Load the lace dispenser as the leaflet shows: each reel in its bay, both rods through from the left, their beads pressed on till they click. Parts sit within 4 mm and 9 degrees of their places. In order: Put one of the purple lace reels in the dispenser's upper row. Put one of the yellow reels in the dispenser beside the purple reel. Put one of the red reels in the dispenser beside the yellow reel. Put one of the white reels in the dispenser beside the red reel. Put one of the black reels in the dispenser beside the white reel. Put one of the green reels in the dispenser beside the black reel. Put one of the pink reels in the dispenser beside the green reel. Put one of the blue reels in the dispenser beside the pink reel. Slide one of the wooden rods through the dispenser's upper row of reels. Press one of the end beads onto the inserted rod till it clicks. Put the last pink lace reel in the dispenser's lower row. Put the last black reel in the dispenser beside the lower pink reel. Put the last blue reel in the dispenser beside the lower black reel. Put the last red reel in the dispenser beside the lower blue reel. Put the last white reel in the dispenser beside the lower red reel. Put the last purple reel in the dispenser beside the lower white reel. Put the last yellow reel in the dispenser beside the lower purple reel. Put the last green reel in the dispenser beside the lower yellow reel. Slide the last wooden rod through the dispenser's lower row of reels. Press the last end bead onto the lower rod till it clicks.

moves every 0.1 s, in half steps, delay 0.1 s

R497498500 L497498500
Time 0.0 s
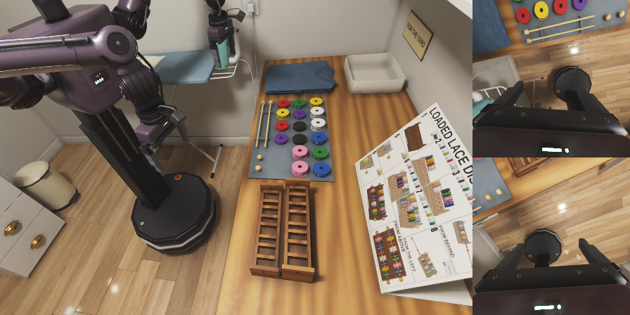C547 R438610364500600500456500410110e370523339 L473603481500600500456500410110e427513538

R497494500 L497494500
R497484500e504486501 L497484500e504484495
R497470500e504472501 L497470500e505468494
R497458500e504462501 L496458499e504458495
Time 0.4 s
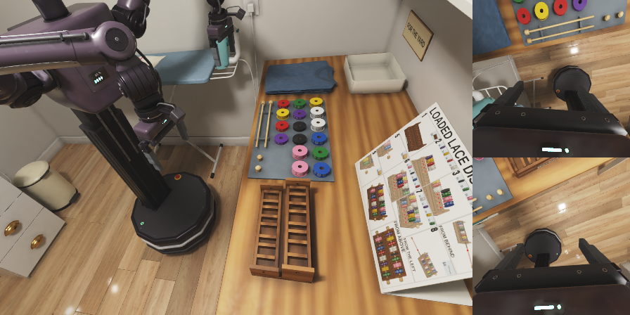C547 R438607364500600500456500410110e370519340 L473600481500600500456500410110e427510538

R496450499e503458502 L496448499e502456494
R497450498e503458502 L497448500e502456494
R498458499e503460502 L497456500e503458492
R497462500e505462504 L498460499e505460494
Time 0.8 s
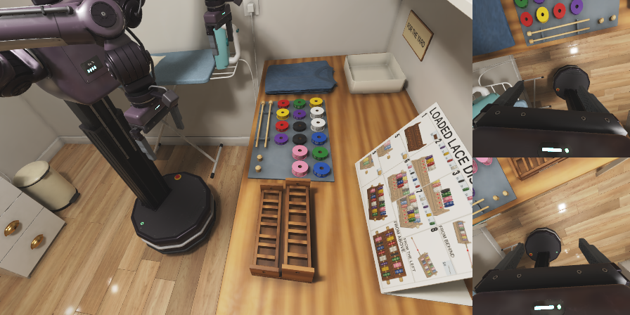C547 R438596364500600500456500410110e369510340 L473589481500600500456500410110e426500538

R497460500e504462501 L498462499e505460494
R497460500e504462501 L497460500e504458495
R496460499e504462501 L494458501e504458495
R496458499e504460501 L496456499e504458495
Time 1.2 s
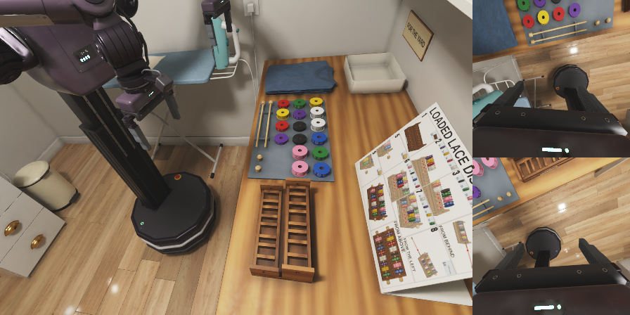C547 R438588364500600500456500410110e369501340 L473580481500600500456500410110e426491538

R497458500e504460501 L496458499e505458494
R497462500e506462502 L497462500e506460495
R498470499e507464500 L497470500e509462494
R498482499e507476500 L497480500e509472494
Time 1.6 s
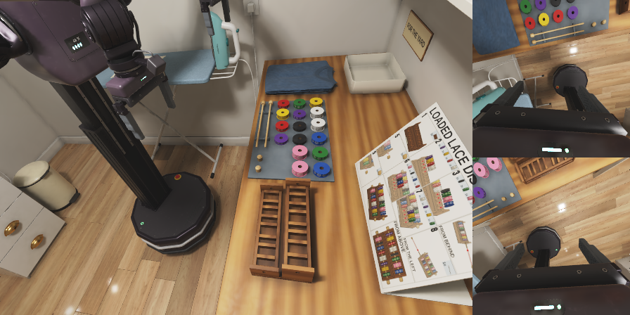C547 R438579364500600500456500410110e370492340 L473572481500600500456500410110e427482538

hold
R496498499
hold
hold
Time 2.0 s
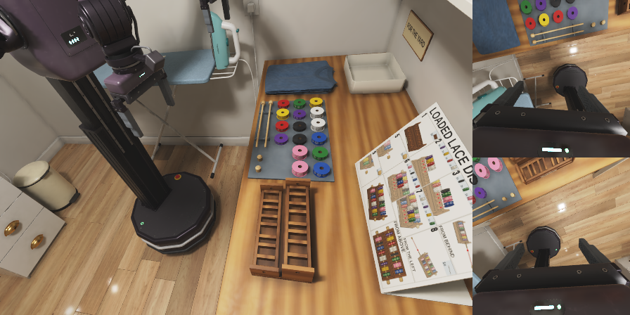C547 R438579364500600500456500410110e370491339 L473571481500600500456500410110e427481539

hold
B501500500
B505498501
B511496502
B518494502
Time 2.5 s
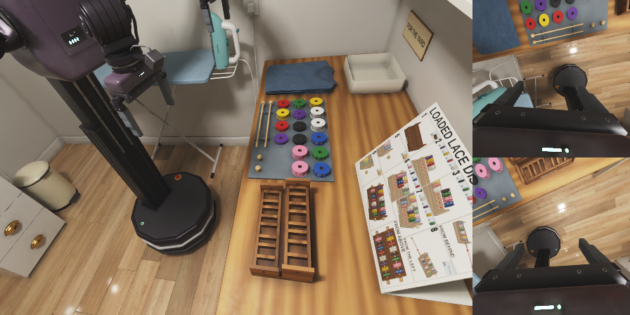C547 R439578363500600500456500410110e372491338 L473571481500600500456500410110e428481537

B524493503
B529491504
B533489504
L496498499 B538487505
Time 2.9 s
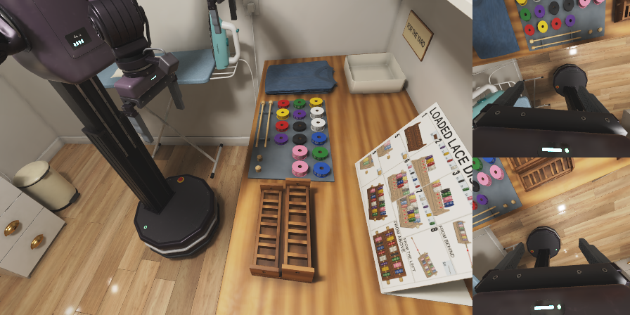C547 R449579355500600500457500410110e383491329 L482571473500600500457500410110e437481528

B541486506
B544486506
B546486506
B548485506
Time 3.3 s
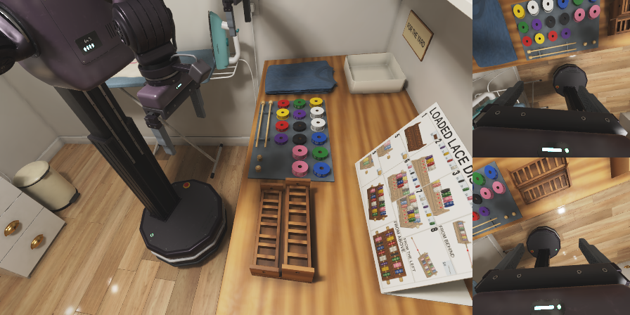C547 R465578343500600500458500409110e399491315 L496571462500600500458500409110e450481516

B548484506
B548484506
B546485507
B544486506
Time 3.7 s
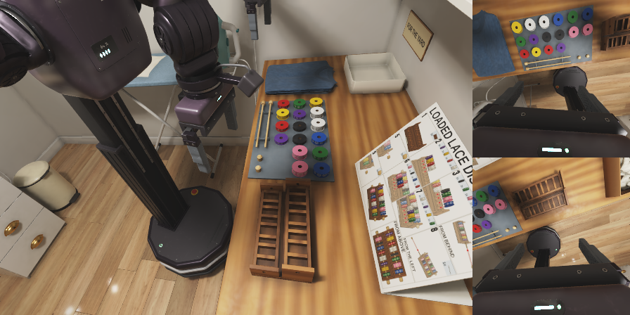C547 R484579330500600500460500408110e418491301 L512571449500600500460500408110e465481503

B541487505
B538488505
B534489505
R496498502 B529490504
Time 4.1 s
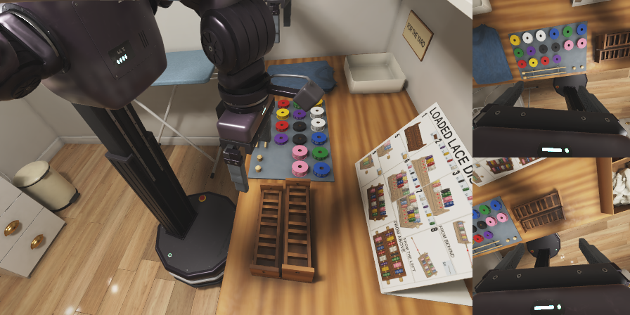C547 R497579320500600500461500408110e430491292 L524571440500600500461500408110e475481494

B524492503
B518494503
B512496502
B506498501
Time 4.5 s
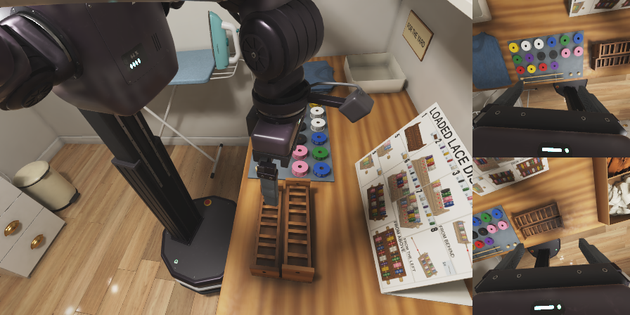C547 R508579313500600500463500407110e441491284 L533571433500600500463500407110e483481487

hold
hold
hold
hold
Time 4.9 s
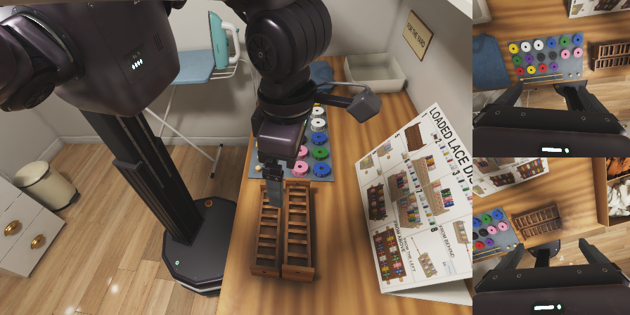C547 R508578313500600500463500407110e442491284 L533571433500600500463500407110e483481487

hold
hold
hold
hold
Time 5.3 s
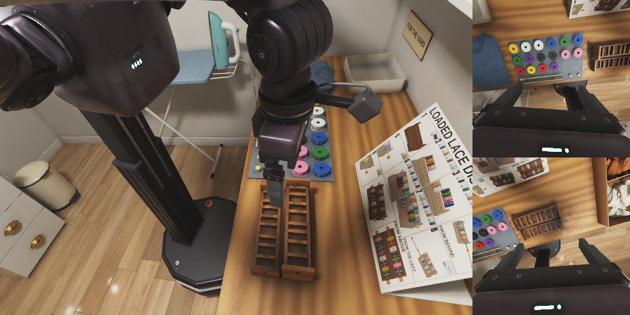C547 R509579313500600500463500407110e442491284 L534571433500600500463500407110e484481486

hold
R497500500
R499506502500498500500
R501516506500494497500
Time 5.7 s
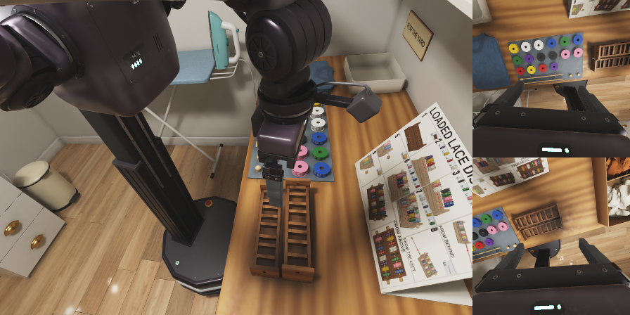C547 R508579313500600500463500407110e442491284 L533571433500600500463500407110e484481487

R502524511498492496500e514524495
R502532517498490496500e519534492
R503540522499486494500e522540491
R506546529500484490500e522546491
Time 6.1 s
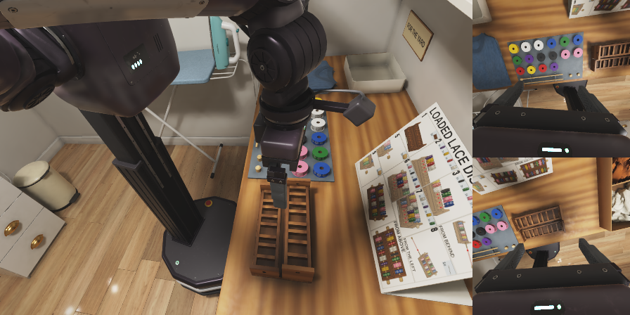C547 R510585316503600499470500405110e445498282 L534571433500600500463500407110e484481486

R508552533498482489500e520552490
R507554538500482487500e522562491
R507554545501482486500e518570489
R507554548503482482500e516574492
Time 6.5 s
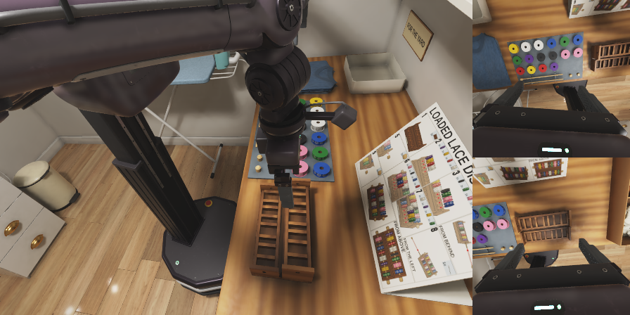C547 R512597324511599499483501401110e449511279 L534571433500600500463500407110e484481487

R506552549503484480500e510578493
R504546548503486480500e505580494
R503540547502490477500e498586493 Le506496495
R502532544502492477500e492588494
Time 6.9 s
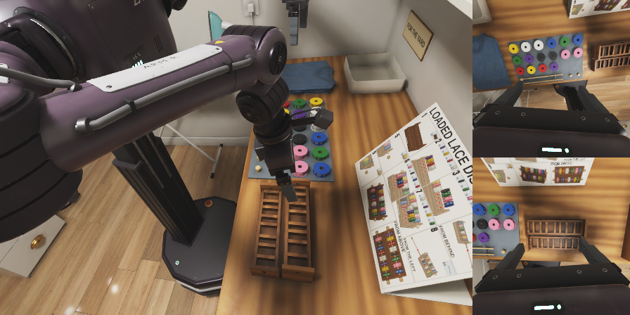C547 R514608336526597503495505400110e450529278 L534571433500600500463500407110e483482487

R503528537502496477500e485584496
R500524530501500478500e481582498
R499516522500502477500e474578501
R498512513498506479500e472574504
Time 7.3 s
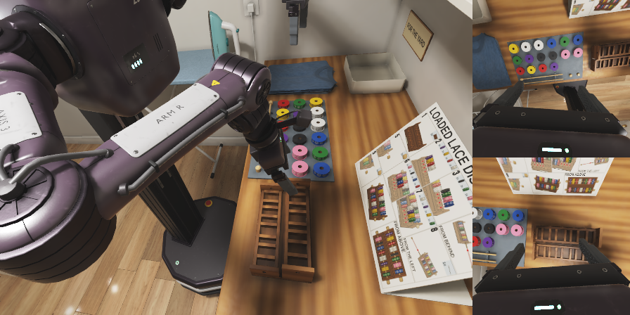C547 R515614343542591505498506400110e446547278 L534571433500600500463500407110e484481487

R495508506497508480500e469566504
R493504500496508482500e468560506
R492504494496510485500e468554506
R491504488497512488500e470546507
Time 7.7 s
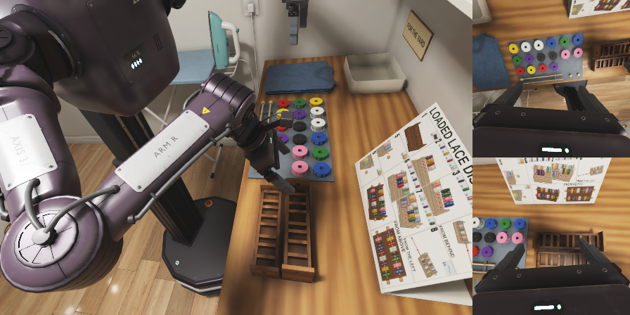C547 R514616344554584499493504400110e439561279 L534571433500600500463500407110e484481487

R491500486496510489500e471536506
R491500486494508491500e472530507
R490500487495508494500e481524506
R492500491498506496500e486516505
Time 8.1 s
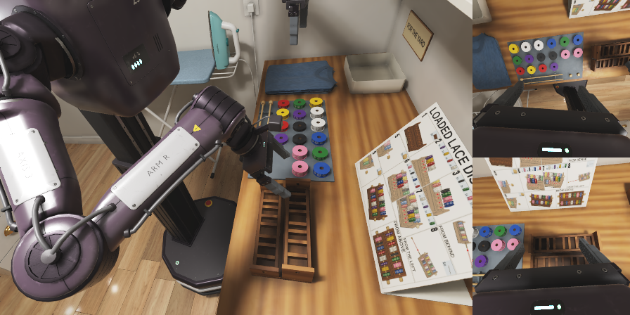C547 R513617341560580492486501401110e433568280 L534571433500600500463500407110e484481486

R494498495500504497500e492508504
R495498496498502499500e498504503
hold
hold
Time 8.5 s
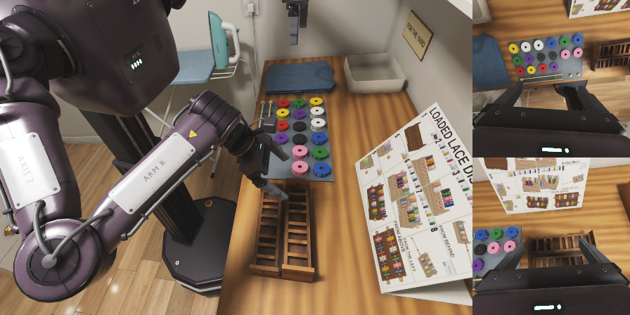C547 R512617340561579490483500401110e432569280 L534571433500600500463500407110e484481486

hold
hold
R496498499
hold
R496498499
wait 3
L499498502
L501500508
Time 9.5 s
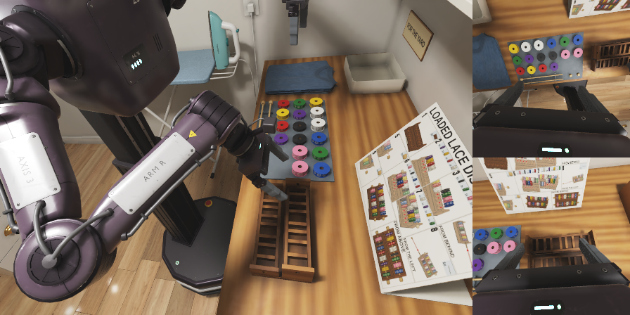C547 R512617340560579490483500401110e432569280 L534571433500600500463500407110e484481486

L502502517500502497500
L505502524498502496500
L506504532498502496500e488508516
L509508542496504495500e486510519
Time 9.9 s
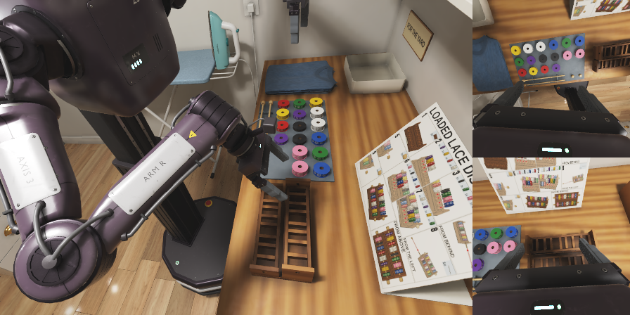C547 R512617340560579490483500401110e432569280 L536572438502600499461500408110e481483490

L509512544496504495500e484516525
L507516548496506495500e484522528
L506522549496508495500e483526530
L503530550496510495500e482530531
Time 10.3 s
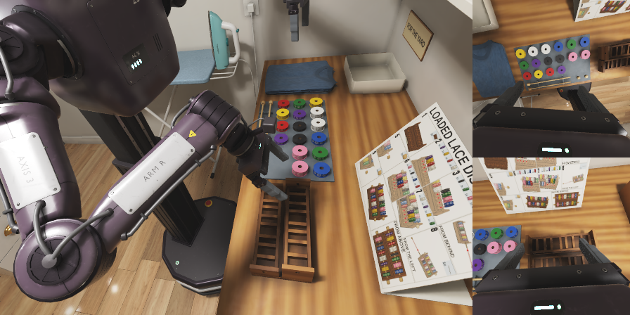C547 R512617340560579490483500401110e432569280 L538576449505600495457498410110e476488497

L497538548495512496500e482534531
L493544542495514496500e483542532
L490550537495518496500e486550532
L486558529497522498500e490554530
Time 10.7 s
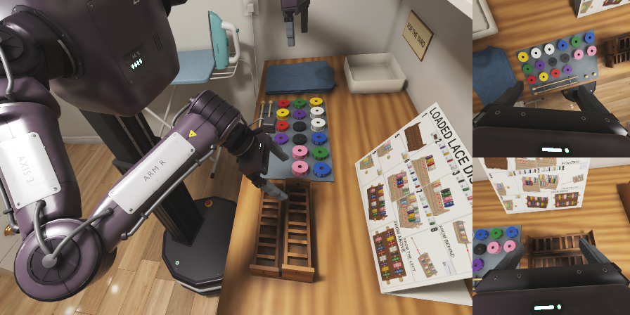C547 R512617340560579490483500401110e432569280 L538587459507599490446495416110e472498505

L482564517497524498500e496556525
L478570503496528499500e500564523
L474572491496534499500e506570519
L473574480496538499500e513574512
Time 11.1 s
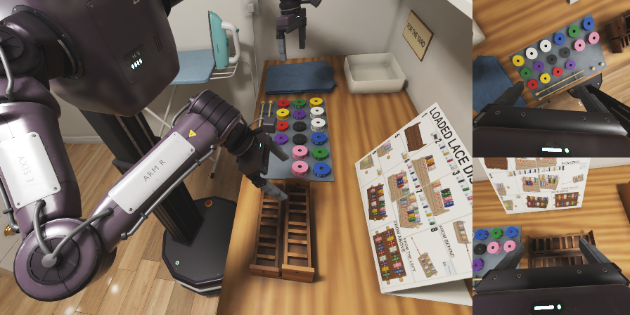C547 R512617340560579490483500401110e432569280 L534602460505599485429493430110e471511510

L474574468496540499500e517568508
L473572460497544498500e526568499
L472566454500548497500e528562493
L473560450501550496500
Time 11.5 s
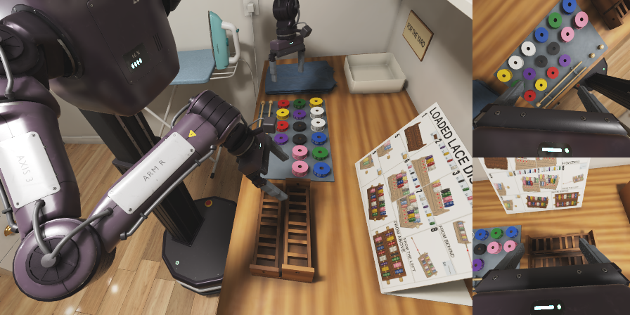C547 R512617340560579489483500401110e432569280 L529619452500598481409492459110e476525510

L468558449502550497500
L473548450501550496500e537548480
L475544454504552495500e540536477
L481538458505552494500e545522473
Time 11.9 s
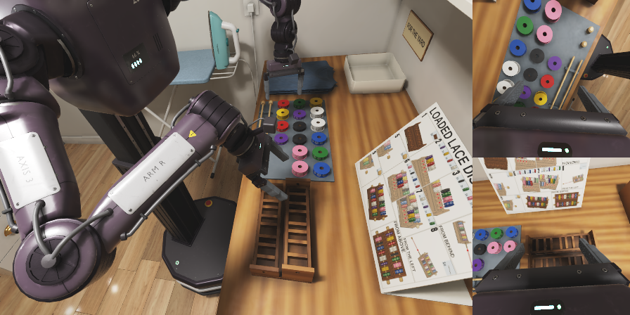C547 R512617340560579490483500401110e432569280 L523631441496599484400495497110e483535506

L482532464505550494500e542520471
L484528471508546493500e538516473
L482524477509544494500e536514472
L489518482508542493500e533508472
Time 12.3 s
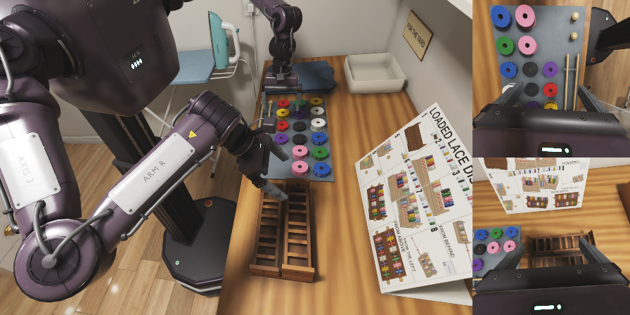C547 R512617340560579490483500401110e432569280 L520638434496599491406499534110e491538500

L492516487508538493500e531500476
L494512491508532493500e528498476
L496508495506526495500e521502478
L498504496505522496500e518500483
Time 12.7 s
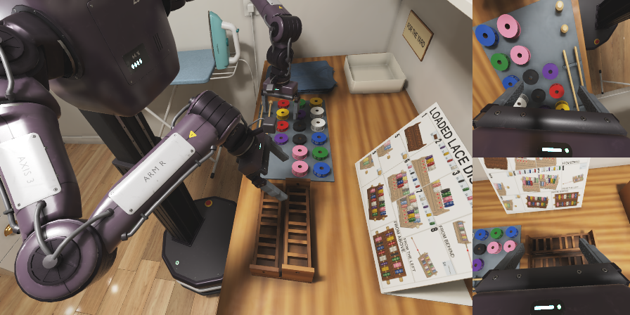C547 R512617340561579490483500401110e432569281 L519641432498600497418500557110e497538496

L498504499505516496500
L498502499504510498500
hold
hold
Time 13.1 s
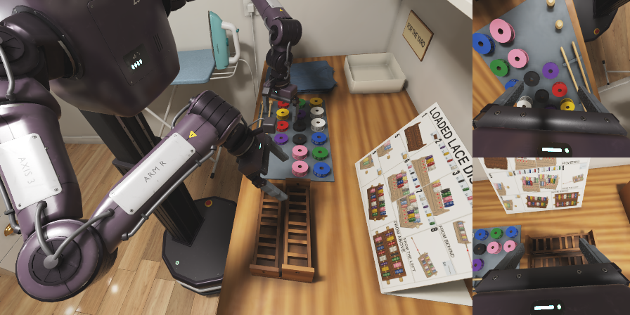C547 R512617340560579490483500401110e432570281 L519642432500600500423500564110e498538494

hold
hold
hold
L496496499
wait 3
L500516497501502498460
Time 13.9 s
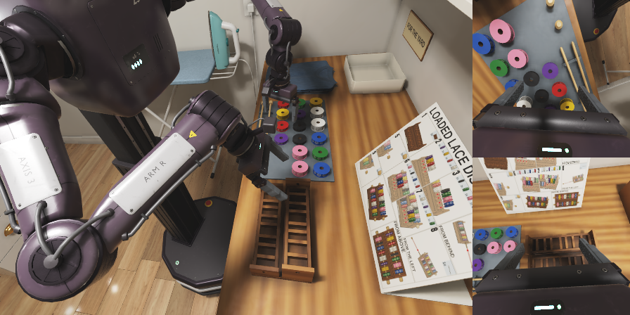C547 R512617340560579490483500401110e432570281 L519641432500600500423500564110e498538495

L502536494
L501550496500500500500
L498558499
L497562500e514522478
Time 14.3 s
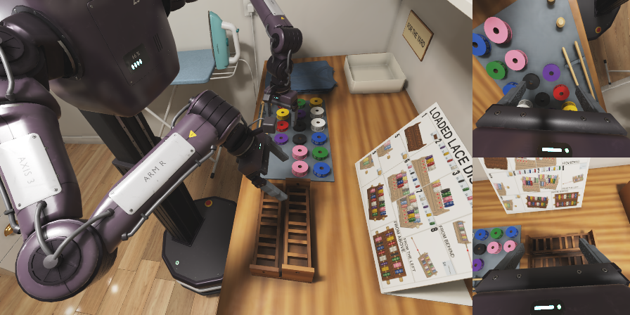C547 R512617340560579490483500401110e432570281 L520650431500600500423500564086e501542491

L497562500e515520476
L497554500
L497548500
L498542499
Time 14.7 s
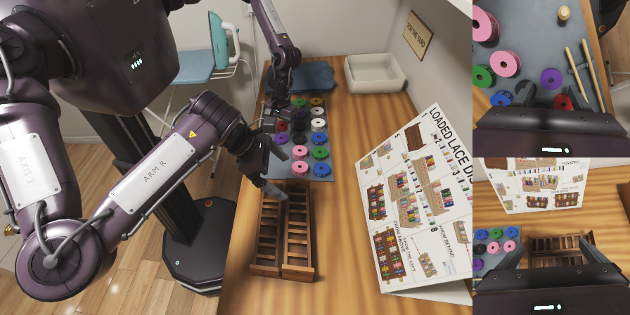C547 R512617340560579490483500401110e432570281 L519664432500600500423500564070e503547487

L497536498
L497528500
L497520500
L497510500
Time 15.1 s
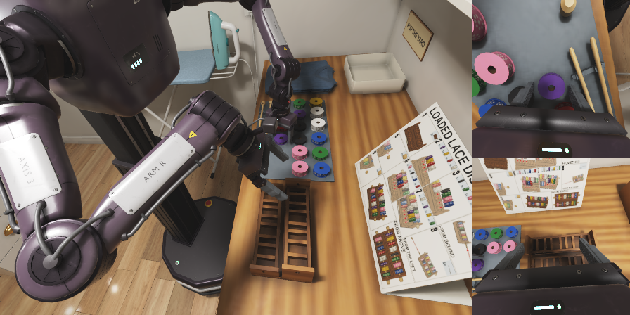C547 R512617340560579490483500401110e432570281 L519672432500600500423500564070e504551484

L498502499
hold
L498498499500500500482
hold
hold
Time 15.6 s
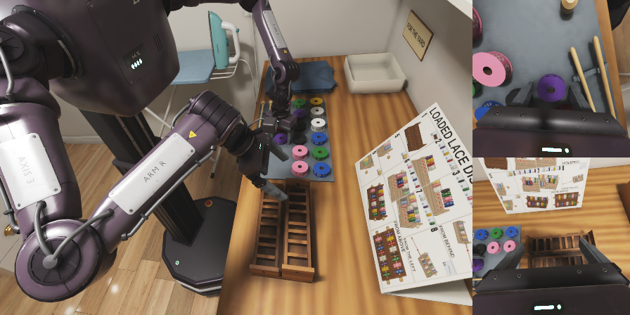C547 R512617340560579490483500401110e432570281 L520673432500600500423500564070e504551484

hold
hold
hold
R498498503500500500460 L498494499
R501500518500500500460 L498478496
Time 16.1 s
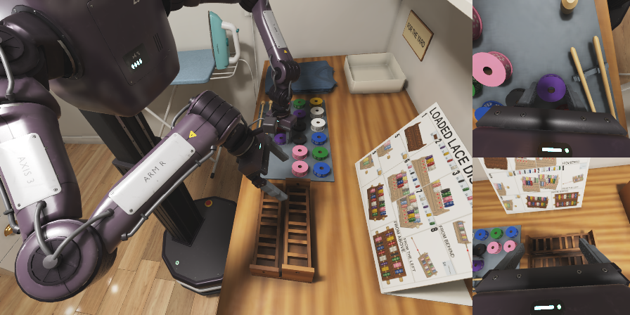C547 R512617340560579490483500401110e432570281 L520672431500600500423500564055e504551484

R505502534501500498460 L498458493498500499500
R507502548508500499500e524508521 L501444486492496501500
R508504553516500499500 L503436472484494505500
R507504550523498500460 L503436460477492508500
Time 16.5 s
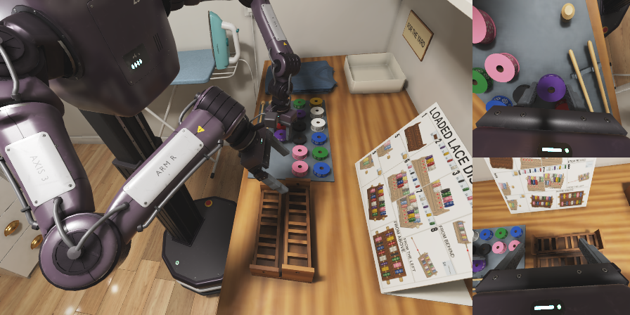C547 R513618349561579493483504402095e437572285 L520663429499600495422502563055e502546489

R507506548531498498460 L504440451471490508500
R508504546534498498460 L505446444470490510500
R508502546532498497472 L505450439469490512500
R510504547532498497500 L508454436467490510500
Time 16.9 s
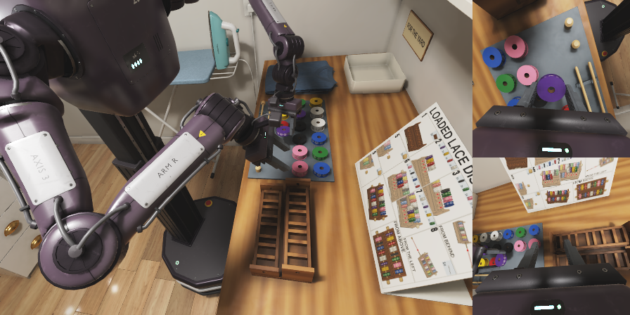C547 R516619360561578511484526405037e433572284 L521650417493596474417509556055e499542493

R510506547534498498500 L509456434468490509500
R512504544531498498500e491506498 L507458433468490509500
R513504542531498498500e496506502 L509460432468490509500
R513508542534496498500 L510464430468490509500
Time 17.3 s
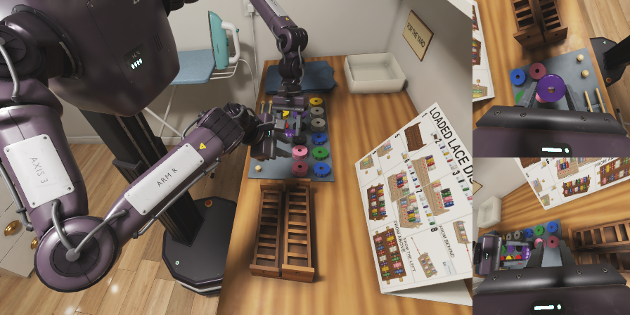C547 R519621370562573530485548414031e432574284 L524641403489586451412515546055e498543493

R513510540532498497500 L509468432470490510500e510510487
R515510534530498497500 L509472442474492508500e511510486
R514510528527498498500 L506478455479494504500e508508489
R508504516517500498500 L502488474488496503500
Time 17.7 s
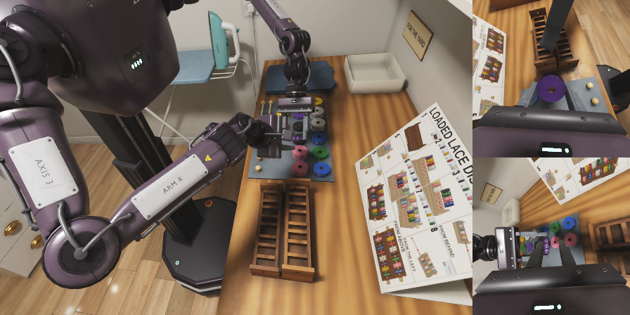C547 R523623379562563547487567427031e430578287 L526634389488573433409518536055e500545491

hold
R498498499
hold
R498500499
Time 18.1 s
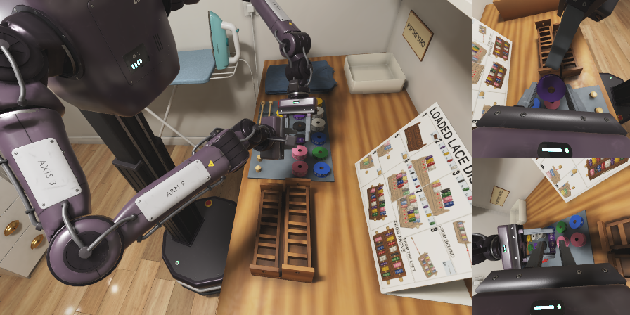C547 R524624380563560550488571430031e429579287 L527633387488571430408518535055e500545491

R505508506
R513514512
R514514515
R512512511
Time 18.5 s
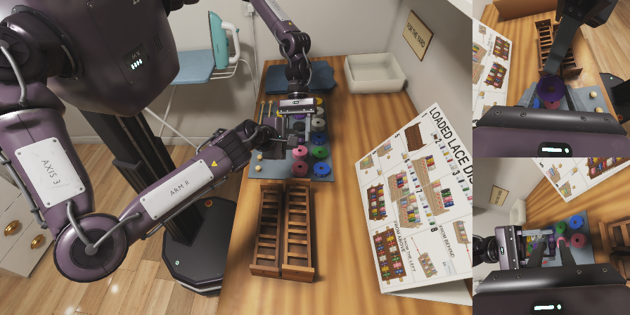C547 R526626382563560550488571430031e432580290 L527633387488571430408518535055e500545491

R507508508
R505506504
hold
hold
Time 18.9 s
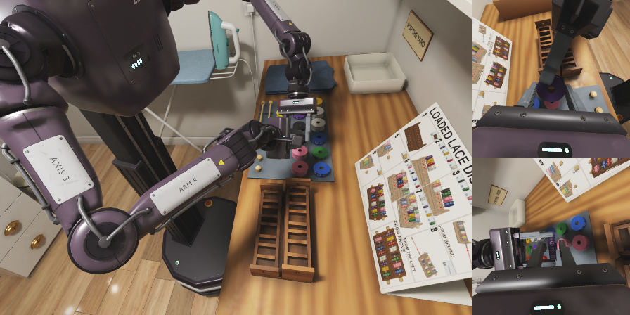C547 R528628384563560550488571430031e433581292 L527633387488571430408518535055e500545491

R496498499500500500479
hold
R498498499
R498498499
hold
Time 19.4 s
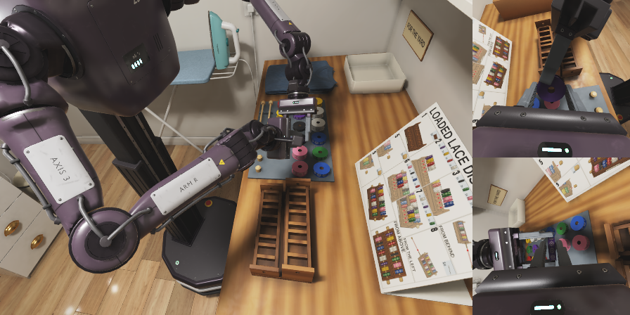C547 R528628384562560550488571430014e433581292 L527633387488571430408518534055e500545491

hold
L497498498500500500515
hold
hold
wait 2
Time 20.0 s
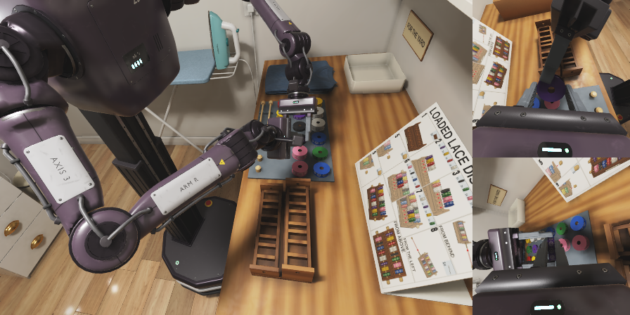C547 R528628384562560550488571430014e433581292 L527633387488570430408518535069e500545491

hold
R497500498 L498498503
R496506489497500500500 L500488517
R494510478494500501500 L501476538
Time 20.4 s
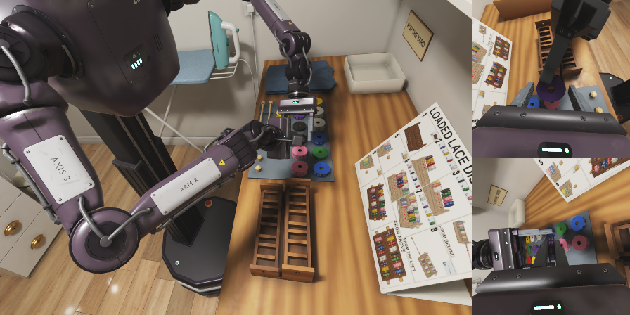C547 R528629383562560550488570430014e433581292 L527633388488571430408518535070e500545491

R494510475486500502500 L502476561504502498500
R494508475478500503500 L499484582508502496500
R495506474476500505500 L498498596516506495500
R495504474476500505500e521484496 L498514603525510494500
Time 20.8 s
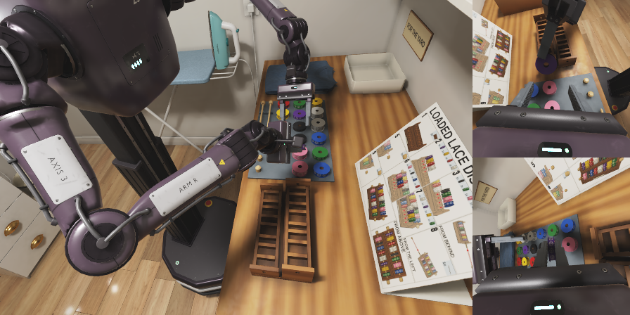C547 R527631377561569540486559421014e434579290 L527629406488576436409518538070e492538500

R496502472475500504500 L496524602529510492500
R496502469475500504500 L497530600530510490500
R494502471476500505500 L495536601532510491500
R493500472476500505500 L493540600532510491500
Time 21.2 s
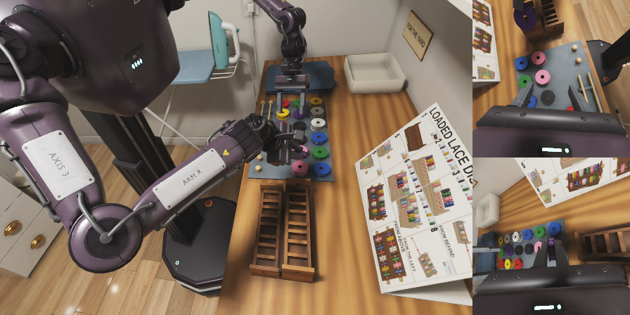C547 R527632371558577527485543411014e438576290 L527636429490589455414514548070e487535504

R494500471475500504500 L493544600530510490500
R496500472476500505500 L493546600529508492500
R496500472476500505500 L493548597529510492500
R494500471475500504500 L493548592530510490500
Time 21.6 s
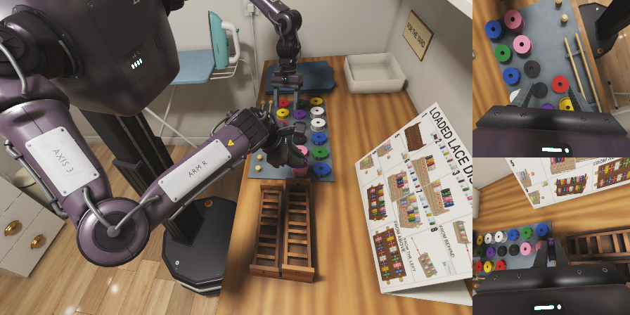C547 R526632365556582512484525405014e442575292 L526647452493597477418508557070e484535506

R494502471475500504500e522494514 L494548585530508490500
R496504472476500505500e522496517 L494548578526508492500
R495508476476500505500e522500521 L495542556520508493500
R496512482478500503500 L497532538516504495500
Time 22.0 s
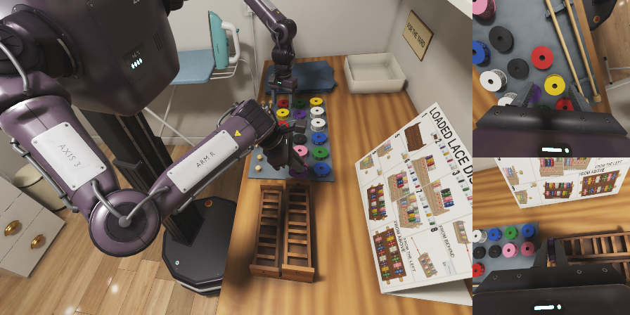C547 R526634359553585496483506402014e446575295 L525658469499600496423502563070e484536506

R496508489 L496516519510502497500
hold
R497498498500500500500
hold
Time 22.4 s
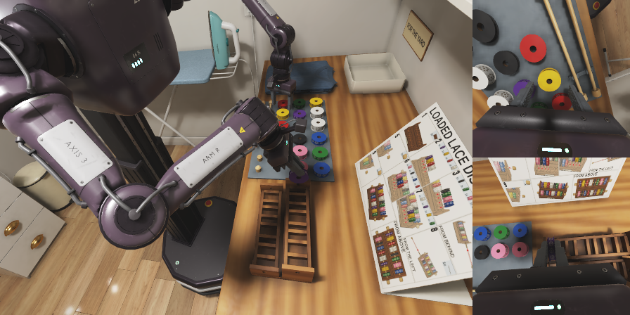C547 R526635358552585492483500401014e447575297 L525660471500600500423500564070e485537505

R497498500
L500498500
R497510500 L501510498
R497530500 L502528494
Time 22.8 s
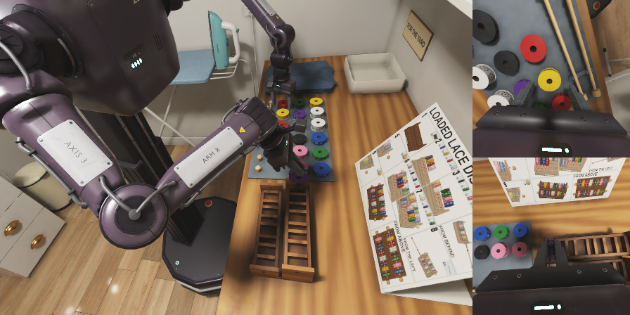C547 R525636358552585491483500401014e447575297 L526661471500600500423500564070e485537505

R498542499 L501540496
R498544499 L500540497e526520479
R497538498 L498536499
R496530499 L498528499
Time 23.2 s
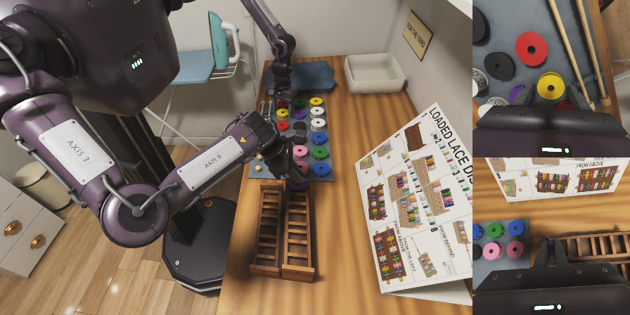C547 R526645358552585491483500401014e447575296 L526670471500600500423500564070e490542501

R496518499 L494518501
R497506500
hold
hold
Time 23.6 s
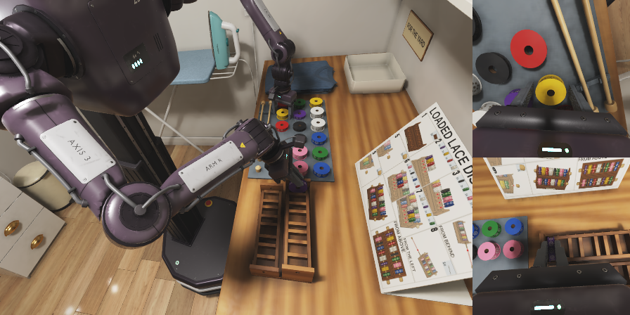C547 R526648358552585491483500401014e447575296 L526673471500600500423500564070e491543500

R497510498
R497520498500500500510e509494504 L498498499500500500482
R497514500500500500504
L498498499
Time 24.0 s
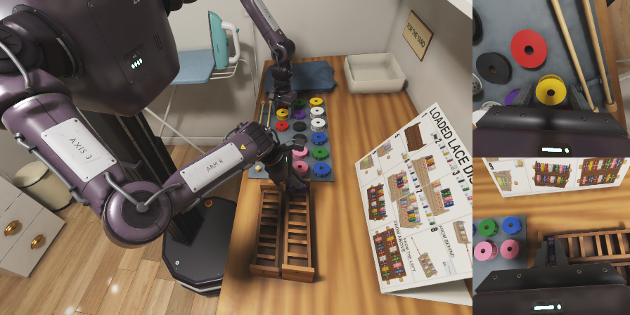C547 R526651358552585491483500401014e448574297 L526673471500600500423500564070e491543500

R497498500
hold
hold
R497496498 L498494499
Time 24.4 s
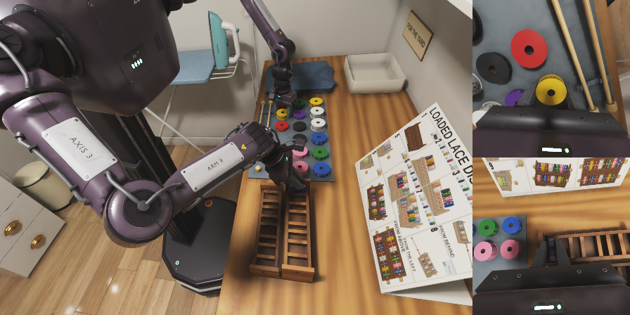C547 R526651358552585491483500401018e448574297 L526673471500600500423500564055e491543500

R498484499 L499476494
R497468500 L499454484
R494460501504500498500 L497438463497498500500
R495456504510500497500 L497432440493498502500
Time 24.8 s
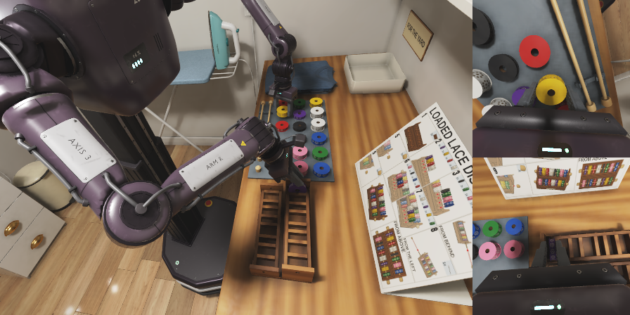C547 R525645359552585493483502401018e447574296 L526664467500600499423501564055e489539502

R494458508518500496500 L497436420484494505500
R494462511525500496520 L498444406474492508500
R494464515528500496500e481492476 L498450399471490508500
R491464518528500496500e481492476 L496456395470490510500
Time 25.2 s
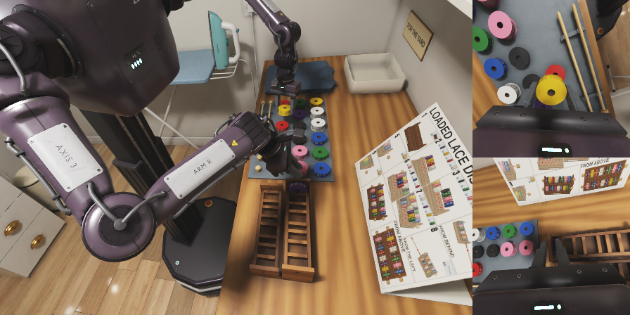C547 R524636361555583507484519403018e442573290 L526651447495598482419507558055e489537503

R490464520526500495500e478496479 L497460393470492510500
R489468522526500495500e476498482 L497462393471492508500
R491468526529500494500e476500485 L497464393471490508500
R491468526529500494500e477502488 L497466390470490510500
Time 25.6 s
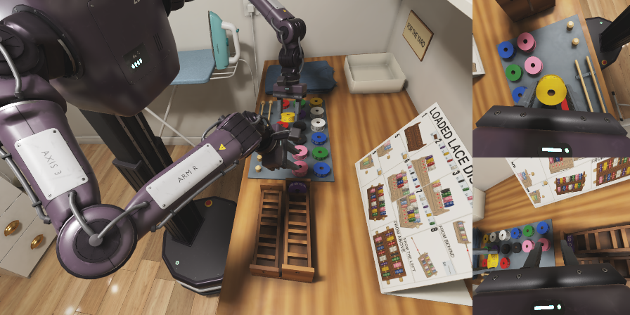C547 R523630366557579522484537408038e438573287 L526644426491592463415512552055e491538501

R488470529528500496500e479504492 L498470389470490510500
R493472532526500495500e481506496 L500472393470490507500
R496480535526500495500e484510501 L499474397471490508500
R500486537528500496500e488514503 L498476406474492508500
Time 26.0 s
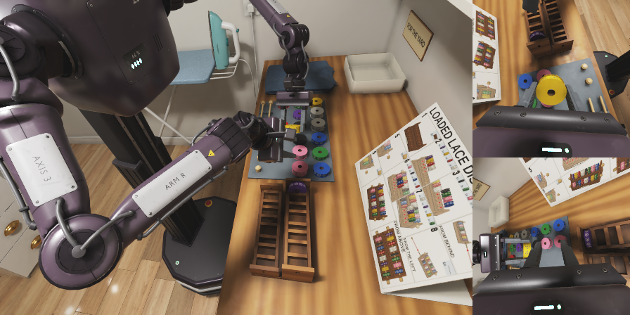C547 R522623374560569540486558420038e432574285 L526637399488579440410517540055e497543494

R508496533526500495500e491516508 L500480423479494504500
R511504526522500494500 L499486444485494504500
R505504514512500497500 L497492470
R499500504506500499500 L497496490497500500500
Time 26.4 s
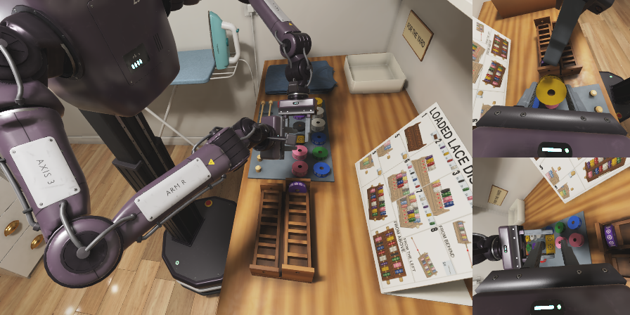C547 R524624379562561550488570430038e430577286 L527634386488571431408518535055e500547491

hold
R497500498 L497500500498500499500
hold
hold
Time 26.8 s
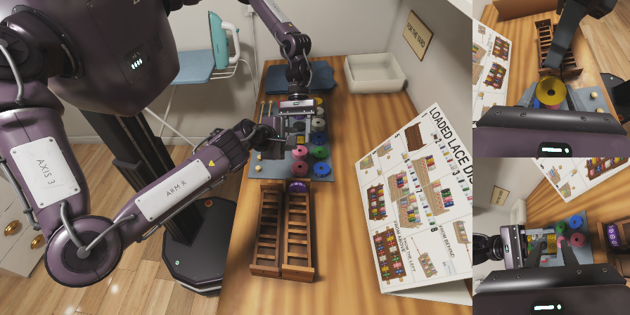C547 R524624380562560550488571431038e430577286 L527634386488570430408518535055e500547491

R505508506
R515516514
R515516516
R510512513 L497498500
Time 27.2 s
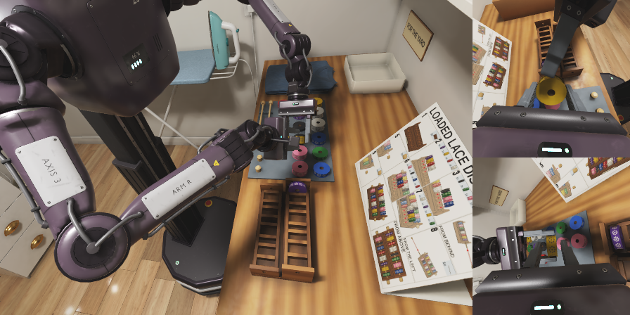C547 R527627382562560550488571430038e432579289 L527634386488570430408518535055e500547491

R507508508
R505504504
hold
hold
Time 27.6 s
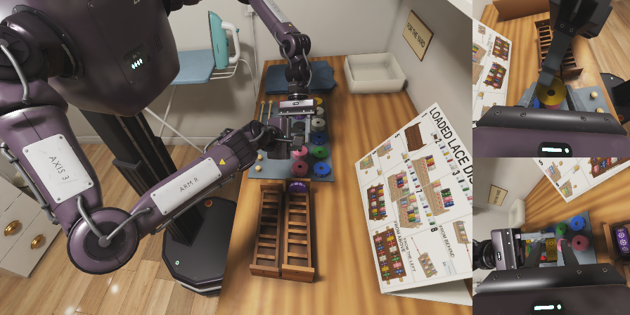C547 R528628383562560550488571430038e434580291 L526634386488570430408518535055e499547491

R497498500500500500480
hold
hold
hold
hold
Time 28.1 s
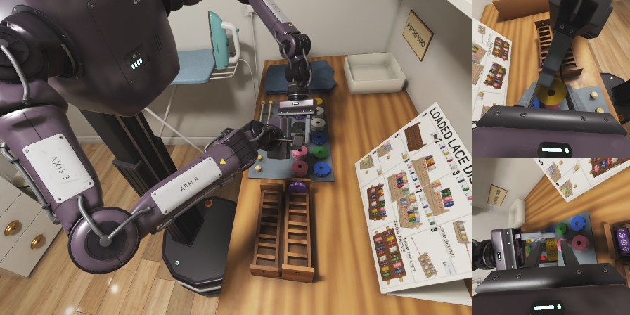C547 R528628384562560550488571430037e434580291 L527634387488570430408518535055e499547491

hold
hold
hold
R498498499500500500495 L497498498500500500515
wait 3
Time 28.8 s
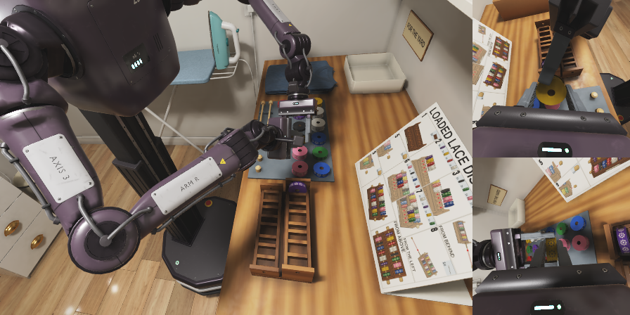C547 R528628383562560550488571430022e434580291 L527634386488570430408518534055e499547491

hold
hold
R495500496 L498496503
R494506485498500499500 L501486518
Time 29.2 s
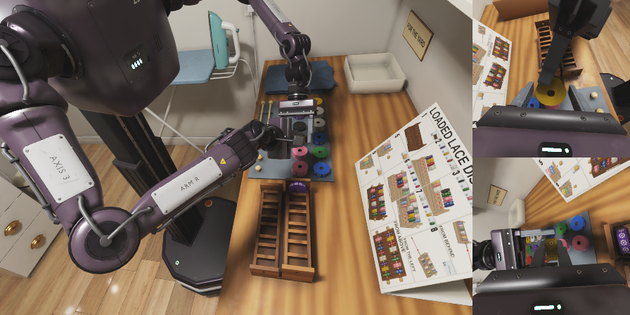C547 R529628383562560550488571430022e434580291 L526634386488570430408518535070e499547491

R493512472493500500500 L501476538503500500500
R492512467483500502500 L499478562507502498500
R493508462476500505500e516480489 L499488582514506495500
R491506461474500505500 L497504590523510492500
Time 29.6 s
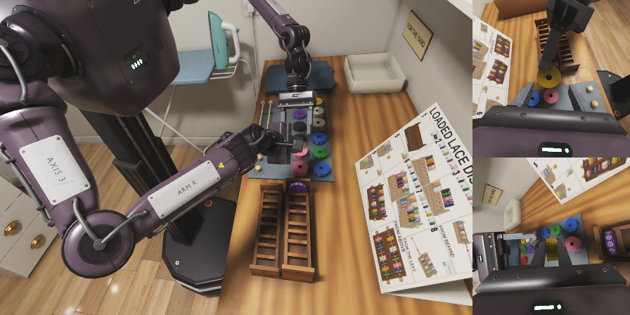C547 R527631378561565545487564424022e434577289 L527630397488573433409518536070e494541498

R493504460472500504500 L493520592530514490500
R494504461472500504500 L491530588531516488500
R493502460471500506500 L490538587534514488500
R493500460471500506500 L491544586534514488500e503492500
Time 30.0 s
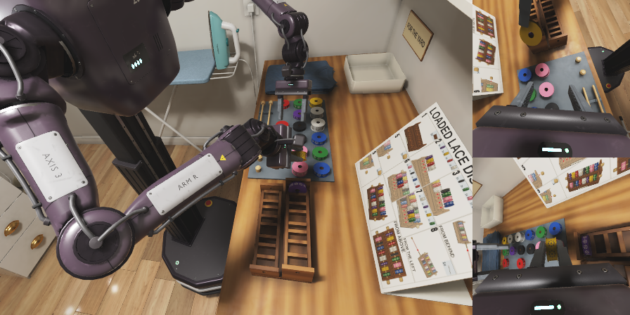C547 R526632369559575529485546412022e437574287 L526635418489587452414516549070e491538501

R493500460472500504500 L489548584533514490500
R494500461472500504500 L491550583531514488500
R493502460474500505500e524488508 L489554579532514487500
R493502460471500506500 L489556574534514488500
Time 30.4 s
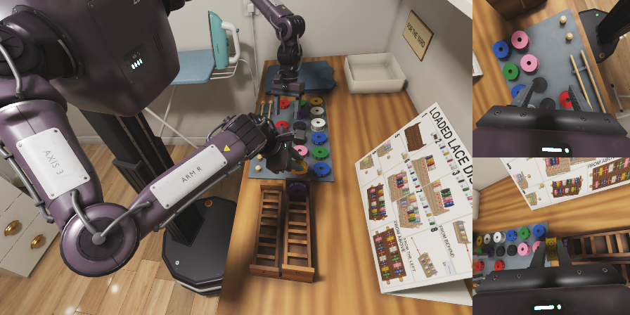C547 R525632360556582512484525405022e441572288 L525647437493597476422510561070e490537502

R491504461471500506500 L490554567530514490500
R494508465474500505500 L492548551524512491500
R494512471478500503500 L494538535520508493500
R495508484486500502500 L495520516
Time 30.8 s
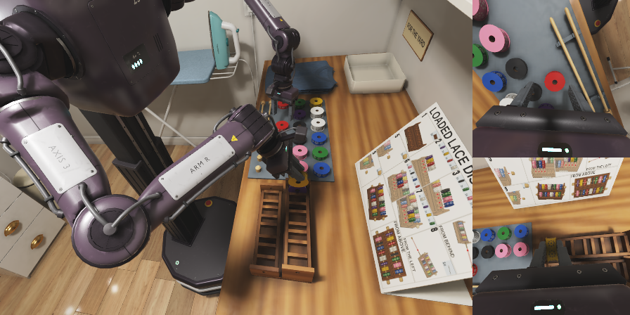C547 R524634352553585495484504401022e444572290 L523658450499600497429501570070e492541499

hold
L498498499
hold
R497502500 L498500499
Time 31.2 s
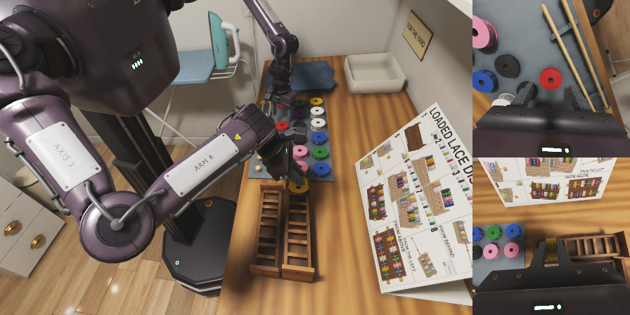C547 R524635351552585491483500401022e445572291 L523660452500600500429500570070e493541499

R498520499 L498518499501490498500
R500538500 L498536496501482498500
R500542500 L497542498500488500500
R497538500e504494501 L498538499
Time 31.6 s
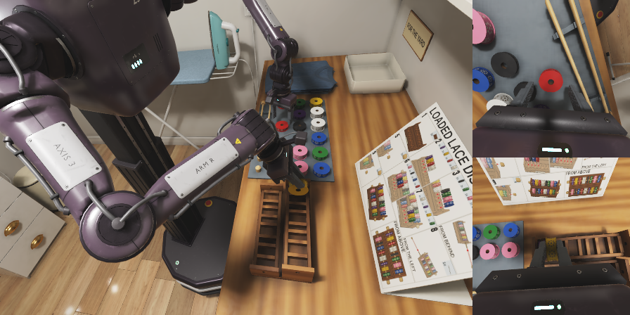C547 R525641351552585491483500401022e444572291 L523666451500600500424500565070e495544497

R496532499 L497532500
R497524498 L496524499
L496512499
hold
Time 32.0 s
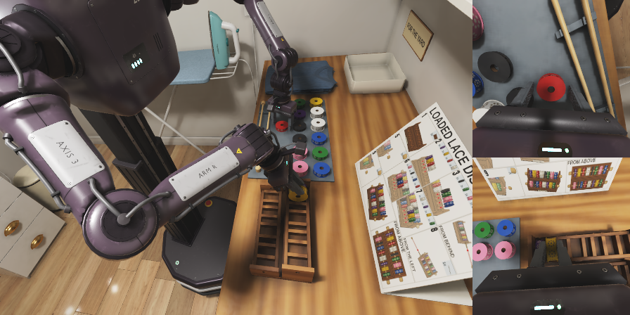C547 R524647351552585491483500401022e445572291 L523673451500600500423500564070e496547494

R497498500
hold
hold
hold
R498510499
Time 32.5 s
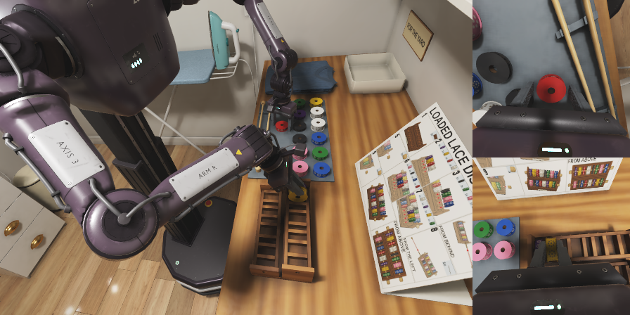C547 R524647351552585491483500401022e445572291 L523673451500600500423500564070e496547494

R498520499500500500510 L497498500500500500482
R497514500500500500503
R496502499
hold
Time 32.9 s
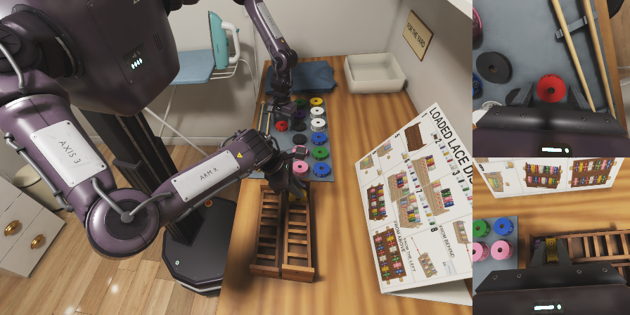C547 R524650351552585491483500401031e445572292 L523673451500600500423500564059e496547494

hold
hold
R498496499 L497494498
R498484499 L499476494
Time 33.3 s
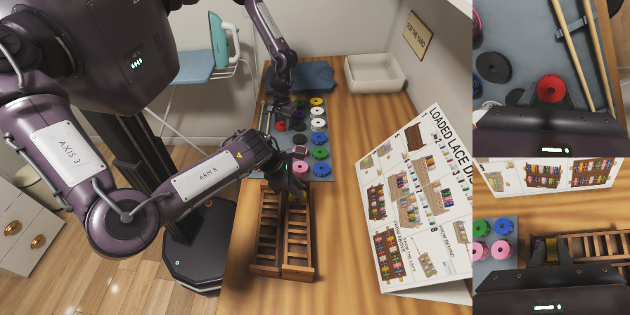C547 R524650351552585491484500401025e445572292 L523672451500600500423500564055e496547494

R498468499 L500454487
R495456504506500499500 L500438470494498501500
R493450510512500497500e494492485 L500430453486494505500
R492450517521500496500 L500432433477492508500
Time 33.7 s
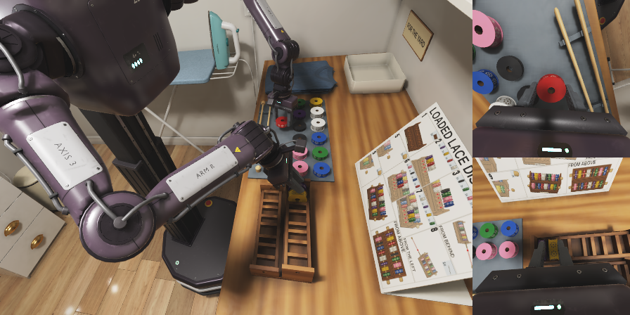C547 R524641352553585495484505401025e443571289 L523660445498600495422502562055e494542498

R494452525529500494508 L501438418470490510500
R492458531532500494500 L503444412467490510500
R489460534532500494500 L502448407467490510500e510494493
R491462538534500495500 L502454404467490510500e513498490
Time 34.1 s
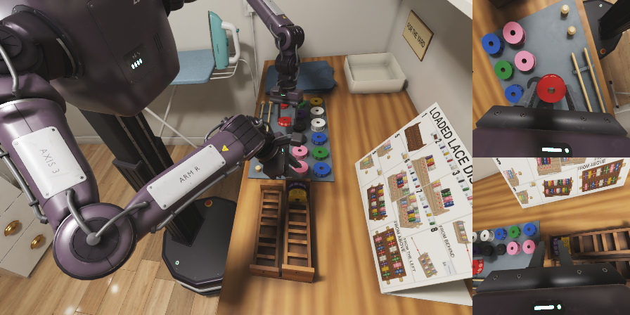C547 R523631359556581515484528405025e438571285 L524647426492595471417510555055e494540498

R492464541534500495500 L505458404467488510500e511506488
R492468544532500494500 L502462404467488510500e514510485
R493472547532500494500 L503464402466490509500
R496478549532500494500 L505466404466490509500
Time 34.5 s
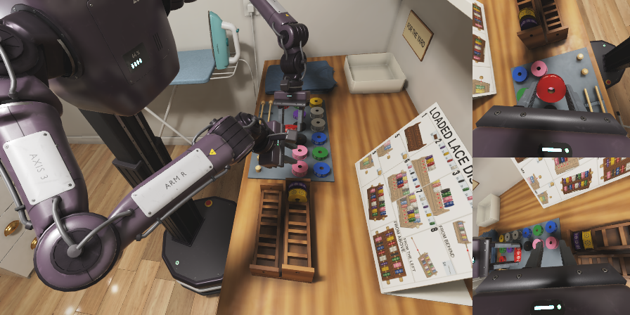C547 R522625368559574532485549414033e434571283 L525640407489586450412515545055e496541496

R501484548532500494500 L504470411470490510500
R508496543529500494500 L504476428477492508500
R512504534524500495500 L501484448482494504500
R507504520515500496500e502508507 L499490472
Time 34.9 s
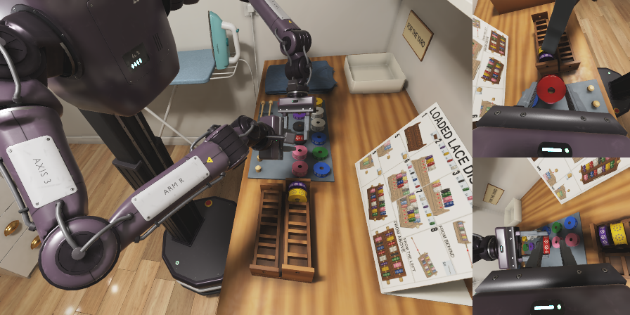C547 R524623379562562549488569429033e430577286 L527634388488572431408518535055e499546492

L496496492497498500500
hold
hold
R505508506
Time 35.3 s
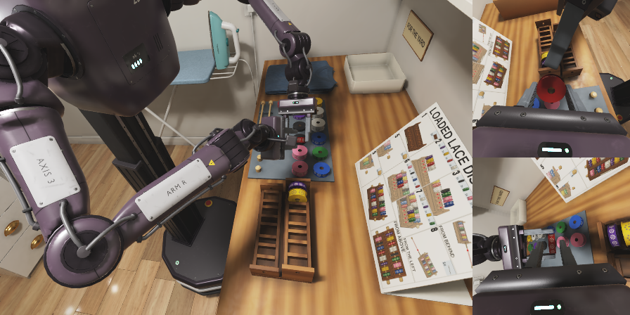C547 R524624380562560550488571430033e431577286 L527633387488571430408518534055e499546492

R515514514
R515514514
R512512511
R507508508
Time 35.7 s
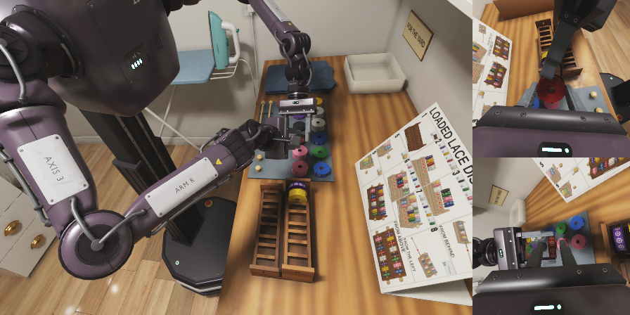C547 R528627383562560550488571430033e434578289 L527634387488571430408518534055e499546491

R502504504
R500502500
hold
hold
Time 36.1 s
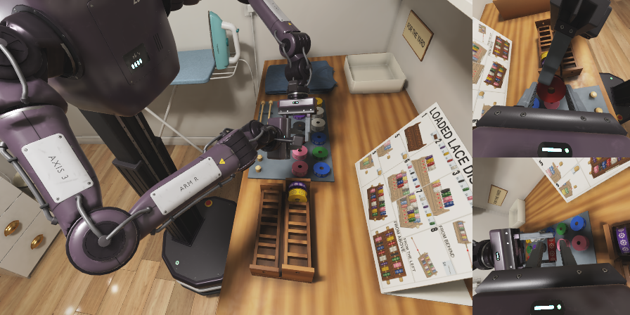C547 R528628383562560550488571430033e434579290 L527633387488571430408518534055e499546492

R497498500500500500479
hold
hold
hold
hold
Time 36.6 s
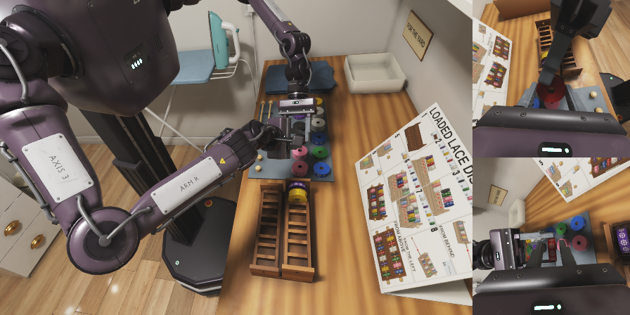C547 R528628383562560550488571430017e434579290 L527633387488571430408518534055e499546492

hold
L498500499500500500515
hold
R497496500500500500495
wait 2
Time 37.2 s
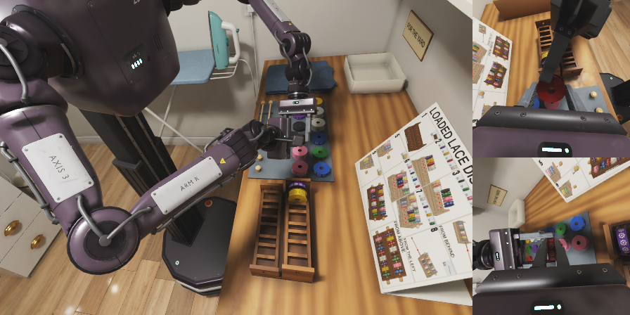C547 R528628384562560550488570430016e435579291 L527634387488571430408518534065e499547491

hold
R496502495 L496496502
R496506482 L501484516
R493512470496500499500 L508474536501502498500
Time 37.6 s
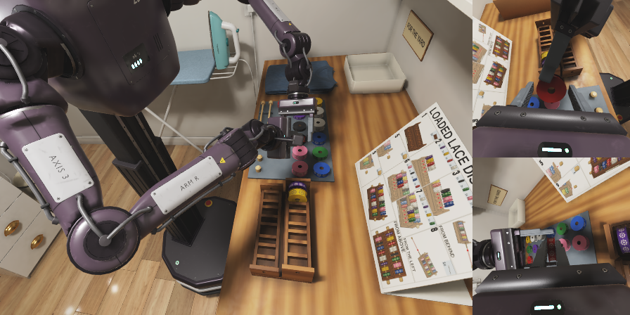C547 R528628383562560550488570430016e434579290 L527633388488571430408518534070e498546493

R491512458486500502500 L519478559507504498500
R490510453476500505500 L528488576514506495500
R493506452472500504500 L538504583522510491500
R491506451469500504500e517476488 L542522584530514490500e514484491
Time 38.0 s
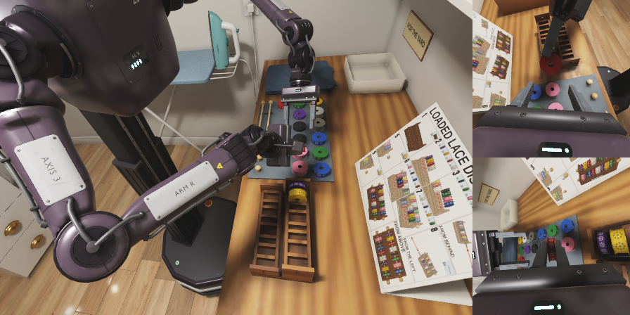C547 R527631374561567542486561422016e433576287 L532630402488576436410518539070e495541497

R493504450471500506500 L543532579533514490500
R493502450471500506500 L544538578534514488500
R490502450471500506500 L543546577534514488500
R490500450471500506500 L542548574532514487500
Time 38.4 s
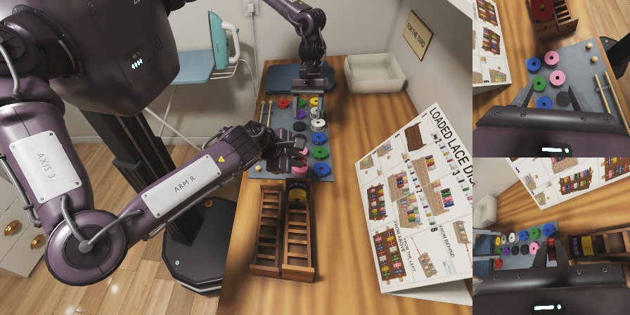C547 R526632363558577525485541410016e436572284 L543638420489590458416514552070e500540493

R491500451472500504500 L542552571534516488500
R491502451472500504500 L541554568534514488500
R491504451471500506500e520486503 L542556564531514488500
R493502452471500506500 L539556559531514488500
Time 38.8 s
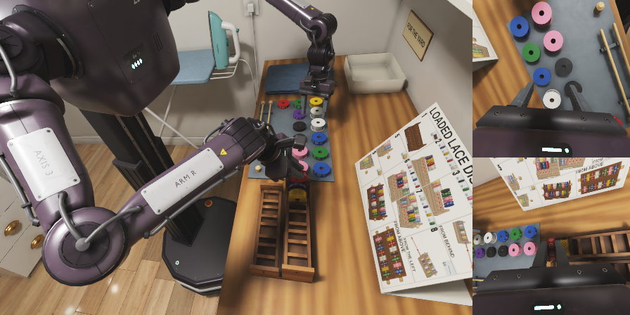C547 R524632352555583507484519403016e439569284 L552650436494598482424507564070e506543485

R493508460474500505500 L529548544526510489500
R492512467478500503500 L518538529519508492500
R493508480486502502500 L506520515511504496500
L499504502
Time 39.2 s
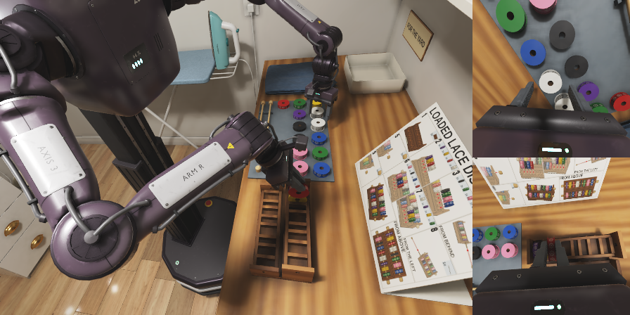C547 R523634343552585492483501401016e441568285 L559660445499600499429500571070e509546479

R497500500500500500500
hold
hold
R498518499 L500518497500490500500e510508480
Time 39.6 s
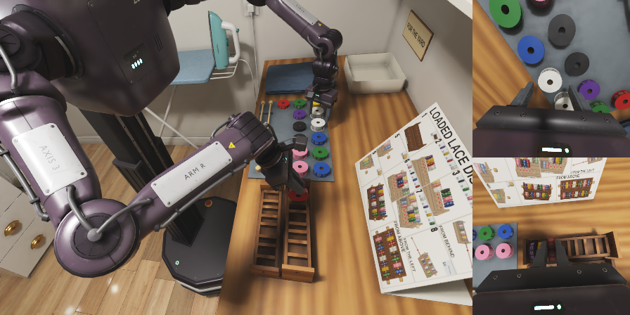C547 R523635343552585491483500401016e441568286 L559660445500600500429500570070e509546479

R498538499 L501538496500482500500
R498544499 L501542496
R497540500e505498504 L498538499501496498500
R496532499 L497530500
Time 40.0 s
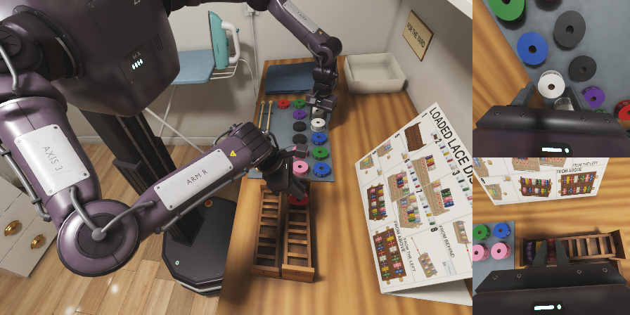C547 R523643343552585491483500401016e441569286 L560668445499600500423499564070e510551474

R497522498 L496522499
R496512499 L496512499
hold
hold
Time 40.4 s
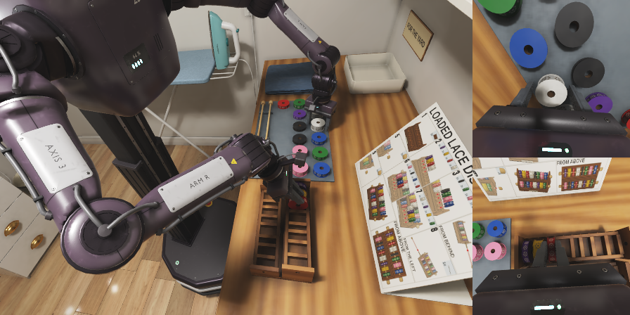C547 R523647343552585491483500401016e441569286 L559673445500600500423500564070e510553472

hold
R498510499
R498520499500500500510 L498496499500500500482
R496514499500500500504
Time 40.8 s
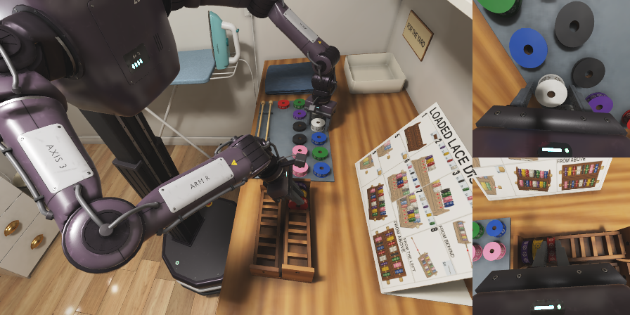C547 R523649343552585491483500401016e442570286 L559673445500600500423500564070e510553472

hold
hold
hold
hold
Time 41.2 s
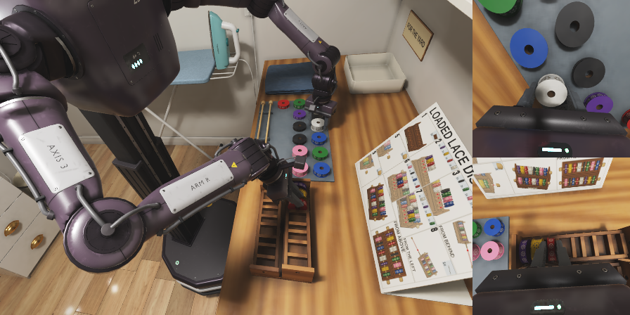C547 R523650343552585491483500401020e441570287 L559673445500600500423500564055e510553472

R498496499 L496494499
R498484499 L494476495
R497468500 L491454488498500499500
R495454506504500498500 L483436472493498502500
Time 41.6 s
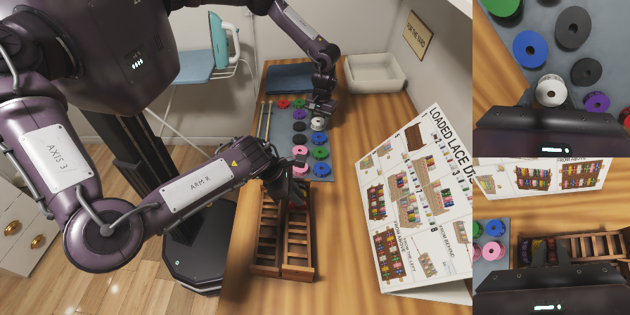C547 R523647344552585491483500401020e441570286 L559668444500600500423500564055e510550475

R495446514511500498500e497492490 L471428456486496505500
R494446525522500497500 L459432437477492508500
R494450535529500494525 L456440425470490510500
R492456544532500494500 L454446418467490510500
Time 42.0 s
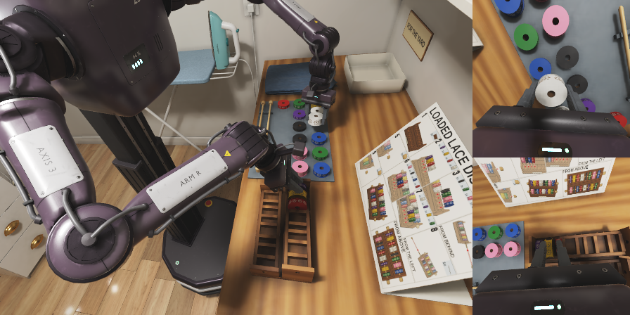C547 R522635349554584504483515403020e438569283 L551653431496599484420506559055e506544484

R494458548532500494500 L450450413466490512500
R493464552534500495500 L449456412466490512500
R492468554534500495500e486504495 L447460411466488512500e489500514
R494470555533500492500e487506498 L447464411466488509500e489502512
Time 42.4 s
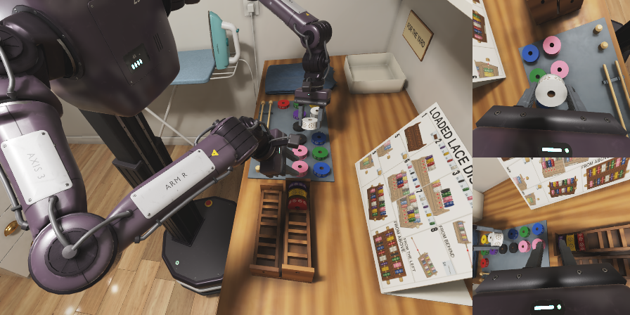C547 R521627361558578524484540410045e434570282 L541643412490591459414513549055e503544489

R496474559533500492500e488512503 L448466409466490509500
R500480560534500495500 L450468413467490510500
R503486560532500494500 L454472418470490510500
R510496550529500494500 L462480434475492506500
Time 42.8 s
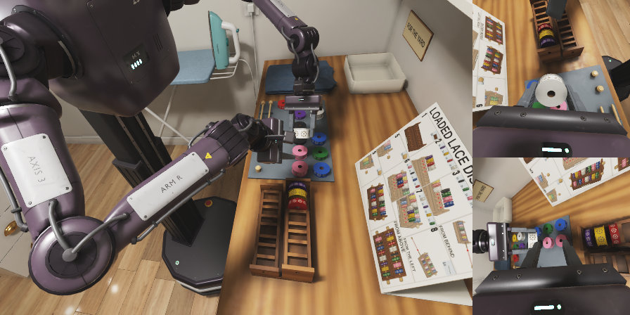C547 R522623374561567543486562423045e432573283 L530636392488577437409517538055e500546491

R513504537524500495500 L470486453482494504500
R508504519514500495500 L484490475490498503500
hold
hold
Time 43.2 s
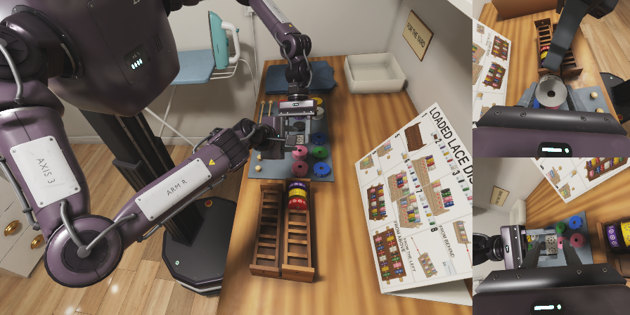C547 R524624380563560550488571430045e431577286 L526634386487571431408518535055e499548491

hold
hold
hold
R506506509502500501500
R514514515
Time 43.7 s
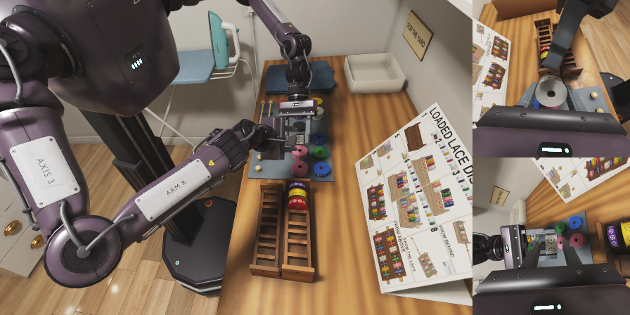C547 R525624380563560550488571430045e431577287 L526634386487571431408518535055e499548491

R514514515
R512512511
R507508508 L497498498
R502504504
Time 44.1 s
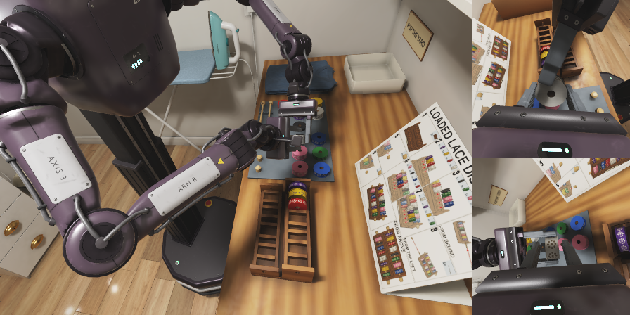C547 R528627383562560550488571431045e434579290 L527635386487571431408518535055e499548491

R500500500
hold
R498498499500500500479
hold
hold
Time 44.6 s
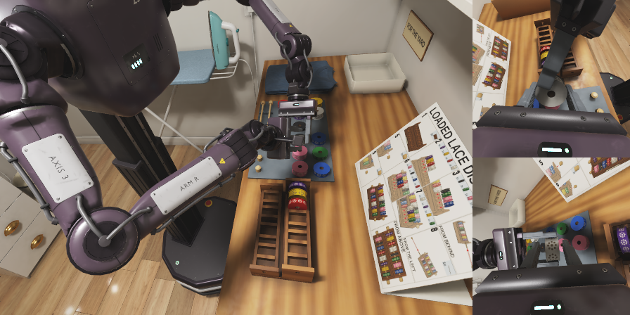C547 R528628383562560550488571430045e434579290 L526634386487571431408518535055e500548491

hold
hold
hold
L498500499500498500515
R497496500500500500495
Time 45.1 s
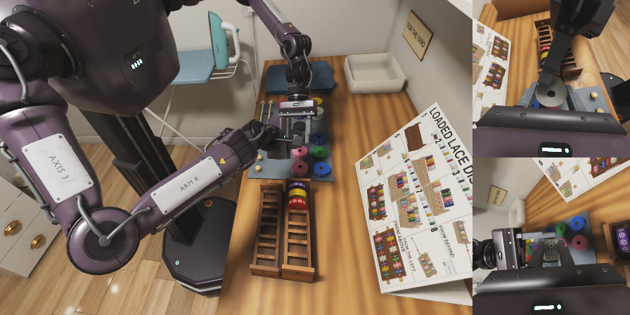C547 R528628383562560550488571430028e434579290 L526634386488571431408518535055e499548491

hold
R497496500501500498500
hold
L496500499500500500500
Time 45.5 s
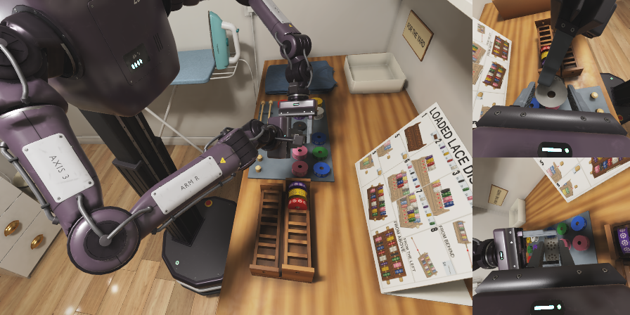C547 R528627384562560550488571430028e435579290 L527635386488571430408518534070e499548491

R496502495 L496496502
R495506484 L501486516
R492512467497500500500e492488484 L504476531501500498500
R490512453486500502500e497480478 L506476549508504496500
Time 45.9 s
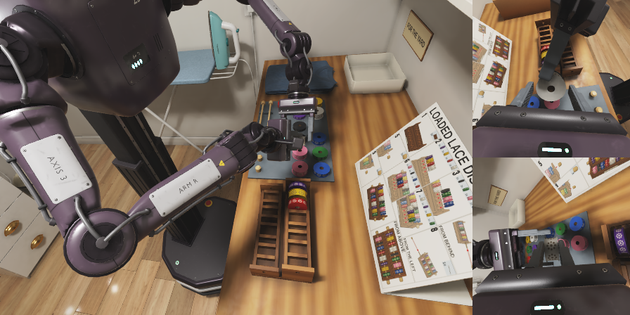C547 R528629380562560550488570430028e433578288 L527632390488571431408518534070e498546493

R490510443475500504500e503478480 L509486562518508493500
R489508437471500506500e504476481 L514504565524512491500
R490504440471500506500e508476483 L513518562529514492500
R491504438471500506500 L513530560530514490500
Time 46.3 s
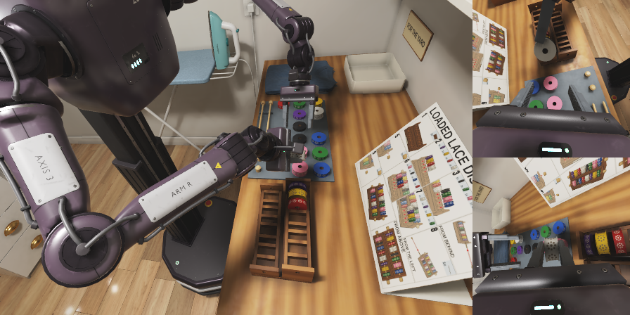C547 R526631367560571536486554417028e433573284 L530633404488582445412517545070e497541495

R490504440469500504500 L513538557531514488500
R488500439469500504500 L512542554531514488500
R488500439471500506500 L512546551531512488500
R491500438471500506500 L511550546531512488500
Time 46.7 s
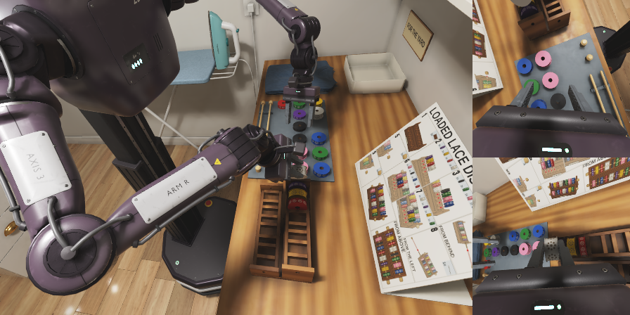C547 R524632354557580519484533407028e434569281 L534642416491594467419512557070e500542492

R489502437469500504500e514482495 L509552544531514488500
R489504437469500504500e515482496 L512552541530514490500e526512465
R490506440471500506500e513486500 L511552538530512490500e527514460
R491510451474502505500 L508546529526510489500e523518462
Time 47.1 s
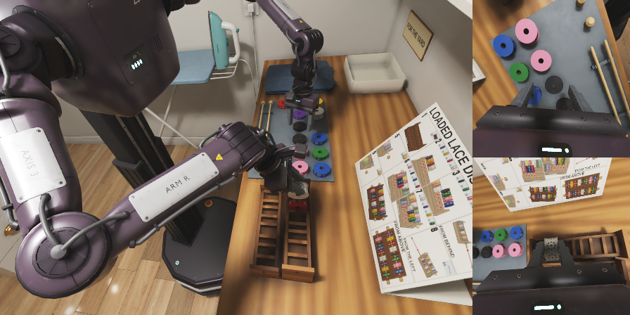C547 R522633340554584500484510402028e436565280 L537654426496599490426504567070e505545485

R492512464480502503500 L503540520522510491500
R494508481489500502500 L500522510514506495500
hold
R496498499 L497498500
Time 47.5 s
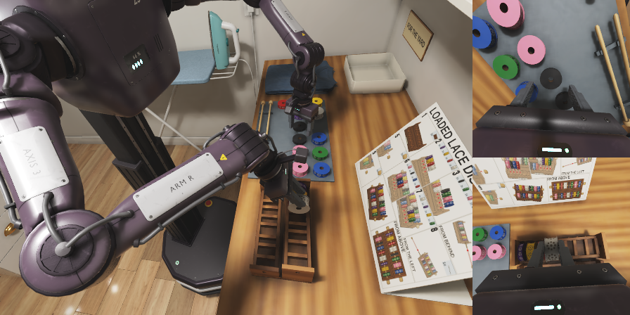C547 R522635335552585491483500401028e437565280 L538660429500600500429499571070e507548481

hold
R497502500 L498500499498498499500
R497520500 L497518498500490500500
R497538500 L497536498500484500500
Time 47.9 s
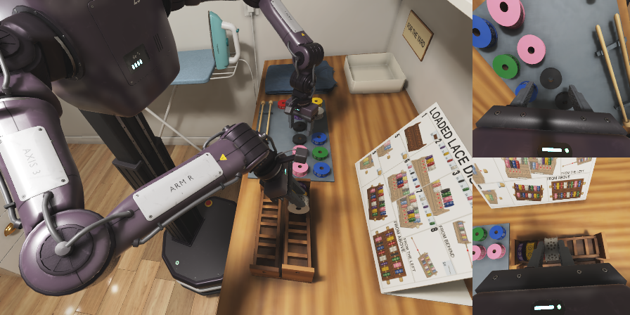C547 R521637335552585491483500401028e437566280 L538662429500600500427500568070e507549481

R498542499 L498542496500488500500
R500538500 L498538499
R497534500e505502506 L497532500
R496524499e506498505 L497524500
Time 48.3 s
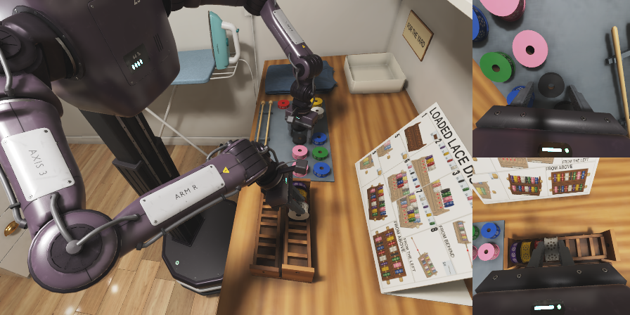C547 R522646335552585491483500401028e437567281 L538671428499600500423499564070e507553477

R497510498 L497512498
L498502499
hold
hold
R497510500
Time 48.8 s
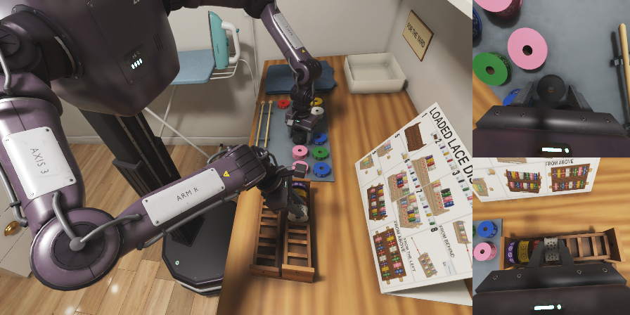C547 R522647335552585491483500401028e437567281 L538673428500600500423500564070e508554476

R497520500500500500510 L497498500500500500482
R498514499500500500504
R498502499
hold
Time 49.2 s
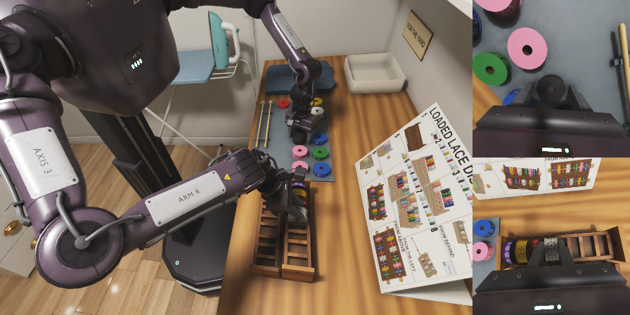C547 R522650335552585491483500401030e437568282 L538673428499600500423500564070e508554476

hold
hold
R497496500 L498494499
R497484500 L498476496
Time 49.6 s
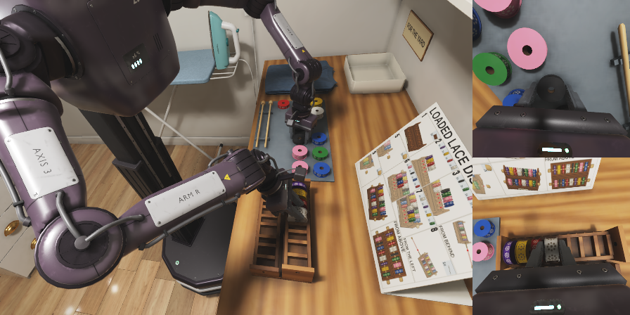C547 R522650335552585491483500401032e437568282 L537673428499600500423499564055e508554476

R497468500 L498458493498500499500
R497452508504500498500 L494444485492496501500
R496444519510500497500 L489436474484494505500
R495444536520500497500e498492493 L487436463477492508500
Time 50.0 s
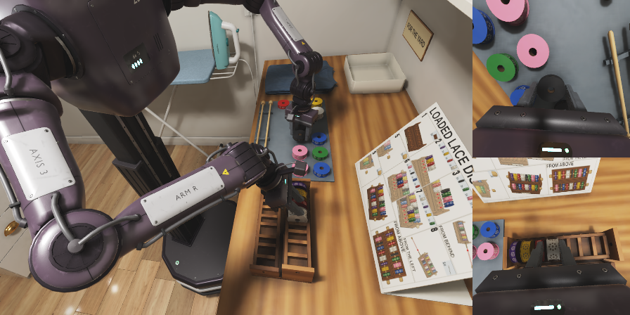C547 R521642337553585493483502401032e436567281 L537663426499600495422502563055e506549482

R495448551528500496497 L483442455473490510500
R494454558534500495500 L484446448468490509500
R493460562535500494500 L483450445467490510500
R497462565535500494500 L483452442469490512500
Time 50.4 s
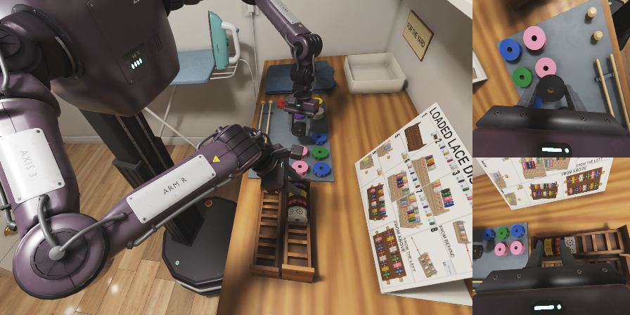C547 R521631348555582512483524404029e433567279 L534650416493596473417510555055e502546488

R497468568535500494500 L481454438468490509500
R497472570535500494500e496512505 L479458437468490509500
R497476570535500494500 L481460438468490509500e495500506
R505480571533500492500 L481462436468490509500
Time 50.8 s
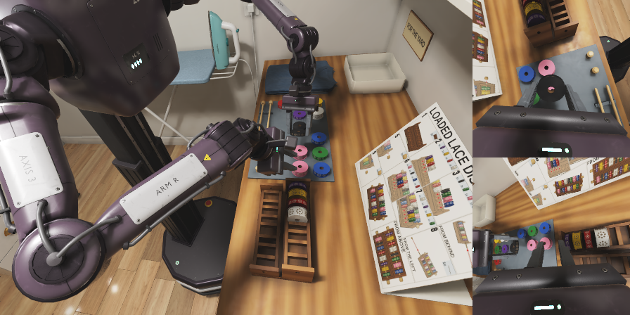C547 R520625364559574532485550414029e431570280 L530641402489586451412515546055e500545491

R507486570532500494500 L482464437470490510500
R510498557529500494500 L482472444474492508500
R513506540522500494500 L486478455478494506500
R508504519512500497500 L492488474
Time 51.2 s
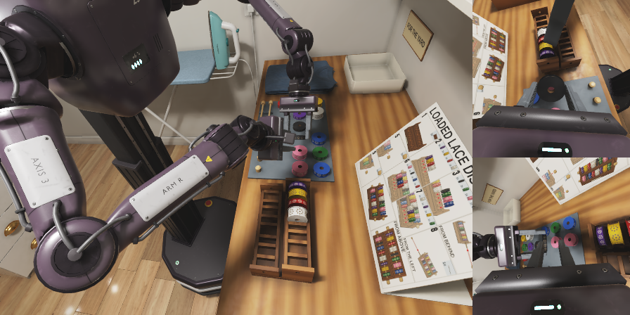C547 R523623378562562548487568428029e431576285 L527634389488573433408518536055e498547492

L496496492
R497500498
hold
hold
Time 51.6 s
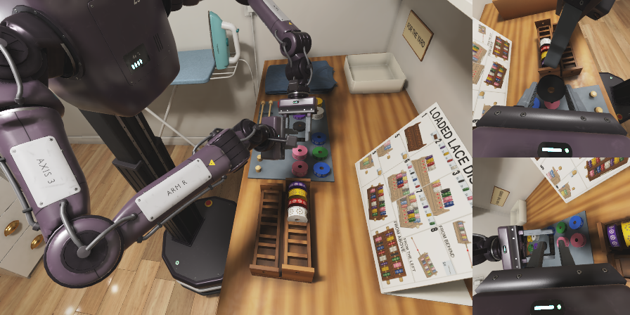C547 R524624379563560550488571430029e431576286 L527633387488571431408518535055e498547492

hold
R505506506
R514514515
R515516516
R512512511
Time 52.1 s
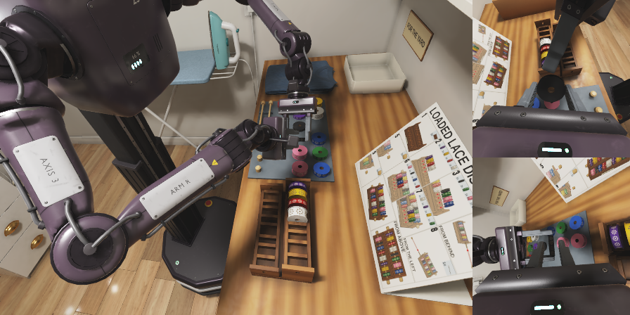C547 R526626382563560550488571430029e433578289 L527633387488571431408518535055e498547492

R507508508
R504504505e514496505
Re510494503
hold
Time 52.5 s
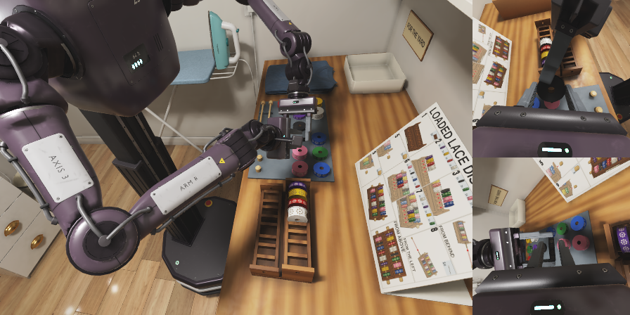C547 R528628383563560550488571430029e435578290 L527633387488571431408518535055e498547492

hold
R498498499500500500480
hold
hold
hold
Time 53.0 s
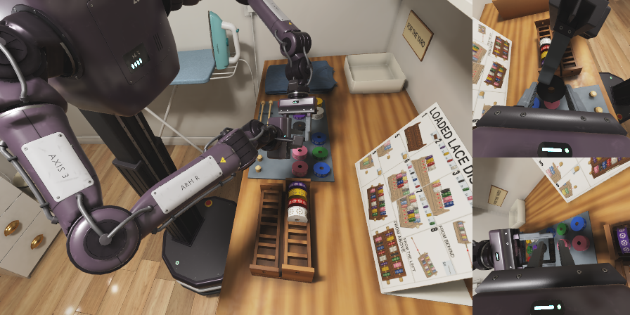C547 R529628383563560550488571430015e435578290 L527633387488571431408518535055e498547492

R496498499
hold
L498498499500500500515
hold
L498498499
hold
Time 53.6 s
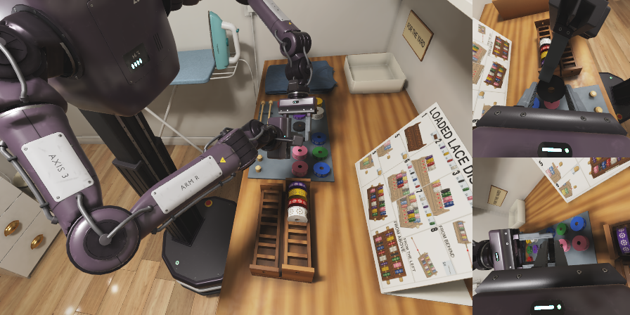C547 R528628383563560550488571430012e435578290 L527633387488571431408518535059e498547492

hold
hold
R498500496 L497496500
R496506482 L500486513
R492510464497500500500 L507476530
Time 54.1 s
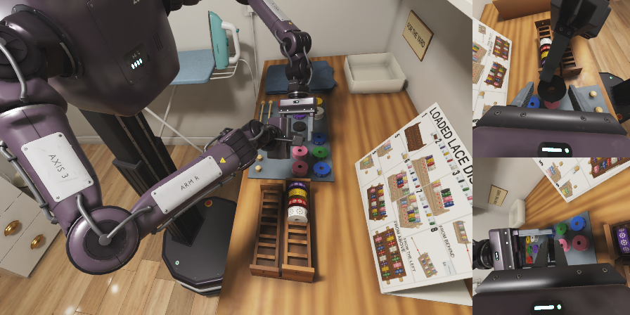C547 R528628383562560550488571430012e434578289 L527633388488571431408518535070e498546493

R489510447489500502500 L517480540508504496500
R488510436478500503500 L527492545518508493500
R488508429472500504500 L535510541524510491500
R489504427471500506500e505470476 L538528533530512490500
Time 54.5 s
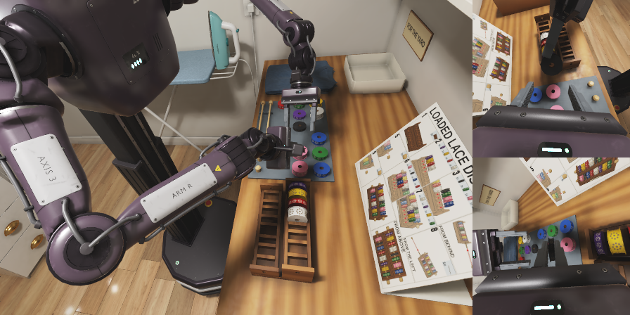C547 R526631371561567542487562422012e431574284 L532630397488577437410518540070e498543493

R489504427468500506500e508468479 L536538525530514490500
R489504427468500506500e506472482 L534544518530514490500
R487502428468500506500 L532546514531514488500
R484500428468500506500 L530548513531514488500
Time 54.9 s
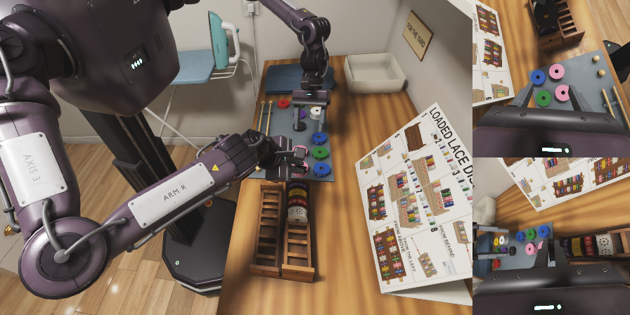C547 R524632354558577525484541410012e432568279 L541639403489590458416514553070e506545483

R487500428469500504500 L530548510531512488500
R489502427469500504500 L530548507530512487500
R488504429471500506500 L528548506530514487500e533510425
R487504430471500506500e508482493 L525550506530512490500
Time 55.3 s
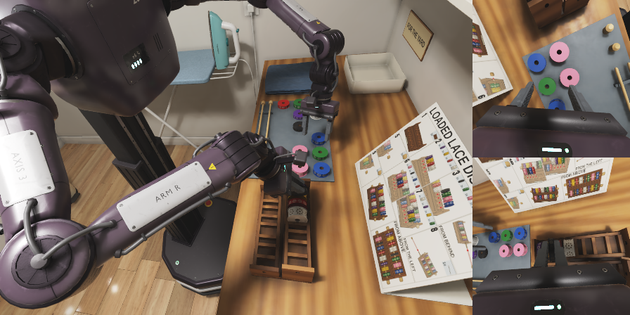C547 R522632338555583506484518403012e431564277 L548650405494598480423508564070e513548469

R489508444474500505500e510486497 L520544503527510490500
R493512460480500503500e509494502 L512538504522510491500
R494508481489500502500 L505520504512506494500
R495500496
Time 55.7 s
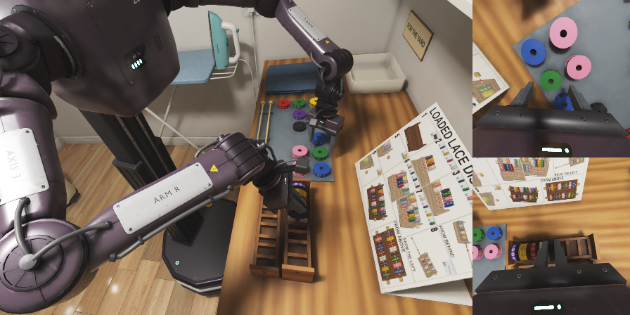C547 R520635327552585492484500401012e432562276 L552660406499600499429500570070e516551457

L499498502501500498500
hold
hold
L496498499
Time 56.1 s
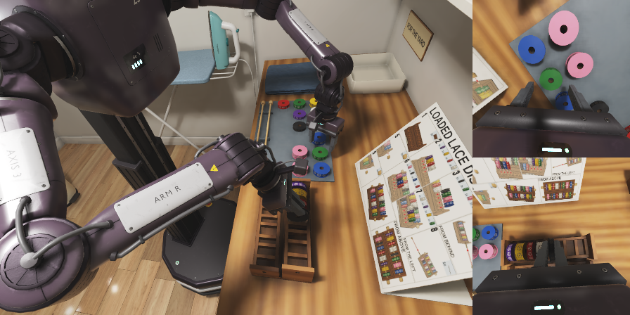C547 R520635327552585491483499401012e433562276 L553660406500600500429500571070e516551457

hold
R499510502 L497508500
R499528502 L498528499
R500540500 L498540499
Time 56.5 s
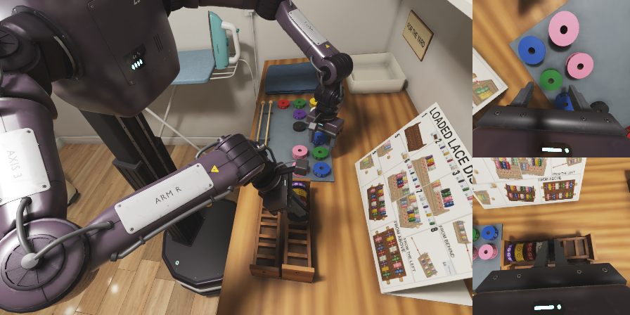C547 R520637327552585491483500401012e433563276 L552662406500600500429500570070e516552456

R500542500 L498540499
R497536500 L497536500
R496528499 L497528500
R497516500 L497518500
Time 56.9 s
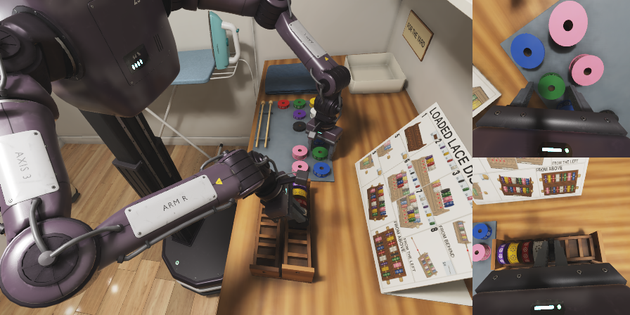C547 R521645327552585491483500401012e432565278 L552671405500600500429500571070e515557452

R496506502
R497500500
hold
hold
hold
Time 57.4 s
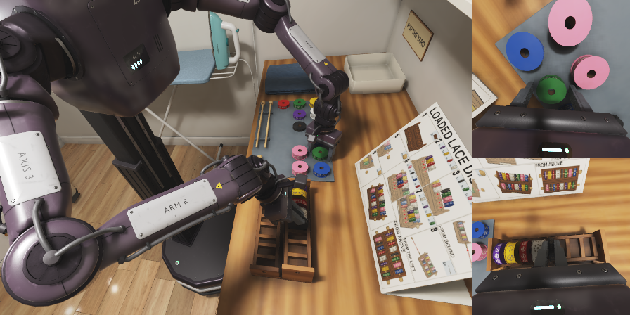C547 R521647327552585491483500401012e432566278 L552673405500600500429500571070e515558451

R497510500
R497520500500500500510 L497498500500500500482
R497514500500500500503
hold
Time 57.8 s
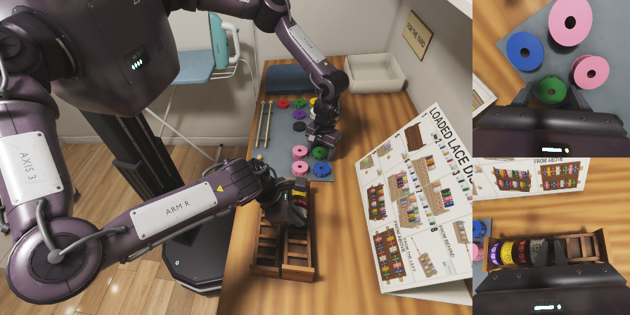C547 R520650327552585491483500401012e432566278 L552673405500600500429500571070e515558451

hold
hold
hold
R499496502 L497494500
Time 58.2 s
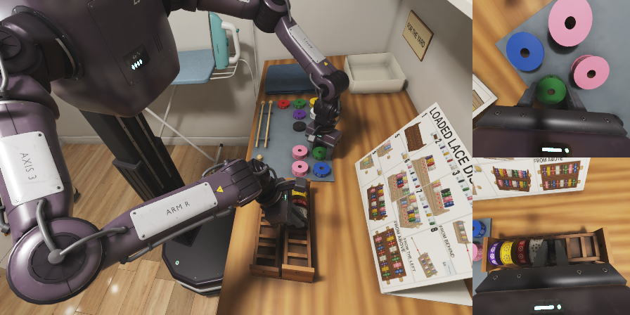C547 R520650327552585491483500401015e432566278 L552673405500600500429500571055e515558451

R499484502e507492498 L497476500
R499468502e505488496 L494454498
R496450512503500500500e502490497 L485434494497498500500
R494440528508500499500e502492497 L474424488493498502500
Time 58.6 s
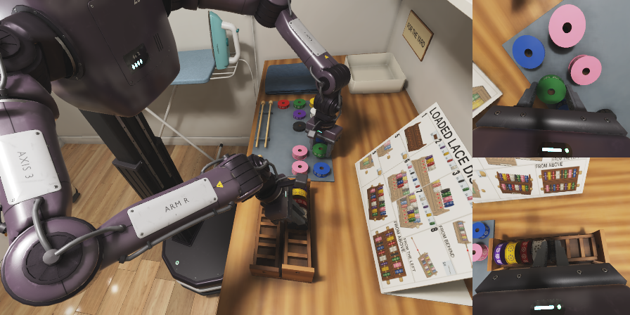C547 R520643329552585492483501401015e432564278 L551664404500600499429500570055e516553456

R495442546520500497500e500496497 L472432484484494505500
R498448563529500494519e495502496 L472448481474488511500
R498456573535500494500e494506501 L470456477469486512500
R497460578535500494500e495508504 L468458476468486513500
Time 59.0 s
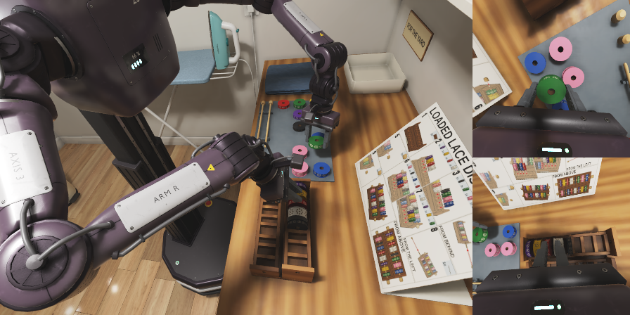C547 R520632342555583509484521404015e431564277 L545651400494598482423508564055e513548469

R497464580535500494500e498512506 L465460476468486513500
R498470583535500494500e500518510 L462462474469486512500
R499474582535500494500e499522514 L463462473467486510500
R502476581535500494500e500524517 L462464471466486512500
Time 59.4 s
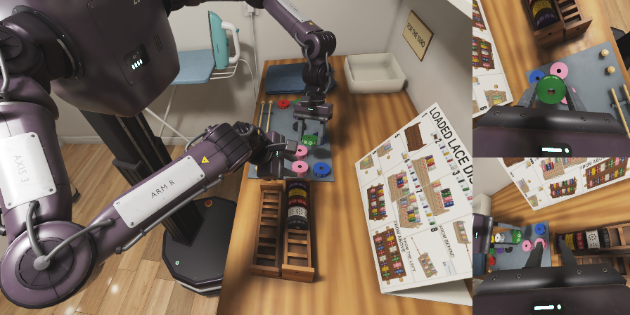C547 R520625360559575530485546413034e430568279 L537642394489590457416515552055e507548481

R503482582535500494500e502528521 L460466473468486513500
R509490579534500495500e504530525 L460466473469486512500
R513500562529500494500e506526525 L460470473470486510500
R513506542521500496500e504522521 L465476476473488510500
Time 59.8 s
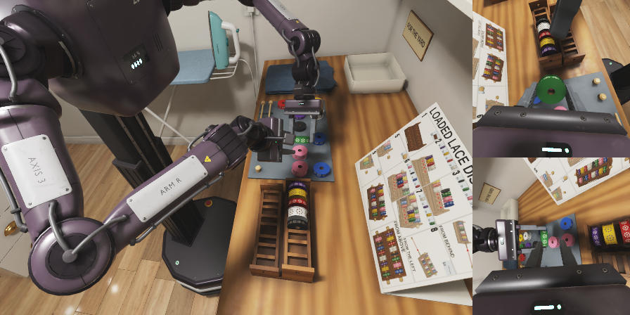C547 R523623377562563547487567427034e431574284 L529635389488576436409518539055e500548490

R507504520512500497500 L478484486484494505500
R502500504504500498500
L498498496
R497498498
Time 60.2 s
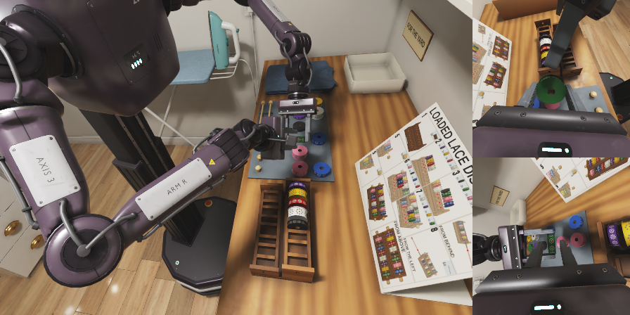C547 R524624380562560550488571430034e431576286 L527634387488571431408518535055e498548491

hold
hold
R505508506
R515516514
R516516515
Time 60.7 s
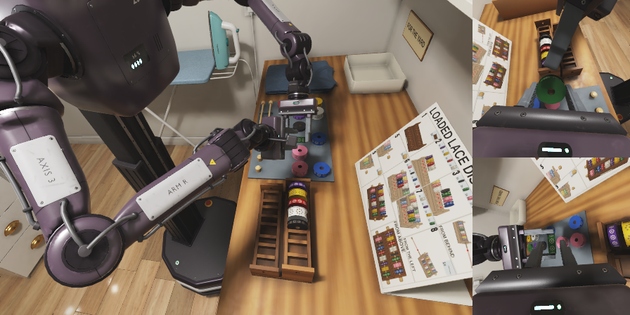C547 R525625381562560550488570430034e433577288 L527634387488571431408518535055e498548491

R513512512
R507508508
R502504504 L496498499
R500502500
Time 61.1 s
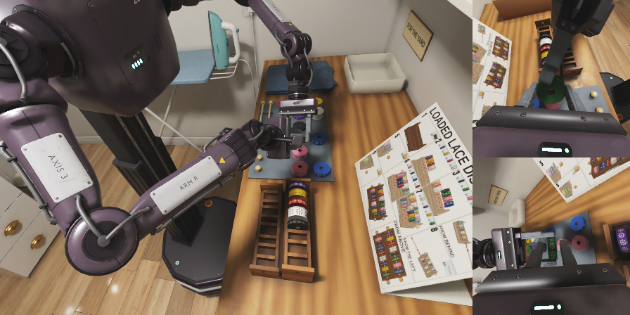C547 R528628383562560550488571430034e435578290 L527634387488571431408518535055e498548492

hold
hold
R497498500500500500479
hold
hold
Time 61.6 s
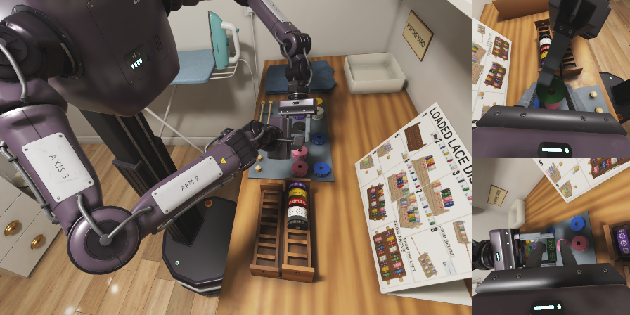C547 R529628383562560550488570430034e435578290 L527634387488571431408518535055e498548492

hold
hold
hold
L497498498500500500515
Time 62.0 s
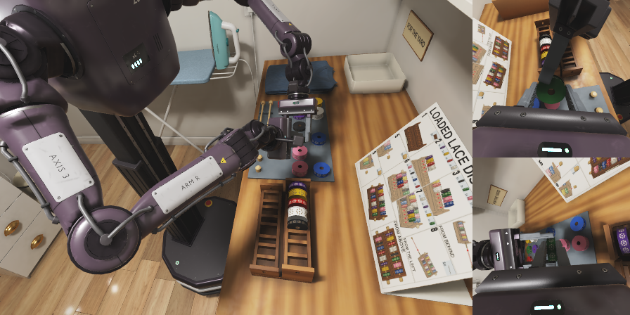C547 R529628383562560550488570430018e435578290 L527634387488571431408518535055e498548492

hold
hold
hold
R496500495 L498496503
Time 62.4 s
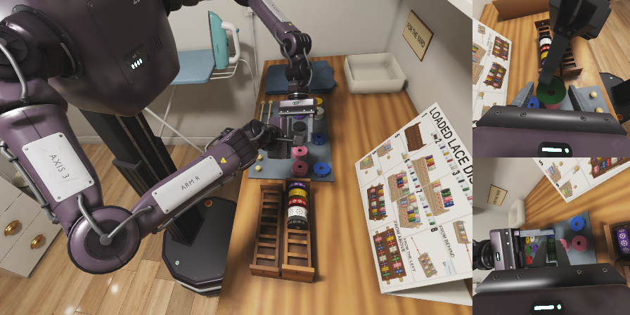C547 R529628383562560550488570430018e435578290 L527634387488571430408518535070e498548491

R494506478 L501484516
R491512456498500499500 L506474529501500498500
R486512432486500502500e487476468 L508490533514504495500
R483510415471500506500e496464465 L507514528526508492500
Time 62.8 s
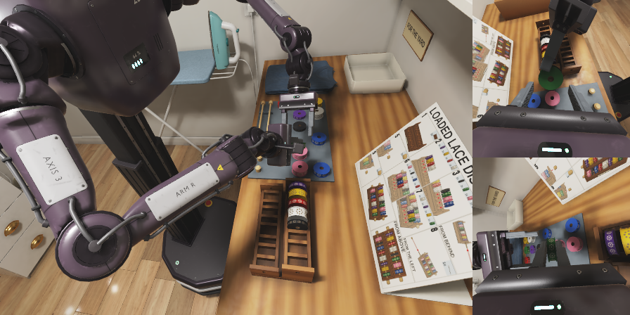C547 R527630375562563547488567427018e432576286 L528631392488574434409518537070e497545494

R486508405465500506500e498462469 L506534509533512490500
R486506405465500506500e496466472 L505550496536512489500
R485504406462500507500e498468476 L504552488534510491500
R483502405462500507500e500468477 L501550488533510490500
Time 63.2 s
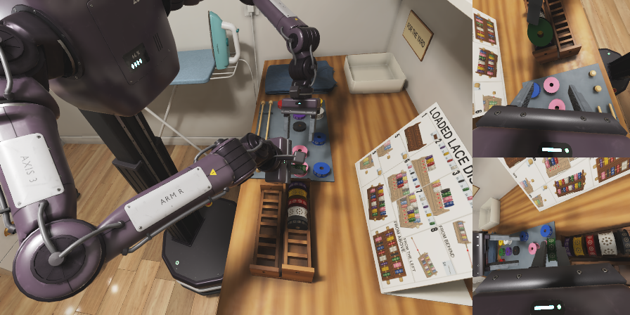C547 R524632354559576528485544411018e430568279 L530641393489589455413514548070e505548484

R483500405464500505500 L501548488534512488500
R483502405462500507500 L498548489536512489500
R484502408462500507500 L500546487533510490500
R486504412465500506500 L501546488533510490500
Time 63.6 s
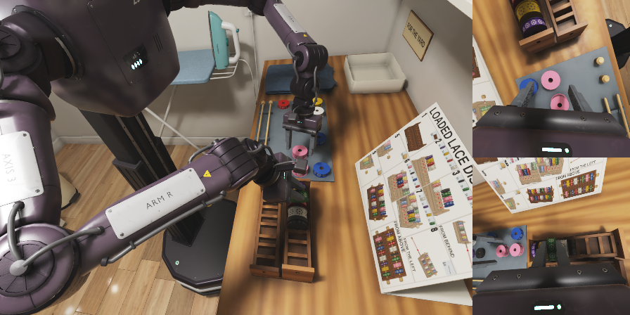C547 R521632333555583505484517403018e429562274 L530652390494598480419507558070e512553468

R487510428471500506500e502482491 L502544491533510490500e524514408
R491512448478500503500 L499538494527508490500e515512416
R495508474 L500522497516504492500
L499506502505502496500
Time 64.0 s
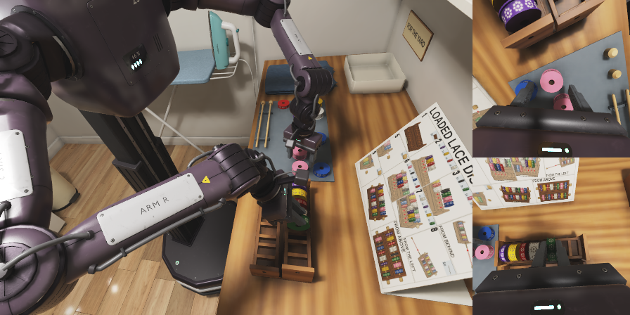C547 R519635320552585492484501401018e428559273 L531660388500600500423500564070e515556452

R496498502
R498496503
L497498500
hold
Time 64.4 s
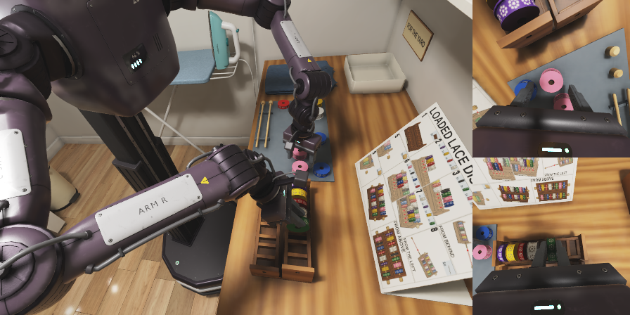C547 R519635321552585492483501401018e428559273 L531660389500600500423500564070e515556452

R502498501
hold
hold
hold
R499520502 L498518503
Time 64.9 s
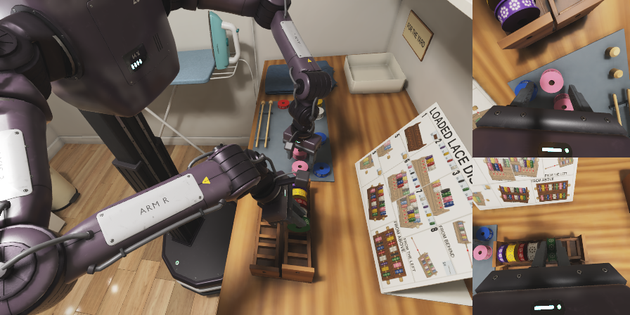C547 R519635321552585492483501401018e428559273 L531660388500600500423500564070e515556452

R499540502 L499536504
R497546500 L498544503
R496540502 L499540502
R496532502 L497534500
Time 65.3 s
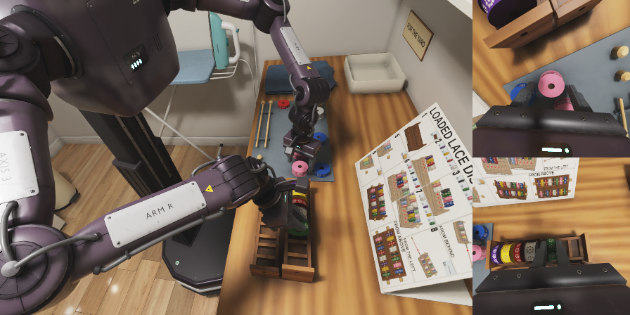C547 R520643321552585492483500401018e428563275 L531668389500600500423500564070e514560450

R497524500 L499524502
R497512500 L499512502
hold
hold
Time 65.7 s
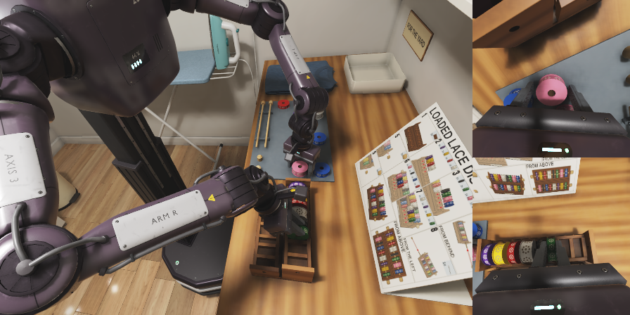C547 R519647321552585492483501401018e428564275 L531673389500600500423500564070e513562448

hold
R499510502
R499520502500500500510 L497498500500500500482
R499514502500500500504
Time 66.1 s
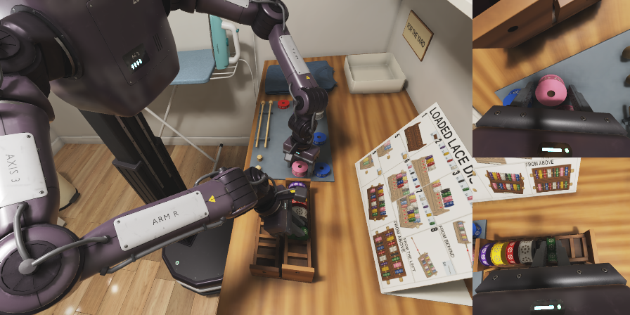C547 R519650321552585492483501401018e428565276 L531673389500600500423500564070e513562449

hold
L499498502
hold
hold
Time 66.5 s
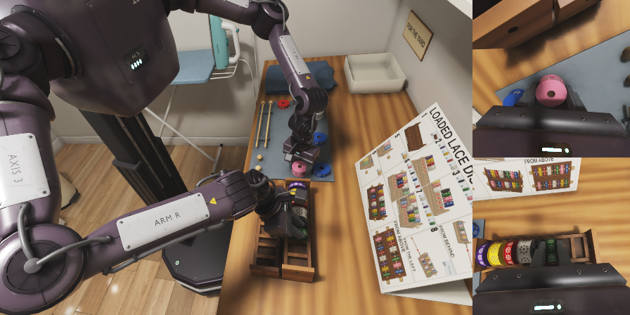C547 R519650321552585492483501401022e428565276 L531673389500600500423500564055e513561448

R497496500 L499496502
R497484500 L497480500
R498468503 L497462500499500502500
R498450516503500500500e508488496 L498456499489496504500
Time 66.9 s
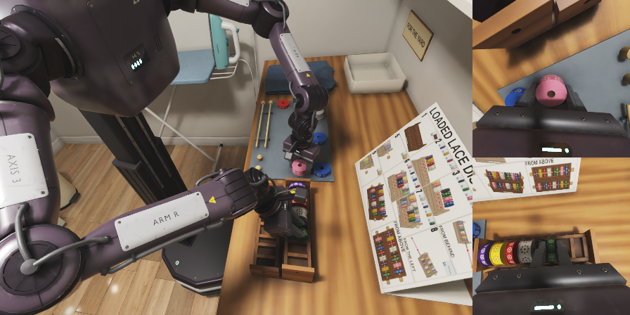C547 R519647321552585492483501401022e428564275 L531669389500600499423500564055e514560450

R499440532508500499500e511486496 L497456498478492506500
R499440554518500496500 L495456496474492508500
R498446576529500494520 L492456497471492508500
R498454586534500495500 L494456495471490508500
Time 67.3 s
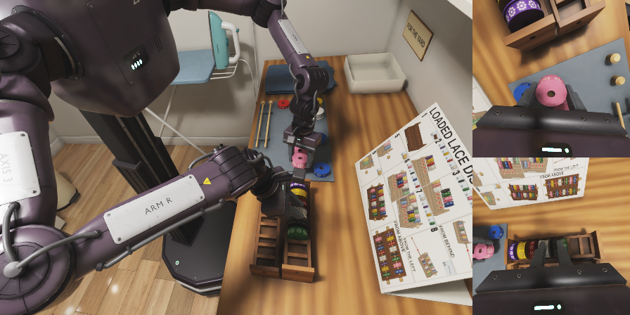C547 R519634333555584504484515402022e428562274 L530659388495598481419507558055e512556464

R497460590536500495500 L494456495471490508500
R499464592536500495500e507512510 L494456495470490510500
R501468593535500494500e509516514 L494458495470490510500
R504474595535500494500e508524519 L494456495471492508500
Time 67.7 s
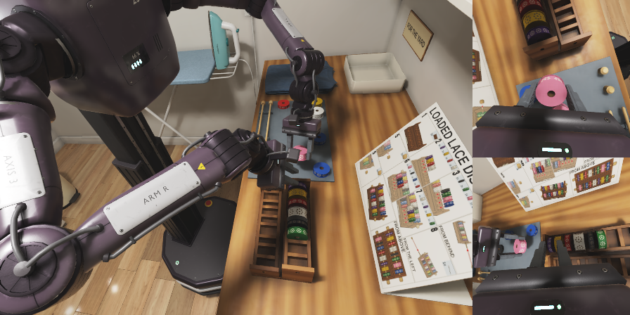C547 R520626353558577526485541410022e429566277 L529649387490591459414513549055e508554477

R505478594535500494500e509528522 L492454497471492508500
R506482592535500494500e510530527 L490454497470490510500
R508488586532500494500e510532530 L490454497471490508500
R513498567526500495500e510530527 L490458500474492508500
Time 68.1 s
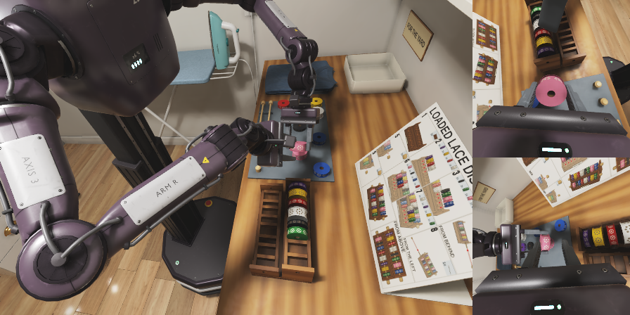C547 R522623374561566544487564424042e431572282 L528639386489579439410517540055e501551487

R515506544521500496500e508524523 L490462500477494508500
R509504522 L494476498485496504500
L497492498494498501500
L497498498
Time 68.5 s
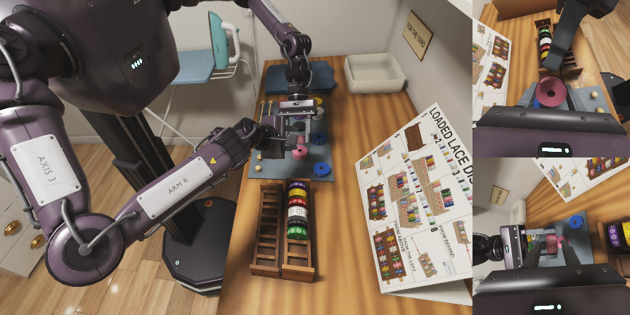C547 R524624380562560550488570430042e432576286 L527634386488571430408519535055e498550491

hold
hold
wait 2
R497500498
hold
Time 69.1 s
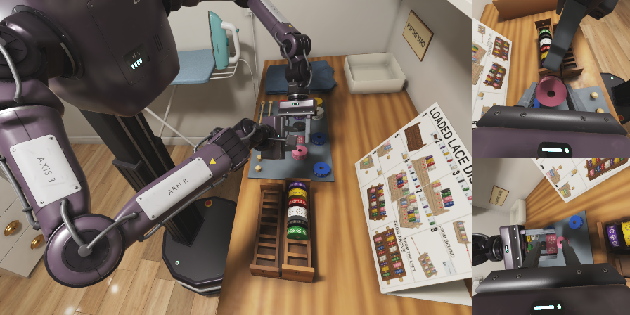C547 R524624380562560550488570430042e432576286 L527634386488571430408518535055e498550491

hold
hold
R505506506
R514514515
R515514516
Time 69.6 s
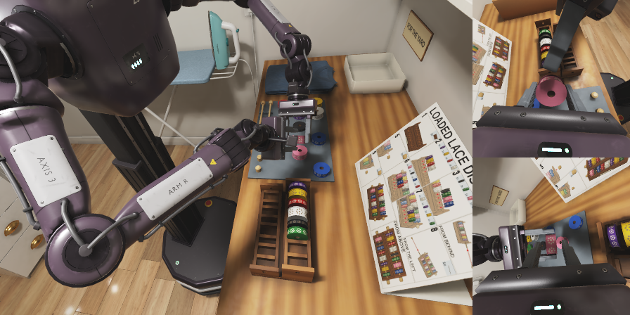C547 R525625381562560550488570430042e433577287 L526634386488571430408519535055e498550491

R512512511
R507508508
R504504505
R499502502
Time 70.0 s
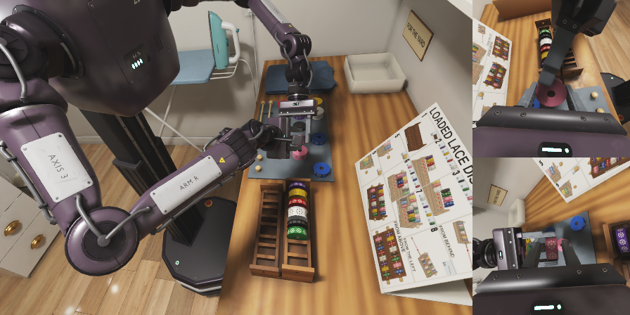C547 R528628383562560550488570430042e435578290 L527634386488571430408518535055e498550491

R497500500
hold
R497498500501500498479
hold
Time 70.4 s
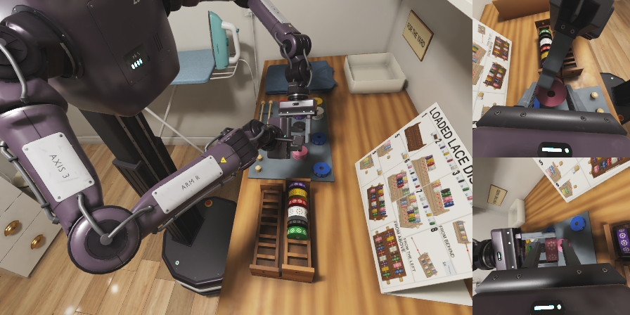C547 R528628384562560550488570430042e435578290 L527634386488571430408519535055e498550491

hold
R497498498
hold
hold
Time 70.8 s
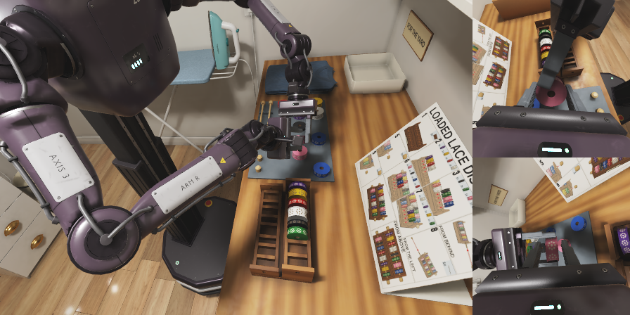C547 R528628383563560550488571430026e435578290 L527634386488571430408518535055e498550491

hold
hold
R497498500500500500495 L497498500500500500515
hold
hold
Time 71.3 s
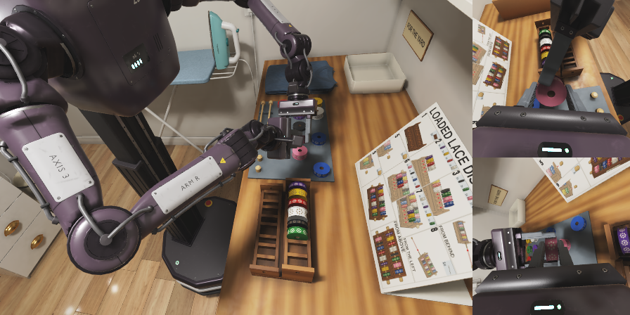C547 R528628384563560550488571430025e435578290 L527634386488571430408518535055e498550491

L497500498
hold
hold
R496500495 L499496502
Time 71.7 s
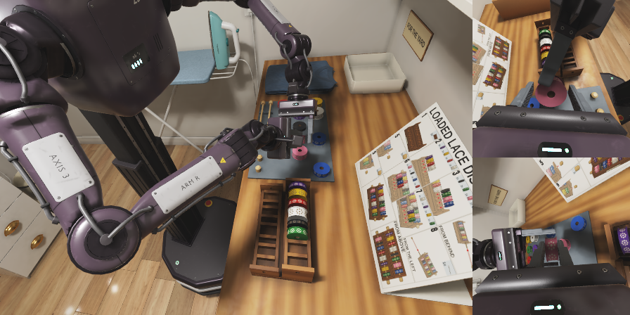C547 R528628384563560550488571430025e435578290 L527634386488571430408518535070e498550491

R496504479 L500486513
R491510461499500502500 L506476525
R488512439490500503500e486478472 L520480530510504497500
R486510422480500503500e488470466 L532494527519506494500
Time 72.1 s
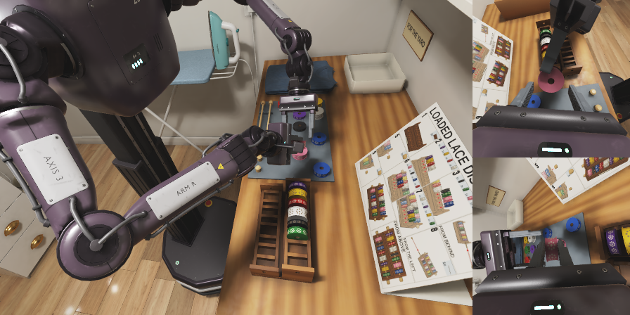C547 R527630376562562548487568428025e432576286 L529631391488573432409518536070e497547493

R485508409472500504500e489466464 L536516512526508492500
R483506405468500506500e490466467 L536534499529510492500
R485504404468500506500e492464471 L532542491532510491500
R485502404468500506500e492466474 L528544489532510491500
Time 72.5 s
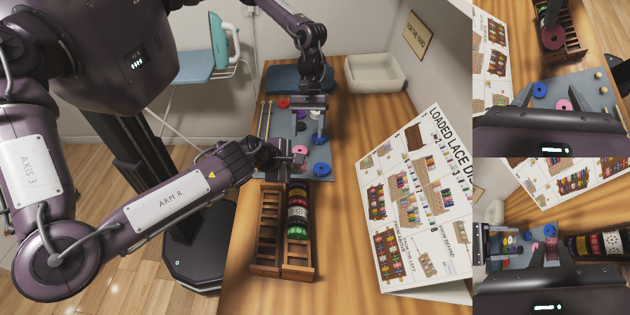C547 R524632355559574532485550414025e429568278 L538638392489586450412515546070e505548483

R482502404466500505500e491468476 L524542488530510490500
R482500404466500505500 L522542487530510490500
R483500405466500505500 L522544487531510488500e536506415
R485502406468500506500 L522544484531510488500
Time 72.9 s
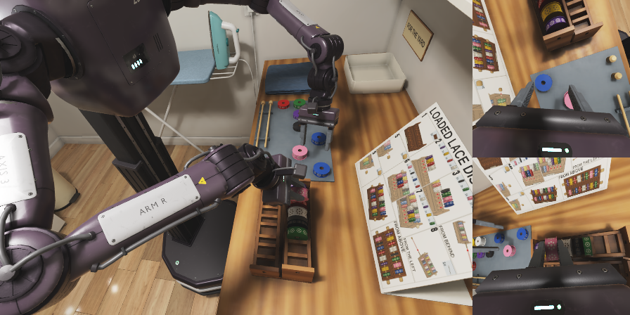C547 R521632333556582512484526405025e426561273 L543648389492596472417509556070e513551467

R485504409468500506500 L522542484530508490500
R487504418471500506500 L520542487530508490500
R489508437478500503500e499484494 L513540492527508490500
R491510456483500502500 L509534494522508491500
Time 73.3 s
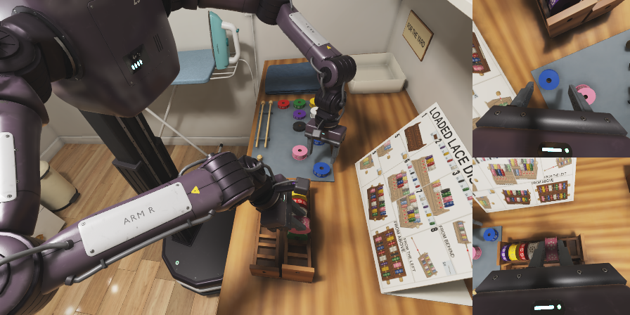C547 R518634315553585495484504401025e423557270 L548658386498600494422502562070e517553447

R494506478 L506518499514504495500
R496502495497500500500
R498498503 L498498503
hold
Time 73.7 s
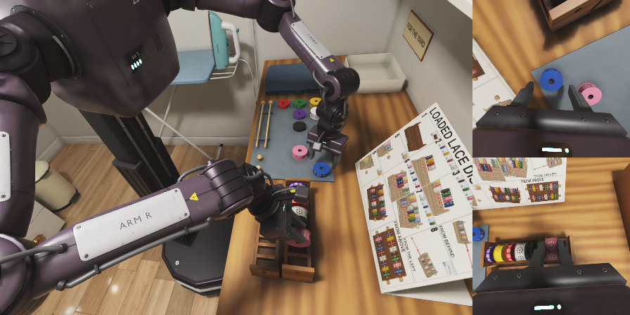C547 R518635312552585491484500401025e423557270 L549660386500600501423500564070e517554442

hold
hold
hold
R500498503 L498500503
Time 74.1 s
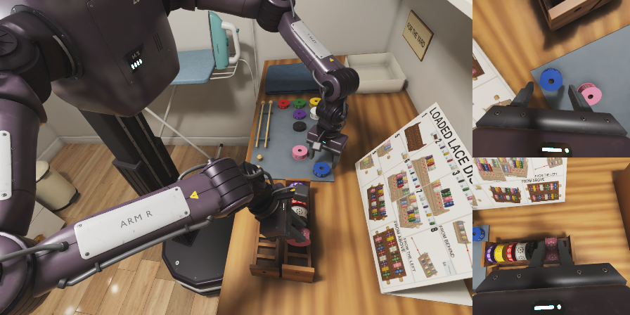C547 R518635312552585491483500401025e423557270 L549660386500600500423500564070e517554442

hold
hold
hold
R499518502 L499516502
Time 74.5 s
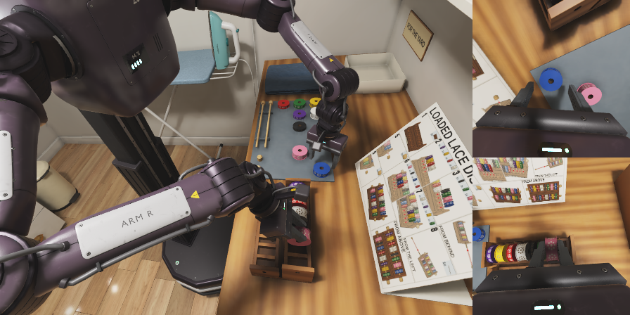C547 R518635313552585491483500401025e423557270 L549660386500600500423500564070e517554442

R499538502 L499536502
R499544502 L497544500
R499542502 L498540499
R497534500 L499532502
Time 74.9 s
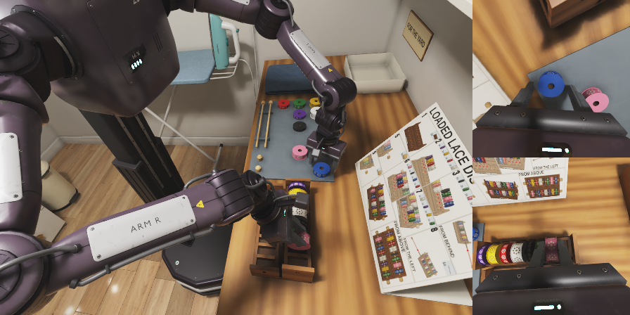C547 R518644313552585491483500401025e424560272 L549669386500600500423499564070e515559437

R496524502 L498522503
R498512503 L496512502
R499502502
hold
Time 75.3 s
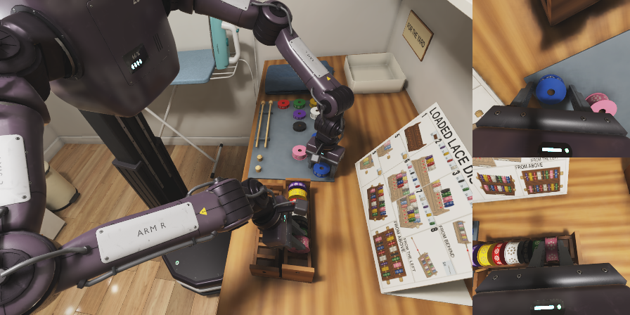C547 R518648313552585492484500401025e424562273 L549673386500600500423500564070e514561436

hold
R499508502
R499518502500500500510 L499498502498500499482
R497514500500500500504
hold
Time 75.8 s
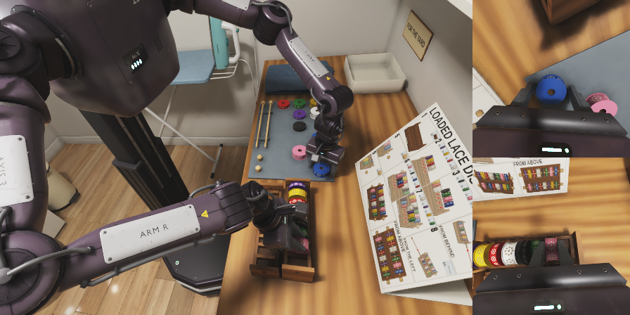C547 R518650313552585492484500401025e424563273 L549673386500600500423500564070e514561437

hold
hold
R499498502
R499496502 L498494503
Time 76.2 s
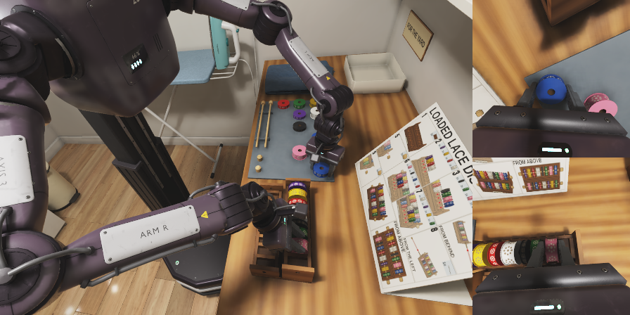C547 R518650313552585492483500401029e424563273 L549673386500600500423500564055e514561437

R499482502 L498478503
R499466504e506486495 L496460502499500502500
R498450519503500500500 L490450500490498503500
R499440539506500499500 L486446499481494506500
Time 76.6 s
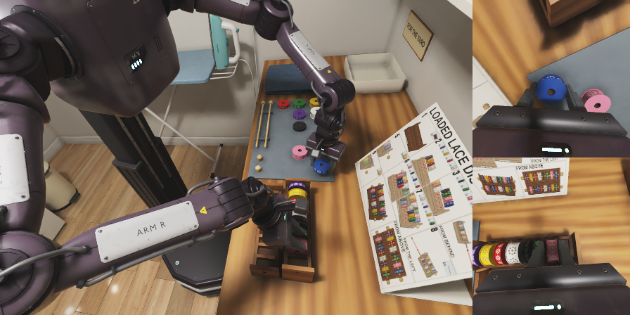C547 R518644314552585492484501401029e424560272 L548666386499600497423502563055e516557443

R498440566518500496500 L482446501476492509500
R500444590529500494507 L478448499470490510500
R499454602536500495500e512506507 L476452499470490510500
R501460606536500495500 L473452500470490510500
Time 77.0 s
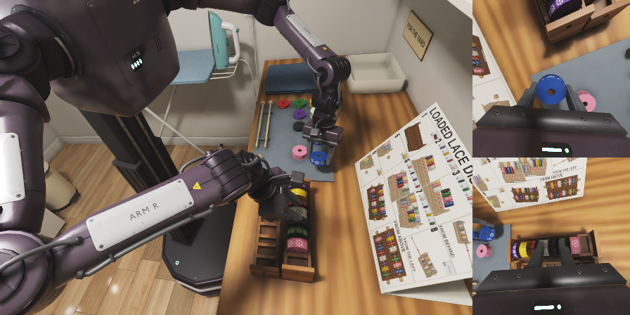C547 R518632332555583509484521404029e425561273 L544654385494597476418509556055e514554460

R503464607536500495500 L470452500470490510500
R503468610538500493500 L466454502470490510500e478486566
R504472608536500492500 L463456503468492509500e474486565
R506478606535500494500 L462458501468492509500e466496562
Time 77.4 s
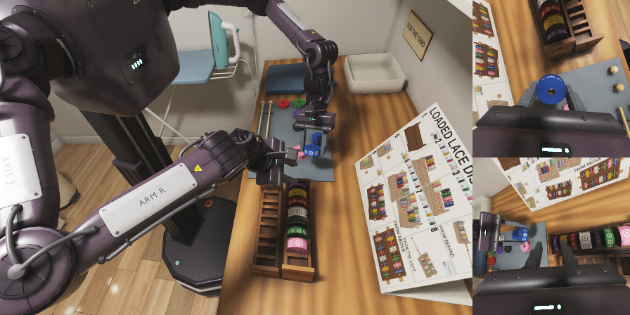C547 R520625356559574531485548413036e428566277 L537644386490588454413515547055e509551476

R509484602535500494500 L460460503470490510500e465496556
R512490594532500494500 L459460505470490510500e466492552
R515500571526500495500 L462466504473492510500e465494546
R515506546518500496500 L466472502477494508500
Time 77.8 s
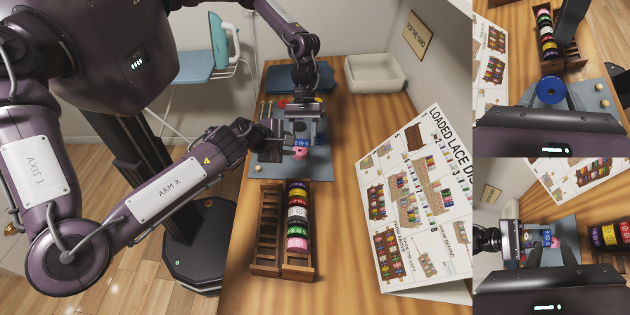C547 R523623377562563547487567427036e431574284 L529636387488575435409518537055e500550489

R508504523510500497500 L477484500486496505500
hold
hold
hold
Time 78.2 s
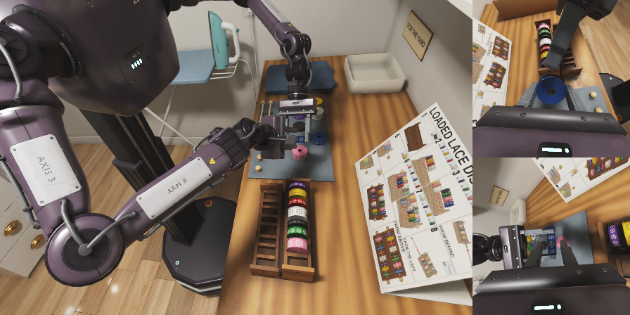C547 R524624380562560550488570430036e432576286 L526634387487571430408518534055e498549492

hold
hold
hold
R497498498
L498498499
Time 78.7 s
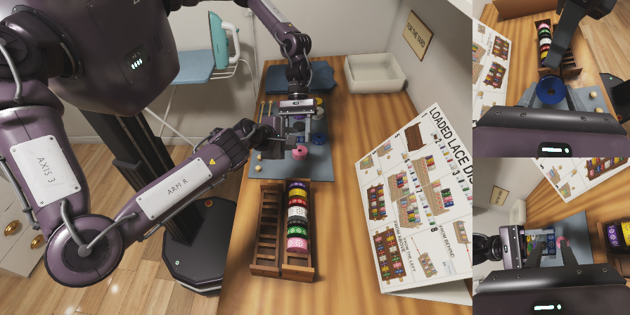C547 R524624380562560550488570430036e432576286 L526634387487571430408518535055e498549492

hold
hold
hold
R504506508
R514514515
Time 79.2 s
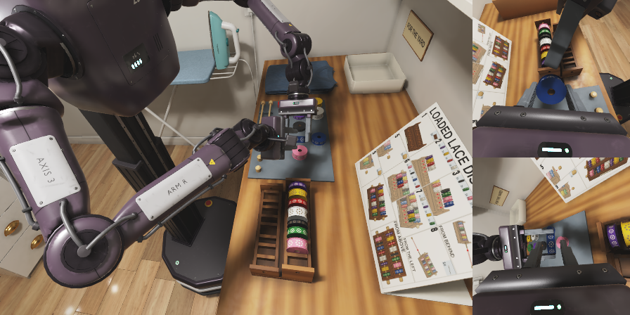C547 R524624380563560550488570430036e432576286 L527634387488571430408518535055e498549492

R515516516
R512512511
R507508508
R502506504
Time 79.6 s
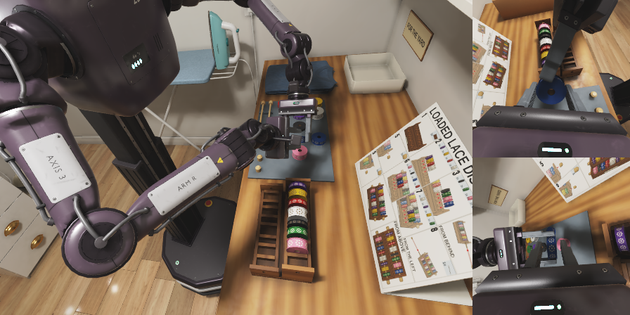C547 R528627383562560550488570430036e435578290 L527634387487571430408518535055e498549492

R499502502
hold
R497498500500500500479
hold
hold
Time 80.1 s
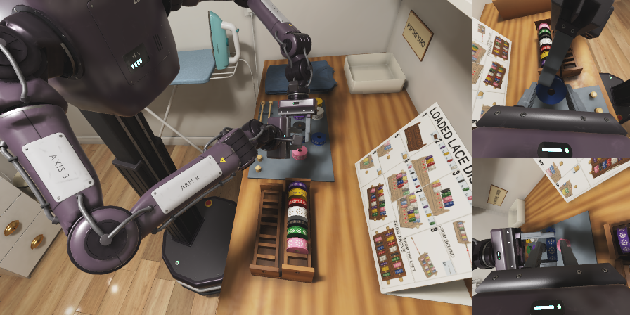C547 R528628384562560550488570430036e435578290 L527634387487571430408518535055e498549492

hold
hold
hold
L497498498501500498515
hold
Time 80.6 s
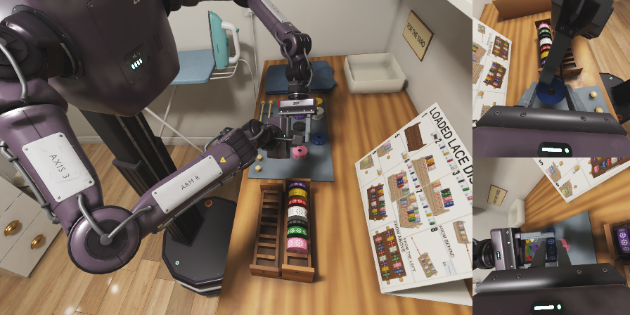C547 R528628384562560550488570430020e435578290 L527634387488571430408518535055e498549492

hold
hold
R498500496 L498498503
R495504486 L498488519
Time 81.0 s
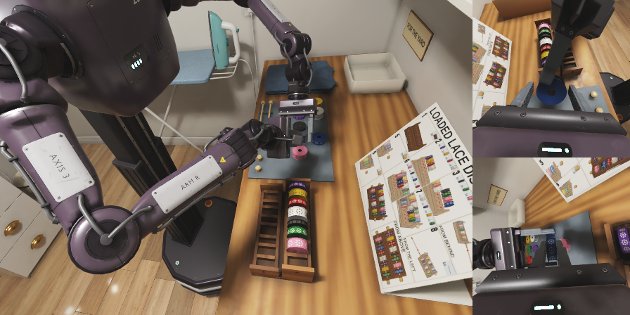C547 R528628384562560550488570430020e435578290 L527634387488571431408518535070e498549492

R494508475e494490485 L500478537
R492506464 L499476559
R490506453497500500500 L497482578
R489506442489500502500 L493492590502498501500
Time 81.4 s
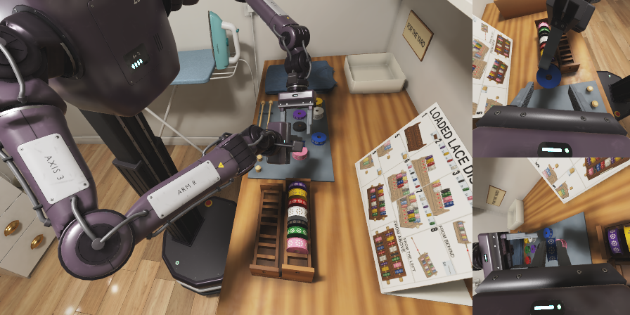C547 R527630377562561549488570430020e432576286 L527630397488571431408518535070e492543499

R488506436483500502500 L491502596506496502500
R489504432480500503500 L490510600509496502500
R487504428478500503500e495470474 L489514599510494503460
R488502426476500505500e495468474 L488518596510494503460
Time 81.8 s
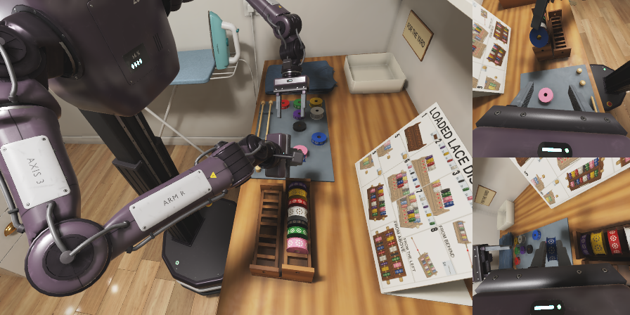C547 R525631363561568541486560421020e429571280 L526631419489574434407516532070e483535507

R488502426479500504500e493472480 L488522596510494503460
R487502428479500504500 L487524598510494503464
R485502429478500503500 L488524596510494503500
R488500429478500503500 L487528595510494503500
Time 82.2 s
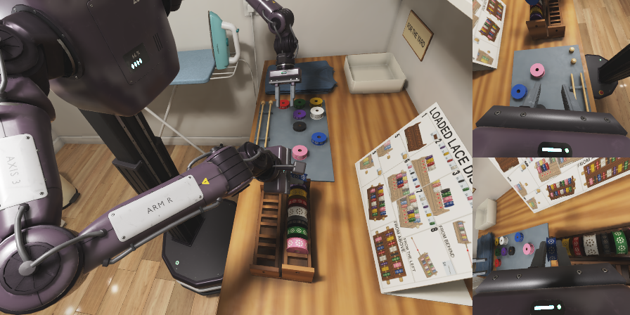C547 R523632347559576529485545412020e426565275 L523636441491579439405511529030e477530510

R488502429478500503500 L485528594510494503500
R487500428478500503500 L485530594510494503500
R487500428479500504500e495476486 L487532595512494501500
R488500429479500504500e497476488 L485534594512494501500
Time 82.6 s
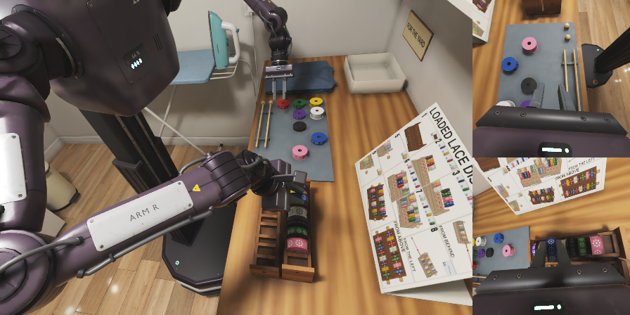C547 R520632331557581515484529406020e423560271 L521643463492583445403507525027e474528511

R489502427478500503500e493480490 L485534594512494504500
R487502430478500503500 L486534592510494503500
R486502432479500504500 L486538589512494501500
R489504442482500504500 L483538582510494503500
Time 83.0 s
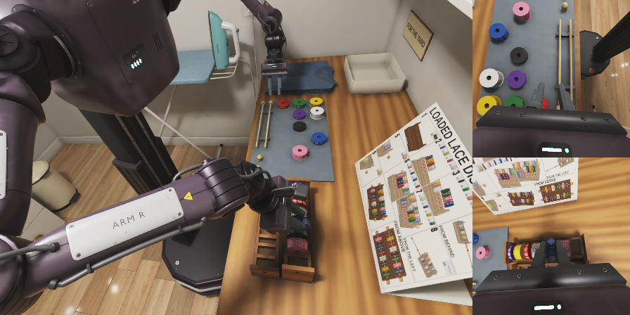C547 R518632316554584502484512402020e420556269 L518651484492587452402503521027e475529511

R491504448485500504500 L485536574509496502500
R493506462489500502500 L488532556509496502500
R493508472490500500500 L491526538507496500500
R495506484 L493514520
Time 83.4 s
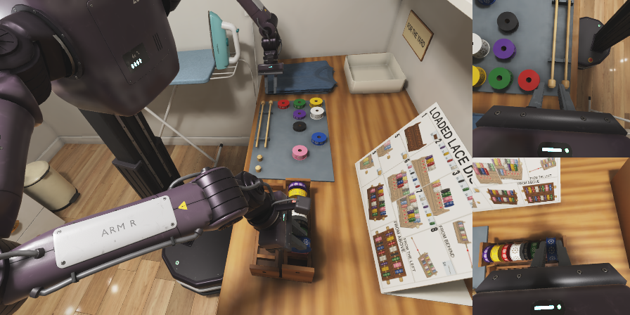C547 R517634306552585493484501401020e418555268 L516659499492590457402500518027e477533510

R496502495
hold
hold
hold
hold
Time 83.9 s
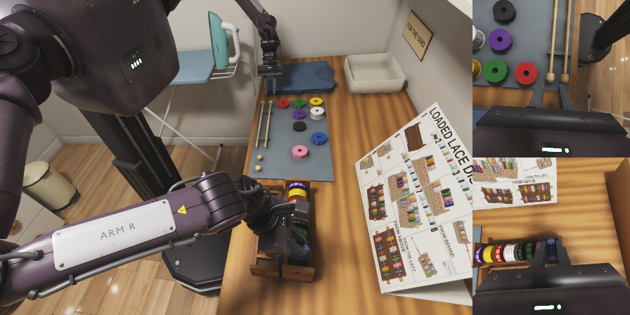C547 R516635304552585491484500401020e418555268 L515661500493591458401500517027e477533510

L498498496
hold
hold
hold
R498520499 L499516492
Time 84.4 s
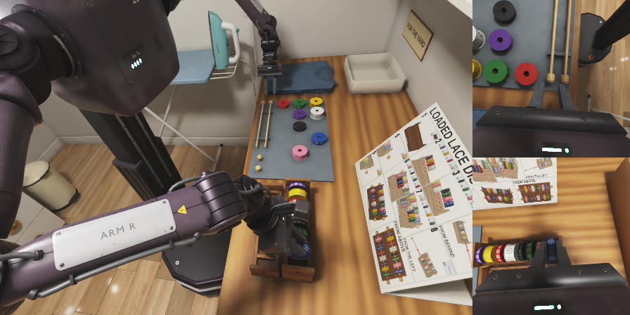C547 R516635304552585491484500401020e418555268 L515661500493591458401500517027e477533510

R498540499 L499532484
R498544499 L497536480
R498540499e510510507 L496532482
R496534499 L497526488
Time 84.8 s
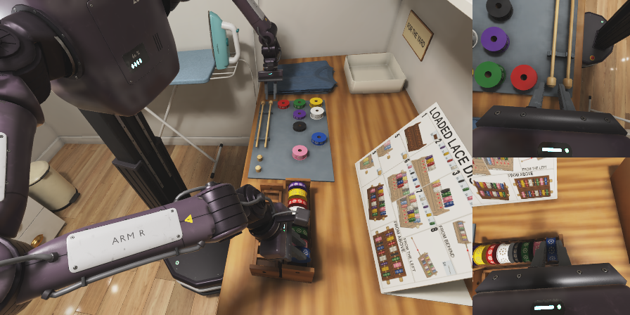C547 R517644304552585491484500401020e419558270 L515668496493591458401500517027e480539508

R496522499 L496518492
R496512499 L496508495
hold
L498498499
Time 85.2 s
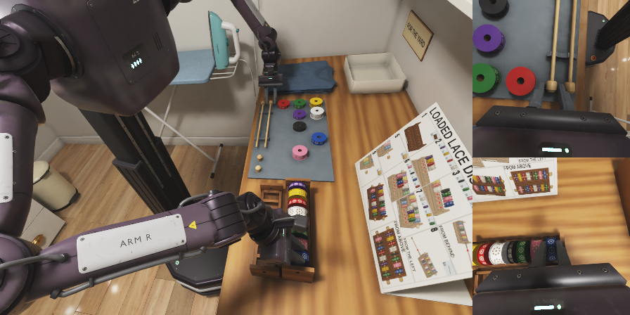C547 R516647304552585491484500401020e420559270 L515671495493591458401500517027e481541507

R497498500
R497500500
R498510499
R498518499
R497514500
hold
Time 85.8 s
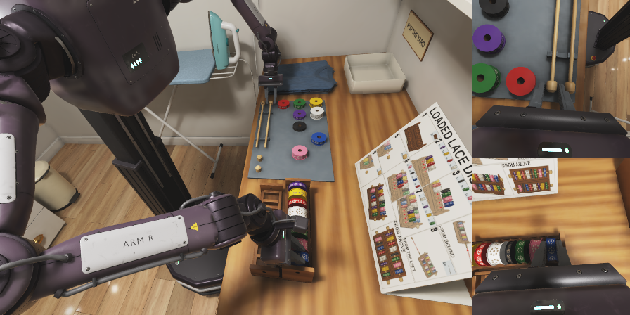C547 R517650304552585491483500401020e420560271 L515671495493591458401500517027e481541507

hold
R497498498500500500510 L497498500500500500485
R497498498500500500504
hold
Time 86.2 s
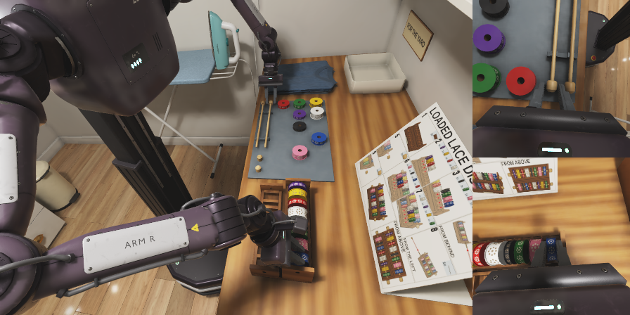C547 R516650304552585491483500401024e420560271 L515671495493591458401500517023e481541507

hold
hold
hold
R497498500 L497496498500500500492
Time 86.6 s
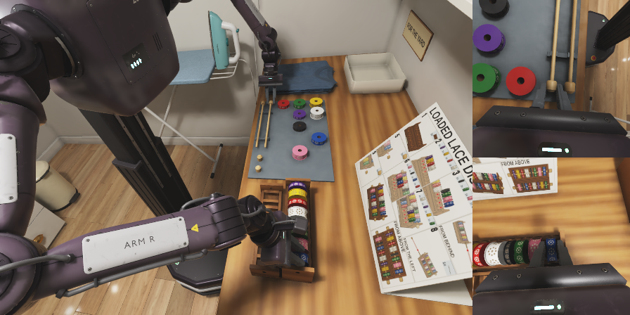C547 R516650304552585491483500401024e420560271 L515671495493591458401500517020e481541507

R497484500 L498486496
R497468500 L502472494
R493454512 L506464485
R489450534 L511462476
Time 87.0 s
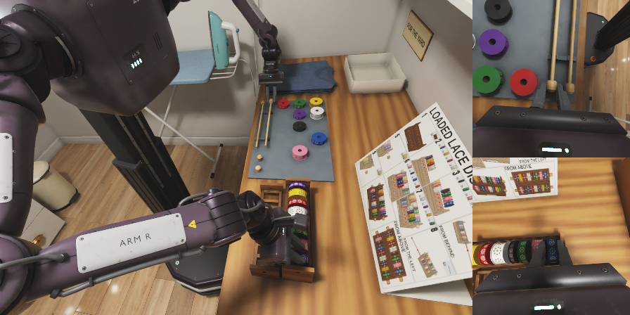C547 R516644306552585491484500401024e419558270 L516666494493591458401500517020e479537508

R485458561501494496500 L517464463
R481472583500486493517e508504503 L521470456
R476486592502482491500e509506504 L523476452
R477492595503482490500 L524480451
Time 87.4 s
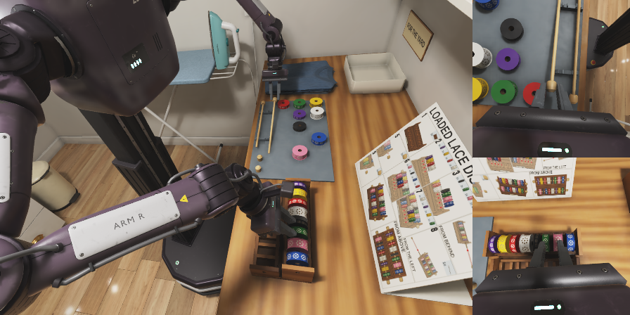C547 R512637323557582496492501400024e420559270 L521660485493591458401500517020e479535509

R474498595502482491500 L524484448
R475502596501480488500 L525486446
R477506595501480488500e520522517 L524490448
R475510594503482490500e529522522 L523492445
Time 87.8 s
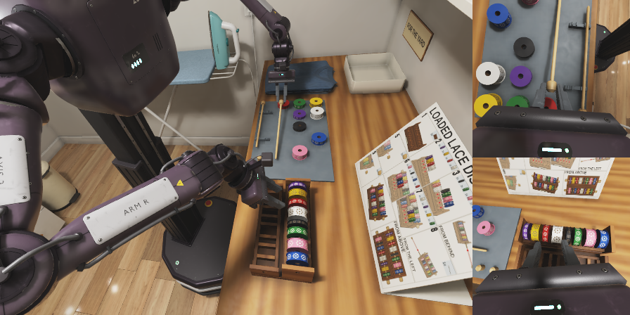C547 R507638344563578506507502400041e423564273 L527657473492591458401500517020e481536508

R477510595503482490500e534524525 L523494445
R474512595501480488500e537526530 L522496447
R474514595501480488500e541526535 L522496447
R475518594503480490500e543528542 L521498446
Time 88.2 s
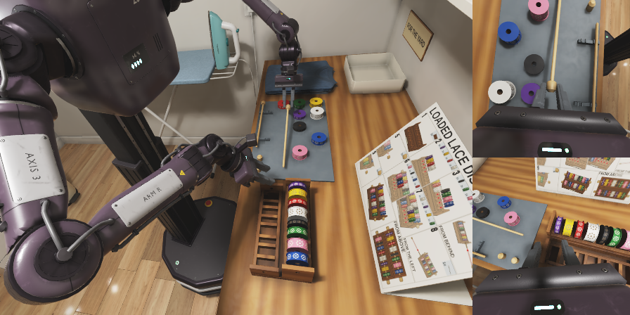C547 R503641363566573515520502402041e429568278 L532656463492591458401500517020e484539506

R475520591503482490500e544530548 L519500444e527514480
R475522591503482490500e542532551 L518502446
R477522585502482491500e537530555 L515500449
R479524574502484491500e529526552 L507502453
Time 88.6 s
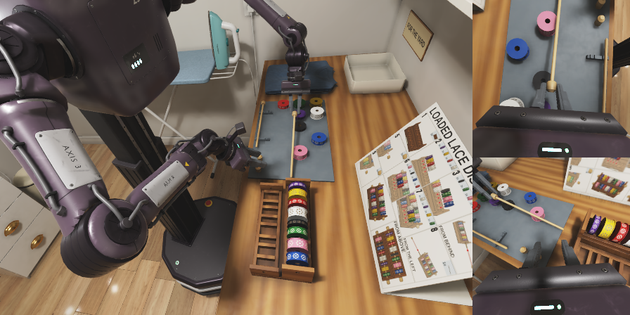C547 R498646386569567527535501407041e440576291 L537657450492591458401499517020e490543501

R481526558502486491500 L504504461
R485524536501490496500 L500504470
R492512517501496498500 L498500483
hold
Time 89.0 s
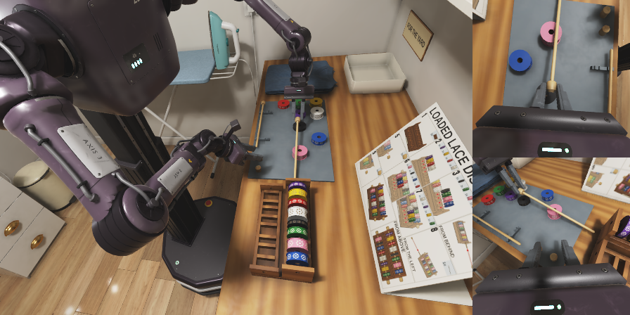C547 R495651395569565532542500409041e443580298 L538658443492591458401500517020e492545499

hold
hold
hold
R498516499
R498534496
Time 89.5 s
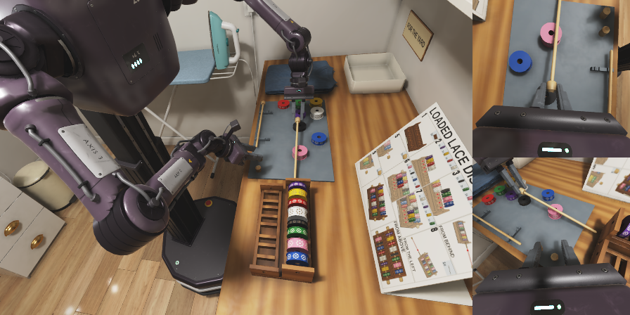C547 R495653395569565532542500409041e443580299 L538658443492591458401500517020e492545499

R498544496
R498548496e500512517
R498544496e501510518
R498538499e498512516
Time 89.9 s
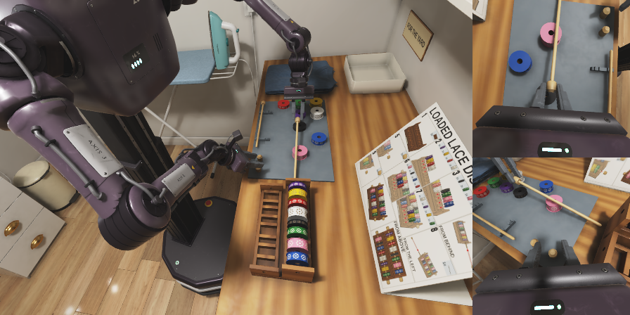C547 R496663395569564532542500409041e442583302 L538658443492591458401500517020e492545499

R497532498
R497526498
R497518500
R497512500
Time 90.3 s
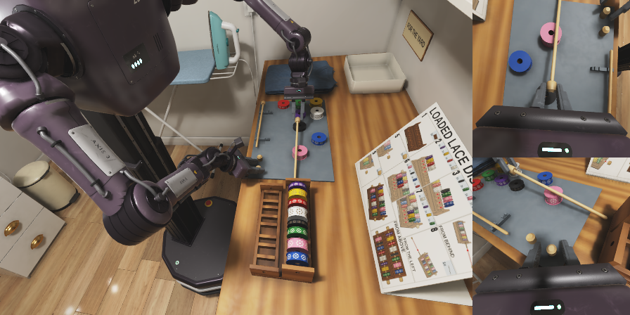C547 R495669395569564532542500409041e441586305 L538658443492591458401500517020e492545499

hold
hold
R498500499500500500472
hold
hold
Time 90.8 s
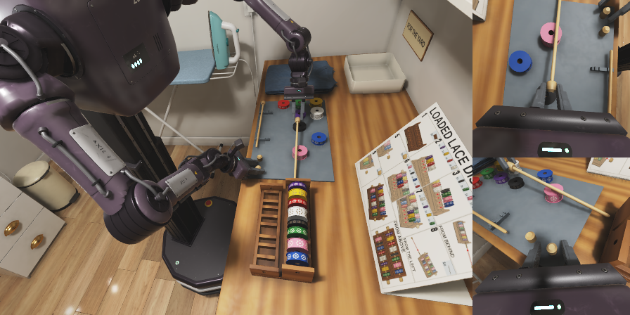C547 R496670395569565532542500409041e441586305 L538658443492591458401500517020e492545499

hold
hold
R497498498
hold
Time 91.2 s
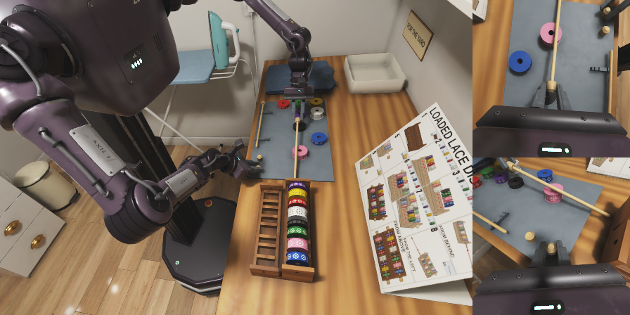C547 R496670395569565532542500409020e441586305 L538658443492591458401500517020e492545499

hold
R498496499
R501480498500500500490
R504462495
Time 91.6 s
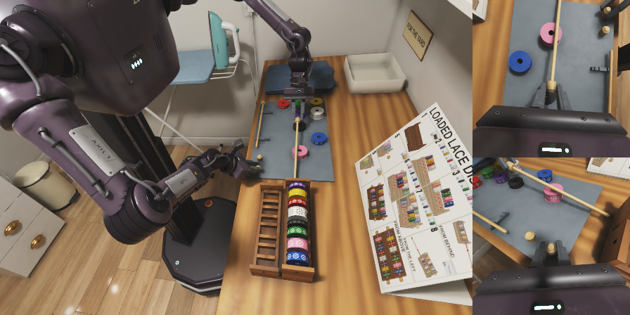C547 R495669395569565532542500409020e441585304 L538658443492591458401500517020e492545499

R512446487498504503500e510474473
R523438480497508508500e512470467
R537438470496512515500e502474464
R546442462496516519500e490484470
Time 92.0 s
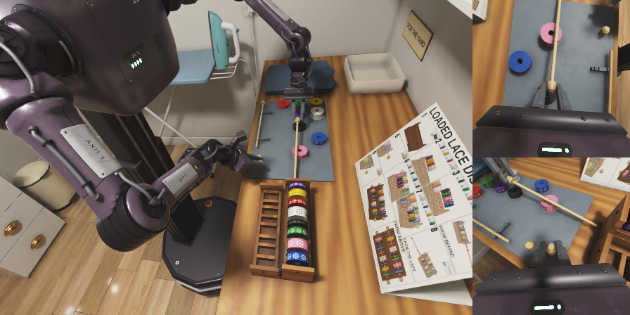C547 R500657391567568528538501408020e442580297 L538658443492591458401500517020e492545499

R552446457494516521500e483498482
R557452453494516521500e483512500
R560460450494518521500e488522519
R559466447493518522500e498526536
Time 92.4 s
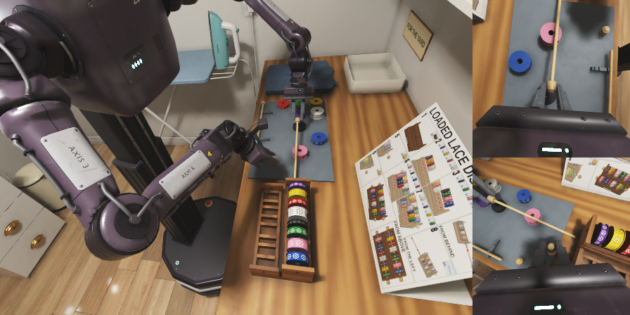C547 R513646381559579517526502403020e439581296 L538658443492591458401500517020e492545499

R556472452493516520500
R549476457494514518500
R541482465495512514500
R526488475497508510500
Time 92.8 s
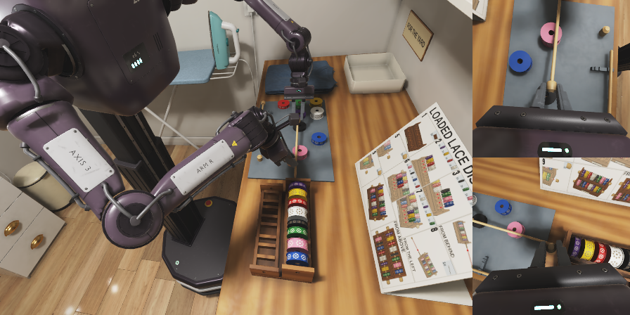C547 R525640371548587508514501401020e441585305 L538658443492591458401500517020e492545499

R512492487498504506500
R502496494
hold
hold
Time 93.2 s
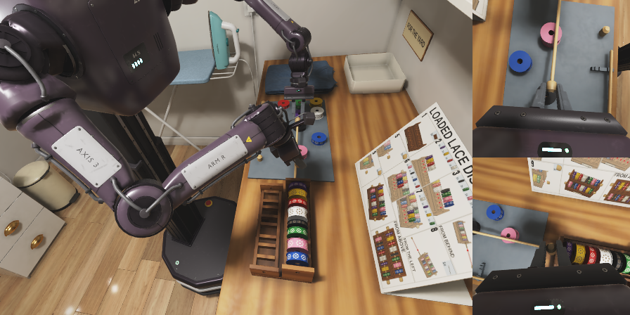C547 R528639369545589505511500401020e443586308 L538658443492591458401500517020e492545499

R490490483501496496500 L501498496492498501500
R483484462502494491500 L502498491480498503500
R474486438504492488500 L497498488478498503500
R466490422504488485500e440470410 L496496485479498502500
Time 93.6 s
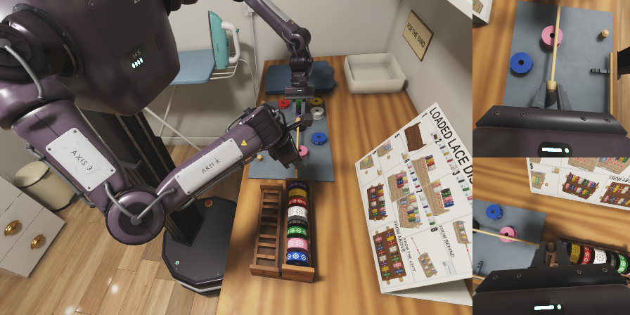C547 R526637363548587507514500401020e436584298 L538658442491586450401500516020e491546499

R463496413505486484500e428458406 L496494485486500502500
R463500410505488484500e418454416 L497496488
R463502410505488484500 L497498488
R461506411505486484500 L496500489
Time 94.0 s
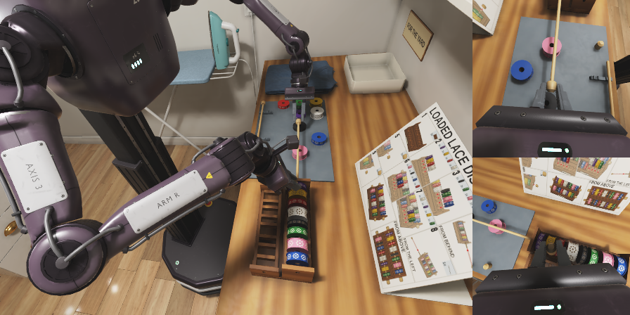C547 R518637344557581515523501403020e418574279 L538658439490582443401499516020e492547498

R465508414505486484500 L496498492
R467512420504488485500 L496498492
R475516439502492487500
R483518460502494491500
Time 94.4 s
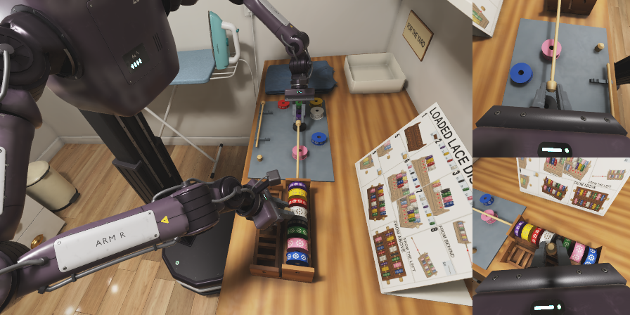C547 R511639326565573523533500406020e402565271 L537658437490582443401500516020e492547498

R490510480501498496500
R495504494
R497500500500500500500
hold
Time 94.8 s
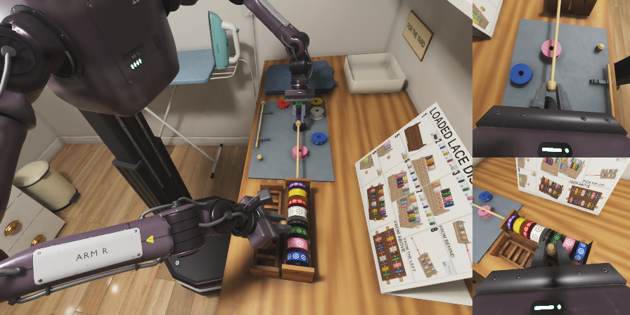C547 R509641322566571524534500406020e401564271 L538658437490582443401499516020e492547498

L497498498
L494498485500498500500
L490496473
L488498459
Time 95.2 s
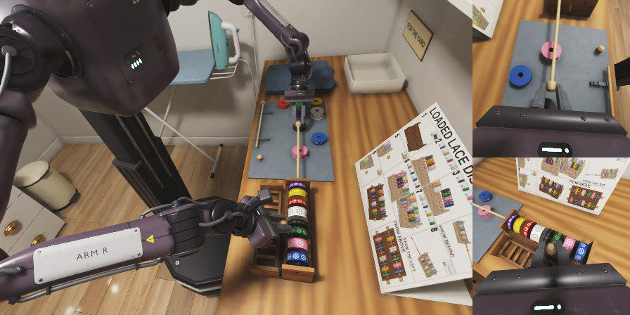C547 R509641322566571524535500406020e401564271 L537658434491582443401499515020e492548498

L486498445
L486498432
L486498422
L485498416
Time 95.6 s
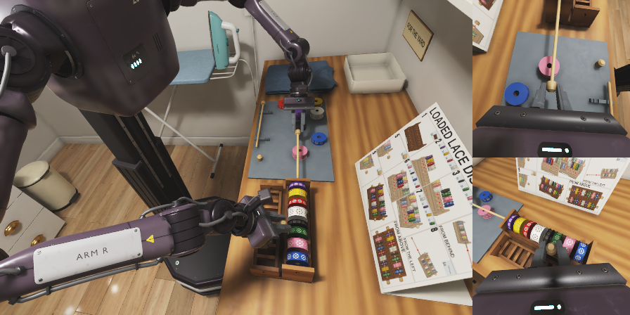C547 R509641322566571524535500406020e401564271 L534658420491582443401499515020e494551495

L483498415
L482498417
L484498418e525520464
L483498415
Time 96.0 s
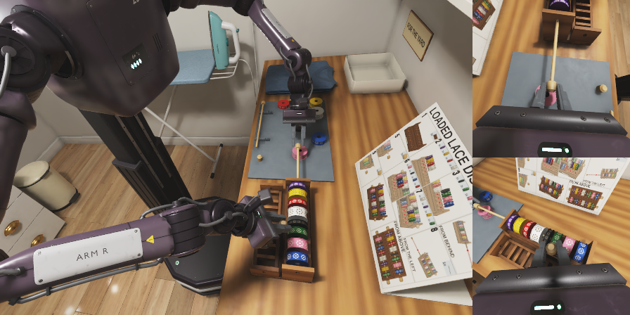C547 R509641322566571524535500406020e401564271 L531658401491582443401499515020e498556488

L485496416
L486498422
L485498429
L487498440
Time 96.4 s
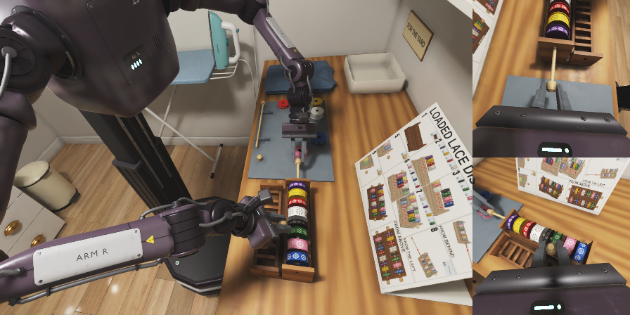C547 R509641322566571524535500406020e401564271 L528658383491582443401499515020e502561479

L489500452
L492500464
L494500475
L497500488
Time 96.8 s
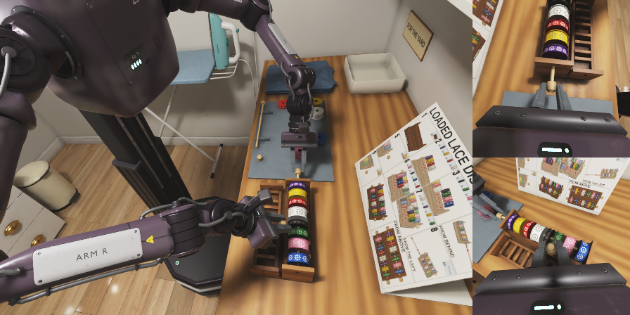C547 R509641322566571524535500406020e401564271 L526657375491582443401499515020e504564474

hold
hold
L498498499
L498498499501500498500
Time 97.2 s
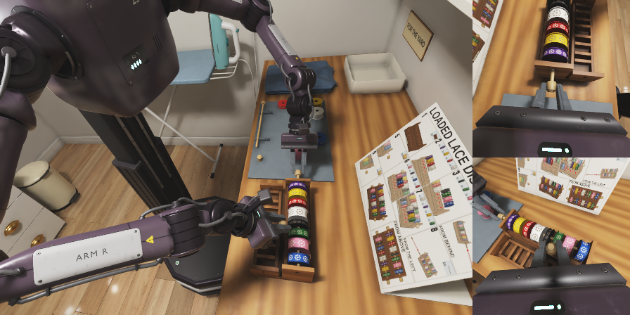C547 R509641322566571524535500406020e401564271 L526657374491582443401499515020e504564473

L498498496
L496498492
L497498488
L495498484
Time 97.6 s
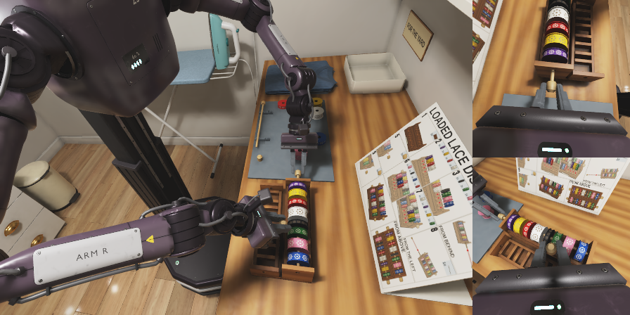C547 R509641322566571524535500406020e401564271 L526657374491583444401500515020e505564473

hold
hold
hold
L497498488
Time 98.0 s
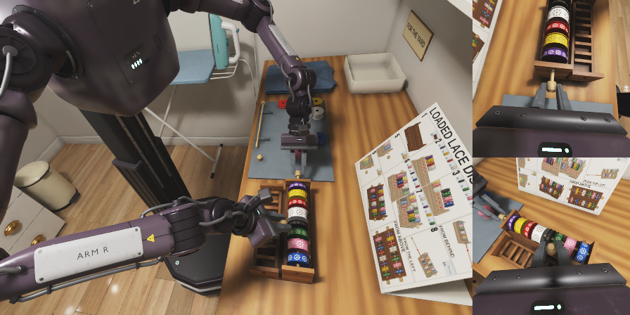C547 R510641322566571524535500406020e401564271 L526657373491583444401500515020e505564472

hold
hold
L499498492
L499498494497502500500
L501498498
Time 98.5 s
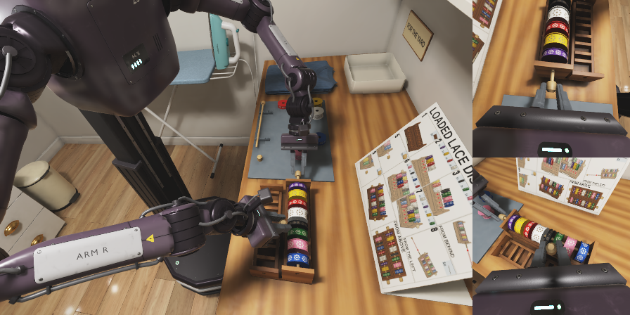C547 R509641322566571524535500406020e401564271 L526657373491583444401499516020e505564472

L502500501497502500500
L500500503497502500500
hold
hold
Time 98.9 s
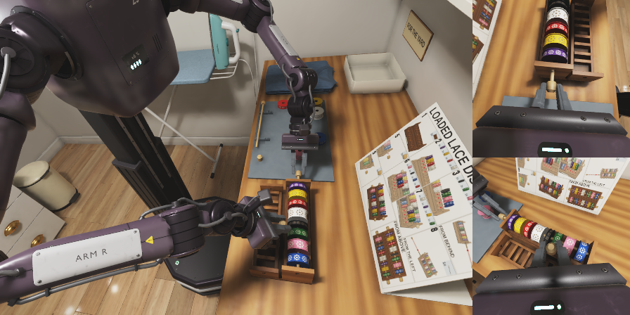C547 R509641322566571524535500406020e400564271 L526657373490582443401499517020e505564472

hold
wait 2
L502500501
L500498500501500498500
L501498496
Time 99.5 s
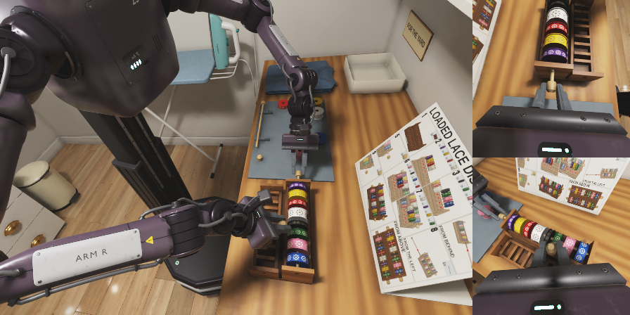C547 R509641322566571525535500406020e401564271 L527657373489582443402499517020e505564472

L499498492
L498500489
L498500486
hold
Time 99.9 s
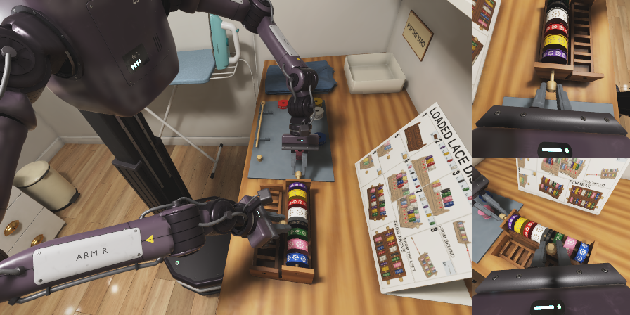C547 R509641322566571524535500406020e401564271 L526657373490582444402499517020e505564471

hold
L499500494
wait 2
L500500503500498500500
L501500508
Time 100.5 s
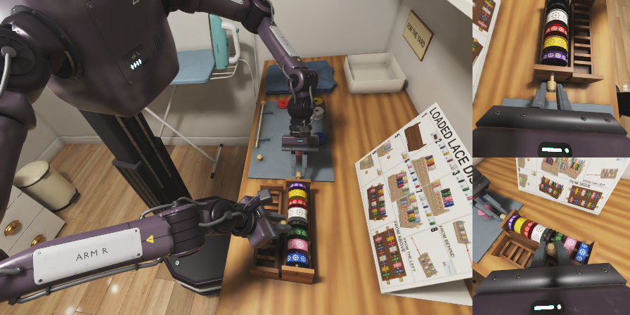C547 R509641322566571524535500406020e401564271 L526657372490582444402499517020e505564471

L500500513
L502500514501496498500
hold
L501498506
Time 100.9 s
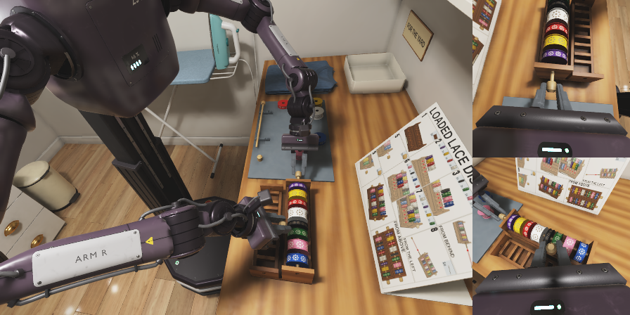C547 R509641322566571525535500406020e401564271 L526657373491582444401500516020e505564472

hold
hold
hold
L500498497
L499498494
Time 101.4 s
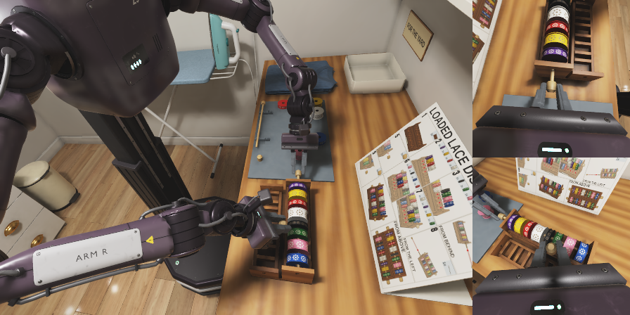C547 R509641322566571525535500406020e401564271 L527657374491583444401499516020e505564472

L497498490
L497498488
L497498488e507498488
L499498492
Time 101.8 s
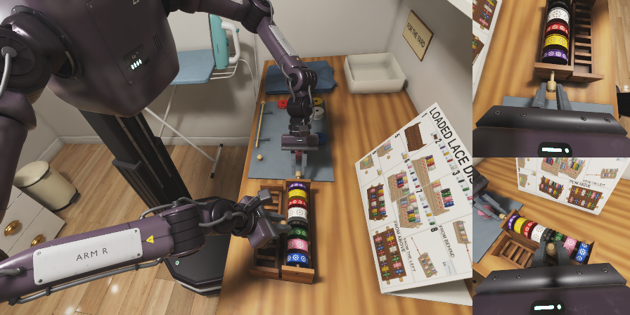C547 R509641322566571524535500406020e401564271 L526657372491583444401500516020e505564471

L498498496
hold
hold
hold
hold
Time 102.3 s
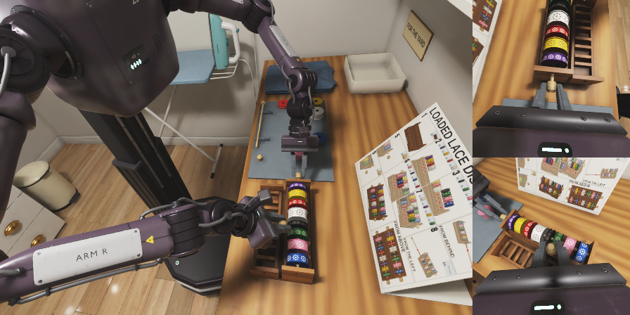C547 R509641322566571525535500406020e401564271 L526657371491583444401499516020e506564471

R497498488511508506500 L498500493
R494496475524518511500 L496500485497498500500
R492498471528520513500 L496500485
R496500472526520512500 L497500488
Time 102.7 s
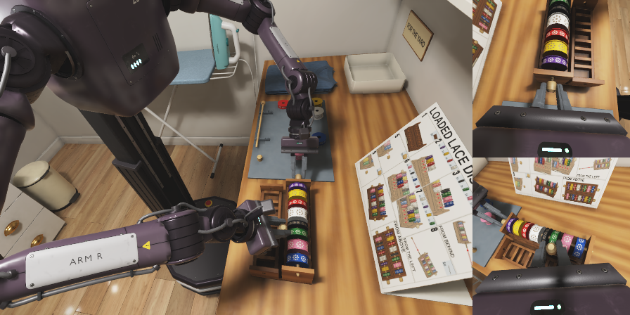C547 R509641317564571528524516404020e399562270 L526657369491582443401499515020e506565469

R496500472526520512500 L497500490
R496500472526520515500 L497500490
R498502473526520515500
R500502473526520512500
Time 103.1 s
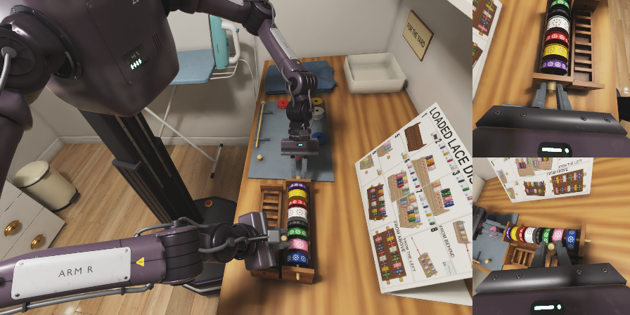C547 R508641311561572533506537407020e398561270 L525657367491582444401499515020e506565468

R499504472526520512500
R499506472528520513500
R498506473528518513500e508500499
R500506473526520512500
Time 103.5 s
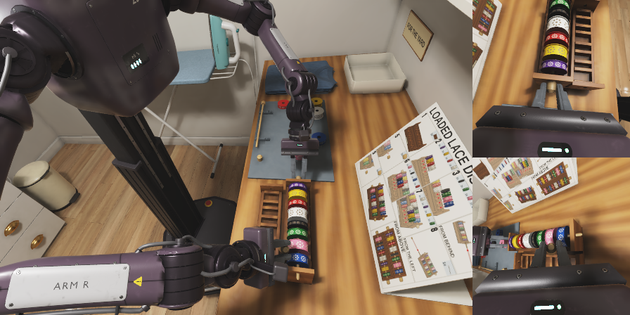C547 R508643305560570539488555418020e399561269 L525657367491582444401499515020e506565468

R502506471526520512500
R499506474526520512500
R500506473526520512500
R502508474528520513500
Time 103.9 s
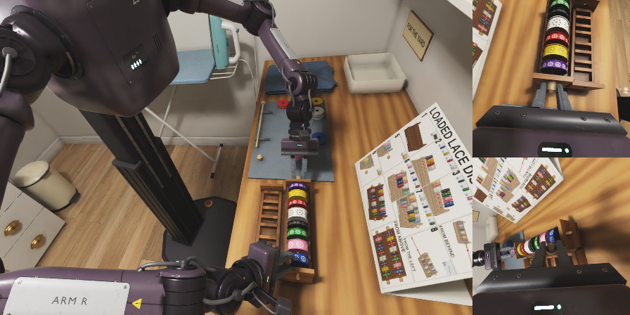C547 R509644298560568543470569434020e399562270 L525657367491582444401499515020e506565468

R502510474526520515500
R502510474525520514500
R502512474526520512500
R502514477526520512500
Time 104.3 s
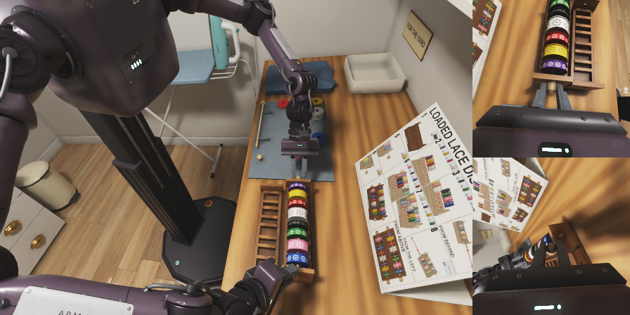C547 R510647293560564548454576455020e402565271 L525657367491582444401499515020e506565468

R502514477526520512500
R504514478526520512500
R504518481528520513500
R506520485528520513500
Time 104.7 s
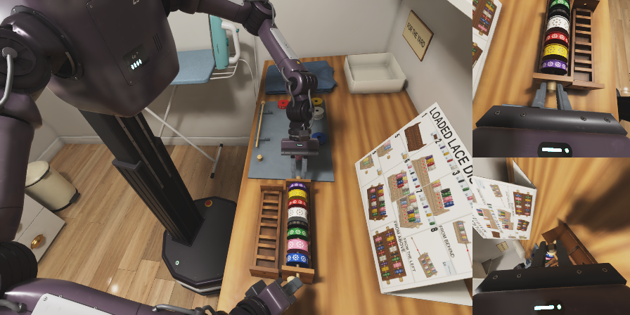C547 R511651288561560552441578480020e406569274 L525657367491582444401499515020e506565468

R506522489525520514500
R505524496525520514500
R504524505523520512500
R503520510522516511500
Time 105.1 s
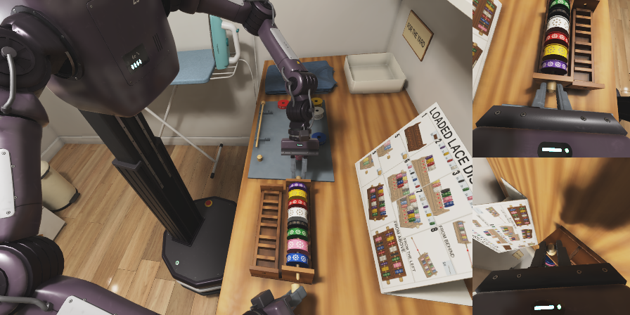C547 R512656287564556553432573505020e410574277 L525657367491582444401499515020e506565468

R501512508514510505500
hold
hold
hold
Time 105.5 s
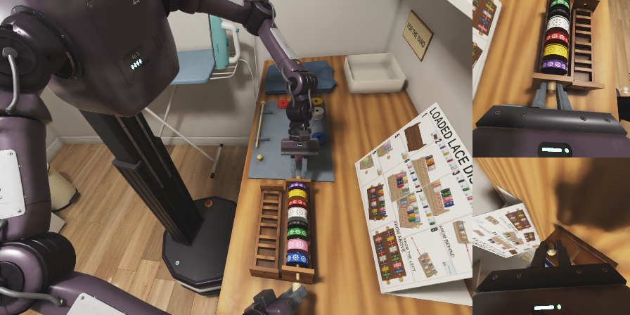C547 R513658287565554554430571512020e411575279 L525657367491582444401499515020e506565468

R499500504
R501500508
R502500511
R502498511
R502498511
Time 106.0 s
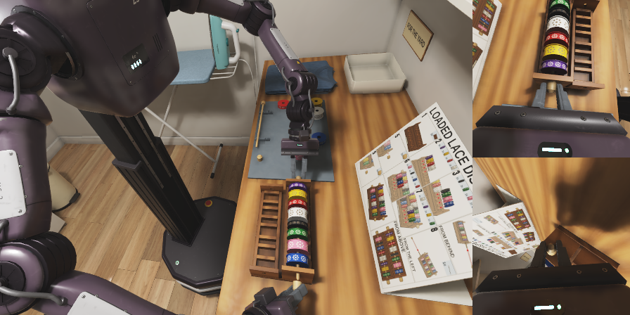C547 R513658289565554554430571512020e411576279 L525657367491582444401499515020e506565468

R502498511
R499498512
R499498512
R500498510
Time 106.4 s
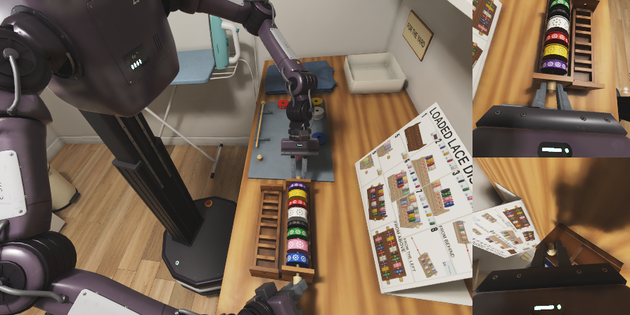C547 R514658292565554554430571512020e410577280 L525657367491582444401499515020e506565468

R500500507
hold
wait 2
R500498507 L498500493
R498498509 L497500488
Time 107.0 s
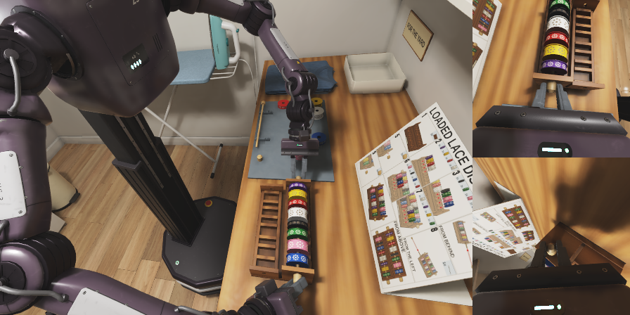C547 R514658292565554554431571512020e410577280 L525657367491582444401499515020e506565468

R500498513 L496500485
R502498517 L496500482
R503498520 L496500479
R503500522 L495500476
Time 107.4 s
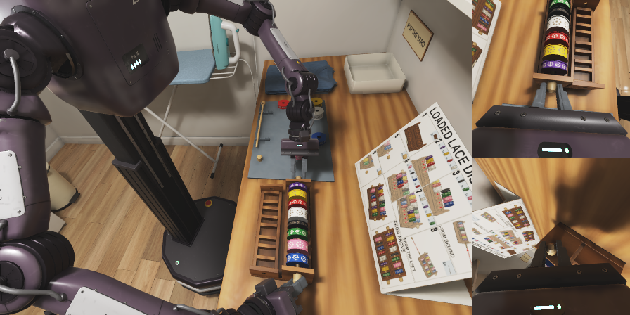C547 R514658292565555552431571512020e409577280 L525657367491583445401499515020e506565467

L495500476496500499500
R502500521
hold
L496500479
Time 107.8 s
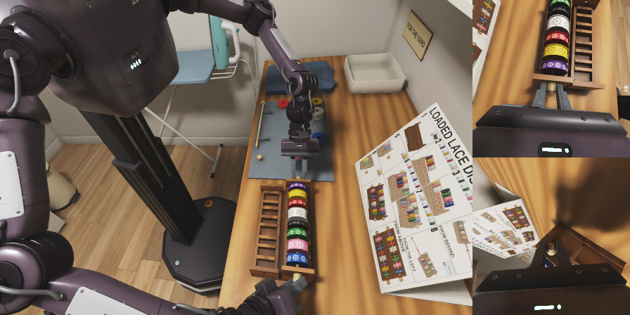C547 R514658293565555552431571512020e409577280 L525657367491583446401499515020e506565467

R501498516 L495500484
R500500510 L497500488
R501500506 L496500492
R500498500 L498500496
R500498497 L498500499
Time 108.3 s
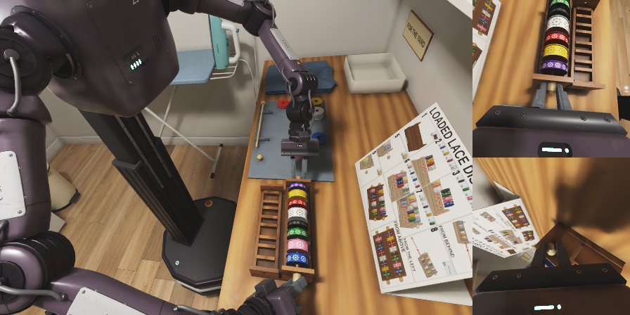C547 R514658293565554554430571512020e410577280 L525657367491583444401500515020e506565468

R496498495 L499500502
R496498495
hold
hold
L500500500
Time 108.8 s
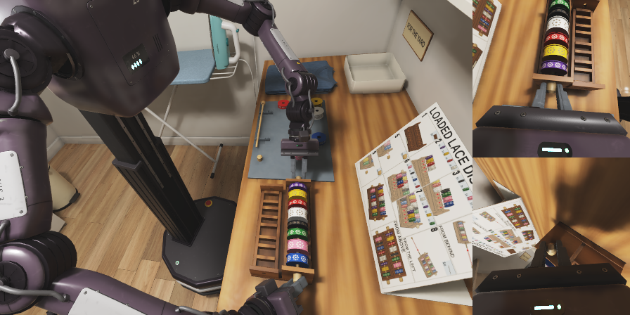C547 R514658293564554554430571512020e410577280 L525657367491582444401500515020e506565468

R498498496500500500514 L498500499500500500513
hold
hold
hold
R497498500
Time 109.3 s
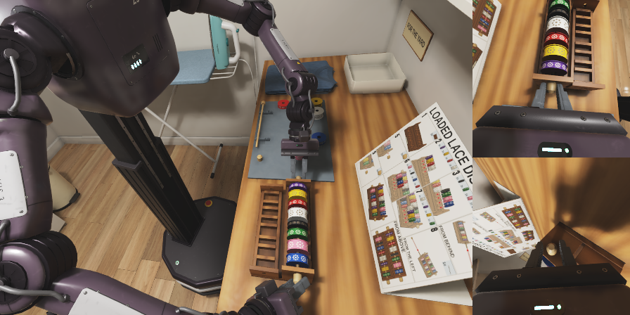C547 R514658292564554554430571512034e410577280 L526658367491582444401500515033e506566468

hold
L498496503
R492494497 L500492507
R486488492 L500486513
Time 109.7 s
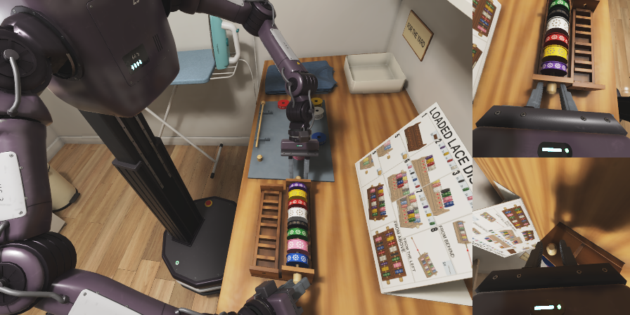C547 R514658292564554554430571512034e410577280 L525657367491582444401500515033e506565468

R480482487e487484488 L502480521
R476476485498500499506 L502478527
R477466488493496500500 L504482531503502500500
R478458496484490498500 L503486532506504499500
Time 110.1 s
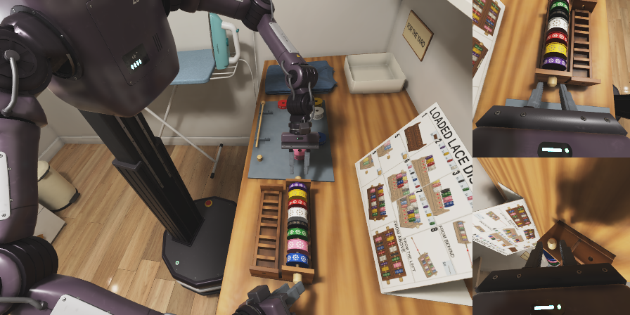C547 R509653288564555554430571509034e404572276 L526653373491583445401500516033e505562473

R479458502477486498500 L505490534508508496500
R480462507471482498500 L503492532512512494537
R479462512470482497500 L504496531512512494500
R481464516470482497500 L504496531512512494500
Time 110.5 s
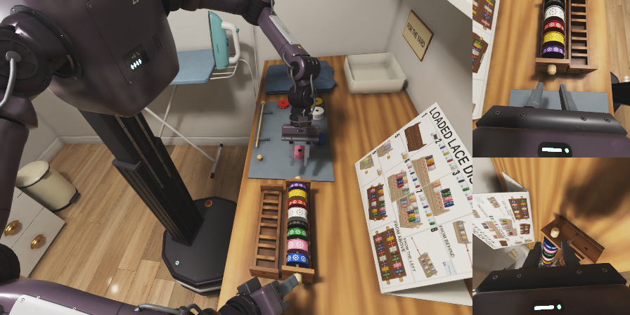C547 R505644289559565549432572486040e397564271 L528651379490587452403502523033e506559475

R480468520468480496500 L503498532515512494500
R481472526468480496500 L505500534515512494500
R480478530470482497500 L505500534512512494500
R483480532470482497500 L505500534512512494500
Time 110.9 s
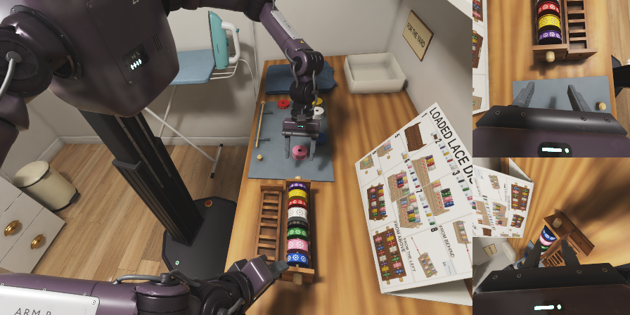C547 R501638294554574540438567459040e393558269 L529651386490592462405504532070e507556475

R485484536470482497500 L504502531514512495500
R487488538470482497500 L504504531514512495500
R489492539470482497500 L506504532512512494500e512484491
R489494539470482497500 L506504532513512492500e512484491
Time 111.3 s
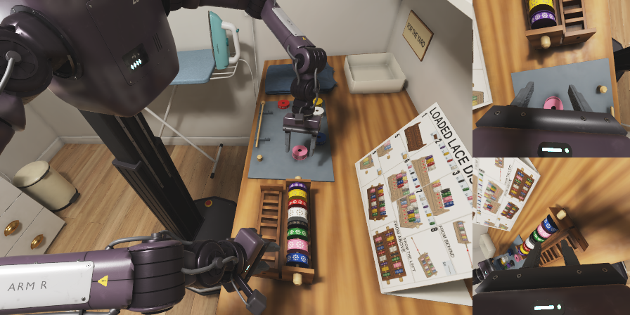C547 R498635302551582528446555436040e392556268 L531652393491596472409504542070e509553474

R490498540470480497500 L504504531515514494500e507494490
R492500541470480497500 L504506531514512495500
R493500540468482496500 L506508529512512494500
R493504540468482496500 L506510529512512494500
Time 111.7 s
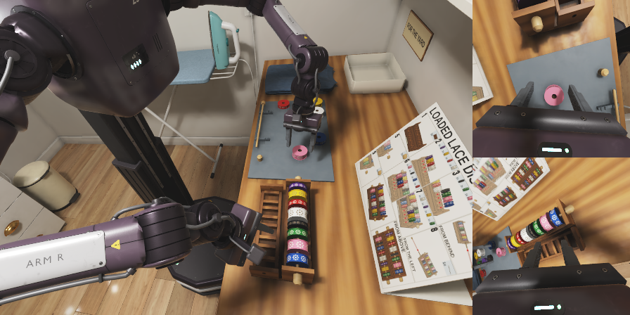C547 R496636311549586515459538417040e395559269 L532654400494598483414504551070e510552473

R495504541470482497500 L503510530514512495500
R497506540470482497500e530526510 L504512528515512494500
R499506539470482497500 L505514526513512492500
R497508538470482497500 L505516524512512494500
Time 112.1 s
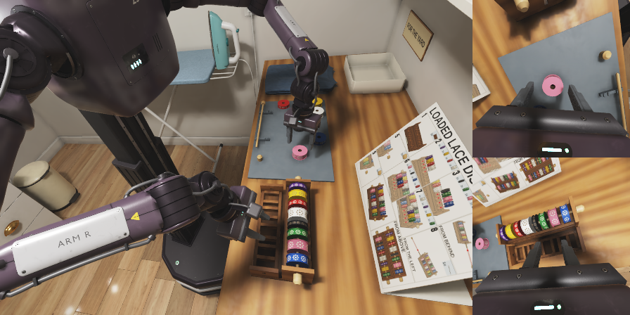C547 R496637320550587501472518406040e400564271 L533657406497600493419502559070e511552471

R500508537471482496500 L504516518511510496500
R502506534472484497500 L502516511508508496500
R500504520484492498500 L498508506505506496500
R498502506496498499500
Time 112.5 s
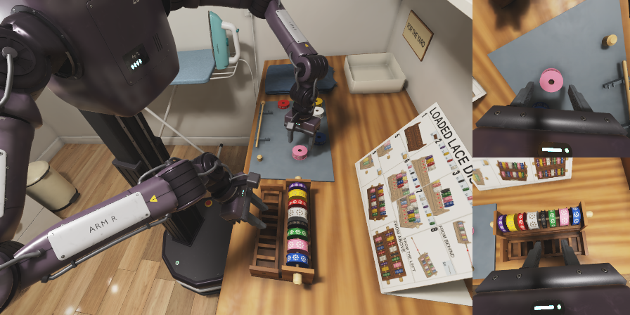C547 R496639326552585491483500402040e404569274 L534660409500600500423500564070e512553469

R497498500
R497498500
L498502499
L500520500
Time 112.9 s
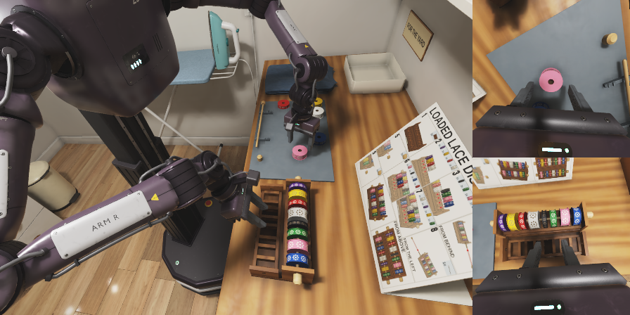C547 R496639326552585491483500402040e404569274 L534660409500600500423500564070e512553469

L499536502
L497542500
L497540500
L498532499
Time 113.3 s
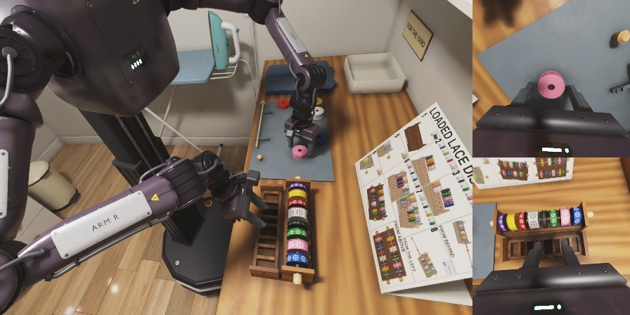C547 R496639326552585491483500402040e404569274 L534669409500600500423500564070e511557466

L497524500
L497512500
hold
hold
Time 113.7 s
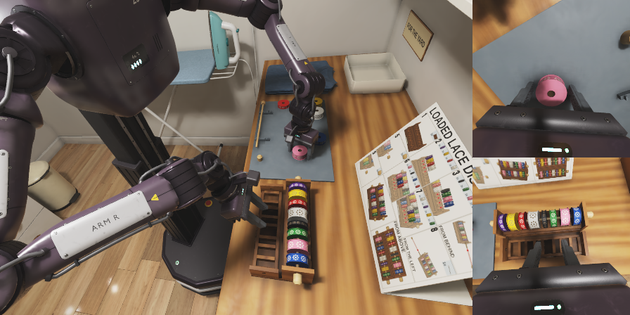C547 R496639326552585491483500402040e404569274 L534673408500600500423500564070e511559464

L499498502500498500483
hold
L499498502500500500500
hold
hold
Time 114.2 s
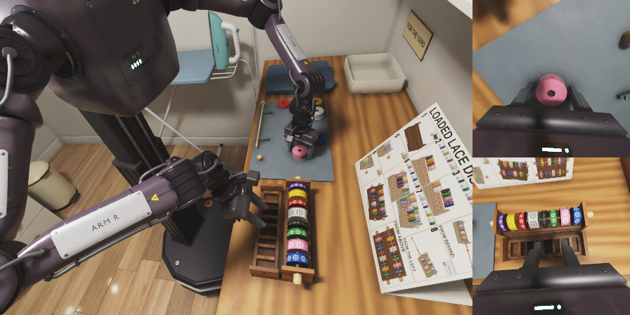C547 R496639326552585491483500402040e404569274 L534673409500600500423500564064e511559464

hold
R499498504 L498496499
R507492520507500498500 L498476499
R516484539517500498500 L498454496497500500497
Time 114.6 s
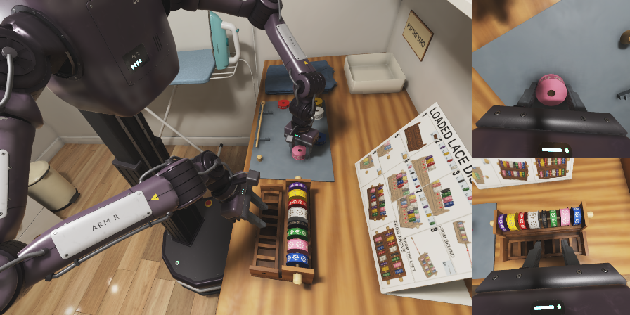C547 R497638327552585492483501402040e405570275 L534672408500600500423500564055e511558465

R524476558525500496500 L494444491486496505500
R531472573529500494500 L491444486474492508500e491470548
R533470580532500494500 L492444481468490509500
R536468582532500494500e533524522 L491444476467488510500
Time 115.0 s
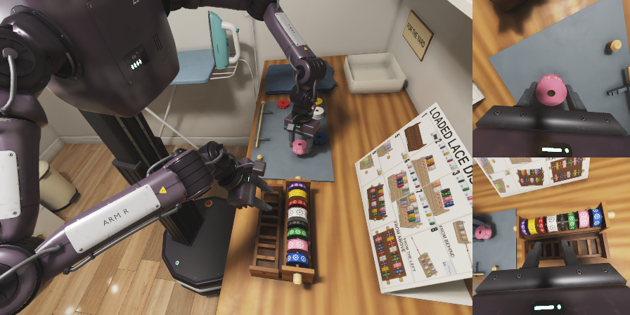C547 R503633341555583508483521404040e409576279 L533660406496599487420505560056e509552475

R537470580532500494500 L487446470466488512500
R537472580535500494500 L487448468464490511506
R537472580535500494500 L486448465466490509500
R539474581535498494500 L484448461467488510500
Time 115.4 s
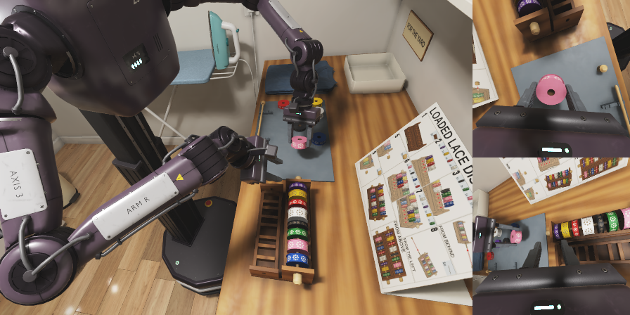C547 R512627359559576529484546413040e416582285 L531648399491592461415513551055e504549485

R540478577532498494500e529524534 L484452458466488512500
R539484569529500494500e528520533 L482456457466490512500
R534494555525500494500 L484458458468490509500
R524502538519500494500 L485464464472492507500
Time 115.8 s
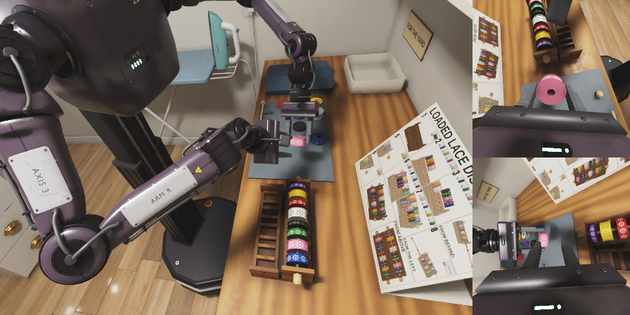C547 R521623376561564546487566426040e421587293 L528638390488578438410517539055e499549490

R510502517 L488480479484496505500
R500500503503500500500 L494492491494498501500
hold
hold
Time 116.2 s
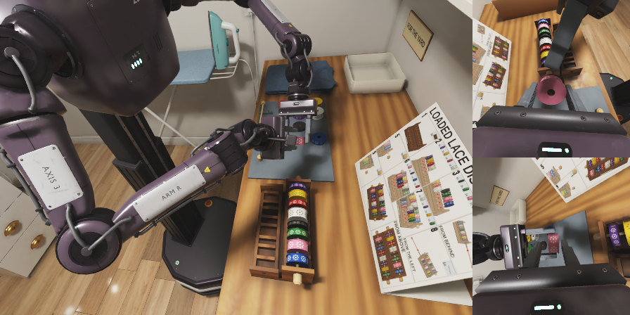C547 R524624380562560550488571430040e422588295 L526634386488571430408518535055e498549491

hold
hold
L497500500
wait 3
R505510504
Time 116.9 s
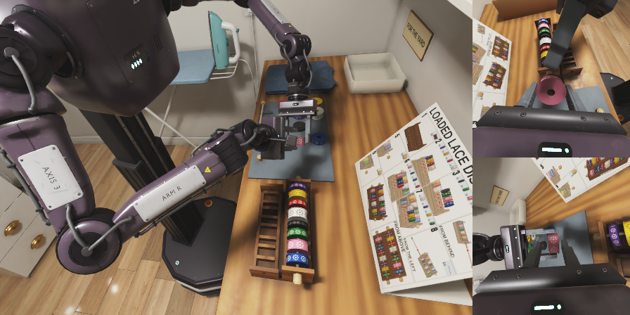C547 R524624380562560550488571430040e422588295 L526634386488571430408518535055e498549491

R513520510
R515520514
R513514510
R508508506
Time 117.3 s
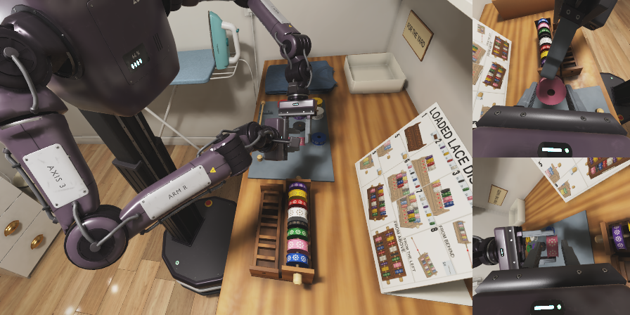C547 R527628382562560550488571430040e424589298 L527634386488571430408518535055e498549491

R505504504
R500500503
hold
hold
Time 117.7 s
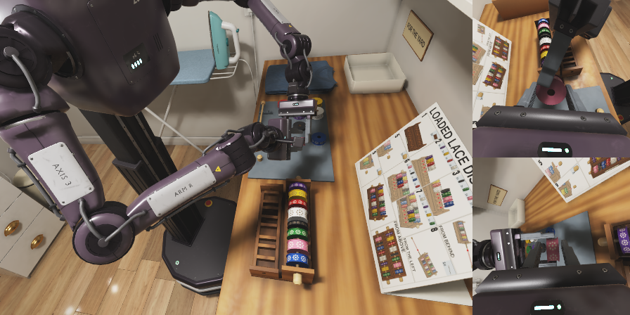C547 R528629383562560550488571430040e425590299 L526634386488571430408518535055e498549491

R497500498500500500480
hold
hold
hold
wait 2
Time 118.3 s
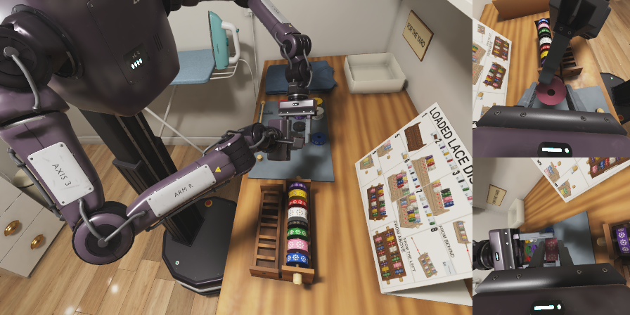C547 R528629383562560550488570430025e425590299 L526634386488571430408518535055e498549491

hold
hold
L497500498500500500515
hold
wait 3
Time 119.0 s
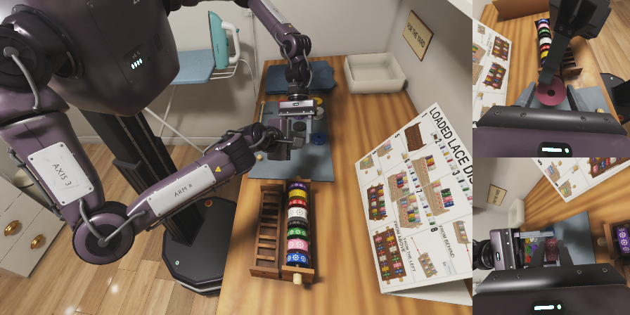C547 R528629383562560550488571430025e425590299 L526635386488571430408518535070e498550491

hold
R493504492 L500492510
R487512480497500500500 L504480525
R480514473490500500500 L507474548504500498500
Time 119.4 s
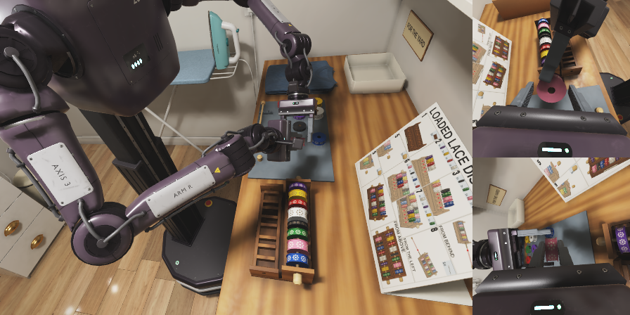C547 R527630381562561549488570429025e424590298 L527633389488571430408518534070e497548493

R473514470480500503500 L509480569510504497500
R468512469474500505500 L513494582519506494500
R468510469472500504500e505488484 L517512588526508492500
R468510469472502504500e506488485 L519526589532512491500
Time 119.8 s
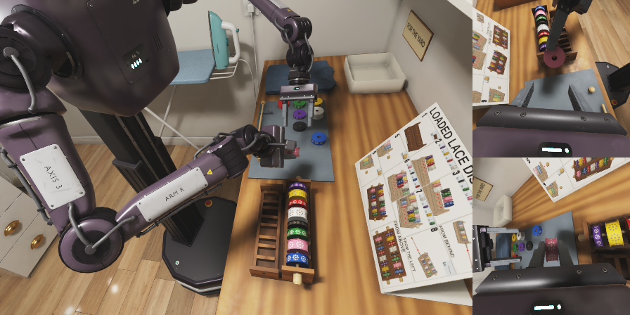C547 R521633374560570538486556418025e422587294 L530632406489580441410517541070e493542498

R468510469471500506500 L520534587534512491500
R467508470471500506500 L518540583533510490500
R466508472472500504500 L516546582533510490500
R466508472472500504500 L516550579534512491500e516502485
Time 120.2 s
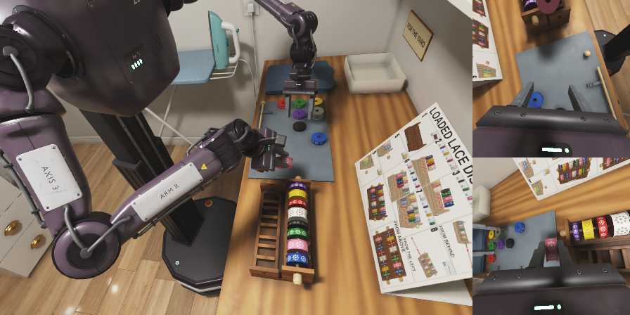C547 R514635368558579521484536408025e422586292 L535641426491593463415512552070e494542498

R466510472471500506500 L517552575534512488500
R466514472471500506500 L519554572534510488500
R468516473472500504500 L516558569533510490500
R472520477474502505500 L511552556527508490500
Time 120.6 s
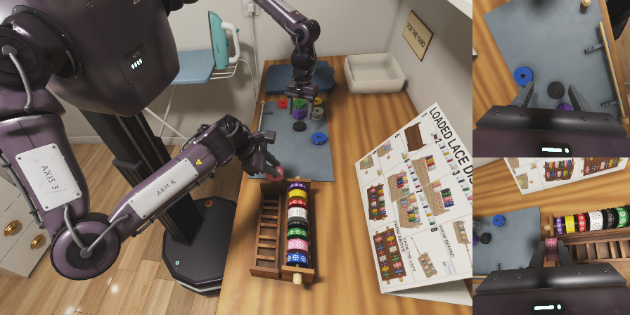C547 R508638363555584505483517403025e422585292 L539652440496599486420505560070e497543495

R479524482474500505500 L507542540522506494500
R486520489480500503500 L505528524515504496500
R494510495 L500510507507502498500
L497500500
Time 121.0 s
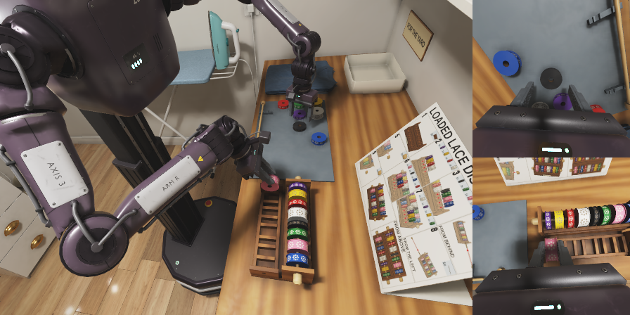C547 R505643359552585491483500402025e426585292 L541660448499600500423500564070e499546491

hold
hold
hold
R500518500 L498518499
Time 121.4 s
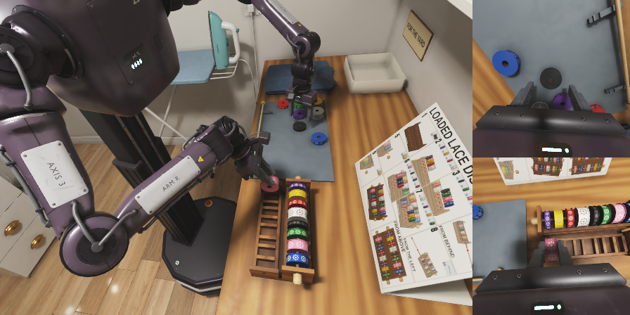C547 R505643359552585491483500402025e426585292 L541660448500600500423500564070e499546491

R500538500 L498538499
R500544500 L497544498
R498542499e524486498 L498538499
R497534498 L497532498
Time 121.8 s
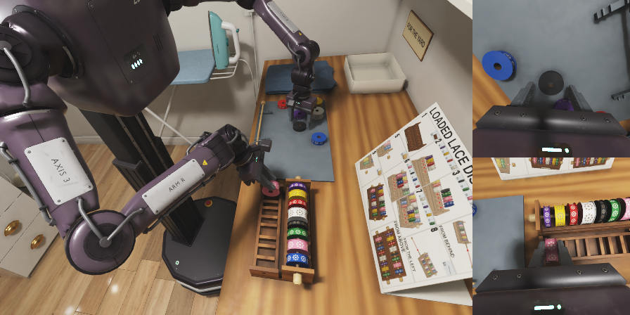C547 R505652359552585491482500402025e431582291 L541670448499600500423499564070e501551488

R497524498 L497522498
R496512499 L496510499
L497502500
hold
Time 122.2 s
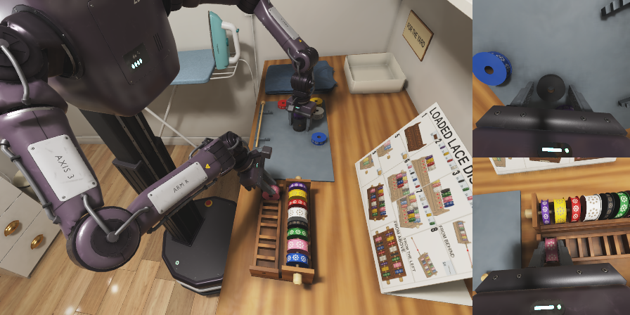C547 R505655359552585491483500402025e432581291 L541673448499600500423500564070e501553486

hold
hold
hold
L498496499
hold
L498496499
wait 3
R497510500
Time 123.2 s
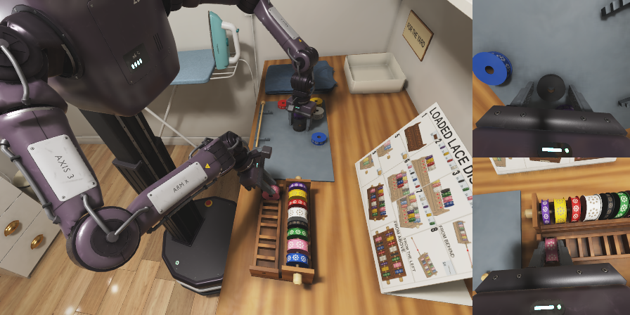C547 R505655359552585491483500402025e432581291 L541673448499600500423500564070e501553486

R497518500500500500510 L498498499501500498482
R498512499500500500504
R498504499
hold
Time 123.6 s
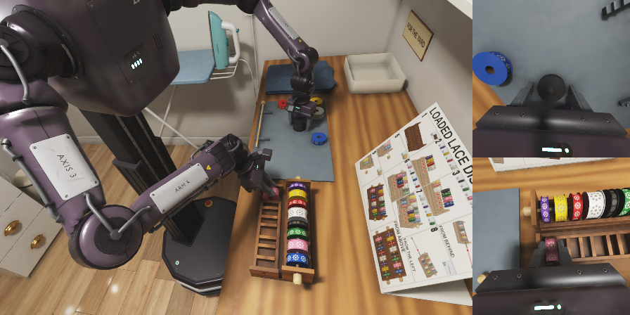C547 R505658359552585491482500402030e433581292 L541673448500600500423500564063e501553486

hold
hold
R497496498 L497494498
R497484498 L497480498
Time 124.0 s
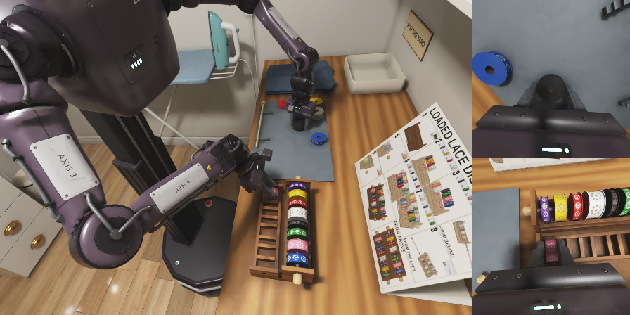C547 R505658359552585491483500402029e433581292 L541673448500600500423500564055e501552487

R497468500501500498500 L496460492
R499456504507500498500 L493444480496500502500
R502448507512500497500 L488438466490498503500
R506450509521500496500e476502489 L485438449484494505500
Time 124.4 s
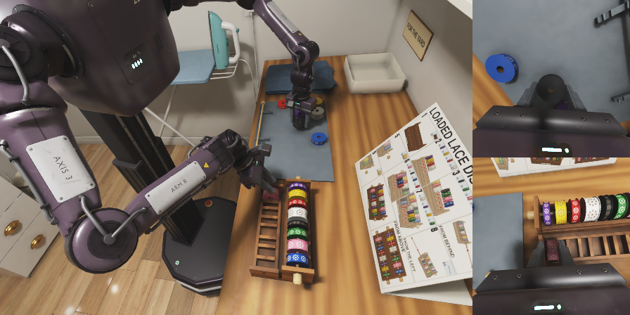C547 R505650360553585494483504402029e429582290 L540663445500600498423501564055e500548490

R509454514529500494500e475498486 L482440437476492509500
R511456516534500495500e474496485 L481446428470490510500
R512456517534500495500 L479450424470490510500
R514458521534500495500 L479456422470490510500
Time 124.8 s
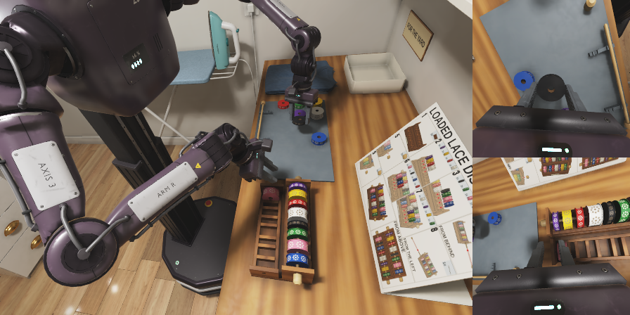C547 R508640363556582512483526405029e423581287 L537651431494598479419508557055e498545493

R516460522535500494500 L480458420471490508500e503494500
R518460523535500494500 L478462419471492508500
R520460523533500492500 L479462417468492509500
R522462524533500492500 L478466416468490509500
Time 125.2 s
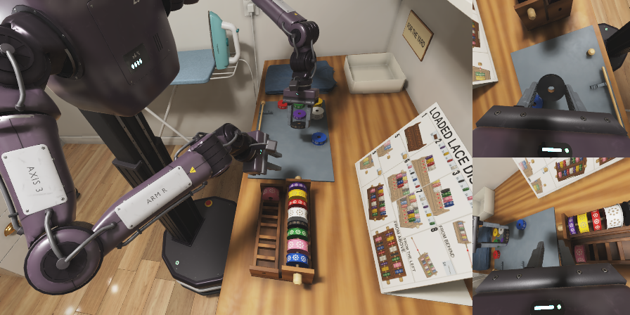C547 R512631368560573533485550415029e419581285 L533642413490590457414513549055e497545494

R522464527532500494500 L477468418471490508500
R527468530528498496500 L479470422471490508500
R535472534521498496500e528506516 L481474428474492508500
R534488531510500497500 L486480442480494507500
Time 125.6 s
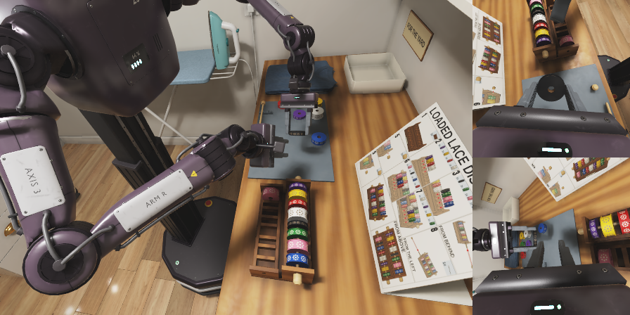C547 R518624375562562548487569428029e422582287 L528636395488577438410517539055e497548493

R528500526 L488486456485494504500
R514502515 L492492477492496501500
L496494492
hold
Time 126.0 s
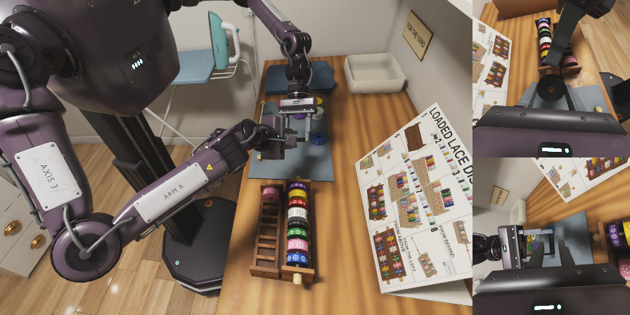C547 R524624380562560550488570430029e425583290 L527633387488571430408518534055e497549492

hold
hold
hold
R500500497 L497500500
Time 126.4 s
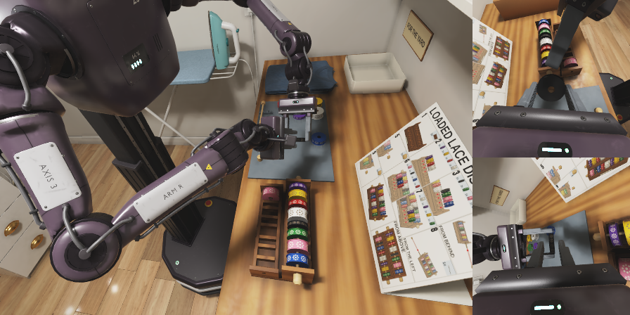C547 R524624380562560550488570430029e425583290 L527633387488571430408518534055e497549492

L497502500
hold
hold
hold
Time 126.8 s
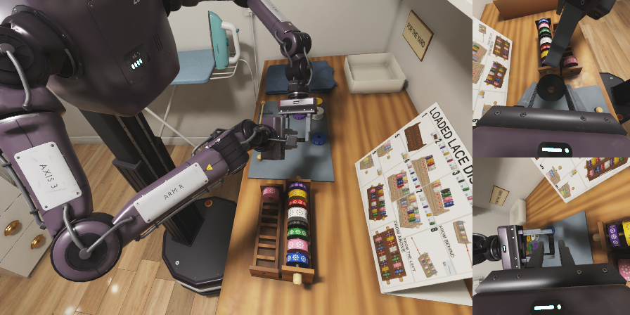C547 R524624379562560550488570430029e425583290 L527633387488571430408518534055e497549492

R505508506
R515516514
R516514515
R512512511
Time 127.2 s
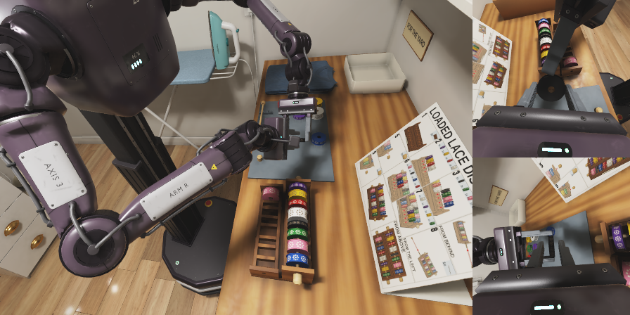C547 R527627382562560550488570430029e428585293 L527633387488571430408518534055e497549492

R507508508
R504504505
hold
hold
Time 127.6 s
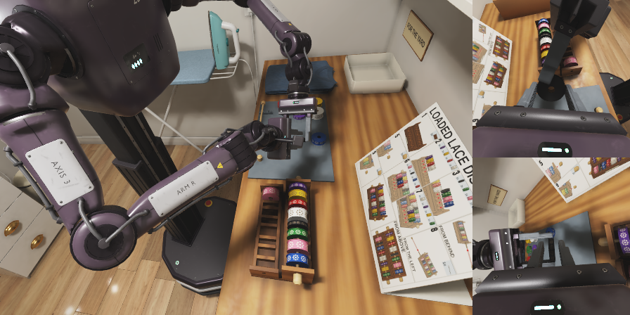C547 R528628383562560550488570430029e429585295 L527633387488571430408518534055e497549492

R497500498500500500480
hold
hold
R497498500
hold
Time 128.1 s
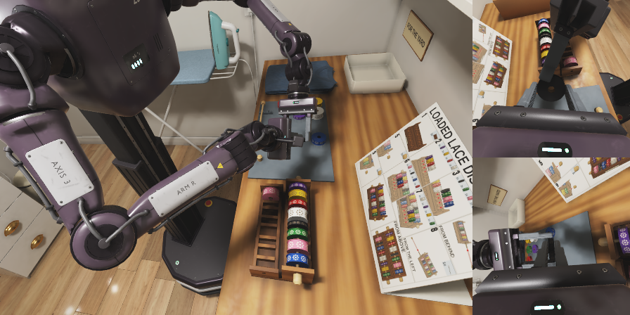C547 R528628383562560550488570430012e429585295 L527633387488571430408518534055e497549492

hold
R498498499500500500497 L498498499500500500515
R498498499500500500497
R498498499501500498497
R496498499501500498497
R495500496 L498496503
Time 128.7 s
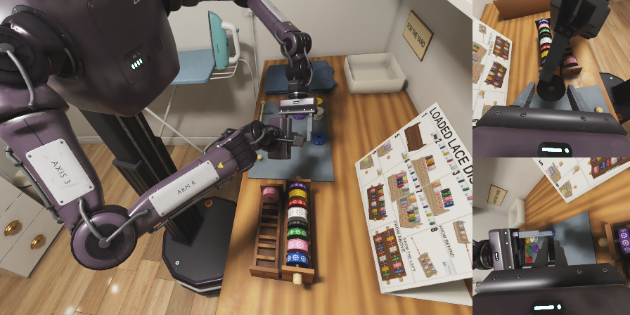C547 R529628383563560550488571430012e429586295 L527633387488571430408518534070e498549492

R491506486 L501486516
R483514472496500502497 L506476532
R475516464486500502497 L517478548507504498500
R470514460475500504497e497484478 L526488559516506495500
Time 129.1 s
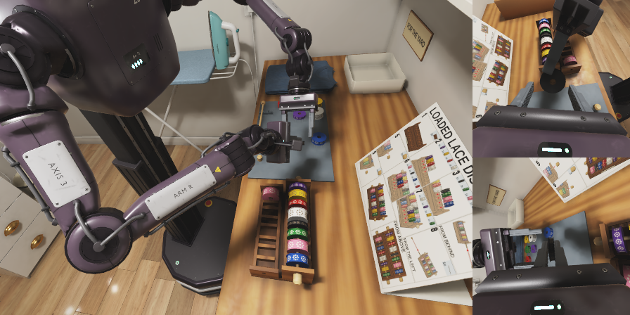C547 R526630379562562548487569428012e426585292 L528630393488571431408518535070e495546495

R468512459471500506497e501482478 L535504561523508492500
R468510459471500506500e499486484 L539522559530510490500
R467510458471500506497e498488486 L539534554533510490500
R464510461472500504497e500488487 L540542550532510491500
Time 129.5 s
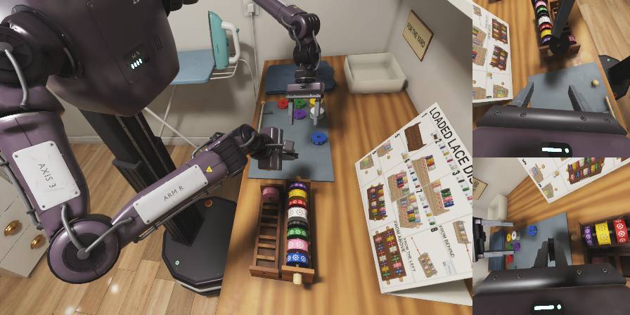C547 R519633370559573534485551415012e425581288 L537633406489584447412516544070e498544493

R464510461472500504497 L538546546532510491500
R464510461471500506497 L538548543533510490500
R464512461471500506497 L539550539533510490500
R464512461469500504497 L537554537533510490500
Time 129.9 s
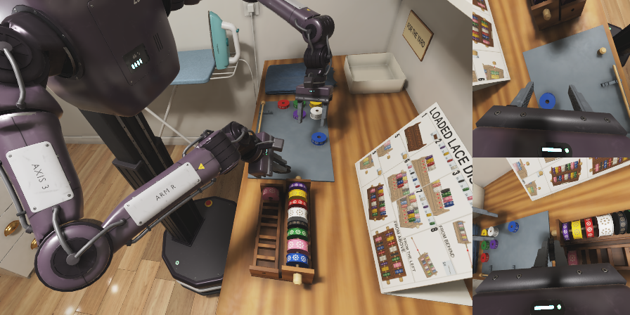C547 R512636362556581516484530406012e424579286 L546644417492595469416510554070e505547484

R466514462469500504497 L535556534531510488500e535510444
R466518465472502504497 L533554530531510488500e529516442
R473524472474502505497 L526546522527510490500e525518444
R482526481479500504500 L514538515520506493500e517518453
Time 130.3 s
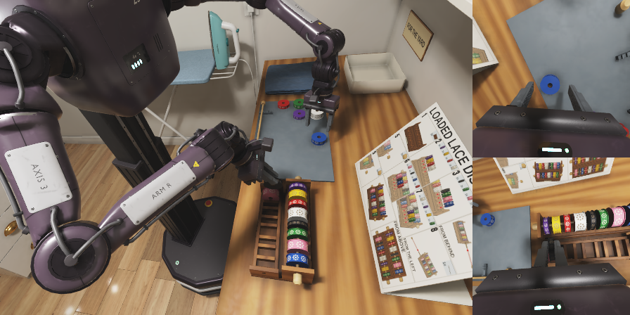C547 R505640354554584497483508402012e425579286 L554656424497600493422503562070e511550473

R489516492488500503500 L508520509512502494500
R495504496
hold
L496498499500500500500
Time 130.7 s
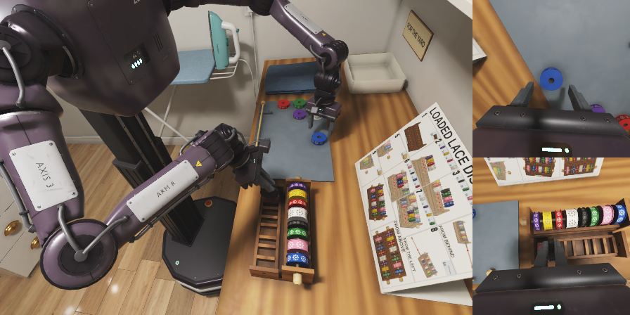C547 R504643352552585490483500402012e426579286 L556660426500600500423500564070e512551470

L497498498
R498504499 L497502498
R498520499 L498518499
R497536500 L498534499
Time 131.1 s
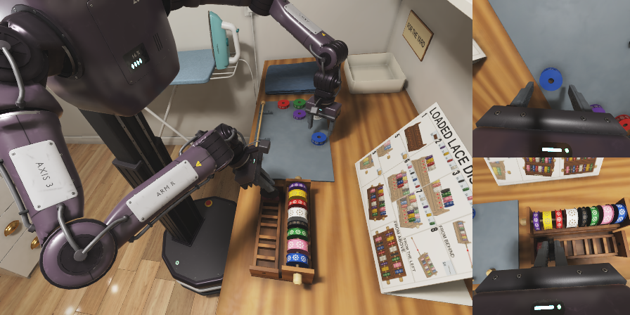C547 R504644352552585491482500402012e426579286 L556661425500600500423500564070e512552469

R498542499 L497540500
R497540498 L498540499
R496532499 L497532500
R497522500 L496522499
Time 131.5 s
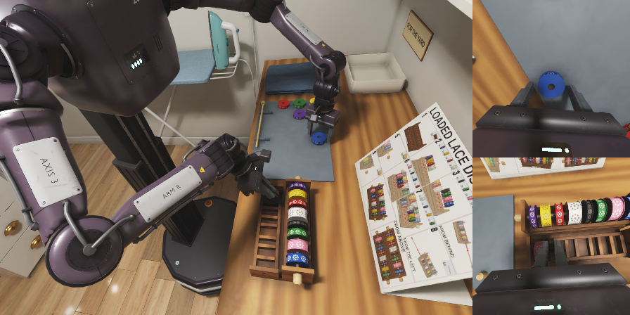C547 R503653352552585490482500402012e430577286 L556671425500600500423500564070e512557465

R497510500 L496510499
R496504499
L498498499
hold
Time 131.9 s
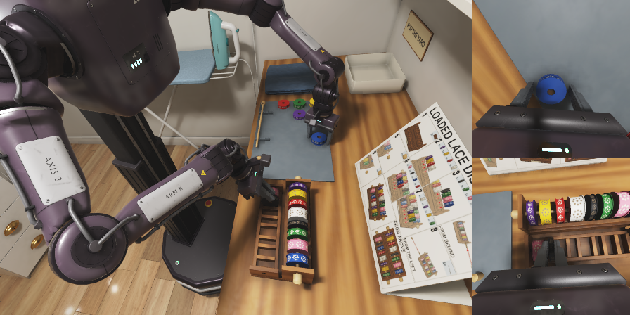C547 R503655352552585491482500402012e430577286 L556673425500600500423500564070e511558464

R498500499
R498510499e510498503
R497518500500500500497
R497512500
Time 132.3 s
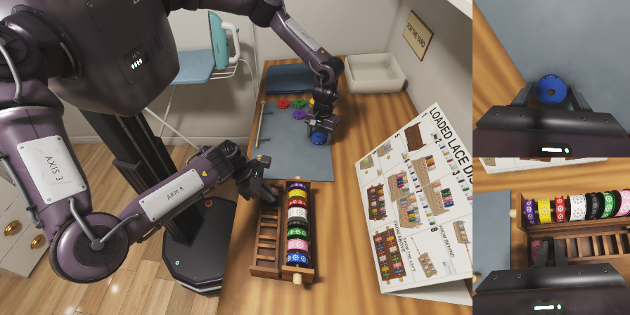C547 R503658352552585491482500402012e432577286 L556673425500600500423500564070e511558464

hold
hold
R497500498500500500510 L497498500500500500482
R497500498500500500503
hold
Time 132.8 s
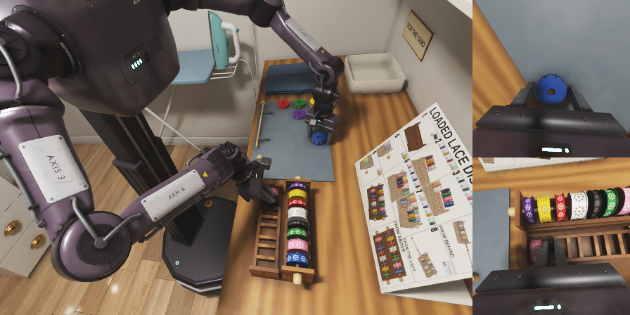C547 R503658352552585491482500402012e432577286 L556673425500600500423500564068e511558464

hold
hold
hold
R497496500 L496494499
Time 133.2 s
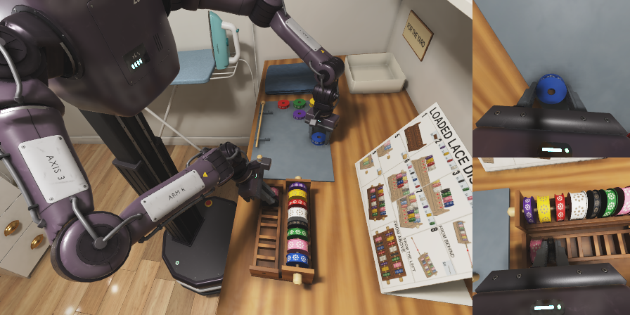C547 R503658352552585491482500402015e432577286 L556673425500600500423500564055e511558464

R498484499 L497480498
R498468499 L496462495
R502454504504500498500 L487448488494498501500
R504446511512500497500 L480440480490496503500
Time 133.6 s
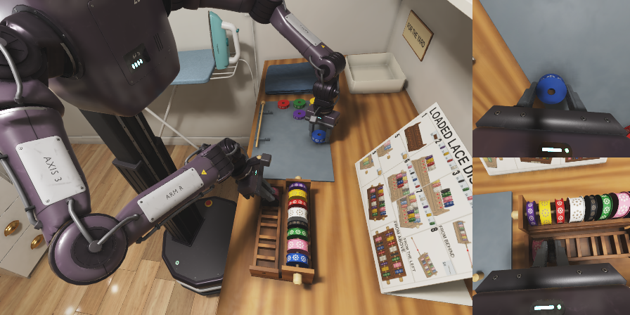C547 R504652352552585492483501402015e429577286 L555666424500600498423501563055e511554469

R507446518522500497500e481498488 L476440472482494507500
R510452520529500494521 L472444464474492508500
R514454525533500492500 L467448458471492508500
R516456529535500494500 L463452453473492510500
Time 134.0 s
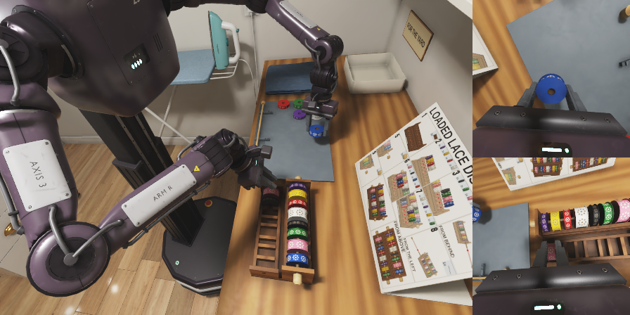C547 R506641357555583509483522404015e425576282 L549654416495598481419507558055e508550478

R517458530535500494500 L461456451473492510500
R519458532535500494500 L460460450470490510500e485492526
R520460533535500494500 L460462450470490510500
R522462534535500494500 L458462449471492508500
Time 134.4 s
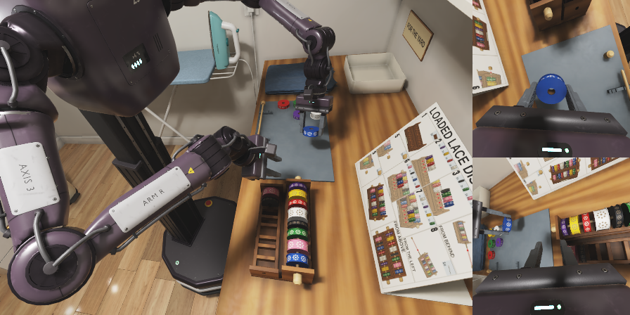C547 R511632364559575530484548413036e422575281 L541644406490591460414513550055e504548485

R524466535535500494500 L458466446471492508500
R525466536532500494500 L458468446471490508500
R530470540526500495500 L458470446471490508500
R535476544519498494500e530510520 L460472450474492508500
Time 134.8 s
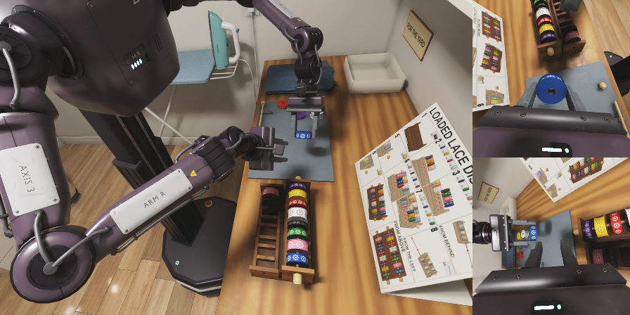C547 R518624373562563547487567427036e422578283 L532638394488580441410517540055e500549490

R534490538510500497500 L465478459478494506500
R527500530503500500500 L474484468484494505500
R512502517 L486490482490496503500
R502500504
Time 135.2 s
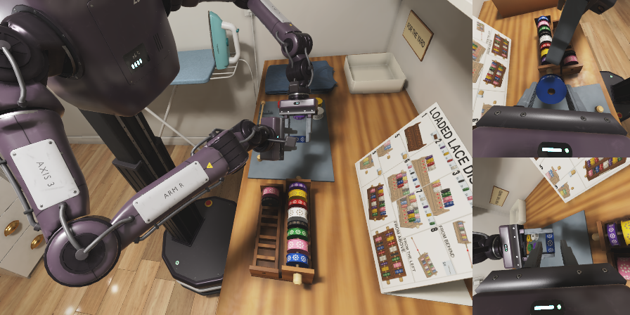C547 R524624380562560550488571430036e428580288 L527634387488571431408518534055e497551492

hold
hold
L496500499
hold
hold
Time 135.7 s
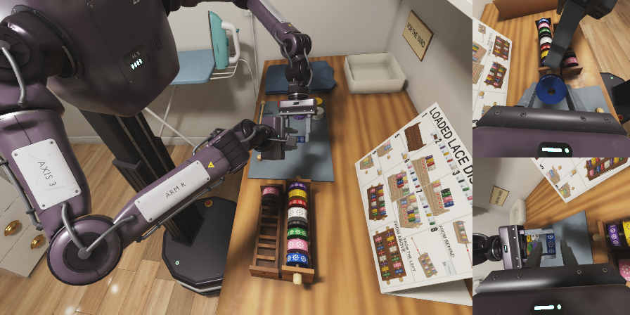C547 R524624380562560550488571430036e428580288 L527634387488571430408518534055e497551492

L496498499
hold
hold
hold
R505506506
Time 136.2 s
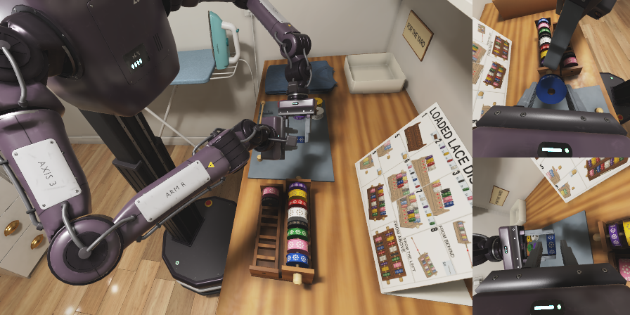C547 R524624380562560550488571430036e428580288 L526634387488571430408518534055e497551492

R512514514
R512514514
R510512510
R508508506 L497498498
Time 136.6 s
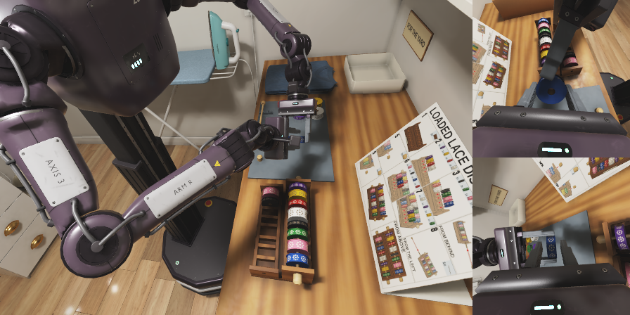C547 R527627383562560550488571430036e431582291 L527634387488571430408518534055e497551492

R503504502
R500500500
hold
R498498499500500500479
hold
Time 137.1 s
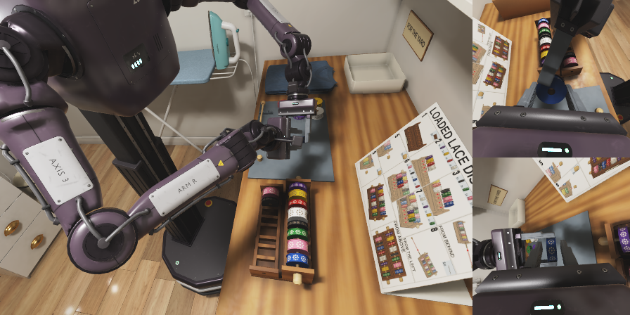C547 R528628383562560550488571430036e432582292 L526634387488571430408518534055e497551492

hold
hold
hold
hold
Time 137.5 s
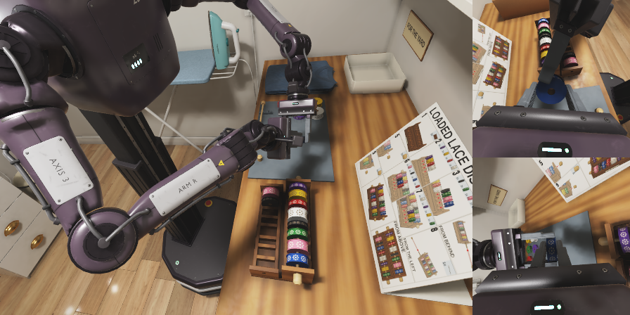C547 R528628383562560550488570430020e432582292 L526634387488571430408518534055e497551492

L497500500500500500515
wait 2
L498498499
hold
L497498498
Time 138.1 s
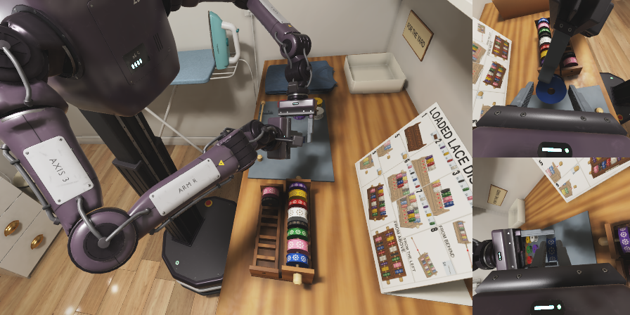C547 R528628383562560550488570430020e432582292 L527634387488571430408518534070e497551492

R497500498 L496496502
R493504490 L498486516
R489510482 L501478536
R482510474494500501500 L503478560
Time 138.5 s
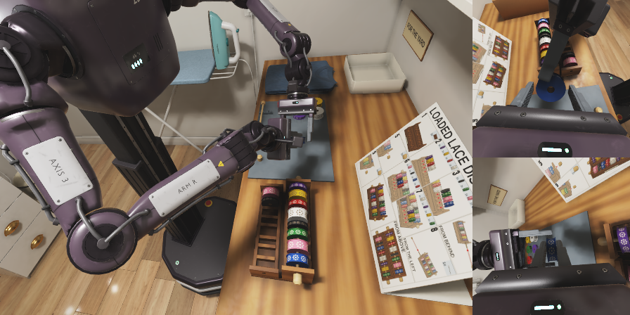C547 R528629382562560550488570430020e430582291 L527632389488571430408518534070e495548495

R477510468489500502500 L503482577
R476512465483500502500 L503492590508504496500
R475512464480500503500e499484482 L501504598518510493500
R475508464478500503500 L502512601523510492500
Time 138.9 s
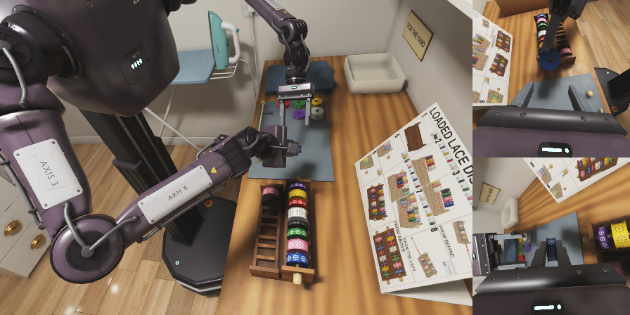C547 R523631375561566544487563423020e428579287 L528630408488574434409519537070e489541502

R476508462478500503500 L501518598523510492500
R475508464479500504500 L500522597523510492500
R472508464479500504500 L499526599524510491500
R471506466478500503500 L499530599524512491500
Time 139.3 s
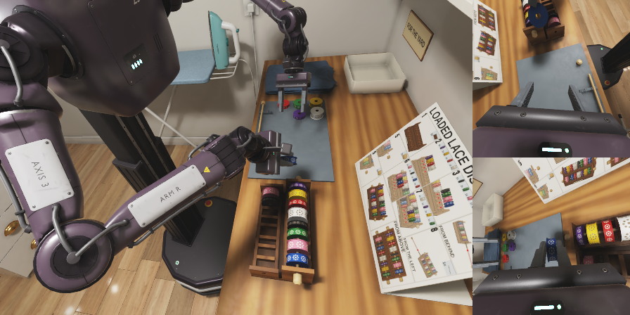C547 R518633367559574532485549414020e426577284 L528635430488585449413517547070e484536506

R472506464478500503500 L499532599523512492500
R475506464478500503500 L500532597523510492500
R473508462479500504500e503488492 L498534596524510491500
R472510464479500504500 L498536596524510491500
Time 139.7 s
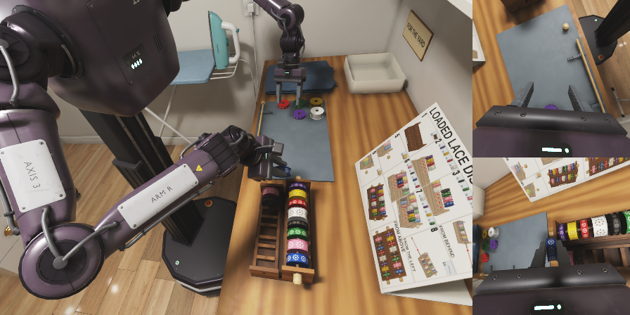C547 R512635359557580519484533407020e425574281 L529642452491594466419513557070e481534508

R472508464478500503500 L499536594524510491500
R471510466478500503500 L499538594524510491500
R474512465478500503500 L498538593523510492500
R475516466479500504500 L497540588523508492500
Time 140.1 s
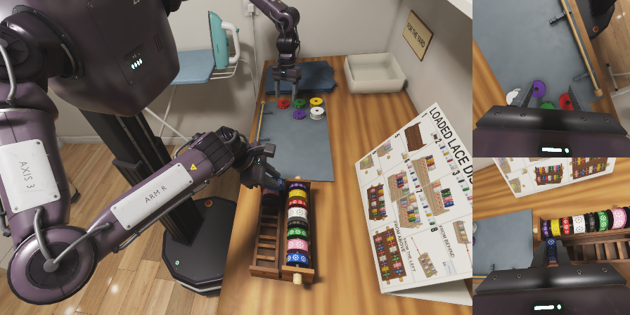C547 R506638351555584505483517403020e424573280 L529651474495599484424507565070e480534508

R477518470480502503500 L500538577522508491500
R481520478482502504500 L499534559518508493500
R490518487486500502500 L500526537511504496500
R495512494 L497514518507502498500
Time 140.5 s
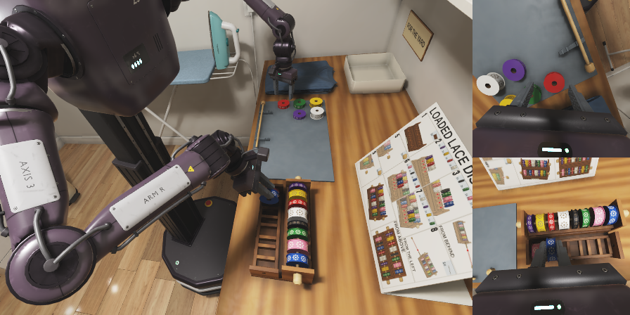C547 R503642346552585492483502402020e425574281 L529659489499600498429501570070e481536508

R496502495497500500500
R497498498
L498496499
R497502500 L498500499500498500500
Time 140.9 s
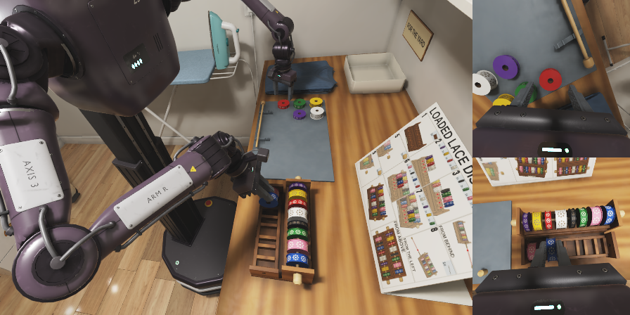C547 R502643345552585490483499401020e425574281 L529661491500600500429500571070e481536508

R499520502e513492500 L498518499500490500500
R500538500e520490500 L498536499500484500500
R501542498e516494502 L500542497498488499500e522524484
R498538499e512498504 L500538497
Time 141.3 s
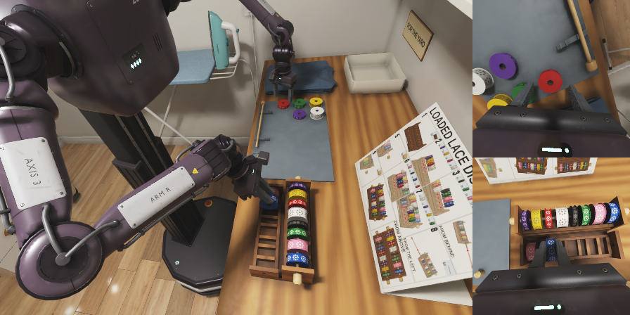C547 R503648345552585490483499402020e428573281 L529666491499600500424500565070e484540505

R496532499 L498530499
R496524499 L493524500
R496512499 L498510499
L497502498
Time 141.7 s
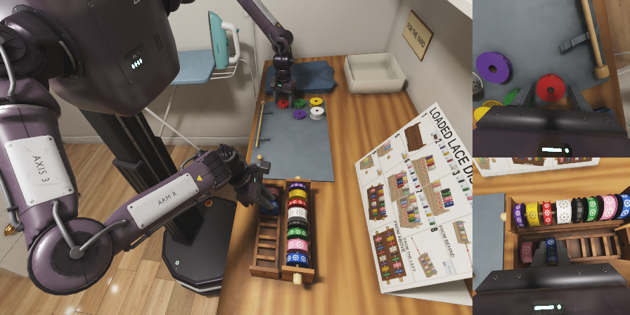C547 R503655345552585490483500402020e429573282 L529673491500600499423500564070e486543504

hold
L497498500
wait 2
L498496499
R496498502 L500494500
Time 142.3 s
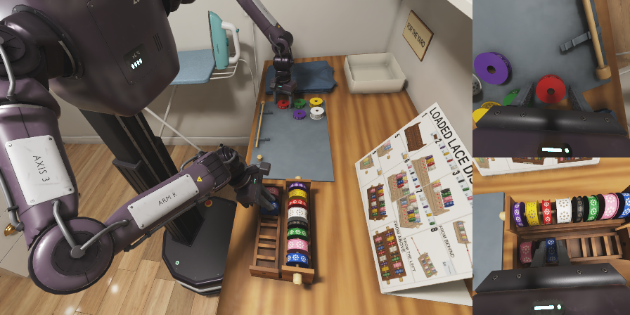C547 R503655345552585491483500401020e429573282 L529673491500600500423500564070e486543504

hold
L498498499
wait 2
R498510499
R497520498500500500510 L497498500500500500482
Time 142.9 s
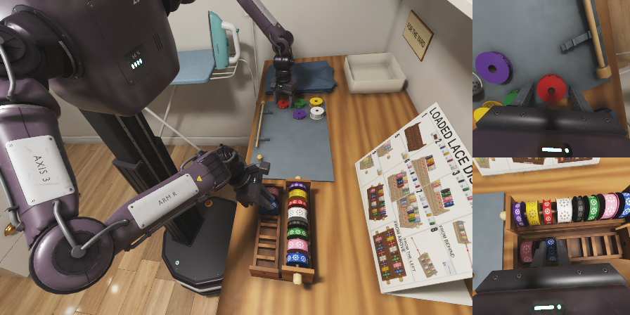C547 R502655346552585490483500402020e429573282 L530673491500600500423500564070e486543504

R497514498500500500504
hold
hold
hold
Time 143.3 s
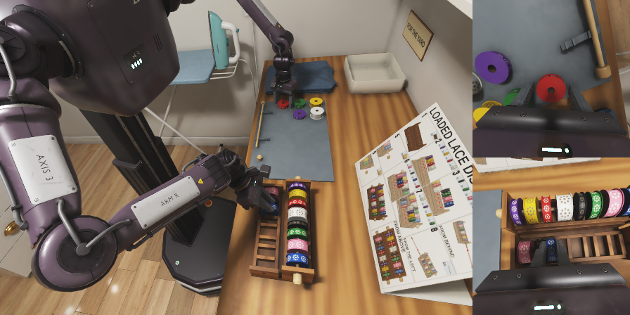C547 R502658345552585490483500402025e430573282 L530673491500600499423500564059e486543504

hold
hold
hold
hold
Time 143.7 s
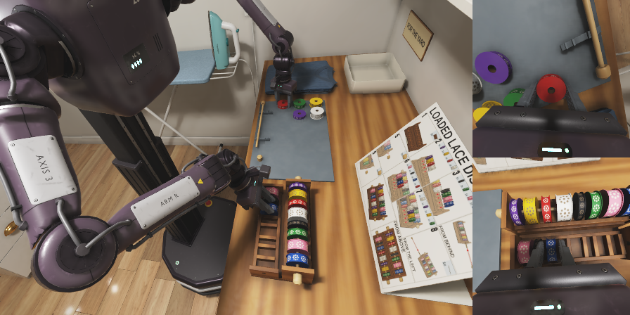C547 R502658345552585490483499402024e430573282 L530673491500600499423500564055e486543504

hold
R497496500 L497494498
R497484500 L496476492
R498470499 L498456483
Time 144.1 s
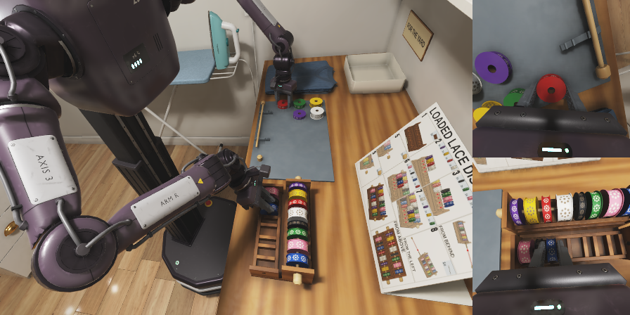C547 R502657346552585491483499401024e429573282 L529672491500600500423500564055e485542504

R500460500 L499444462
R501456506501500498500e496502499 L497438440499498502500
R505456514510500497500e494500498 L496442422486496505500
R510456520520500497509e489500494 L494448408474492508500
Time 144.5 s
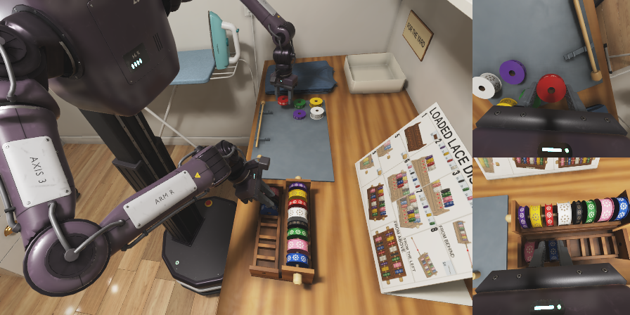C547 R503648347553585492483501401024e427573281 L529660480499600498423501563055e482537507

R511458526522500497500e491500496 L494454401470490510500
R514460528524500495500 L494460398467490510500
R514462531524500495500 L494464398467488510500
R516462532524500495500 L492466397467488510500
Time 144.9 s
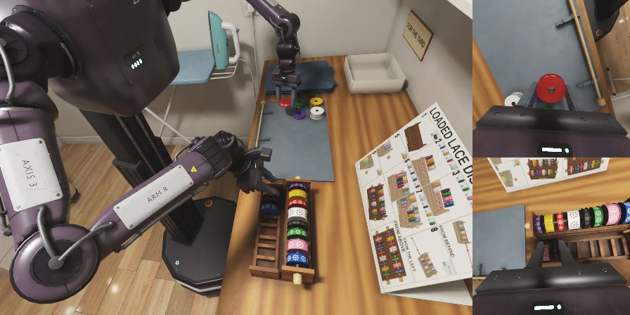C547 R506639353555583507483519403033e425573280 L529650459493596474418509556055e483536506

R518464533525500496500 L493466395466490509500
R518466536525500496500 L496468395466490509500
R520468537524500495500 L496470395467490510500
R520470537524500495500 L494472394467490510500
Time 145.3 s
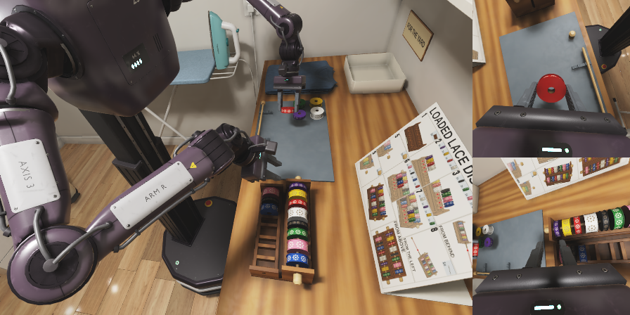C547 R511632361557579522484537408033e425574281 L528643435489586450412515545055e485539505

R520470537524500495500e511502506 L495472396467490510500
R521472538524500495500 L495474396471490508500
R524476538524500495500 L495476396482494504500e525522476
R524480538524500495500 L495480399e533522470
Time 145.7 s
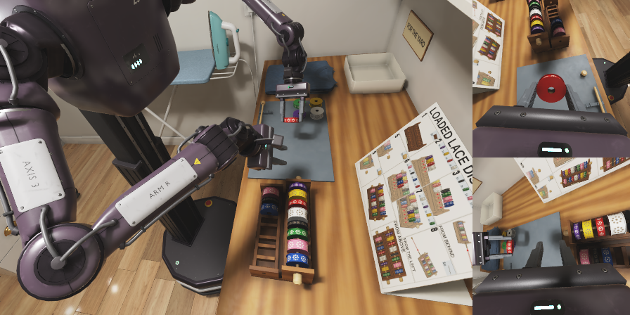C547 R516626369560572535485553417033e427575283 L527638412488572431408518535055e490544501

R524484538524500495500 L496482405
R524490535522500497500 L495484414
R520496530518500496500 L497486430
R516502519514500495500 L497492450
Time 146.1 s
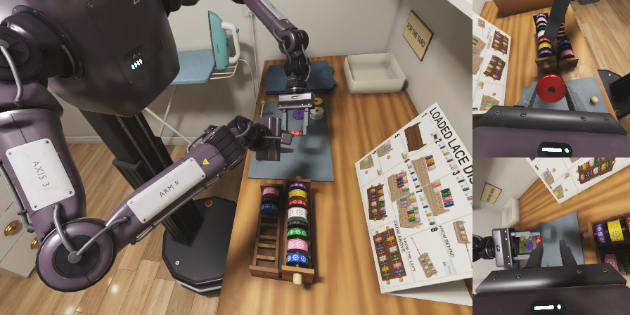C547 R522623378562563547487567427033e429578287 L527634392488571430408518535055e496549494

R507502510 L496494475
L496496492
hold
hold
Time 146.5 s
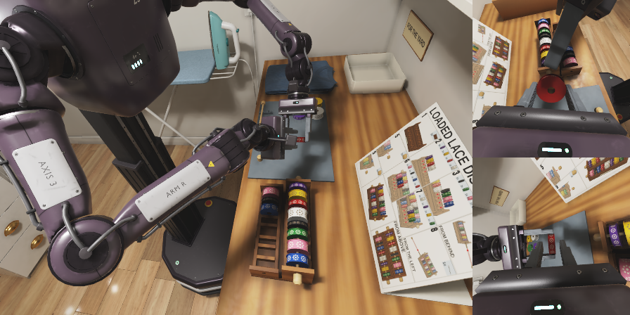C547 R524624380563560550488570430033e429579288 L527633387488571431408518535055e497550492

R505506506
R513514512
R514514515
R512512511
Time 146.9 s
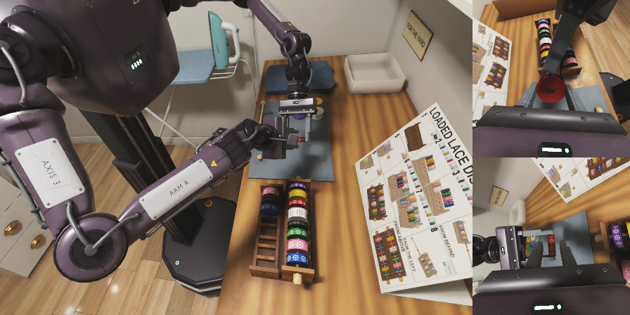C547 R526626382563560549488570430033e431581290 L527633387488571431408518535055e497550492

R507508508
R502504504
hold
hold
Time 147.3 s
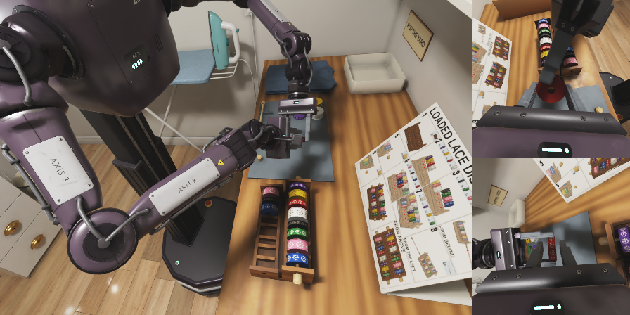C547 R528628384563560550488570430033e432582292 L527633387488571430408518535055e497550492

R498498499500500500479
hold
hold
hold
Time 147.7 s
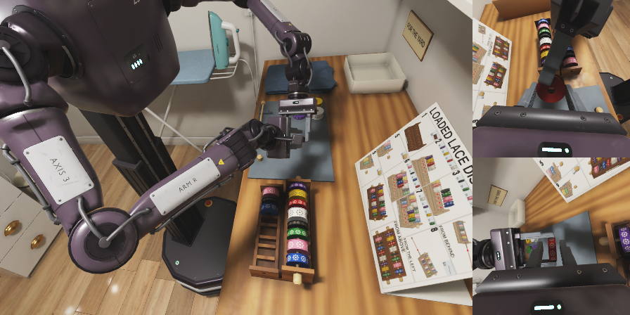C547 R528628384563560550488570430029e432582292 L527633387488571430408518535055e497550492

hold
hold
L497498498500500500515
R497498500503500500495
hold
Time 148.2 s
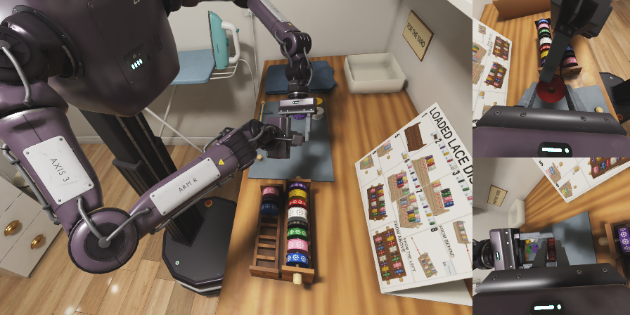C547 R528628383563560549488570430016e432582292 L527633387488571430408518535056e497550492

R497500498500500500500
R496500495 L499498502
R492506487 L502488517
R486512475498500499500e490490483 L509476539
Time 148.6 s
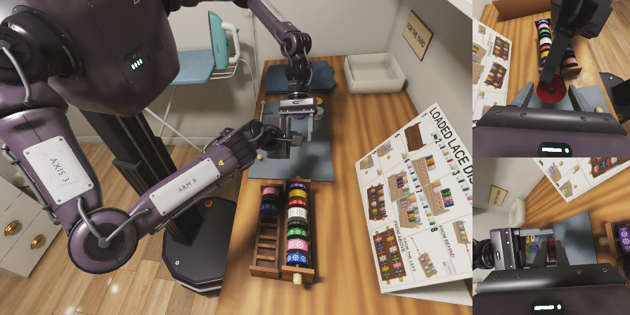C547 R528628383562560550488571430016e431582291 L527633388488571430408518535070e497549493

R477512460492500501500 L516476562503500500500
R471512451483500502500 L526486579507502498500
R468512449476500505500 L533500590516506495500
R468512446474500505500 L538514596526508492500
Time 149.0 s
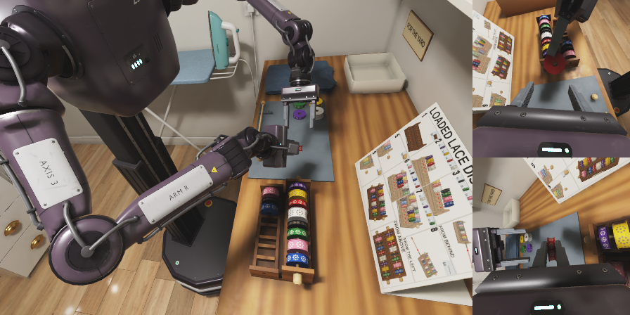C547 R523631374562565544487564424016e428578286 L532629403488574434409518536070e493543498

R468510446474500505500 L543524597529510492500
R467510448472500504500 L542530594532510491500
R465510446472500504500e494480481 L540536590532510491500
R465510446474500505500e496478482 L542540591530510490500
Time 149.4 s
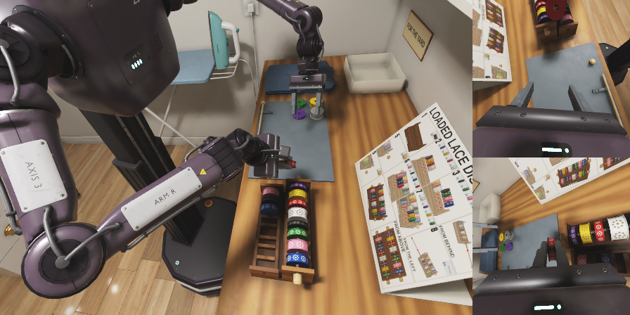C547 R516634362559575529485546412016e425574281 L542635424489587452413515547070e495542497

R465510446474500505500 L542542591530510490500
R465510446472500504500 L541546588532510491500
R464512448472500504500 L543548587532510491500e528508469
R464512448472500504500 L542548584530510490500
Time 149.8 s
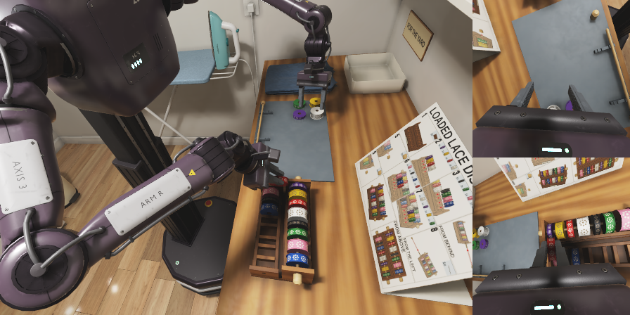C547 R509636350556582513484526405016e422571277 L552646445492596474418509556070e499543493

R467516450474500505500 L541548578528510489500
R469520454475500506500 L535550571527508490500
R475522466479500504500 L528542553523506492500
R484522478483502502500 L516534535516504495500
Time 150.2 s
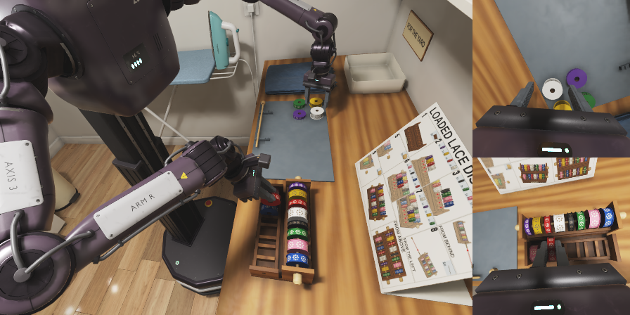C547 R502640340553585496483506402016e420570276 L561657462498600495422502563070e503547486

R491514488 L508518516508502496500
R495504496497500500500 L500504503
hold
hold
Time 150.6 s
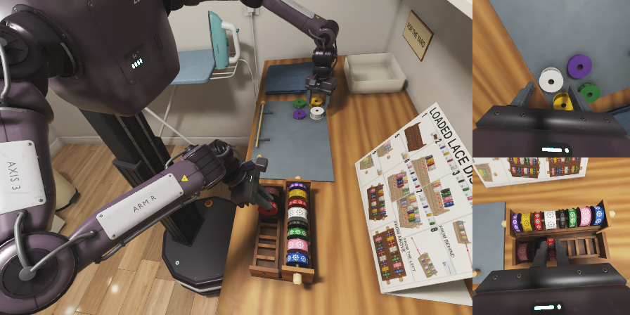C547 R501643338552585491483500402016e421570277 L563660465500600500423500564070e504548485

hold
R498500499
hold
R500500497 L497498498
L497498498
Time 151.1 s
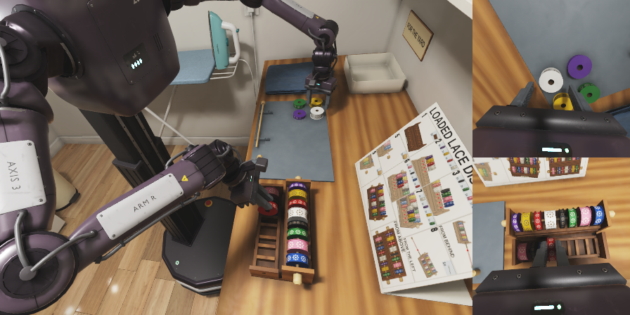C547 R501643338552585491483500402016e421570277 L563660465500600500423500564070e504548485

hold
hold
R497518500e512496501 L498516499
R498538499 L498536499
R500544497 L497544498
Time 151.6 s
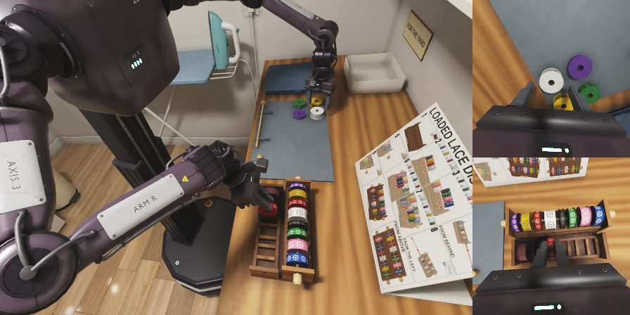C547 R501646338552585491483500401016e422569277 L563663465500600500423500564070e505551482

R497540500 L498540499
R496532499 L497532500
R497524498 L496522499
R497512500 L496510499
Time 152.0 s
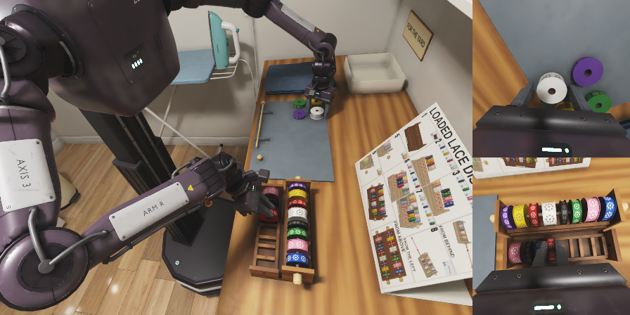C547 R501654338552585491483500402016e423570278 L563672465500600500423500564070e506555478

hold
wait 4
L497496500
R496498499
hold
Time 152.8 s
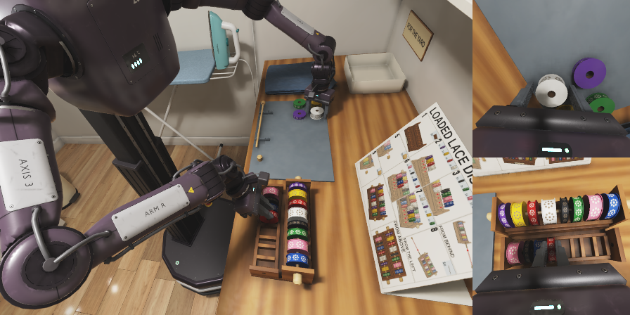C547 R501655338552585491483500401016e423570278 L563673465500600500423500564070e506556478

R497500500
hold
hold
R497510498
R497518498500500500510 L496498499500500500482
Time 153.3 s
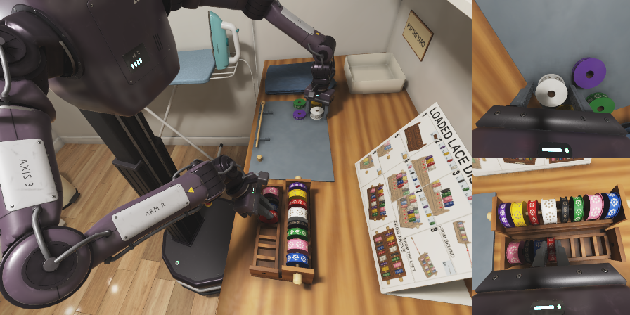C547 R501656338552585491483500402016e424571278 L563673465500600500423500564070e506556478

R498514499500500500504
hold
L498496499
hold
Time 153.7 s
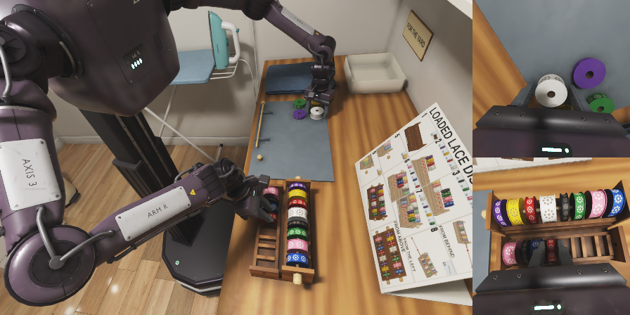C547 R501658338552585491483500402020e424571279 L563673465500600500423500564055e506556478

hold
R497496500 L496494499
R496482499 L494478495
R496468499e500492493 L491458488
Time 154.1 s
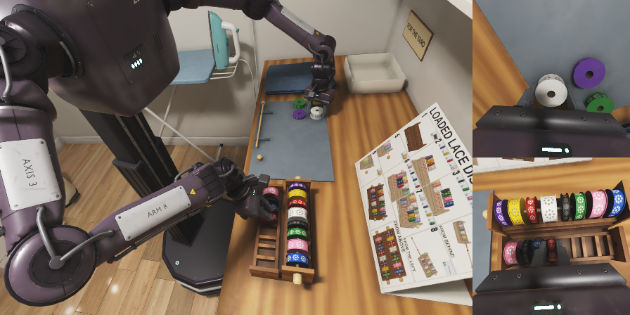C547 R501657338552585491483500401020e424571278 L563671464500600500423500564055e506554479

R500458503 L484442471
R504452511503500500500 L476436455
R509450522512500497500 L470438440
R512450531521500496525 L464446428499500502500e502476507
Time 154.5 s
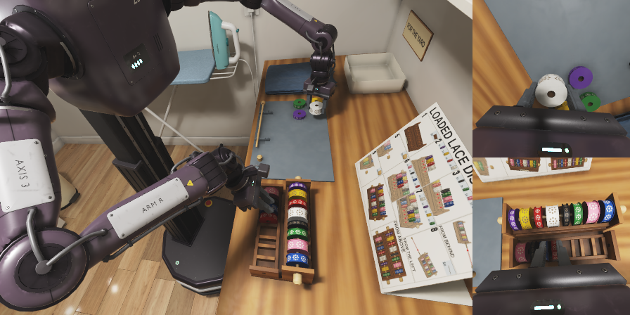C547 R502646341553585495483504402020e422570277 L558658455500600500423500564055e503548486

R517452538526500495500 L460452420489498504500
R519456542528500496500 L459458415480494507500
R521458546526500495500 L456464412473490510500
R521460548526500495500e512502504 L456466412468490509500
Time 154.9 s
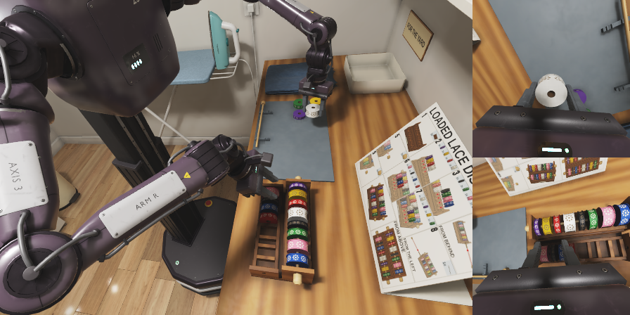C547 R507636350556582511483525405045e422571278 L549649436496599487420505560056e502545489

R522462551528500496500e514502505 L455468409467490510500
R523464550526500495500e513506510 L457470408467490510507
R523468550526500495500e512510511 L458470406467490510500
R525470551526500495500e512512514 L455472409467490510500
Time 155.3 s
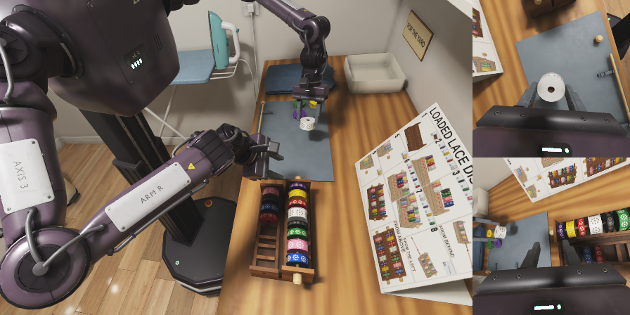C547 R512629362558576528484544412045e425572280 L540642416490592462415512551055e500546491

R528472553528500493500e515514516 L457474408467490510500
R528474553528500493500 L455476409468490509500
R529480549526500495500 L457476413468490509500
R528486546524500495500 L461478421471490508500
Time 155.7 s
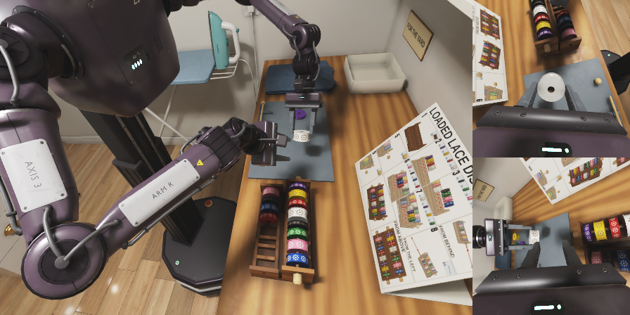C547 R519624374561567543486562423045e428576284 L531637396488579441410517541055e498549492

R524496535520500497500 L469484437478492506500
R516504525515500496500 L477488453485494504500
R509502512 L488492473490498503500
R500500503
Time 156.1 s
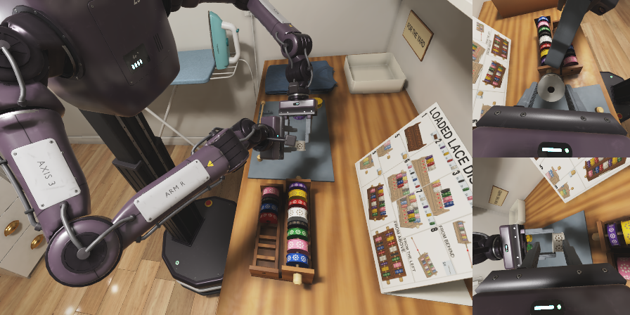C547 R524624380563560550488570430045e429579287 L526634386488571430408518535055e497552491

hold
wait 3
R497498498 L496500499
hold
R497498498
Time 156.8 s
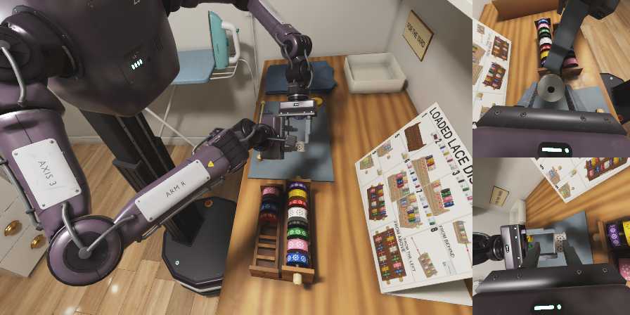C547 R524624380563560549488570430045e429579287 L526635386487571430408518535055e497552491

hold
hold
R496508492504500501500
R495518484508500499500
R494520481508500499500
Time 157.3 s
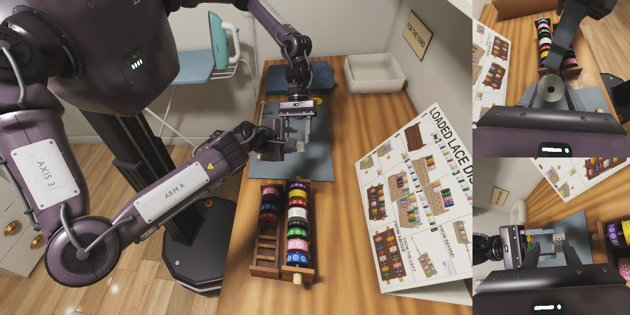C547 R524626378563559551488572432045e427579287 L526635386487571430408518535055e497552491

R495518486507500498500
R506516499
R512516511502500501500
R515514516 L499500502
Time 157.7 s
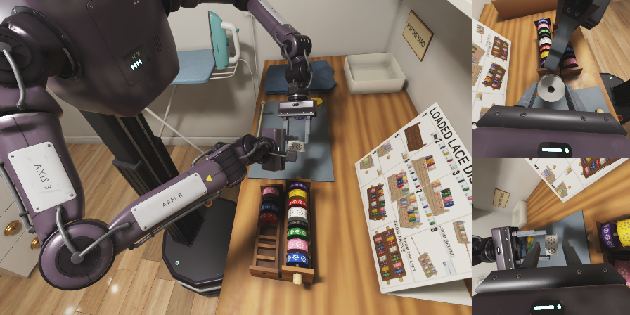C547 R525630378563557553488575435045e426581288 L526635386487571430408518535055e497552491

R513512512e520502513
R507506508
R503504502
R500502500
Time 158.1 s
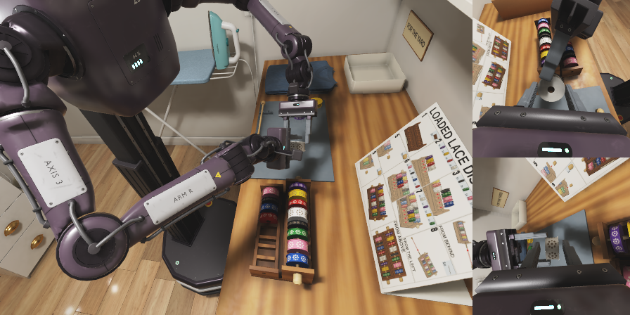C547 R528632380563557553488575435045e429581290 L527635386487571430408518535055e497552491

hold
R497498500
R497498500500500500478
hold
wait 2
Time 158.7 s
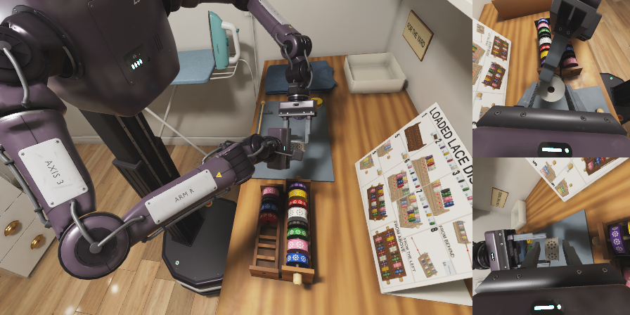C547 R528632380563557553488575435032e429581290 L526635386487571430408518535055e497552491

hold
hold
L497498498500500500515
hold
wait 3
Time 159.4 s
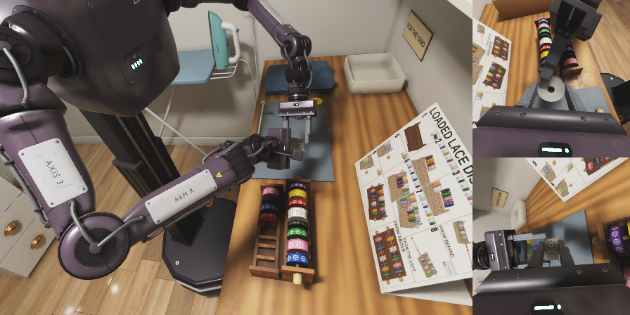C547 R528632380563557553487575435028e429581290 L526635386488570430408518534059e497552491

hold
R495500496 L498498503
R492506484 L501488518
R486510469498500499500 L504476538501500498500
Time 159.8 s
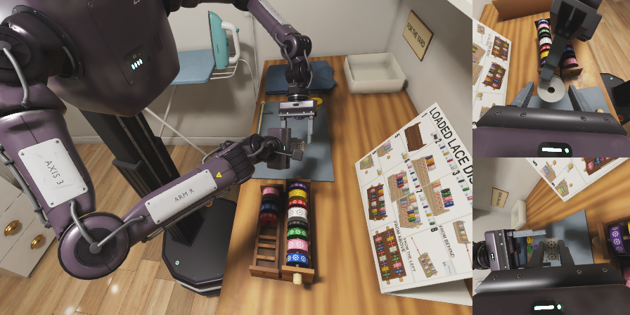C547 R527632379563557553488575435028e428581289 L526634387487570430408518535070e496551492

R475512456490500500500 L507476560504500498500
R468510449480500503500 L511484578507502498500
R467508443475500504500 L518498593516506495500
R469506442472500504500e492472471 L520510600526510492500
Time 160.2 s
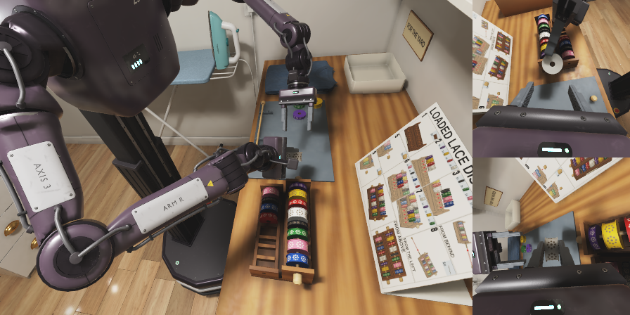C547 R522635369562563547487567427027e423578284 L529631402488574434409518536070e492544499

R469506442471500506500 L520522600529510492500
R467504440471500506500 L520530600529510492500
R466504442471500506500 L519534599532510491500e503490500
R465502444471500506500 L518536596532510491500e505492496
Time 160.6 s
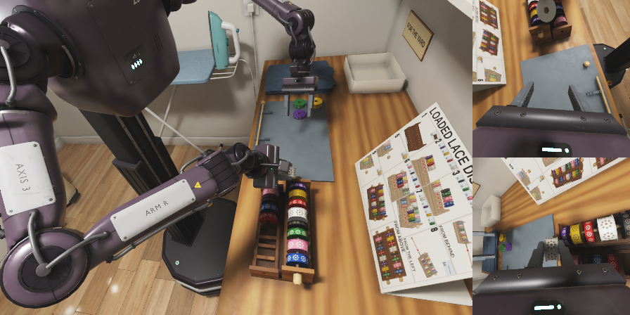C547 R515636357559574532485549414027e421572278 L534636425489587452413515547070e490540501

R465502444471500506500 L520540597530510490500
R464506441471500506500 L518546596530510490500
R465508444471500506500 L519548594530508490500
R465506444472500504500 L519548592530508490500
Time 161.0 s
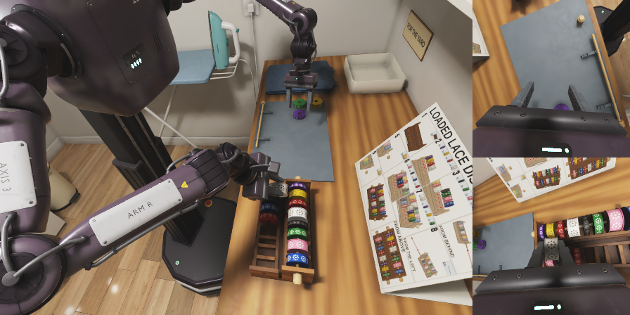C547 R508638344556582514483528405027e417568275 L539646446493596474418509556070e491541500

R465508444472500504500e492484487 L517548585529510492500
R468514446472500504500e497486490 L515546574526510492500
R475518459475500504500 L511540556522506494500
R483520472482500504500 L508532536516504495500
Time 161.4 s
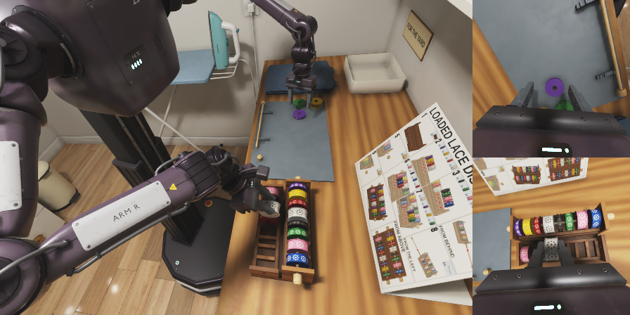C547 R501640332553585496483506402027e415565272 L543657465498600494422502563070e493544498

R490514487492500501500 L503518520
R495504496497500500500 L499502504502500497500
hold
hold
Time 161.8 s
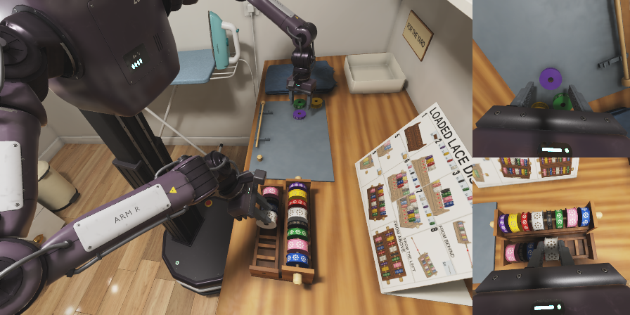C547 R500643330552585491483500401028e416566273 L544660468500600500423500564070e493545498

hold
hold
L498498496
R497500500
hold
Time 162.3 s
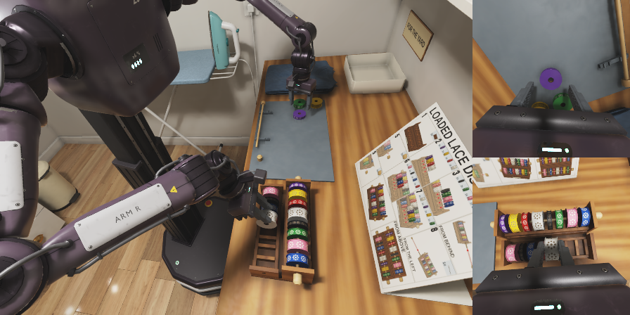C547 R500643330552585491483500401028e416566273 L544660468500600500423500564070e493545498

L498498499
R498500499
hold
R498510499 L498508499
R498528499 L498526499
R498540499 L498538499
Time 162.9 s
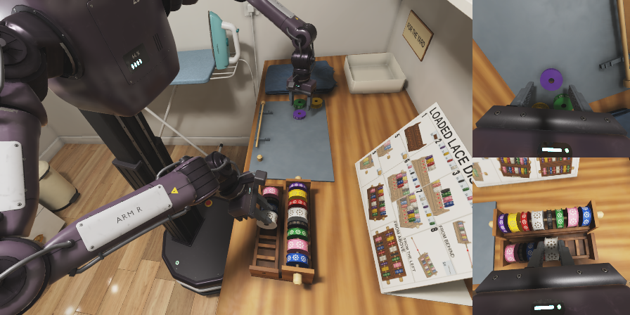C547 R500646330552585491483500402028e416566273 L545663468500600500423500564070e494546496

R498542499 L498542499
R498536499 L498536499
R497528500 L496528499
R496518499 L496516499
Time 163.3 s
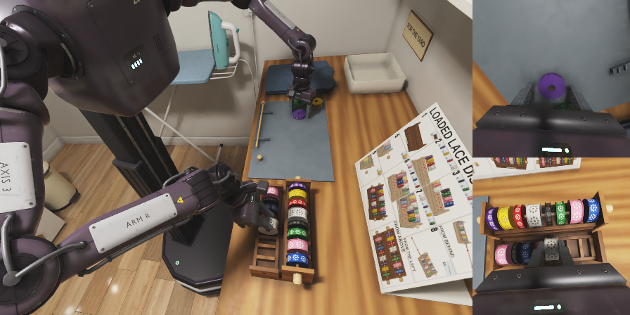C547 R500654330552585491483500401028e417568275 L545672468500600500423500564070e496551493

L497506500
hold
hold
R498500499
R498506499
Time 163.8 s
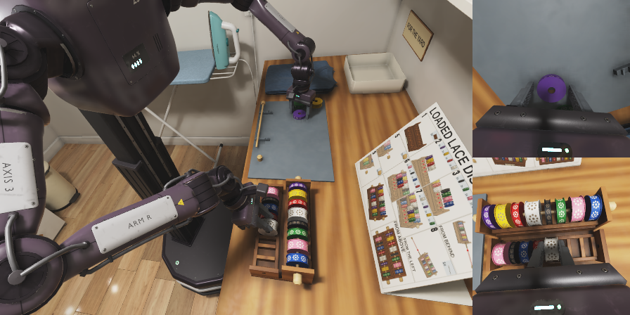C547 R500655330552585491483500401028e417569275 L545673468500600500423500564070e496552493

R497516500
R497518500
hold
hold
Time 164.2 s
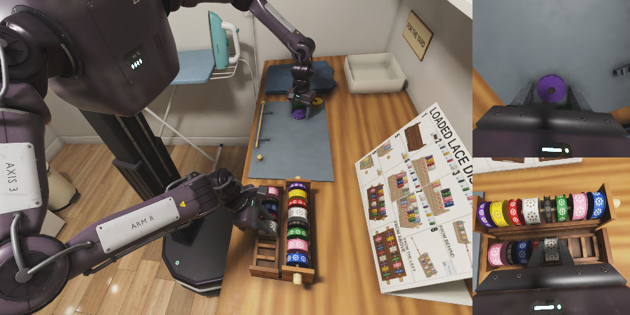C547 R500658330552585491483500401028e418570276 L545673468500600500423500564070e496552493

R498500499500500500510 L498498499500500500482
R498500499500500500504
hold
hold
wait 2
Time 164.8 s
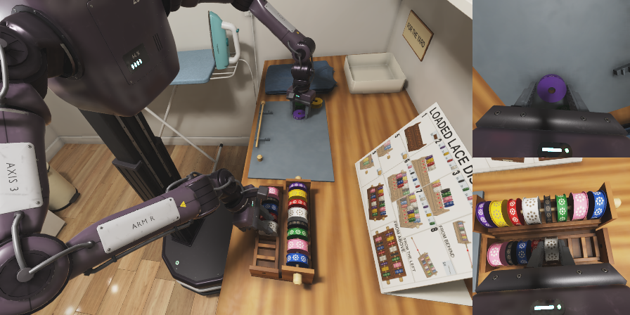C547 R500658330552585491483500401032e418570276 L545673468500600500423500564055e496552492

R496496499 L497494498e505494496
R496482499 L495474494
R497468500e502490494 L495452486
R502454507501500498500e505490494 L490440467497500500500
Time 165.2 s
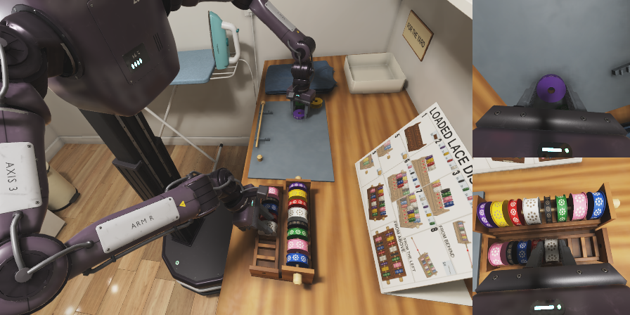C547 R500656330552585491483500401032e417568275 L544669467500600500423500564055e495548494

R507446518504500498500 L486432445493498502500
R512442534514500498500 L482434424484494505500
R517444550525500496500 L477442410474492508500
R520448560531500496500 L476448402470490510500
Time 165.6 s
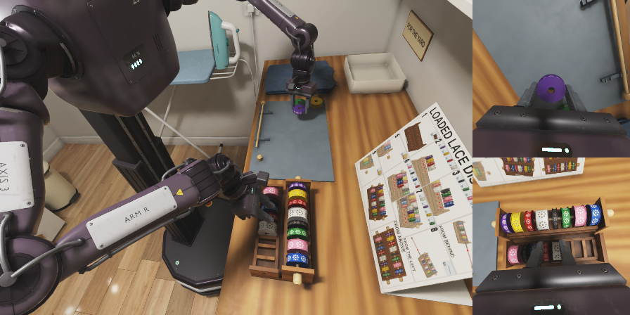C547 R502644336553585497483508402032e417568275 L541655453498600490421504561055e494544498

R525450564532500494500e515504506 L475454399470490510500
R527454565532500494500 L475458399470492510500
R528458566532500494500 L475462396470492510500
R527462568531500496500 L474464394470490510500
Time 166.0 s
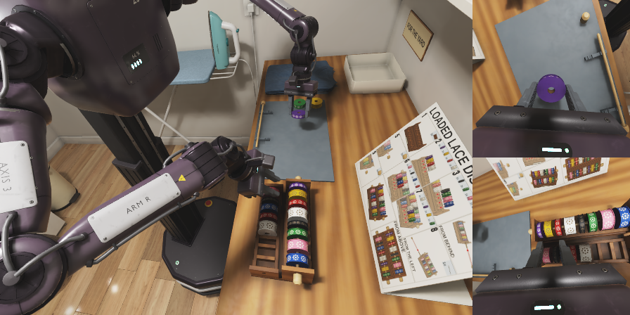C547 R508633350557580518484532407032e420570277 L536645431492594468416511554055e494544497

R529462569531500496500 L474466394470490510500e511506488
R530466570530500493500 L475468396470490507500
R533472570530500493500e523518522 L475468396470490507500
R533478567529500494500 L474472401471492508500
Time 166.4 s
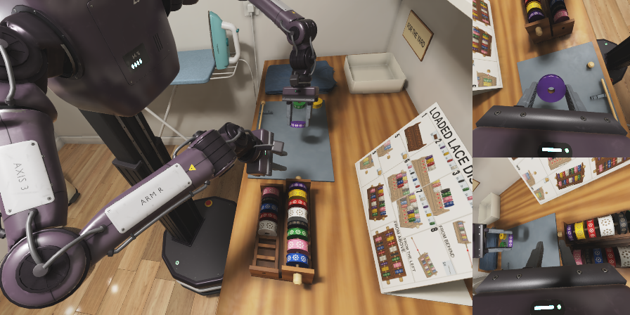C547 R516626366560572536485554417032e425575282 L531638407489584447412516544055e495546495

R532484561526500495500 L479476407474492508500
R527494548524500495500 L481482426480492507500
R522500531518500496500 L486484445485494504500
R509502514 L492492471492498501500
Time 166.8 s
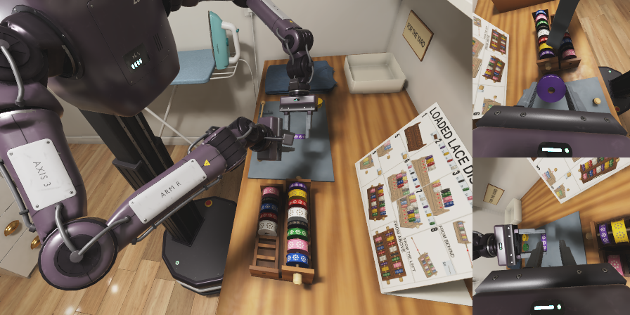C547 R523624378562562548487569429032e428579287 L527634389488572432408517535055e497551492

hold
hold
hold
hold
hold
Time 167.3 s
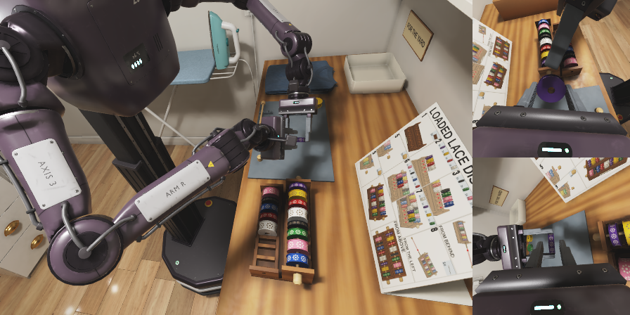C547 R524624380562560550487570430032e429580288 L527633387488571430408518535055e497551492

L497500500
hold
R497498500
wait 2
R505508506
R515514514
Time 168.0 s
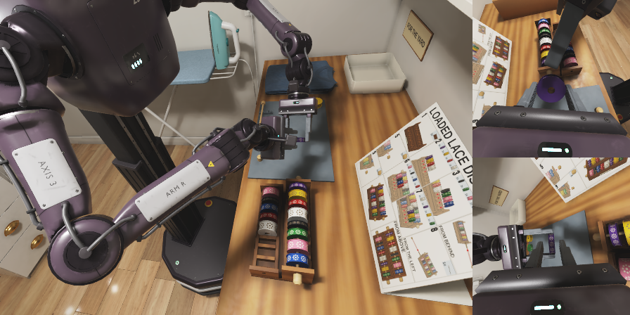C547 R525625380562560549487570430032e429580289 L527634387488571430408518535055e497551492

R515514514
R512512511501500498500
R507510508
R504506505
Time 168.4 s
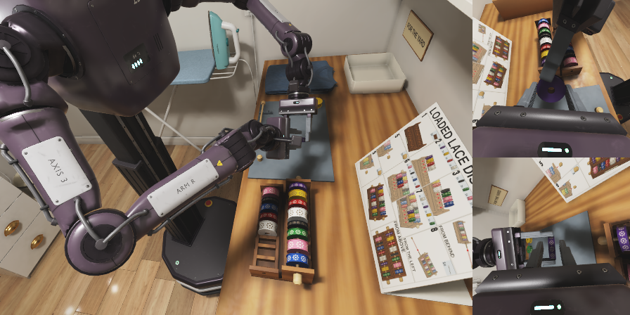C547 R528628383563560550488571430032e432582292 L527634387488571430408518535055e497551492

hold
hold
R497498498500500500478
hold
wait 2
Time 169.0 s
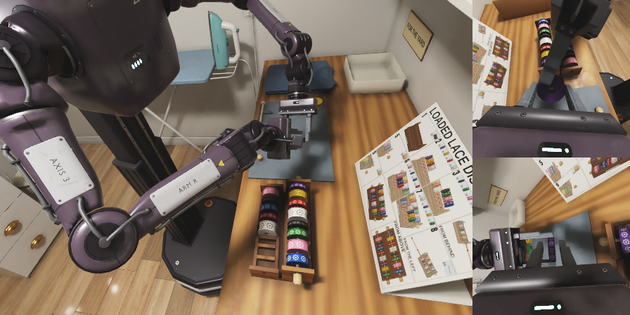C547 R528628383563560550488571430026e432582292 L527634387488571430408518535055e497551492

hold
hold
L496498499500500500515
hold
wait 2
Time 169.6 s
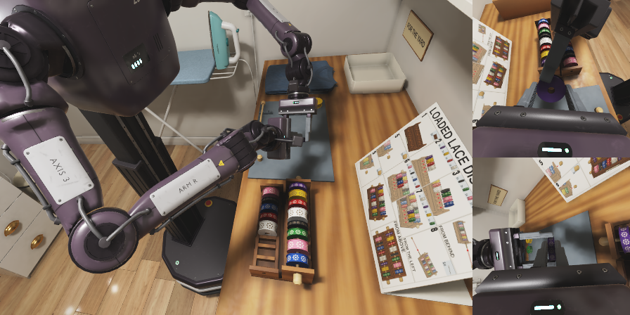C547 R528628383562560550488571430014e432582292 L527634387488571430408518535058e497551492

hold
hold
R497500498 L499496502
R494504488e500492493 L502486517
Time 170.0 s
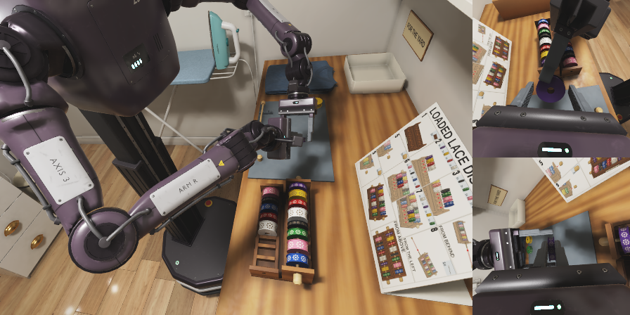C547 R528628383563560550488571430014e432582292 L527633387487571430408518535070e497551492

R490508477 L506478535
R482508467497500500500 L515478556
R477510458494500501500 L522482574501500498500
R474510448486500502500 L527492588510502497500
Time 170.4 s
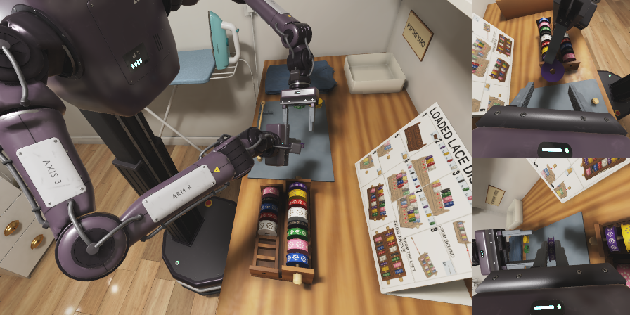C547 R525631376562561548487569429014e428580288 L531629400488571431408518535070e492545498

R471510441479500504500 L531504593518506496500
R471510438476500505500 L535514594522508494500
R469510437476500505500e487474470 L535520594523508492500
R467508438478500503500e487472470 L536524592524508491500
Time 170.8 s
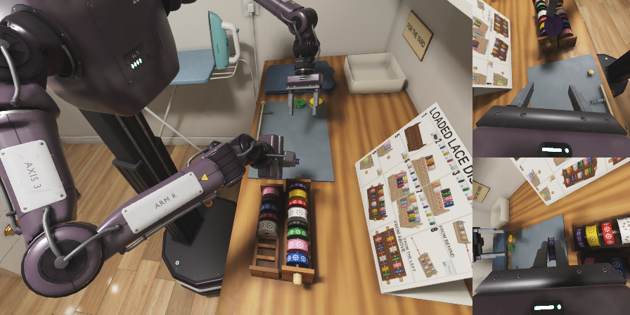C547 R519633363560571537485555418014e424575281 L538632421488581443411517542070e491541500

R467508438476500502500 L535526591526508492500
R468508439475500504500 L535528591525508494500
R467508438476500505500 L536530592523508492500
R467506438476500505500 L536534589523508492500
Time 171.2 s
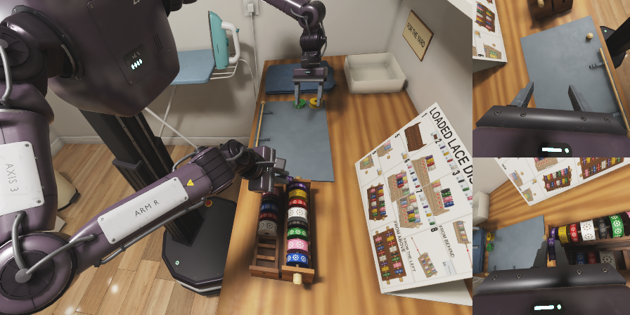C547 R512635349558578523484539409014e419570276 L547639442490591459415513550070e493542499

R467508438476500505500 L536534589526508492500e523504480
R468510439476500505500 L537534587526508492500
R467510440476500505500 L537536587523506492500
R467510440476500505500 L534540588523506492500
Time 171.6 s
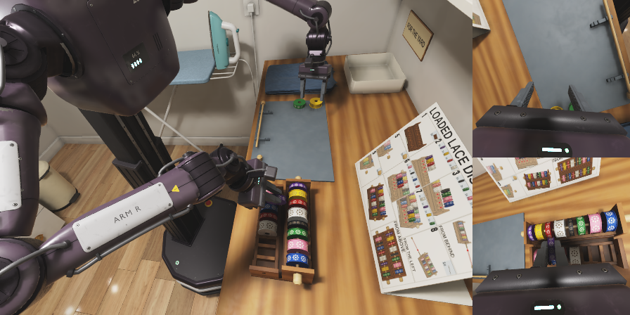C547 R505637336555583509483521404014e414565272 L556647462493597477418508557070e497543495

R467512440478500503500 L535540586524508491500
R471514448479500502500e488484489 L534540578523508492500
R477516458482500501500 L530538570520506493500
R484518468486500502500 L523534552518504493500
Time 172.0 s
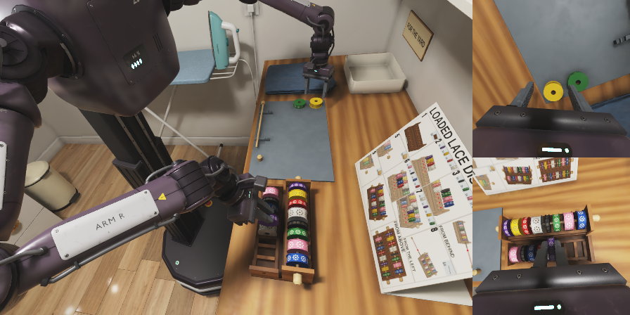C547 R499640324553585495483505402014e410562270 L564656480498600494422502563070e502548488

R487518480490502503500 L514526535514504495500
R492512491494500501500 L505514516
R495504496497500500500
L497498498501500498500
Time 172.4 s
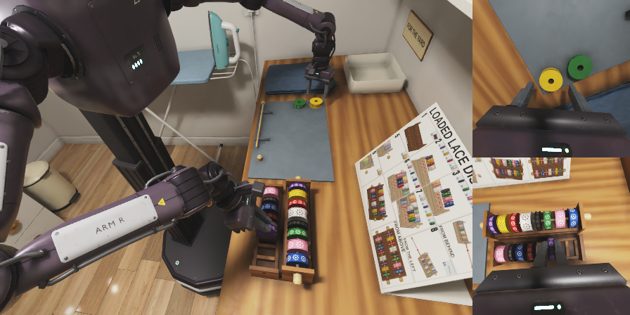C547 R498643322552585491483500401014e410562270 L566660484499600499423500564070e503550485

hold
hold
hold
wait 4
R498518499 L497516498
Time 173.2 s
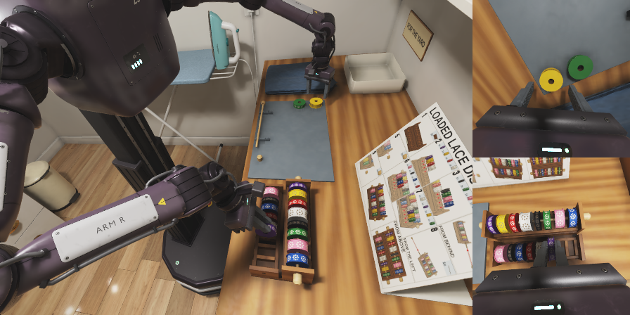C547 R498643322552585491483500402014e410562270 L566660484500600500423500564070e503550485

R500538500 L497534498
R499546502 L497542498
R497542500 L498538499
R496534499 L498530499
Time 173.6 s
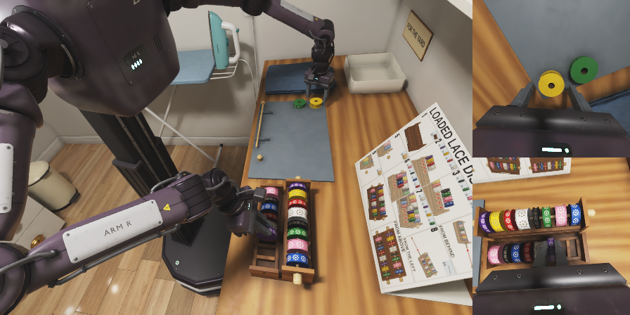C547 R499651322552585490483500402014e411566272 L566668484499600500423500564070e505556479

R496524499 L496522499
R496512499 L496510499
L496500499
hold
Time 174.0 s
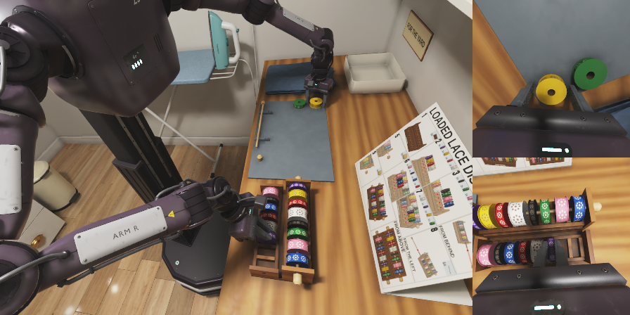C547 R498655322552585491483500402014e412567273 L566673484500600500423500564070e506559476

hold
R498510499
R498520499500500500510 L497496498500500500482
R498514499500500500504
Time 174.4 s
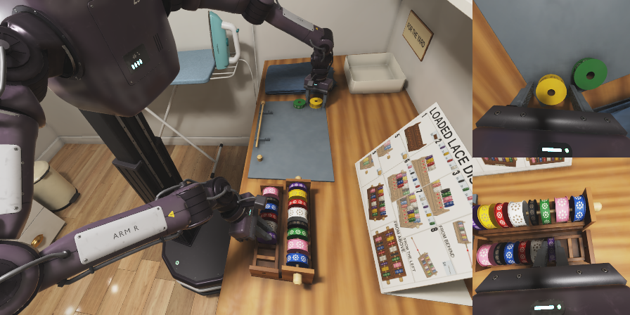C547 R498657322552585491483500402014e412568273 L566673484500600500423500564070e506559476

hold
hold
R496500502
hold
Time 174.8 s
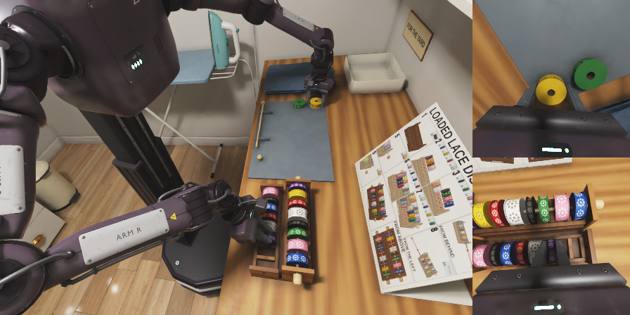C547 R498658322552585490483500402018e412568273 L566673484500600500423500564055e506559476

R498498499 L496494499
R498484499e505492496 L495478494
R497468500e503486492 L490458483
R498458506 L481442466
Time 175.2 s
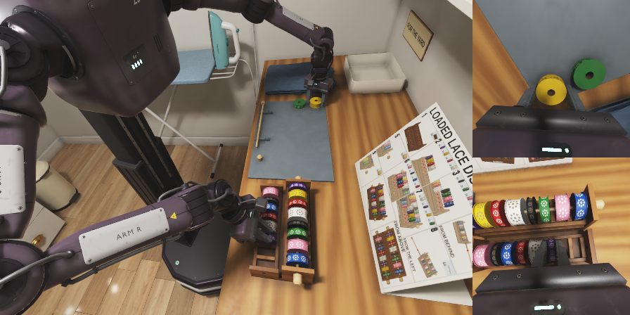C547 R499656322552585491483500401018e412566272 L566670483500600500423500564055e504555481

R500456513501500498500 L472436447
R508452526508500499500 L468440429e489462532
R516452539517500498520 L465448416
R520454550522500497500 L461456411493498502500
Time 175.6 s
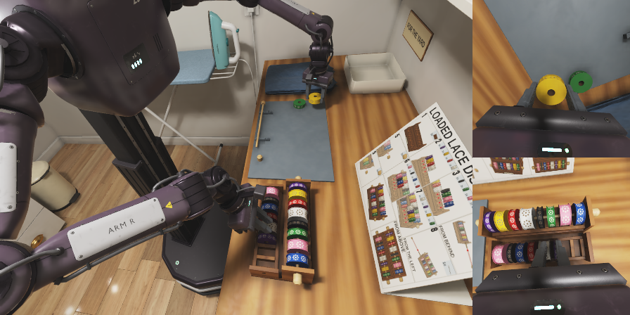C547 R500646327553585495483504402018e413565272 L560657470500600500423500564055e500546490

R520458557524500495500 L461462409486496505500
R522460561524500495500 L461466406480494507500
R522462564526500495500 L457468403474492508500
R521464563526500495500e523508510 L456470402471490508500
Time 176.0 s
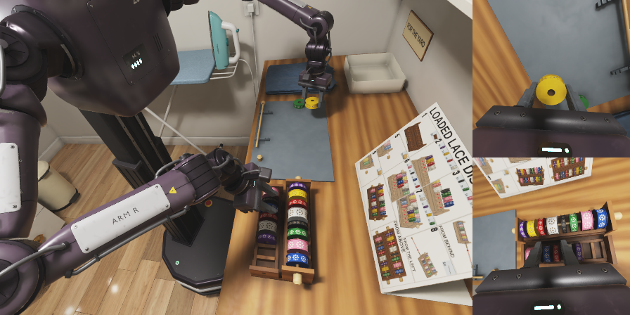C547 R505637340555583510483523404038e416568274 L552649450497599488421505561055e498544493

R522466564526500495500 L457472401470490510500
R525468564525500496500 L460472400470492510500
R525470564525500496500 L458474399471492508500
R525472564526500495500 L457476401471490508500e501504498
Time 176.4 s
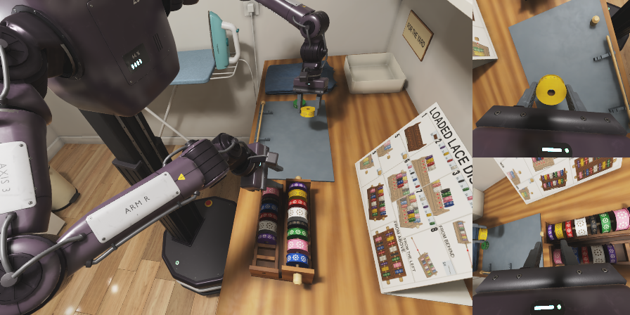C547 R511629355558577526484542411038e421571277 L543643428492594466416512553055e497545494

R525474564526500495500 L457476401470490510500
R527478565525500494500e525518524 L458474399470492510500
R528480563524498495500 L457478401471492508500
R527486555521498496500 L462480407472490507500
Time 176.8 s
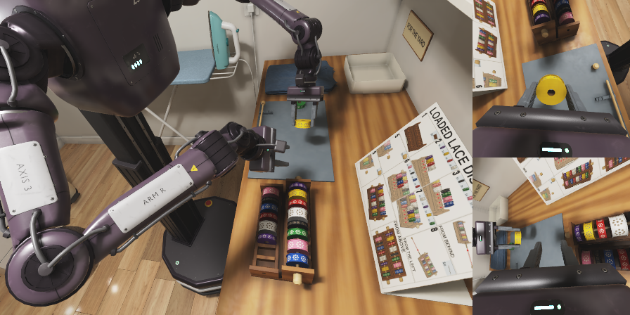C547 R517624369561569540486559420038e426576283 L534638405488583446412516544055e497548494

R524492545521500496500 L466482415475492506500
R519500534515500496500 L470484430481494506500
R513504522511500498500 L478488449485494504500
R506502512 L488494473
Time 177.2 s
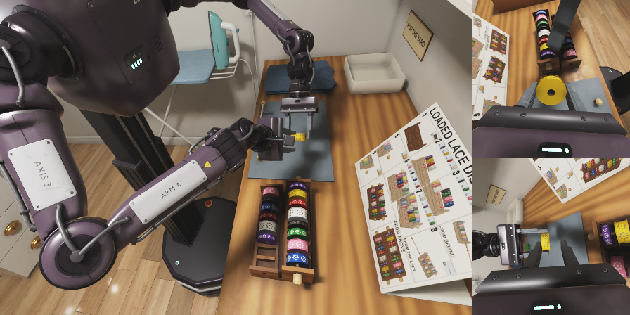C547 R523624379562561549488569429038e428580288 L527634388488573432408518536055e497552492

L493496492497500500500
R498498499501500498500
hold
hold
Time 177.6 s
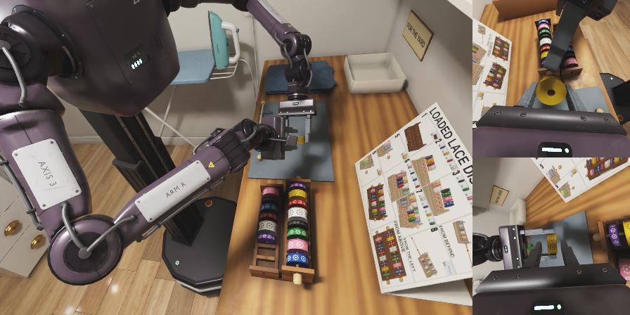C547 R524624380562560550488571430038e428580288 L526634386488571430408518534055e496552492

hold
hold
L497500500
L499500502
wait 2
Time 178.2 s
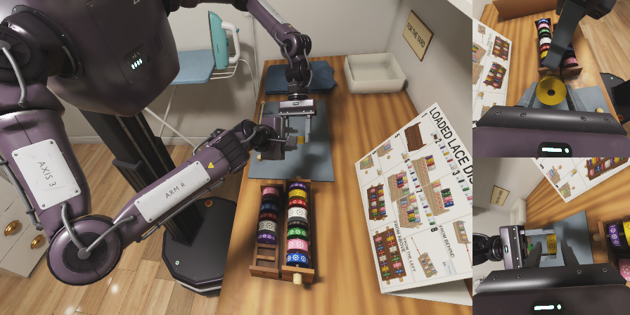C547 R524624380562560550488571430038e428580288 L527634387488571430408518535055e496552492

hold
R504506508
R514514515
R515516516
R513514512
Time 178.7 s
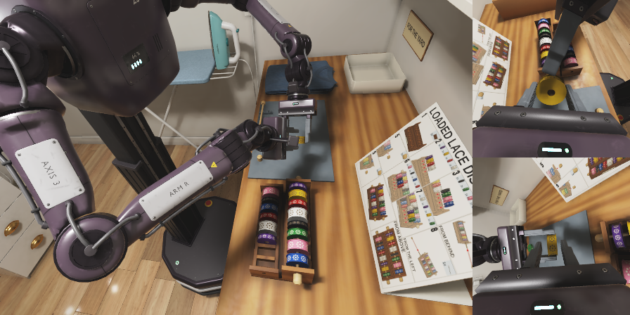C547 R526626381562560550488571430038e430581290 L526634386488571430408518535055e496552492

R508508509
R504504505 L497498498
hold
hold
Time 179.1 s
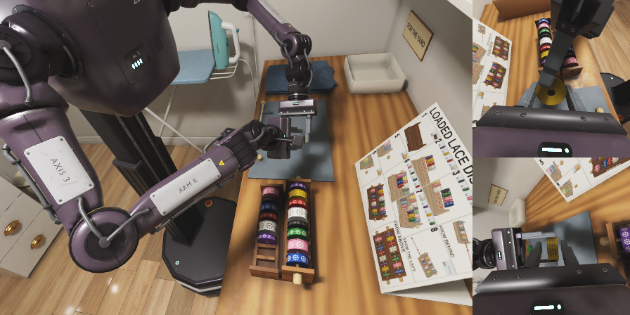C547 R528628384562560550488571430038e432582293 L527634386488571430408518535055e496552492

R497498498500500500480
hold
hold
hold
hold
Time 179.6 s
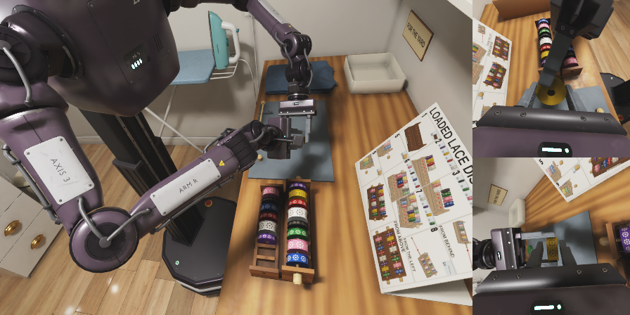C547 R528628383562560550488571430022e432582293 L527634386488571430408518535055e496552492

hold
L497500498500500500515
R497496500500500500495
hold
R497496500501500498500
hold
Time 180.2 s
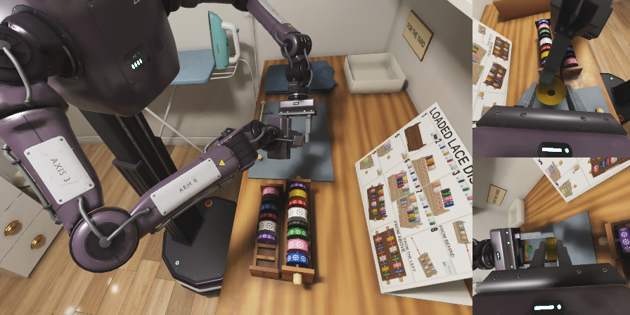C547 R528628384562560550488571430022e432582293 L527634386488570430408518535068e496552492

R497502498
R498502496 L498496503
R492504487e499492492 L500486517
R489508474 L504478535
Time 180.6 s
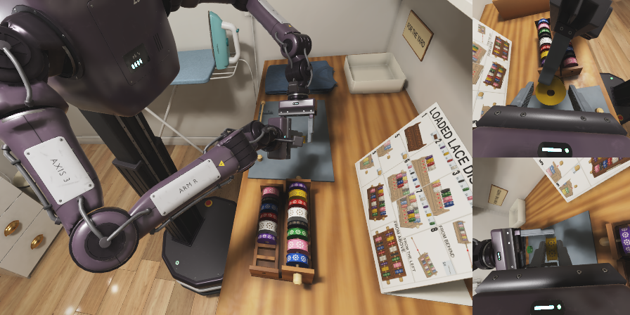C547 R528629383562560550488571430022e431582292 L527633388488571430408518534070e496551493

R483510462497500500500 L508476556
R476510452494500501500 L512480574503500500500
R472510444486500502500 L514494588510504497500
R469512437479500504500 L517504595516506495500
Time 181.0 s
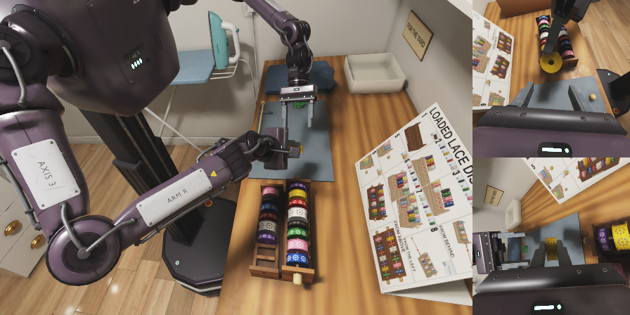C547 R524631373562563547487567426022e426579286 L530630404488573433409518536070e491544500

R470510430476500505500e485472466 L517512598522508494500
R468508429475500504500e482470467 L519518599525508494500
R467508430475500504500e480472470 L520524597526508492500
R466508432478500503500e479474474 L517526595524508491500
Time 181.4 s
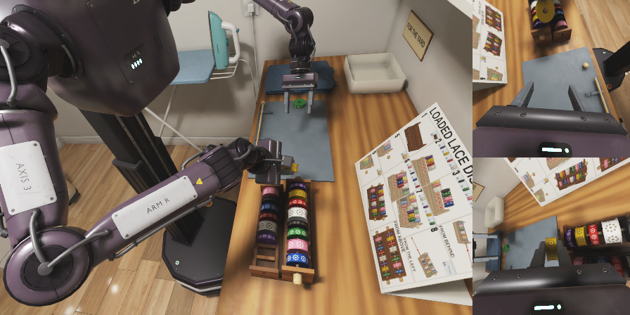C547 R517633357560573534485551415022e421573279 L535634426489584447412516544070e488540502

R464508431476500505500e478474476 L515528596523508492500
R465506429476500505500e478474479 L518530596523508492500
R465508429476500505500e478476479 L518532593525508494500
R467508430475500504500e477478480 L518534593525508494500
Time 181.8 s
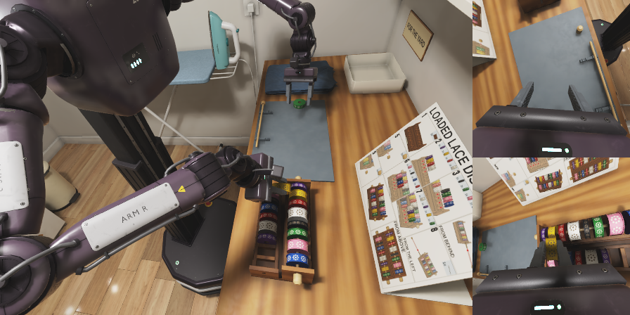C547 R510635342557580520484535408022e415567273 L539641448491593464416512552070e488539503

R467508430475500504500e478476483 L519534592523508492500
R464510431476500505500e476476485 L517536590524506491500
R466512432478500503500e478478486 L516538592526506492500
R466512435478500503500 L516540592525508494500
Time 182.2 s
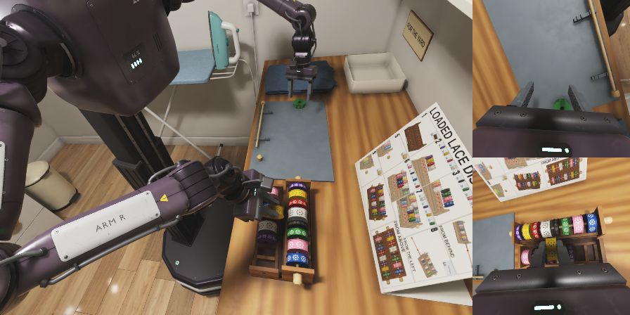C547 R502638327555584505484516403022e409561270 L543650469495598482419506559070e488540502

R471512441479502504500 L518538583523508492500
R476516452482500504500 L515538574520506493500
R482520467486500502500 L511534556516504495500
R487520478490500500500 L507526538512504494500
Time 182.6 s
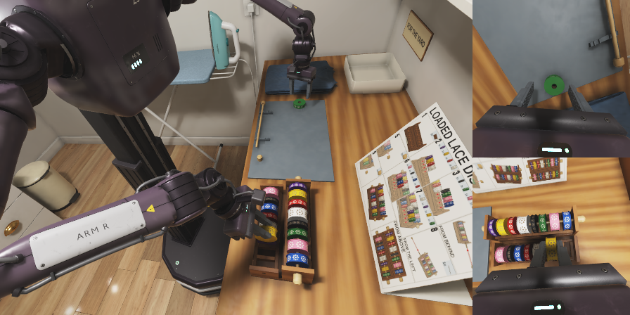C547 R498641316552585493483502401022e406559268 L547658485498600497422500563070e490544500

R491512488494500501500 L501512518
L496502505503500500500
hold
hold
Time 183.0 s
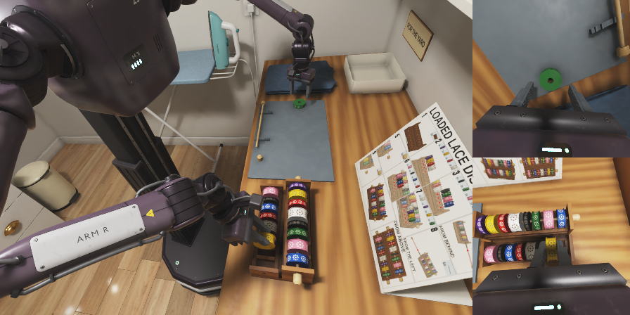C547 R497643315552585491483500401022e405559268 L548660488499600500423500564070e491544500

hold
hold
L498496499
hold
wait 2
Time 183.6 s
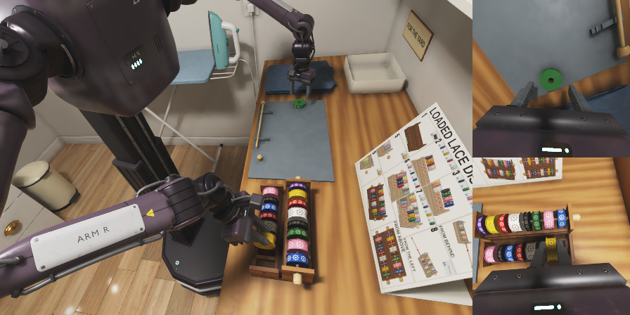C547 R497643315552585491483500401022e406559268 L548660488500600500423500564070e491544500

R498518499 L497516498
R498538499 L497536498
R498546499 L497544498
R498542499 L498540499
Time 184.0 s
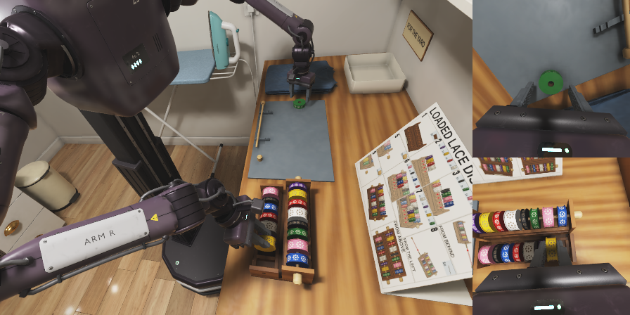C547 R497650315552585491483500401022e406562270 L548667487499600500423500564070e492548497

R496532499 L498530499
R496524499 L498522499
R496512499 L496510499
L496502499
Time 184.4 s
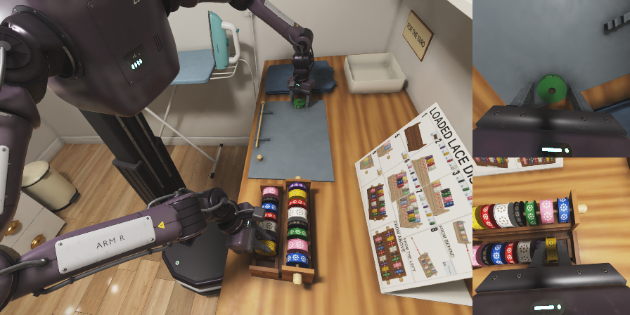C547 R497655315552585491483500401022e407564271 L548673487499600500423500564070e494552495

hold
hold
R498510499
R498520499500500500510 L497498500500500500482
R497516500500500500503
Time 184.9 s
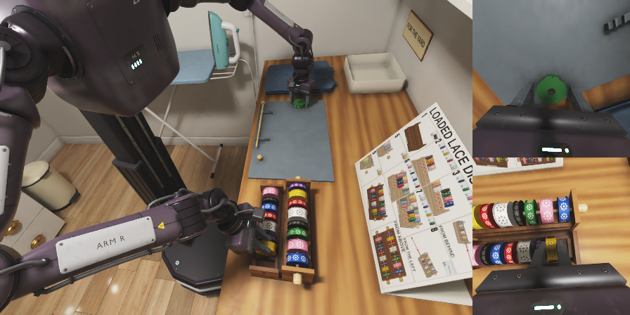C547 R497657315552585491483500401022e407565271 L548673487500600500423500564070e494552495

R497504500
hold
hold
hold
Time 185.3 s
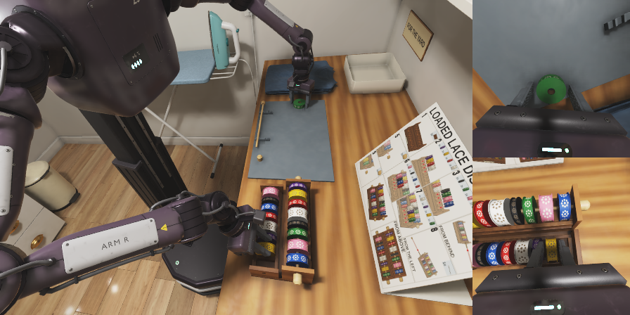C547 R497658315552585491483500401026e407565272 L548673487499600500423500564056e494552495

R498498499 L497494498
R498484499e504490495 L498476493e501482506
R497468500 L496456485
R500458507 L490442463
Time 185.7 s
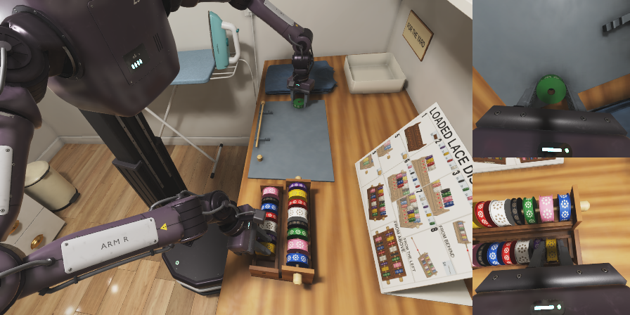C547 R497656315552585491483500401025e407564271 L548669487500600500423500564055e493548497

R504452515501500498500 L484438441497500500500
R510450533508500499500 L481442426486496505500
R516452549517500498510 L480448413474492508500
R520454560521500496500 L479456404468490509500
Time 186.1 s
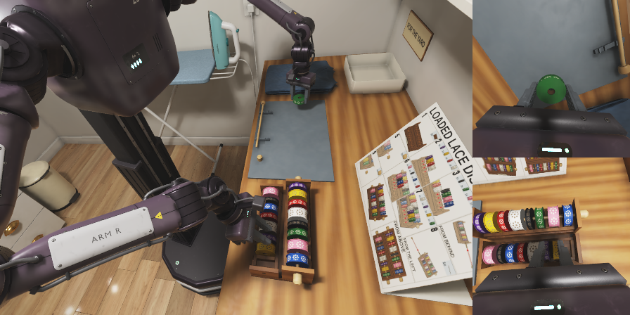C547 R499645321553585495483504402025e408563270 L544657473498600493422503562055e490543501

R521456566524500495500e524506505 L477460400467488510500
R523460567525500496500 L475464399466488512500
R524464568526500495500 L475464399466490512500
R523466570526500495500 L475466399466490509500
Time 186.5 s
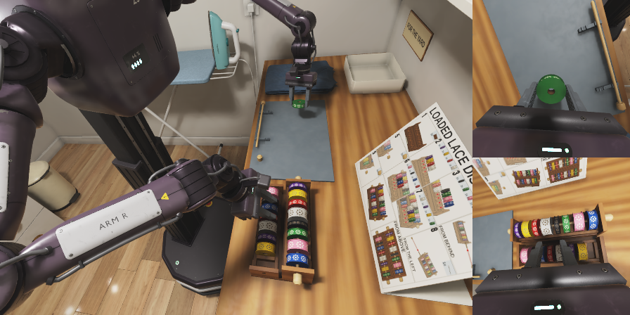C547 R504636335555583510483523404035e413565272 L540648451491594468416511553055e489542501

R525468571525500496500 L477468398466488509500
R526468572525500496500 L477470398467488510500
R526470572526500495500e528518519 L478472399467490510500
R526474572526500495500e528518519 L478474399468490509500
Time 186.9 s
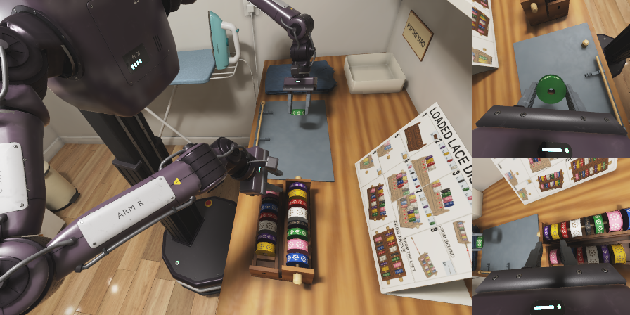C547 R511629352558577526484542411035e419570276 L535642428488582444411516542055e489544501

R526476572525500494500e529522524 L477474398470490507500
R527478570524500495500 L475476399482494504500e515516484
R527480570525500496500 L477478403
R527486560524500495500 L479482407
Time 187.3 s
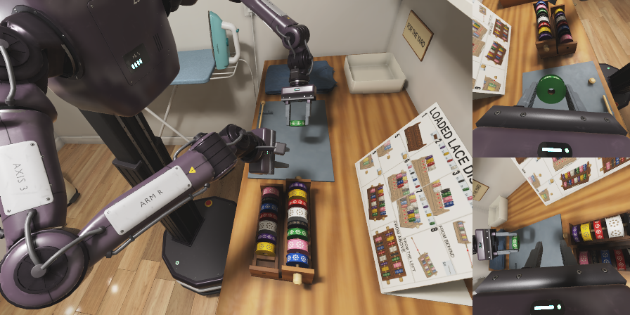C547 R517624368561569540486559420035e425575282 L531637405488571431408518534055e492548498

R525492551519500494500 L481486416500500500500
R520498540515500496500 L483488432
R514502528511500498500 L486490452
R508502513 L492494474
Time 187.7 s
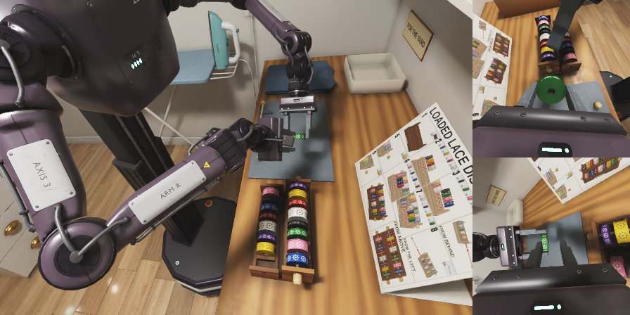C547 R523624379562561549487569429035e428580288 L527634388488571430408518534055e496552492

R500500503501500498500
hold
L497498500
hold
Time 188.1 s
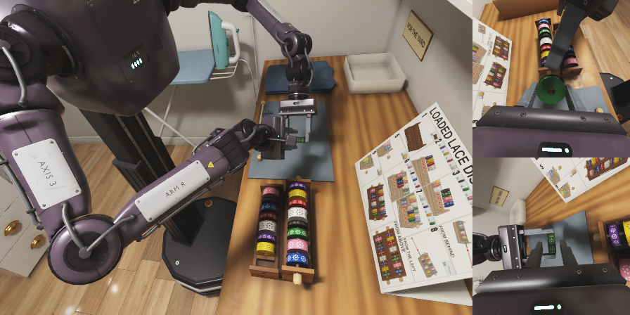C547 R524624380563560550488571430035e428580288 L527634387488571430408518534055e496553492

hold
hold
L497500500
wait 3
R505506506
R515514514
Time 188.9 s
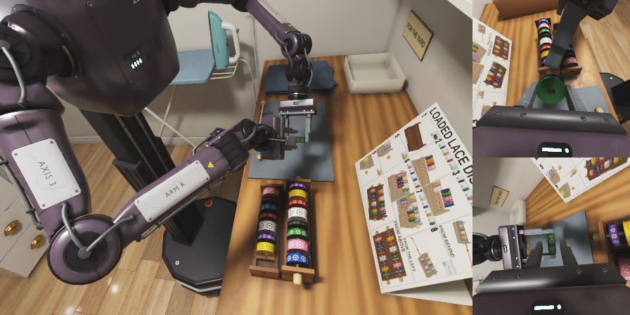C547 R525625380563560550488570430035e429580289 L527634387488571431408518534055e496553492

R516514515
R512512511
R507508508
R504504505
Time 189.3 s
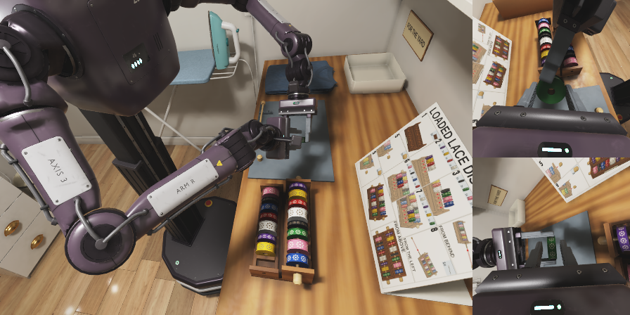C547 R528628383562560550488570430035e431582292 L527634387488571431408518534055e496553492

R500502500
hold
hold
R498498499500500500478
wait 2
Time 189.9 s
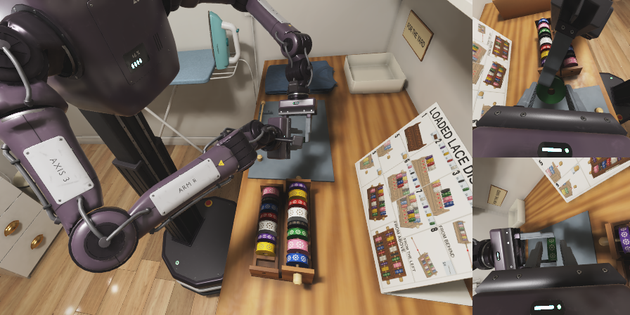C547 R528628383562560550488570430035e432582293 L527634387488571431408518534055e496553492

hold
hold
hold
hold
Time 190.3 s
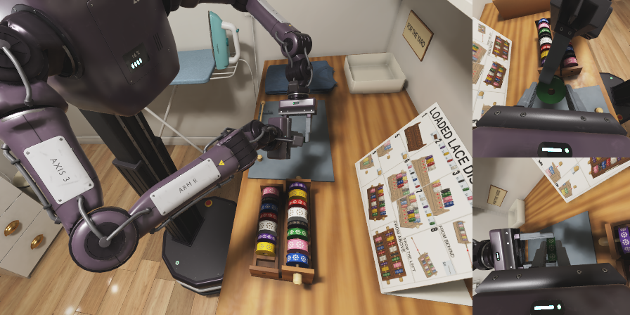C547 R528628383562560550487570430018e432582293 L527634387488571430408518534055e496553492

hold
L497500498500500500515
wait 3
L497498500
hold
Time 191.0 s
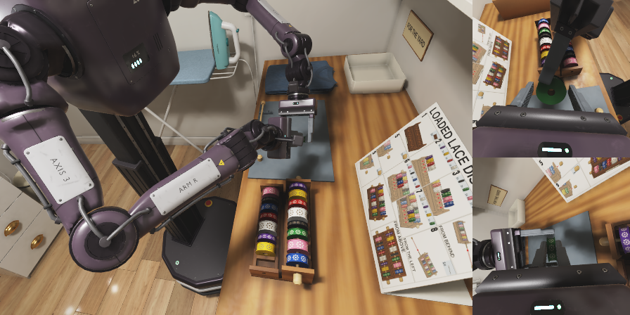C547 R528628384562560550488571430018e432582293 L527634387488571430408518534070e496553492

R493502492 L498492509
R490508480 L498482526
R487510468 L497476550
R481508458e482486474 L493478572
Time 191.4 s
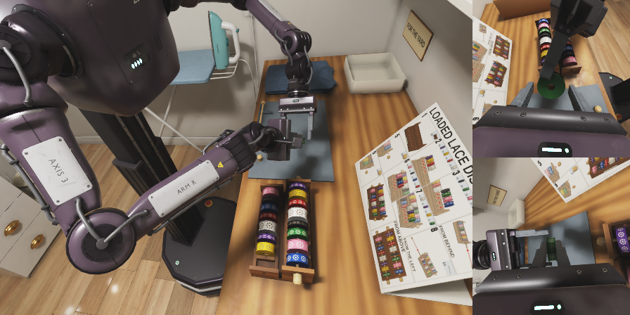C547 R528629381562560550487570430018e429582291 L527631391488571430408518534070e493549496

R475508449493500500500 L489488589
R473508440483500502500 L485498596504498501500
R470510433479500504500 L484506598509496502500
R470510430479500504500 L484512598510494503500
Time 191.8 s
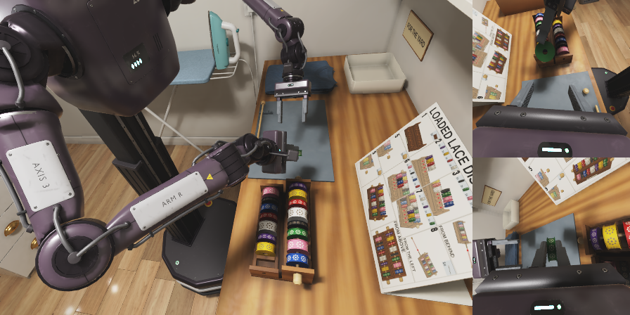C547 R522631369562565544487564425018e424577283 L525630411489573432407517533070e484539505

R470508430479500504500 L483516597510494503466
R470506430478500503500e483470470 L480520597510494503500
R469506432478500503500e482468471 L481524598510494503500
R469508432479500504500e478472476 L481524598510494503500
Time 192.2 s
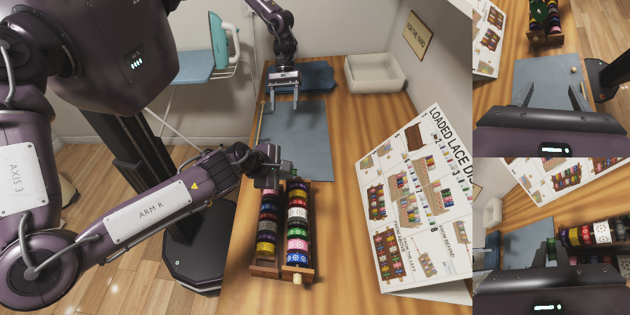C547 R516633353560573533485550415018e418571276 L521634434490577437405512530062e477530510

R467508430479500504500e477474478 L478526596510494503500
R467506430478500503500e476474479 L478528596512494501500
R468506429478500503500e476474482 L478530596510494503500
R468508429479500504500e476474482 L478532596510494503500
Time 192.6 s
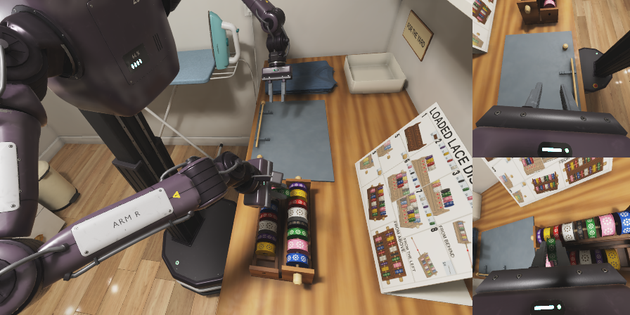C547 R509635338557579520484535408018e412564272 L517640456491582444404508526036e473525511

R469510432479500504500 L478532593510494503500
R469510432478500503500 L478532593512494501500
R467510430478500503500 L478536593512494501500
R467510433479500504500 L476538592510494503500
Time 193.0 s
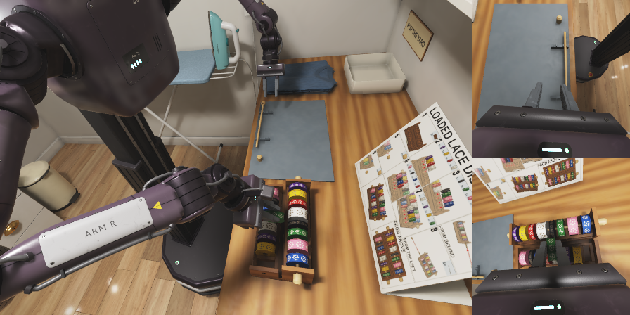C547 R503637322555583506483518403018e406559268 L513648477492586450403504522036e472524512

R471512438482500504500 L477538588510494503500
R475514446483500502500 L479538582510494503500
R481516458486500502500 L481534568509496502500
R486518472489500502500 L484530548507498500500
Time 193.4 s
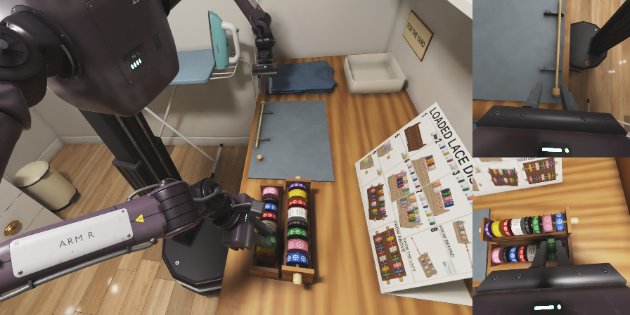C547 R497640311553585496483506402018e402556267 L509656494492589455402501519036e474527511

R489516484493500500500 L490522527506498499500
L494508511
R497500498
hold
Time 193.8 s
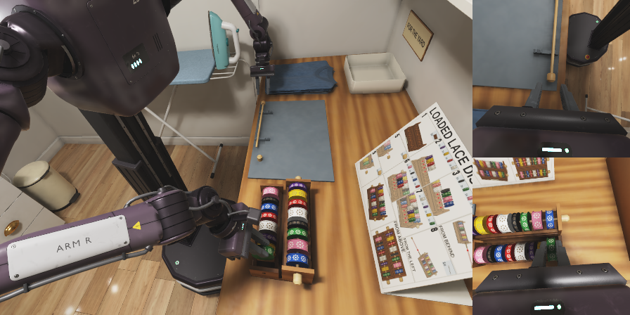C547 R495643307552585491483500401018e401556267 L507661502493591458402500517036e475530511

hold
hold
R498518499 L497516490
R498538499 L494532481
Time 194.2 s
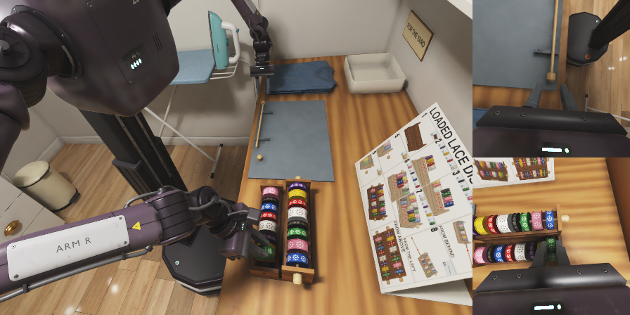C547 R496644307552585491483500401018e401557267 L507662501493591458402500517036e475531511

R497544500e512516507 L494536478
R496540499e512514507 L496532482
R497534498e508514506 L495526486
R496524499 L496518489
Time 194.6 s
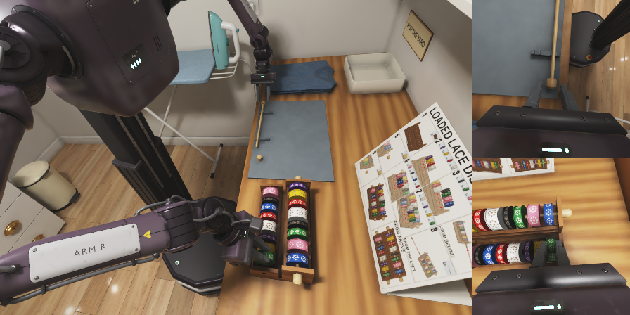C547 R496654307552585491483500401018e403560269 L506670497493591458402500517036e477537509

R496512499
hold
hold
hold
R498510499
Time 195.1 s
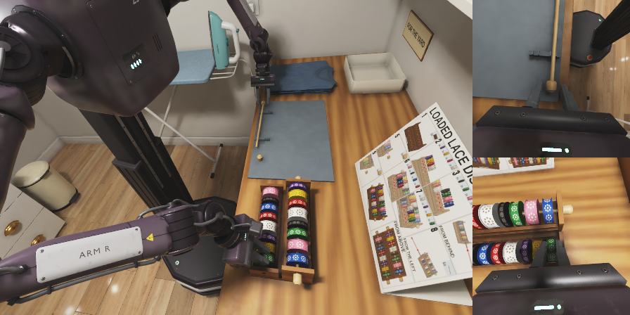C547 R495655307552585491483500401018e403561269 L506671497493591458402500517036e478538509

R498520499500500500510 L498498499500500500476
R497514500500500500504
hold
hold
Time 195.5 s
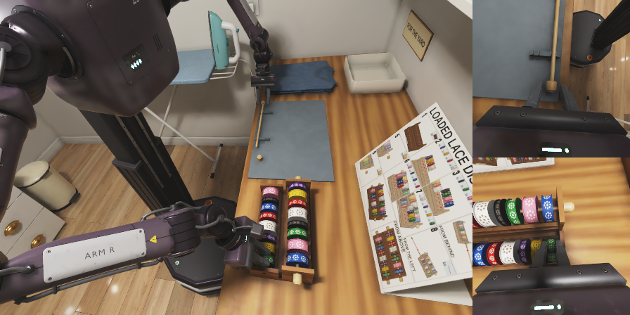C547 R495658307552585491483500401018e404562270 L506671497493591458402500517026e478538509

hold
hold
R498498499 L497498500500500500492
R498484499 L498488499
R499468502 L499476494
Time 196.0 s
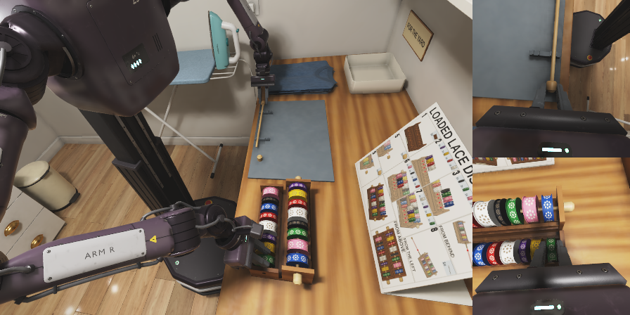C547 R495658307552585491483500401022e403562270 L506671497493591458401500517020e477537509

R498454516 L502468484
R499446539 L504464475
R500454567501494496500 L509468464
R501466588500486493519e520514507 L512476457
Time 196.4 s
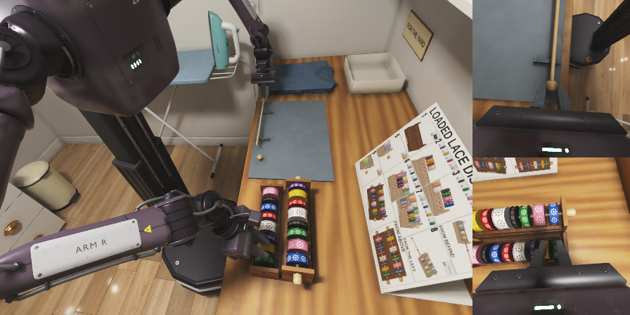C547 R496647313553584491484500401022e403561269 L507664493493591459401500517020e476531510

R500478600502482491500e526522512 L513484450
R502484604503482490500e530530517 L512490447
R499490604500482490500e534534521 L512494447
R499494604500480490500 L512496447
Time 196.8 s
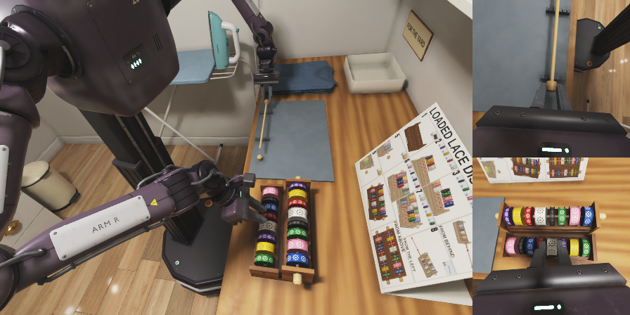C547 R496643336559581500497502400028e410567273 L511661482493591458402500517020e476531510

R501498606503480490500 L511500446
R501500606503480490500 L511502446
R499502604501482488500e556534539 L512502447
R499504604501482488500e559532544 L511504448
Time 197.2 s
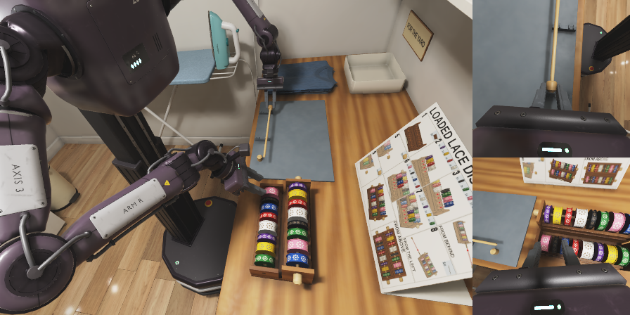C547 R497643360564576510512502401041e421575281 L514662470492591458401500517020e478535509

R499506604503480490500e556532552 L509506444
R499508604503480490500e554530555 L508506446
R498510603501482488500e552530561 L508508446
R497514600500482490500e544528565 L505508449
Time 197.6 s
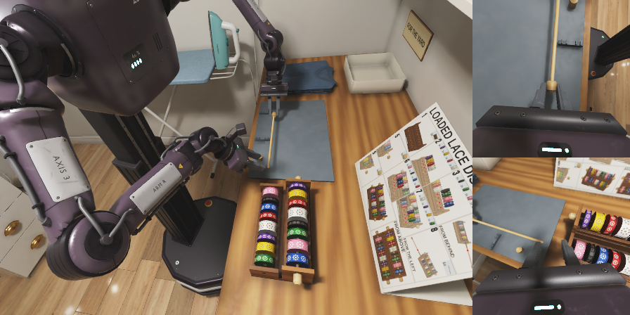C547 R498645383568570520527502404041e433582293 L516663458493591458402500517020e481540507

R498516596502482491500e537526565 L505508454
R497518588503482492500e529522559 L501508458e518516486
R497520565502486494500e520516547 L499506464
R496520542501490496500 L498502473
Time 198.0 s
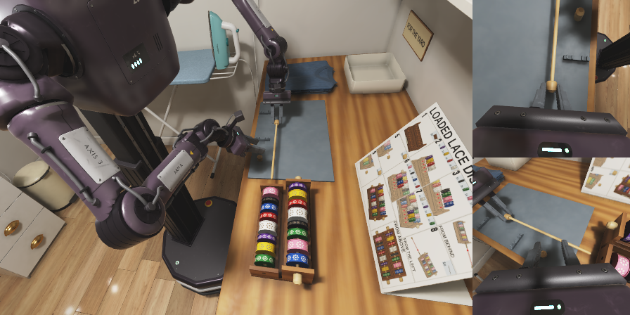C547 R498649404569566530540501408041e440587306 L517666448492591458402500517020e484543504

R496512522501494496500 L495500486
L496498495
hold
hold
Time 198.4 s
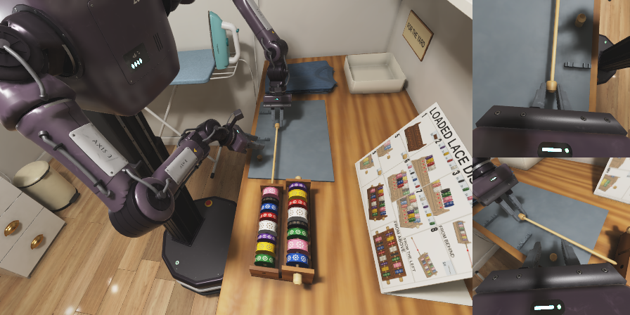C547 R498651408569564533543500410041e440588309 L517666446492591458402500517020e485544504

hold
hold
R498516499
R498534499
R497544498
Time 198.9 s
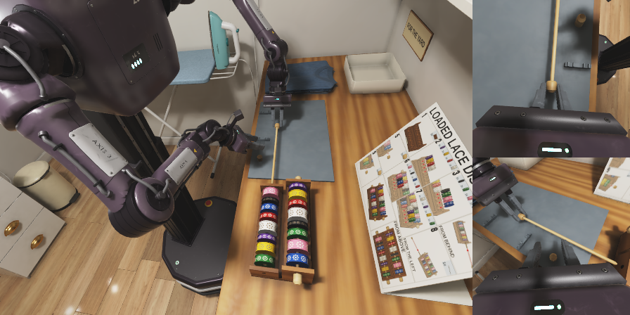C547 R498654408569564533543500410041e440589310 L517666446492591458402500517020e485544504

R497546498
R496544499
R497540500e500506517
R497532500
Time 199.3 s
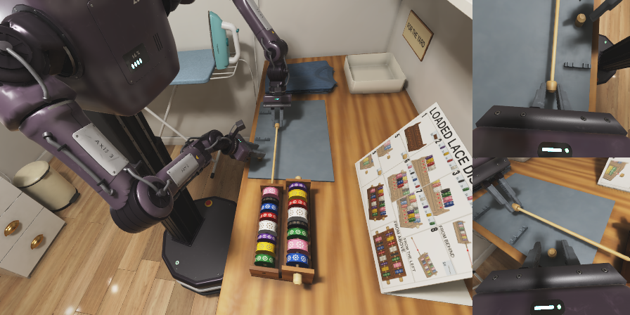C547 R498664408569564533543500410041e438591314 L517666446492591458402500517020e485544504

R497524498
R497518498
R498512499
hold
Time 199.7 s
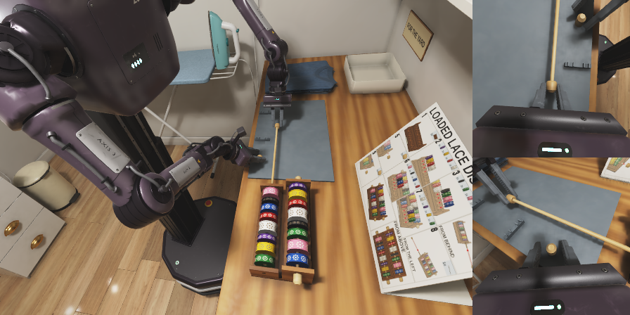C547 R498670408569564533543500410041e437592316 L517666446492591458402500517020e485544504

hold
R497498500500500500472
hold
hold
hold
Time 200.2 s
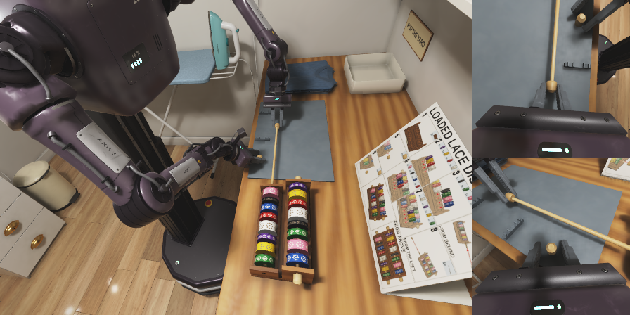C547 R498670408569564533543500410037e437592316 L517666446492591458402500517020e485544504

hold
hold
R498496499
R498480496
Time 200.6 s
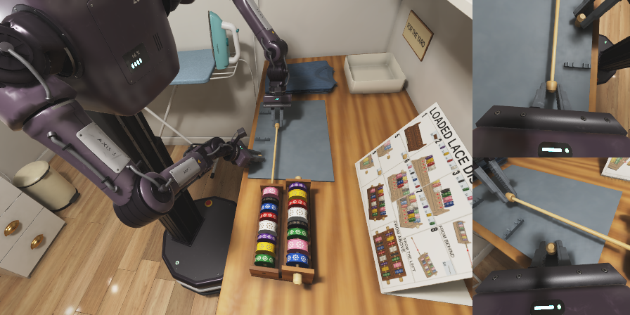C547 R498670408569564533543500410020e437592316 L517666446492591458402500517020e485544504

R500460493499500502500
R504448481496502509490
R508442466494504518500e503478452
R513442450492504524500
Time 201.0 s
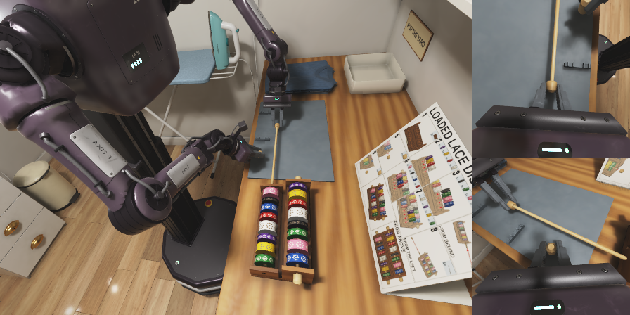C547 R499659404565570530541500409020e438589308 L517666446492591458402500517020e485544504

R517448438490506527500
R519458427487506530500
R521468421486506529500
R520478420487506528500
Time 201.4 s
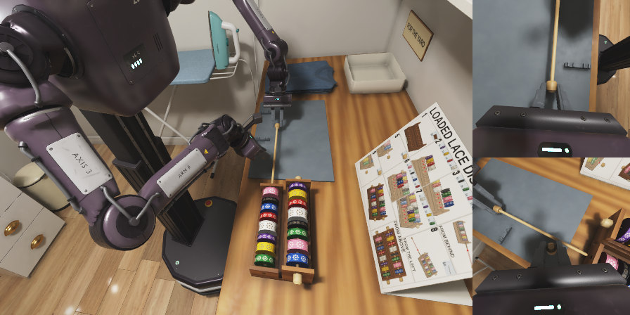C547 R504650389550584520537501407020e430590302 L517666446493591458402500517020e485544504

R518486426488504526500e481526538
R513494440490504523500e499520542
R508498456492504517500
R502500477
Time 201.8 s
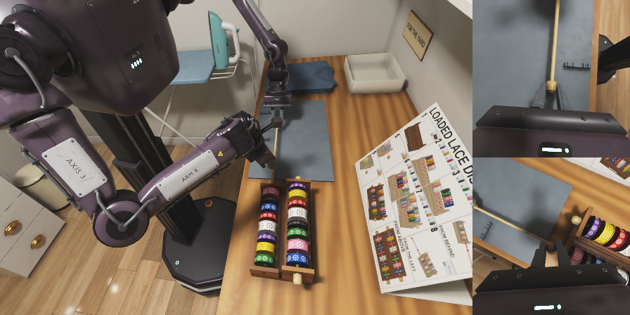C547 R507647376536592513535500406020e428594309 L517666446492591458402500517020e485544504

R499500492499502504500
hold
R497500500500500500500
hold
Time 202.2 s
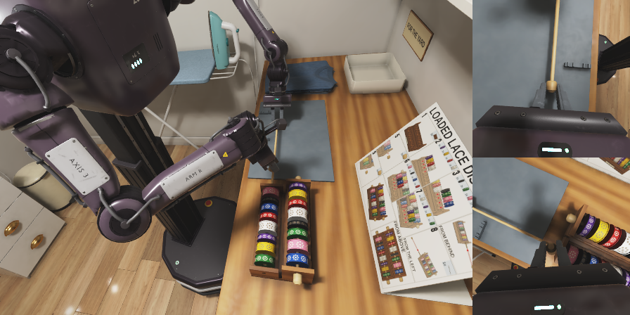C547 R508648375534593512534500406020e428595311 L517666446493591458402500517020e485544504

hold
R492492484502500497500 L498498493
R485484466503500492500 L497498488
R477486448504500488500 L495496486
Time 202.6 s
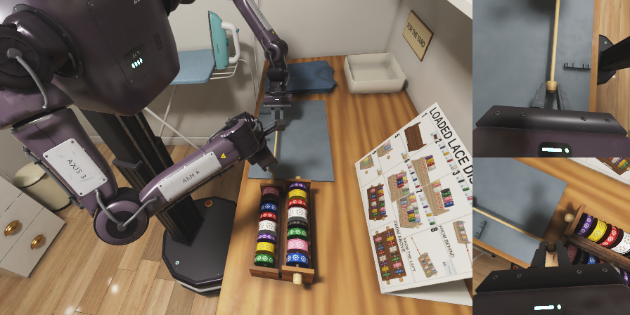C547 R506646371537592513534500406020e425594306 L517666445492591458402500517020e485544504

R472490434506500485500 L495496486
R469494424508500483500 L496498489
R467498420506500482500 L497498490
R468500419507500480500 L497498490
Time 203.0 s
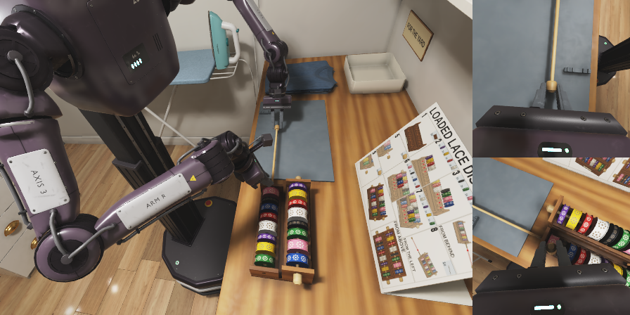C547 R500645355548586517534500406020e410585288 L517666442492591458402500517020e485545503

R468502419507500480500 L497498490
R467504418507500480500
R468506419506500482500
R471508426506500485500
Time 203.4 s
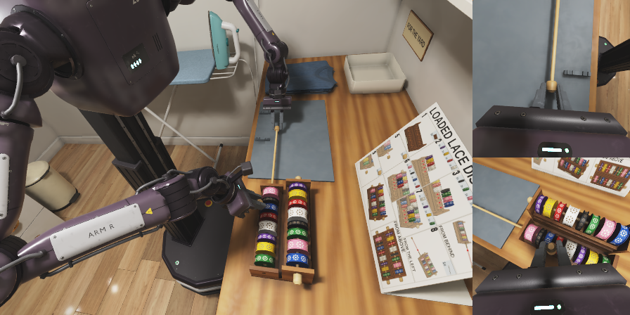C547 R493646337559578521534500406020e393570276 L517666441493591458402500517020e485545503

R473512432506500485500
R479516447504500488500
R485516466502500491500
R492510484502500494500
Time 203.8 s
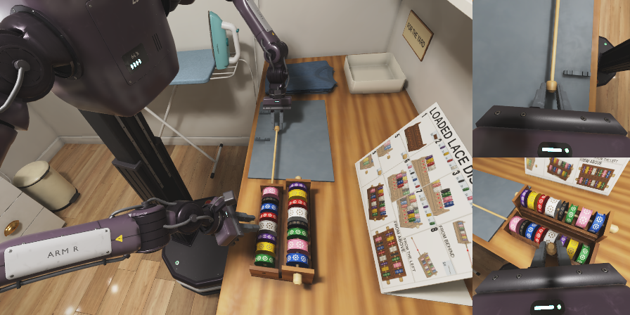C547 R489649325566571524535500406020e386563273 L517666441493591458402500517020e485545503

hold
hold
hold
hold
L495498486
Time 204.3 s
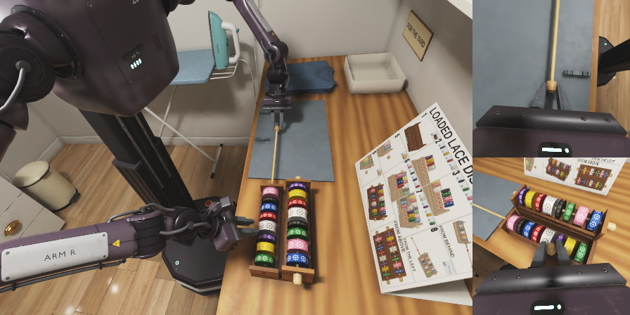C547 R489649325567570525535500406020e386563273 L517666441492591458402500517020e485545503

L492498471
L489500457
L489500444
L487498430
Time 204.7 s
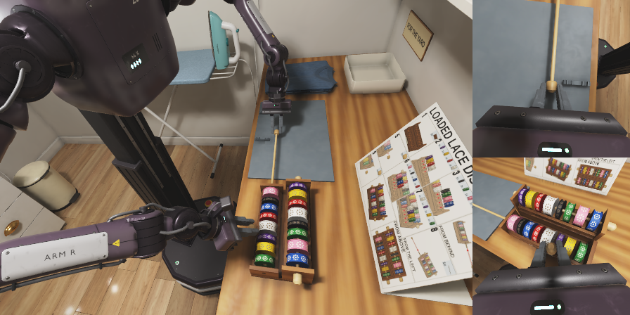C547 R489649325567570525535500406020e386563273 L515666432492591458402500517020e487548501

L486498422
L483498420
L482498417
L485498416
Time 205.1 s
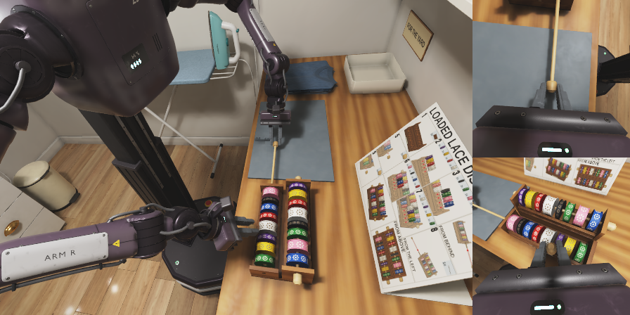C547 R489649325567570525535500406020e386563273 L512666414493591458401500517020e491555495

L484498418
L484500418
L484500418e525532449
L486498422
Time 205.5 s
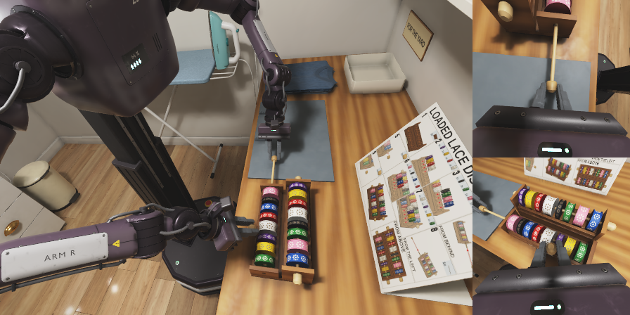C547 R489649325567570525535500406020e386562273 L508666395492591458402500517020e496563486

L485498429
L487498440
R497498500 L490498453
L491498466
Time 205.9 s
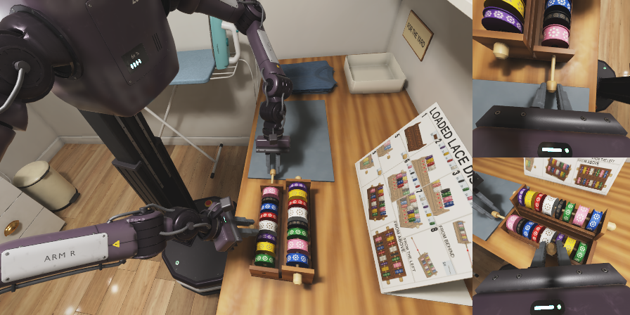C547 R489649325567570525535500406020e386562273 L506666382493591459401500517020e499568476

L494498475
hold
L498498499
hold
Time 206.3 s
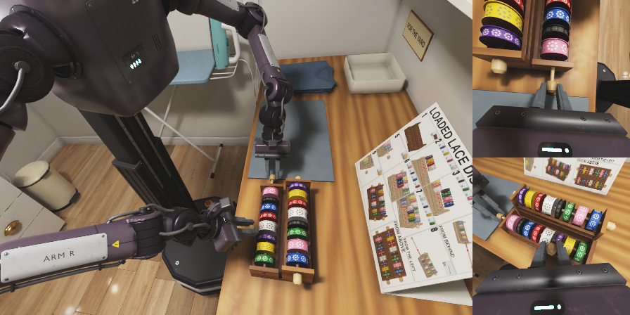C547 R489649325567570525535500406020e386562273 L505666378493591458402500517020e500570474

hold
L499500502
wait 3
L498498499
L498498493
L497498490
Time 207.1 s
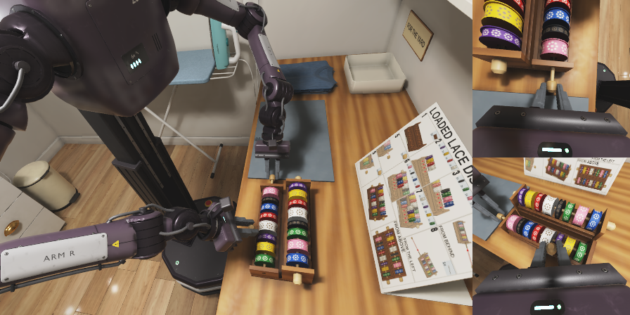C547 R489649325567570525535500406020e386562273 L505666377493591458402500517020e500570473

L497500490
L498500493
L497498498
hold
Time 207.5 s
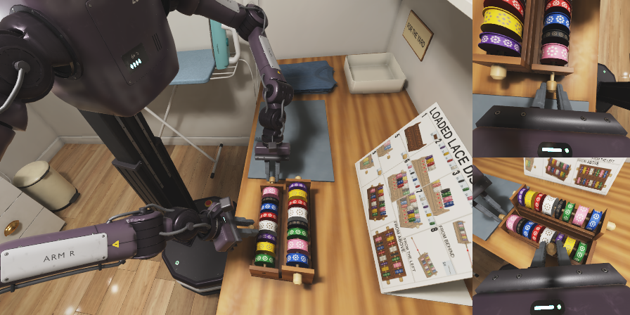C547 R489649325567570525535500406020e386562273 L505666375493591458402500517020e500571472

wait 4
L500500503
hold
hold
hold
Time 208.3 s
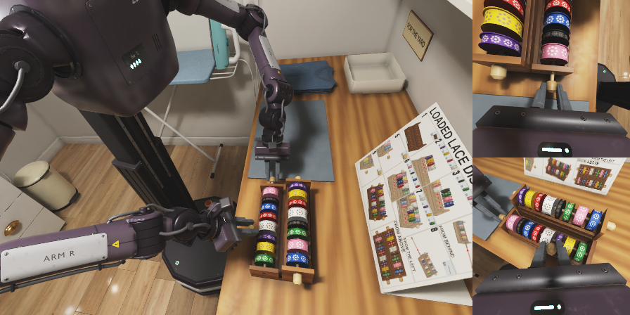C547 R489649325567570525535500406020e386562273 L505666376493591458402500517020e500571472

R496498489511510506500 L496498495
R494496478523518512500 L495498486
R493498472526520515500 L496498485
R496500472528520513500 L498498486
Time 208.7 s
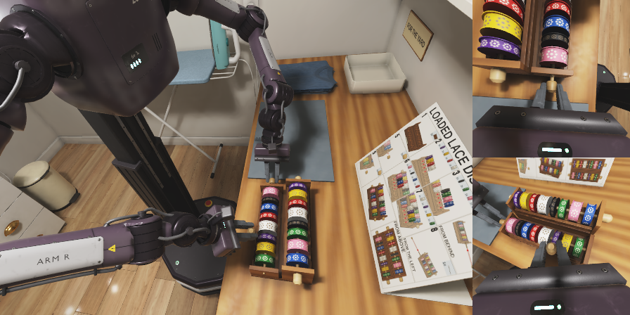C547 R488649321565571527526513404020e385561272 L505666374492591458402500517020e500571471

R498500473526520512500 L497498490
R496500475526518512500 L498500493
R498500473528520513500
R498502473528520513500
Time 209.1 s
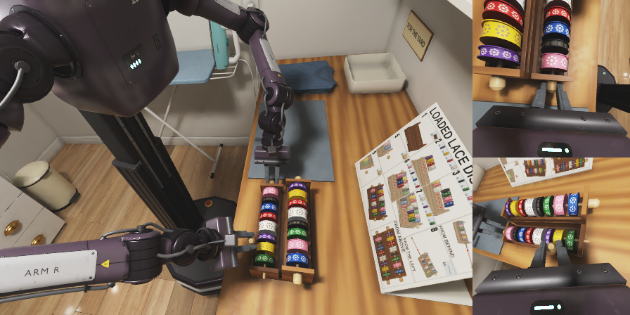C547 R487649314562572533506537407020e385557271 L505666371493591458402500517020e500572469

R499504474526520512500
R499504474525520514500
R499504474525520514500
R499506474526520512500
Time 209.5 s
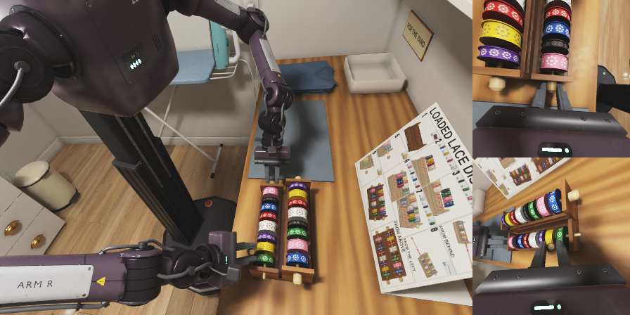C547 R487651308560571538487555417020e385557270 L505666371493591458402500517020e500572469

R502506474526520512500
R502506474526518512500e511506498
R501508476526520512500 L499498502
R501508476528520513500
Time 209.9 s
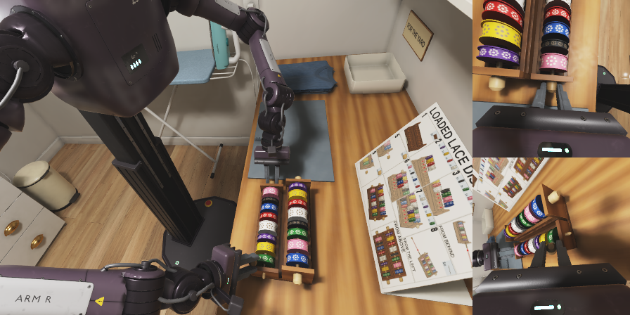C547 R488652301560568543470568434020e386558270 L504666371492591458402500517020e500572469

R502508477528520513500
R502510477526520512500
R502510477525520514500
R504512478525520514500
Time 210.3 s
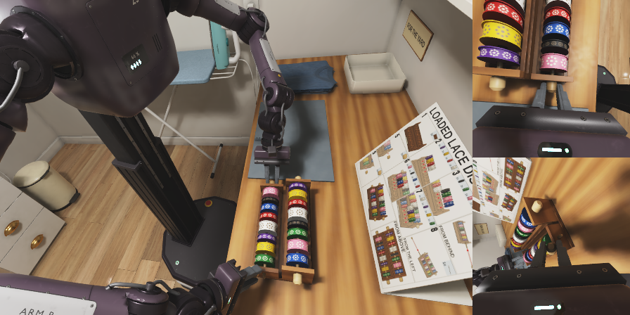C547 R489655296560564548454576455020e388562272 L505666371493591458402500517020e501572469

R506514479526520512500
R504516481526520512500
R504516481526520512500
R505520486526520512500
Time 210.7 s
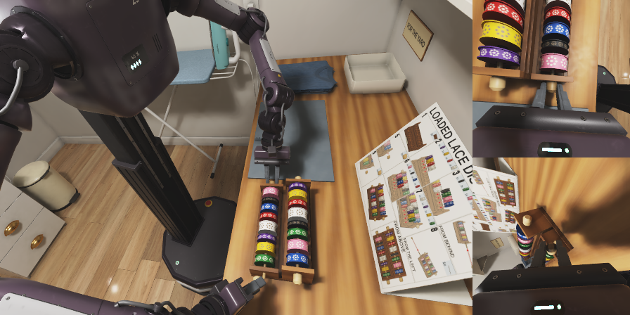C547 R490659291562560551441578480020e391567274 L505666371493591458402500517020e501572469

R506524492526520515500
R507524498525520514500
R505522506523518512500
R503518512522516511500
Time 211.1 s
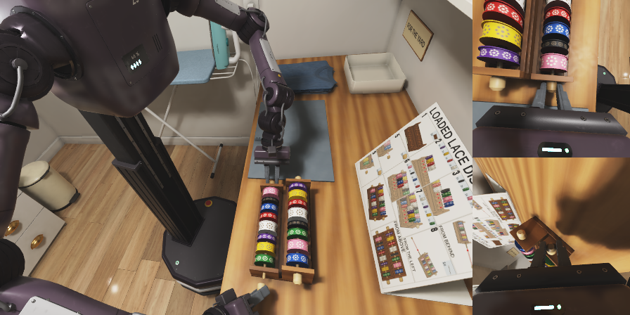C547 R492664290563556554432573505020e395573277 L505666371493591458402500517020e501572469

R501510508514510505500
R498502506504504501500
R498498503
R499498502
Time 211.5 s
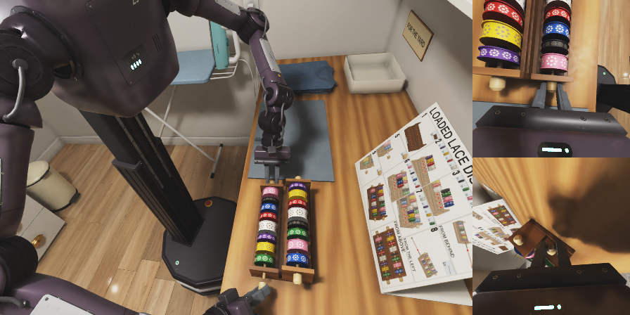C547 R492666291565554554430571513020e395575279 L505666371493591458402500517020e501572469

hold
R501498506
R502498511
R500498513
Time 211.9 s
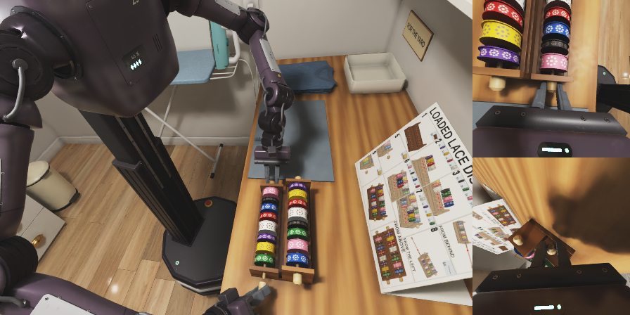C547 R492666292565554554430571512020e395575279 L505666371493591458402500517020e501572469

R500498513
R500498513
R500498513
R500498513
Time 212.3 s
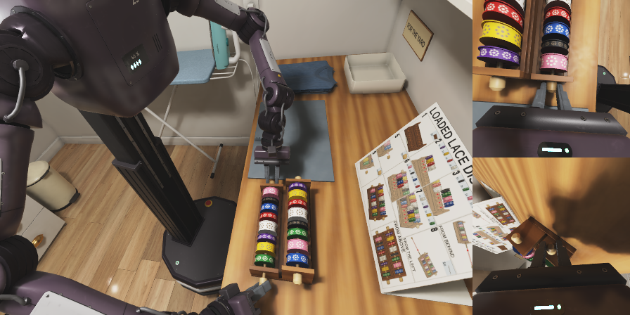C547 R493666294565554554430571512020e395576279 L505666371493591458402500517020e501572469

R500498513
R500498513
R500498510
hold
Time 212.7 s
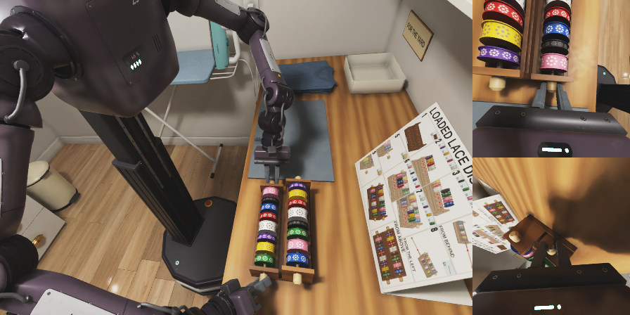C547 R493666296565554554430571512020e394576280 L505666372493591458402500517020e501572469

hold
hold
hold
R499498504
R500498507
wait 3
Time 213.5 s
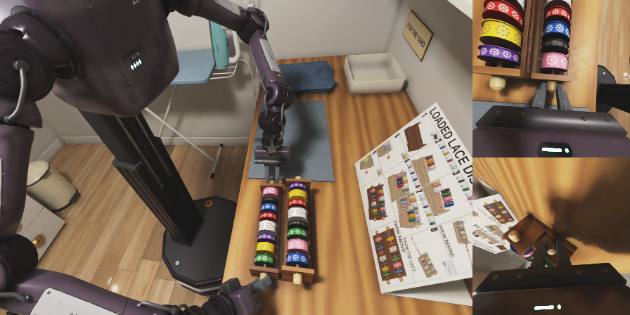C547 R493666296565554554430571512020e394576280 L505666372493591459402500517020e500572469

R500496507 L498498496
R500496510 L496498492
R500498513 L496498489
R501498518 L495498486
R502498524 L496496485
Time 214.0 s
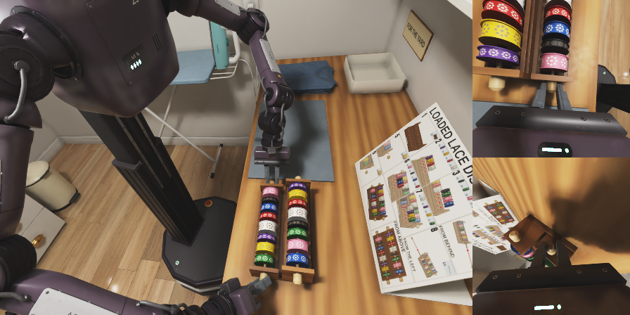C547 R493666296565555553430571512020e393576280 L505666371493591460401500517020e501573468

L496496482
R502498524
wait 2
L495496484
R501500518 L495496486
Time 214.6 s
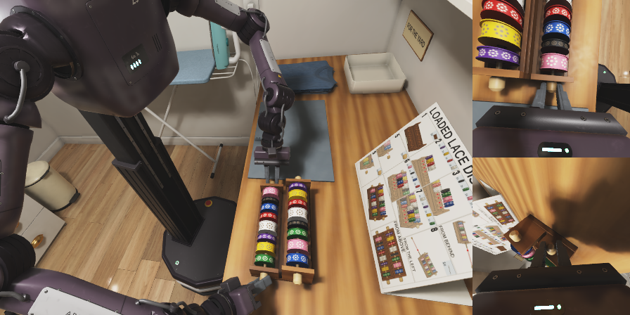C547 R493666296565555552430571512020e393576280 L505666371493592460401500517020e501573468

R500500513 L496496492
R498500509 L498496496
R498498503 L498496499
R497498500 L498496503
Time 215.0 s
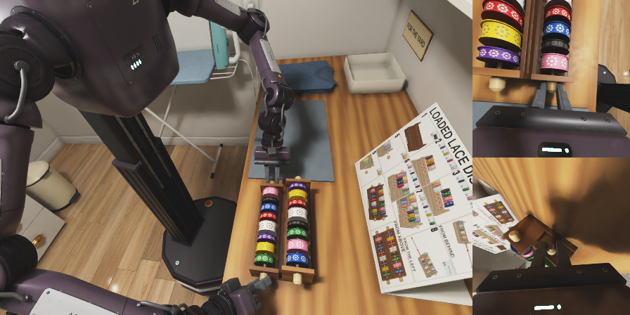C547 R493666296565554554430571512020e394576280 L505666371493591459402500517020e501572469

R498498499
L499500504
hold
hold
R498498496
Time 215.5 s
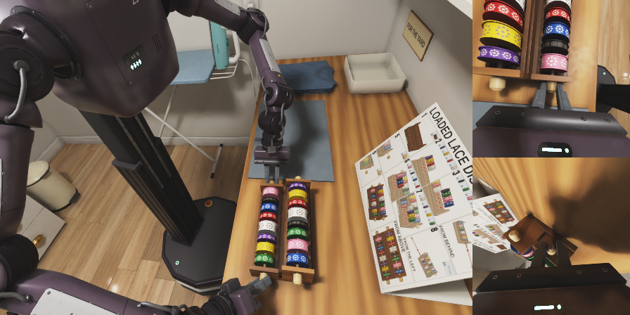C547 R493666296564554554430571512020e394576280 L505666371493591458401500517020e500572469

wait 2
R498498499
R498498499500500500514 L498500503500500500514
R497498500
hold
L499498502
R499498502
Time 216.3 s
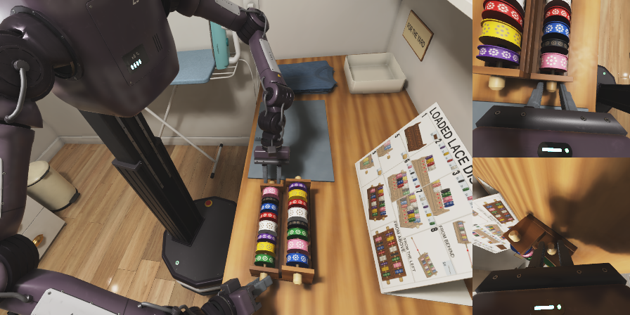C547 R493666296564554554430571512034e394576280 L504666372493591459401500517034e500572469

hold
R499498502 L500496503
R494494498 L500486507e508488503
R488488493 L499474514500500500517
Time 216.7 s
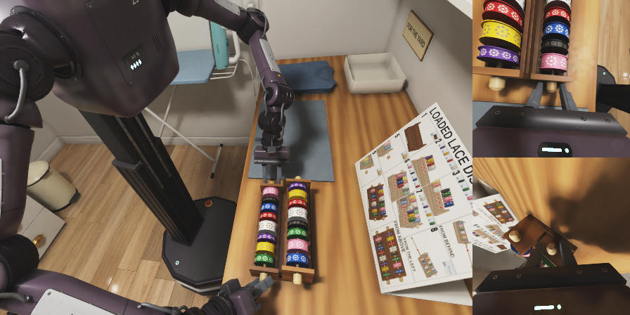C547 R493666296564554554430571512034e394576279 L505665372492591458401500517034e501571470

R480482487 L498464523
R475476484500500500516 L496458529
R469466484 L494450535
R464456488e466456479 L492446541
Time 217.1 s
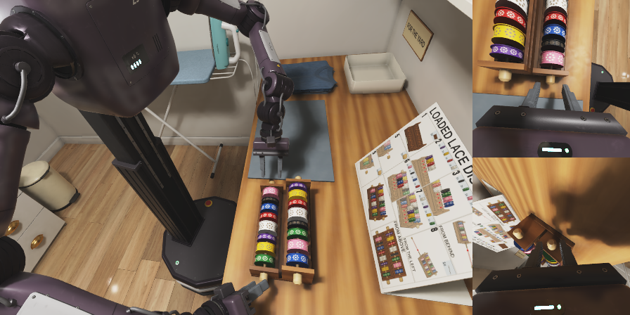C547 R488662292564554554430571512034e389571277 L504657377493591459401500517051e501566477

R462442494 L489446544
R461432499 L487448545
R467432500 L486454539
R473438502 L487462530
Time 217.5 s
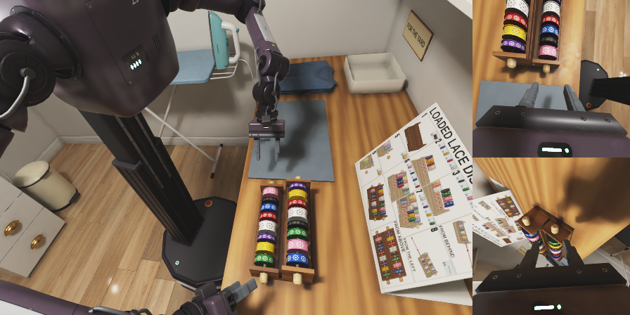C547 R480649291564554554430571512050e379557272 L502645386493591459401500517051e498558487

R482448504 L492466521
R490460503 L495474514
R496478502 L495486506
hold
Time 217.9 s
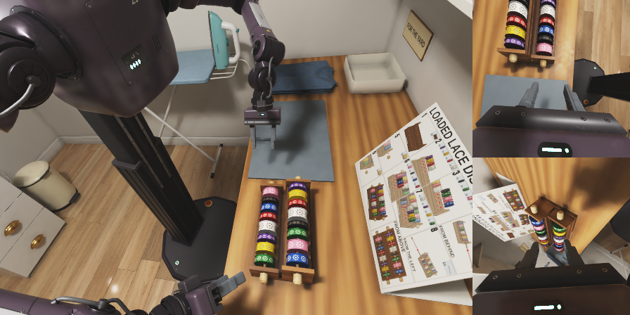C547 R477638291564554554430571512050e377547270 L500639390493591459401500517051e497554490

L499498502
hold
hold
hold
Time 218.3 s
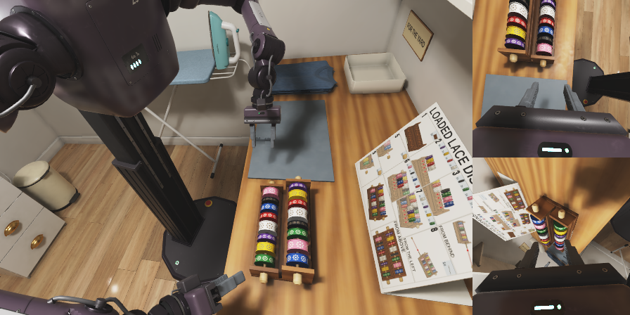C547 R477638291564554554430571512050e377547270 L500638390492591459401500517051e497554490

hold
hold
hold
hold
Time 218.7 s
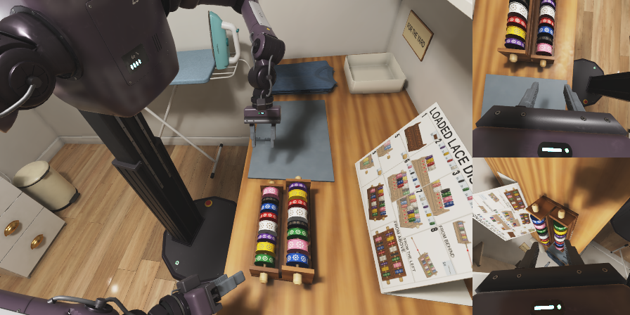C547 R477638291564554554430571512050e377547270 L500638390492591459401500517051e497554490

done
